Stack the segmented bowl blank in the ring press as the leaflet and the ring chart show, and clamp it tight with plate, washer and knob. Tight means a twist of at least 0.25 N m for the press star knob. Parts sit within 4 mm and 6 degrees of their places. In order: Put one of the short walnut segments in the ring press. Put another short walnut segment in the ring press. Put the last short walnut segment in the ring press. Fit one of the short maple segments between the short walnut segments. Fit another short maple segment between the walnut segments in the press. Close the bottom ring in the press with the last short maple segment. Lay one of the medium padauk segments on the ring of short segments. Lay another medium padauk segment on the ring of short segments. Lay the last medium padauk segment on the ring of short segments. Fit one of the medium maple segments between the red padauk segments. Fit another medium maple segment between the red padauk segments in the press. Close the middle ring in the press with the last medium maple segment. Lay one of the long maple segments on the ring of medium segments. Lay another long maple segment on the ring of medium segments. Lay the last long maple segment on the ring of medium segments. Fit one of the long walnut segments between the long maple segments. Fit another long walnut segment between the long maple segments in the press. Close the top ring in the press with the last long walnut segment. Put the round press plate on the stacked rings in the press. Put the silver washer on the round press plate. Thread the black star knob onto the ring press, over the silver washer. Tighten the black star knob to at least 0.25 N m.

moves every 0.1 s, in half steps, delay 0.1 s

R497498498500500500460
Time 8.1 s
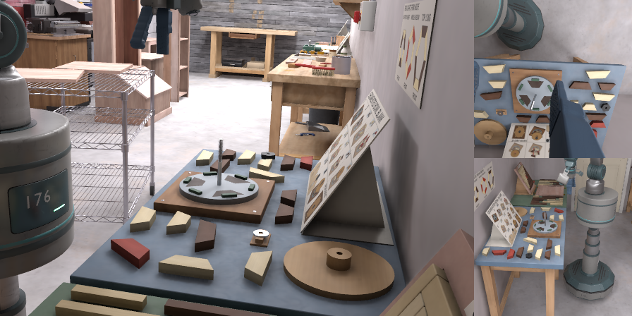C516 R456530571500600501543500590090e402419508

R498488499500500500460
R499474497500498500460
R516484493500486500460
R538516485500470500474
R574558475500448500500
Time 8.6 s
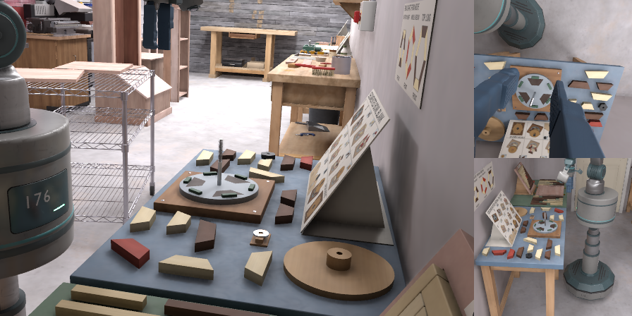C516 R458528570500600501537500593044e402419507

R604590467500428500500
R622606458500418500500
R629610453500414500500
R630608452501414498500
R629608453501412498500
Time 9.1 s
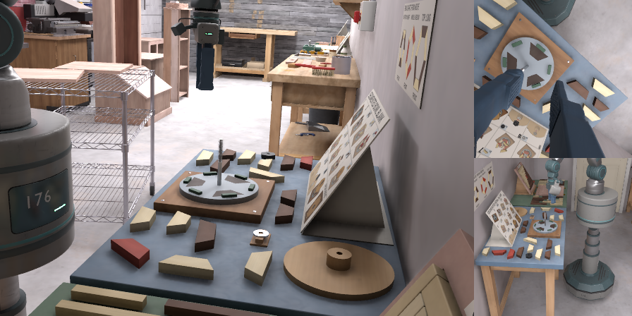C516 R487552561498600500473499596043e423428517

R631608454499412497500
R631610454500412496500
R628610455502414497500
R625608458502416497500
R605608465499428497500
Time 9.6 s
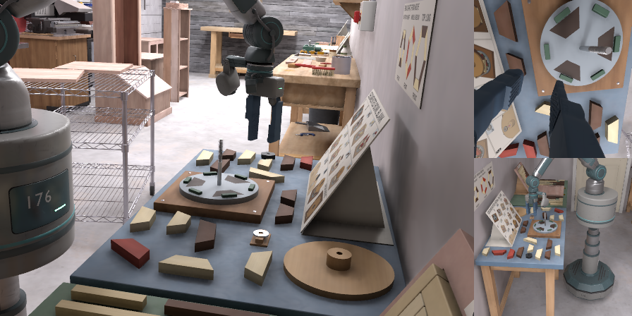C516 R520581550498600500413499550043e453450520

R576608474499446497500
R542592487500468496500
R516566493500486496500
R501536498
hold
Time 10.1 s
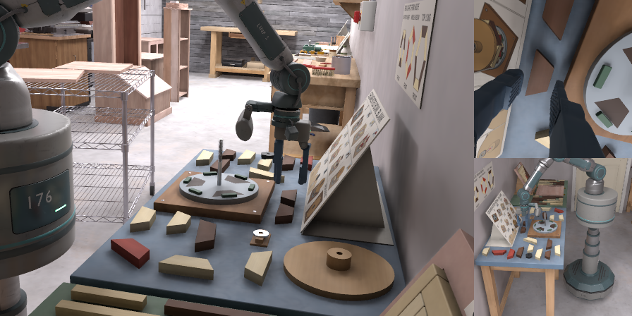C516 R535603545499600500402499518043e470473520

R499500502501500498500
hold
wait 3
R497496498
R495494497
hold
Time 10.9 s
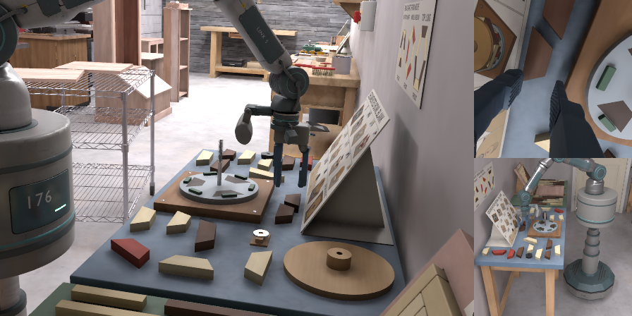C516 R535605545500600500402500518043e470474521

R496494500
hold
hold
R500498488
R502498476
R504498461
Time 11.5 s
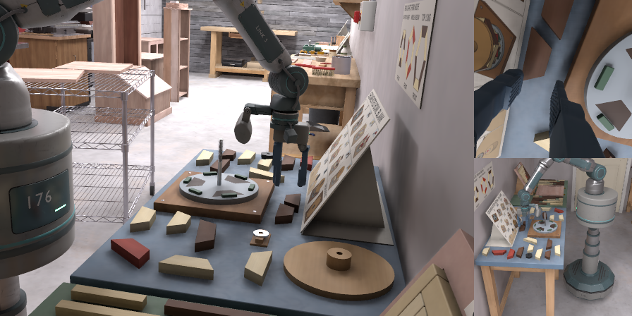C516 R534604544500600500402500518043e470474520

R503498458
R502506469
R501514487
hold
R498502499
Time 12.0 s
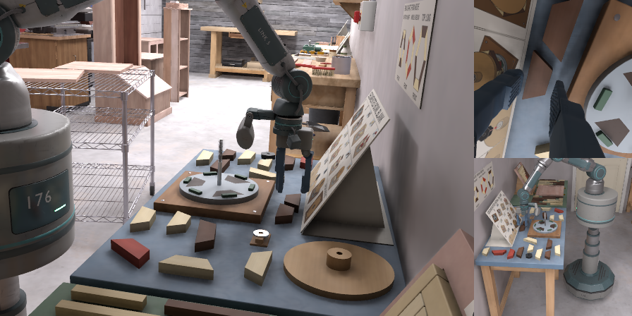C516 R535606537500600500402500518043e472474516

hold
hold
hold
R499502497
R497506496
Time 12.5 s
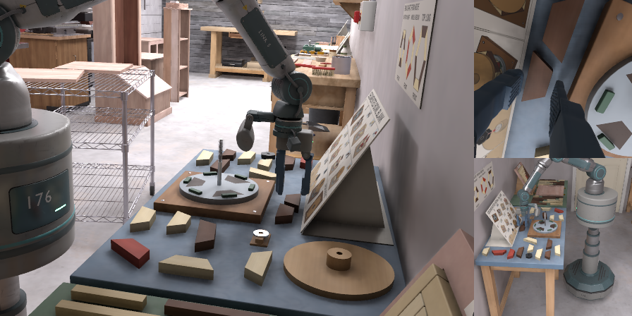C516 R536607537500600500402500518043e472474516

R497510496
R497508498
R497510498
R497508501
R497510501
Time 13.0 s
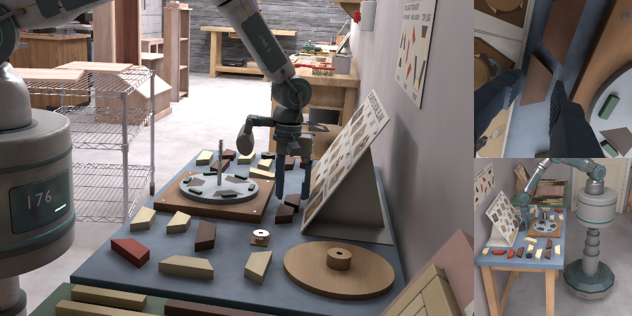C516 R536610536500600500402500518043e473476516

R498508499
R497508498
R497504498
hold
hold
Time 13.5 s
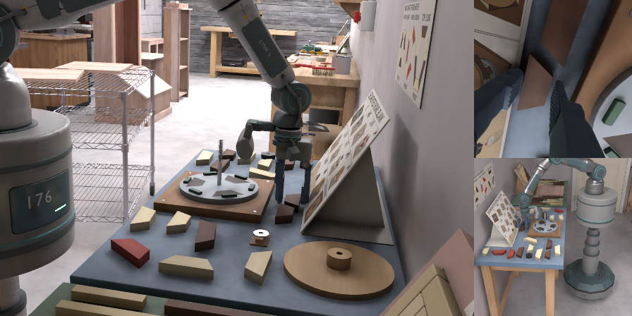C516 R536612536500600500402500518043e474478517

R498498499501502498484
hold
R498498499500500500500
hold
hold
hold
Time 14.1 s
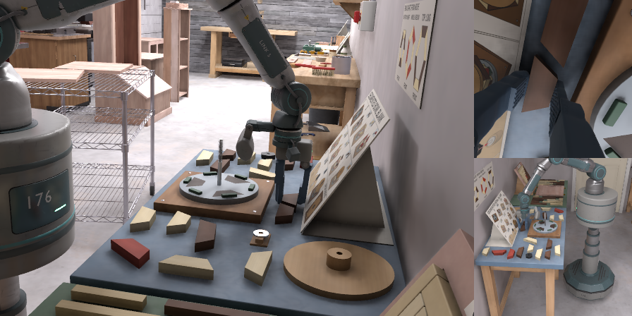C516 R536613537500600500402500518035e474479517

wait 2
R497482498
R497462498
R498432499
R494412499500504500500
R480412498497518501500
R458426497494534503500
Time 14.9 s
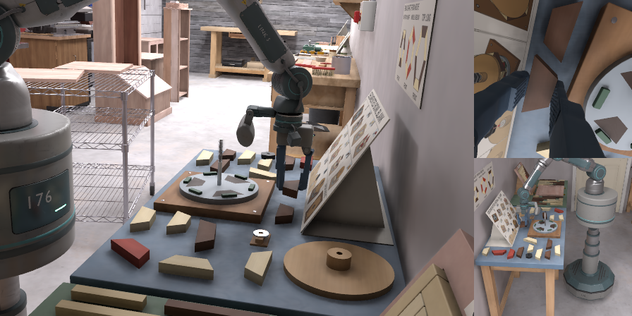C516 R535601536500600500402500519035e470470515

R428456494489560508500
R401478493488582514500
R383494492487594518500
R381496491489596519500
R395502491492584518500
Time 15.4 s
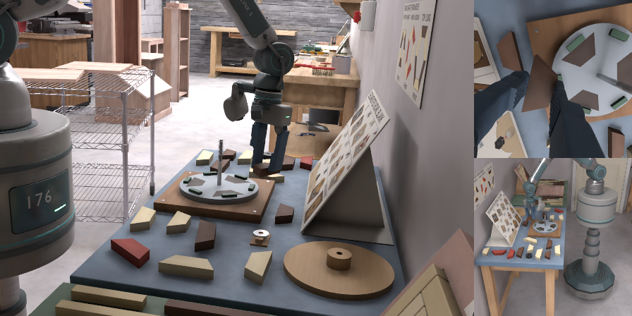C516 R517591535491599494427497569035e462458516

R418508495497566514500
R445520499498540508500
R468526500500518504500
R484518500
R494506499500502500500
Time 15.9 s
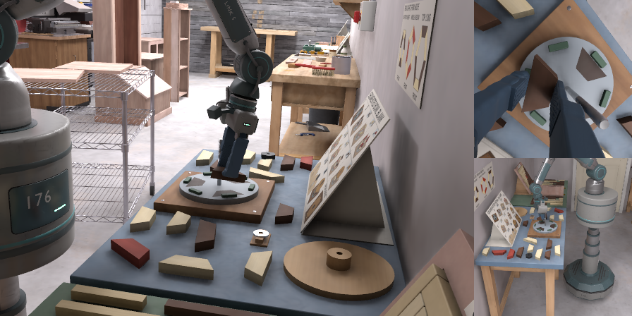C516 R498595534478598498469495595035e460456516

hold
hold
R498480499
R500458500
R510428499
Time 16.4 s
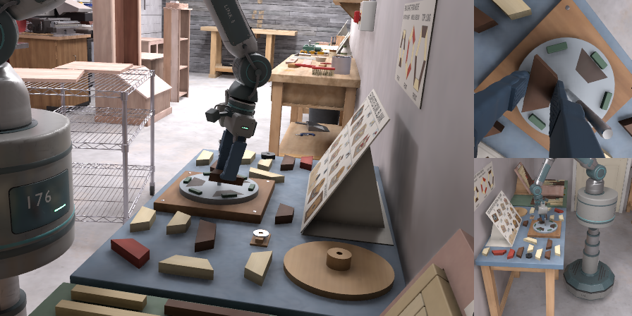C516 R498596534478598498470495595035e460456516

R520408497
R529394498500502500500
R527394501500508500500
R516402520499526497500
R501416544499548497500
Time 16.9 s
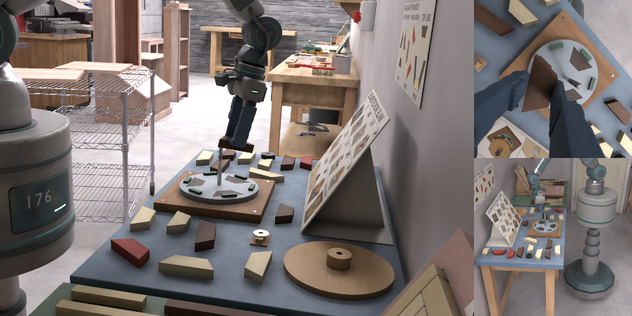C516 R503573534479598499472495596035e452445512

R476446576498576492500
R456474599497596489500
R442496612495606488500
R440506611494606490500
R440530606493602492500
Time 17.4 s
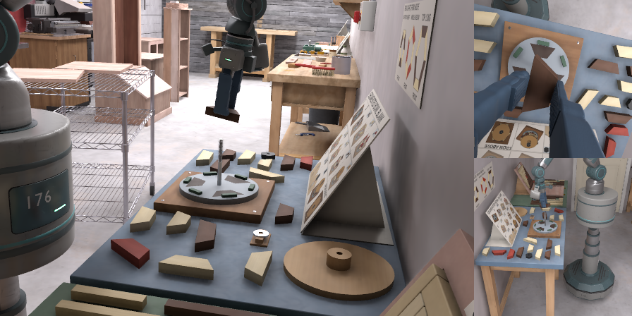C516 R497562554488599508539498592035e440437516

R441554600492598493500
R442574598491598495500
R442586598490600497500
R447594594490596497500
R458600579492584498500
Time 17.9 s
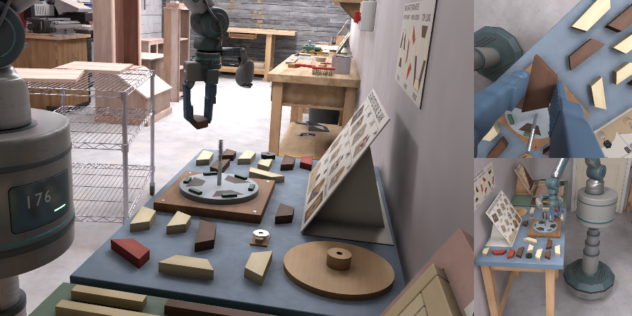C516 R483576581499600504596500528035e435443534

R470602557496564500500
R484602528500538500500
R492590509502516501500
R498568499
R499540497
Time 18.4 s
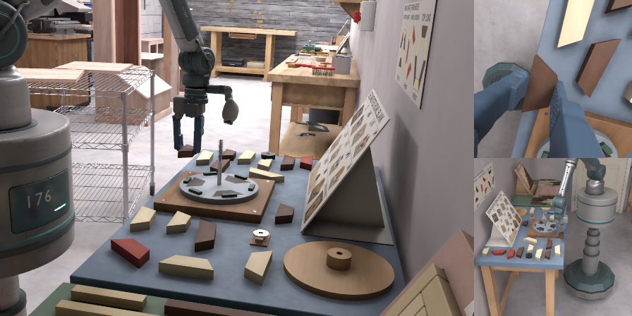C516 R477602594500600500598500480035e440461551

R499516497501500498500
R497502498
hold
hold
R498500499
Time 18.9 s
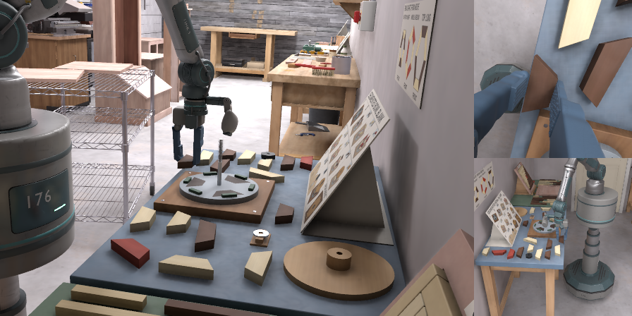C516 R477608594500600500598500480035e441465553

R498504499
R498506499
R500506500
R498506499
R498508499
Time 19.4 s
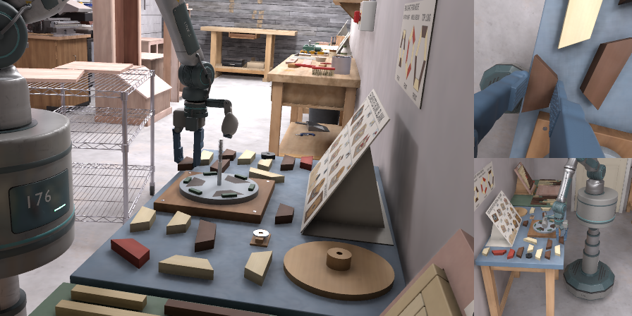C516 R477610594500600500598500480035e442466554

R498508499
R498508499
R497508498
R497508498
R497504498
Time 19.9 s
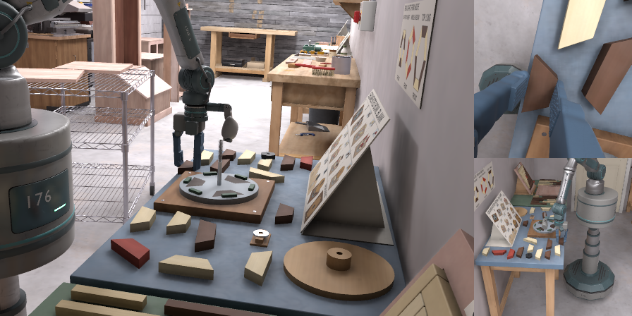C516 R477612594500600500598500480035e443468555

R498502499
hold
hold
R498500499498500499515
R498496499498500499511
R501494498
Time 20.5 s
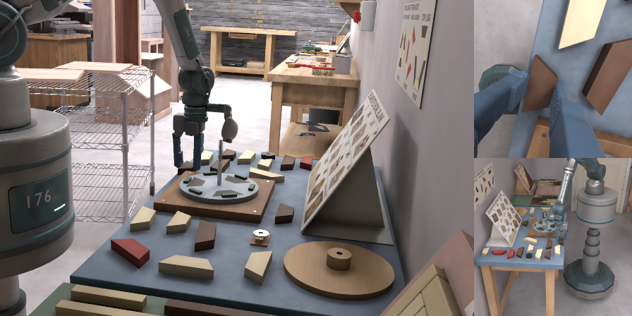C516 R477613594500600500598500480035e443469555

R504488497500500500500
R502474497
R499460497
R497458498
R497466501
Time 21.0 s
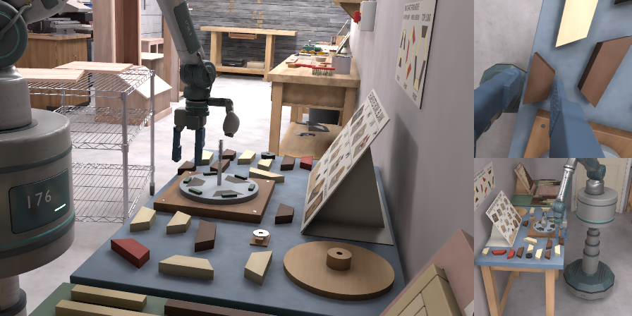C516 R478608593500600500598500480046e442465553

R497480501
hold
hold
R497498498
R497500498500500500497
R499506497
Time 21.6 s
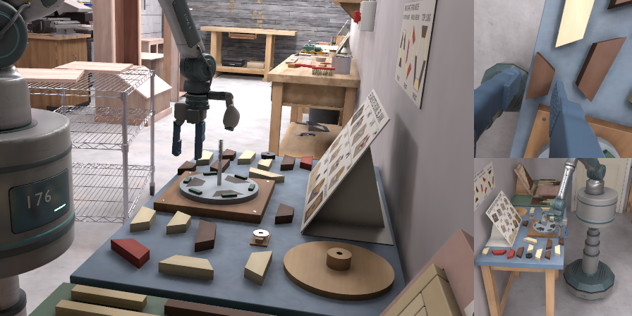C516 R478604593500600500598500480046e441463552

R499516497
R499526497
R497532498
R497530498
R497522501
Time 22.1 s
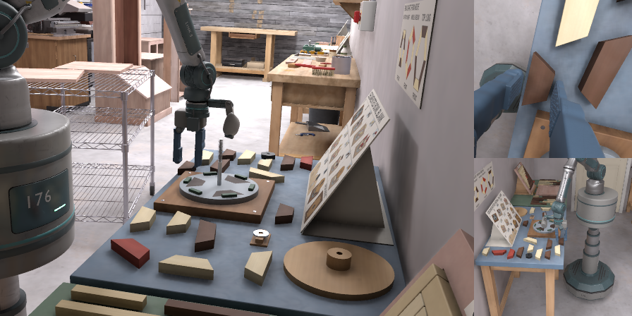C516 R478610593500600500598500480043e442466553

R496512500
R493506501
hold
hold
hold
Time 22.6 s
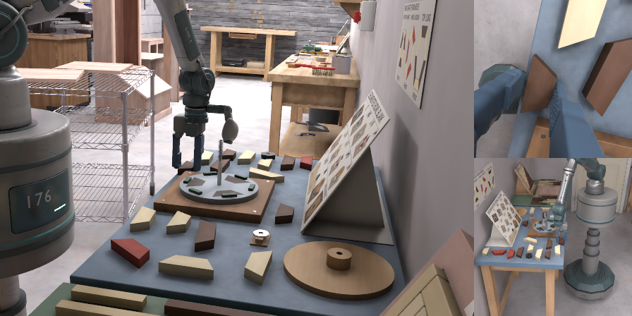C516 R477614593500600500598500480043e443469555

R497496498500500500484
hold
hold
R498498499
hold
hold
R498498499500500500492
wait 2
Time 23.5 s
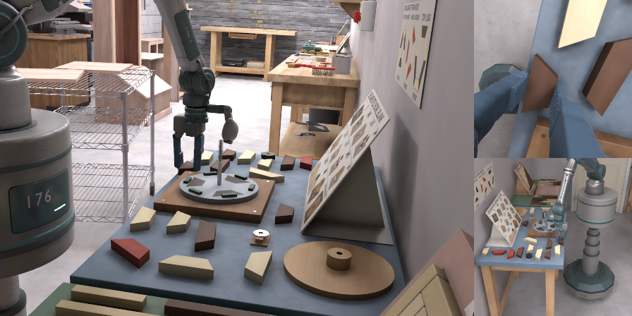C516 R477613593500600500598500480035e443469555

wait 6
R497480498
R492460493
R479444477
R459444454
R438454426
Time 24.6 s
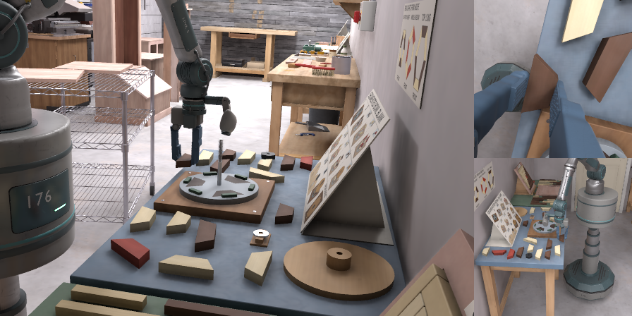C516 R475606590500600500598500480035e441463552

R419468407
R413478394
R413478389499498502500
R418476385499488502500
R428476379499472502500
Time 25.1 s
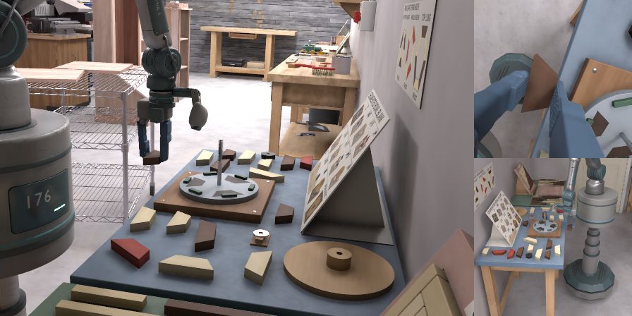C516 R455599566500600501598500482035e433447542

R458478375499440502500
R494480375499412502500
R544486401498398499500
R583492430498396499500
R614496461498390499500
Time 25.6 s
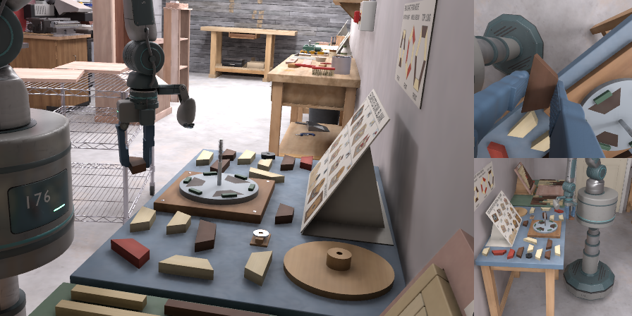C516 R451595539500600501593499537035e434438526

R631498479498384499500
R639498493498382499500
R641498499500382500500
R628500505501390498500
R606502507501404498500
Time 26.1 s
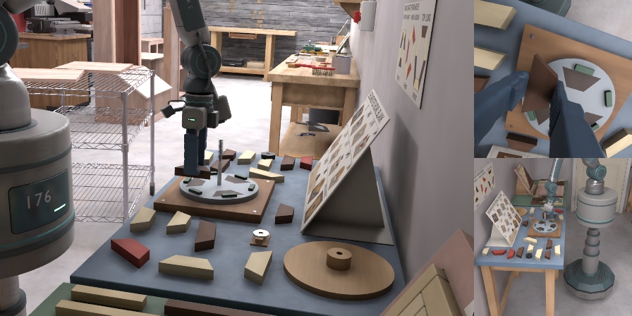C516 R486594533499600500509500600035e448443517

R568514506501434498500
R535526503501466498500
R511526501501488498500
R502510501499496497500
hold
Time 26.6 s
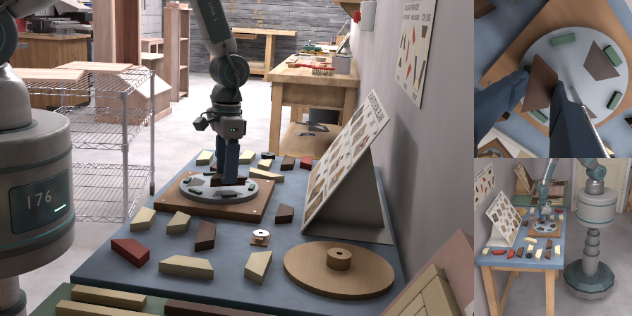C516 R499599534500600500468500595035e456452517

hold
R498500495
R499502493
R498508495
R499512497
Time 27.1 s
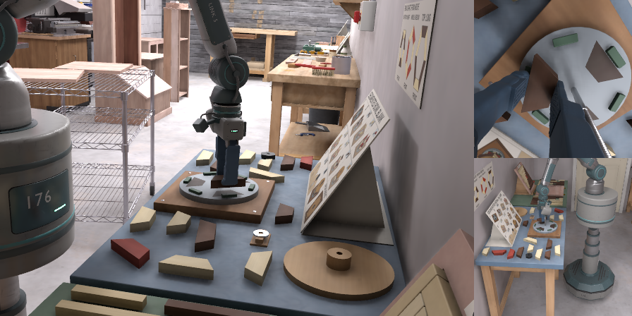C516 R499600534500600500468500595035e457452517

R498516499
R498516499
R497512498
R497506496
hold
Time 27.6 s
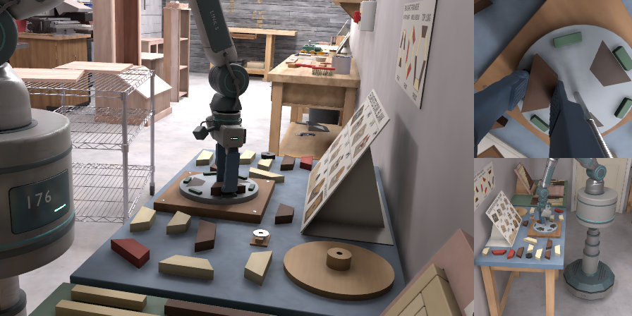C516 R500604534500600500468500595035e459455518

hold
R498498499
hold
R498498499500500500515
R498498499500500500508
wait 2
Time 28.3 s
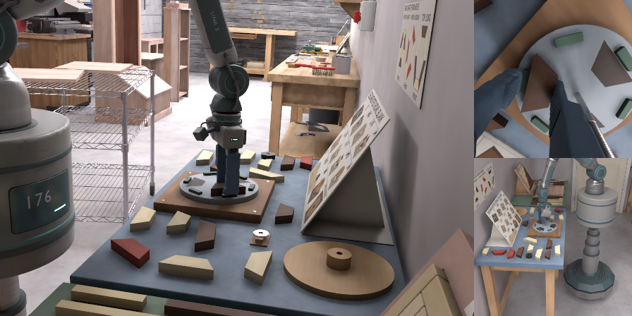C516 R500605533500600500468500595050e459455518

hold
hold
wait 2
R497482501
R501462503500496500500
R519440504500482500500
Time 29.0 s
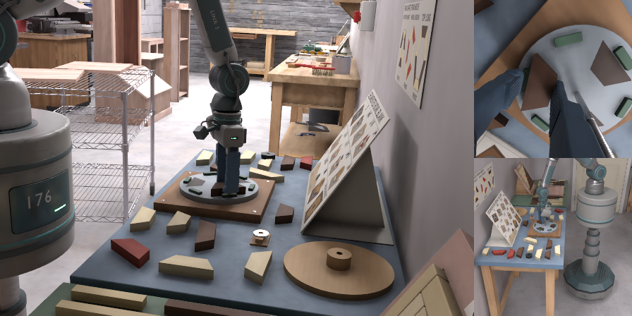C516 R500603534500600500468500595043e459455517

R541430500500464500500
R574444491500440500500
R597470479502420501500
R603496455501410503500
R595512434500410500500
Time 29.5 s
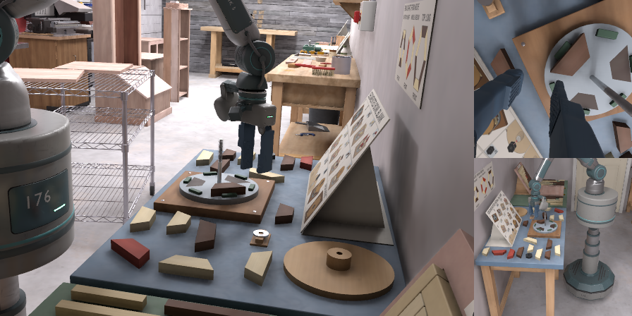C516 R516591531500600500428500569043e458452513

R568538428501422498500
R541560438499438497500
R520562461498462499500
R507546483498482499500
R500522496499494497500
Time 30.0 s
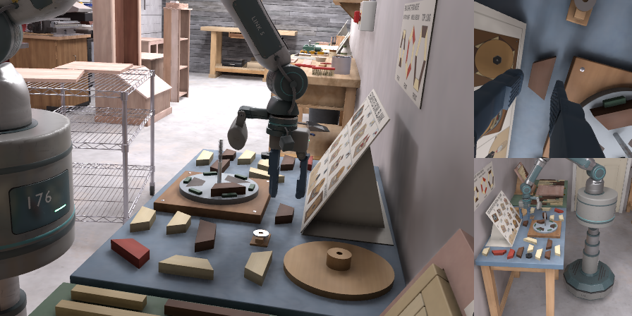C516 R530603517499600500402499522043e469465505

R497506498
hold
hold
R497508501
R497518501
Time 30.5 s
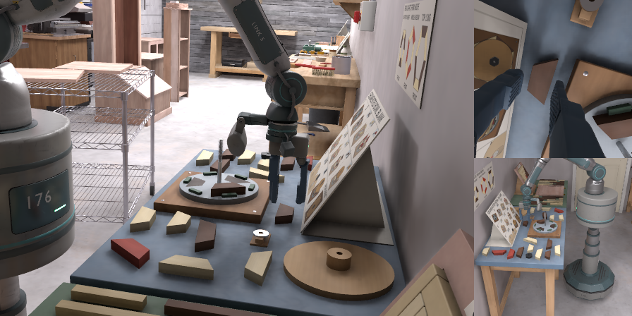C516 R530605517500600500402500521043e471467505

R497524501
R498524499
R498522499
R498520499
R501512498
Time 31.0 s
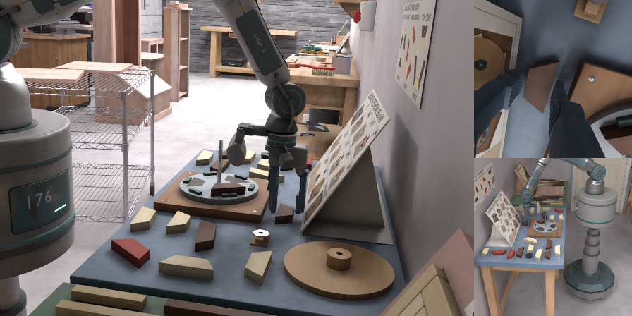C516 R530611517500600500402500521043e473471506

R501504498
R501500498
hold
R498498499500500500484
hold
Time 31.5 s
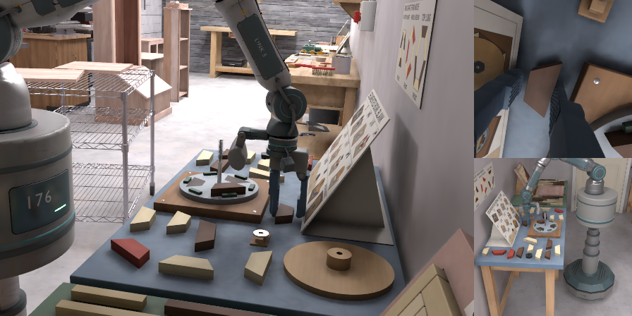C516 R531613517500600500402500521043e474473506

hold
hold
hold
R497496498500500500492
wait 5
R497480501
R500458504501506498500
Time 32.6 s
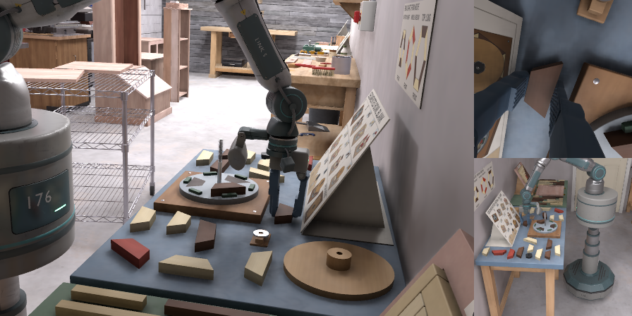C516 R531613517500600500402500521035e474473506

R504430518501524498500
R509418537500548500500
R511432566500576500500
R510460588500596500500
R497484599500608500500
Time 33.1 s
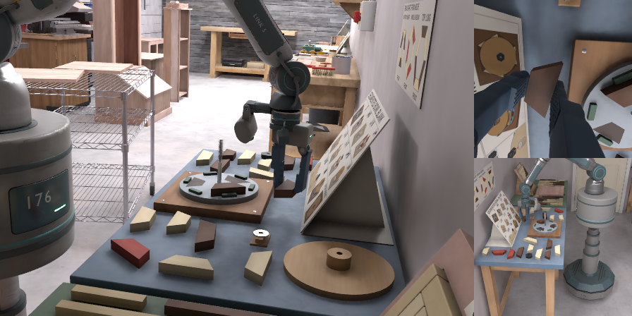C516 R533598524500600500414500550035e469465509

R481494599500612500500
R458496591501612498500
R439494580501612498500
R420494565501612498500
R411496549501610498500
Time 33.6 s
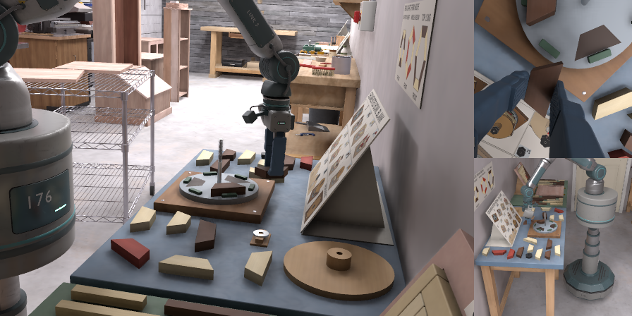C516 R527597548500600499493501600035e464465522

R418498532501598498500
R434498520502580501500
R458504509502550501500
R480512503500522500500
R493510501500506500500
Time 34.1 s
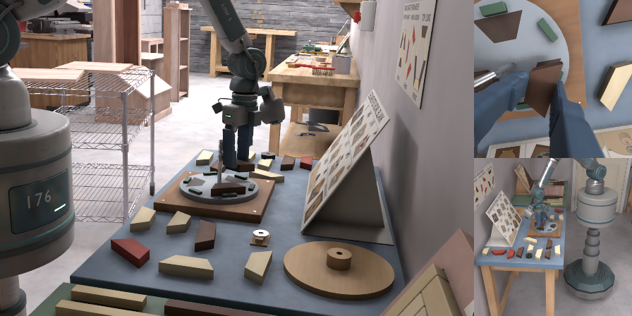C516 R509597556500600500564500577035e457458528

hold
hold
hold
hold
R498508499
R498518499
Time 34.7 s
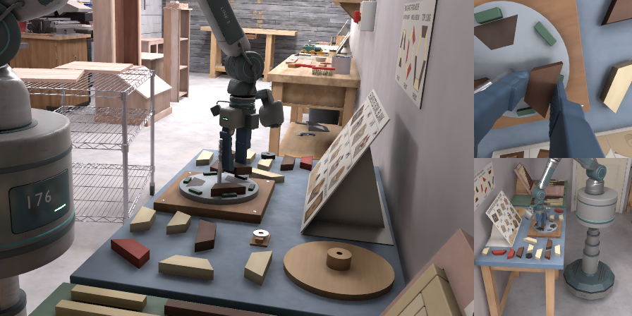C516 R508599557500600500566500575035e457459528

R497522501
R499516502
R499510502
R500506500
R498502499
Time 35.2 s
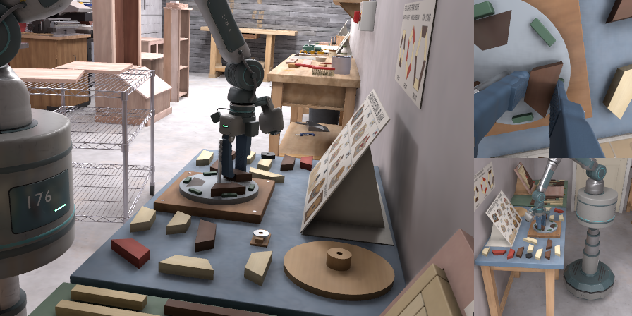C516 R509603557500600500566500575035e459462529

hold
hold
R498498499500500500514
R498498499500500500508
hold
hold
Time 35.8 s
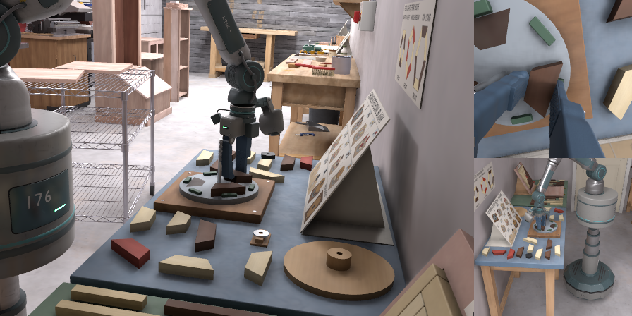C516 R509604557500600500566500575043e459463529

hold
hold
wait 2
R497484501
R499466502
R499438502
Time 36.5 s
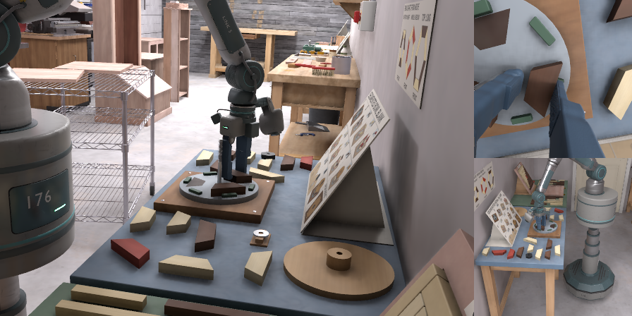C516 R509603557500600500566500575043e459462529

R498418499
R498404499
R497402498
R497404498
R497408498
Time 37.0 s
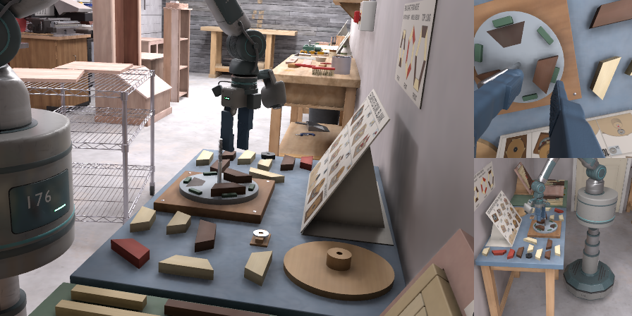C516 R509584557501600501566499575043e451450525

R497428498
R497452498
R498476499
hold
hold
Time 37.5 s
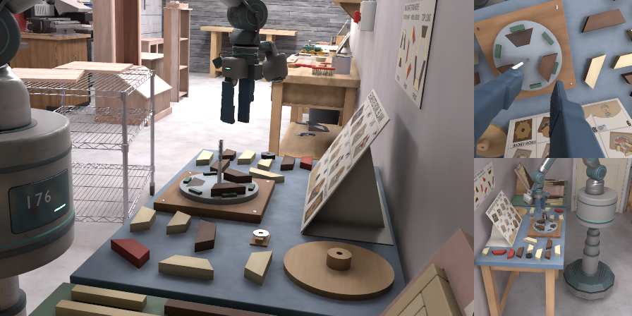C516 R509568557500600500566499575043e445443521

hold
hold
B499504500
B498510500
B496518500
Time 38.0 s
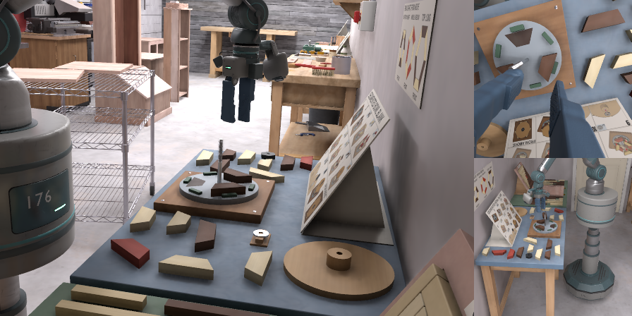C516 R509568558500600501566499575043e445443522

B493525500
B491532500
R496496500498500499500 B490539500
B489546501
R498498499 B487552501
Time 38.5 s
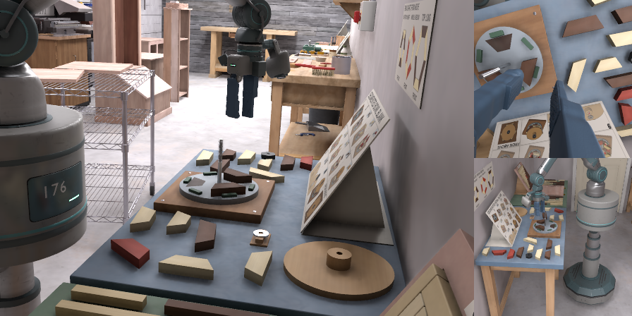C516 R512568574500600500566500575043e447443536

B486557500
B485562500
B484566500
B482569501
B482572501
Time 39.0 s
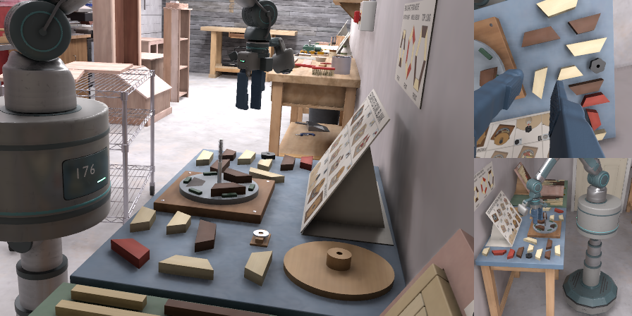C516 R518568605500600500566500575043e454443566

B482574501
B482574500
B481574500
B481574500
B482572501
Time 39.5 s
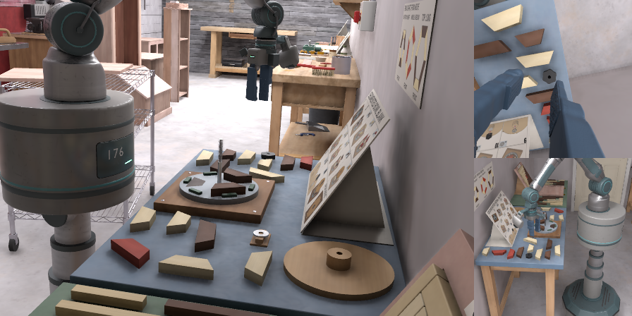C516 R526568643500600500566500575043e461443603

B483569501
B483566500
B484563500
B486558500
B487553501
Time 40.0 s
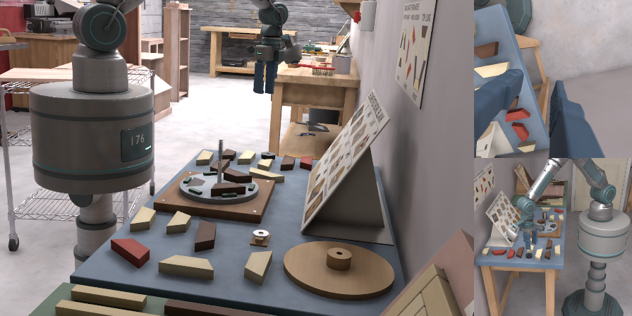C516 R533568678500600500566500575043e468443638

B488547500
B490541500
B492534500
B493527500
B495519500
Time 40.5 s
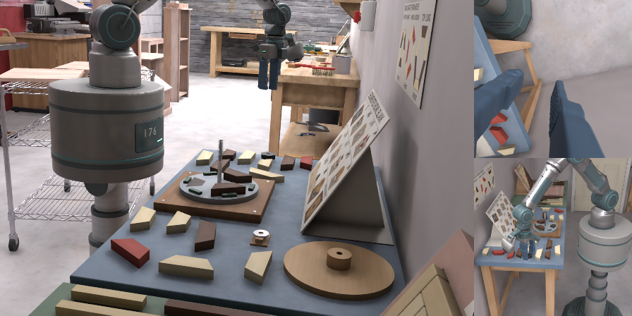C516 R537568699500600500566500575043e473443662

B497511500
hold
hold
hold
hold
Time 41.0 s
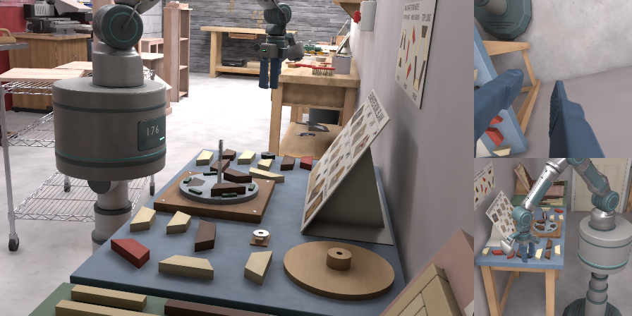C516 R538568703500600500566500575043e474443667

R497490501
R497482498
R491484483500508500500
R481492464500516500500
R469496432500530500500
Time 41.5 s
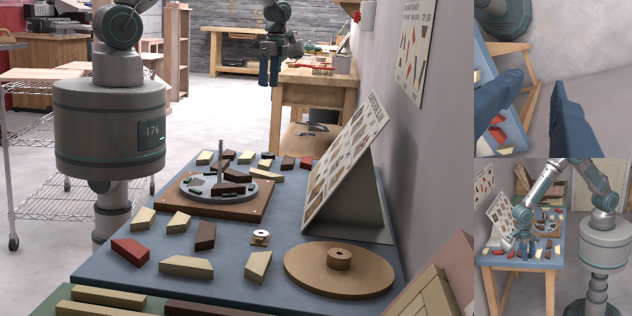C516 R537566701500600500568500573043e473441666

R458496408500540500500
R448496388500546500500
R446498385500548500500
R445512382500548500500
R445532382497548501500
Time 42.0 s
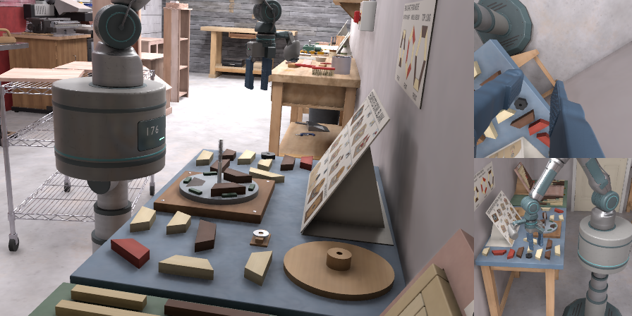C516 R526566676501600501590499543043e466433654

R445562382497548501500
R445590382497548501500
R445608382499548502500
R447610386500548500500
R453598400498542499500
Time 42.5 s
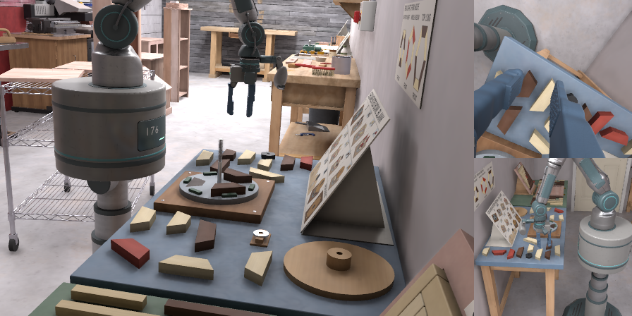C516 R513587646500600501600500502043e472435642

R461580423498534499500
R477560455498522499500
R489544478
R497524494
R498508499
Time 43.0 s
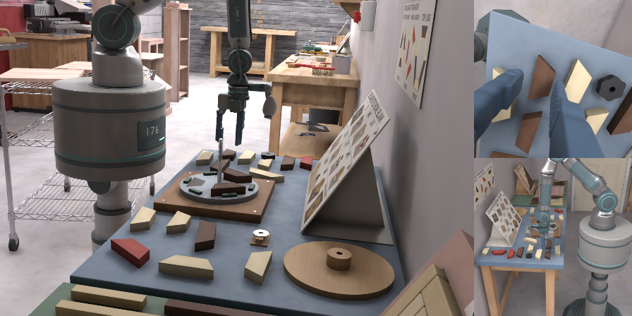C516 R506604632500600500598500480043e486446633

hold
hold
R498500495500502500500
R499504493
R499510493
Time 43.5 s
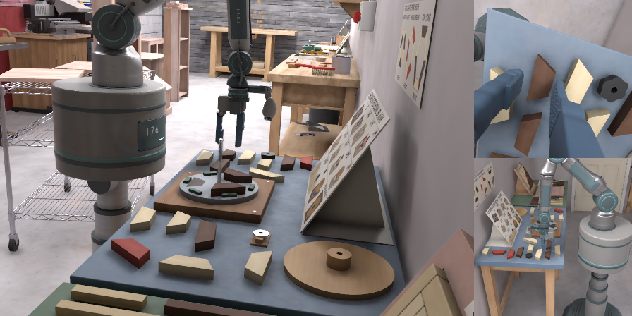C516 R506605632500600500598500480043e487447632

R498514495
R497514496
R498510499
hold
R498498499
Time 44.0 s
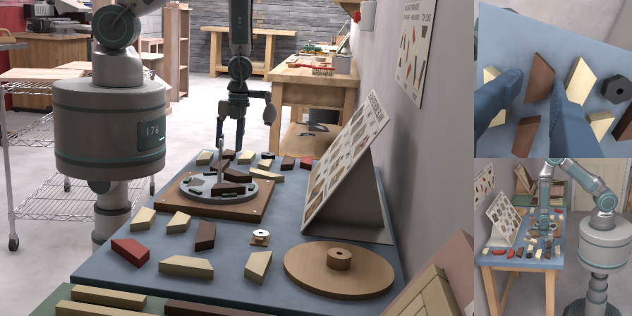C516 R507608631500600500598500480043e490450632

hold
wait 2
R498502499
R498508499
R496510500
R496510500
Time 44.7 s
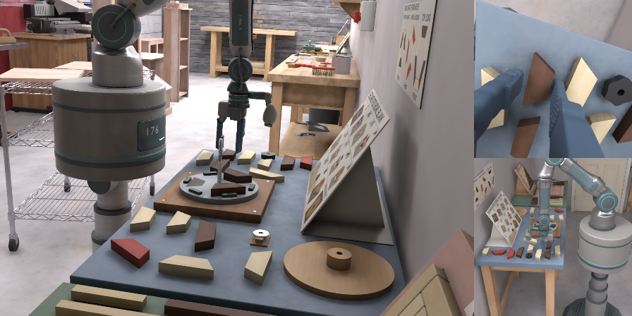C516 R507610631500600500598500480043e491451632

R497510501
R498510499
R498510499
R497508498
R496506500
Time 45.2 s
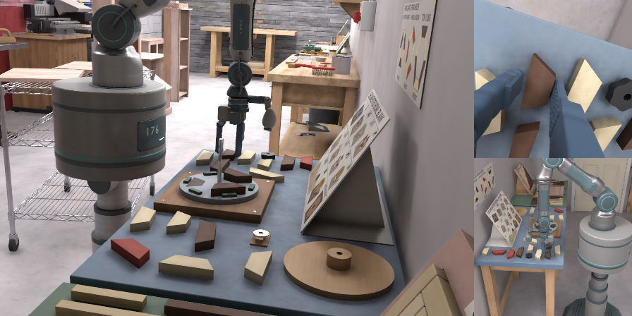C516 R507613631500600500598500480043e493454632

hold
R496498500
R496498500500500500484
hold
R498498499
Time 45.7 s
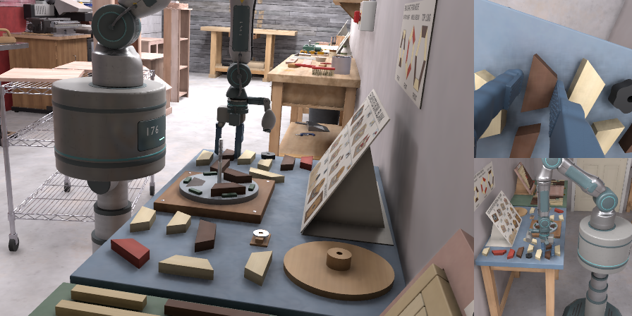C516 R506613631500600500598500480040e494455632

hold
hold
R498498499500500500492
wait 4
R497478498
R495456493
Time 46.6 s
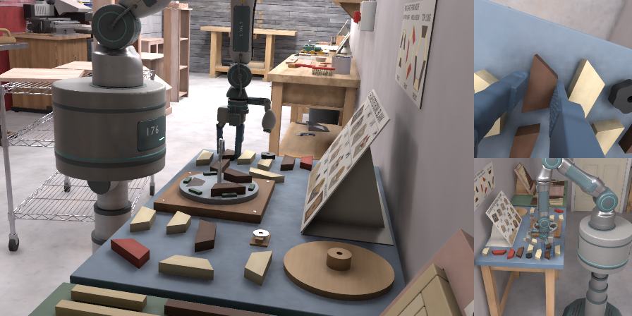C516 R506614631500600500598500480035e494455632

R492428470
R486416444
R478432408
R470462382
R468486365
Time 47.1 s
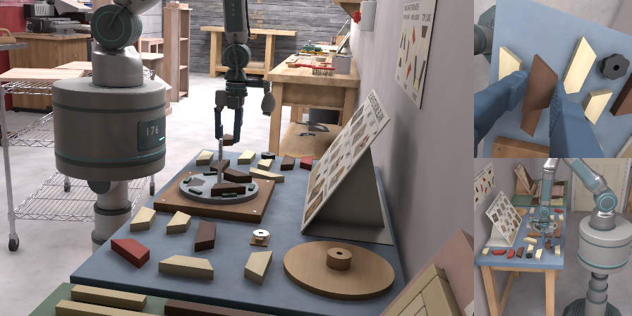C516 R504598621501600500598500480035e481442624

R470494362
R467498362
R466498361
R466500361
R468500361
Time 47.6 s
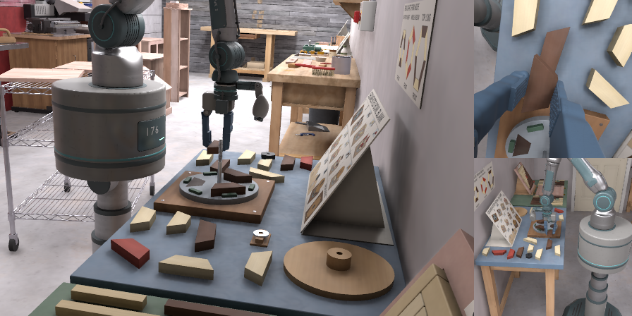C516 R496596586500600501598500480035e472441600

R468500361
R468498365
R472500383
R478500409
R486508447
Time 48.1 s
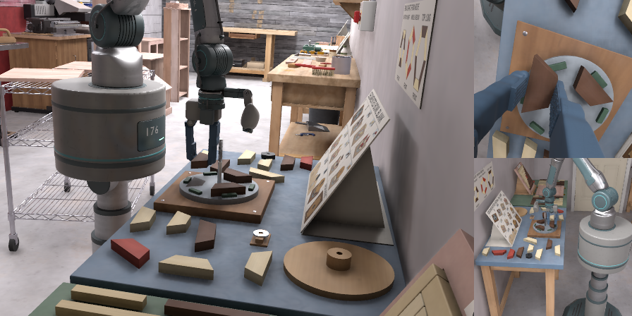C516 R488596552500600501598500480035e462445580

R493512475497498501500
R498510495
R500504500
hold
hold
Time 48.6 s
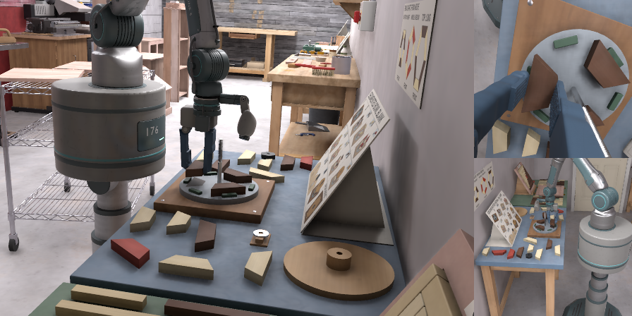C516 R487598545500600500598500481035e461448576

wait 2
R500496504
hold
R500496504
R500498504
hold
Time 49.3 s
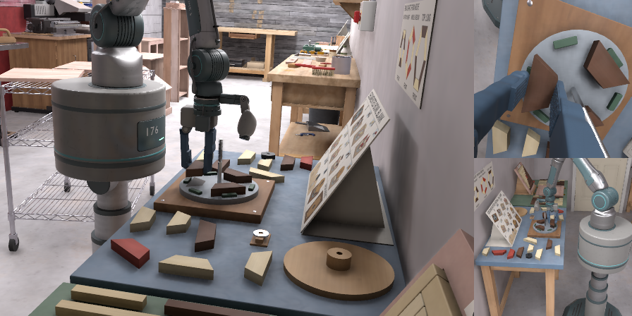C516 R487598545500600500598500481035e461448576

hold
R500508500
R499520497
R499524497
R499518502
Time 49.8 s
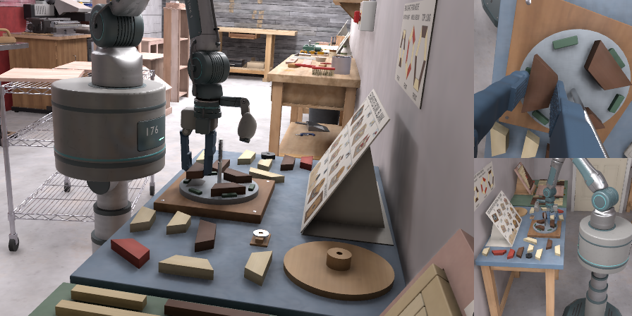C516 R487600545500600500598500481035e462449575

R498510503
R495506504
R496504503
hold
hold
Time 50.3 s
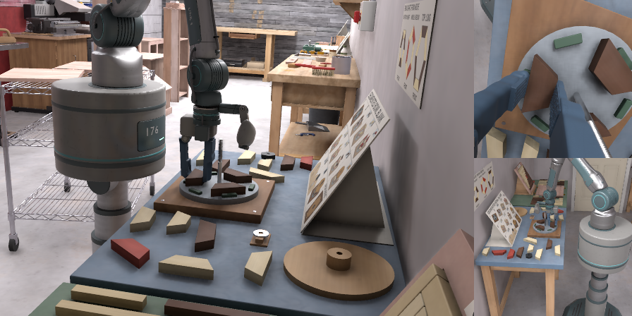C516 R487604545500600500598500481035e463452573

hold
R499496502500500500514
R499496502500500500508
hold
hold
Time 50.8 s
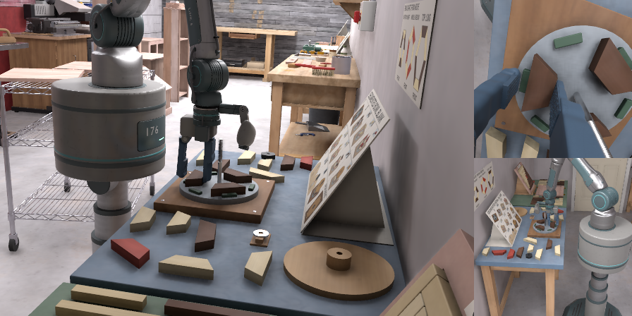C516 R487604545500600500598500481043e463452573

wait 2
R501480503
R502462501
R497454494
R486458483
R473474455
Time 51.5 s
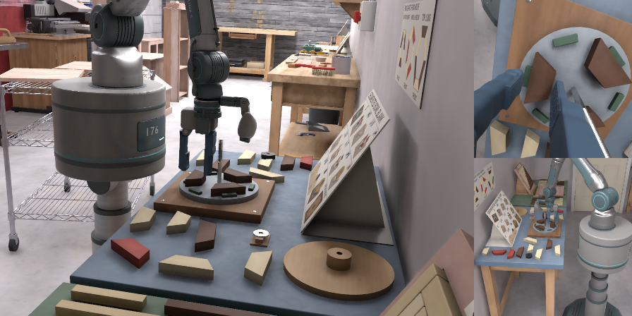C516 R487598544500600500598500481043e461448575

R462488426500498500500
R459498397500496500500
R467498378500496500500
R486498370
R504502374499498502500
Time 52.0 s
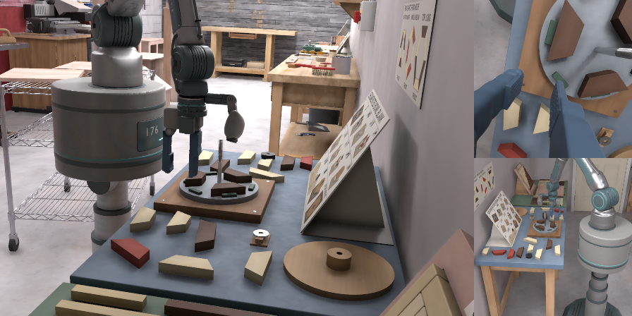C516 R479595523500600500598500483043e453450567

R516516394497496501500
R520532419
R515542453498498499500
R509540480
R504526497
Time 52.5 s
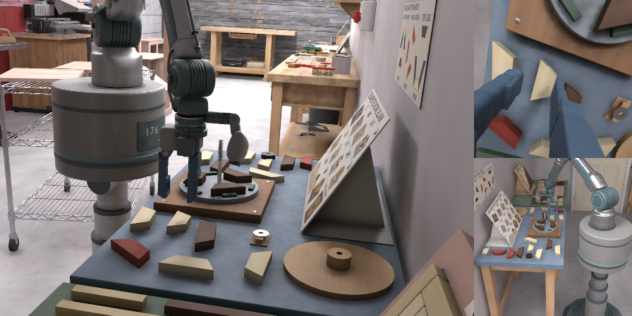C516 R481601498500600501599500485043e453465555

hold
hold
hold
R501498498
R500502496
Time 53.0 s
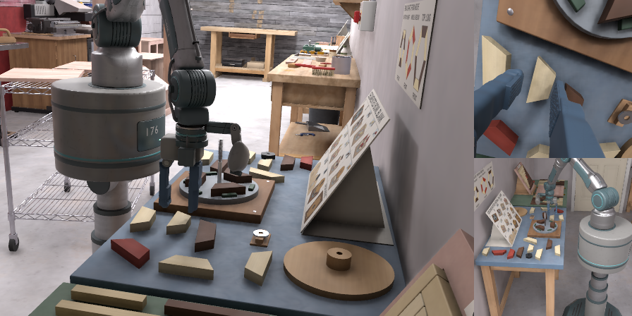C516 R482605498500600500599500485043e454468553

R501510494
R500516496
R501514498
R499508502
hold
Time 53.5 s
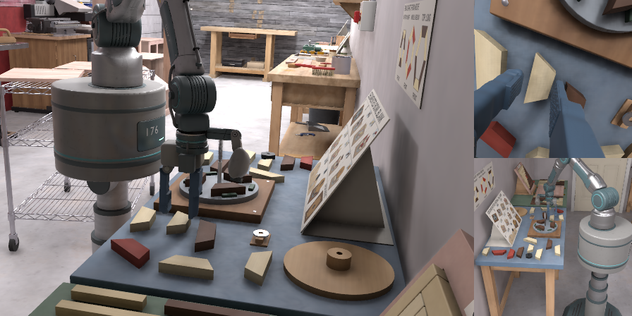C516 R482608496500600500599500485043e454471552

hold
hold
R499500502
R499504502
R498508503
R498510503
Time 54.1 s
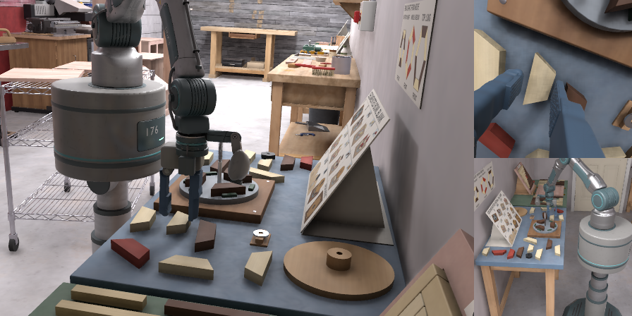C516 R482609496500600500599500485043e454472551

R498510503
R499510502
R499508502499502502500
R499508502
R498506503
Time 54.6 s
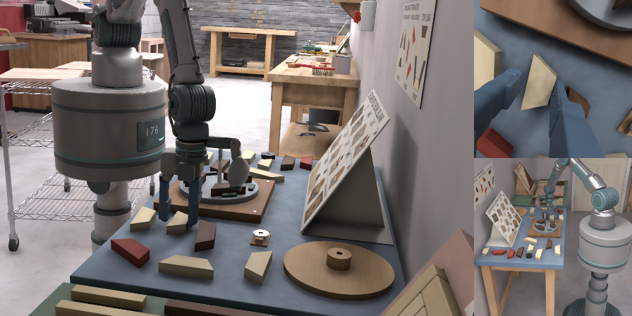C516 R482612496500600500599500484043e455474550

hold
hold
R499498502
R499498502498500499484
hold
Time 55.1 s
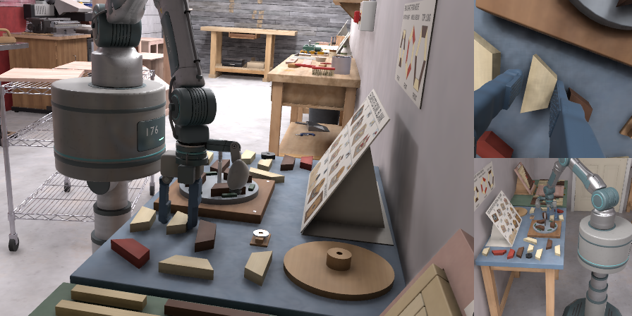C516 R482614496499600500599501484043e455475550

hold
hold
hold
hold
R499496502500500500492
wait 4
R500480504500498500500
R500460509500496500500
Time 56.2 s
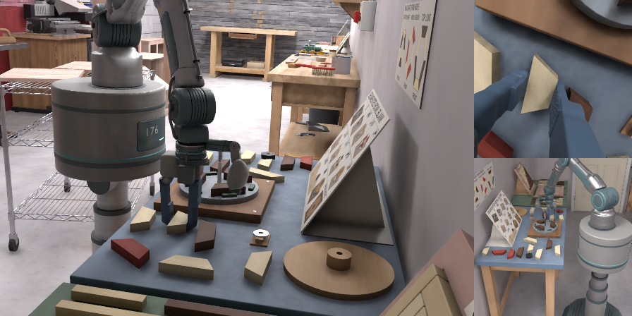C516 R482614496500600499599500484035e455475550

R504430525500482500500
R508416548502464501500
R515418580502442501500
R518440607502424501500
R521468622503414499500
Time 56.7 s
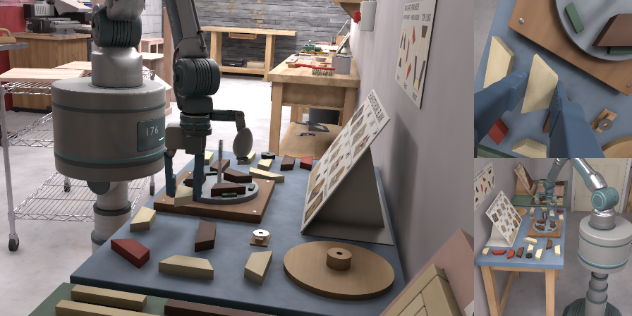C516 R484598505500600499600500508035e454460559

R520488624503414499500
R516498606503424499500
R512500580502440501500
R508506548502464501500
R502512524502484501500
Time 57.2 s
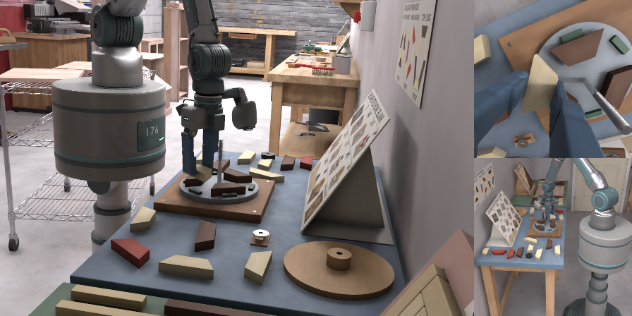C516 R489594531500600499572501569035e459449572

R500510509
R500502504501498498500
hold
hold
R497508501
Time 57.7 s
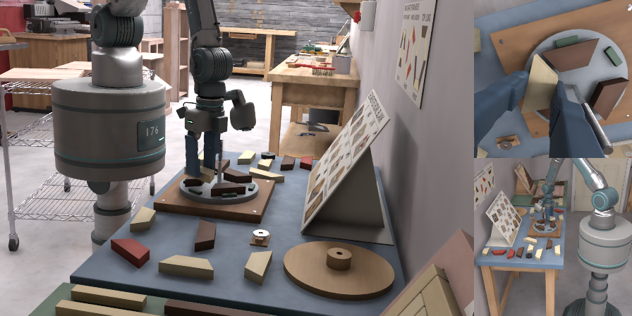C516 R489596534500600500567500575035e460450572

R497518501
R498522503
R502520505
R502514508
R505510507
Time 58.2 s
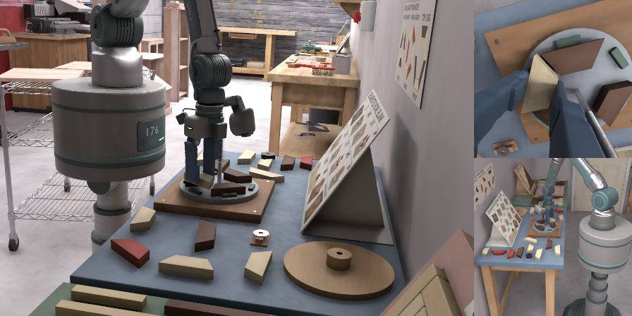C516 R489601535500600500567500575035e461453570

R503508506
R500508504
R497508501
R497506501
hold
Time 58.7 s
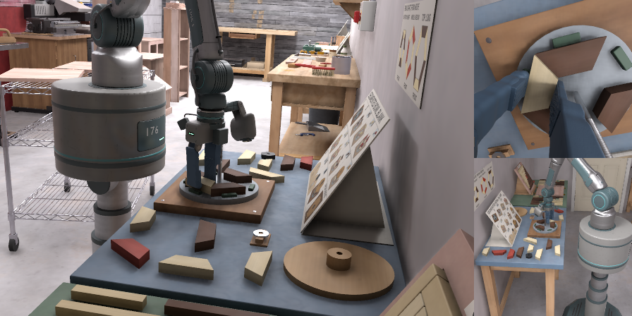C516 R490604535500600500567500575035e463455569

hold
hold
R499498502499500502514
R499498502499500502508
hold
hold
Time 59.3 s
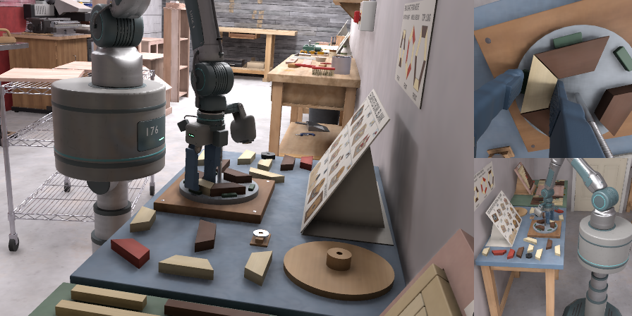C516 R490605535499600500567500575049e463455569

hold
hold
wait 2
R500478504
R502460505
R502452505
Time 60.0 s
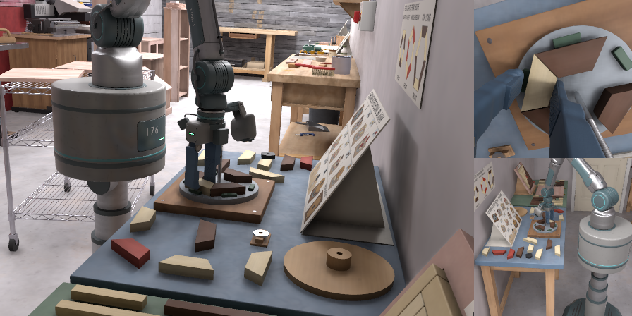C516 R490602535499600500567501575043e463455570

R497460505500498500500
R487474515500488500500
R471488532500476500500
R451498559500458500500
R434498585500442500500
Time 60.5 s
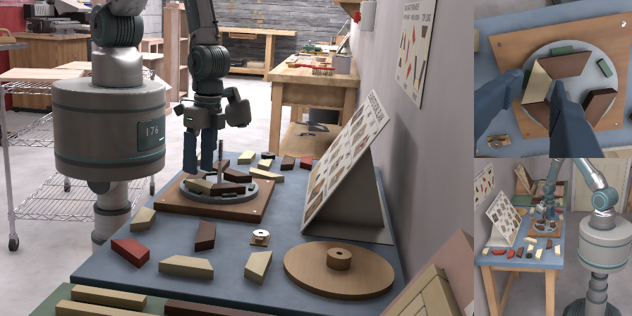C516 R486596539500600499558501582043e459448574

R429496607500432500500
R435496620502428501500
R458498628502426501500
R486498632502426501500
R523498627502428501500
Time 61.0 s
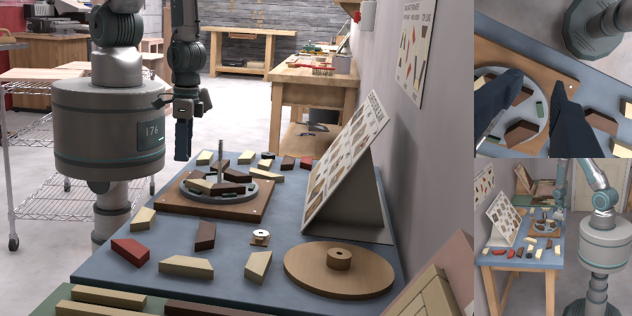C516 R472596568500600499499501600043e457440583

R558498617502428501500
R587500602502428501500
R605500587502428501500
R614500575503428499500
R619500569503428499500
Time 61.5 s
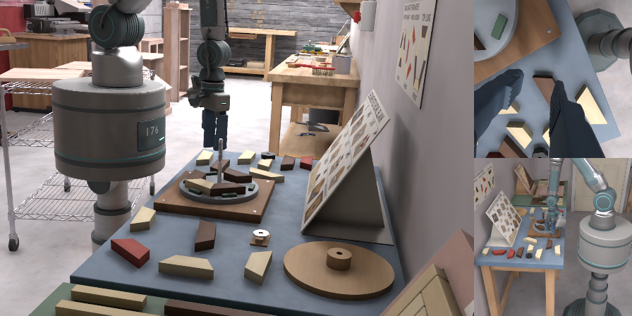C516 R491596594499600499439500579043e470439602

R623500567503428499500
R620502565501428498500
R603514558501436498500
R577530548503448499500
R548540529503468499500
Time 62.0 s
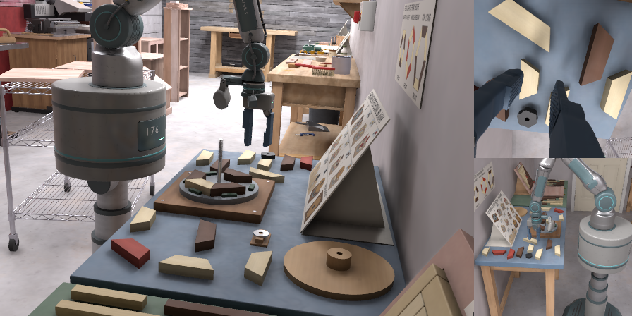C516 R519598610499600499405500530043e483444617

R523540513501486498500
R507526504
hold
hold
R498496499501500498500
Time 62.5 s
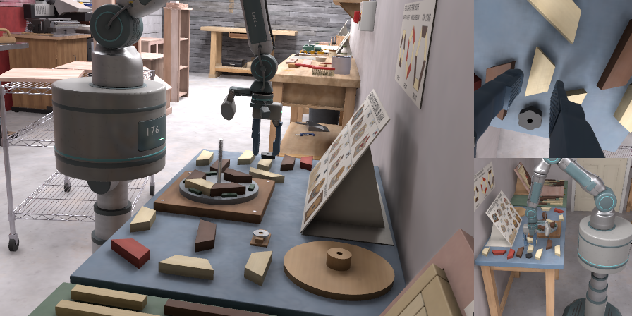C516 R523605613499600499402500520043e490452619

hold
R498498499
hold
R497500496
R498502492
R497508489
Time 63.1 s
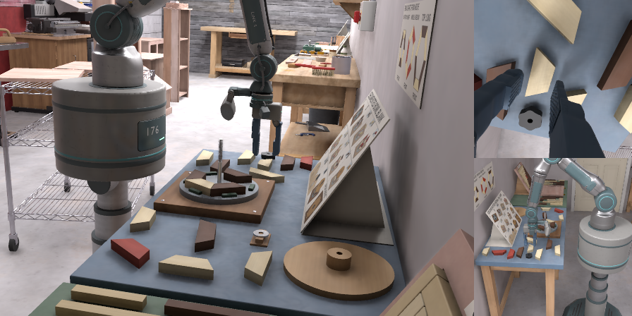C516 R523605612500600500402500520043e490452619

R498514492
R497522496
R497528501
R497526501
R500520500
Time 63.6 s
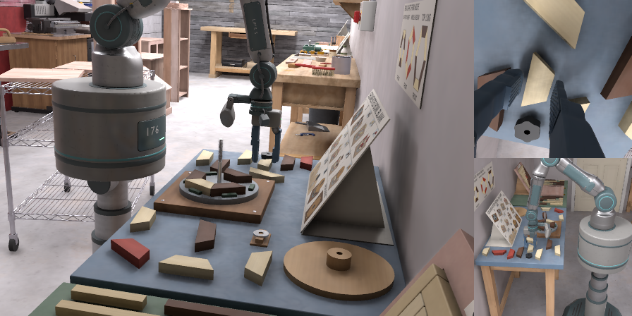C516 R523611611500600500402500520043e493456617

R501512498
R503506499
hold
hold
R498498499500500500484
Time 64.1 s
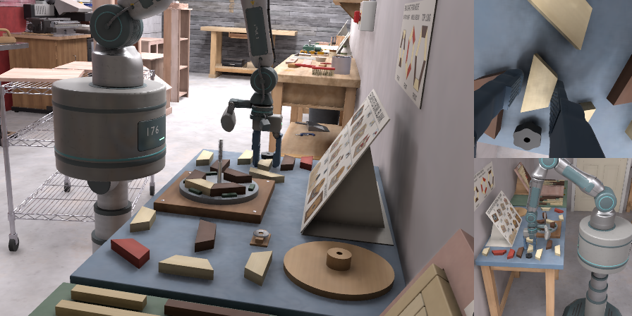C516 R524613611500600500402500520043e495459617

hold
hold
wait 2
R496498500500500500492
hold
R497498501
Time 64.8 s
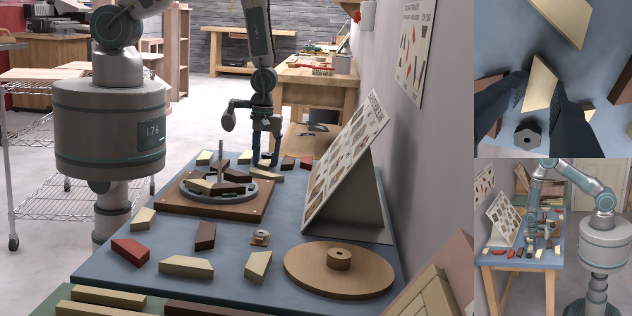C516 R524614611500600500402500520035e495459617

hold
hold
hold
R497498498
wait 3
R497480498
R495460493
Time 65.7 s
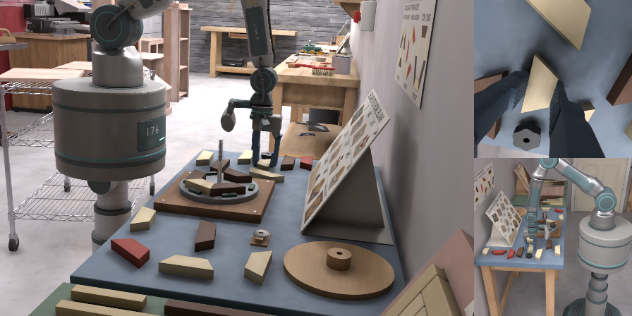C516 R524613611500600500402500520035e495459617

R492444473
R486440447
R478448409
R472460383
R468466369500500500500
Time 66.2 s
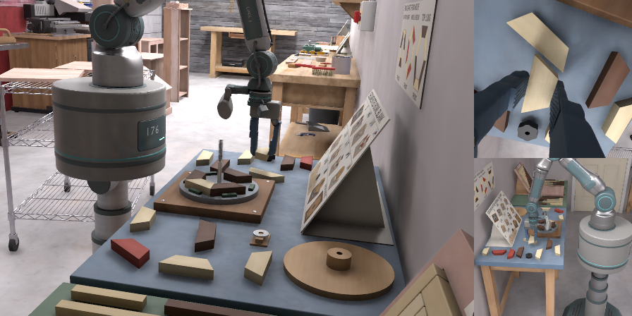C516 R520601597500600500402500520035e486450611

R467468367
R466472364
R466480364
R466490364
R468496369
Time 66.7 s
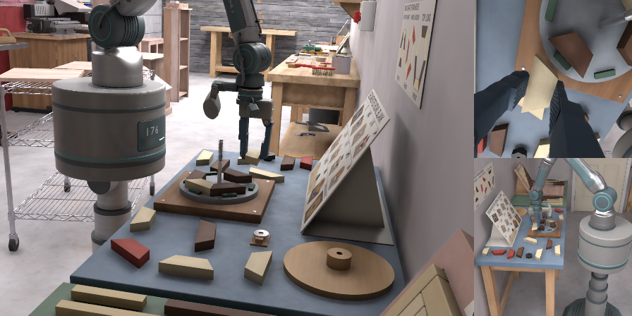C516 R513595567500600501402500520035e475447592

R471498388
R478500412
R487506449
R495512476
R497510496
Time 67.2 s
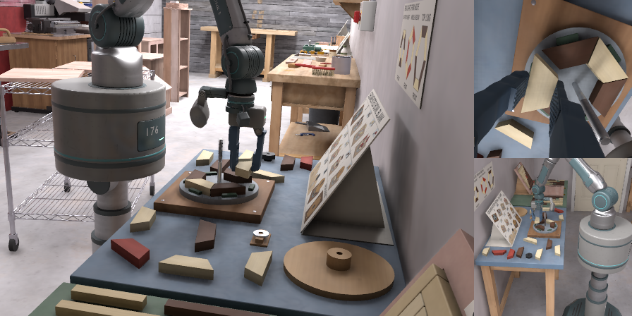C516 R507595540500600500402500520035e469452578

hold
hold
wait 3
R502498505
hold
hold
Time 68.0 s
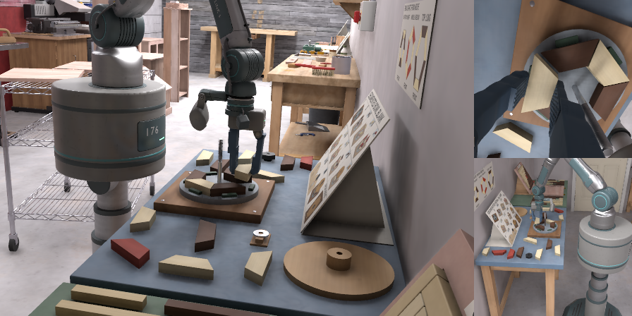C516 R507597540500600500402500520035e469453577

R499496502
hold
R499498502
R499506502
R498516499
R497520501
R496520503
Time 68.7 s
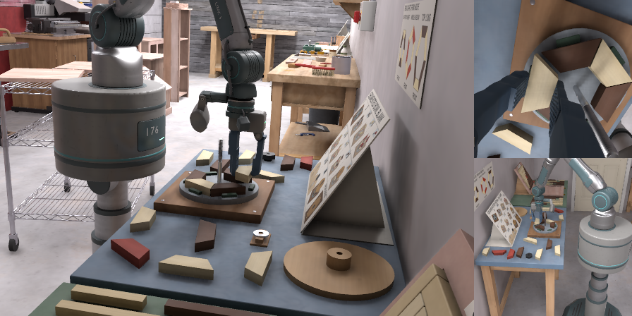C516 R507598540500600500402500520035e470454577

R494514503
R491510504
R494508503
R498508503
R501508503
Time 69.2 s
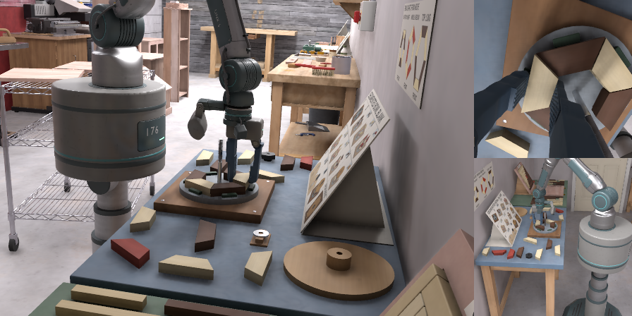C516 R506603540500600500402500520035e471456575

R501506503
hold
R499498502
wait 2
R499498502500500500514
R499498502500500500508
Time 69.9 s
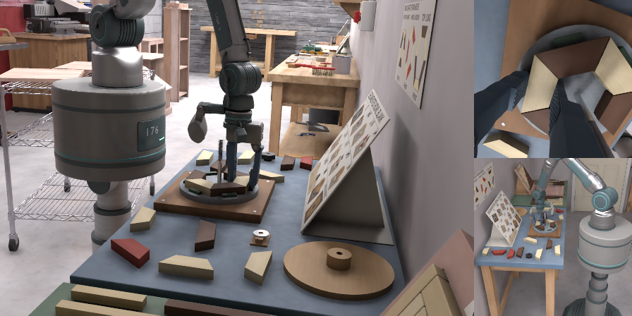C516 R506604540500600500402500520035e472458574

hold
hold
hold
hold
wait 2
R498478503
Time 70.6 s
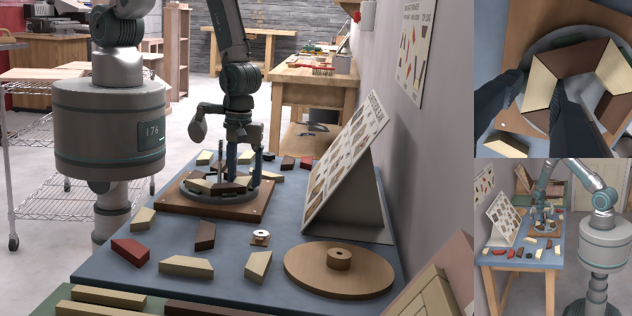C516 R506605540500600500402500520043e472458574

R495460504
R496452503
R499460506500500500497
R509474521
R519488540
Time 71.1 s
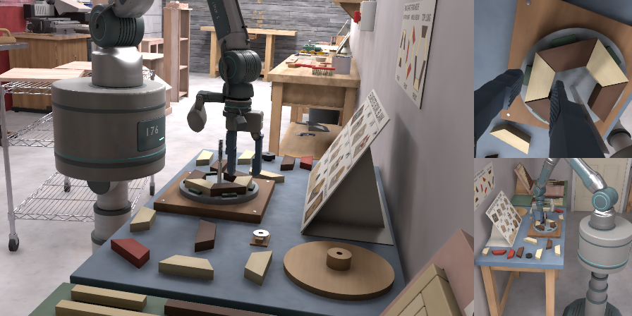C516 R505597540500600500402500520043e469452577

R532498573501500498500
R544498601
R549496621499498497500
R548496630
R547498632
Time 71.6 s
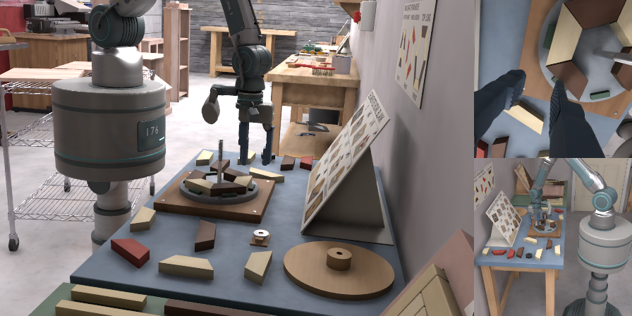C516 R515596559501600499402501520040e475449588

R548498630501498498500
R551498630
R556496628502498497500
R564498623
R572498616
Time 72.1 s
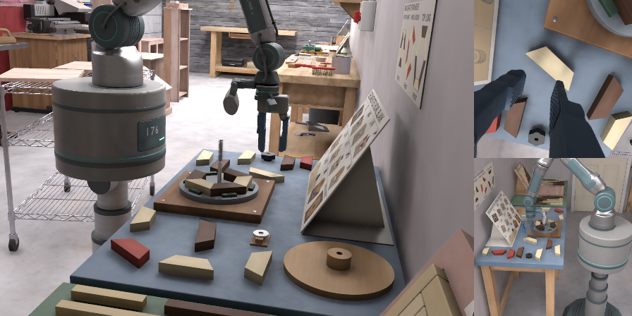C516 R528596592502600499402502518040e484448608

R587498606502498497500
R599498593
R613498573
R625498552501498498500
R633498529500498496500
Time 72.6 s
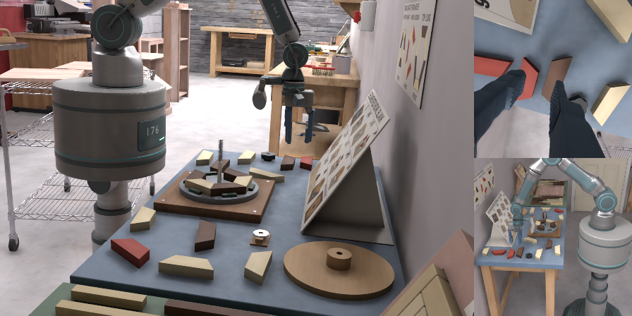C516 R551596618503600499402503517040e493454625

R635498509
R636496491
R632500478500500496500
R615520471
R592542471500498496500
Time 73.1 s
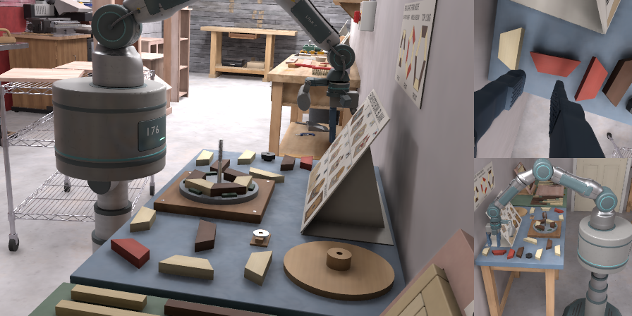C516 R582595621504600499401504516040e506474627

R559550480
R530544487
R508526493
hold
hold
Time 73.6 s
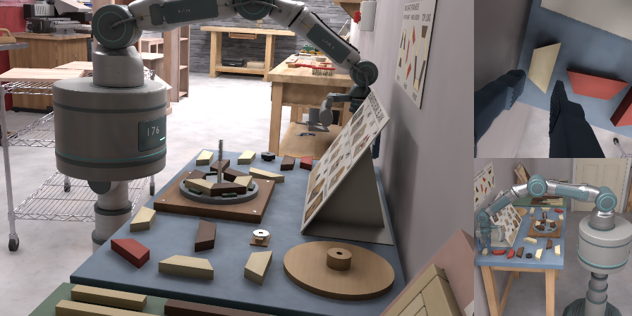C516 R599606617505600499401505516040e512495625

hold
hold
hold
R497496496
R496496495
R496496495
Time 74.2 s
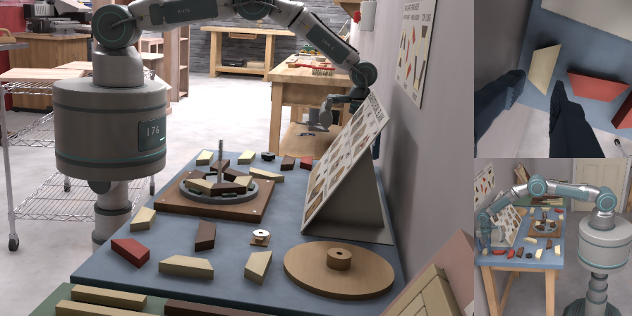C516 R600606616506600499401506516040e512495624

hold
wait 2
R497498496
R499500493
R501502489
R501502489
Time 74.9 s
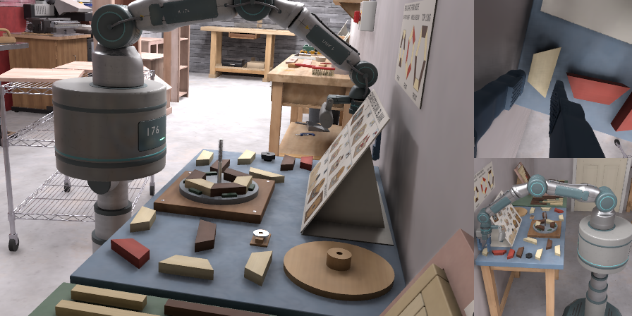C516 R600606615506600499401506516040e512495624

R500502488
R497502489
R495502488
R497502489
R496504491
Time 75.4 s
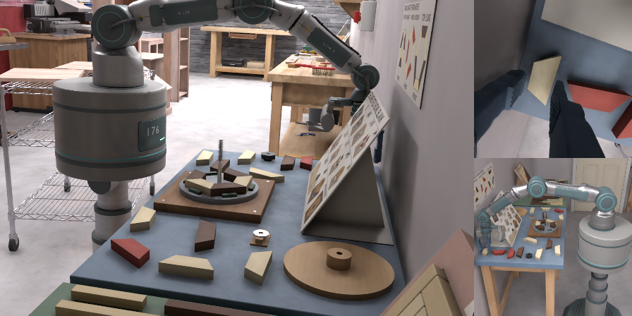C516 R600608612506600499401506516040e513497622

R497506494
R497508496
R497508498
R496510500
R496510500
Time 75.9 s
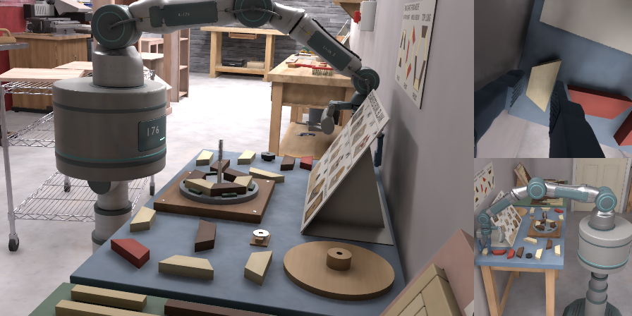C516 R600610611506600499401506516040e513500621

R497510498
R498508499
R498504499
R498500499
R498498499
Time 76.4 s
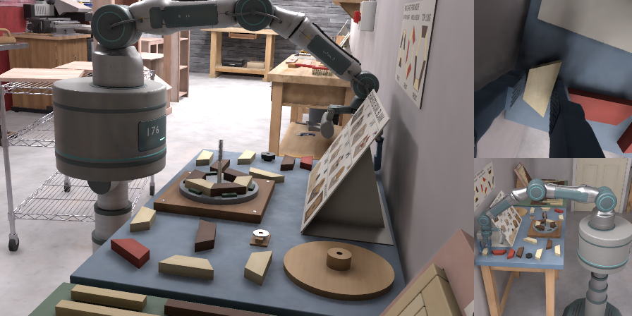C516 R600613611506600499401506516040e513502621

R498498499501500498487
hold
hold
hold
hold
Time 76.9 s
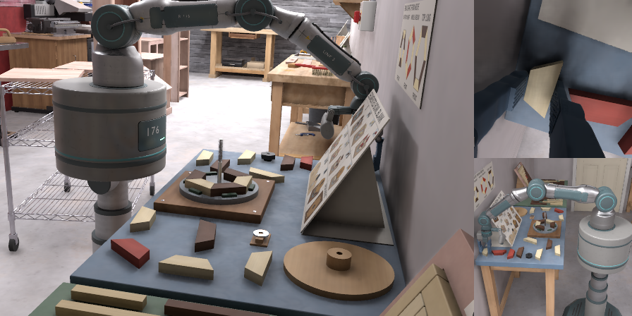C516 R601613611507600499401507516035e513502621

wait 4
R496496500
hold
hold
hold
R497488505
R498480508
R498472515
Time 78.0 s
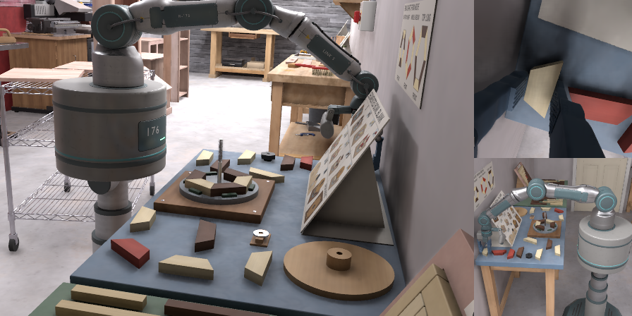C516 R601612612507600499401507516035e513501621

R498470520
R496466523
R493462521
R477456517500504500500
R456448512499510502500
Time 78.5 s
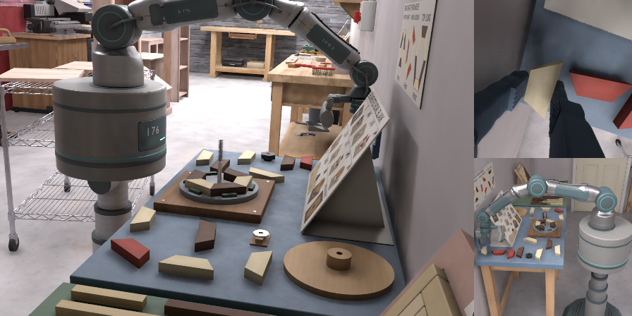C516 R600605617507600499401507516035e512495624

R419432514501520503500
R383426517501528503500
R357444509501532503500
R352472495500532504500
R355494476502534505500
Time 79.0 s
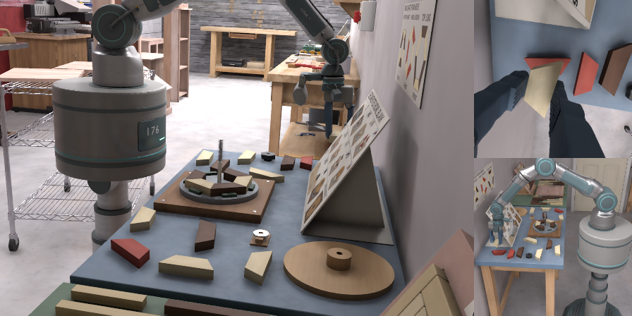C516 R575591620506600498407507536035e501466627

R362498459502534505500
R368498442503534504500
R372496430503534504500
R379498418503534504500
R383498409501534503500
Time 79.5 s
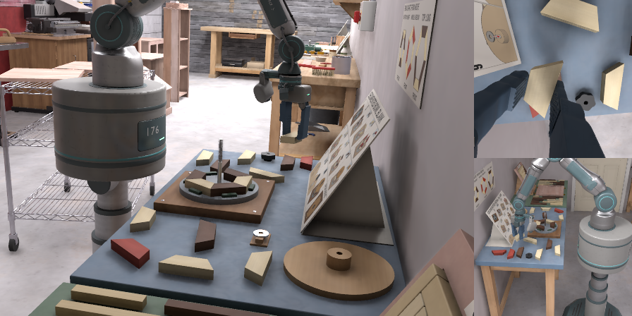C516 R541591607504600498422504562035e487449620

R390498402501534503500
R394498399501534503500
R397500398500534504500
R398500397500534504500
R397498398501534503500
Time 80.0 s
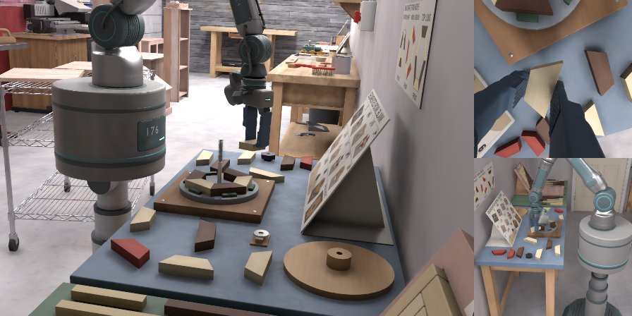C516 R517591585502600499441502581035e476442604

R396498403501534503500
R406502418499530502500
R423508436499524502500
R452520464499516502500
R476528482499508502500
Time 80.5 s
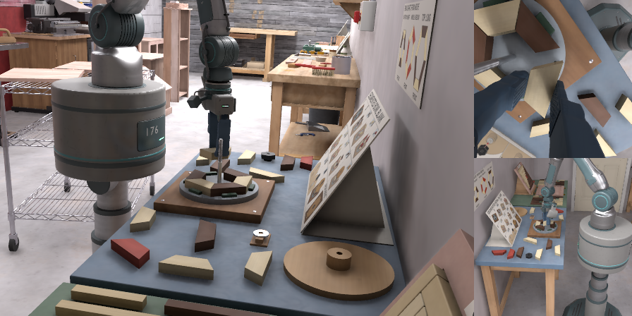C516 R492592562501600500466500594035e463440589

R493522496
R497508501
hold
hold
R500498500
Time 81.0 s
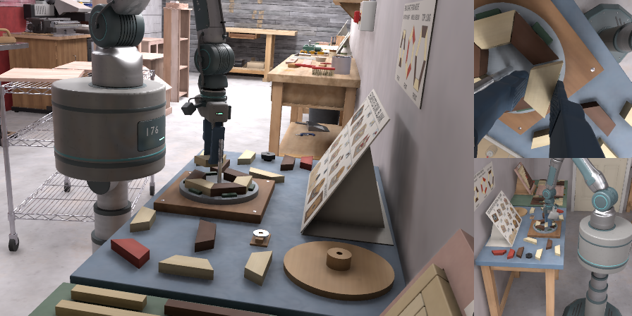C516 R490596561500600500468500595035e464443585

hold
R502500501
R503500504
hold
hold
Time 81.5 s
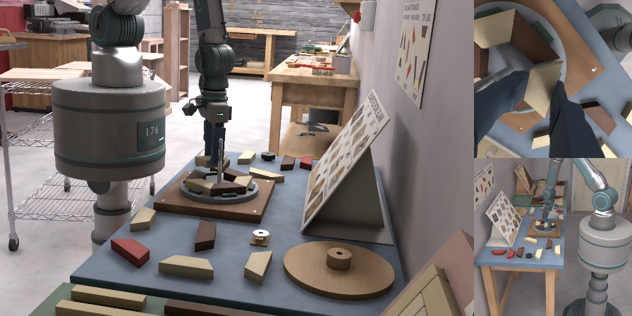C516 R490596561500600500468500595035e465444585

hold
R499506502501502498500
R499516502
R499522502
R500522500499500497500
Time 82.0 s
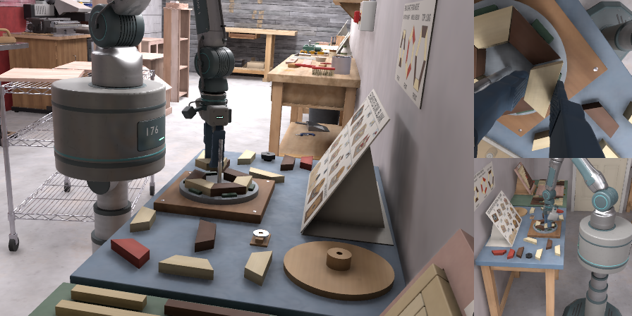C516 R490599561501600501469500595035e465445584

R501516498
R500510496
R501506498500500500500
R500508500
R498508503
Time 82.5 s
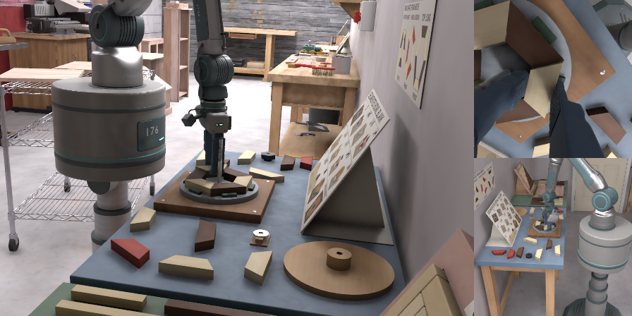C516 R491603560502600500469500595035e467448581

R498506503
hold
hold
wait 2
R499498502500500500514
R499498502500500500508
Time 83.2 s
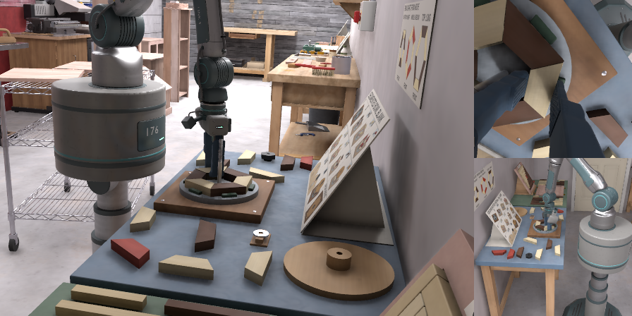C516 R491604560502600500469500595035e468449580

hold
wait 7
R498498503
hold
hold
R497480505
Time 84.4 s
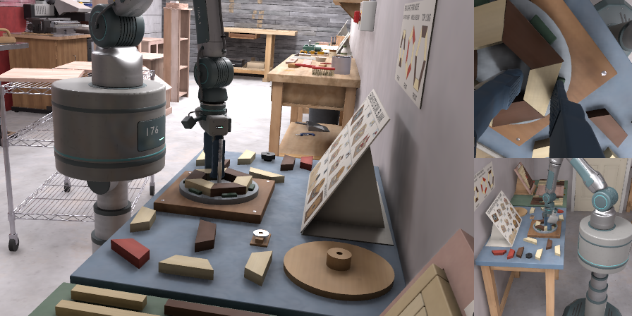C516 R491604560502600500469500595043e468449580

R496462507
R497452505
R502458505
R516474512500502500500
R535490527500504500500
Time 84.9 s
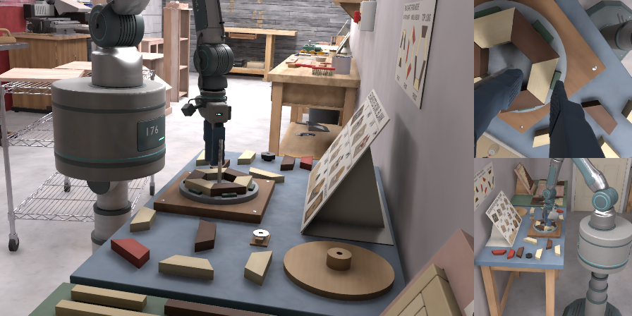C516 R491596561502600500469500595043e464443584

R562498549499508502500
R584498570499510502500
R596498586500512500500
R599498593501514498500
R600498595501514498500
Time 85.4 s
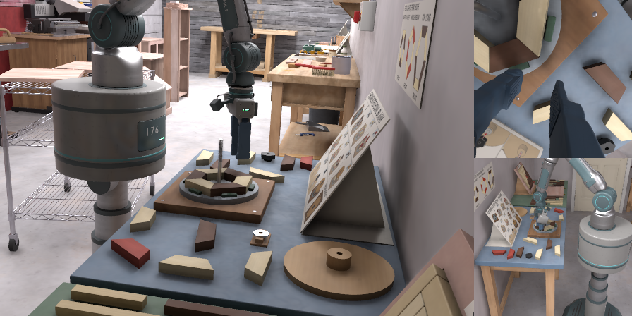C516 R510595576501600500477500597043e474444595

R600498595500512500500
R600498595500512500500
R601498594501512498500
R606498589501512498500
R609498584501514498500
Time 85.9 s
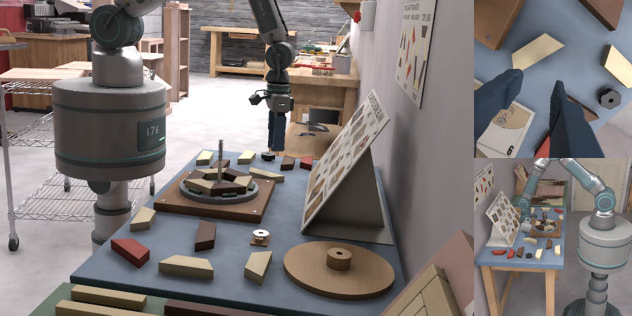C516 R536595600500600499488501599043e486449612

R615498576501514498500
R619498569503512499500
R624498556503512499500
R624502545501512498500
R608516528502512497500
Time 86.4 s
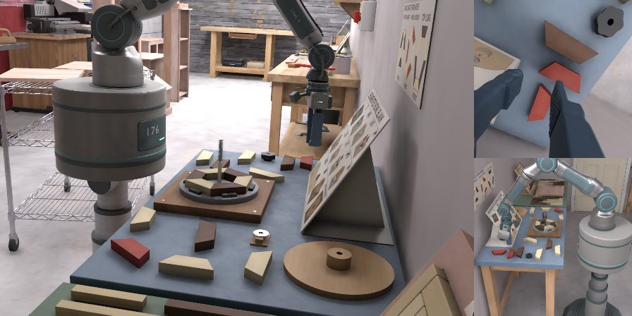C516 R567595617499600499500501600043e498462624

R587534517502510497500
R553544504
R525542500
R504524497
R499508497
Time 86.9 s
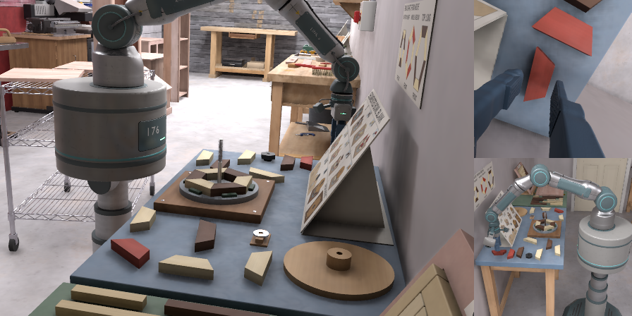C516 R583604621499600500505500600043e508480626

hold
hold
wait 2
R495496497
hold
hold
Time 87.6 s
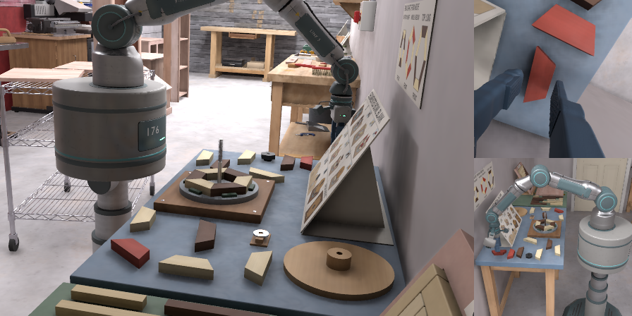C516 R583605621500600500505500600043e508481626

R497496498
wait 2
R498506499500502500500
R497518501
R497528501
R497528501
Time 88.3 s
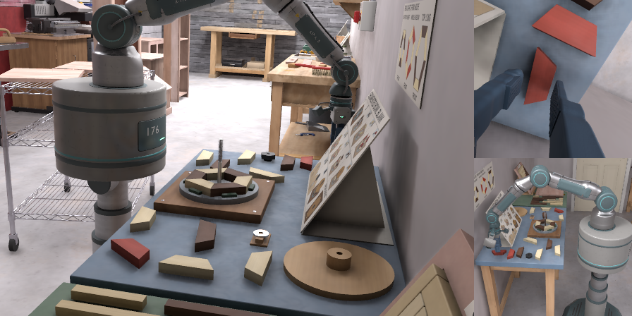C516 R583606620500600500506500600043e509482626

R498524499
R497520498
R496514495
R497506494
hold
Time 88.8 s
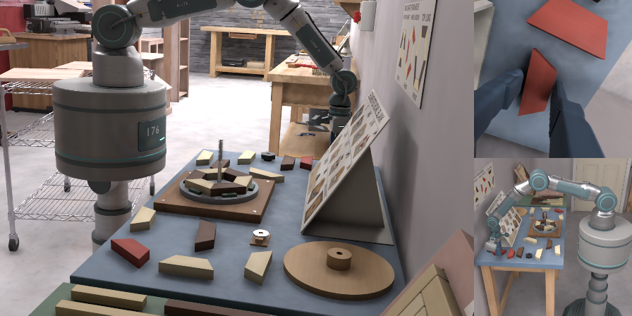C516 R583613620500600500506500600043e510487626

hold
R498496499500500500483
hold
hold
hold
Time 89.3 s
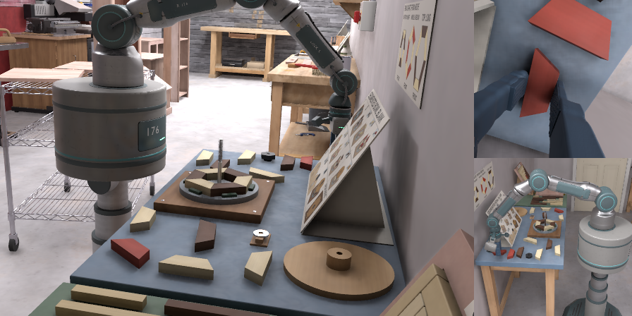C516 R583613620500600500506500600035e510487625

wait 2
R496480500
R491458500500506500500
R473426494500524500500
R449406489500548500500
R417400476500576500500
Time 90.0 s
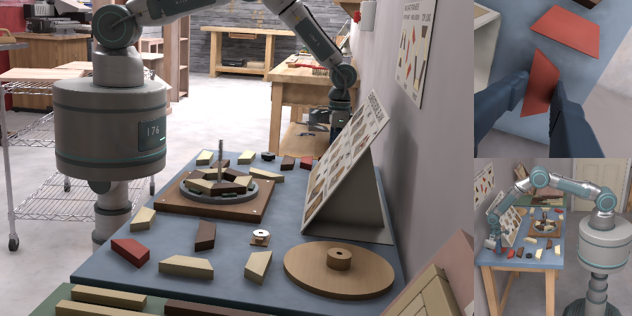C516 R581606620500600500512500599035e508480625

R392412464500598500500
R383442448499608502500
R381470438499612502500
R387492427501612503500
R392496419499614502500
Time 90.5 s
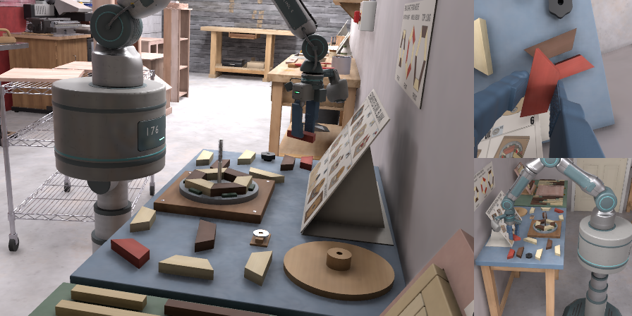C516 R556589610501600500581499558035e492454620

R396498412499614502500
R401498407499612502500
R404498405499612502500
R408498402499612502500
R409498401499612502500
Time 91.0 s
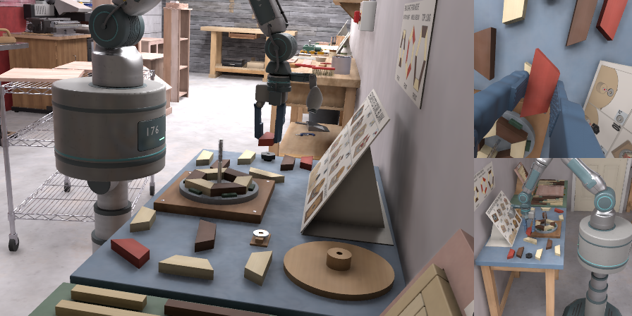C516 R531589588501600500593500463035e481445607

R408498402499612502500
R407498404497612501500
R409498410497610501500
R419502424499598502500
R434508442499578502500
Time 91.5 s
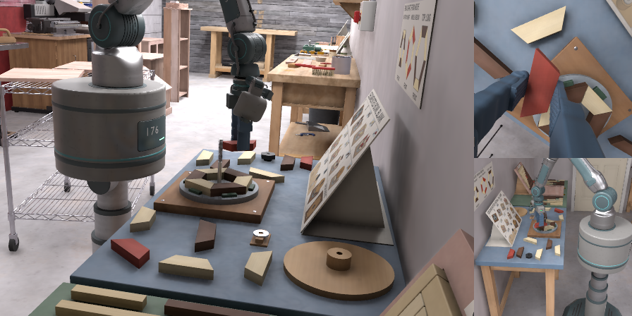C516 R508589564501600500520500402035e469442592

R460520466498548503500
R480528486499524502500
R496520500
R499506502
hold
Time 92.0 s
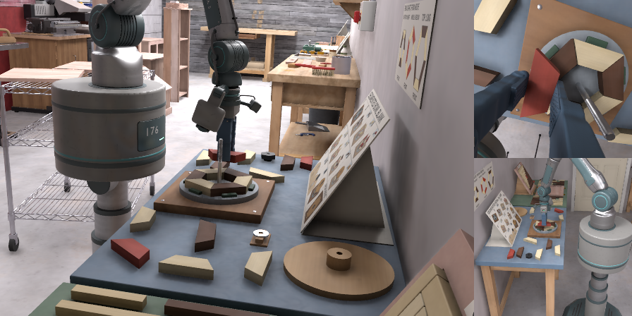C516 R499594555500600500480500402035e466445585

hold
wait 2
R500498504
R502498505
hold
hold
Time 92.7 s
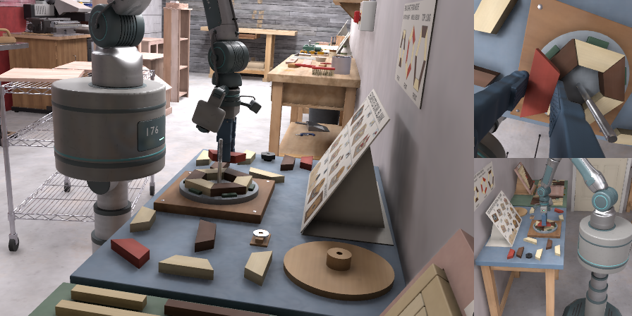C516 R499594555500600500480500402035e466445585

hold
R499508502
R502518501
R502522501
R502518501
R498514503
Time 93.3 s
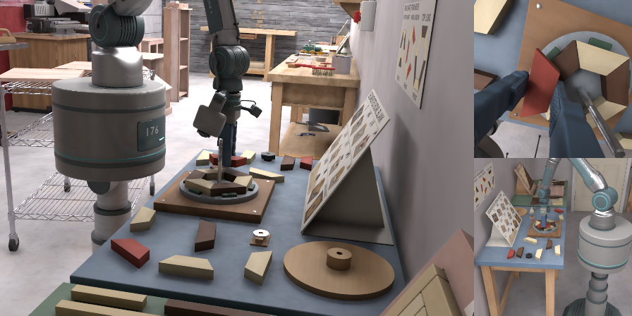C516 R499597555500600500480500402035e468447583

R498508503
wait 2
R499498502
hold
R499498502499500502514
R499498502499500502508
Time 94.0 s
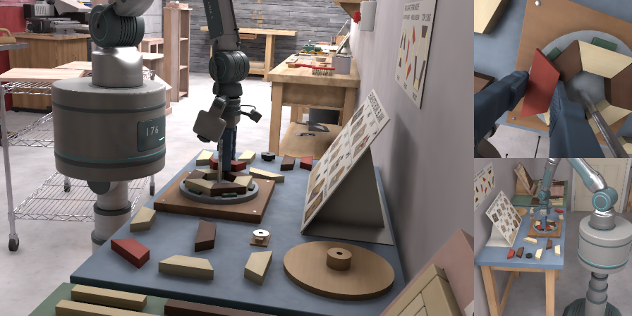C516 R499600555500600500480500402035e469449582

R499498502500500500500
hold
hold
hold
R497478501
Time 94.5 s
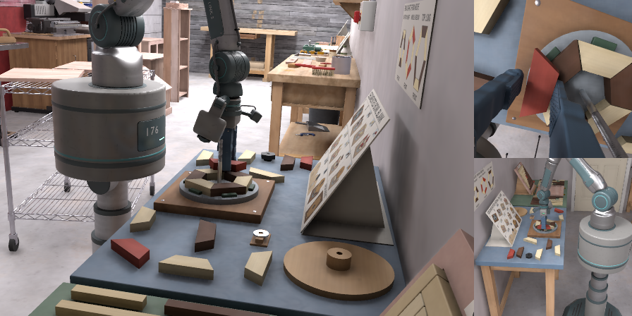C516 R499600555500600500480500402043e470449582

R498458499
R498450499
R502460505500496500500
R512476523500480500500
R527490545500460500500
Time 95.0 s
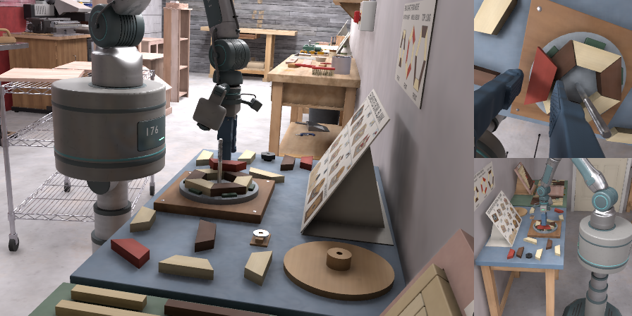C516 R499592555500600500481500402043e466444586

R544498580500432500500
R554498608500408500500
R556498628500396500500
R556498633500394500500
R556500633503394499500
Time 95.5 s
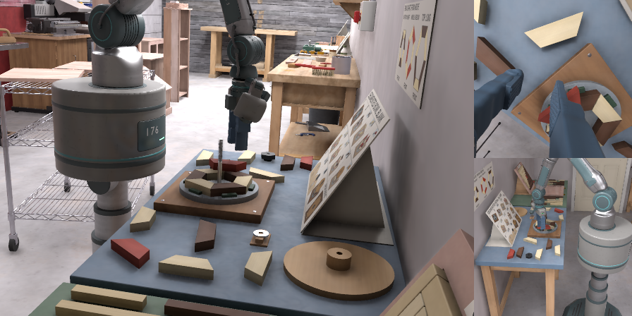C516 R510591576500600499542499409043e473442598

R559502632503396499500
R569508626503408499500
R583516618503424499500
R599524601503452499500
R614528583503476499500
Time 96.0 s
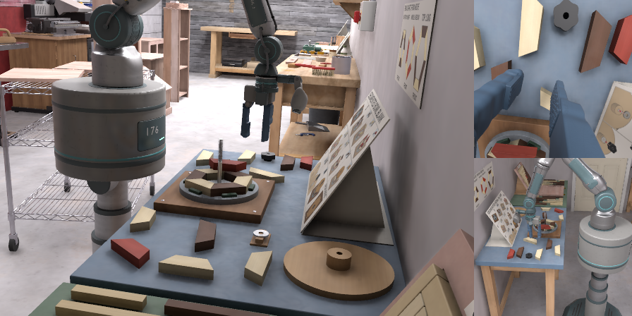C516 R528593608499600499596500471043e483445618

R628528558
R632528535
R619528512
R597530499
R560534495
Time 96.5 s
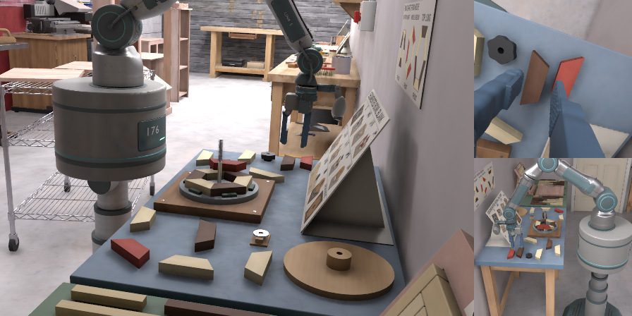C516 R559600622499600500598501482043e499462626

R528536495
R509524496
R502508497
R499498497499500497500
hold
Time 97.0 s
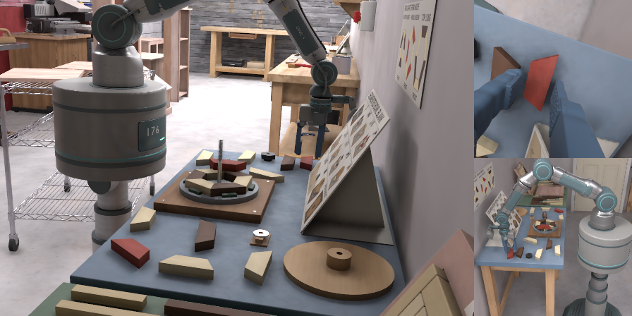C516 R568607621499600500598501482043e504472626

hold
hold
hold
R495496497
hold
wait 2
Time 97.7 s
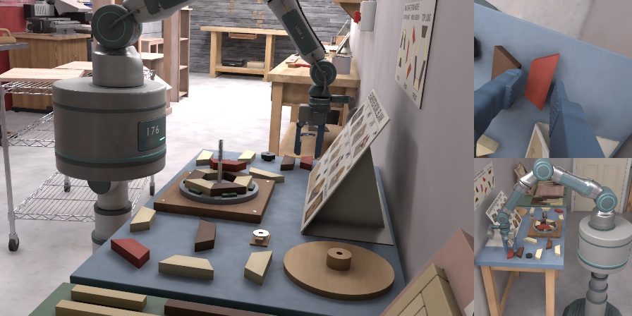C516 R567607621500600500598500482043e504471626

R470500504
R445504508
R452506508
R478508502
R498508499
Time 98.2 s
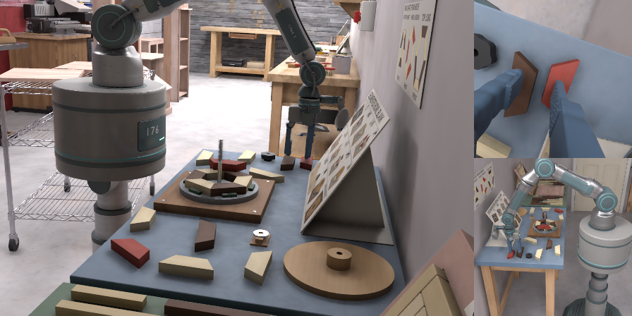C516 R560608622501600500598499482043e502468626

hold
R503500499
R505498498
R509498496
R511500497
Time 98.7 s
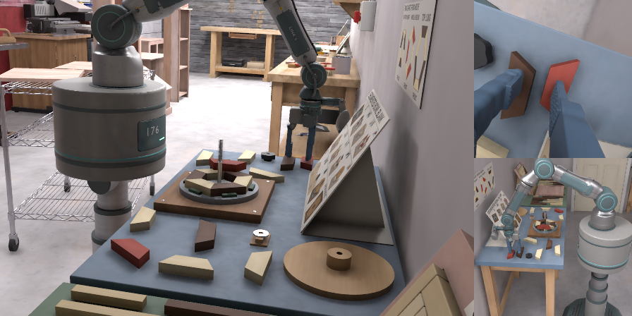C516 R561610622500600500598500482043e503469626

hold
R500498500
R498492499
R501486498
R514480496
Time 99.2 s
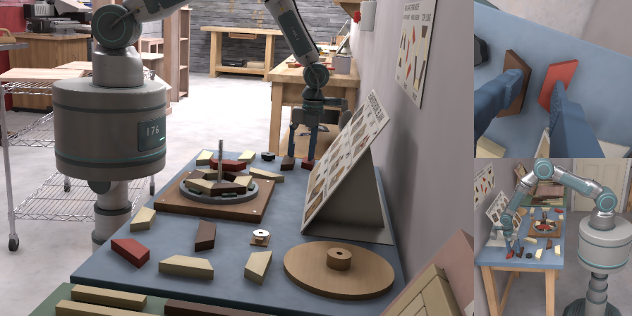C516 R563609621500600500598500482043e503470626

R526476494
R532478493
R526484494
R514490496
hold
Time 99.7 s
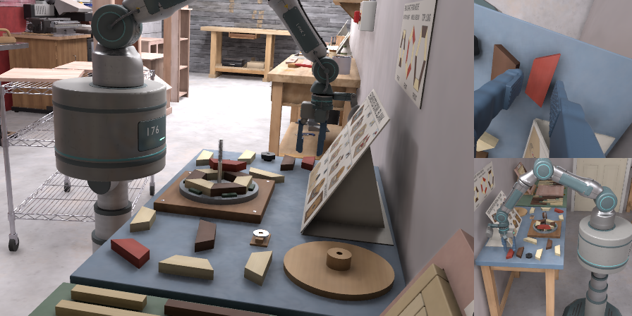C516 R569605620500600500598500482043e504471626

hold
hold
R497510498500504500500
R494520499500508500500
R494520499
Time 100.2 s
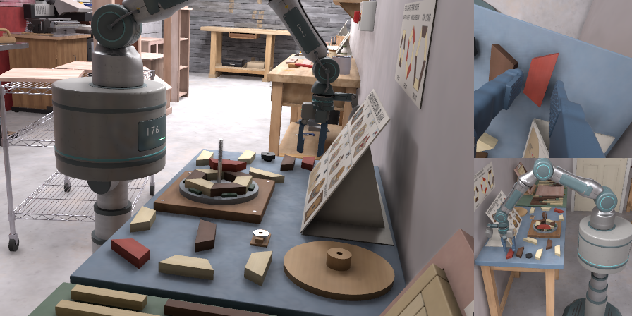C516 R569606620500600500598500480043e504471626

R496508500
hold
hold
R497498498500502500500
hold
hold
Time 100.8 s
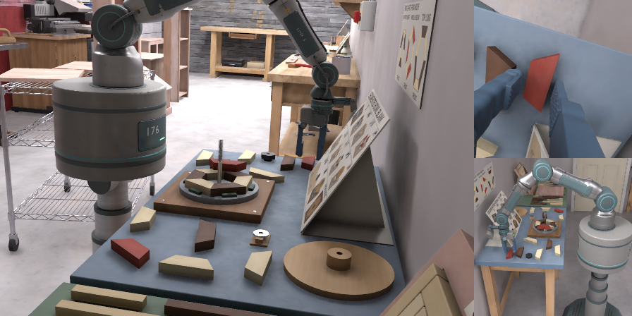C516 R569608620500600500598500478043e505473626

hold
R497502501
R497506501
R498510499
R498508499
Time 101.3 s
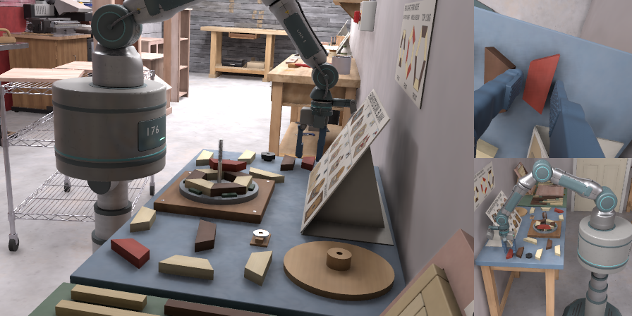C516 R568609620500600500597500477043e505474626

R497508498
R496508500
R497510501
R498508499
R498506499
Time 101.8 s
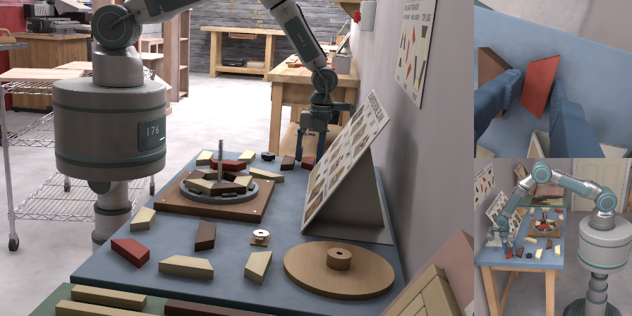C516 R569613620500600500597500477043e506476626

hold
hold
R498496499501500498484
hold
hold
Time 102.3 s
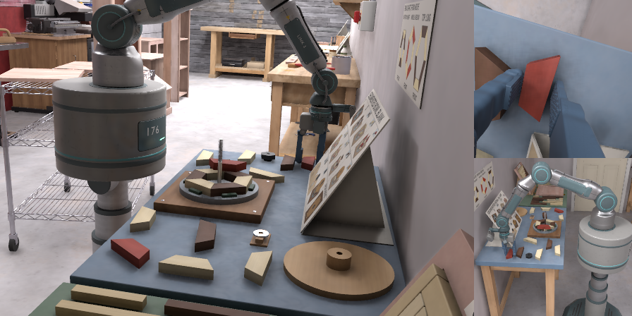C516 R569614620500600500597500477043e507477625

hold
hold
hold
R496498500500500500492
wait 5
R498478499
R498456499
R498422499
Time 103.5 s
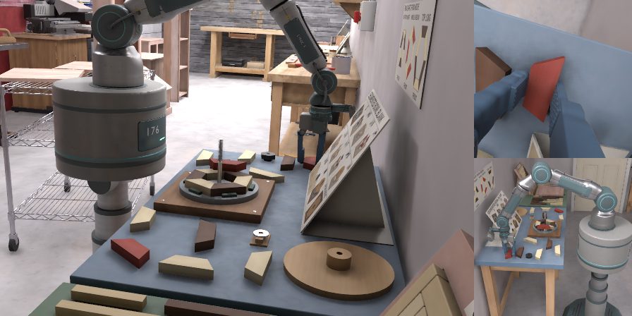C516 R568613620500600500597500477035e506476625

R490402497
R468390491
R443400484
R410428468
R387458452
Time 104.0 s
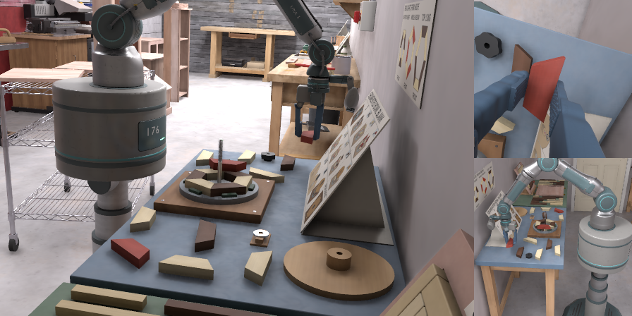C516 R563590619501600500597499477035e496458625

R380484432
R389494417
R403498399501502503500
R417498387501506503500
R433498375499514502500
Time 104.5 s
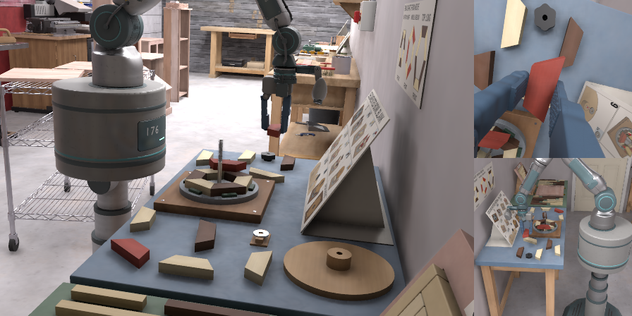C516 R536585601501600500597499477035e481444615

R445498368499522502500
R458498366497526501500
R466500364497528501500
R470500362497530501500
R473500361497530501500
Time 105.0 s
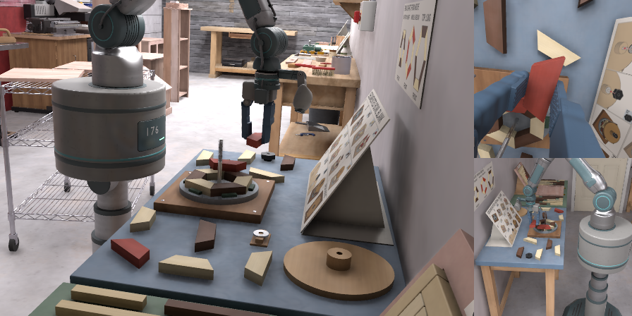C516 R523585569500600501592500460035e474444597

R473500361497530501500
R470500366497528501500
R469514384497526501500
R472528411497522501500
R482540446497514501500
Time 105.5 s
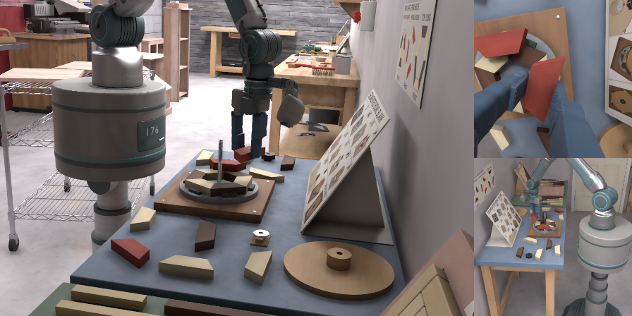C516 R515586535500600501579501438035e469451579

R491540475
R497528494
hold
hold
hold
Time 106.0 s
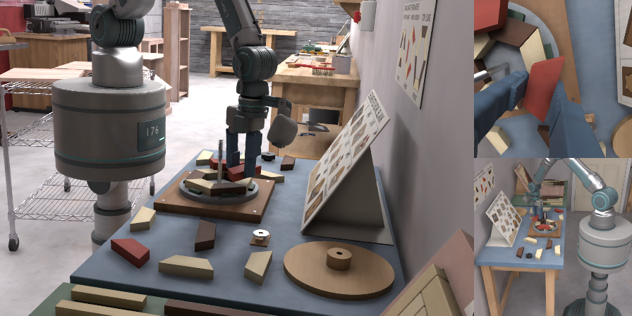C516 R513594527500600500575500434035e470458573

hold
R501498503
R502498505
hold
hold
hold
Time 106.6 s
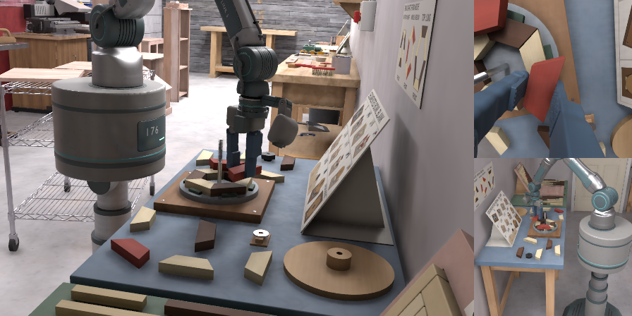C516 R513594528500600500575500434035e470458573

R498506503
R500518504
R500522504
R499518502
R499512502
R499508502
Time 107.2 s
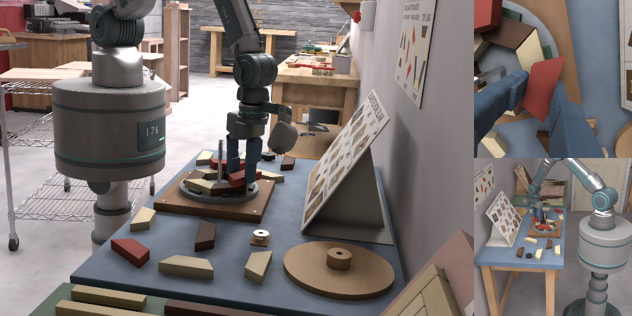C516 R513598528500600500575500434035e472460572

hold
hold
hold
R498498503500500500514
R498498503500500500508
hold
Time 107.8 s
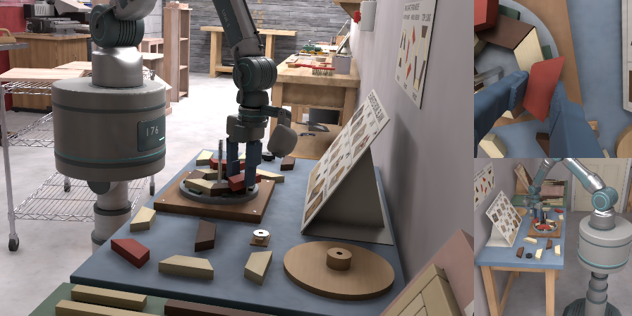C516 R513600528500600500575500434035e472461571

hold
hold
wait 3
R500478500
R502456501
R502424501
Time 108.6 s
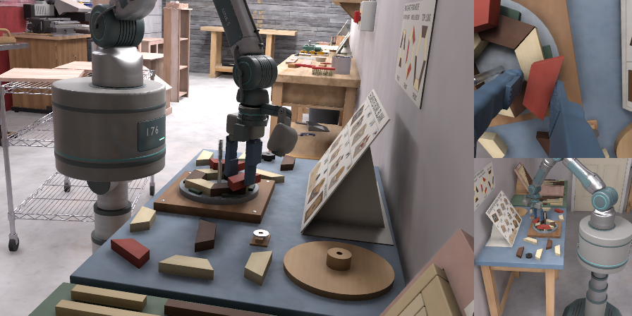C516 R513597527500600500575500434043e472461572

R498402503
R499388502
R496394503
R498416503
R498440503
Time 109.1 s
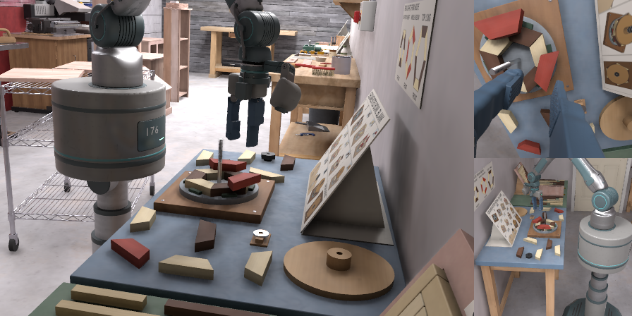C516 R513573528500600500575500434043e465447579

R499468502
hold
hold
hold
hold
B502493500
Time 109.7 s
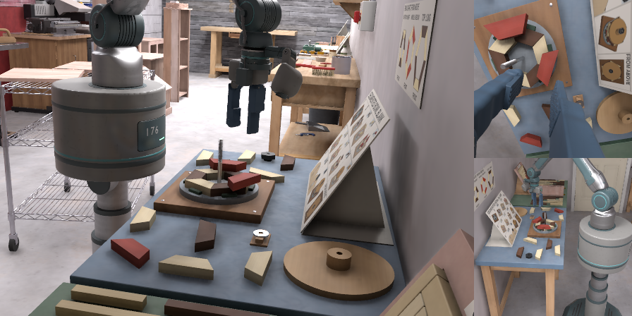C516 R513568527500600500575500434043e462444582

B505480500
R498498499 B508465500
B511453499
R496500495501502498500 B514444499
R497498501 B516439499
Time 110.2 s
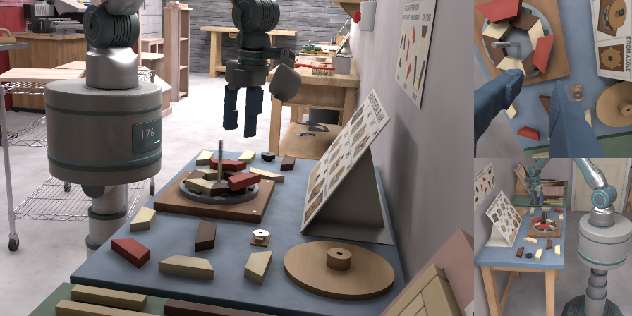C516 R511568516500600500575500434043e460444569

B516438500
B515440500
B513447499
B510457499
B507471499
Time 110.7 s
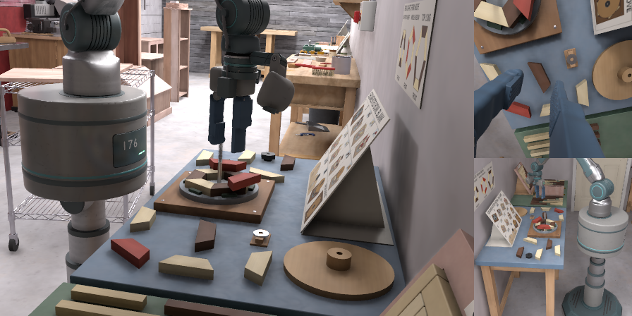C516 R504568484500600500574500433043e453444539

R501496507 B504485500
hold
hold
hold
hold
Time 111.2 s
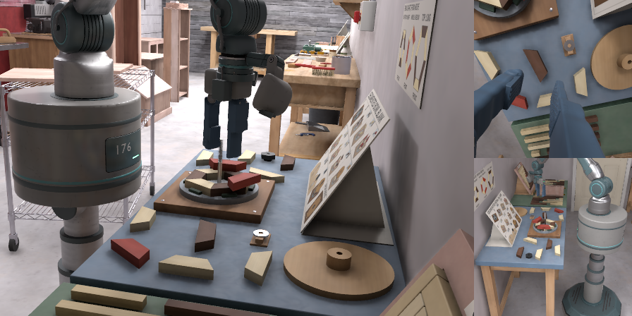C516 R503568477500600500574500433043e452444531

hold
hold
hold
R498490503
R496482503500498500500
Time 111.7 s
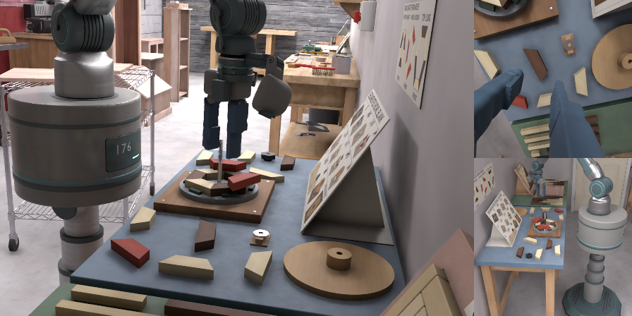C516 R503568477500600500574500433043e452444531

R487484499500486500500
R472494496500470500500
R446514490500442500500
R421532485500418500500
R402560482500402500500
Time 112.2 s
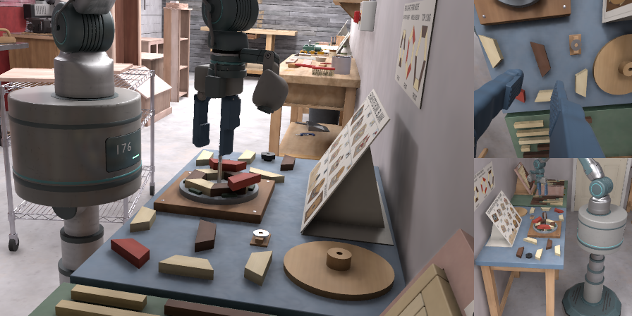C516 R497567476500600500587500450043e449442531

R396582481500396500500
R393596481500394500500
R396598481500396500500
R412596485500410500500
R434592491499428502500
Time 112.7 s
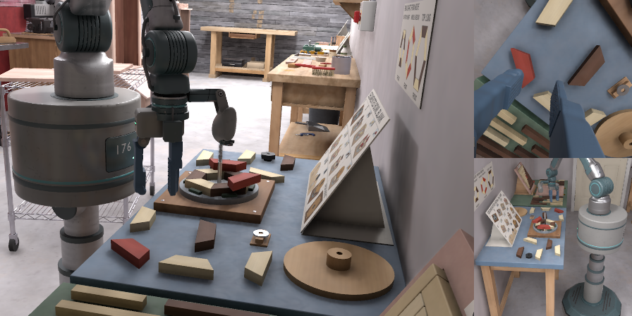C516 R472588470501600500593499537043e442447519

R462572495499456502500
R482548499499480502500
R495520502
hold
R499498502498500499500
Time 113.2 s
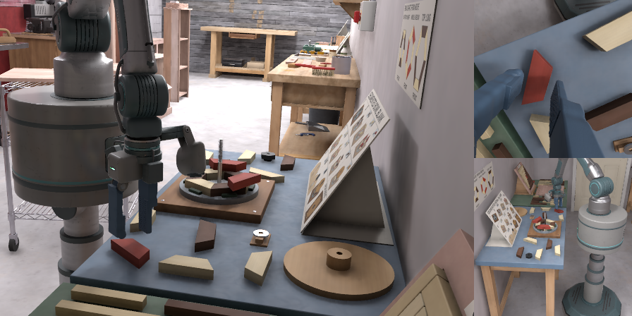C516 R462605468500600500574500567043e441457509

hold
R499498502
hold
R501498498
R501500494
R499508493
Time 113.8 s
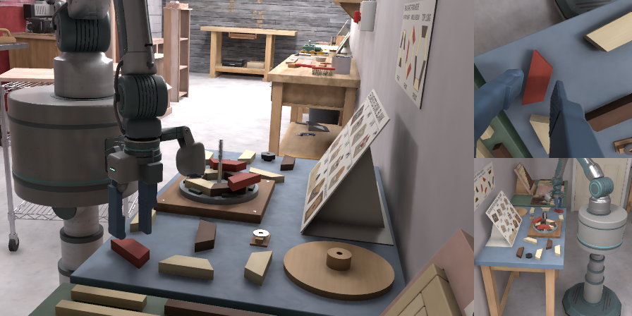C516 R462605468500600500574500567043e441457509

R500514496
R500522500
R499528502
R499526502
R499520502
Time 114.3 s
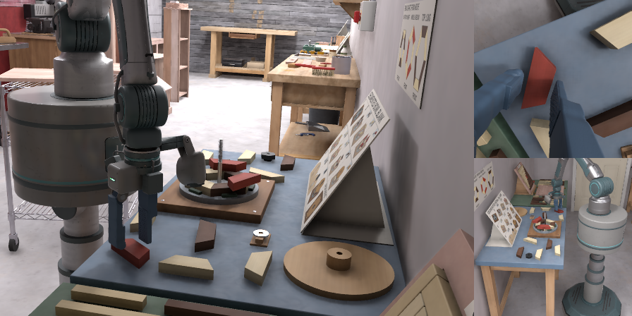C516 R463610466500600500574500567043e442461506

R497512501
R496506500
hold
hold
R498498503500500500484
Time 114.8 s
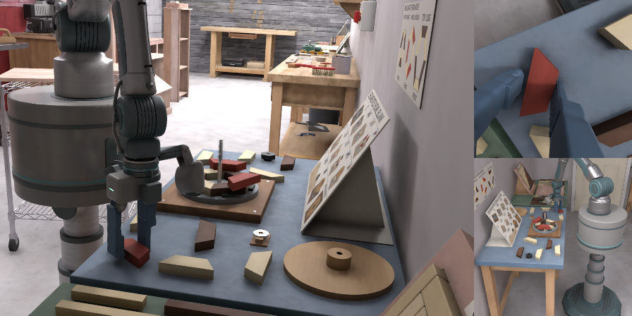C516 R462613466500600500574500567043e443464505

hold
hold
hold
hold
R499496502500500500492
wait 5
R500478504
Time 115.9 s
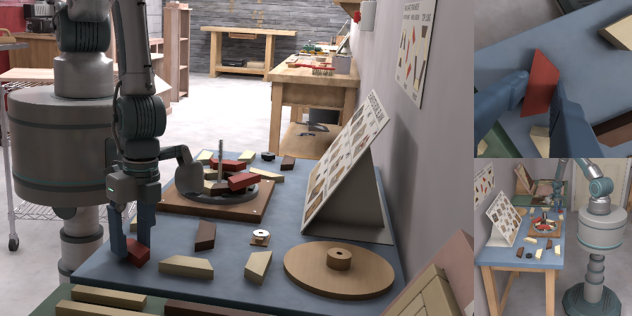C516 R462613466500600500574500567035e442464505

R501458510500502500500
R509440533500506500500
R517438560500510500500
R528442594499516502500
R535452621500520500500
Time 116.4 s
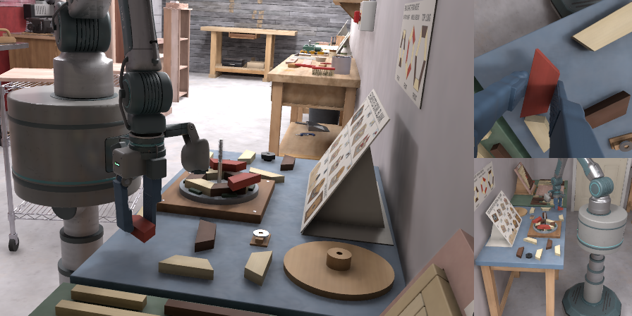C516 R464602474500600500577500563035e442455511

R538456636500520500500
R539458639503520499500
R539466639503522499500
R539478639503522499500
R539488639500522500500
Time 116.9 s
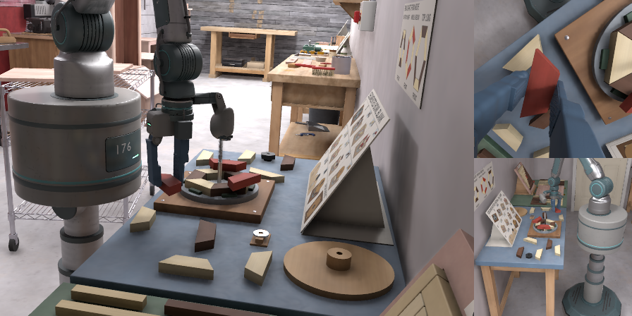C516 R475593507500600499588501547035e449441532

R538494636500520500500
R534498620503518499500
R527500595503516499500
R516506557503510499500
R508512527
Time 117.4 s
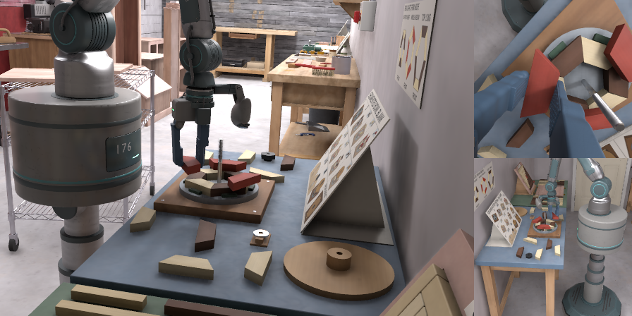C516 R483592537499600499595501533035e458437550

R502510508
hold
hold
R497498501
hold
R499498502500502500500
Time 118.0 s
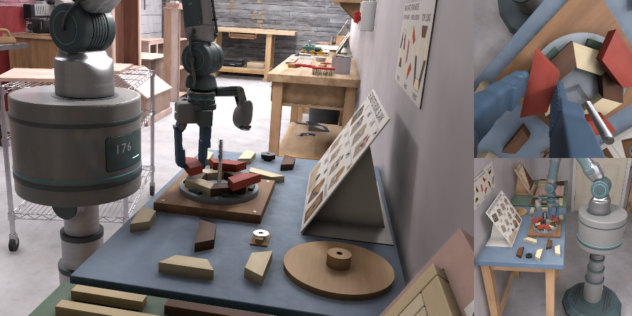C516 R484594539500600500595500532035e460439552

R499504502
R497514501
R497522501
R499520502
R499516502
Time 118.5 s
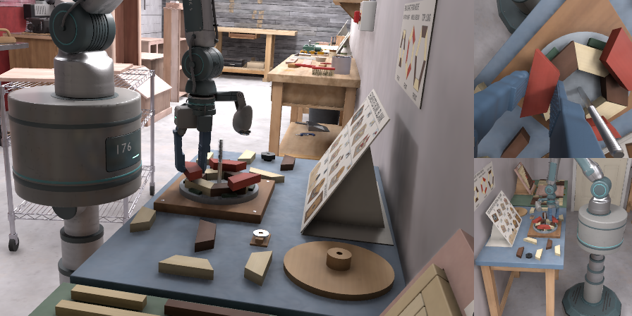C516 R484597539499600500595500531035e462441550

R497510501
R497506501
hold
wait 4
R497498498
hold
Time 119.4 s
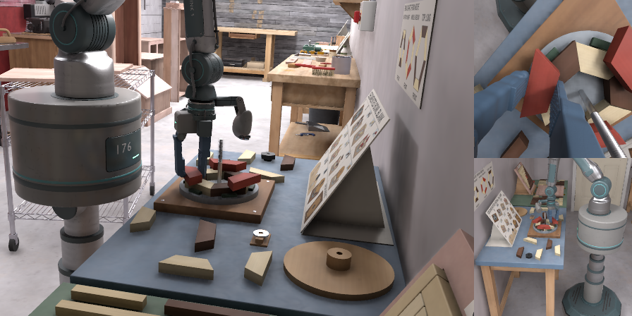C516 R484600539500600500595500531035e465443549

hold
hold
R499498502500498500515
R499498502500498500508
hold
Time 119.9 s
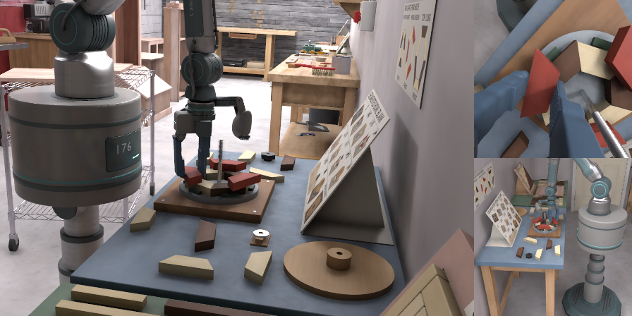C516 R484600538500600500595500532035e465443549

hold
hold
R497498501
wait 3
R499480502
R502462501
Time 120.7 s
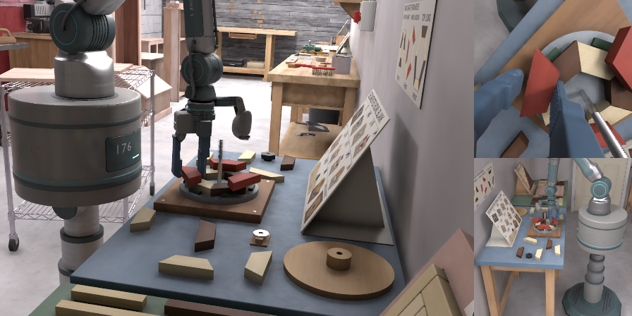C516 R484600538500600500595500532043e465443549

R502452492498496499500
R500460475500490500500
R502476439500476500500
R503490405500464500500
R504498378500454500500
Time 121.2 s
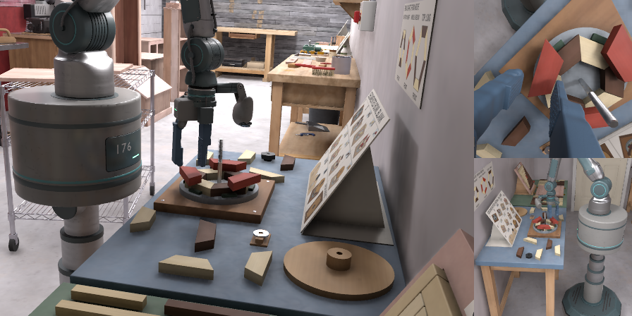C516 R484591533500600500592500540043e457437549

R502498366500452500500
R502500361500450500500
R502504361500450500500
R505512361498450499500
R505520361497450501500
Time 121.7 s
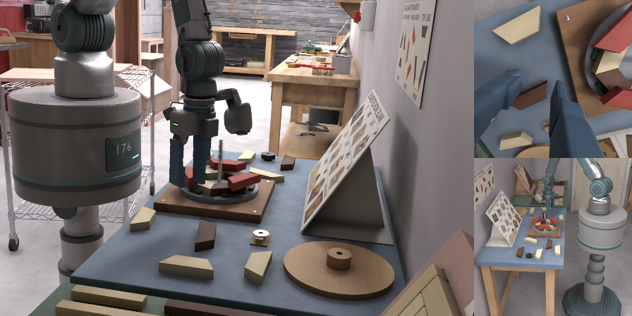C516 R485591499500600501567499574043e453444532

R504524362497450501500
R504526367497450501500
R503528385498456499500
R503530410498464499500
R503534446498478499500
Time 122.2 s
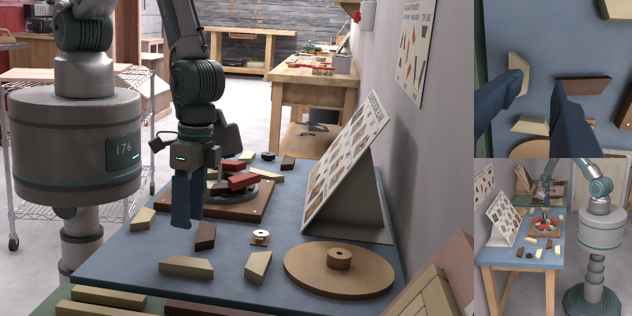C516 R486597468500600501533499594043e452459514

R502536476496488500500
R500524496
R502508501
hold
hold
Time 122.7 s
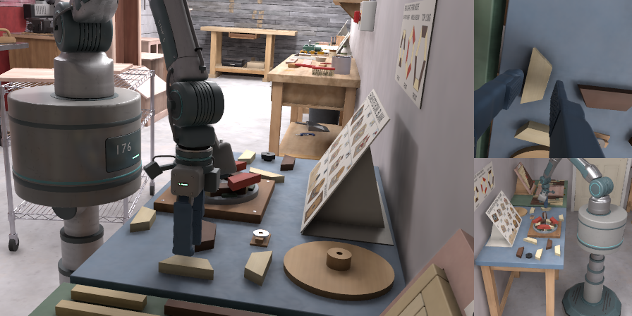C516 R487605457500600500519500598043e453467508

hold
hold
R500496504
hold
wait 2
R499500497
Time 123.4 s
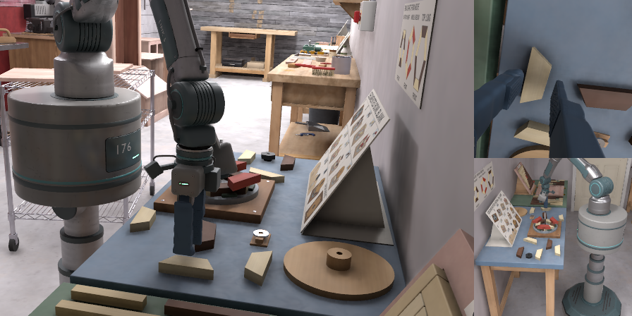C516 R487605457500600499519501598043e453467509

R501502494
R502508492
R501514494
R498522499
R499526502
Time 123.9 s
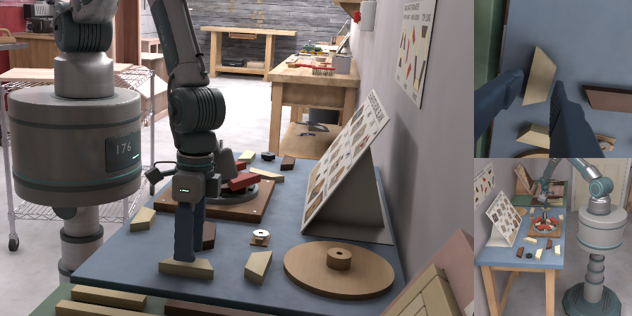C516 R487608455500600500519500598043e453470507

R499526502
R499520502500500500500
R497512501
R498506499
hold
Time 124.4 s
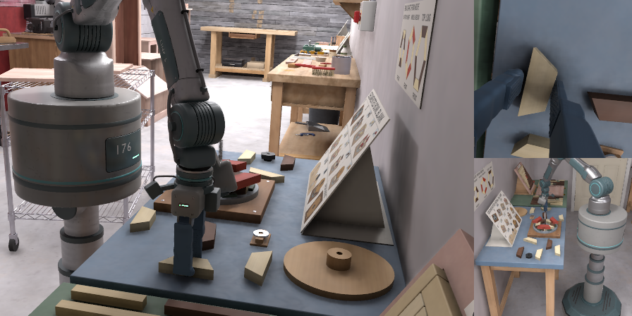C516 R487613455500600500519500598043e454474505

hold
R499496502
R499496502500500500484
hold
hold
hold
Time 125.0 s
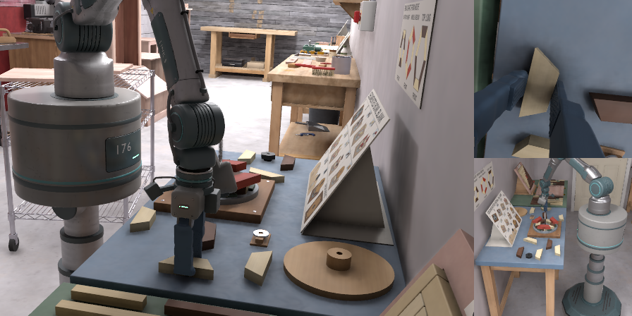C516 R487614455500600500519500598035e454475505

hold
hold
R499498502500500500492
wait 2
R500478504
R500458509
R501438531
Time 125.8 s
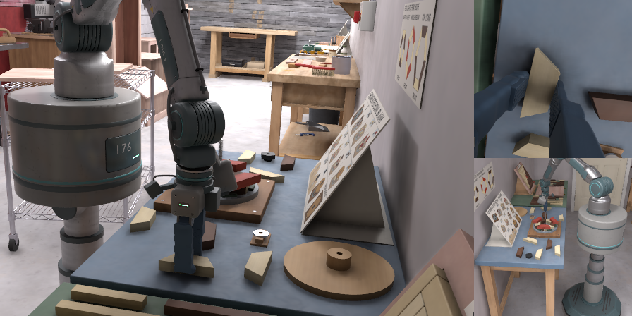C516 R487613455500600500519500598035e454474505

R502434561
R508436596
R509444622500502500500
R512448638
R512450642
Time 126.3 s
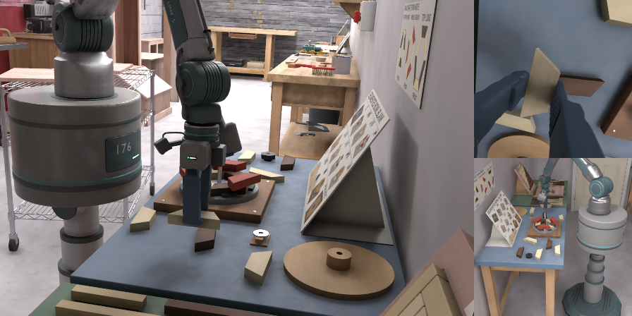C516 R489597476500600499520501598035e454457518

R511460644
R509472643
R510484641
R512494638
R509498622
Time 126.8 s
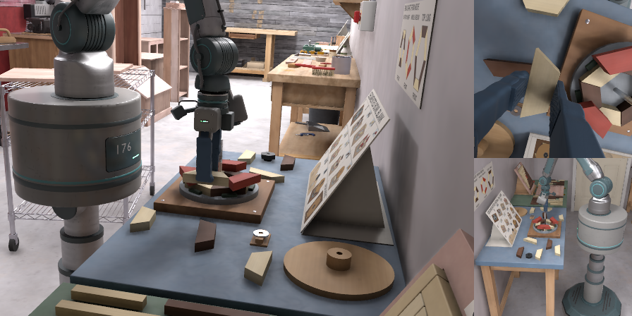C516 R492589511500600499520501598035e456442538

R506500595
R503506559
R500512528
R501510507
R499504502
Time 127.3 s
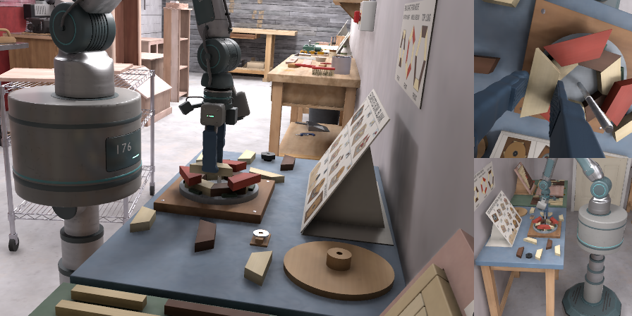C516 R494591528500600500520500598035e460440548

hold
hold
R497508501
R497518501
R499524502
R500524504498502499500
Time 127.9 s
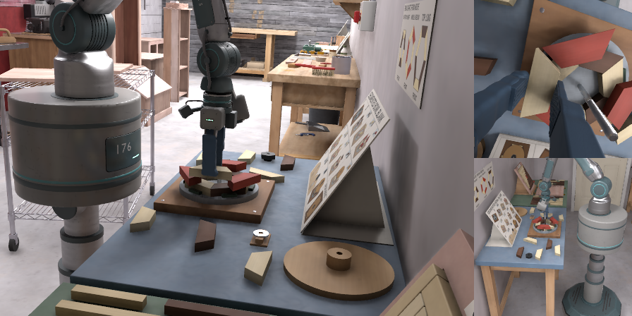C516 R493594529500600500520500598035e462442547

R499520506
R499516506
R499512506
R498508503
R499502502
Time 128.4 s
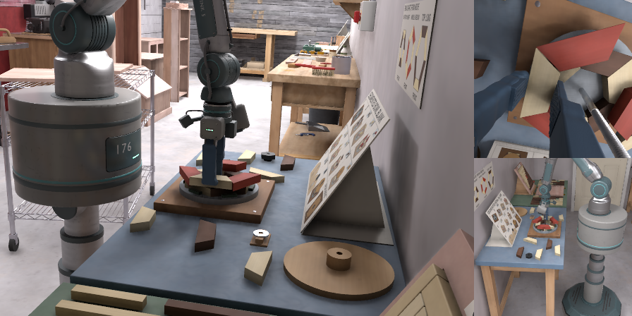C516 R494599529500600499521501598035e466445546

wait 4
R498500499
hold
hold
hold
R497500501500500500515
R497500501500500500508
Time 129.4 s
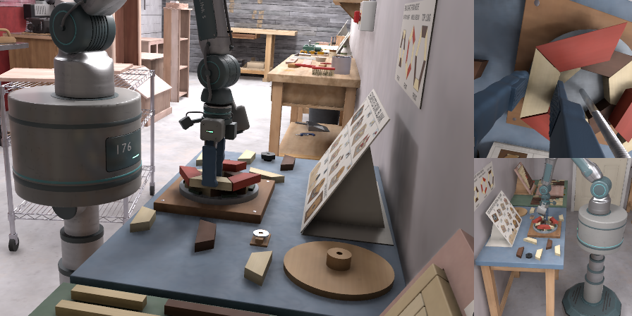C516 R494600529500600500521500598035e466446546

hold
hold
hold
hold
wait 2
R499478502
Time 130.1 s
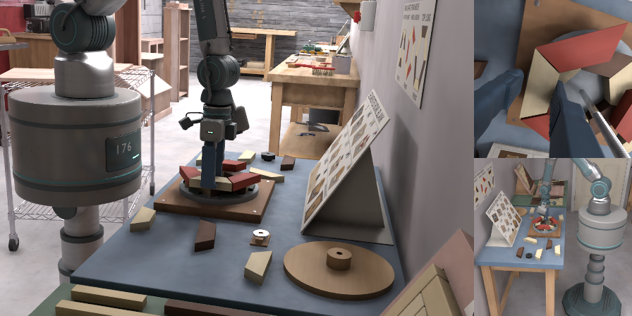C516 R494600529500600500521500598043e466446546

R500458504
R500450504
R496460500500504500500
R481478485500524500500
R463492468500550500500
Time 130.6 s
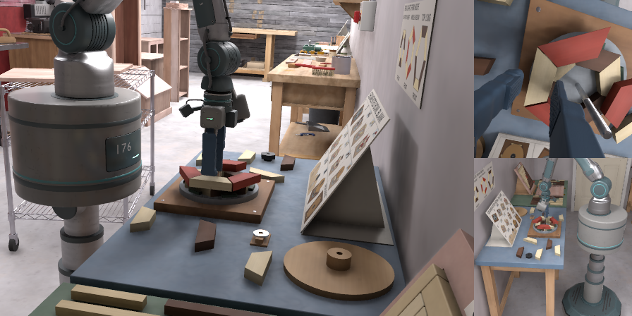C516 R494592530500600499522501598043e461440549

R436498443500582500500
R417498423500606500500
R405498412500618500500
R404506414500618500500
R414530424497608501500
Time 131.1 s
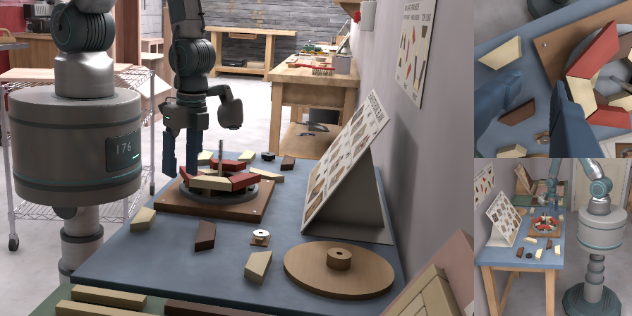C516 R480591517500600500575500566043e451439538

R431558438497592501500
R459566463499560502500
R479554484499530502500
R492530498
hold
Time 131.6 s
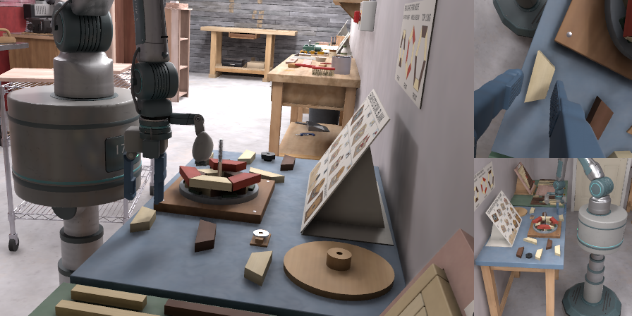C516 R463604501500600501600500493043e447448522

hold
hold
R501500498
R503502495
R501508494
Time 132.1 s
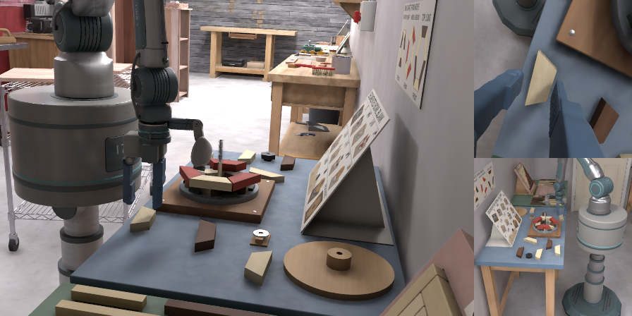C516 R462605501500600500600500493043e448449521

R500514496
R500524500
R499528502
R499526502
R499520502
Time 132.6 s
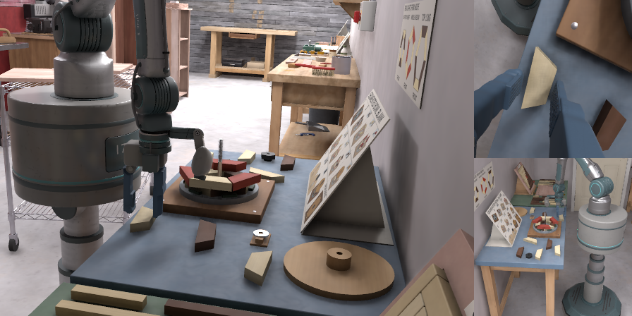C516 R463610499500600500600500493043e450454518

R496512503
R495506504
hold
hold
R499498502
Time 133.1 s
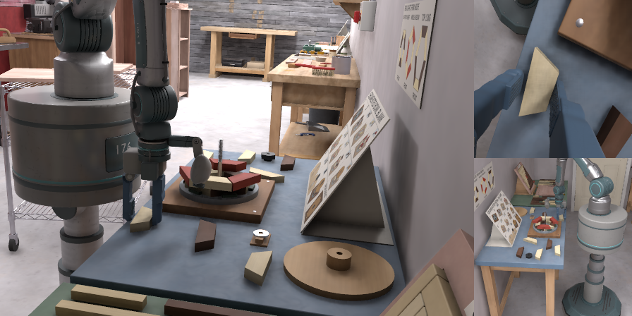C516 R462614499500600500600500493043e451456516

R499498502498500499484
hold
hold
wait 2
R499498502500500500492
hold
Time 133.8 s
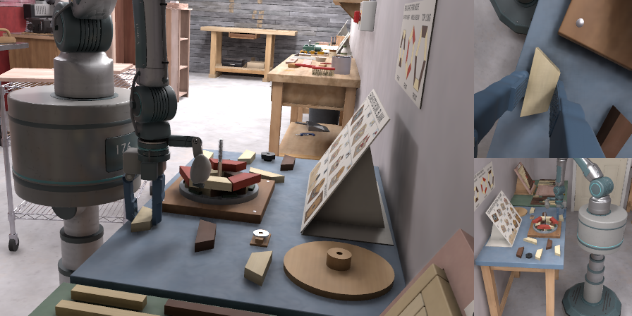C516 R462614499500600499600500493035e451456516

hold
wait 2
R498480503500502500500
R500458509
R509426528500510500500
R521406553500518500500
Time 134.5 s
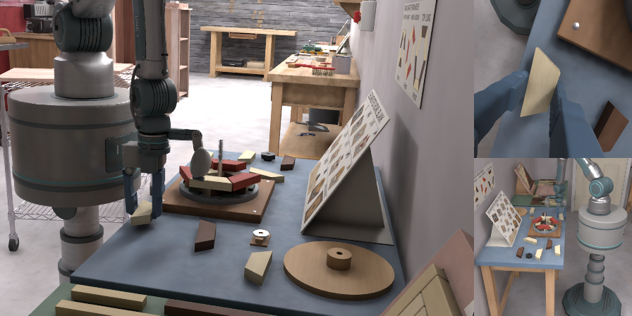C516 R463609500500600500600499492035e449453518

R535402584500530500500
R545418608502538501500
R550450622502542501500
R553476626502542501500
R554494629503542499500
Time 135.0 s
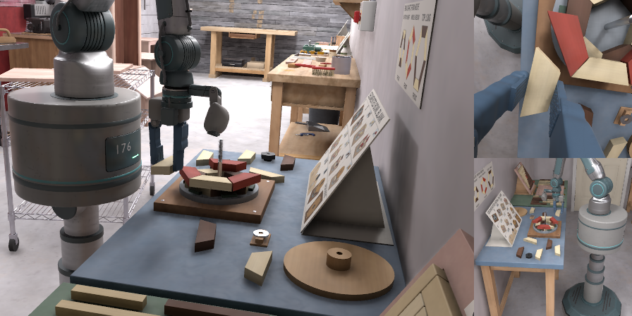C516 R473590524500600499593500462035e449436542

R551498625501542498500
R542500609501538498500
R533500585503532499500
R521506553503520499500
R510514524
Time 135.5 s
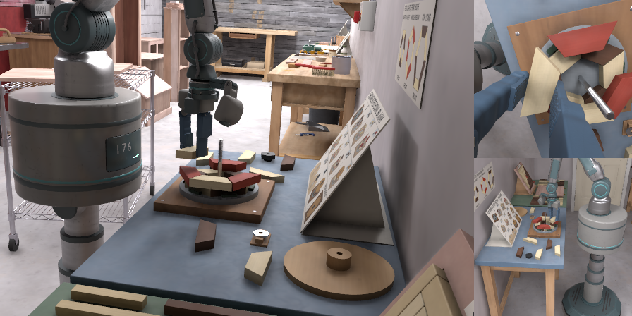C516 R484590550500600499576500435035e458434560

hold
R500504500
R499498502500502500500
hold
hold
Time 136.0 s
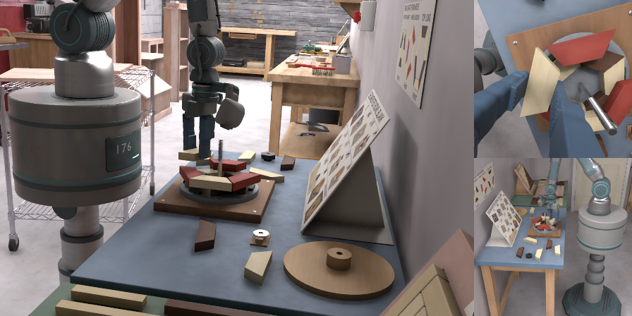C516 R485592552500600500574500433035e461436561

R500508500
R500520500
R503526499
R503524499
R502520497
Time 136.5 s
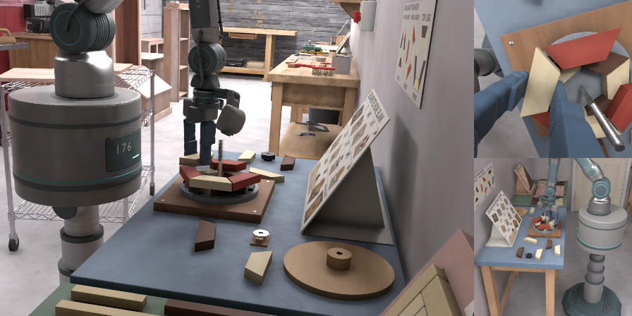C516 R486596552499600500574500433035e464439560

R502516497
R501512498
R501508498
hold
hold
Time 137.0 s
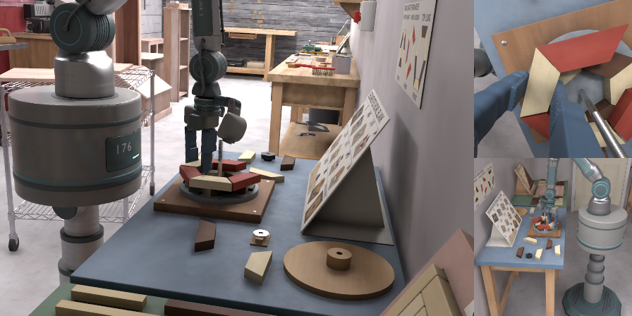C516 R487600551500600500575500433035e468442559

hold
hold
R497498501500500500515
R497498501500500500508
hold
hold
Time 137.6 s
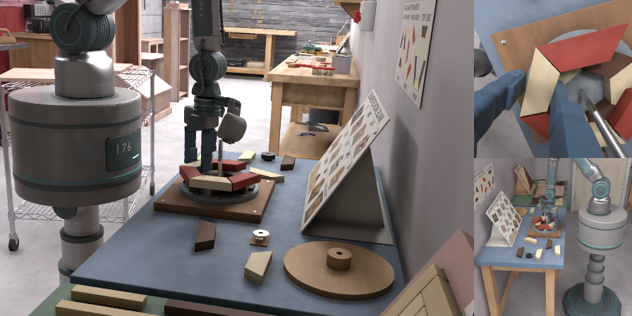C516 R487600551500600500574500433048e468443558

hold
hold
hold
hold
R499498502500500500504
hold
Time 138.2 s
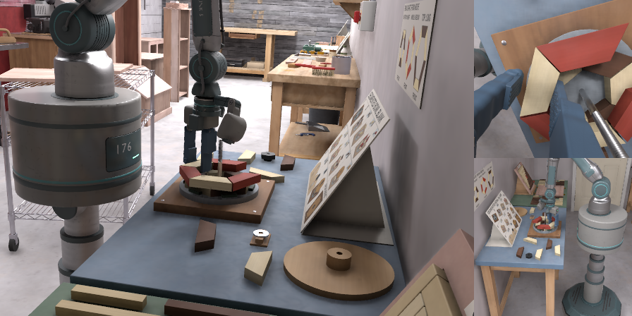C516 R487600551500600500574500433043e468443558

hold
hold
R498480499
R500460496
R495438488
R486432476500496500500
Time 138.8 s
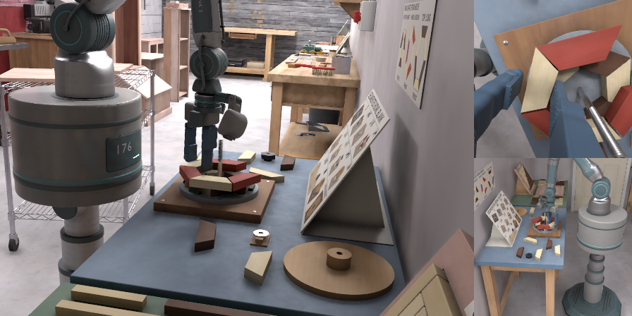C516 R487596551500600500574500433043e465440559

R475448447500492500500
R466472417500488500500
R468492390500486500500
R474498375500484500500
R491500369500484500500
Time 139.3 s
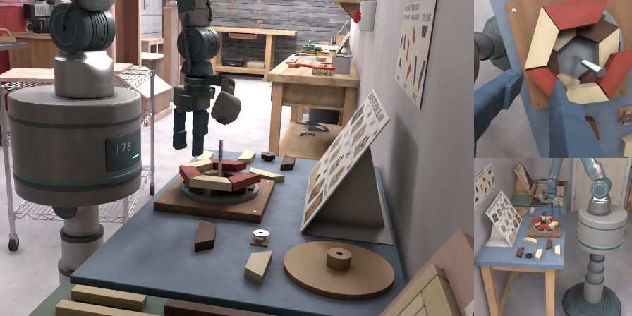C516 R481586535500600500579500439043e452433553

R511498366497484501500
R532500369497484501500
R550502374497484501500
R566508383497484501500
R576512389497484501500
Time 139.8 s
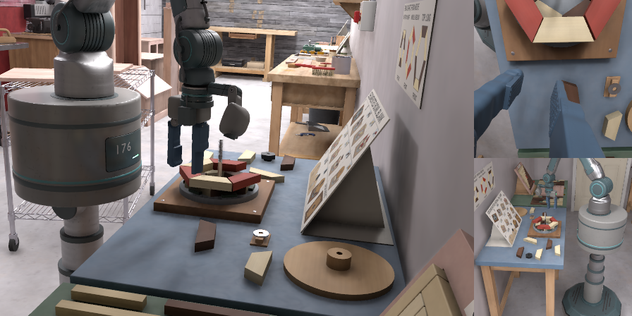C516 R485586502500600501587500451043e451440536

R582520395498484499500
R586526397498484499500
R587532398498484499500
R589532399497484498500
R583532402497484498500
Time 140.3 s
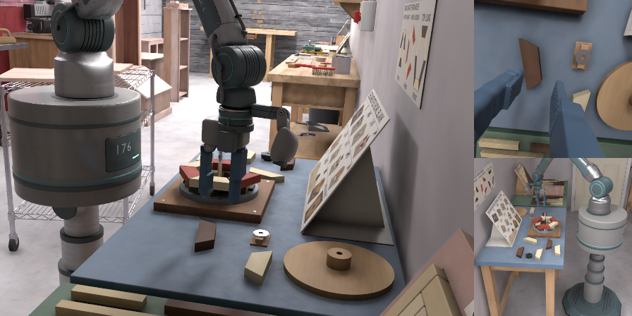C516 R506592475499600501593501464043e461459522

R573530408497484498500
R552532428499488497500
R532532451499492497500
R515536477
R507536492
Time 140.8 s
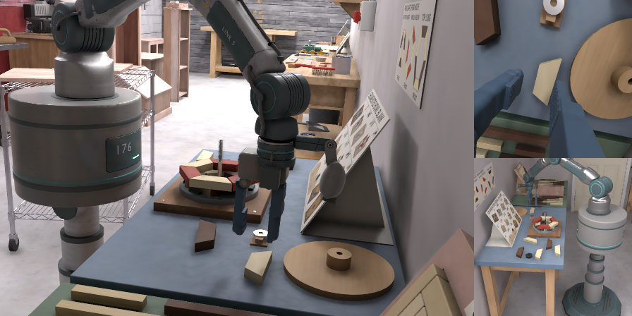C516 R521600454499600502597501475043e468482512

R501524503
hold
hold
hold
R501498503
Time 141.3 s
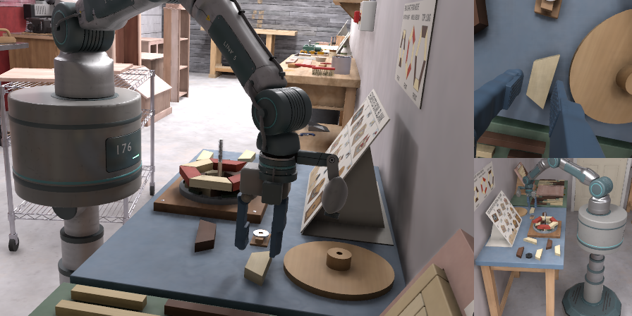C516 R522605452500600501597500476043e469487511

R499504502
R498512499
R497522498498498499500
R498526499
R499526502
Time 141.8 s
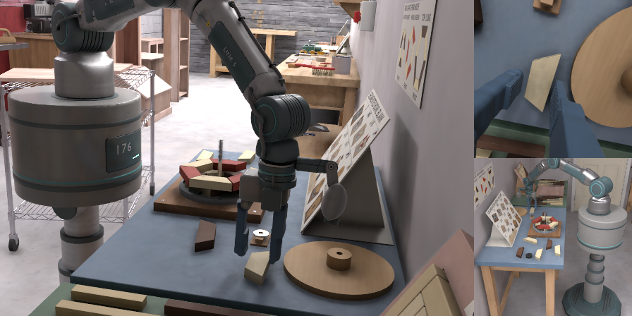C516 R522609452500600500597500476043e469489510

R501522503
R497516505
R495508504
R494502503
hold
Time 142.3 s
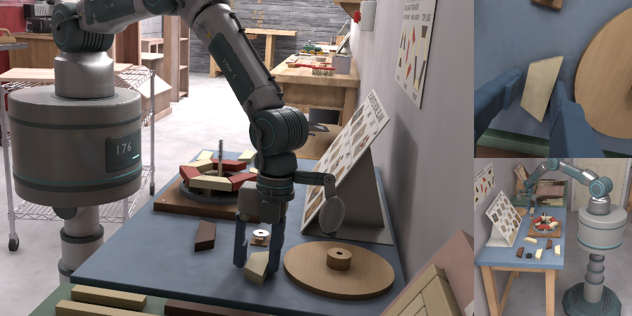C516 R522614452500600500597500476043e470492509

hold
R499496502500500500484
hold
hold
hold
hold
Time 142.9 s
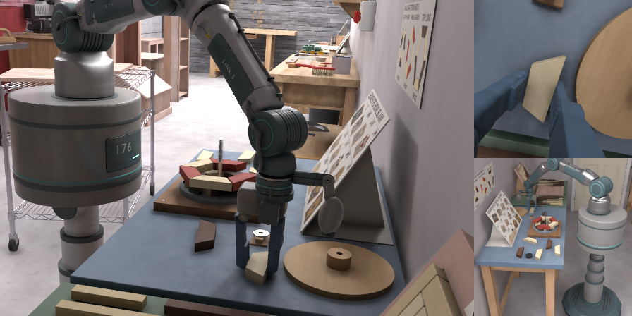C516 R522614452500600500597500477035e470493509

hold
R498496503499500502492
hold
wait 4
R500496504
hold
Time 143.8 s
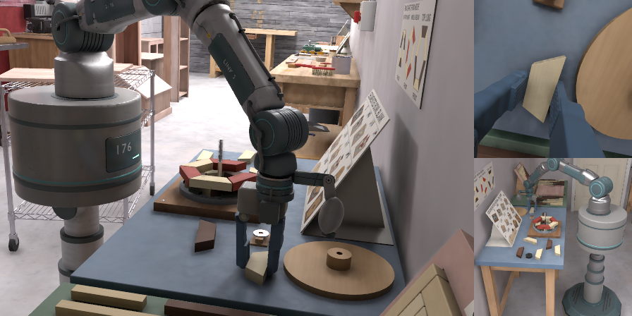C516 R522614452500600500597500476035e470493509

hold
hold
R498478503
R498458508
R498440529500496500500
R495440557500490500500
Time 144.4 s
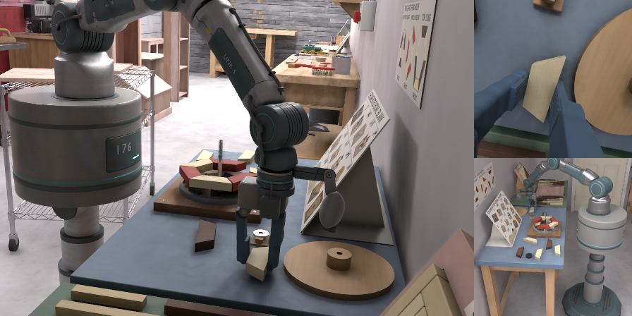C516 R522610452500600500597500476035e470489510

R497446590500484500500
R494456616502482501500
R495462632502480501500
R493462636502478501500
R493460638502478501500
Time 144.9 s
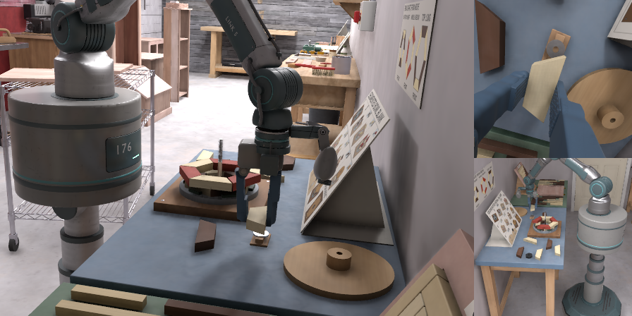C516 R521598475500600499599499489035e469468523

R493462638502478501500
R493468638502478501500
R493476638502478501500
R494486637502478501500
R494494637502478501500
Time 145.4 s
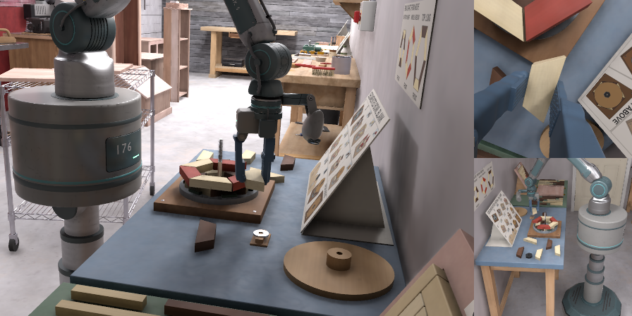C516 R520590510501600499600500509035e469451542

R494498637502478501500
R494498634502478501500
R495498614502482501500
R496500589503486499500
R497506554504490500500
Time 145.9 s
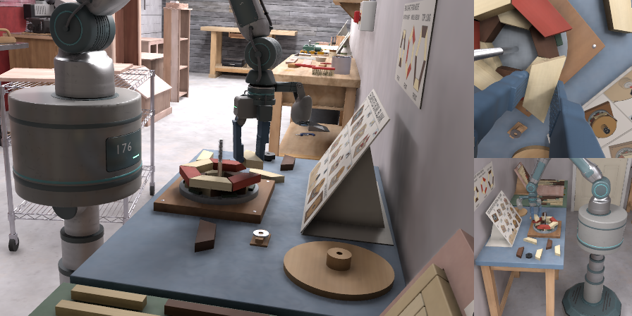C516 R519590543500600498596500527035e471444560

R498512524
R500510504
R498504499500500500500
hold
hold
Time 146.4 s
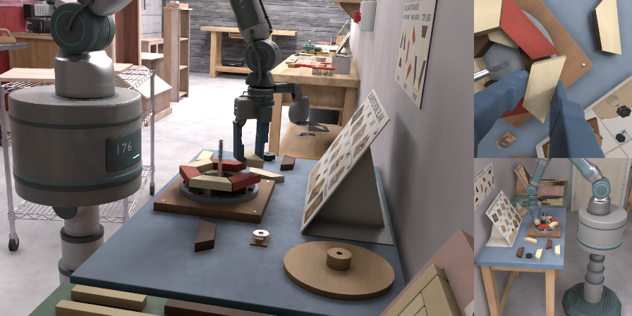C516 R519592550500600500595500532035e473445563

hold
hold
R498498499
R499498497
hold
R498498499
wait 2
R497508501
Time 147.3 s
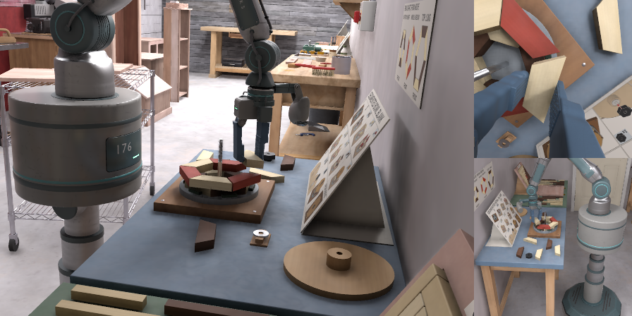C516 R519592550500600500595500532035e473445563

R497518501
R496526500
R494524499
R492520498
R494516499
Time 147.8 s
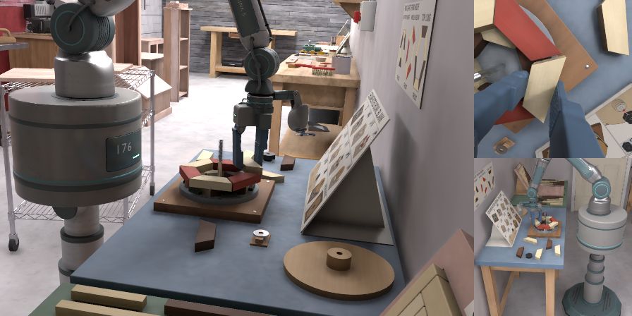C516 R518597550500600500595500532035e476448562

R493512501
R496508500
hold
hold
R498500499500500500515
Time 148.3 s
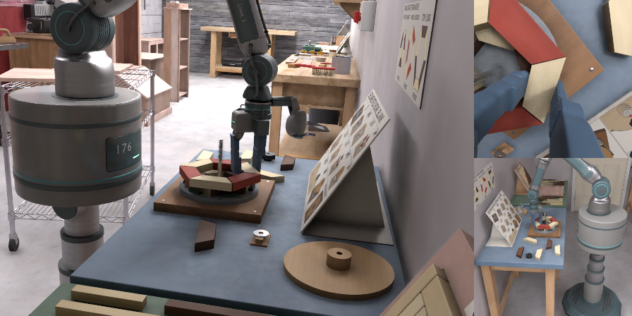C516 R518600550500600500595500532035e477450561

R497498501500500500508
hold
hold
R498498499
hold
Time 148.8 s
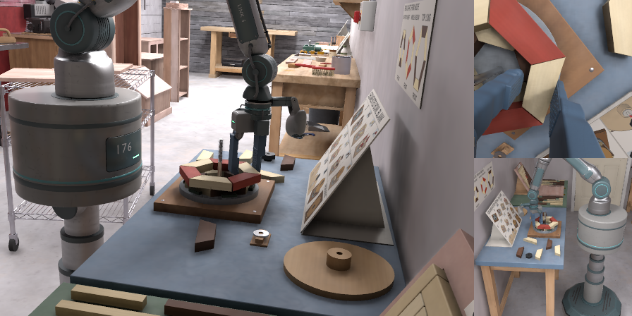C516 R518600550500600500595500532043e477450561

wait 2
R499480502
R501462503
R500438512501502498500
R498430524500506500500
R499444555500512500500
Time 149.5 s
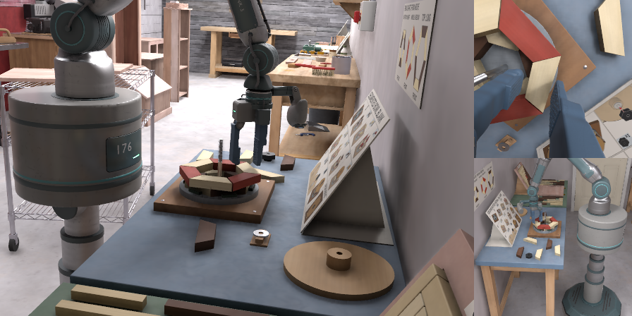C516 R518592551500600500595500531043e473446563

R502472586500520500500
R503492614500524500500
R502498627500526500500
R502502632500528500500
R502508632502530501500
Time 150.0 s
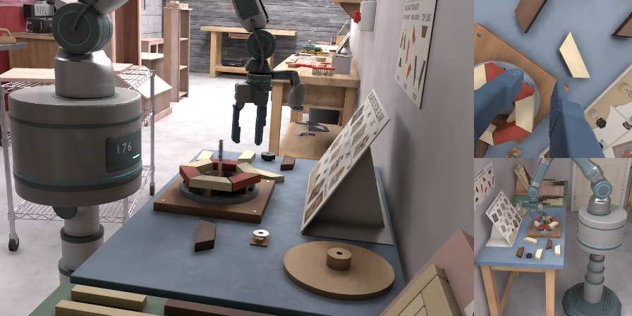C516 R519587576500600499599500512043e470440577

R502522632503528499500
R503534633503528499500
R502542632501528498500
R502544627501528498500
R501542608503524499500
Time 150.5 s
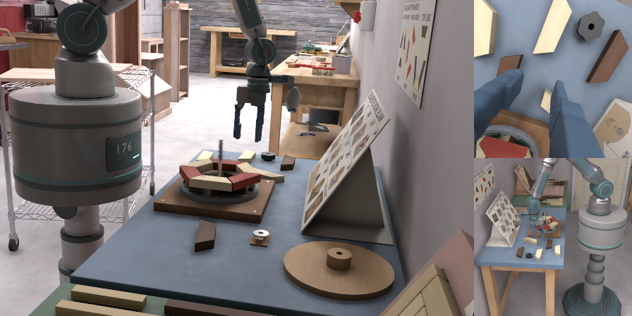C516 R520594610500600499599500487043e474446598

R501540583503520499500
R500540548503512499500
R497538521
R497522505
R497506501
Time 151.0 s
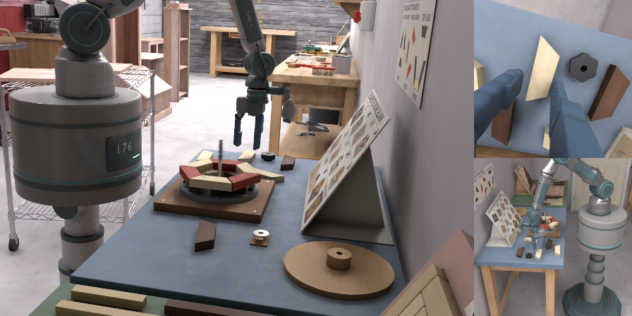C516 R521605625500600499597500475043e479455610

hold
R498498499
R498500499
R498508499
R498516499
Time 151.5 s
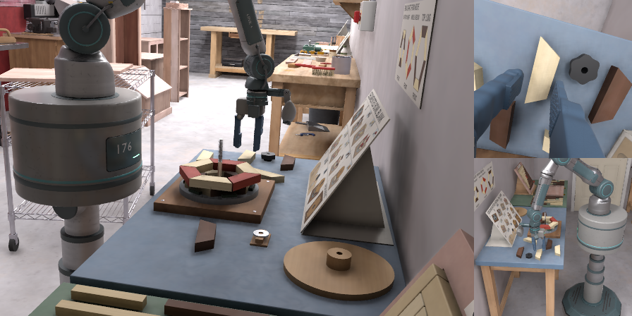C516 R521605626500600500597500475043e480456611

R500526500
R500528500
R498526499
R497520498
R496512500
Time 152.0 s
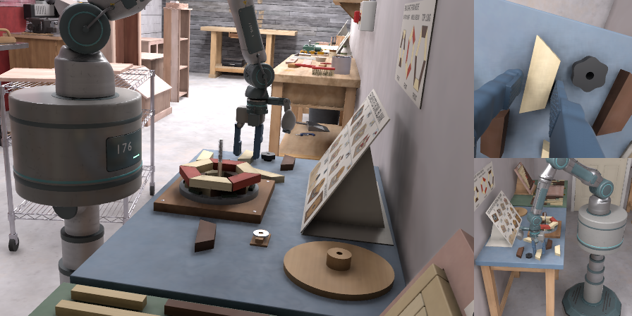C516 R521612626500600500597500475043e483461612

R493506501
hold
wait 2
R498498499500500500484
hold
hold
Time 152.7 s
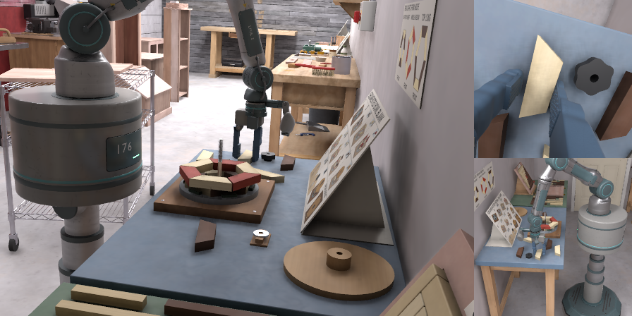C516 R520614626500600500597500475043e484463612

hold
R497496498
hold
R498496499500500500492
hold
hold
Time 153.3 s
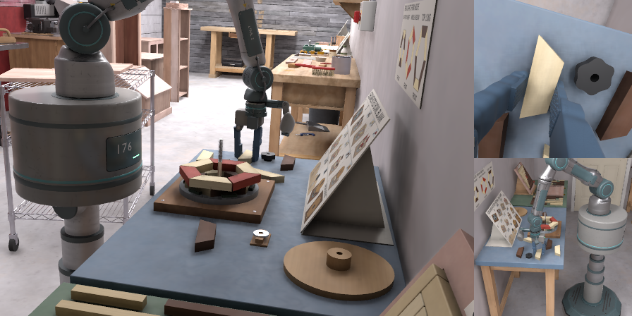C516 R520614626500600500597500475035e484463612

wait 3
R497478498
R493456492
R483438472
R471436445
R456440411500498500500
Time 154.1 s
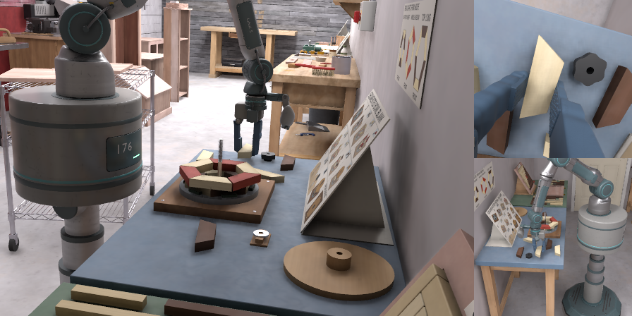C516 R519607624500600500597500475035e480457610

R444446388
R435450374499498502500
R435450371499498502500
R435452371499498502500
R435458371499498502500
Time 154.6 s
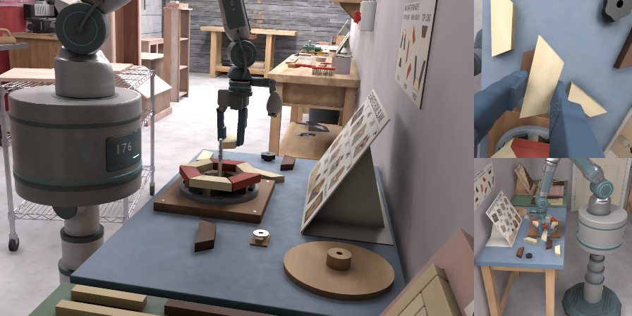C516 R506594596501600501597500477035e470441591

R433470370
R433484370497498501500
R433494370497498501500
R435498374497498501500
R444498388499498502500
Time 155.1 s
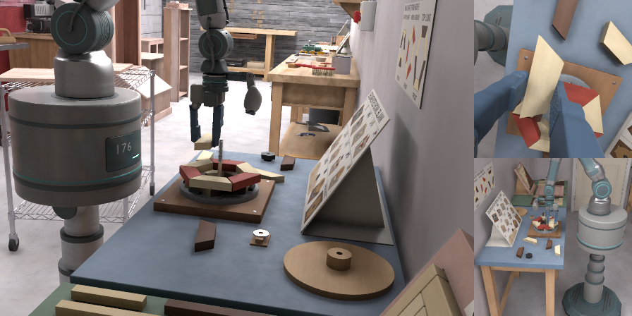C516 R491587567501600501598500479035e459433570

R456498411
R471506445
R486512476
R497512494
hold
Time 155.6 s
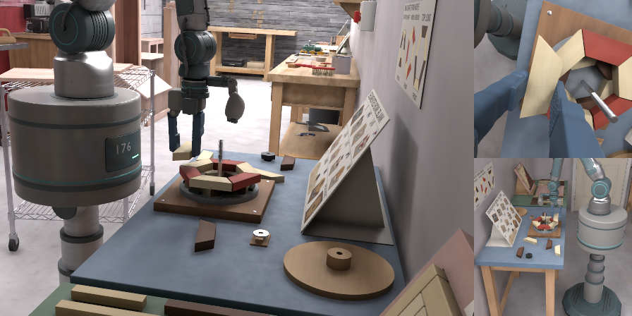C516 R480589544500600501598500480035e455433557

R497498501
hold
hold
hold
R500510500
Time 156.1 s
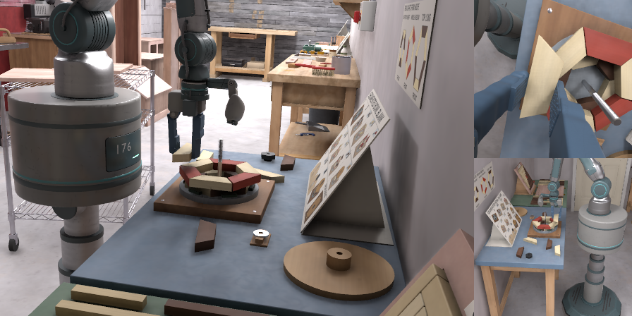C516 R480589544500600500598500480035e456434556

R500520500
R498522499
R498516499
R497512501
R499508502
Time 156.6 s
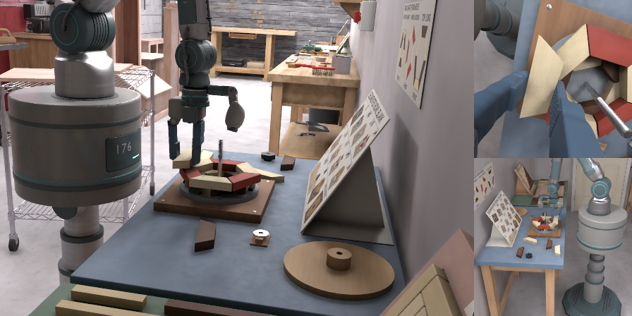C516 R480594544500600500598500480035e459437554

R499504502
hold
hold
hold
hold
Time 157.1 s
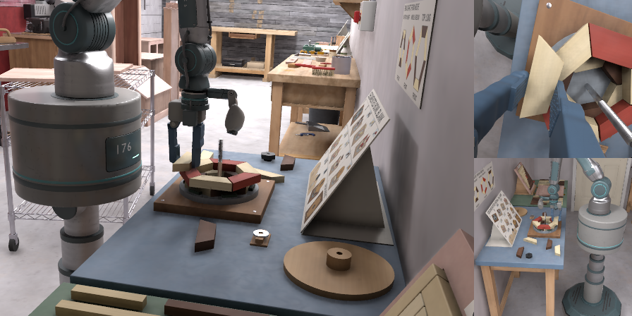C516 R480595544500600500598500480035e461438554

R498498499500500500515
R498498499500500500508
hold
R499498502
hold
hold
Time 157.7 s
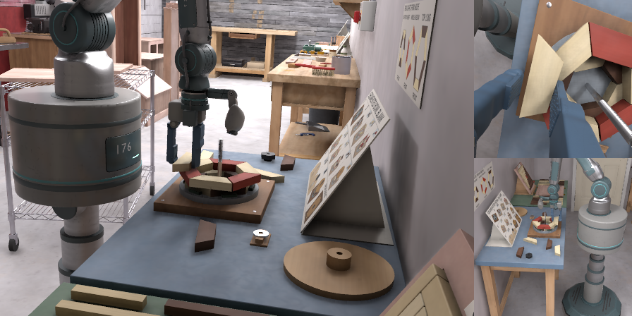C516 R480595544500600500598500480043e461438553

hold
hold
R500480500
R501462503
R500452512
R501458526
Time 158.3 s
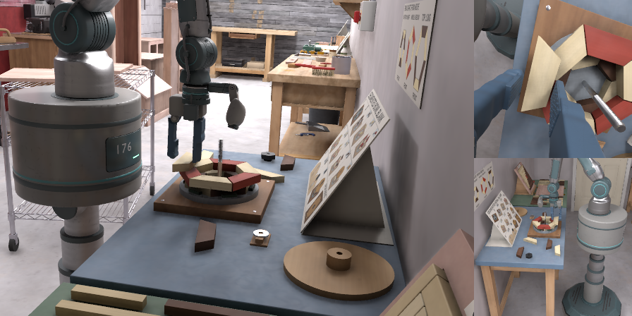C516 R480591544500600500598500480043e458436555

R506474559500498500500
R509490590500496500500
R511500619500496500500
R512500633500496500500
R511502639500496500500
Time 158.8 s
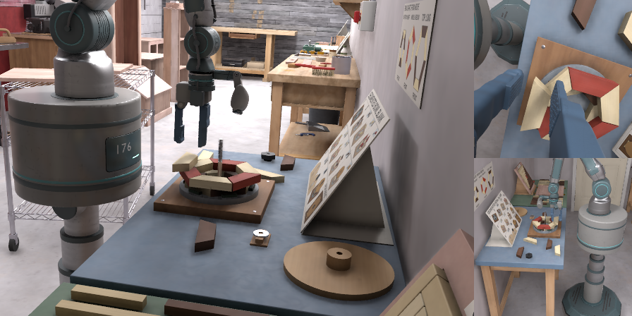C516 R483587564500600500598500482043e456431568

R511508639501496498500
R512522638503496499500
R512534638503496499500
R512542638503496499500
R511544635503496499500
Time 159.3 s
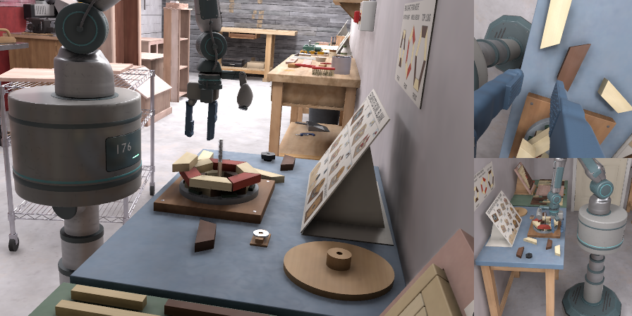C516 R486592599500600498599500485043e462435593

R508542617503496499500
R505540592503496499500
R502540554
R500540525
R499526506
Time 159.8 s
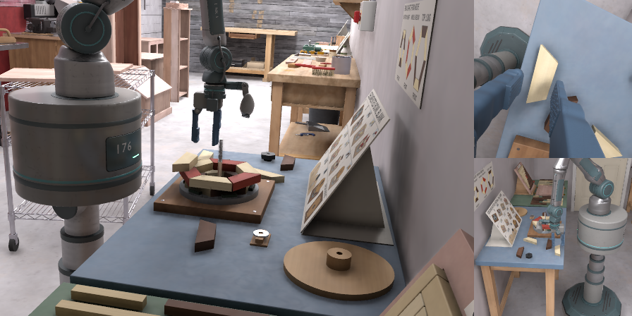C516 R488603622500600499599500488043e468445613

hold
hold
hold
R498500495
R499504490
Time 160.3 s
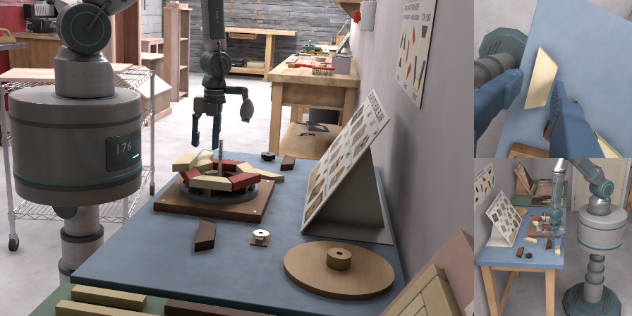C516 R489605623500600500599500488043e470448615

R499510490
R498514492
R498522495
R499528497
R498526499
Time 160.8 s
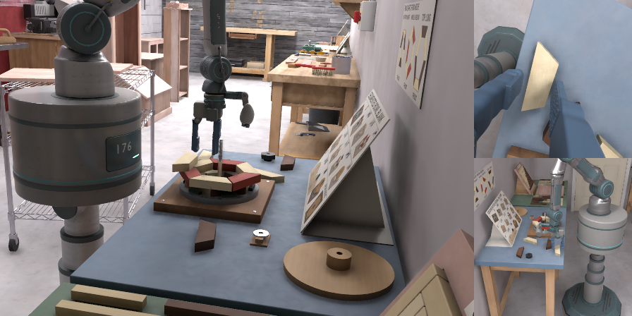C516 R489609621500600500599500488043e473451614

R496520500
R493512501
R493506501
R494502499500500500500
hold
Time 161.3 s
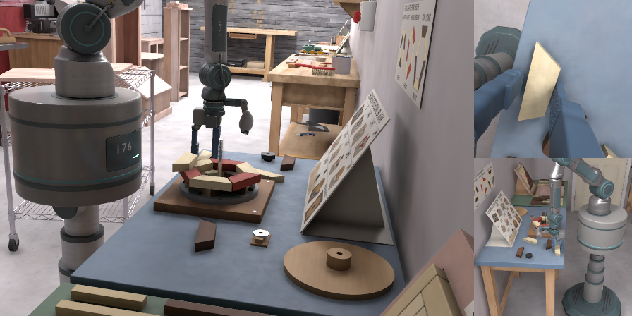C516 R488614621500600500599500488043e476455616

hold
R498496499500500500484
hold
hold
hold
hold
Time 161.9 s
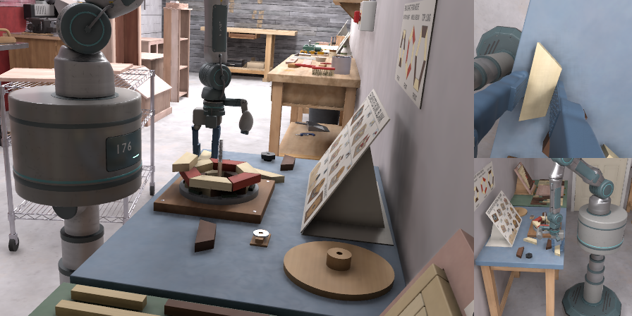C516 R488614621500600500599500488035e477455616

R496498500500500500491
hold
hold
R498498499
hold
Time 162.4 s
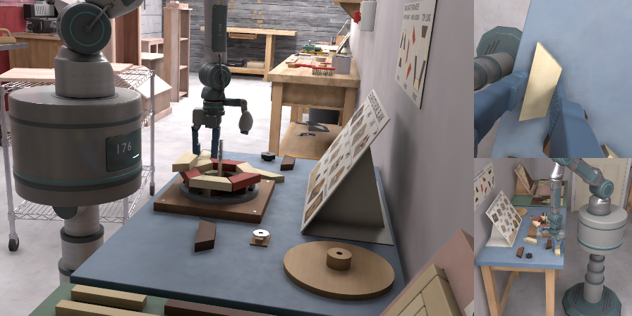C516 R488614621500600500599500488035e476455616

R498496499
R497480496
R498460492501496498500
R502438471501482498500
R507424447500464500500
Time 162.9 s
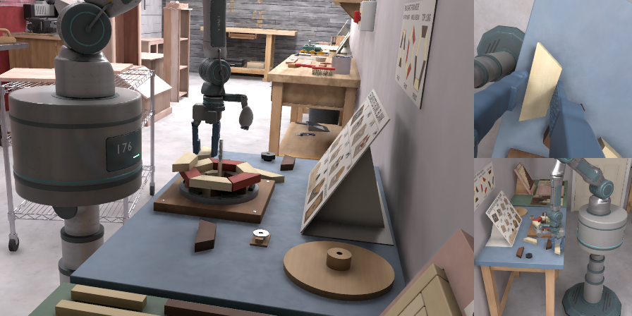C516 R488609620501600500599499490035e474452615

R512414410499444502500
R516412383499428502500
R517408367500420500500
R517404363500418500500
R518404361497418501500
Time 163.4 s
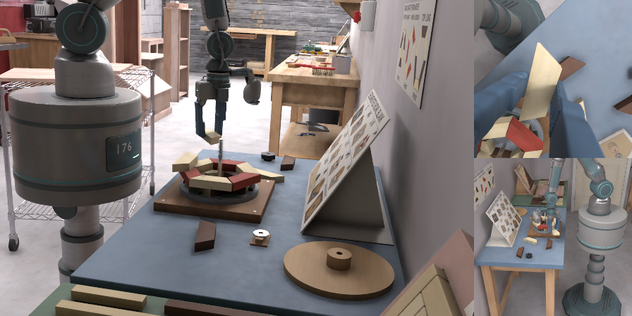C516 R492587594501600501589499545035e462435592

R518410361497418501500
R518430361497418501500
R517452360497416501500
R519476359497416501500
R521494360497418501500
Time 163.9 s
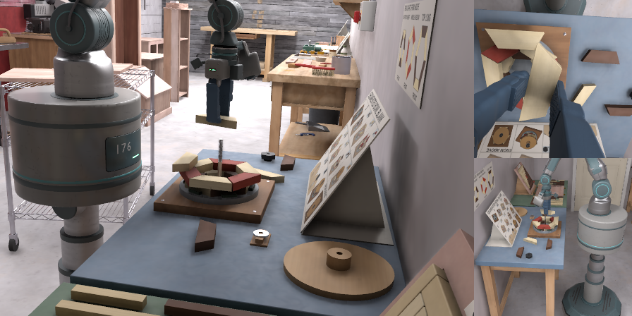C516 R497569559500600501536499593035e446426573

R519516364497420501500
R516538374497422501500
R511568403498438499500
R508588436497456498500
R504580468497476498500
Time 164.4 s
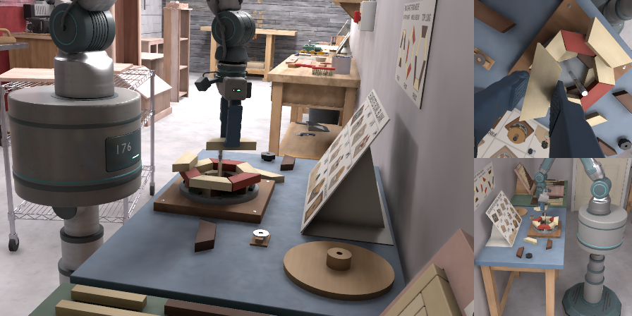C516 R501576531500600502478498597035e454433555

R501558489
R499528502
R498510503
hold
hold
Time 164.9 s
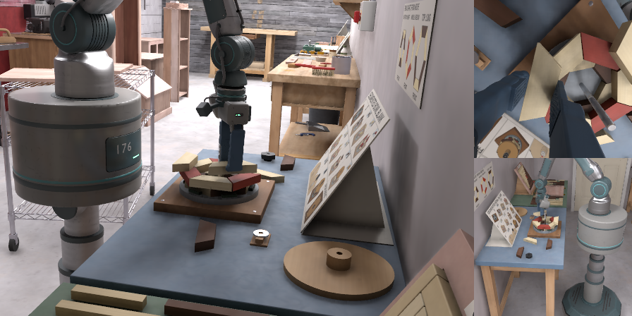C516 R501589527500600500468500595035e462441549

hold
hold
R499498502
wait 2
R500508500
R500516500
R498520499
R497518501
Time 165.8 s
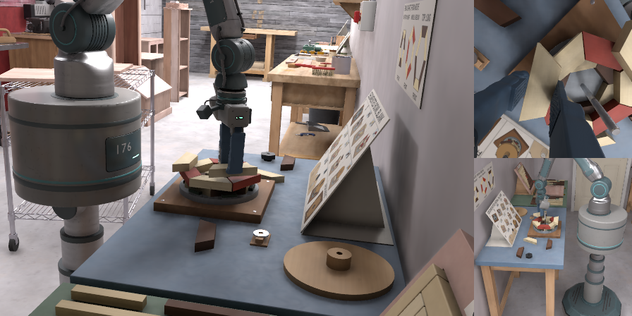C516 R502591527500600500468500595035e463442548

R497514501
R499508502
R499502502
hold
hold
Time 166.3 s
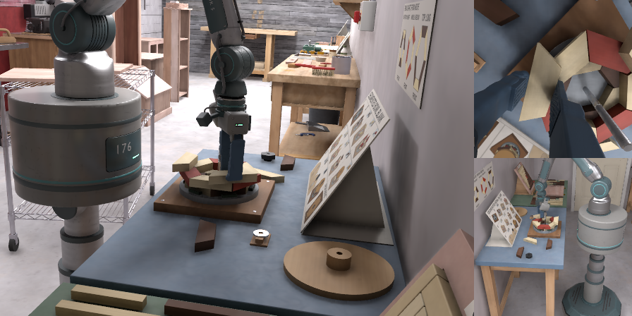C516 R502595526501600500468500595035e465445547

R497500501499500502515
R497500501499500502508
hold
R499498502
hold
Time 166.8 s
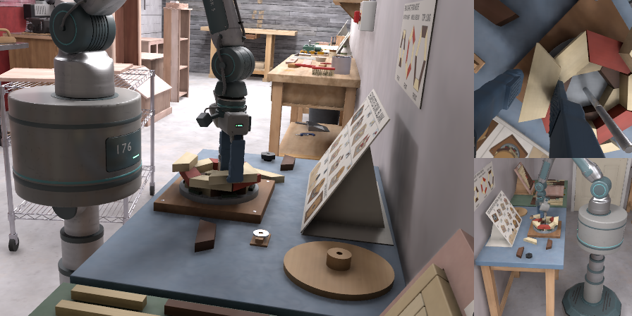C516 R501595526500600500468500595043e466445547

hold
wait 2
R498478503
R499460506
R507452513500506500500
R517460523500514500500
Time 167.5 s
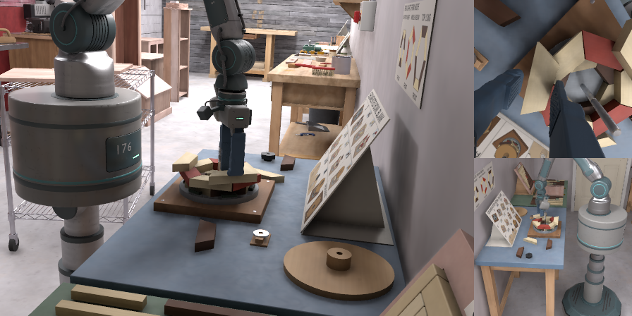C516 R502590527500600500468500595043e463442549

R543476547500528500500
R562490574500540500500
R574500601500548500500
R574502617500552500500
R566512627501554498500
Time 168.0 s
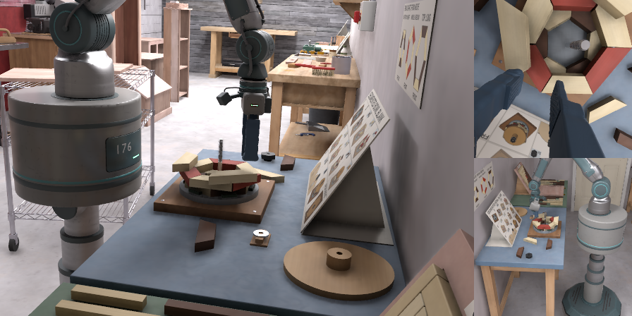C516 R515586544499600500499500600043e467441559

R556524630501554498500
R545542633501554498500
R535550634501554498500
R522552620501548498500
R511548595502540497500
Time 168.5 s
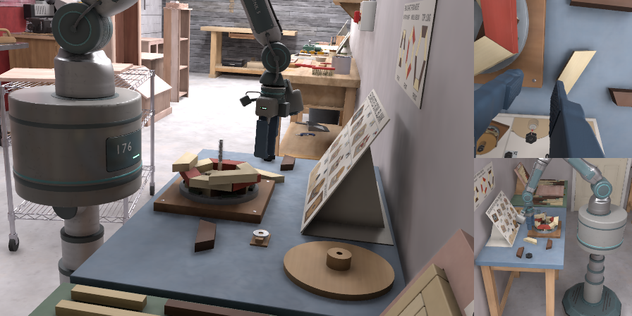C516 R528595577499600499545501589043e478449578

R503544557502526497500
R499540527501514498500
R499526506
hold
hold
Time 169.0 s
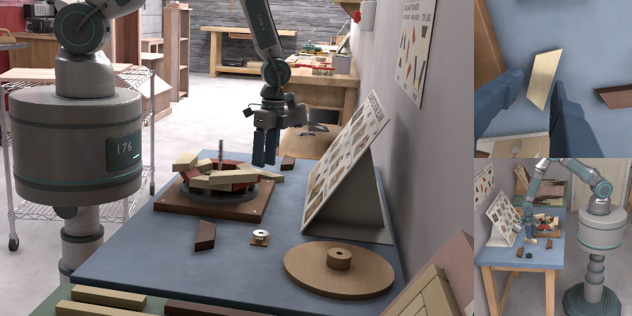C516 R530605588499600499559501581043e485457587

hold
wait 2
R497496498
hold
hold
R497498498
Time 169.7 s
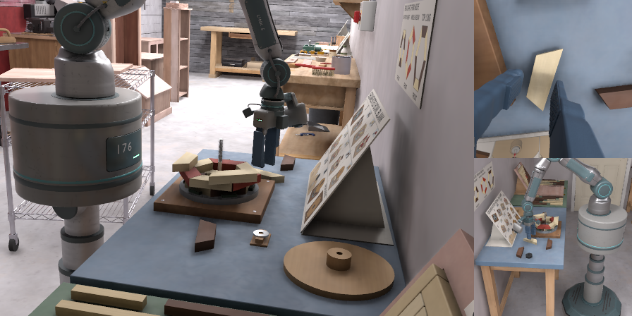C516 R529605588500600499559501581043e485456586

hold
R498500499
R497506501
R499516502
R497526501
R497530501
R496526500
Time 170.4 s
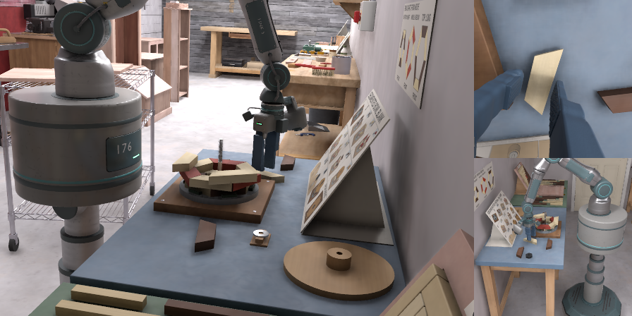C516 R530608588500600499559501581043e487459587

R498518499501500498500
R497512498
R496506495
R496500495
hold
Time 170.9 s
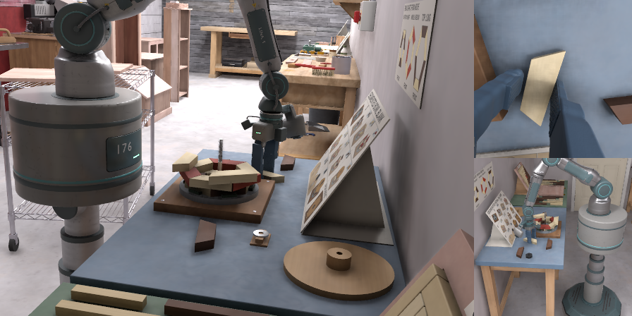C516 R529614588500600500559500581043e489463586

hold
R497498501500500500484
hold
hold
hold
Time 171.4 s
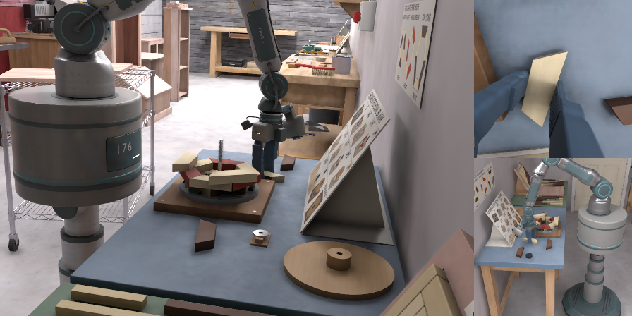C516 R529614588500600500559500581035e489463586

hold
R498498499500500500491
hold
hold
R498478499
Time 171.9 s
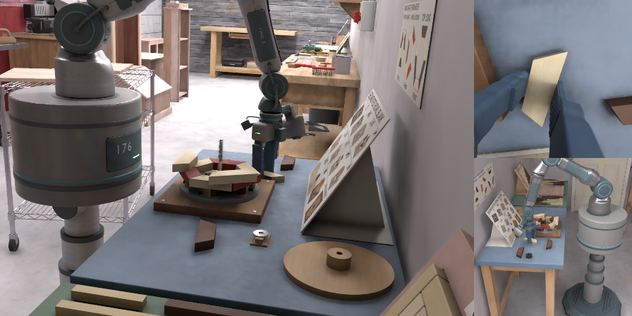C516 R529614588500600500559500581035e489463586

R498456499
R497422496
R491402491
R482396471500502500500
R467408449500506500500
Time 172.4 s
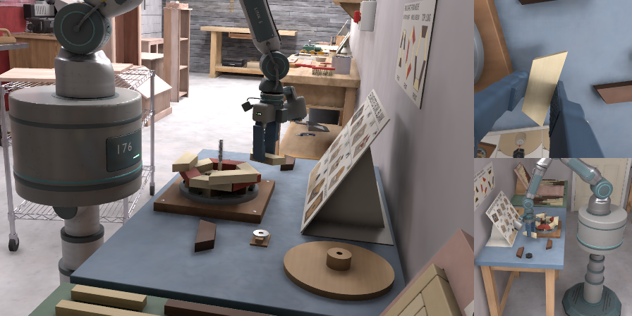C516 R529598587501600500559500581035e482453586

R449438419502510501500
R438468398501510503500
R439490401499510502500
R449498419497508501500
R467506452497506501500
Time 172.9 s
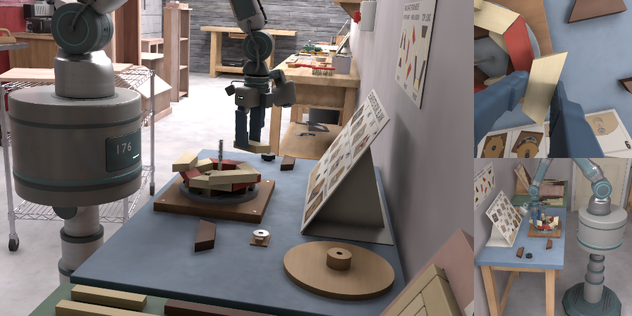C516 R516587566501600501565499576035e469440574

R483514477
R494512494
hold
hold
hold
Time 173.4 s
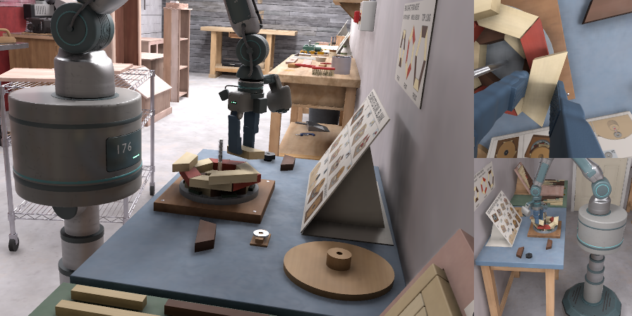C516 R513589561500600500566500575035e469441570

R499508502
R500518504
R498522503
R497518501
R498512499
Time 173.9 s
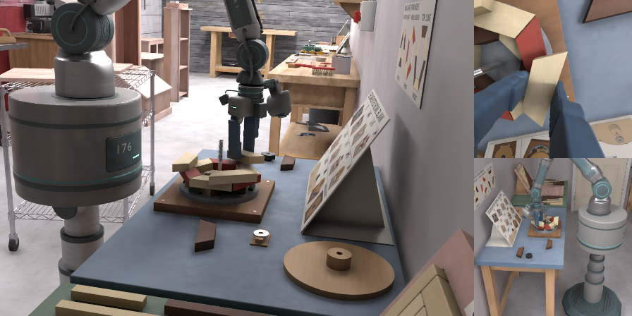C516 R513593562500600500566500575035e472443570

R498508499
hold
hold
hold
R497498501500500500514
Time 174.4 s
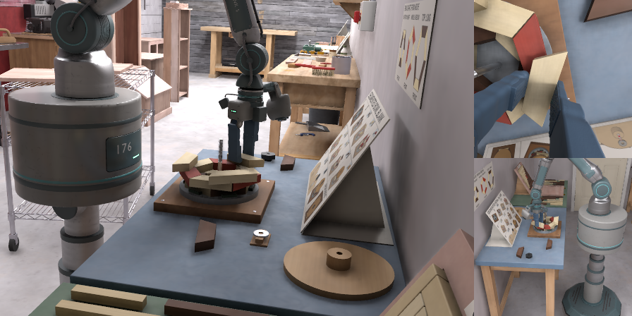C516 R513595562500600500566500575035e473444569

R497498501500500500508
hold
hold
hold
hold
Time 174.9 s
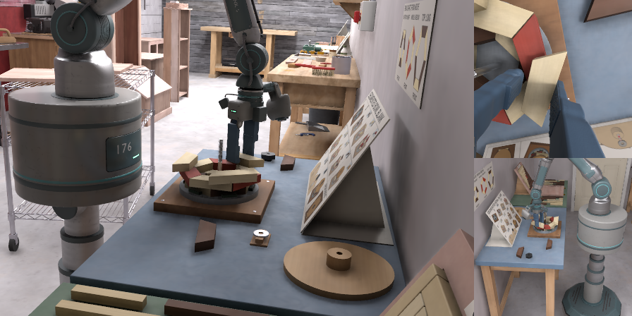C516 R513595562500600500566500575043e473444569

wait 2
R500480500
R499462502
R499452502
R500458504
R510474515
R523490533
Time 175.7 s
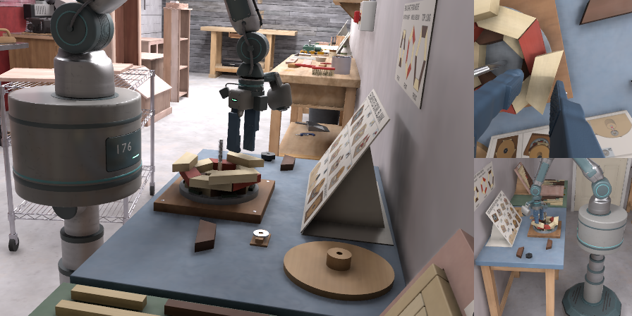C516 R513588562500600500566500575043e468440571

R543498563
R560498589
R570500608500508500500
R574502613501520498500
R576514614501546498500
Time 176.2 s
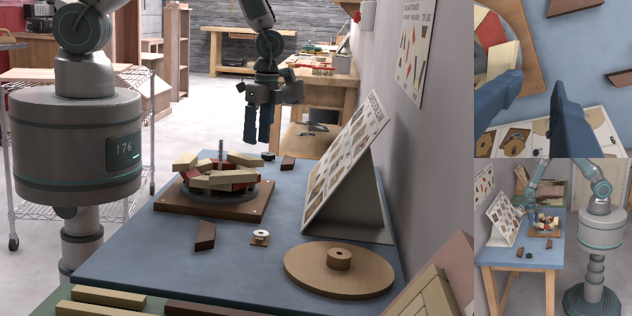C516 R525586579499600499568501574043e473443581

R576526614501572498500
R576542614501592498500
R573550610502600497500
R562550594502592497500
R547544575502576497500
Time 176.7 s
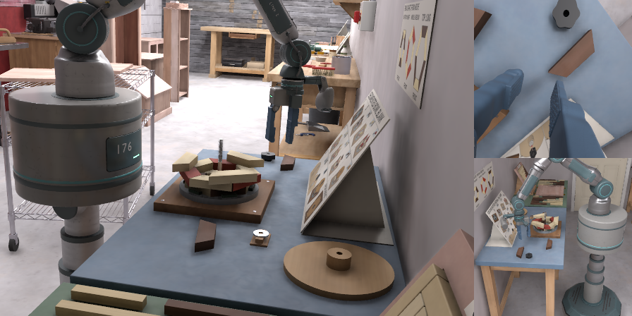C516 R545594608499600499598501520043e484458598

R528540543501548498500
R514538519501524498500
R503524504
R499508502
hold
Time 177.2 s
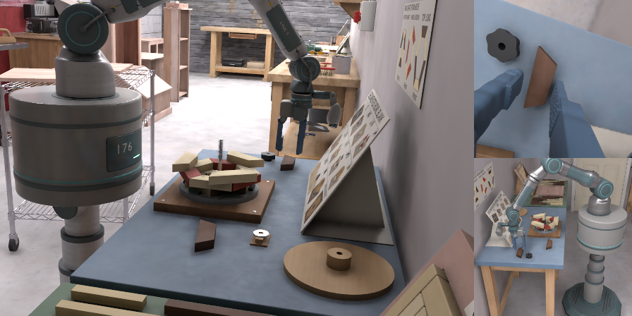C516 R553605619499600500598501481043e491470604

R498498499501500498500
hold
hold
R496498495
R496500491
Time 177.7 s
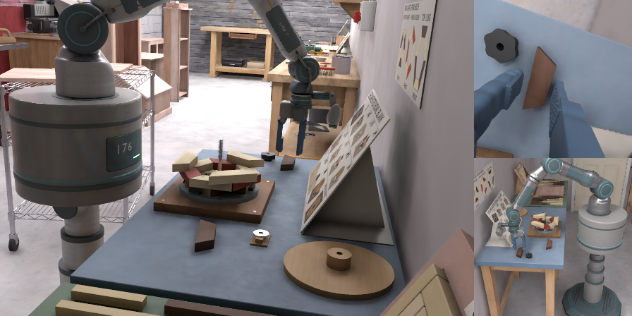C516 R553605619500600500598500481043e491470604

R494506490
R495514493
R496524495
R499528497
R498524499
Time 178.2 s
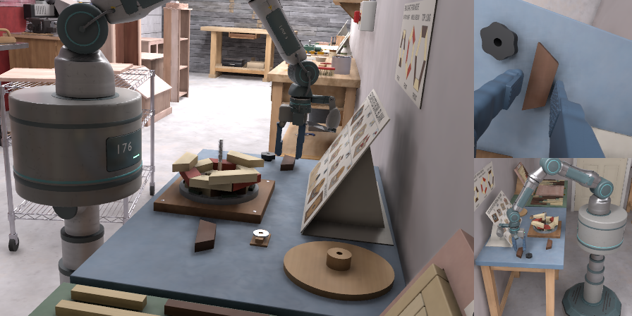C516 R552608618500600500598500481043e492472603

R498518499
R494512499
R493506501
hold
hold
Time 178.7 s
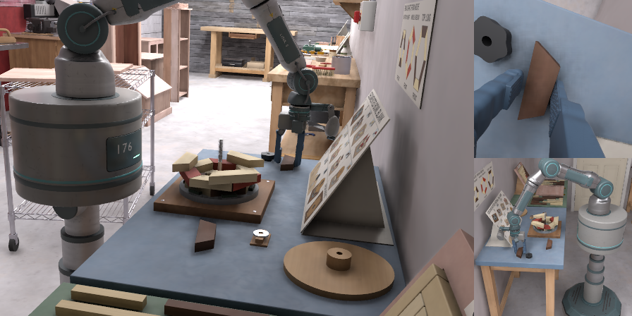C516 R552614618500600500598500481043e493475604

hold
R497498498500500500484
hold
hold
R498496499
hold
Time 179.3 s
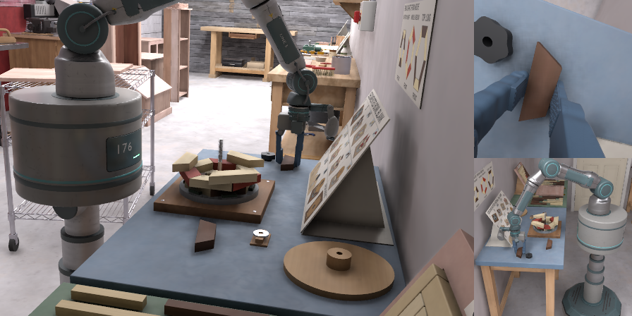C516 R552614618500600500598500481035e493475604

R498496499500500500491
hold
hold
R497480501
R497458501
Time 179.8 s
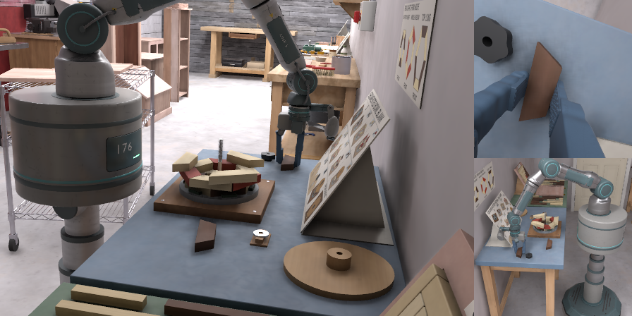C516 R552614618500600500598500481035e493475604

R498426499
R497404498
R497392498500502500500
R492398493500504500500
R475424479499512502500
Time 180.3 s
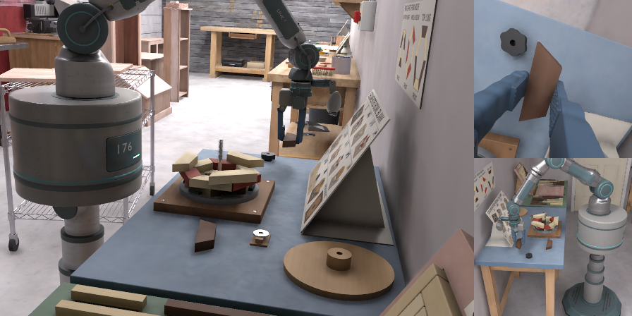C516 R552593618501600500598500480035e487463602

R458452460499522502500
R432478437500532500500
R414490417500542500500
R401496407500546500500
R402496406499546502500
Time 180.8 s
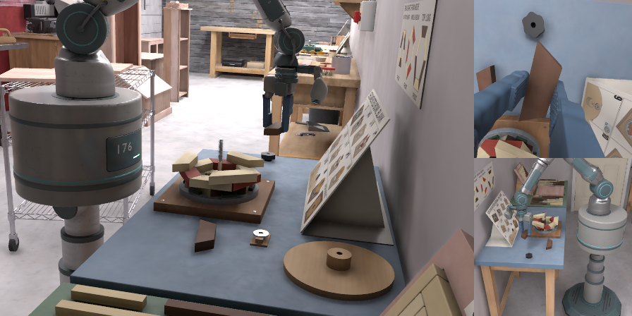C516 R537585604501600501590499456035e477448595

R401496407499546502500
R401498407499546502500
R399498406499546502500
R400498405499546502500
R400496405499548502500
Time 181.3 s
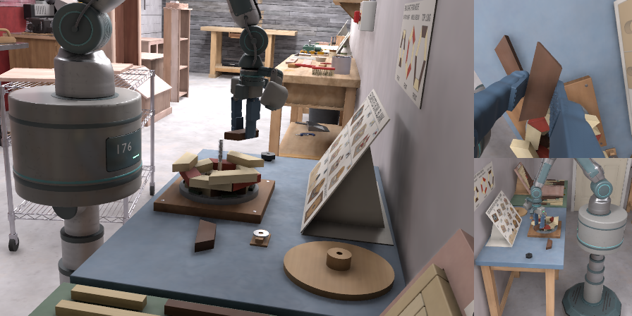C516 R512585580501600501564500423035e467438582

R404496409499546502500
R417498423499540502500
R435500440497532501500
R462506462497520501500
R482512483499510502500
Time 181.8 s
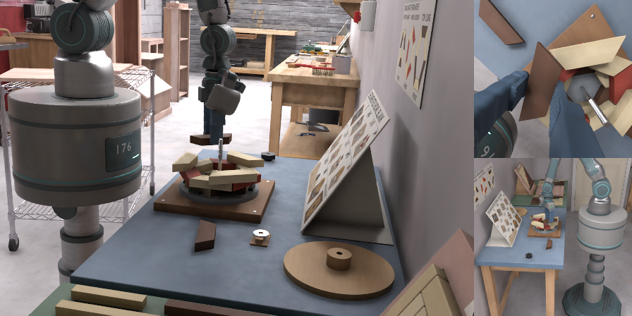C516 R492585561501600501534500406035e458432570

R496510495
hold
hold
hold
hold
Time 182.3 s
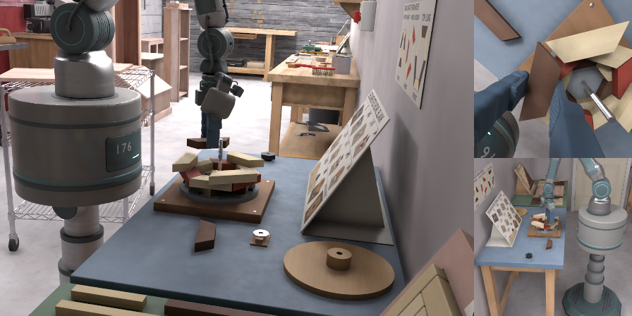C516 R491587559500600500532500405035e459433568

hold
R499498502
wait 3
R499508497
R499520497
R502526497
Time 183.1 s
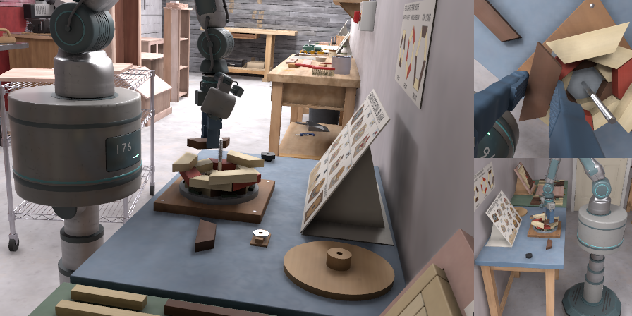C516 R491587560500600500532500405035e459434568

R499524497
R499520497
R498516495
R500512496
R499508497
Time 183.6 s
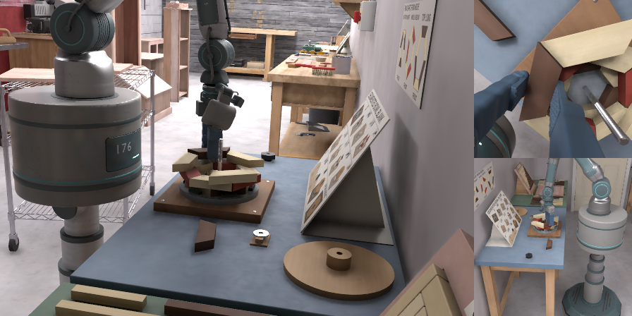C516 R491594559500600500532500405035e465438566

hold
hold
hold
R497498501500500500514
R498498499500500500508
hold
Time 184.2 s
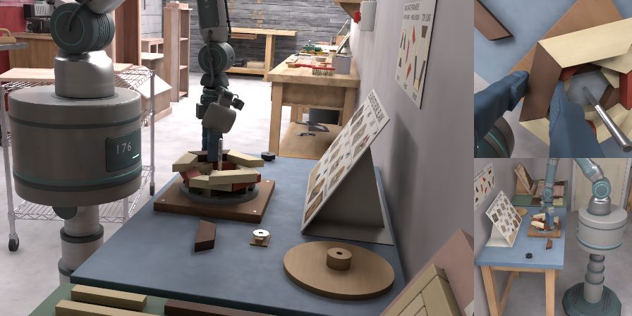C516 R491595558500600500532500405036e466439565

hold
R497498501
hold
hold
hold
R498480499
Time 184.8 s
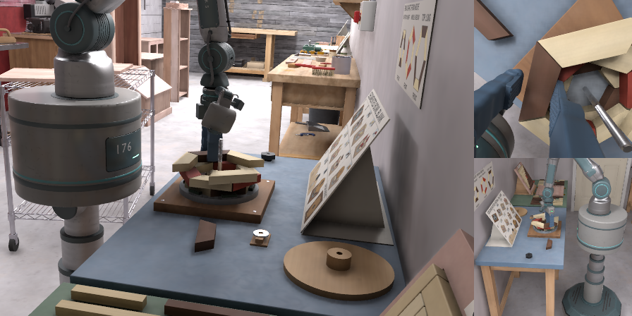C516 R491595558500600500532500405043e466439565

R499460497
R499452497
R499460502500498500500
R503476520500484500500
R507490545500466500500
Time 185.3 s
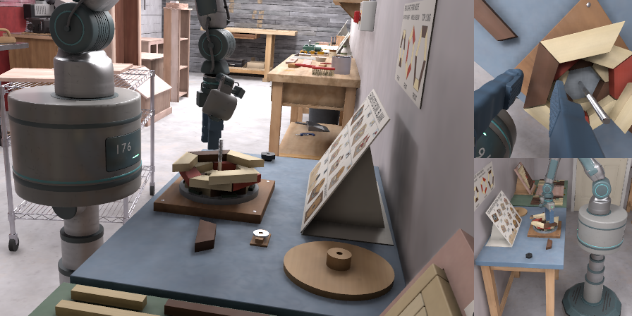C516 R492586558500600500533500406043e459434567

R514498581499442502500
R520500612500424500500
R525510631500414500500
R524528633501412498500
R521560617503420499500
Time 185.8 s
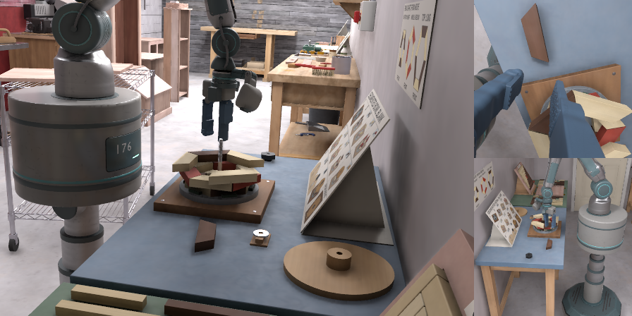C516 R497588583500600499580499440043e462434581

R516582594503434499500
R510580556503458499500
R501558526503480499500
R497528505503494499500
R497508501
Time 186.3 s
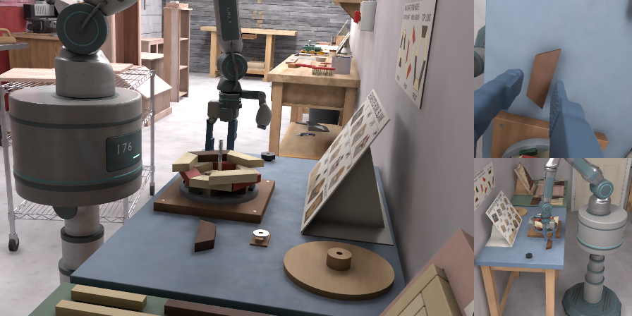C516 R500605600500600499598500478043e476447596

hold
hold
R498508499
R497518498
R497526498
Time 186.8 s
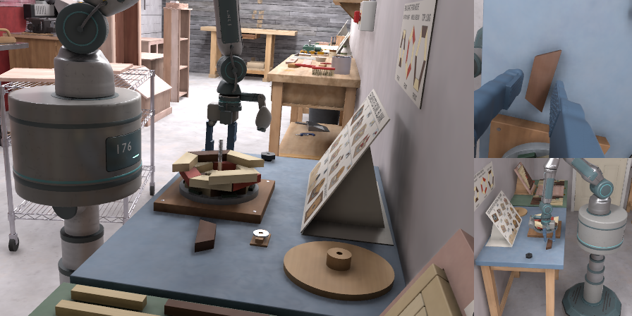C516 R500606600500600500598500478043e478449596

R497528498
R497526498
R498520499
R496512500
R493506501
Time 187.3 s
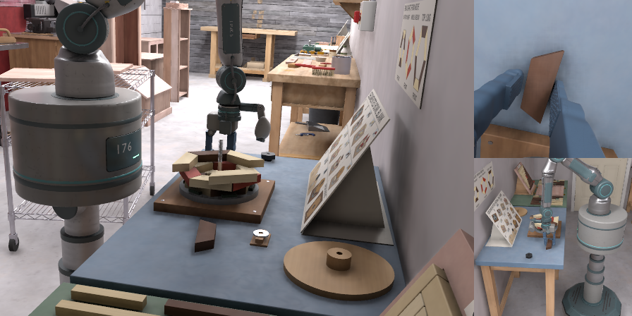C516 R500613600500600500597500478043e482455597

hold
hold
R498498499
R498498499500500500484
hold
hold
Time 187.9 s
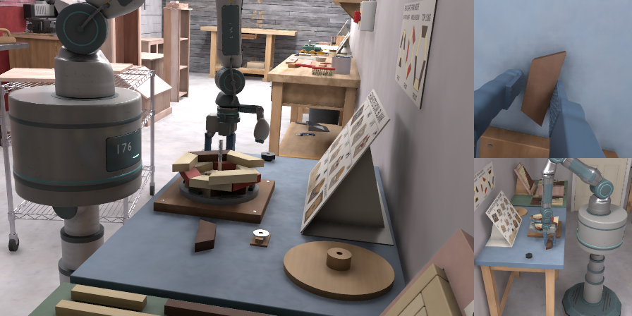C516 R500614600500600500597500478042e483456597

hold
hold
R498498499500500500492
hold
hold
hold
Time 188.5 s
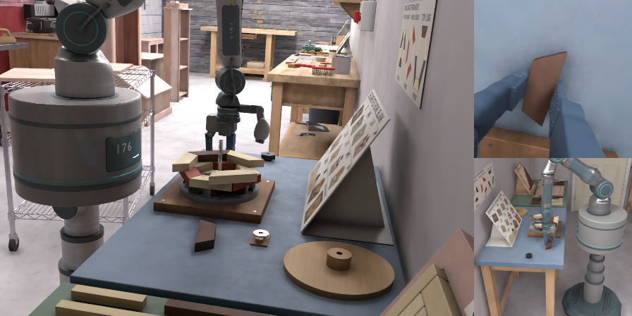C516 R500614600500600500597500478035e483456597

hold
R498480499
R502458497
R519428486
R538406469
R562394443
R572400417500498500500
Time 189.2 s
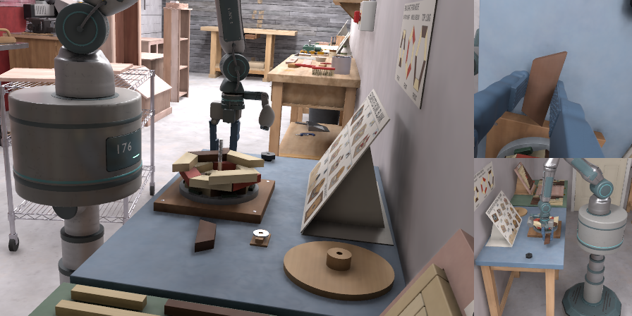C516 R504601597500600500598500478035e475446593

R565424392
R549452376
R529478367
R516492365498498499500
R510498363
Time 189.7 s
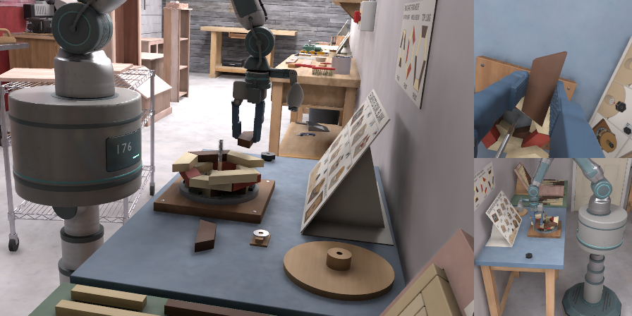C516 R518585574500600501598500479035e468439575

R510498368
R513500388
R514502414
R511508449
R504512477
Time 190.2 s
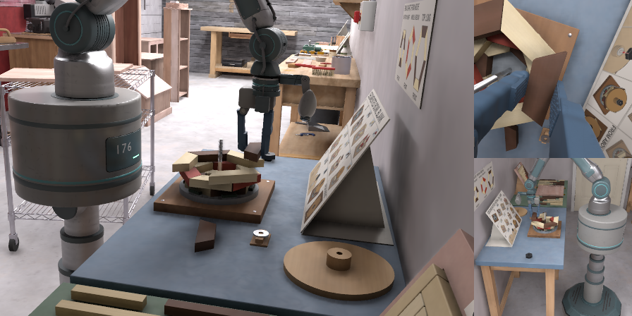C516 R522585541500600501598500480035e469443559

R498510495
hold
hold
hold
R500508500500498500500
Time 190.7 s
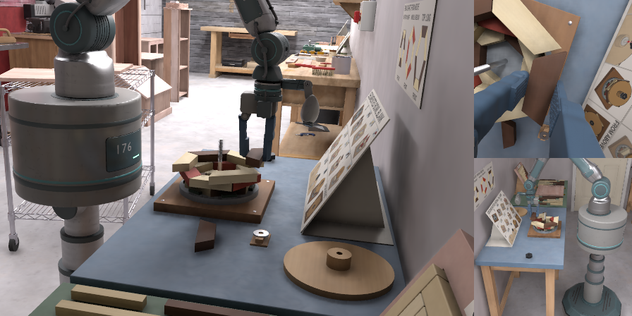C516 R522587537500600500598500480035e470445557

R499518502
R497524501
R495524502
R493520501
R493516501
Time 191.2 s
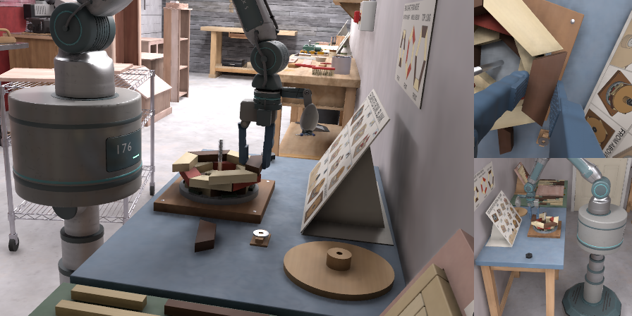C516 R522592538500600500598500481035e473448556

R495510502
R495508502
hold
R497500501
hold
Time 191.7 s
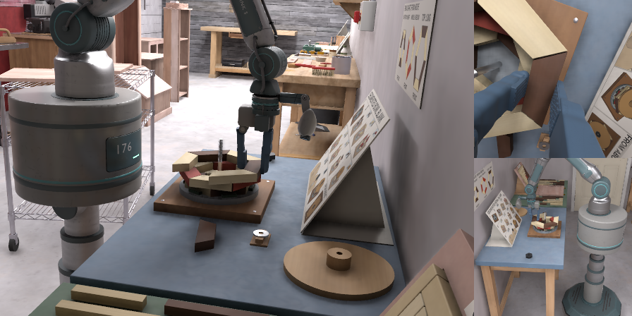C516 R521595538500600500598500480035e474449556

hold
R497498501500500500515
R497498501500500500508
hold
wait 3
R500482500
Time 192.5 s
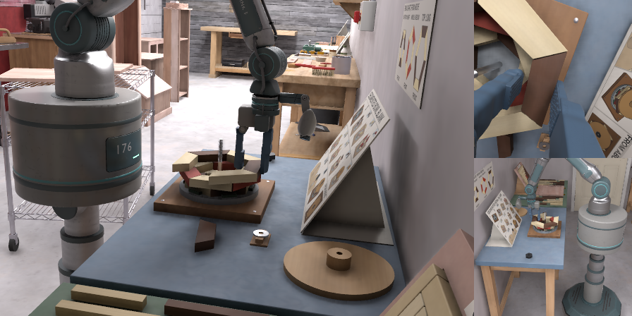C516 R521595538500600500598500480043e474449556

R501466498
R498454492
R491456483
R478470458500496500500
R466488430500492500500
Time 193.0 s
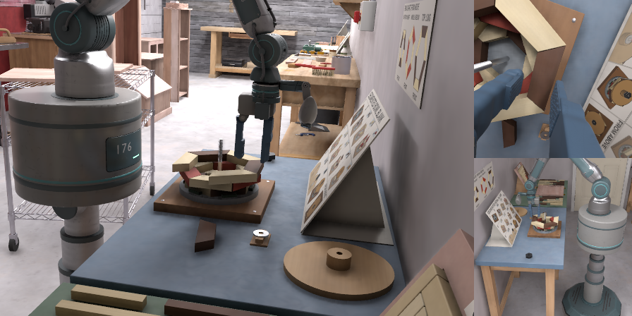C516 R521586535500600500598500481043e470445556

R455498404500490500500
R449502391500490500500
R444512384500490500500
R444526384500490500500
R446542385500490500500
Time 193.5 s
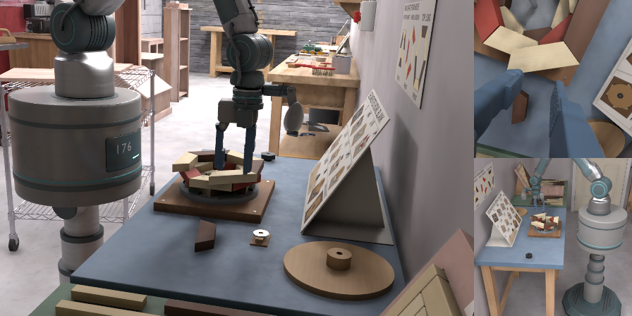C516 R509588510500600501599500490043e464445543

R447552390497490501500
R453556407497490501500
R464550429497492501500
R479544460
R491536483
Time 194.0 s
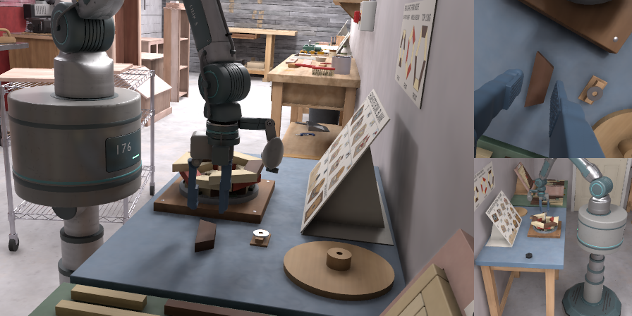C516 R497601486500600501600500498043e461456524

R498522499
hold
hold
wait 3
R500496504
hold
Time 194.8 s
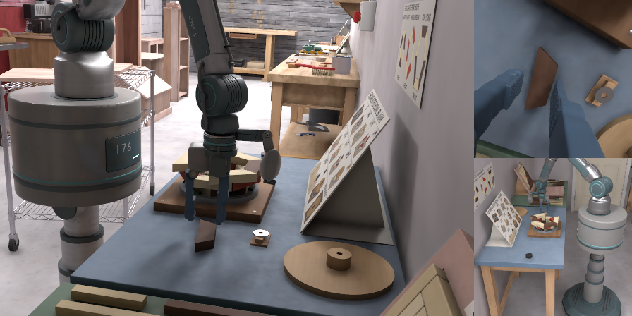C516 R497605484500600500600500498043e462460521

hold
hold
R501500498
R503502495500498500500
R502508492
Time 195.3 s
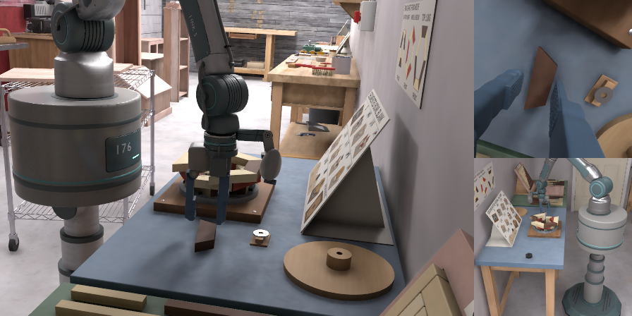C516 R497605485500600500600500498043e462460521

R500514496
R498524499
R499528502
R499526502
R498520503
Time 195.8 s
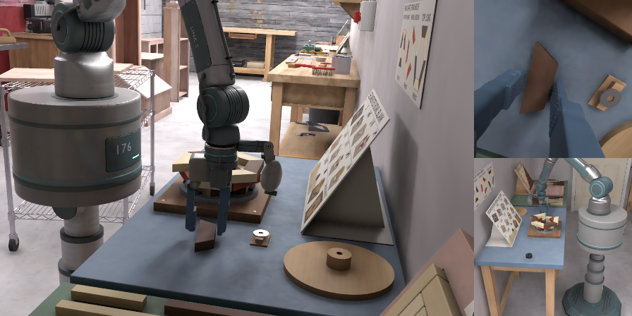C516 R498611483500600500600500498043e463465519

R496512503
R495506502
hold
hold
hold
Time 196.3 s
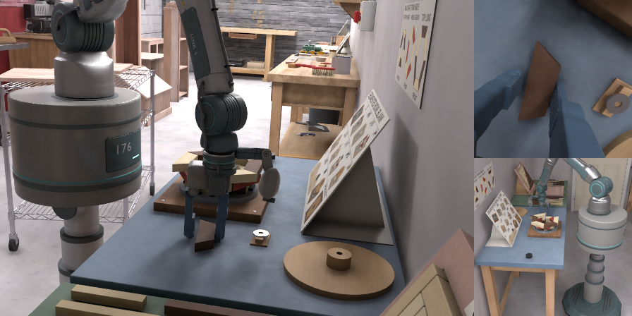C516 R497614483500600500600500498043e464467518

R500496504500500500484
hold
hold
R499498502
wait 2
R499498502500500500492
hold
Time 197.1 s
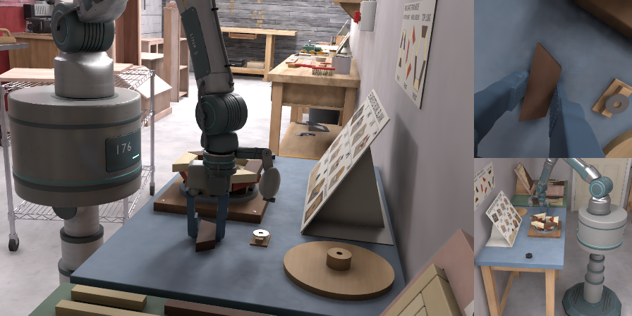C516 R497614483500600500600500498035e464467518

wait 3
R498478503
R497454510500496500500
R490418534498482499500
R483396564500466500500
R472388599500448500500
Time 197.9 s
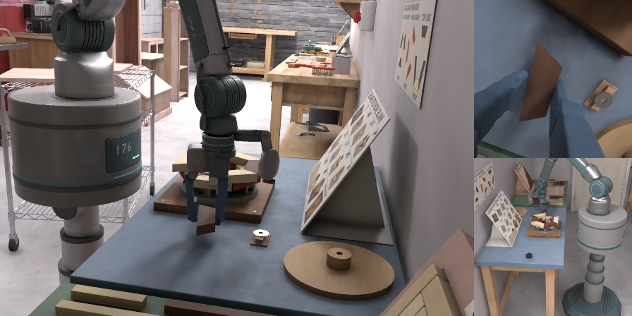C516 R496603487500600499600500506035e462460522

R466398626502436501500
R461428639502430501500
R461460639503430502500
R465486623503436502500
R474496600502446501500
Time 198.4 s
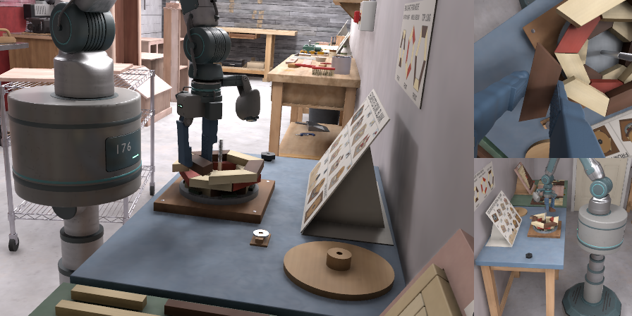C516 R487585518501600499581500559035e452437544

R483506564502464501500
R490512531502482501500
R495510509502494501500
R498504503
hold
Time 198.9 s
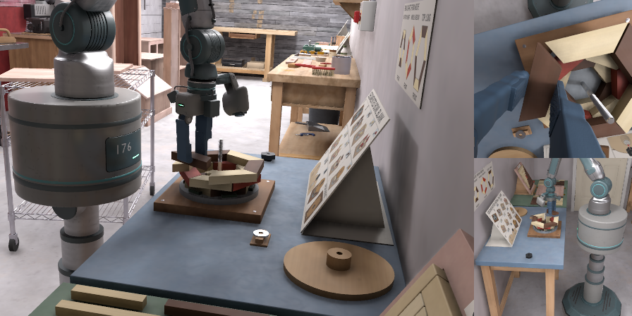C516 R484587529500600500566500575035e453435550

hold
R499508502
R498518503
R498524503
R500524504
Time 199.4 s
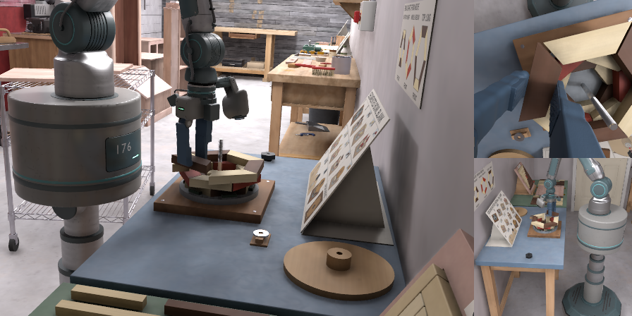C516 R484589530500600500566500575035e455436549

R502520505
R502516505
R503510504
R501508503
hold
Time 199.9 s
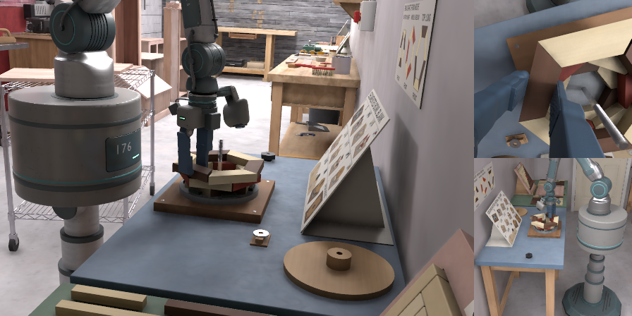C516 R485594531500600500566500575035e459440547

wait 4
R497498501
hold
hold
R497498501500500500514
R497498501500500500508
hold
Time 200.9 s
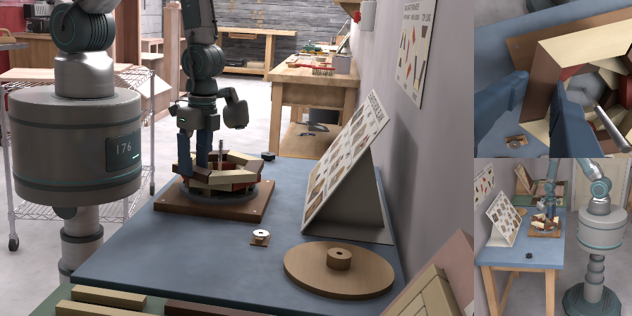C516 R485595530500600500566500575036e460440547

hold
hold
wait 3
R501480503
R503462502500498500500
R507452495500494500500
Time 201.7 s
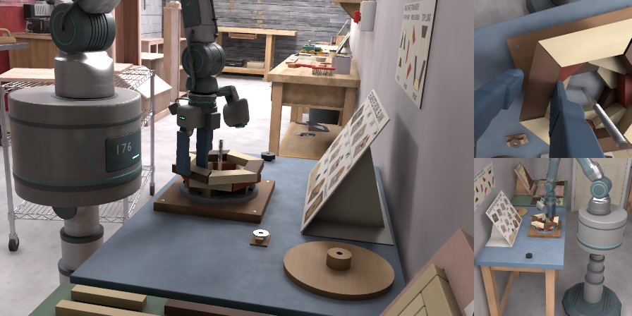C516 R485593531500600500566500575043e459440547

R516460484500486500509
R540474458500468500500
R562490434500450500500
R581498413500440500500
R588500405500434500500
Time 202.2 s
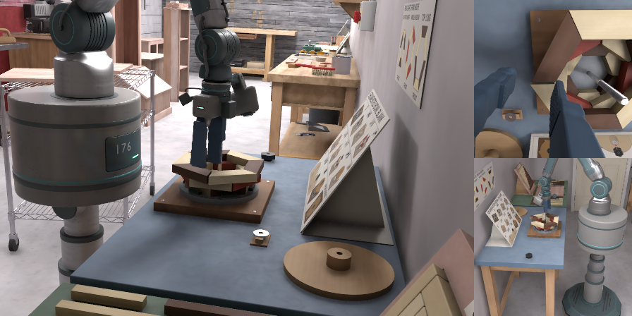C516 R495586521500600500544500590052e456437547

R591498400500432500500
R593500401500432500500
R593506401498432499500
R593514401499430497500
R593522401499430497500
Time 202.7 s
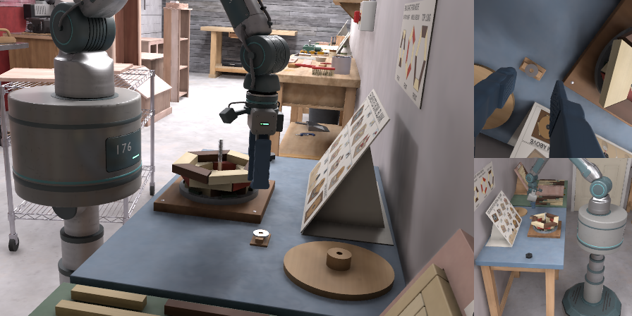C516 R516587497499600501491499600052e466452535

R593526401498432499500
R593530401498432499500
R591530404497434498500
R578532418497440496500
R561532436497452496500
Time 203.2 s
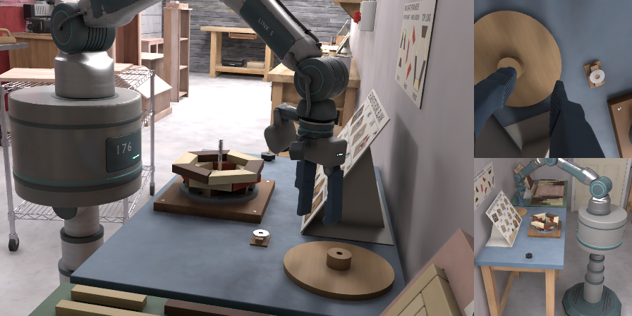C516 R542594469499600501431499573052e477480523

R537534463499470497500
R518536485497486498500
R505524498497496498500
hold
hold
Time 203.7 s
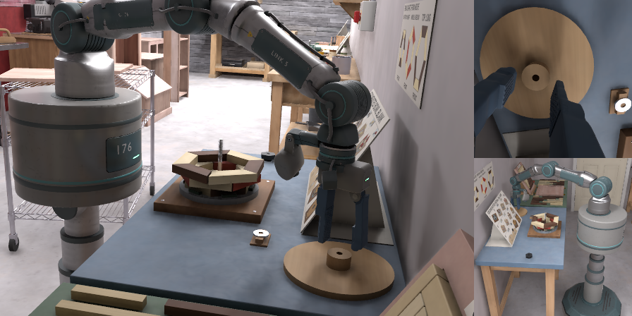C516 R549602462500600500418500558052e481501518

hold
hold
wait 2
R497496505
hold
hold
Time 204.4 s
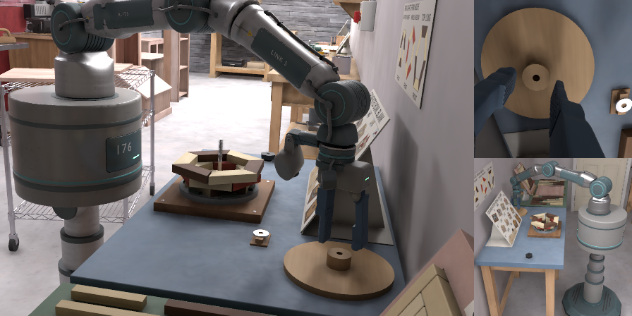C516 R549602462500600500419500558052e481501518

hold
R498500499
R498502495
R498508495
R499512497
R497522501
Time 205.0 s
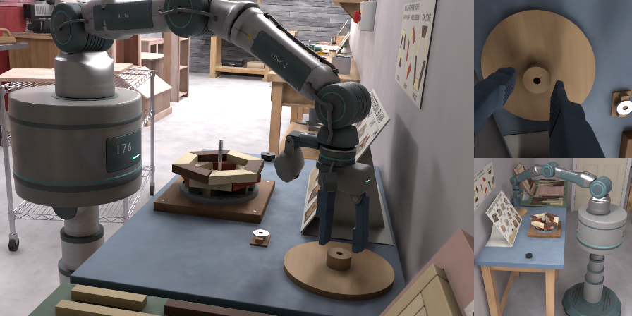C516 R549603461500600500419500558052e481503518

R499524502
R498522503
R498518503
R499512502
R502506501
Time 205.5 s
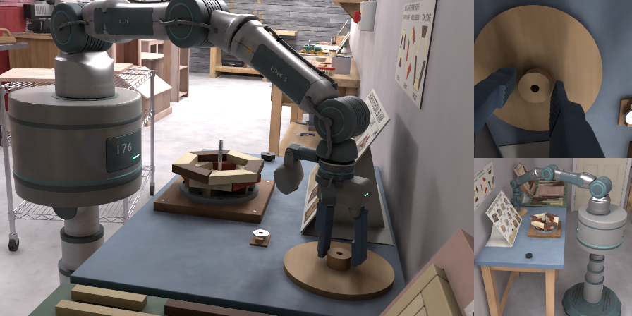C516 R549609460500600500419500558052e481509517

hold
hold
hold
R498496503500500500483
hold
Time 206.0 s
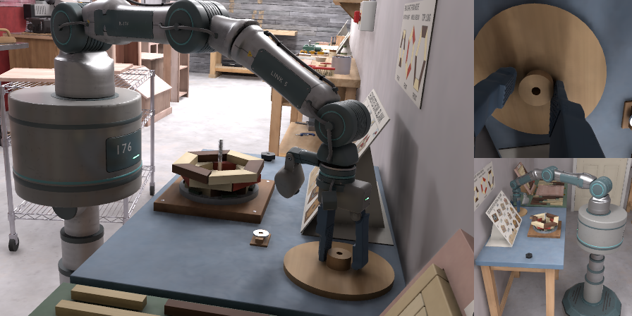C516 R550610460500600500419500558052e481511517

hold
hold
hold
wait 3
R495478504
R493456505
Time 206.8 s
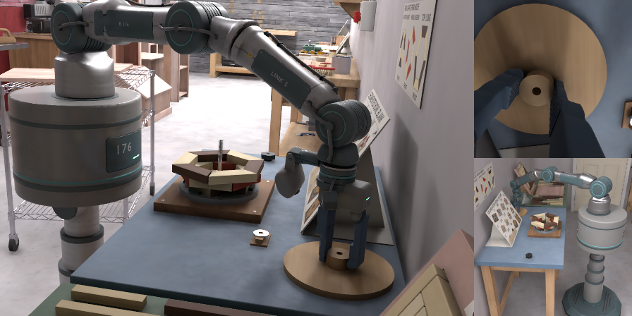C516 R550610460500600500419500558043e481511517

R474422513
R450400527
R429388545
R414394559
R409396577
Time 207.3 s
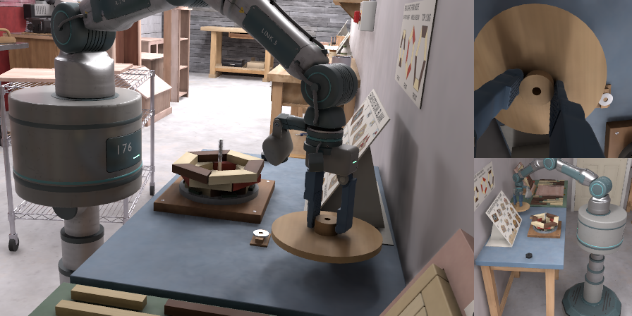C516 R541593464501600499419501558043e476483520

R407392592501498503500
R412406607501488503500
R419428615502474501500
R428460620503452502500
R433480623503434504500
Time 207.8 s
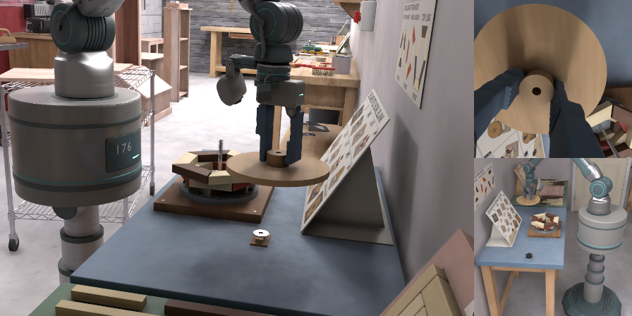C516 R519570488501600499414502551043e460447536

R438494626503420504500
R440496627502416501500
R438496626502416501500
R437496625502416501500
R442498612502422501500
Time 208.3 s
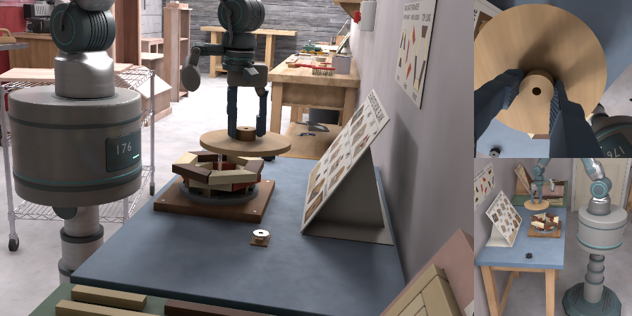C516 R503568519501600500401501487043e450432553

R448498592502430501500
R461502561502450501500
R477510533502472501500
R490510513502488501500
R498504503500496500500
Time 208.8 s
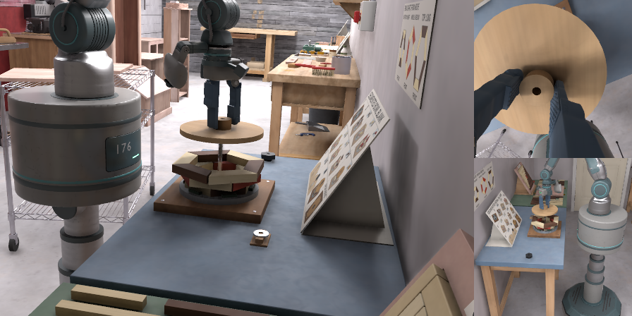C516 R492569539500600500420500440043e444426562

hold
hold
hold
hold
R498498499
R498498499
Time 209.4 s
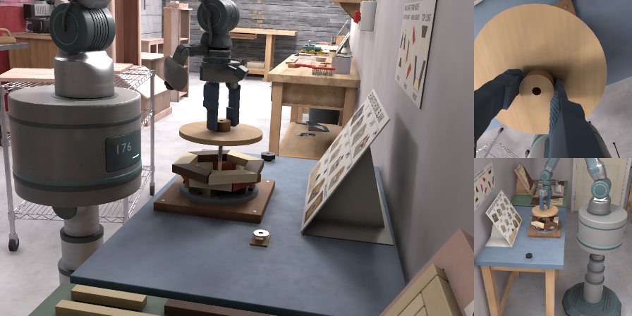C516 R492570539500600500421500439043e445426562

hold
hold
R499504502
R499510502
R499514502
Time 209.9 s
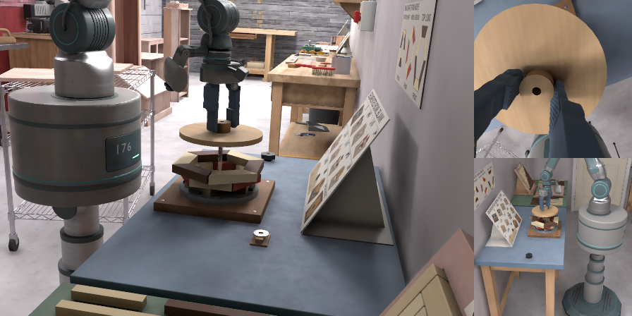C516 R492571539500600500421500439043e445427562

R497510501501500498500
R497506501
hold
hold
hold
R499506502
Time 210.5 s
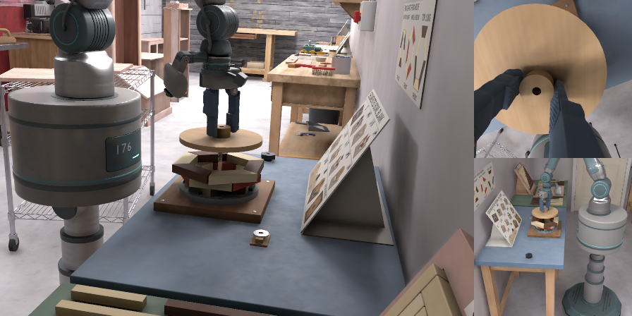C516 R492574539500600500421500439043e447428561

R499518502
R499530502
R497536501
R496538503
R496536503
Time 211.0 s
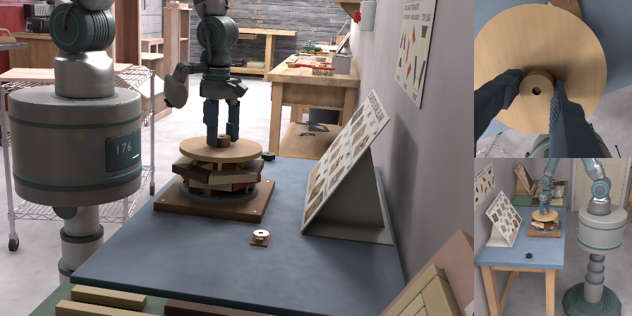C516 R492581539500600500421500439043e452431559

R499526502500500500500
R500514500
R500506500
R497502501
hold
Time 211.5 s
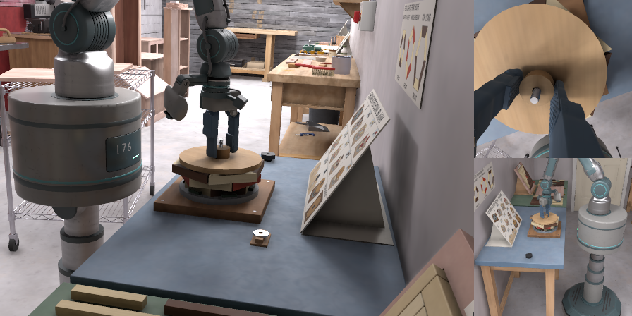C516 R492587539500600500421500439043e457435556

hold
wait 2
R497498501500500500515
R497498501500500500509
hold
R499498502
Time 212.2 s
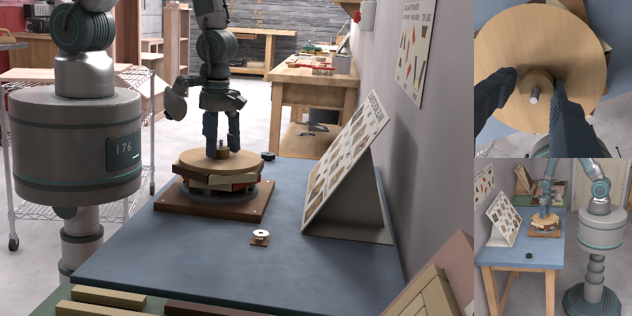C516 R492587539500600500421500439052e458435556

hold
hold
R497482501
R497466498
R498454492500506500500
R505456482500516500490
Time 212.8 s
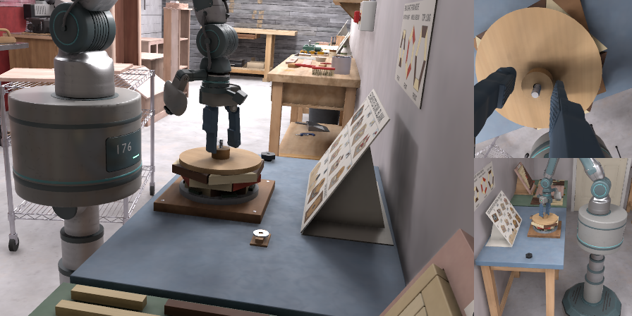C516 R492583539500600500421500439052e455433557

R521472459499540502500
R535490435499562502500
R546500409498580503500
R554504392498586503500
R554522388498574503500
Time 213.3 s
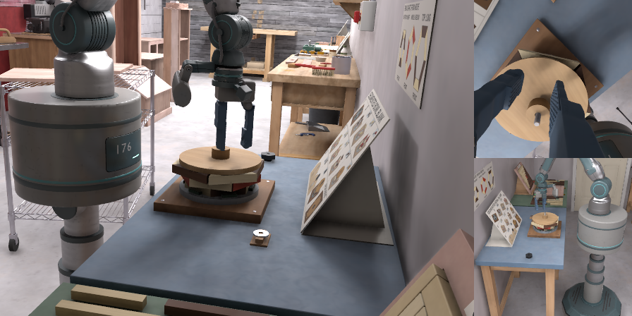C516 R500578523498600500401498483042e454434553

R551546389498556503500
R547576391498532503500
R543594396499512502500
R533592413499502502500
R523576435
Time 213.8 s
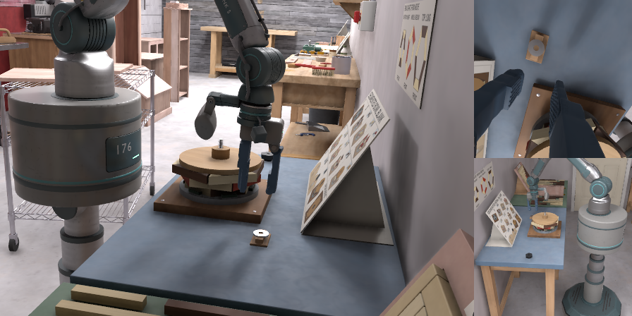C516 R512595495494600502402494518042e467454534

R511556465
R501542487
R498522499
hold
hold
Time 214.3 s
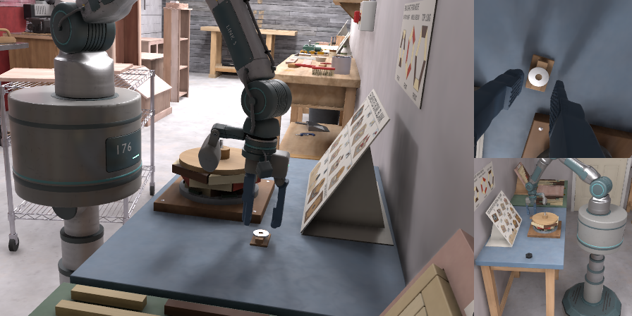C516 R514607488494600501402494518042e472468525

hold
hold
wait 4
R501500498
R501502494
R500508491
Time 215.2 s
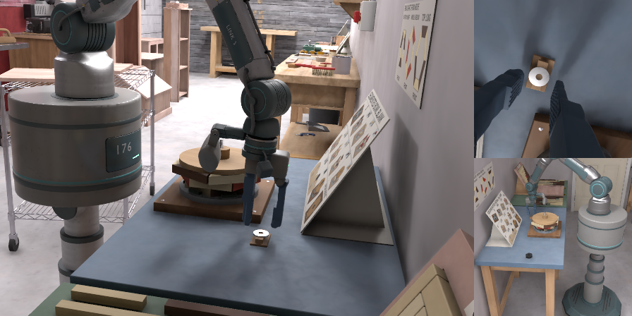C516 R515607488494600501402494518042e472468525

R501512494
R501518498
R499520502
R499516502
R502510501500500500500
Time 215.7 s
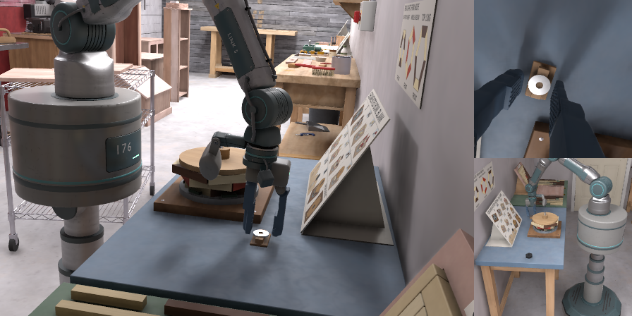C516 R515611486494600501402494518042e473472524

R506506501
R506504501
R503504502
R499504502
R499502502
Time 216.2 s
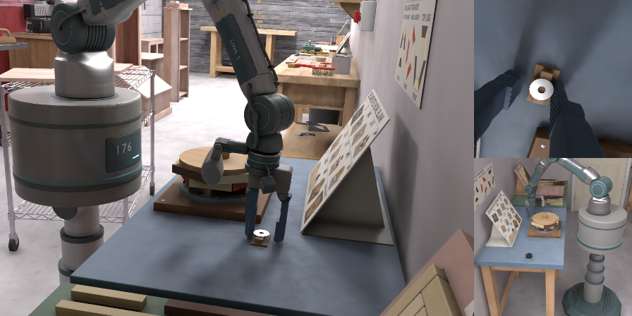C516 R516613486494600501402494518042e474474523

hold
R499502502500500500482
hold
hold
hold
hold
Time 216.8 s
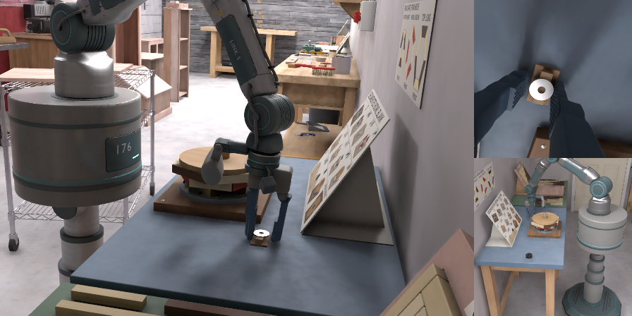C516 R516613486494600501402494518030e475475523

hold
hold
hold
R499482502
R500456504500498500500
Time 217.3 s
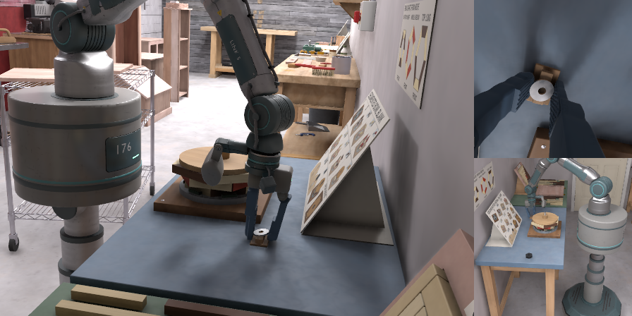C516 R516613486494600501402494518029e475475523

R498418515500492500500
R493394533501484503500
R481380567501470507500
R465380599501458510500
R453382625500448512500
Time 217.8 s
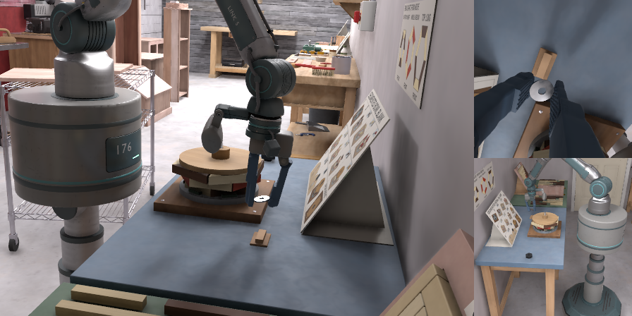C516 R515594492493600500400493506028e469459531

R447386635499444513500
R443410642498444515500
R441440641497444514500
R441482625498448512500
R443514601499454511500
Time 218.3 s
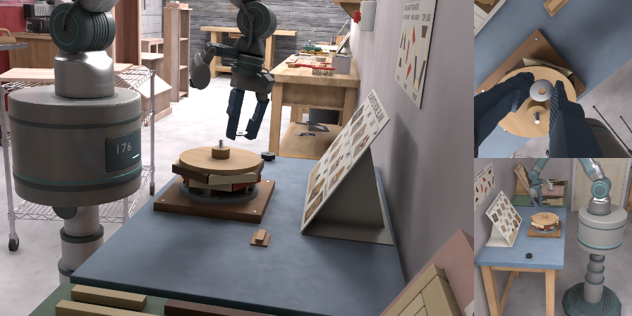C516 R502570526484598492410482461028e456434557

R456538562501470507500
R470544529501484503500
R484530507
R493510501500498500500
hold
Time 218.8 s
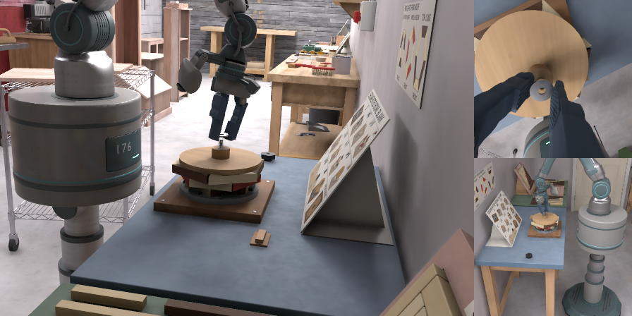C516 R493577540482597487423478441028e458433564

hold
R497498501
hold
R498500499
R497500498
hold
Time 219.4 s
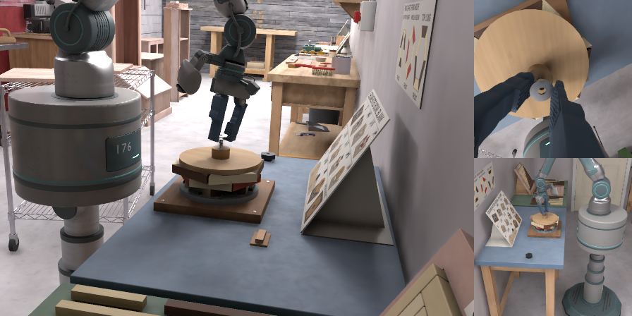C516 R493577540482597486423477441028e458433564

hold
hold
R497500501
R499504502
R499506502
R499504502
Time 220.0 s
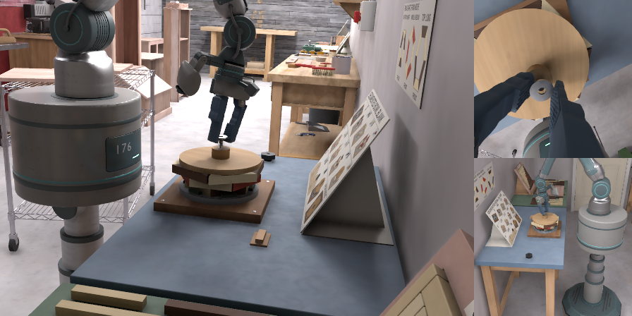C516 R493578540482597486423477441028e458433564

R497504501
hold
R498504499
R498506499
R497508501
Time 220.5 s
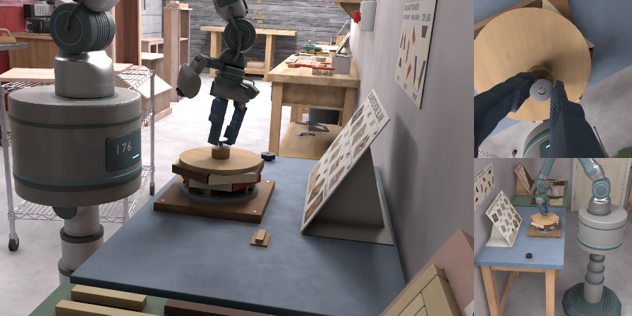C516 R493580540482597486423477441028e459434564

hold
hold
hold
hold
R498498499500500500514
hold
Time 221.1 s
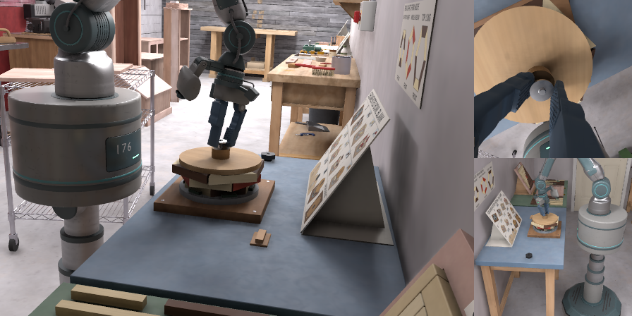C516 R493581540482597486423477441028e460435563

hold
hold
hold
R496496500
R494496499
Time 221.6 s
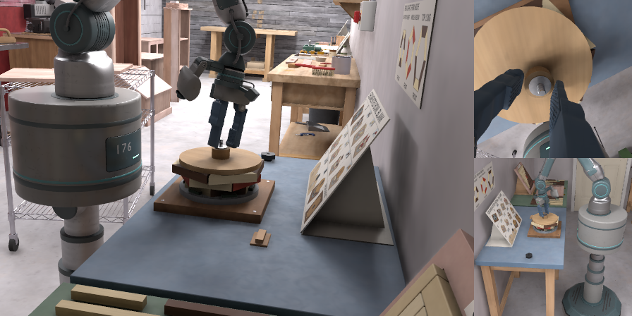C516 R493581540482597486423477441042e460435563

hold
hold
hold
R497480501
R499458502
R509436517
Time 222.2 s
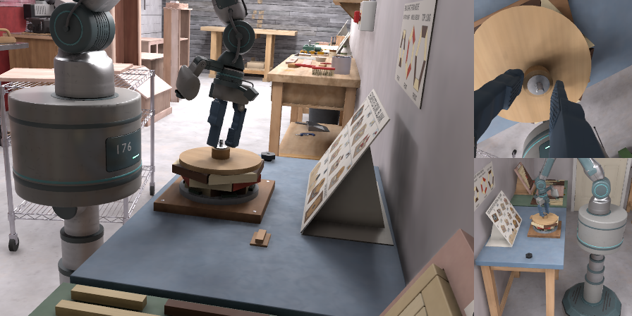C516 R492580540482597486423477441042e459434564

R522430538501498498511
R532448569502496497500
R537476594505496496500
R544494614506496494500
R548498623507496492500
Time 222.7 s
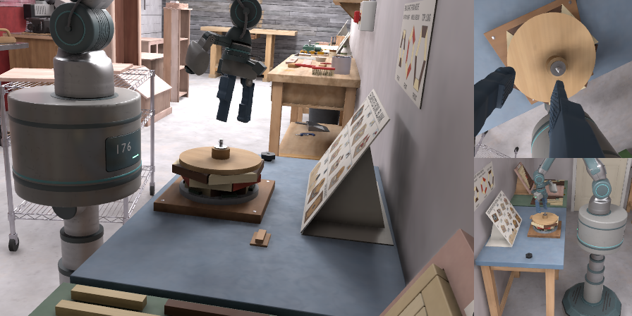C516 R498567552484598487424480439053e452428572

R547502629508496493500
R544508630508496493500
R543528627509494491500
R543550627509494491500
R543576627509496491500
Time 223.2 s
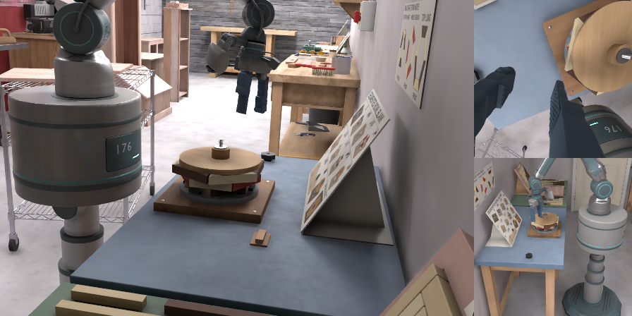C516 R510569584491599491425487435053e457431586

R547592629509496491500
R547600629509496491500
R546598627509494491500
R539586609508496493500
R532570587508496493500
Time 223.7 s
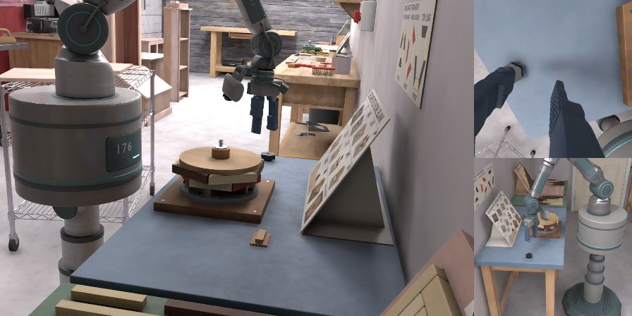C516 R523591616497600497428495431053e474447604

R519556552
R507546525
R501528507
hold
hold
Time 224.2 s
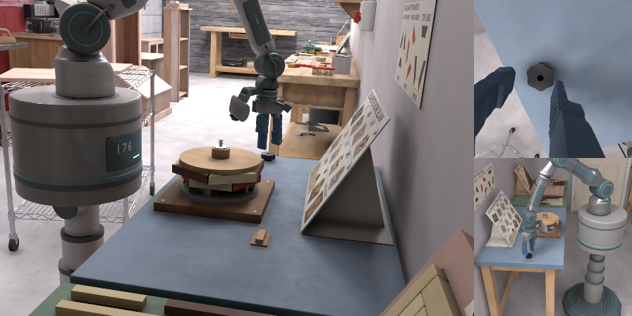C516 R528605629499600500429499430053e481459612

hold
hold
R498500495
R499502490501498498500
R499508490
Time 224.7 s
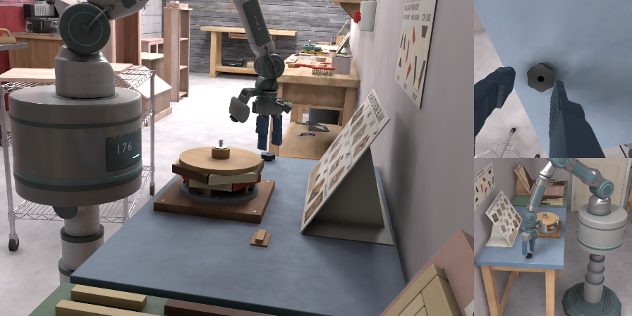C516 R528605629500600500429500430053e482459612

R498514495500498500500
R499524497
R498528499
R497526498
R497520498
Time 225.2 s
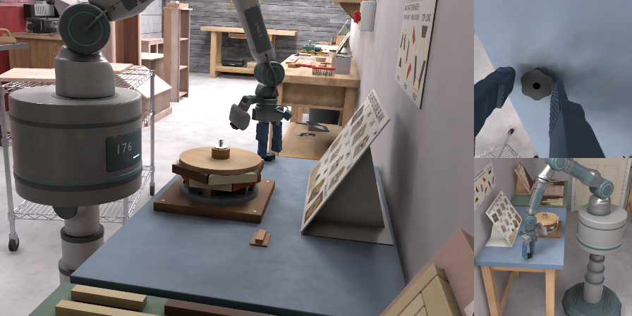C516 R528611628500600500430500429053e484463612

R500512500
R501506503
R501500503
hold
hold
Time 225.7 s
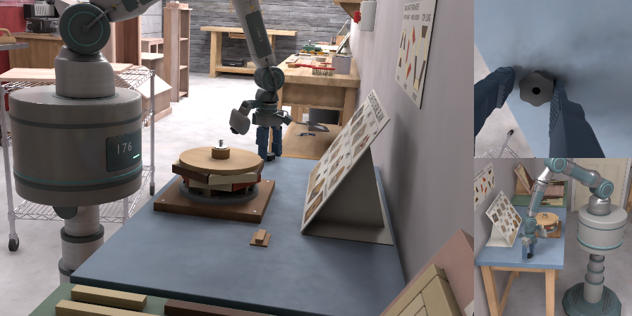C516 R529614628500600500430500429053e486466613

R498496499500500500480
hold
hold
hold
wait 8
R497478498
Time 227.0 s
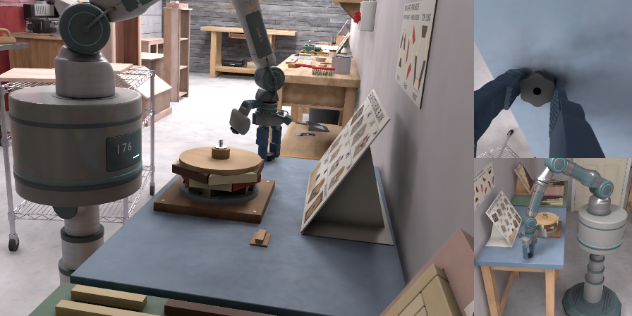C516 R529614628500600500430500429042e486466613

R495460493
R489438475
R478428453
R468420422500498500500
R458420399
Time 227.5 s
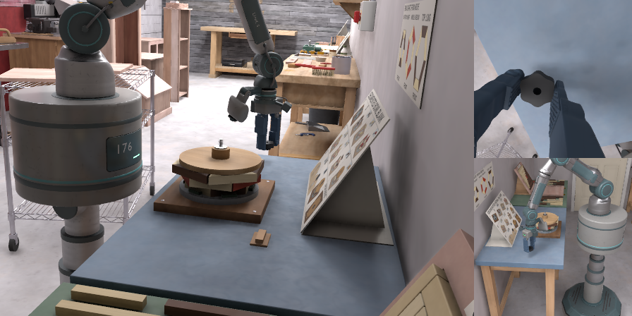C516 R526601622500600500430500429042e481457608

R452418381500498500500
R450414376499498502500
R449412375497496501500
R449416375
R447428374497498501500
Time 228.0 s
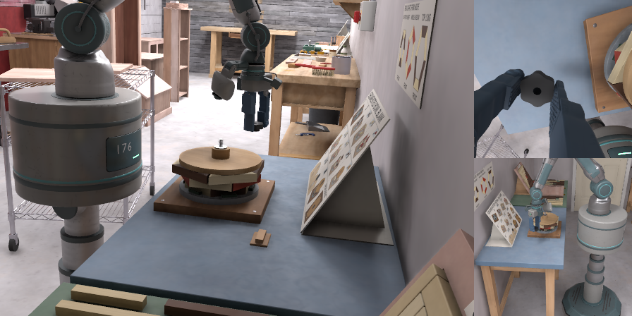C516 R514581592501600501432501427042e466437589

R447446374499498502500
R449468375
R450484376497496501500
R450494376
R450498378497498501500
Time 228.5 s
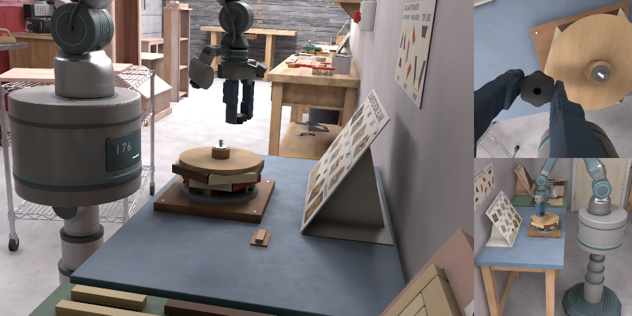C516 R502571560501600501434502425042e450428573

R455500392497498501500
R464500413
R478506446
R488512473
R496512491
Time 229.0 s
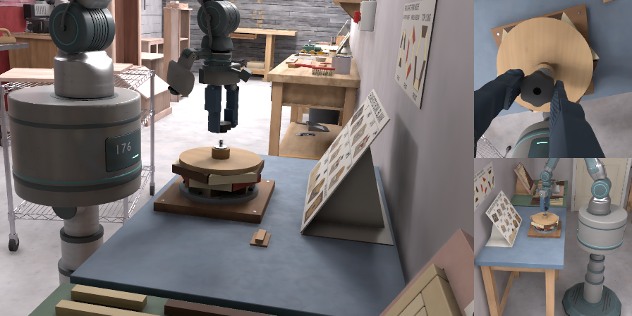C516 R493572539501600501434501425042e446427562

hold
R499498502
hold
hold
hold
hold
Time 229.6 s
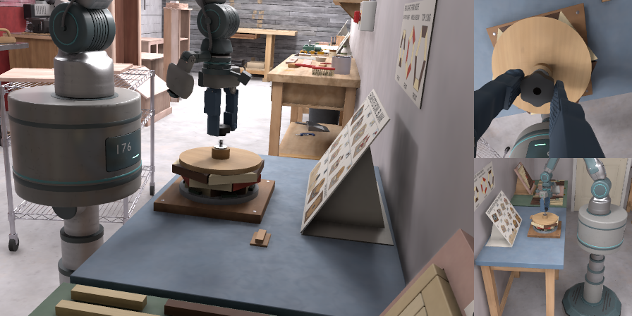C516 R493573538501600500434500424042e447428561

R501498503
hold
R499498502
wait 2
R497500501
R499506502
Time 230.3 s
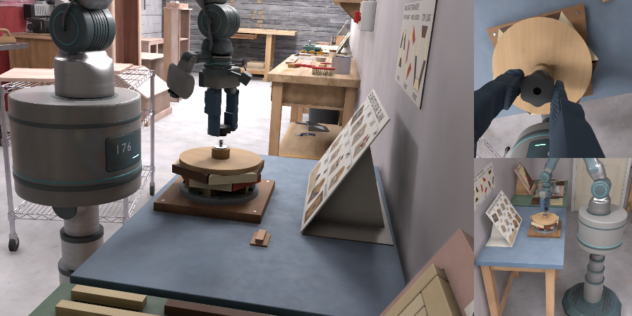C516 R493573538501600500434500424042e447428561

R499510502
R499510502
R497510501
R497510501
R497510501
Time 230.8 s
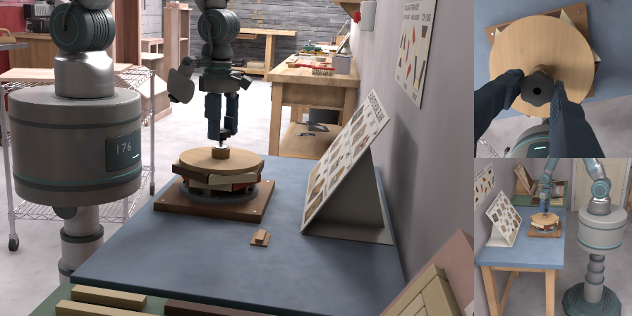C516 R493576538501600500434500424042e449429560

R499508502
R499508502
R499506502
R500502500500500500500
hold
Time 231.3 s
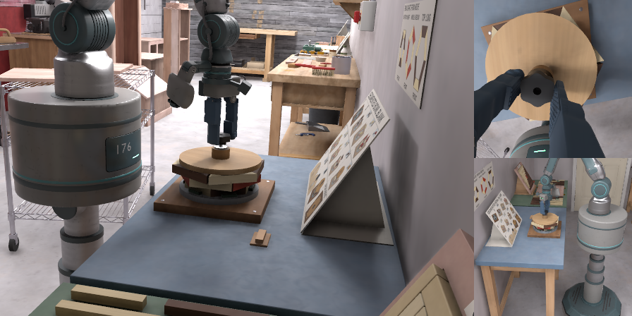C516 R493579538500600500435500424042e452431559

hold
R496498503500520500500
R492498507500546500500
R490498513500578500500
R490498517500602500500
R493498521500614500500
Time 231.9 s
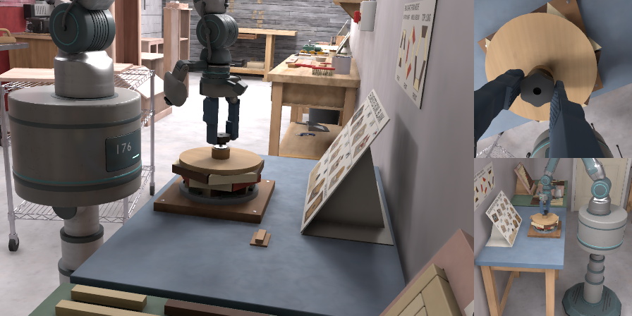C516 R492579540500600500415500447042e451430559

R497498521500616500500
R502498522502616501500
R504498521502616501500
R510498519503616499500
R512498516501616498500
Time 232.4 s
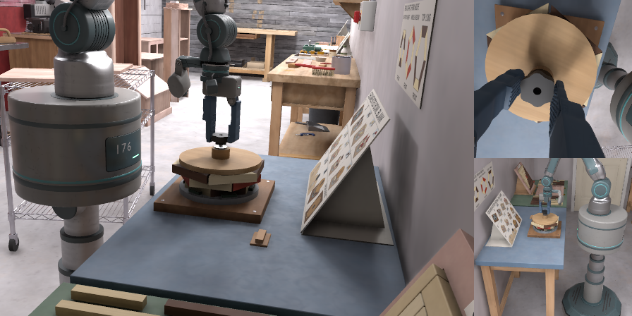C516 R492579545500600499411500545042e451430562

R515498513501618498500
R517498510501618498500
R519498504501616498500
R518498501501616498500
R518498496499616497500
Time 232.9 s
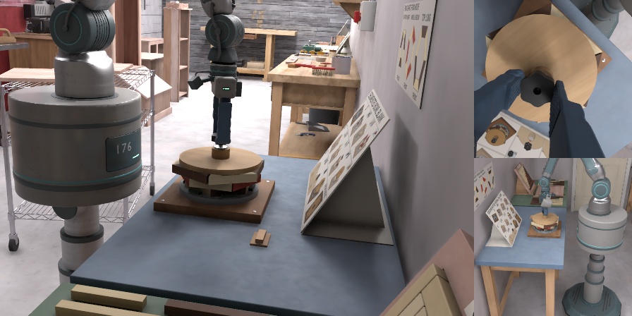C516 R496579548499600500493500600042e454431564

R518498492499616497500
R516498488498616499500
R513498485498618499500
R508498482498616499500
R505498480497616498500
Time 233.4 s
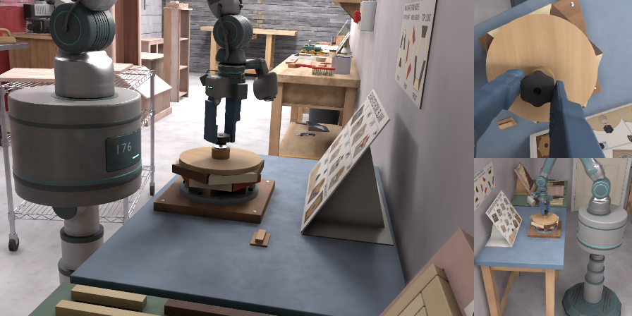C516 R501579545500600501583500556042e456432562

R500500479496616500500
R496500479497616501500
R490500481497616501500
R487500481497616501500
R484500484497616501500
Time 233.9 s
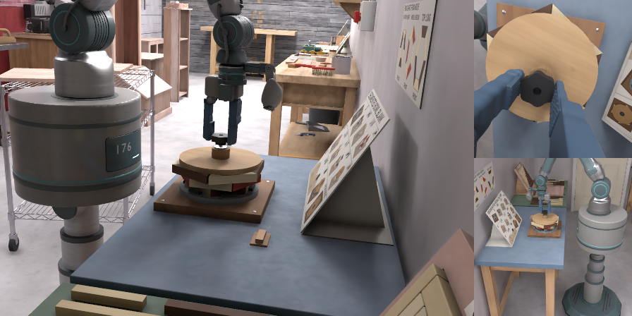C516 R501579540501600501591500458042e456433560

R482500487497616501500
R479500493499616502500
R478500494499612502500
R482498499499592502500
R486500501501566503514
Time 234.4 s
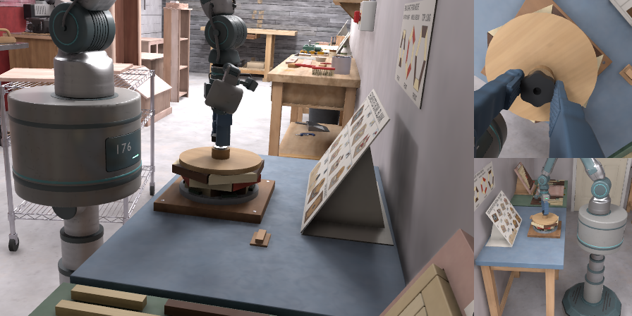C516 R497579537501600500511500401042e454432558

R492500502501534503513
R495498502499512502500
hold
R499498502500498500500
R502498497502484501500
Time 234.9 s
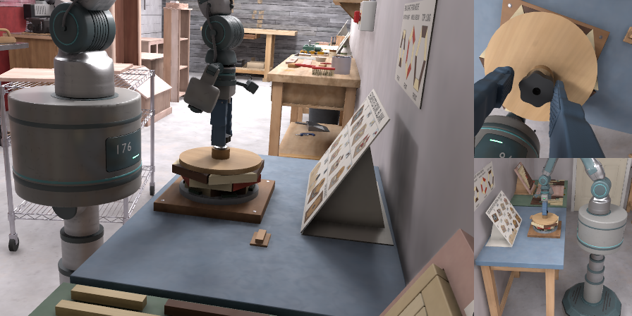C516 R495579537500600500480500402055e453432558

R505498491500464500500
R513498493500430500500
R520498502500400500500
R522498510500386500500
R522498514501382498500
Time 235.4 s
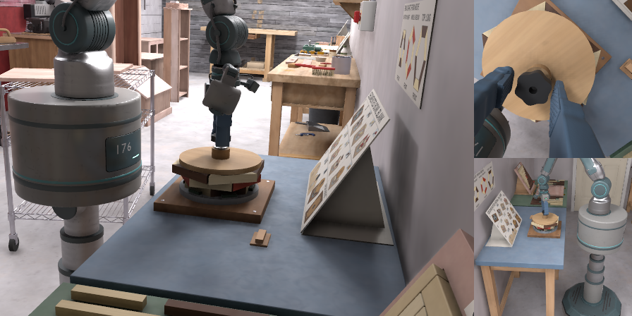C516 R498579536500600500525500403055e455433557

R517498519501382498500
R513498521501382498500
R509496525500384500500
R506496526500384500500
R499498527501382498500
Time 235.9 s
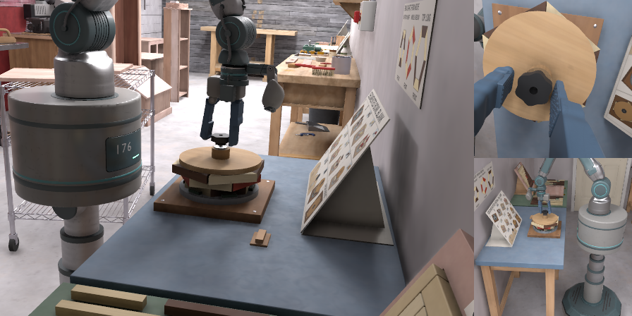C516 R503579541500600500596500473055e457434560

R492498526501382498500
R486498524503384499500
R483496522502384501500
R479498518500382500500
R476498514500382500500
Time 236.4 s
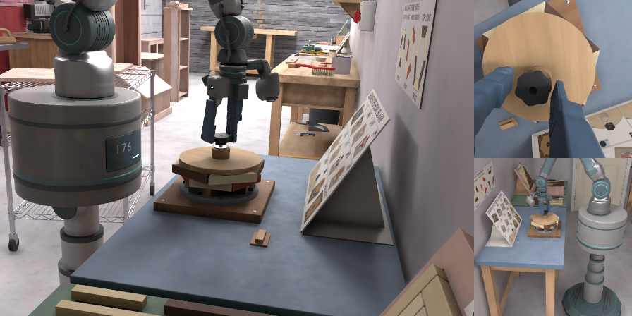C516 R501579547500600500572500570055e456432563

R473498508502382501500
R471498502502384501500
R472498496502384501500
R472498493500382500500
R475498488500382500500
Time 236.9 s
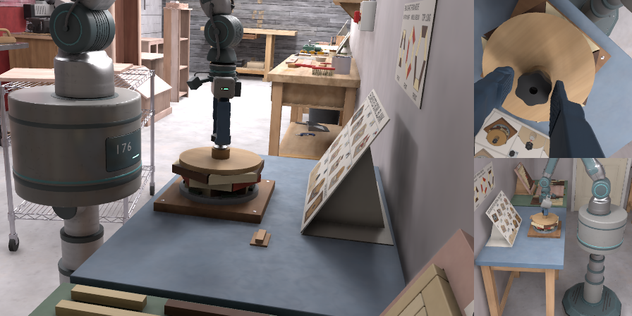C516 R495579549500600500476500597055e453430564

R477498485500382500500
R484498480500384500500
R488498477500382500500
R493498475500382500500
R497498473500382500500
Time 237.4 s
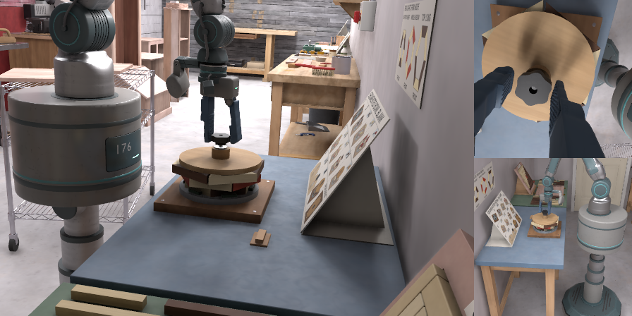C516 R490579544501600500404501528055e451430561

R503498474499382502500
R508498477497386501500
R512498486498404499500
R515498494500428500479
R509498500500460500500
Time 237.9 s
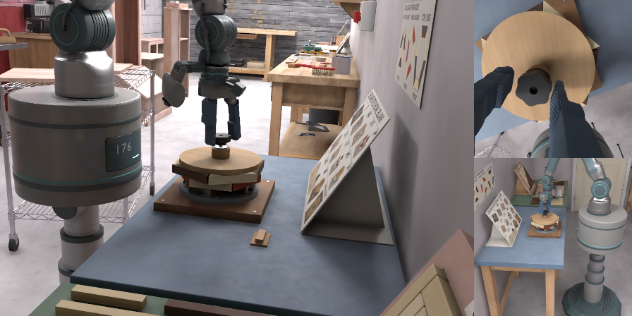C516 R492579538500600500424500435055e451431558

R503498502500484500500
hold
hold
R497498501500502500491
hold
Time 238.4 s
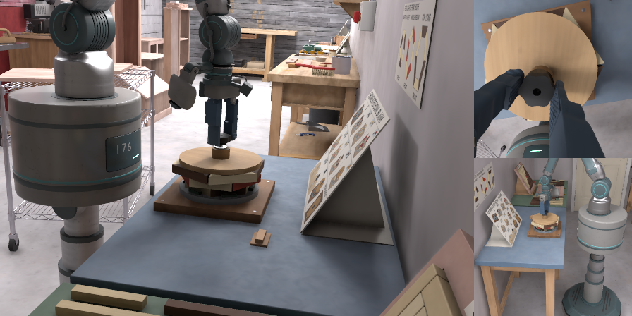C516 R493579538500600500437500422042e452431558

hold
hold
hold
R495496504498520499500
R491496509498546499500
R488496514500578500500
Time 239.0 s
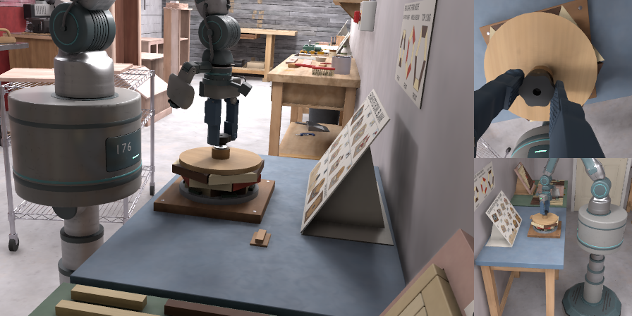C516 R493579539500600500430500429042e452431558

R487496518500602500500
R490496522500614500500
R494496522500616500500
R501496523501616498500
R503496523501618498500
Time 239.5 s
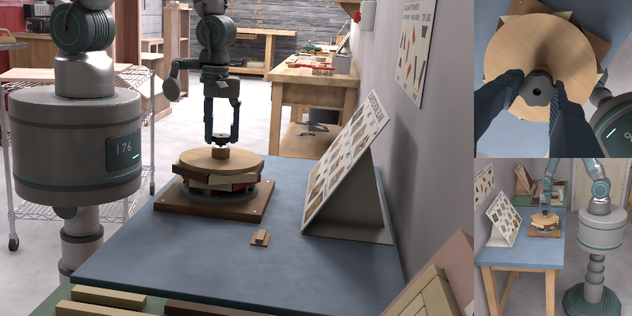C516 R491579543500600499401500513042e451430561

R509496521501618498500
R513496519501616498500
R515496513501616498500
R517496510501618498500
R519496506499618497500
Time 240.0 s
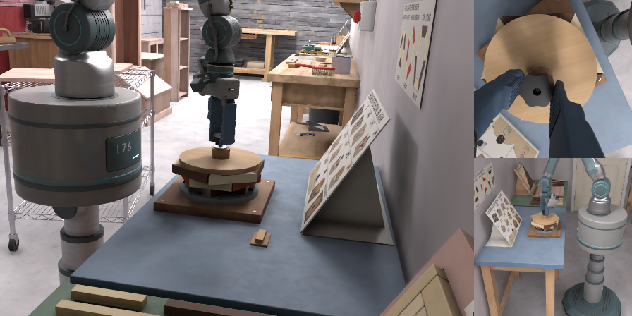C516 R494579547499600500461500592042e453431563

R520496502499618497500
R520496497499616497500
R518496492498616499500
R516496488498616499500
R513496485497618498500
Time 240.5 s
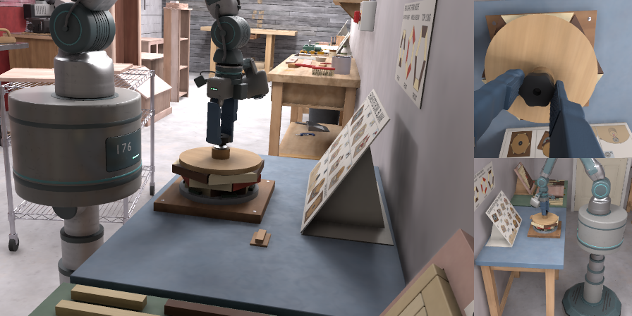C516 R499579547500600501560499580042e455432563

R508496482496618500500
R505496480497618501500
R500496479497616501500
R496496479497616501500
R491496479499616502500
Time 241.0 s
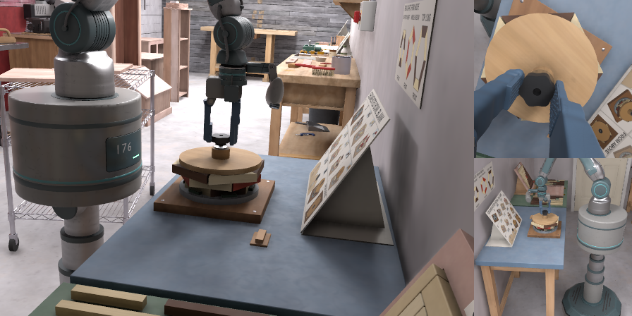C516 R502579542501600501599499489042e456433561

R487496481499618502500
R484496484498618503500
R480496486498616503500
R477496492499616502500
R477496496501612503500
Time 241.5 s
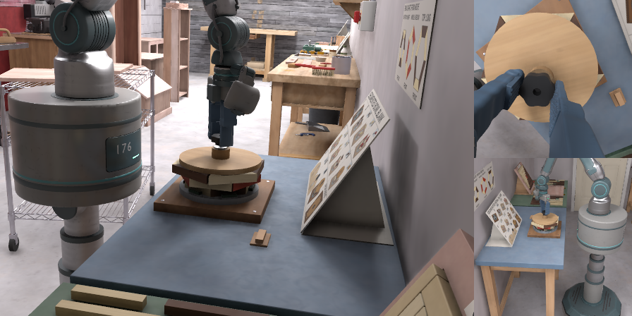C516 R499579538501600500540499408042e455433558

R479496500501592503500
R486496501501564503514
R490496501501534503513
hold
R496498503
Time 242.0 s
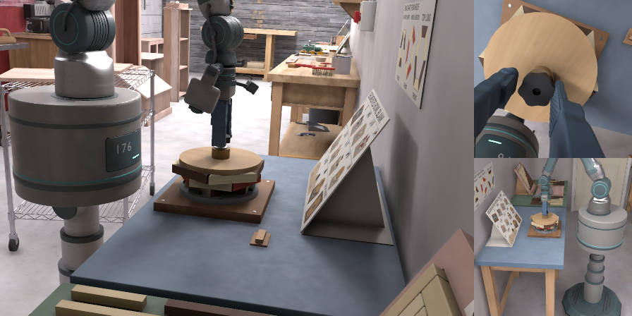C516 R496579537501600500481500402050e453432558

R499498502500496500500
R502498497500482500500
R507498492500462500500
R515498494500426500500
R520498502500394500500
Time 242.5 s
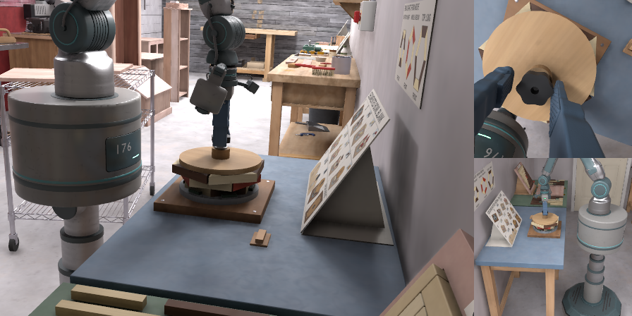C516 R496579536500600500499500400055e453432557

R524498511500378500500
R522498517500376500500
R518498521500374500500
R512498523501374498500
R508498527501374498500
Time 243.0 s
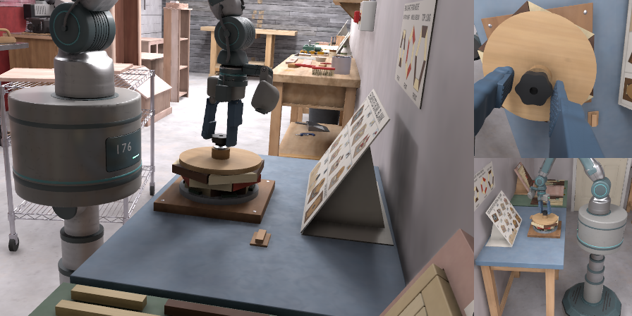C516 R502579539500600500582500442055e456434559

R500498528501376498500
R495498529500376500500
R490496526502376501500
R485496523502374501500
R478498520503374499500
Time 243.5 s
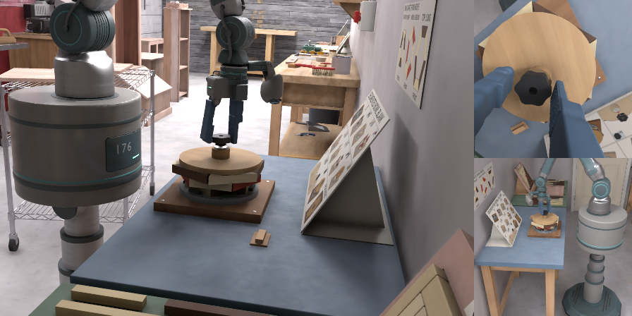C516 R502579546500600500582500557055e457433563

R473498515501376498500
R472498509500376500500
R470498504500374500500
R470498499502374501500
R471498491502376501500
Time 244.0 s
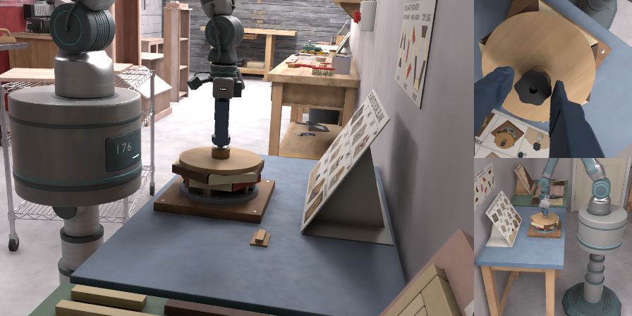C516 R495579549501600500485500599055e454431564

R474498485500376500500
R477498480500374500500
R482498479500374500500
R489498475499374502500
R494498474498378499500
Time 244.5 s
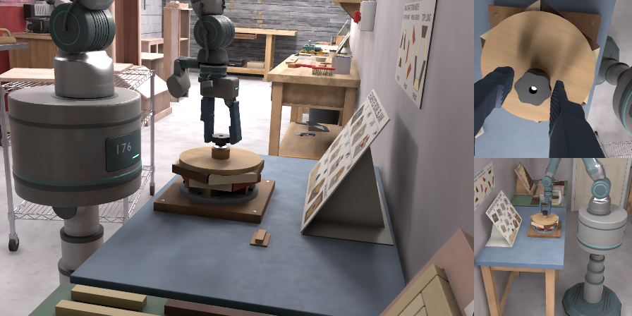C516 R490579545501600501405500531055e451430562

R503498479498396499500
R508498486500422500479
R508498493499456502500
hold
hold
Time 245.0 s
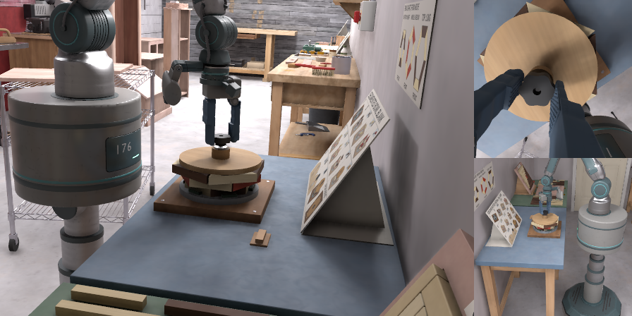C516 R492579540500600500408500462042e452431559

hold
R497498501500500500491
hold
hold
R495498504498522499500
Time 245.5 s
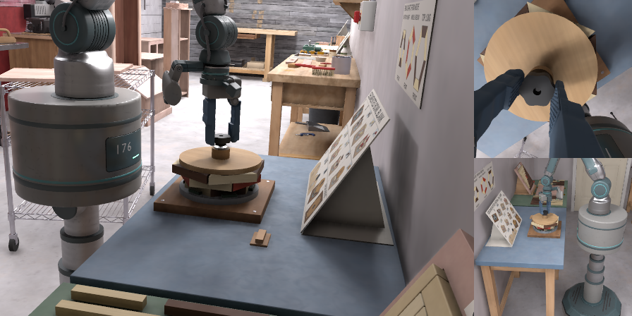C516 R492579540500600500407500462042e452431559

R494498510498550499500
R496498516500584500500
R497498521500608500500
R503498523500622500500
R508498523503626499500
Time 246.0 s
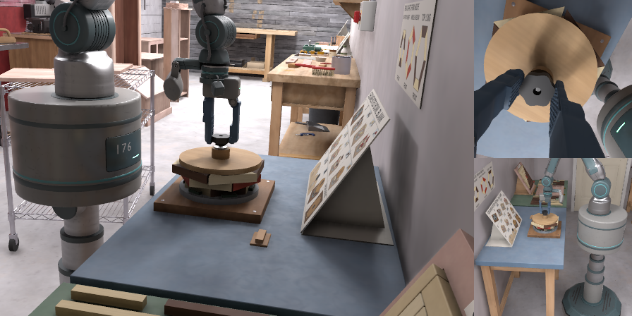C516 R491579544500600499403500525042e452430561

R513498519503626499500
R516498516501626498500
R519498511501626498500
R519498506501626498500
R521498500499626497500
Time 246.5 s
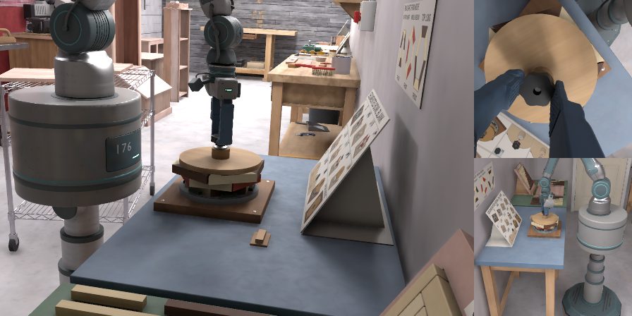C516 R495579548499600500480500598042e454431563

R521498496499626497500
R518498492499624497500
R517498486499624497500
R513498482498626499500
R509498480498626499500
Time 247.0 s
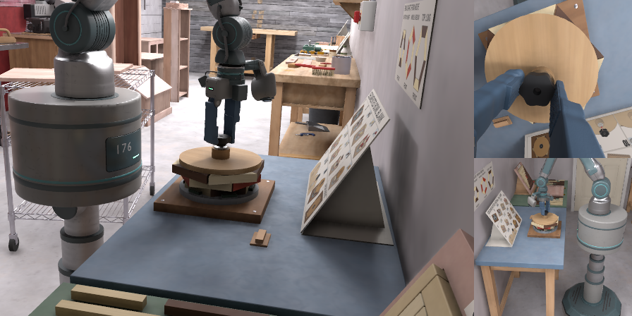C516 R501579546500600501579500561042e456433562

R503498479498624499500
R498498478497624501500
R492498477497626501500
R488498480497626501500
R483498481497626501500
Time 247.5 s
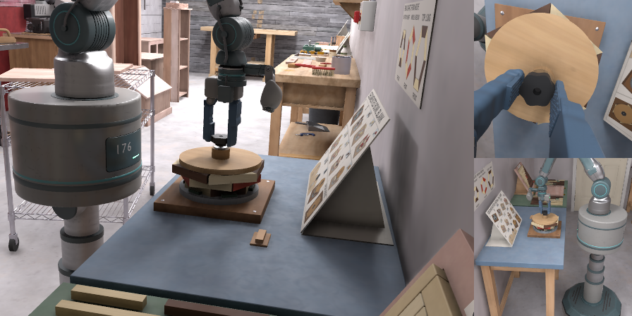C516 R501580540501600501589500455042e456433559

R480498486499624502500
R476498489498624503500
R475498495498620503500
R478498499501598503500
R484498500501570503515
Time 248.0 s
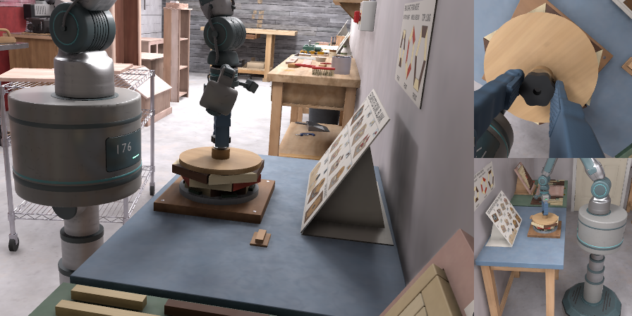C516 R497580537502600500502500400042e454432558

R490498501501536503513
R495498502501512503500
hold
hold
R502498497500484500500
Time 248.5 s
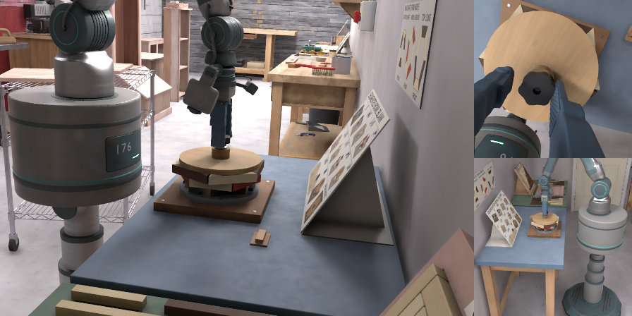C516 R495580537500600500479500402055e453432558

R505498491500462500500
R513498493500430500500
R521498500500402500500
R523498508500386500500
R522496514500382500500
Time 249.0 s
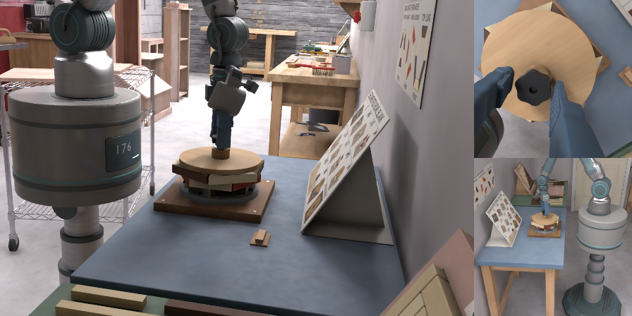C516 R499580536500600500534500406055e455433557

R517496519501382498500
R513498521501382498500
R510498524501382498500
R505498528501384498500
R499498527501384498500
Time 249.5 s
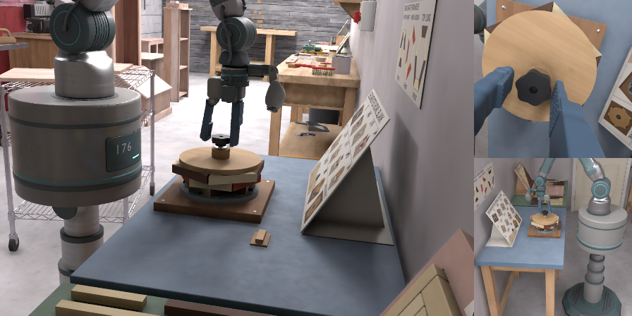C516 R503580541500600500598500482055e457434560

R492498526500384500500
R486496524500382500500
R483496522500382500500
R479498518503382499500
R476498514502384501500
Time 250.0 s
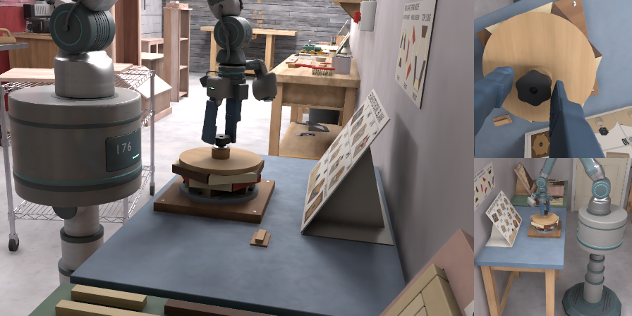C516 R500579548500600499565500576055e456432563

R475498509502384501500
R472498505500384500500
R471498498500382500500
R472498493500382500500
R475498488502382501500
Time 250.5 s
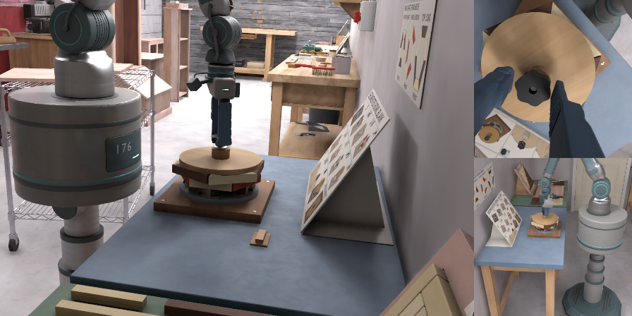C516 R494579549501600500467500594055e453431564

R478498483502384501500
R482498479500384500500
R488498477498382499500
R493498475498382499500
R496498475499382502500
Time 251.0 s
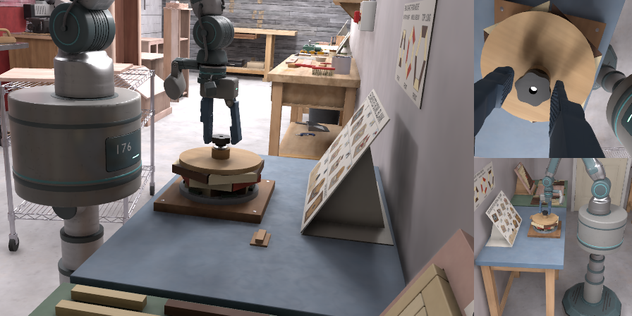C516 R490580544501600500402501520055e451430561

R502498476499382502500
R508498477500386500500
R512498486500404500500
R513498493498428499479
R509498500498460499500
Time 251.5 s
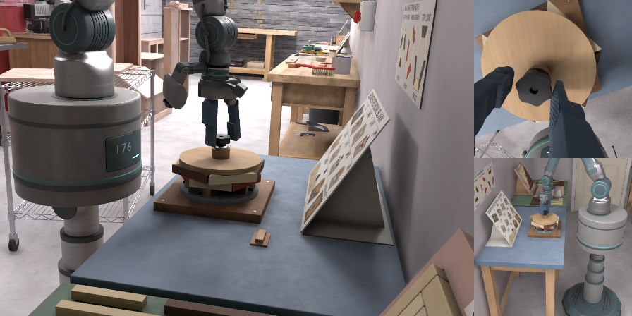C516 R492580539500600501423500437055e452431558

hold
R499498502500498500500
hold
R497498501500500500491
hold
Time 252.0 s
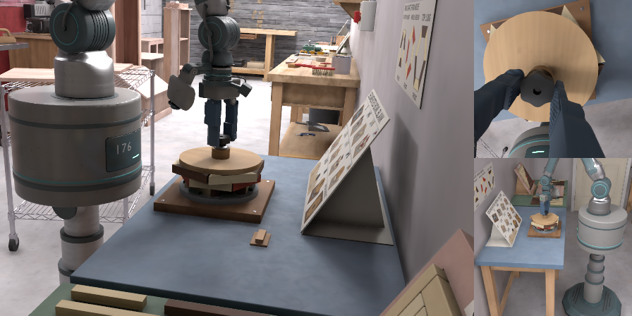C516 R493580538500600500436500424042e453431558

hold
R496498503500520500500
R492498507500546500500
R490498513500578500500
R490498517500602500500
R493498521500614500500
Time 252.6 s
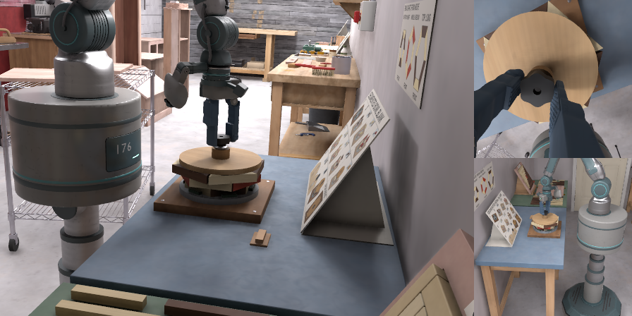C516 R492580540500600500416500446042e452431559

R495498520500616500500
R500498521500616500500
R504496521500618500500
R508496518501618498500
R512496516501618498500
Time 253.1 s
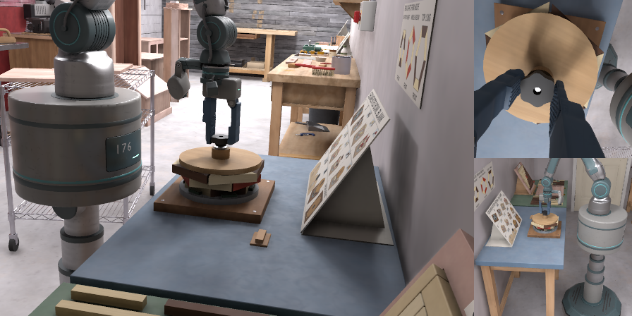C516 R492580545500600499410500544042e452430562

R515496513501616498500
R517496510501616498500
R519496504501616498500
R518496501499618497500
R518498496499618497500
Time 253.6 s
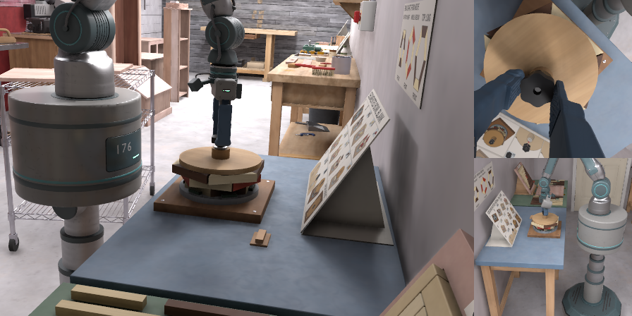C516 R496580548499600500492500600042e455431563

R517496491499618497500
R514498487498616499500
R512498484498616499500
R508498482498616499500
R505498480497618501500
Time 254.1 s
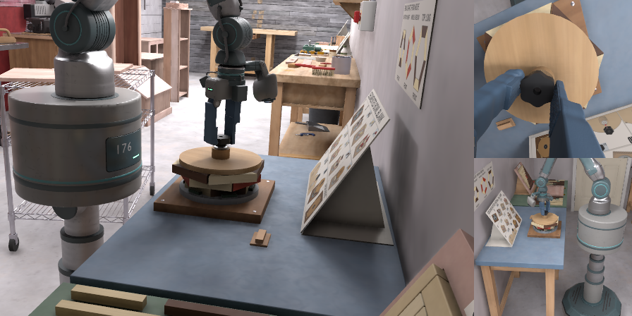C516 R501580545500600501582499557042e456433562

R500498479497618501500
R496498479497616501500
R490498481497616501500
R487498481497616501500
R484498484498616503500
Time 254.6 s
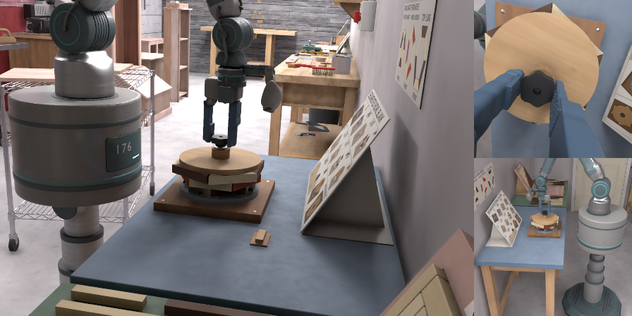C516 R501580540501600501591499458042e456433559

R482498487498616503500
R479498493499618502500
R478498494501614503500
R480498498501592503500
R486496501501564503514
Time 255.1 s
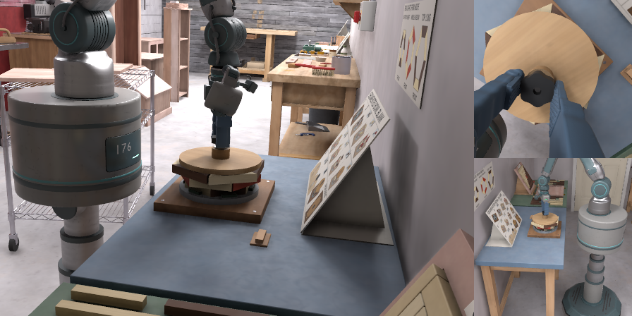C516 R497580537501600500511500401042e454433558

R492496502501534503513
hold
hold
R497498501500496500500
R500498496500484500500
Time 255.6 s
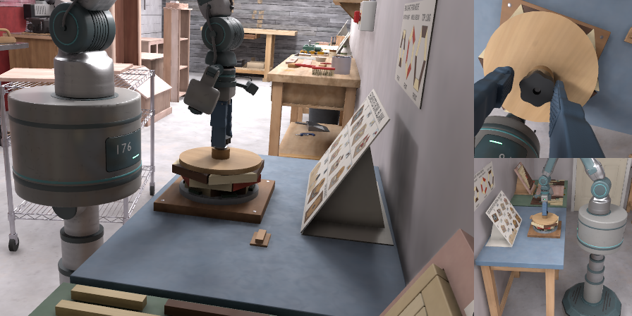C516 R495580537500600500480500402055e454432558

R505498491500464500500
R515498494500430500500
R520498502500400500500
R522498510500386500500
R522498514500384500500
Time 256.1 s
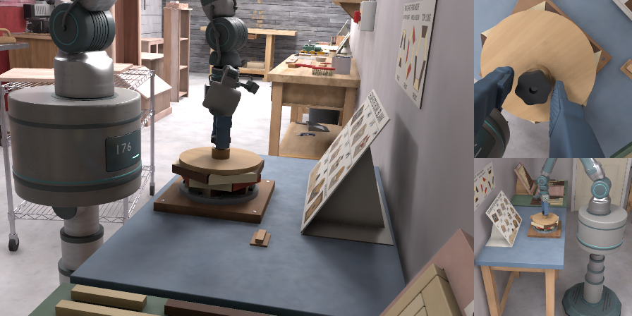C516 R497580536500600500516500401055e455433557

R518498517501382498500
R513498521501382498500
R509498525501382498500
R503498527500384500500
R497498526500384500500
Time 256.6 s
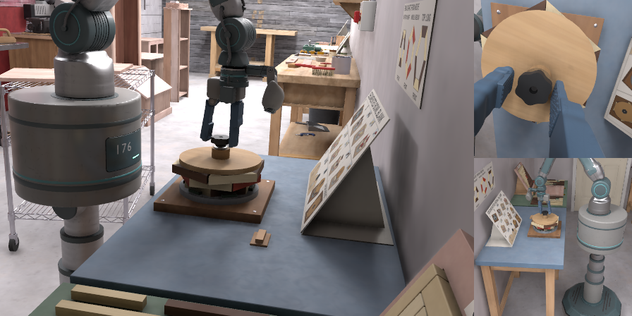C516 R503580541500600500596500474055e457434560

R492496526501384498500
R488496525503382499500
R483496522500382500500
R479498518500382500500
R476498514502384501500
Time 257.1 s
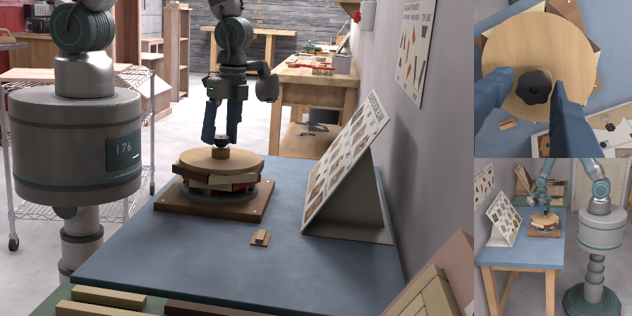C516 R501580547500600500571500570055e457433563

R473498508502384501500
R473498503500384500500
R471498498500382500500
R472498493502382501500
R476498486502382501500
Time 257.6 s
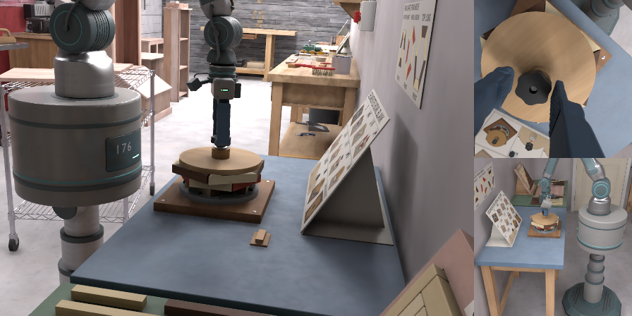C516 R495580549501600500476501597055e454431564

R478498483500384500500
R482498479500384500500
R487498479500382500500
R493498475500382500500
R499498474498382499500
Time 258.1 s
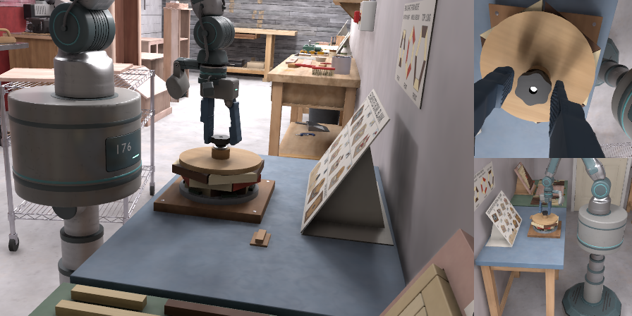C516 R490580544501600501404500529055e451430561

R503498474498382499500
R507498479498386499500
R512498486499404502500
R515498494499428502479
R510498499500458500500
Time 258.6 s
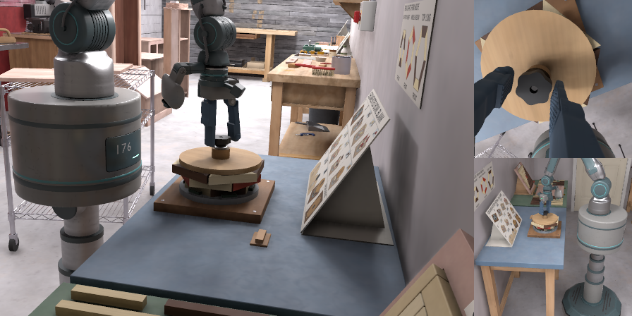C516 R492580538500600501424501435055e452431558

R502498501
hold
hold
hold
R497498501498500499491
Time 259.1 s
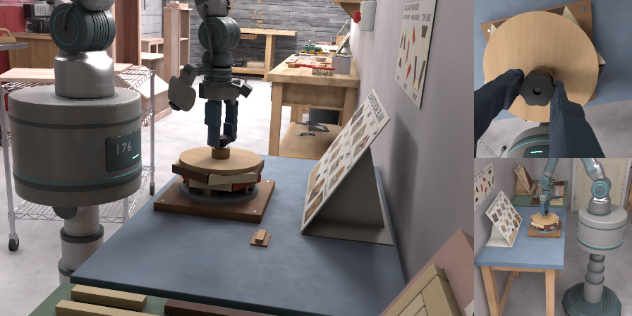C516 R493580538500600500437500422042e453432558

hold
hold
R494498503500522500500
R492498507500546500500
R489498512500578500500
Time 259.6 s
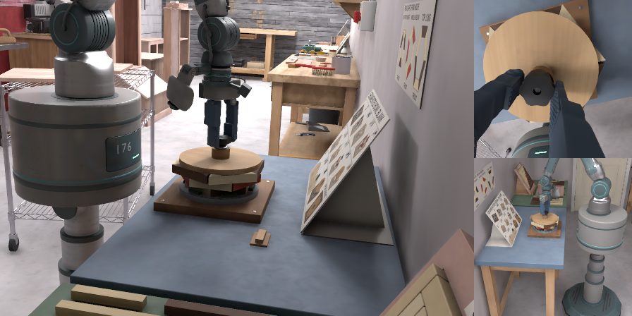C516 R493580539500600500430500429042e453432558

R488498516500602500500
R491498520500614500500
R494498522500616500500
R499498522500618500500
R503498523500618500500
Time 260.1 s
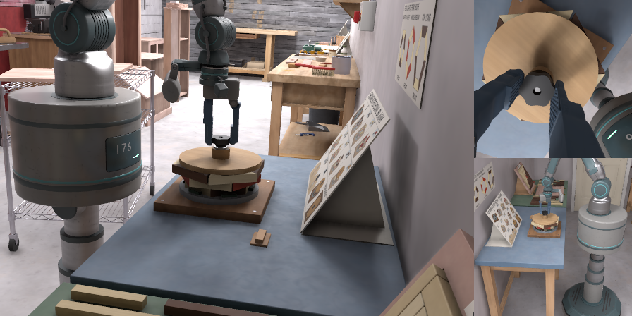C516 R491580543501600499401501513042e452431560

R507498520502618501500
R511498518503618499500
R515498513503618499500
R517498510501618498500
R518498505501618498500
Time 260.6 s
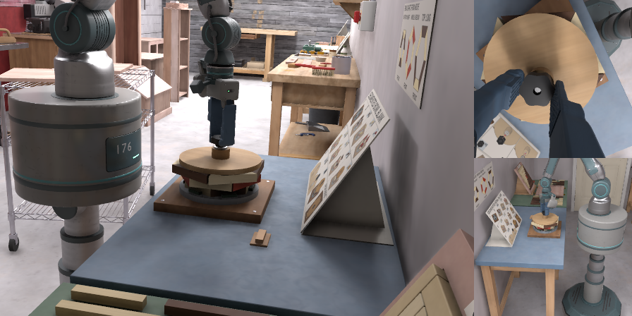C516 R494580547500600499462500592042e454431563

R520498502501618498500
R518498496501616498500
R517498494499616497500
R516498488499618497500
R513498485498618499500
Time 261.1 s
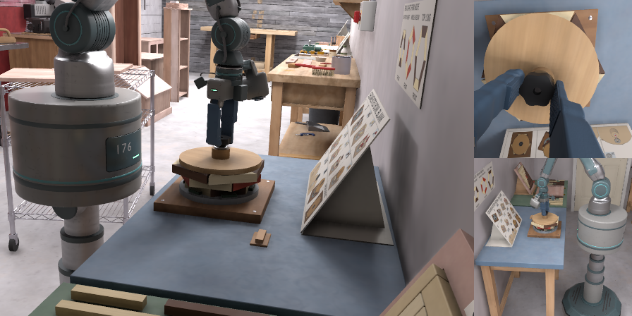C516 R500580547500600500560500580042e456432563

R508498482498618499500
R505498480498618499500
R500498479498618499500
R496498479497616501500
R490498481497616501500
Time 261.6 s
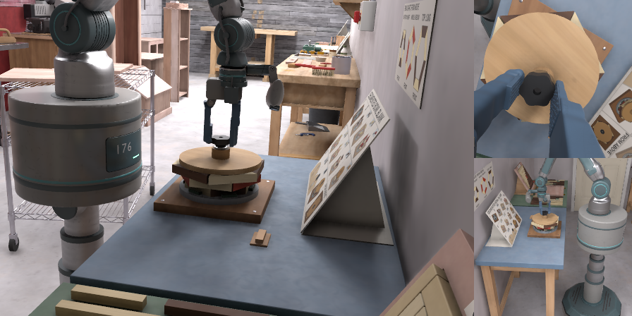C516 R502580542500600501599500487042e457434560

R487498481497616501500
R484498484497618501500
R480498486499618502500
R477498492499618502500
R477498496499612502500
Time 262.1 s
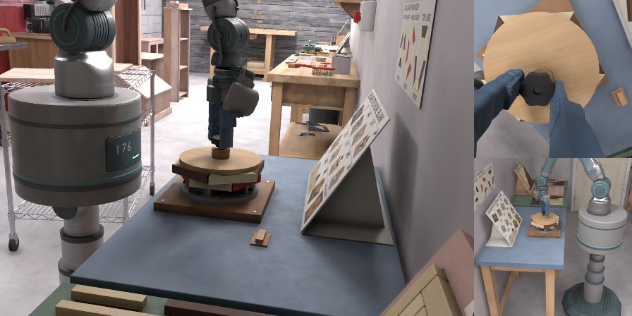C516 R499580538501600501539500408042e455433558

R480498498499590502500
R486498501499564502515
R490498501501534503513
hold
hold
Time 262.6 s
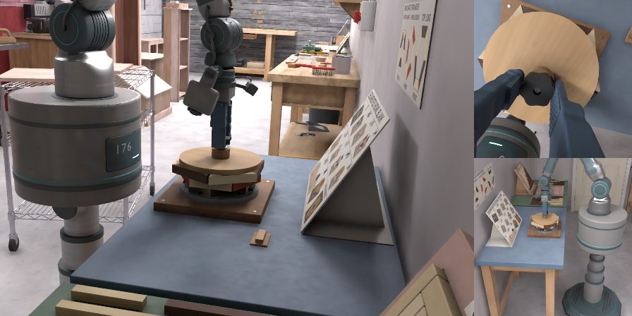C516 R495580537501600500479500402042e454432557

hold
hold
hold
hold
R500498500500498500500
R502498497500484500500
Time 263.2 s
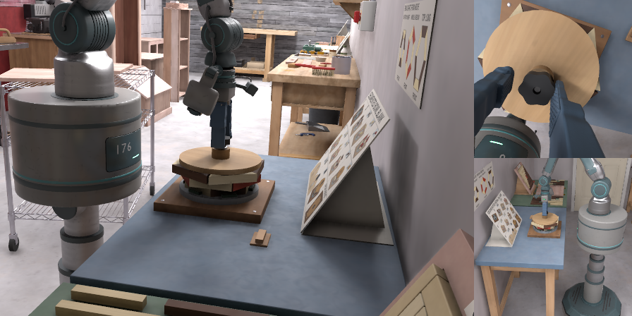C516 R495580537500600500480501402055e454432557

R505498491500462500500
R513496493500426500500
R522496501500394500500
R525498509498378499500
R523498515498376499500
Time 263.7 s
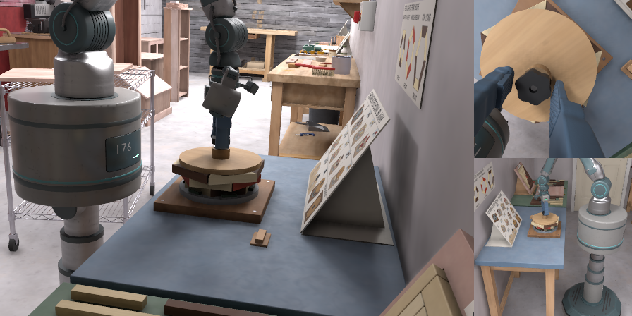C516 R498580536500600501527501404055e455433557

R518498521501376498500
R513498526501376498500
R508498527501376498500
R502498529500376500500
R496498528500376500500
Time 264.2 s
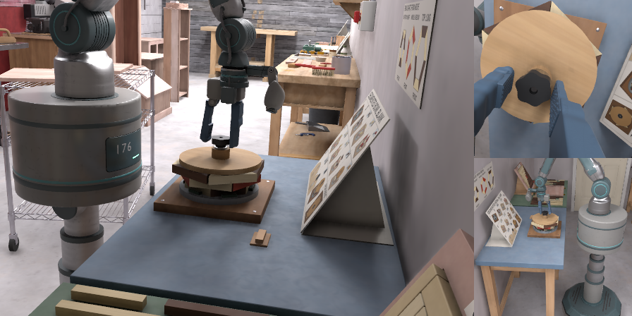C516 R503580541500600500598500481055e458434560

R490498526500376500500
R483496522502376501500
R479496520502374501500
R475498516502376501500
R473498512502376501500
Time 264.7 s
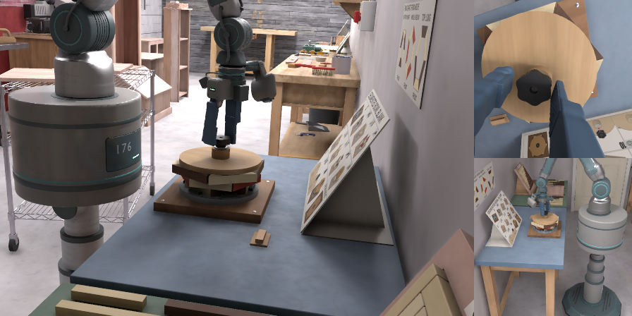C516 R500580548500600500561500579055e457433563

R470498504502376501500
R470498499501376498500
R470498492500376500500
R473498487500376500500
R478498483501376503500
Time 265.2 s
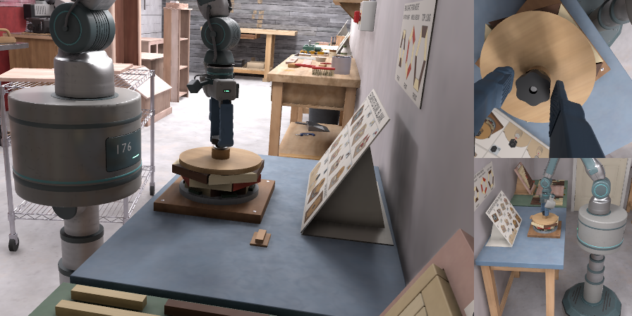C516 R494580548501600500457501590055e453431563

R482498479500376500500
R487498474500374500500
R492498473500378500500
R503498479499398502500
R510498487500422500479
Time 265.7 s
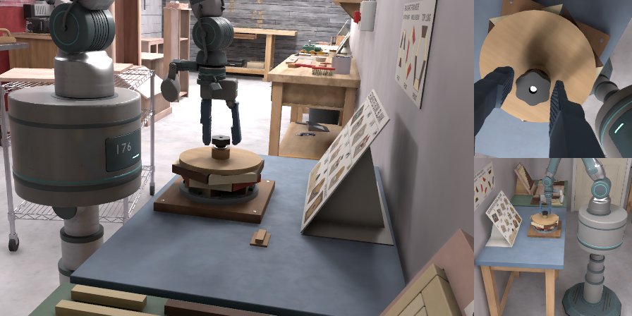C516 R490580543501600501400501503055e452430560

R507498495498456499500
R501498498498484499500
hold
hold
hold
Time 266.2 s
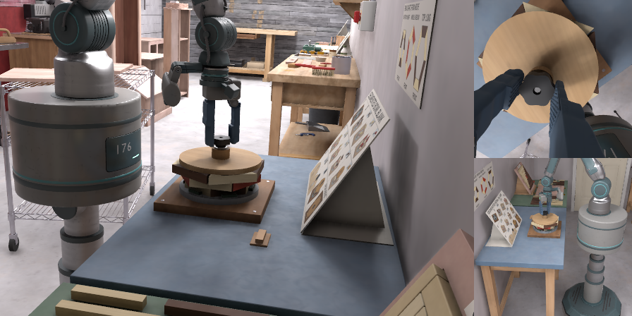C516 R491580541500600500406500467042e452431559

R497498501500500500491
hold
hold
hold
R497498505500522500500
R497498510500548500500
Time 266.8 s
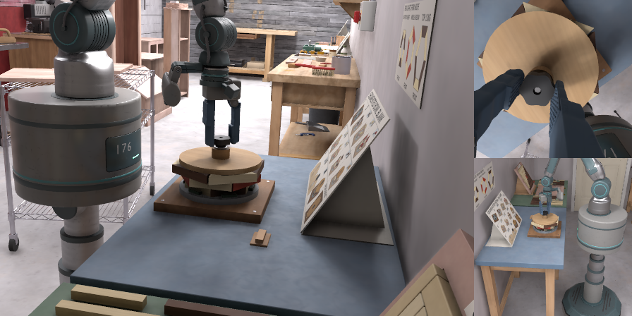C516 R491580541500600500405500467042e452431559

R496498516500582500500
R500498521500606500500
R504498521500618500500
R507498520500622500500
R513498519501622498500
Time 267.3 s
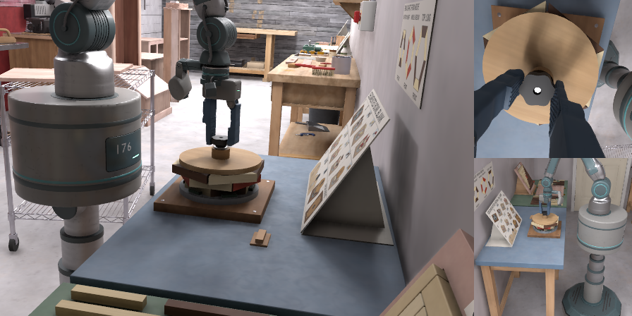C516 R492580545500600499412500548042e453431561

R514498515501622498500
R517498510501622498500
R519498506501624498500
R521498500501624498500
R520498497499622497500
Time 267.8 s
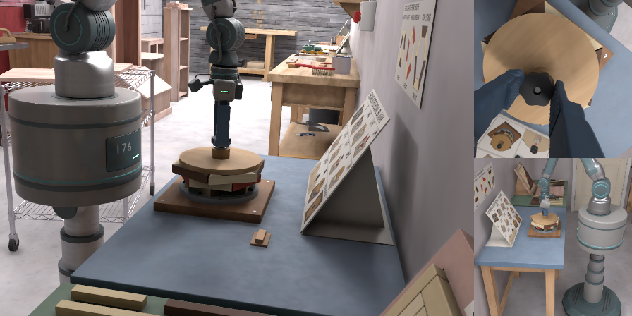C516 R497580548499600500503500600042e455432563

R518498492499622497500
R516498488499620497500
R511498485498608499500
R508498486498592499500
R504498489498574499500
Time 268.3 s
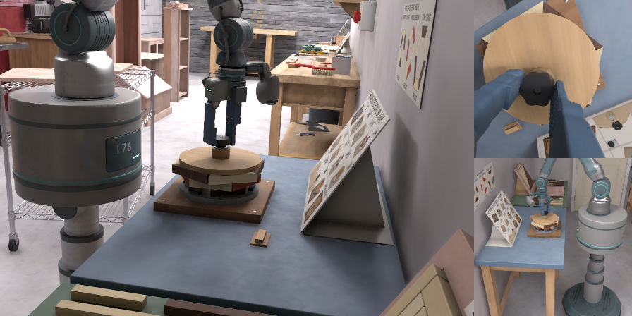C516 R501580545500600501587500550042e457433562

R501498489498562499500
R499498490498556499500
R499498490497556501500
R499498490497556501500
R496498491497556501500
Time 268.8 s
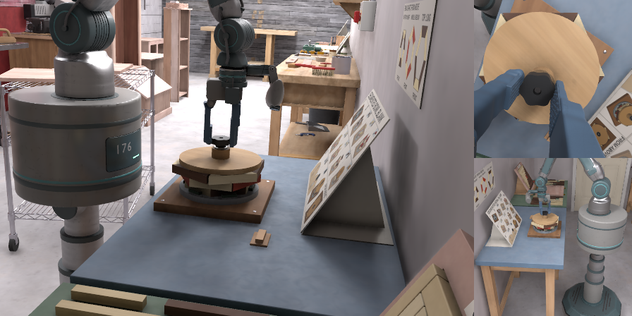C516 R502580542500600501600500498042e457434560

R496496491497556501500
R494496490497556501500
R493496492499556502500
R493496492500554500500
R492496493500546500500
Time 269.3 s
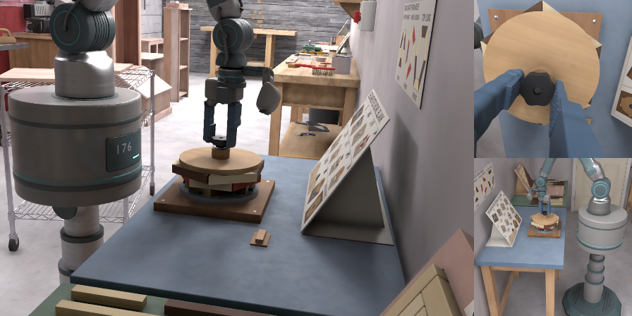C516 R501580540500600500588500452042e457434559

R494496494500534500500
R495496497499520502500
hold
hold
hold
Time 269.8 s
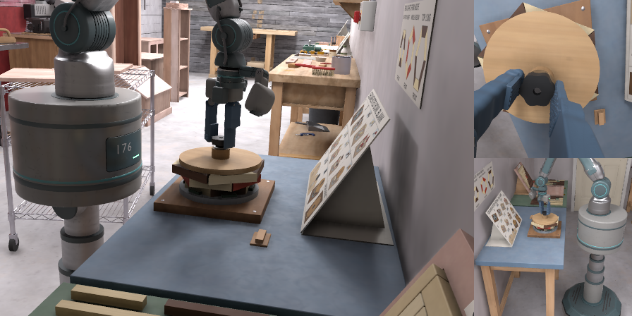C516 R500580539500600500576500435042e457434559

R497496501500502500514
R497496501500502500513
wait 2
R497498501
hold
R498496499
R502494497
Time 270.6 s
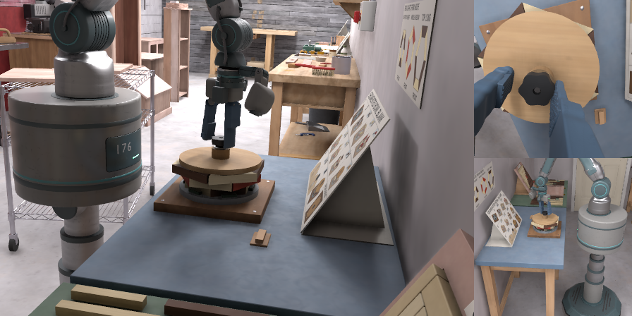C516 R501580539500600500576500435055e457434559

R504486497
R503474499
R499452502
R497432501
R497418501
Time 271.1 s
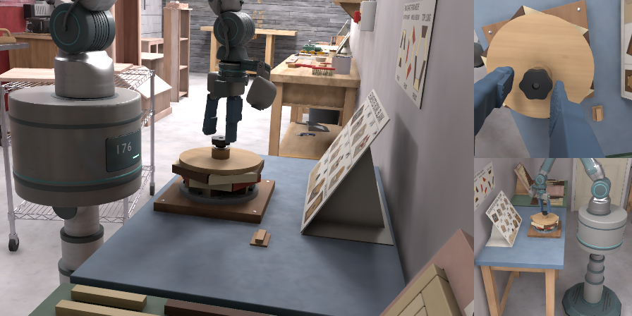C516 R501575539500600500576500435055e453431560

R498412499
R500418500
R500430500
R497454501
R498478499
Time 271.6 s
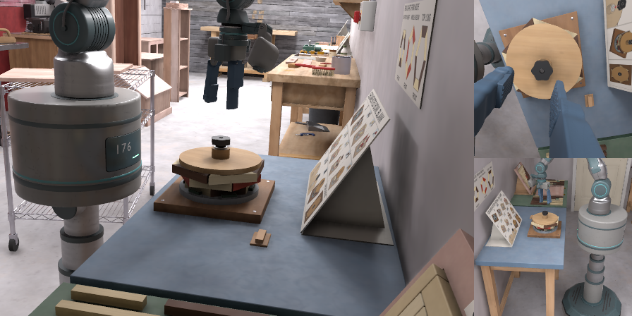C516 R501555539500600500576500435055e440424566

hold
R500498500
hold
hold
hold
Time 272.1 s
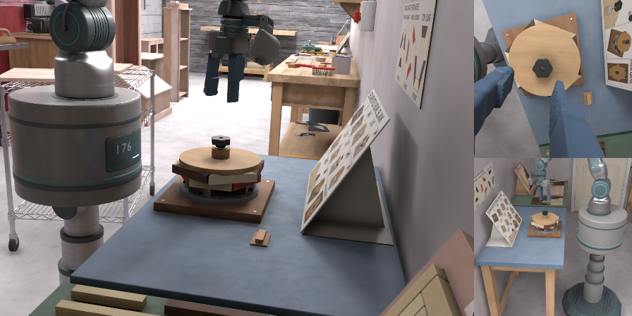C516 R501553538500600500576500435055e438423567

hold
hold
hold
hold
hold
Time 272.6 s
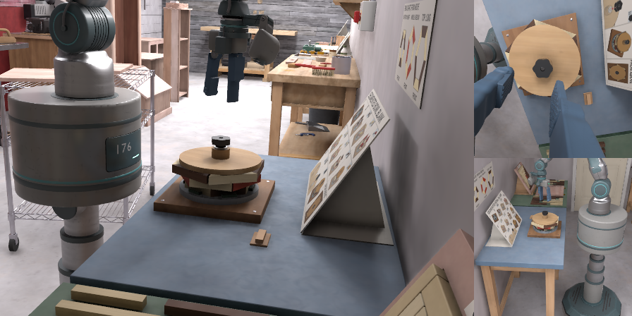C516 R501553538500600500576500435055e438423567

hold
hold
hold
hold
hold
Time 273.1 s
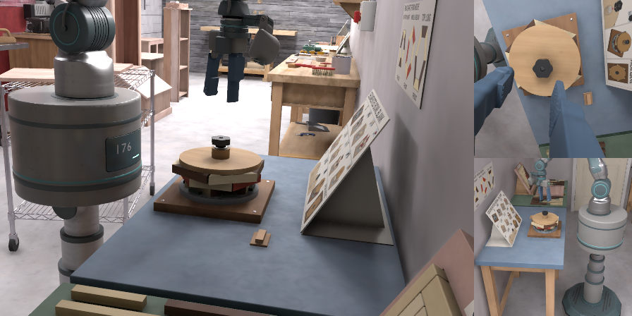C516 R501553538500600500576500435055e438423567

done
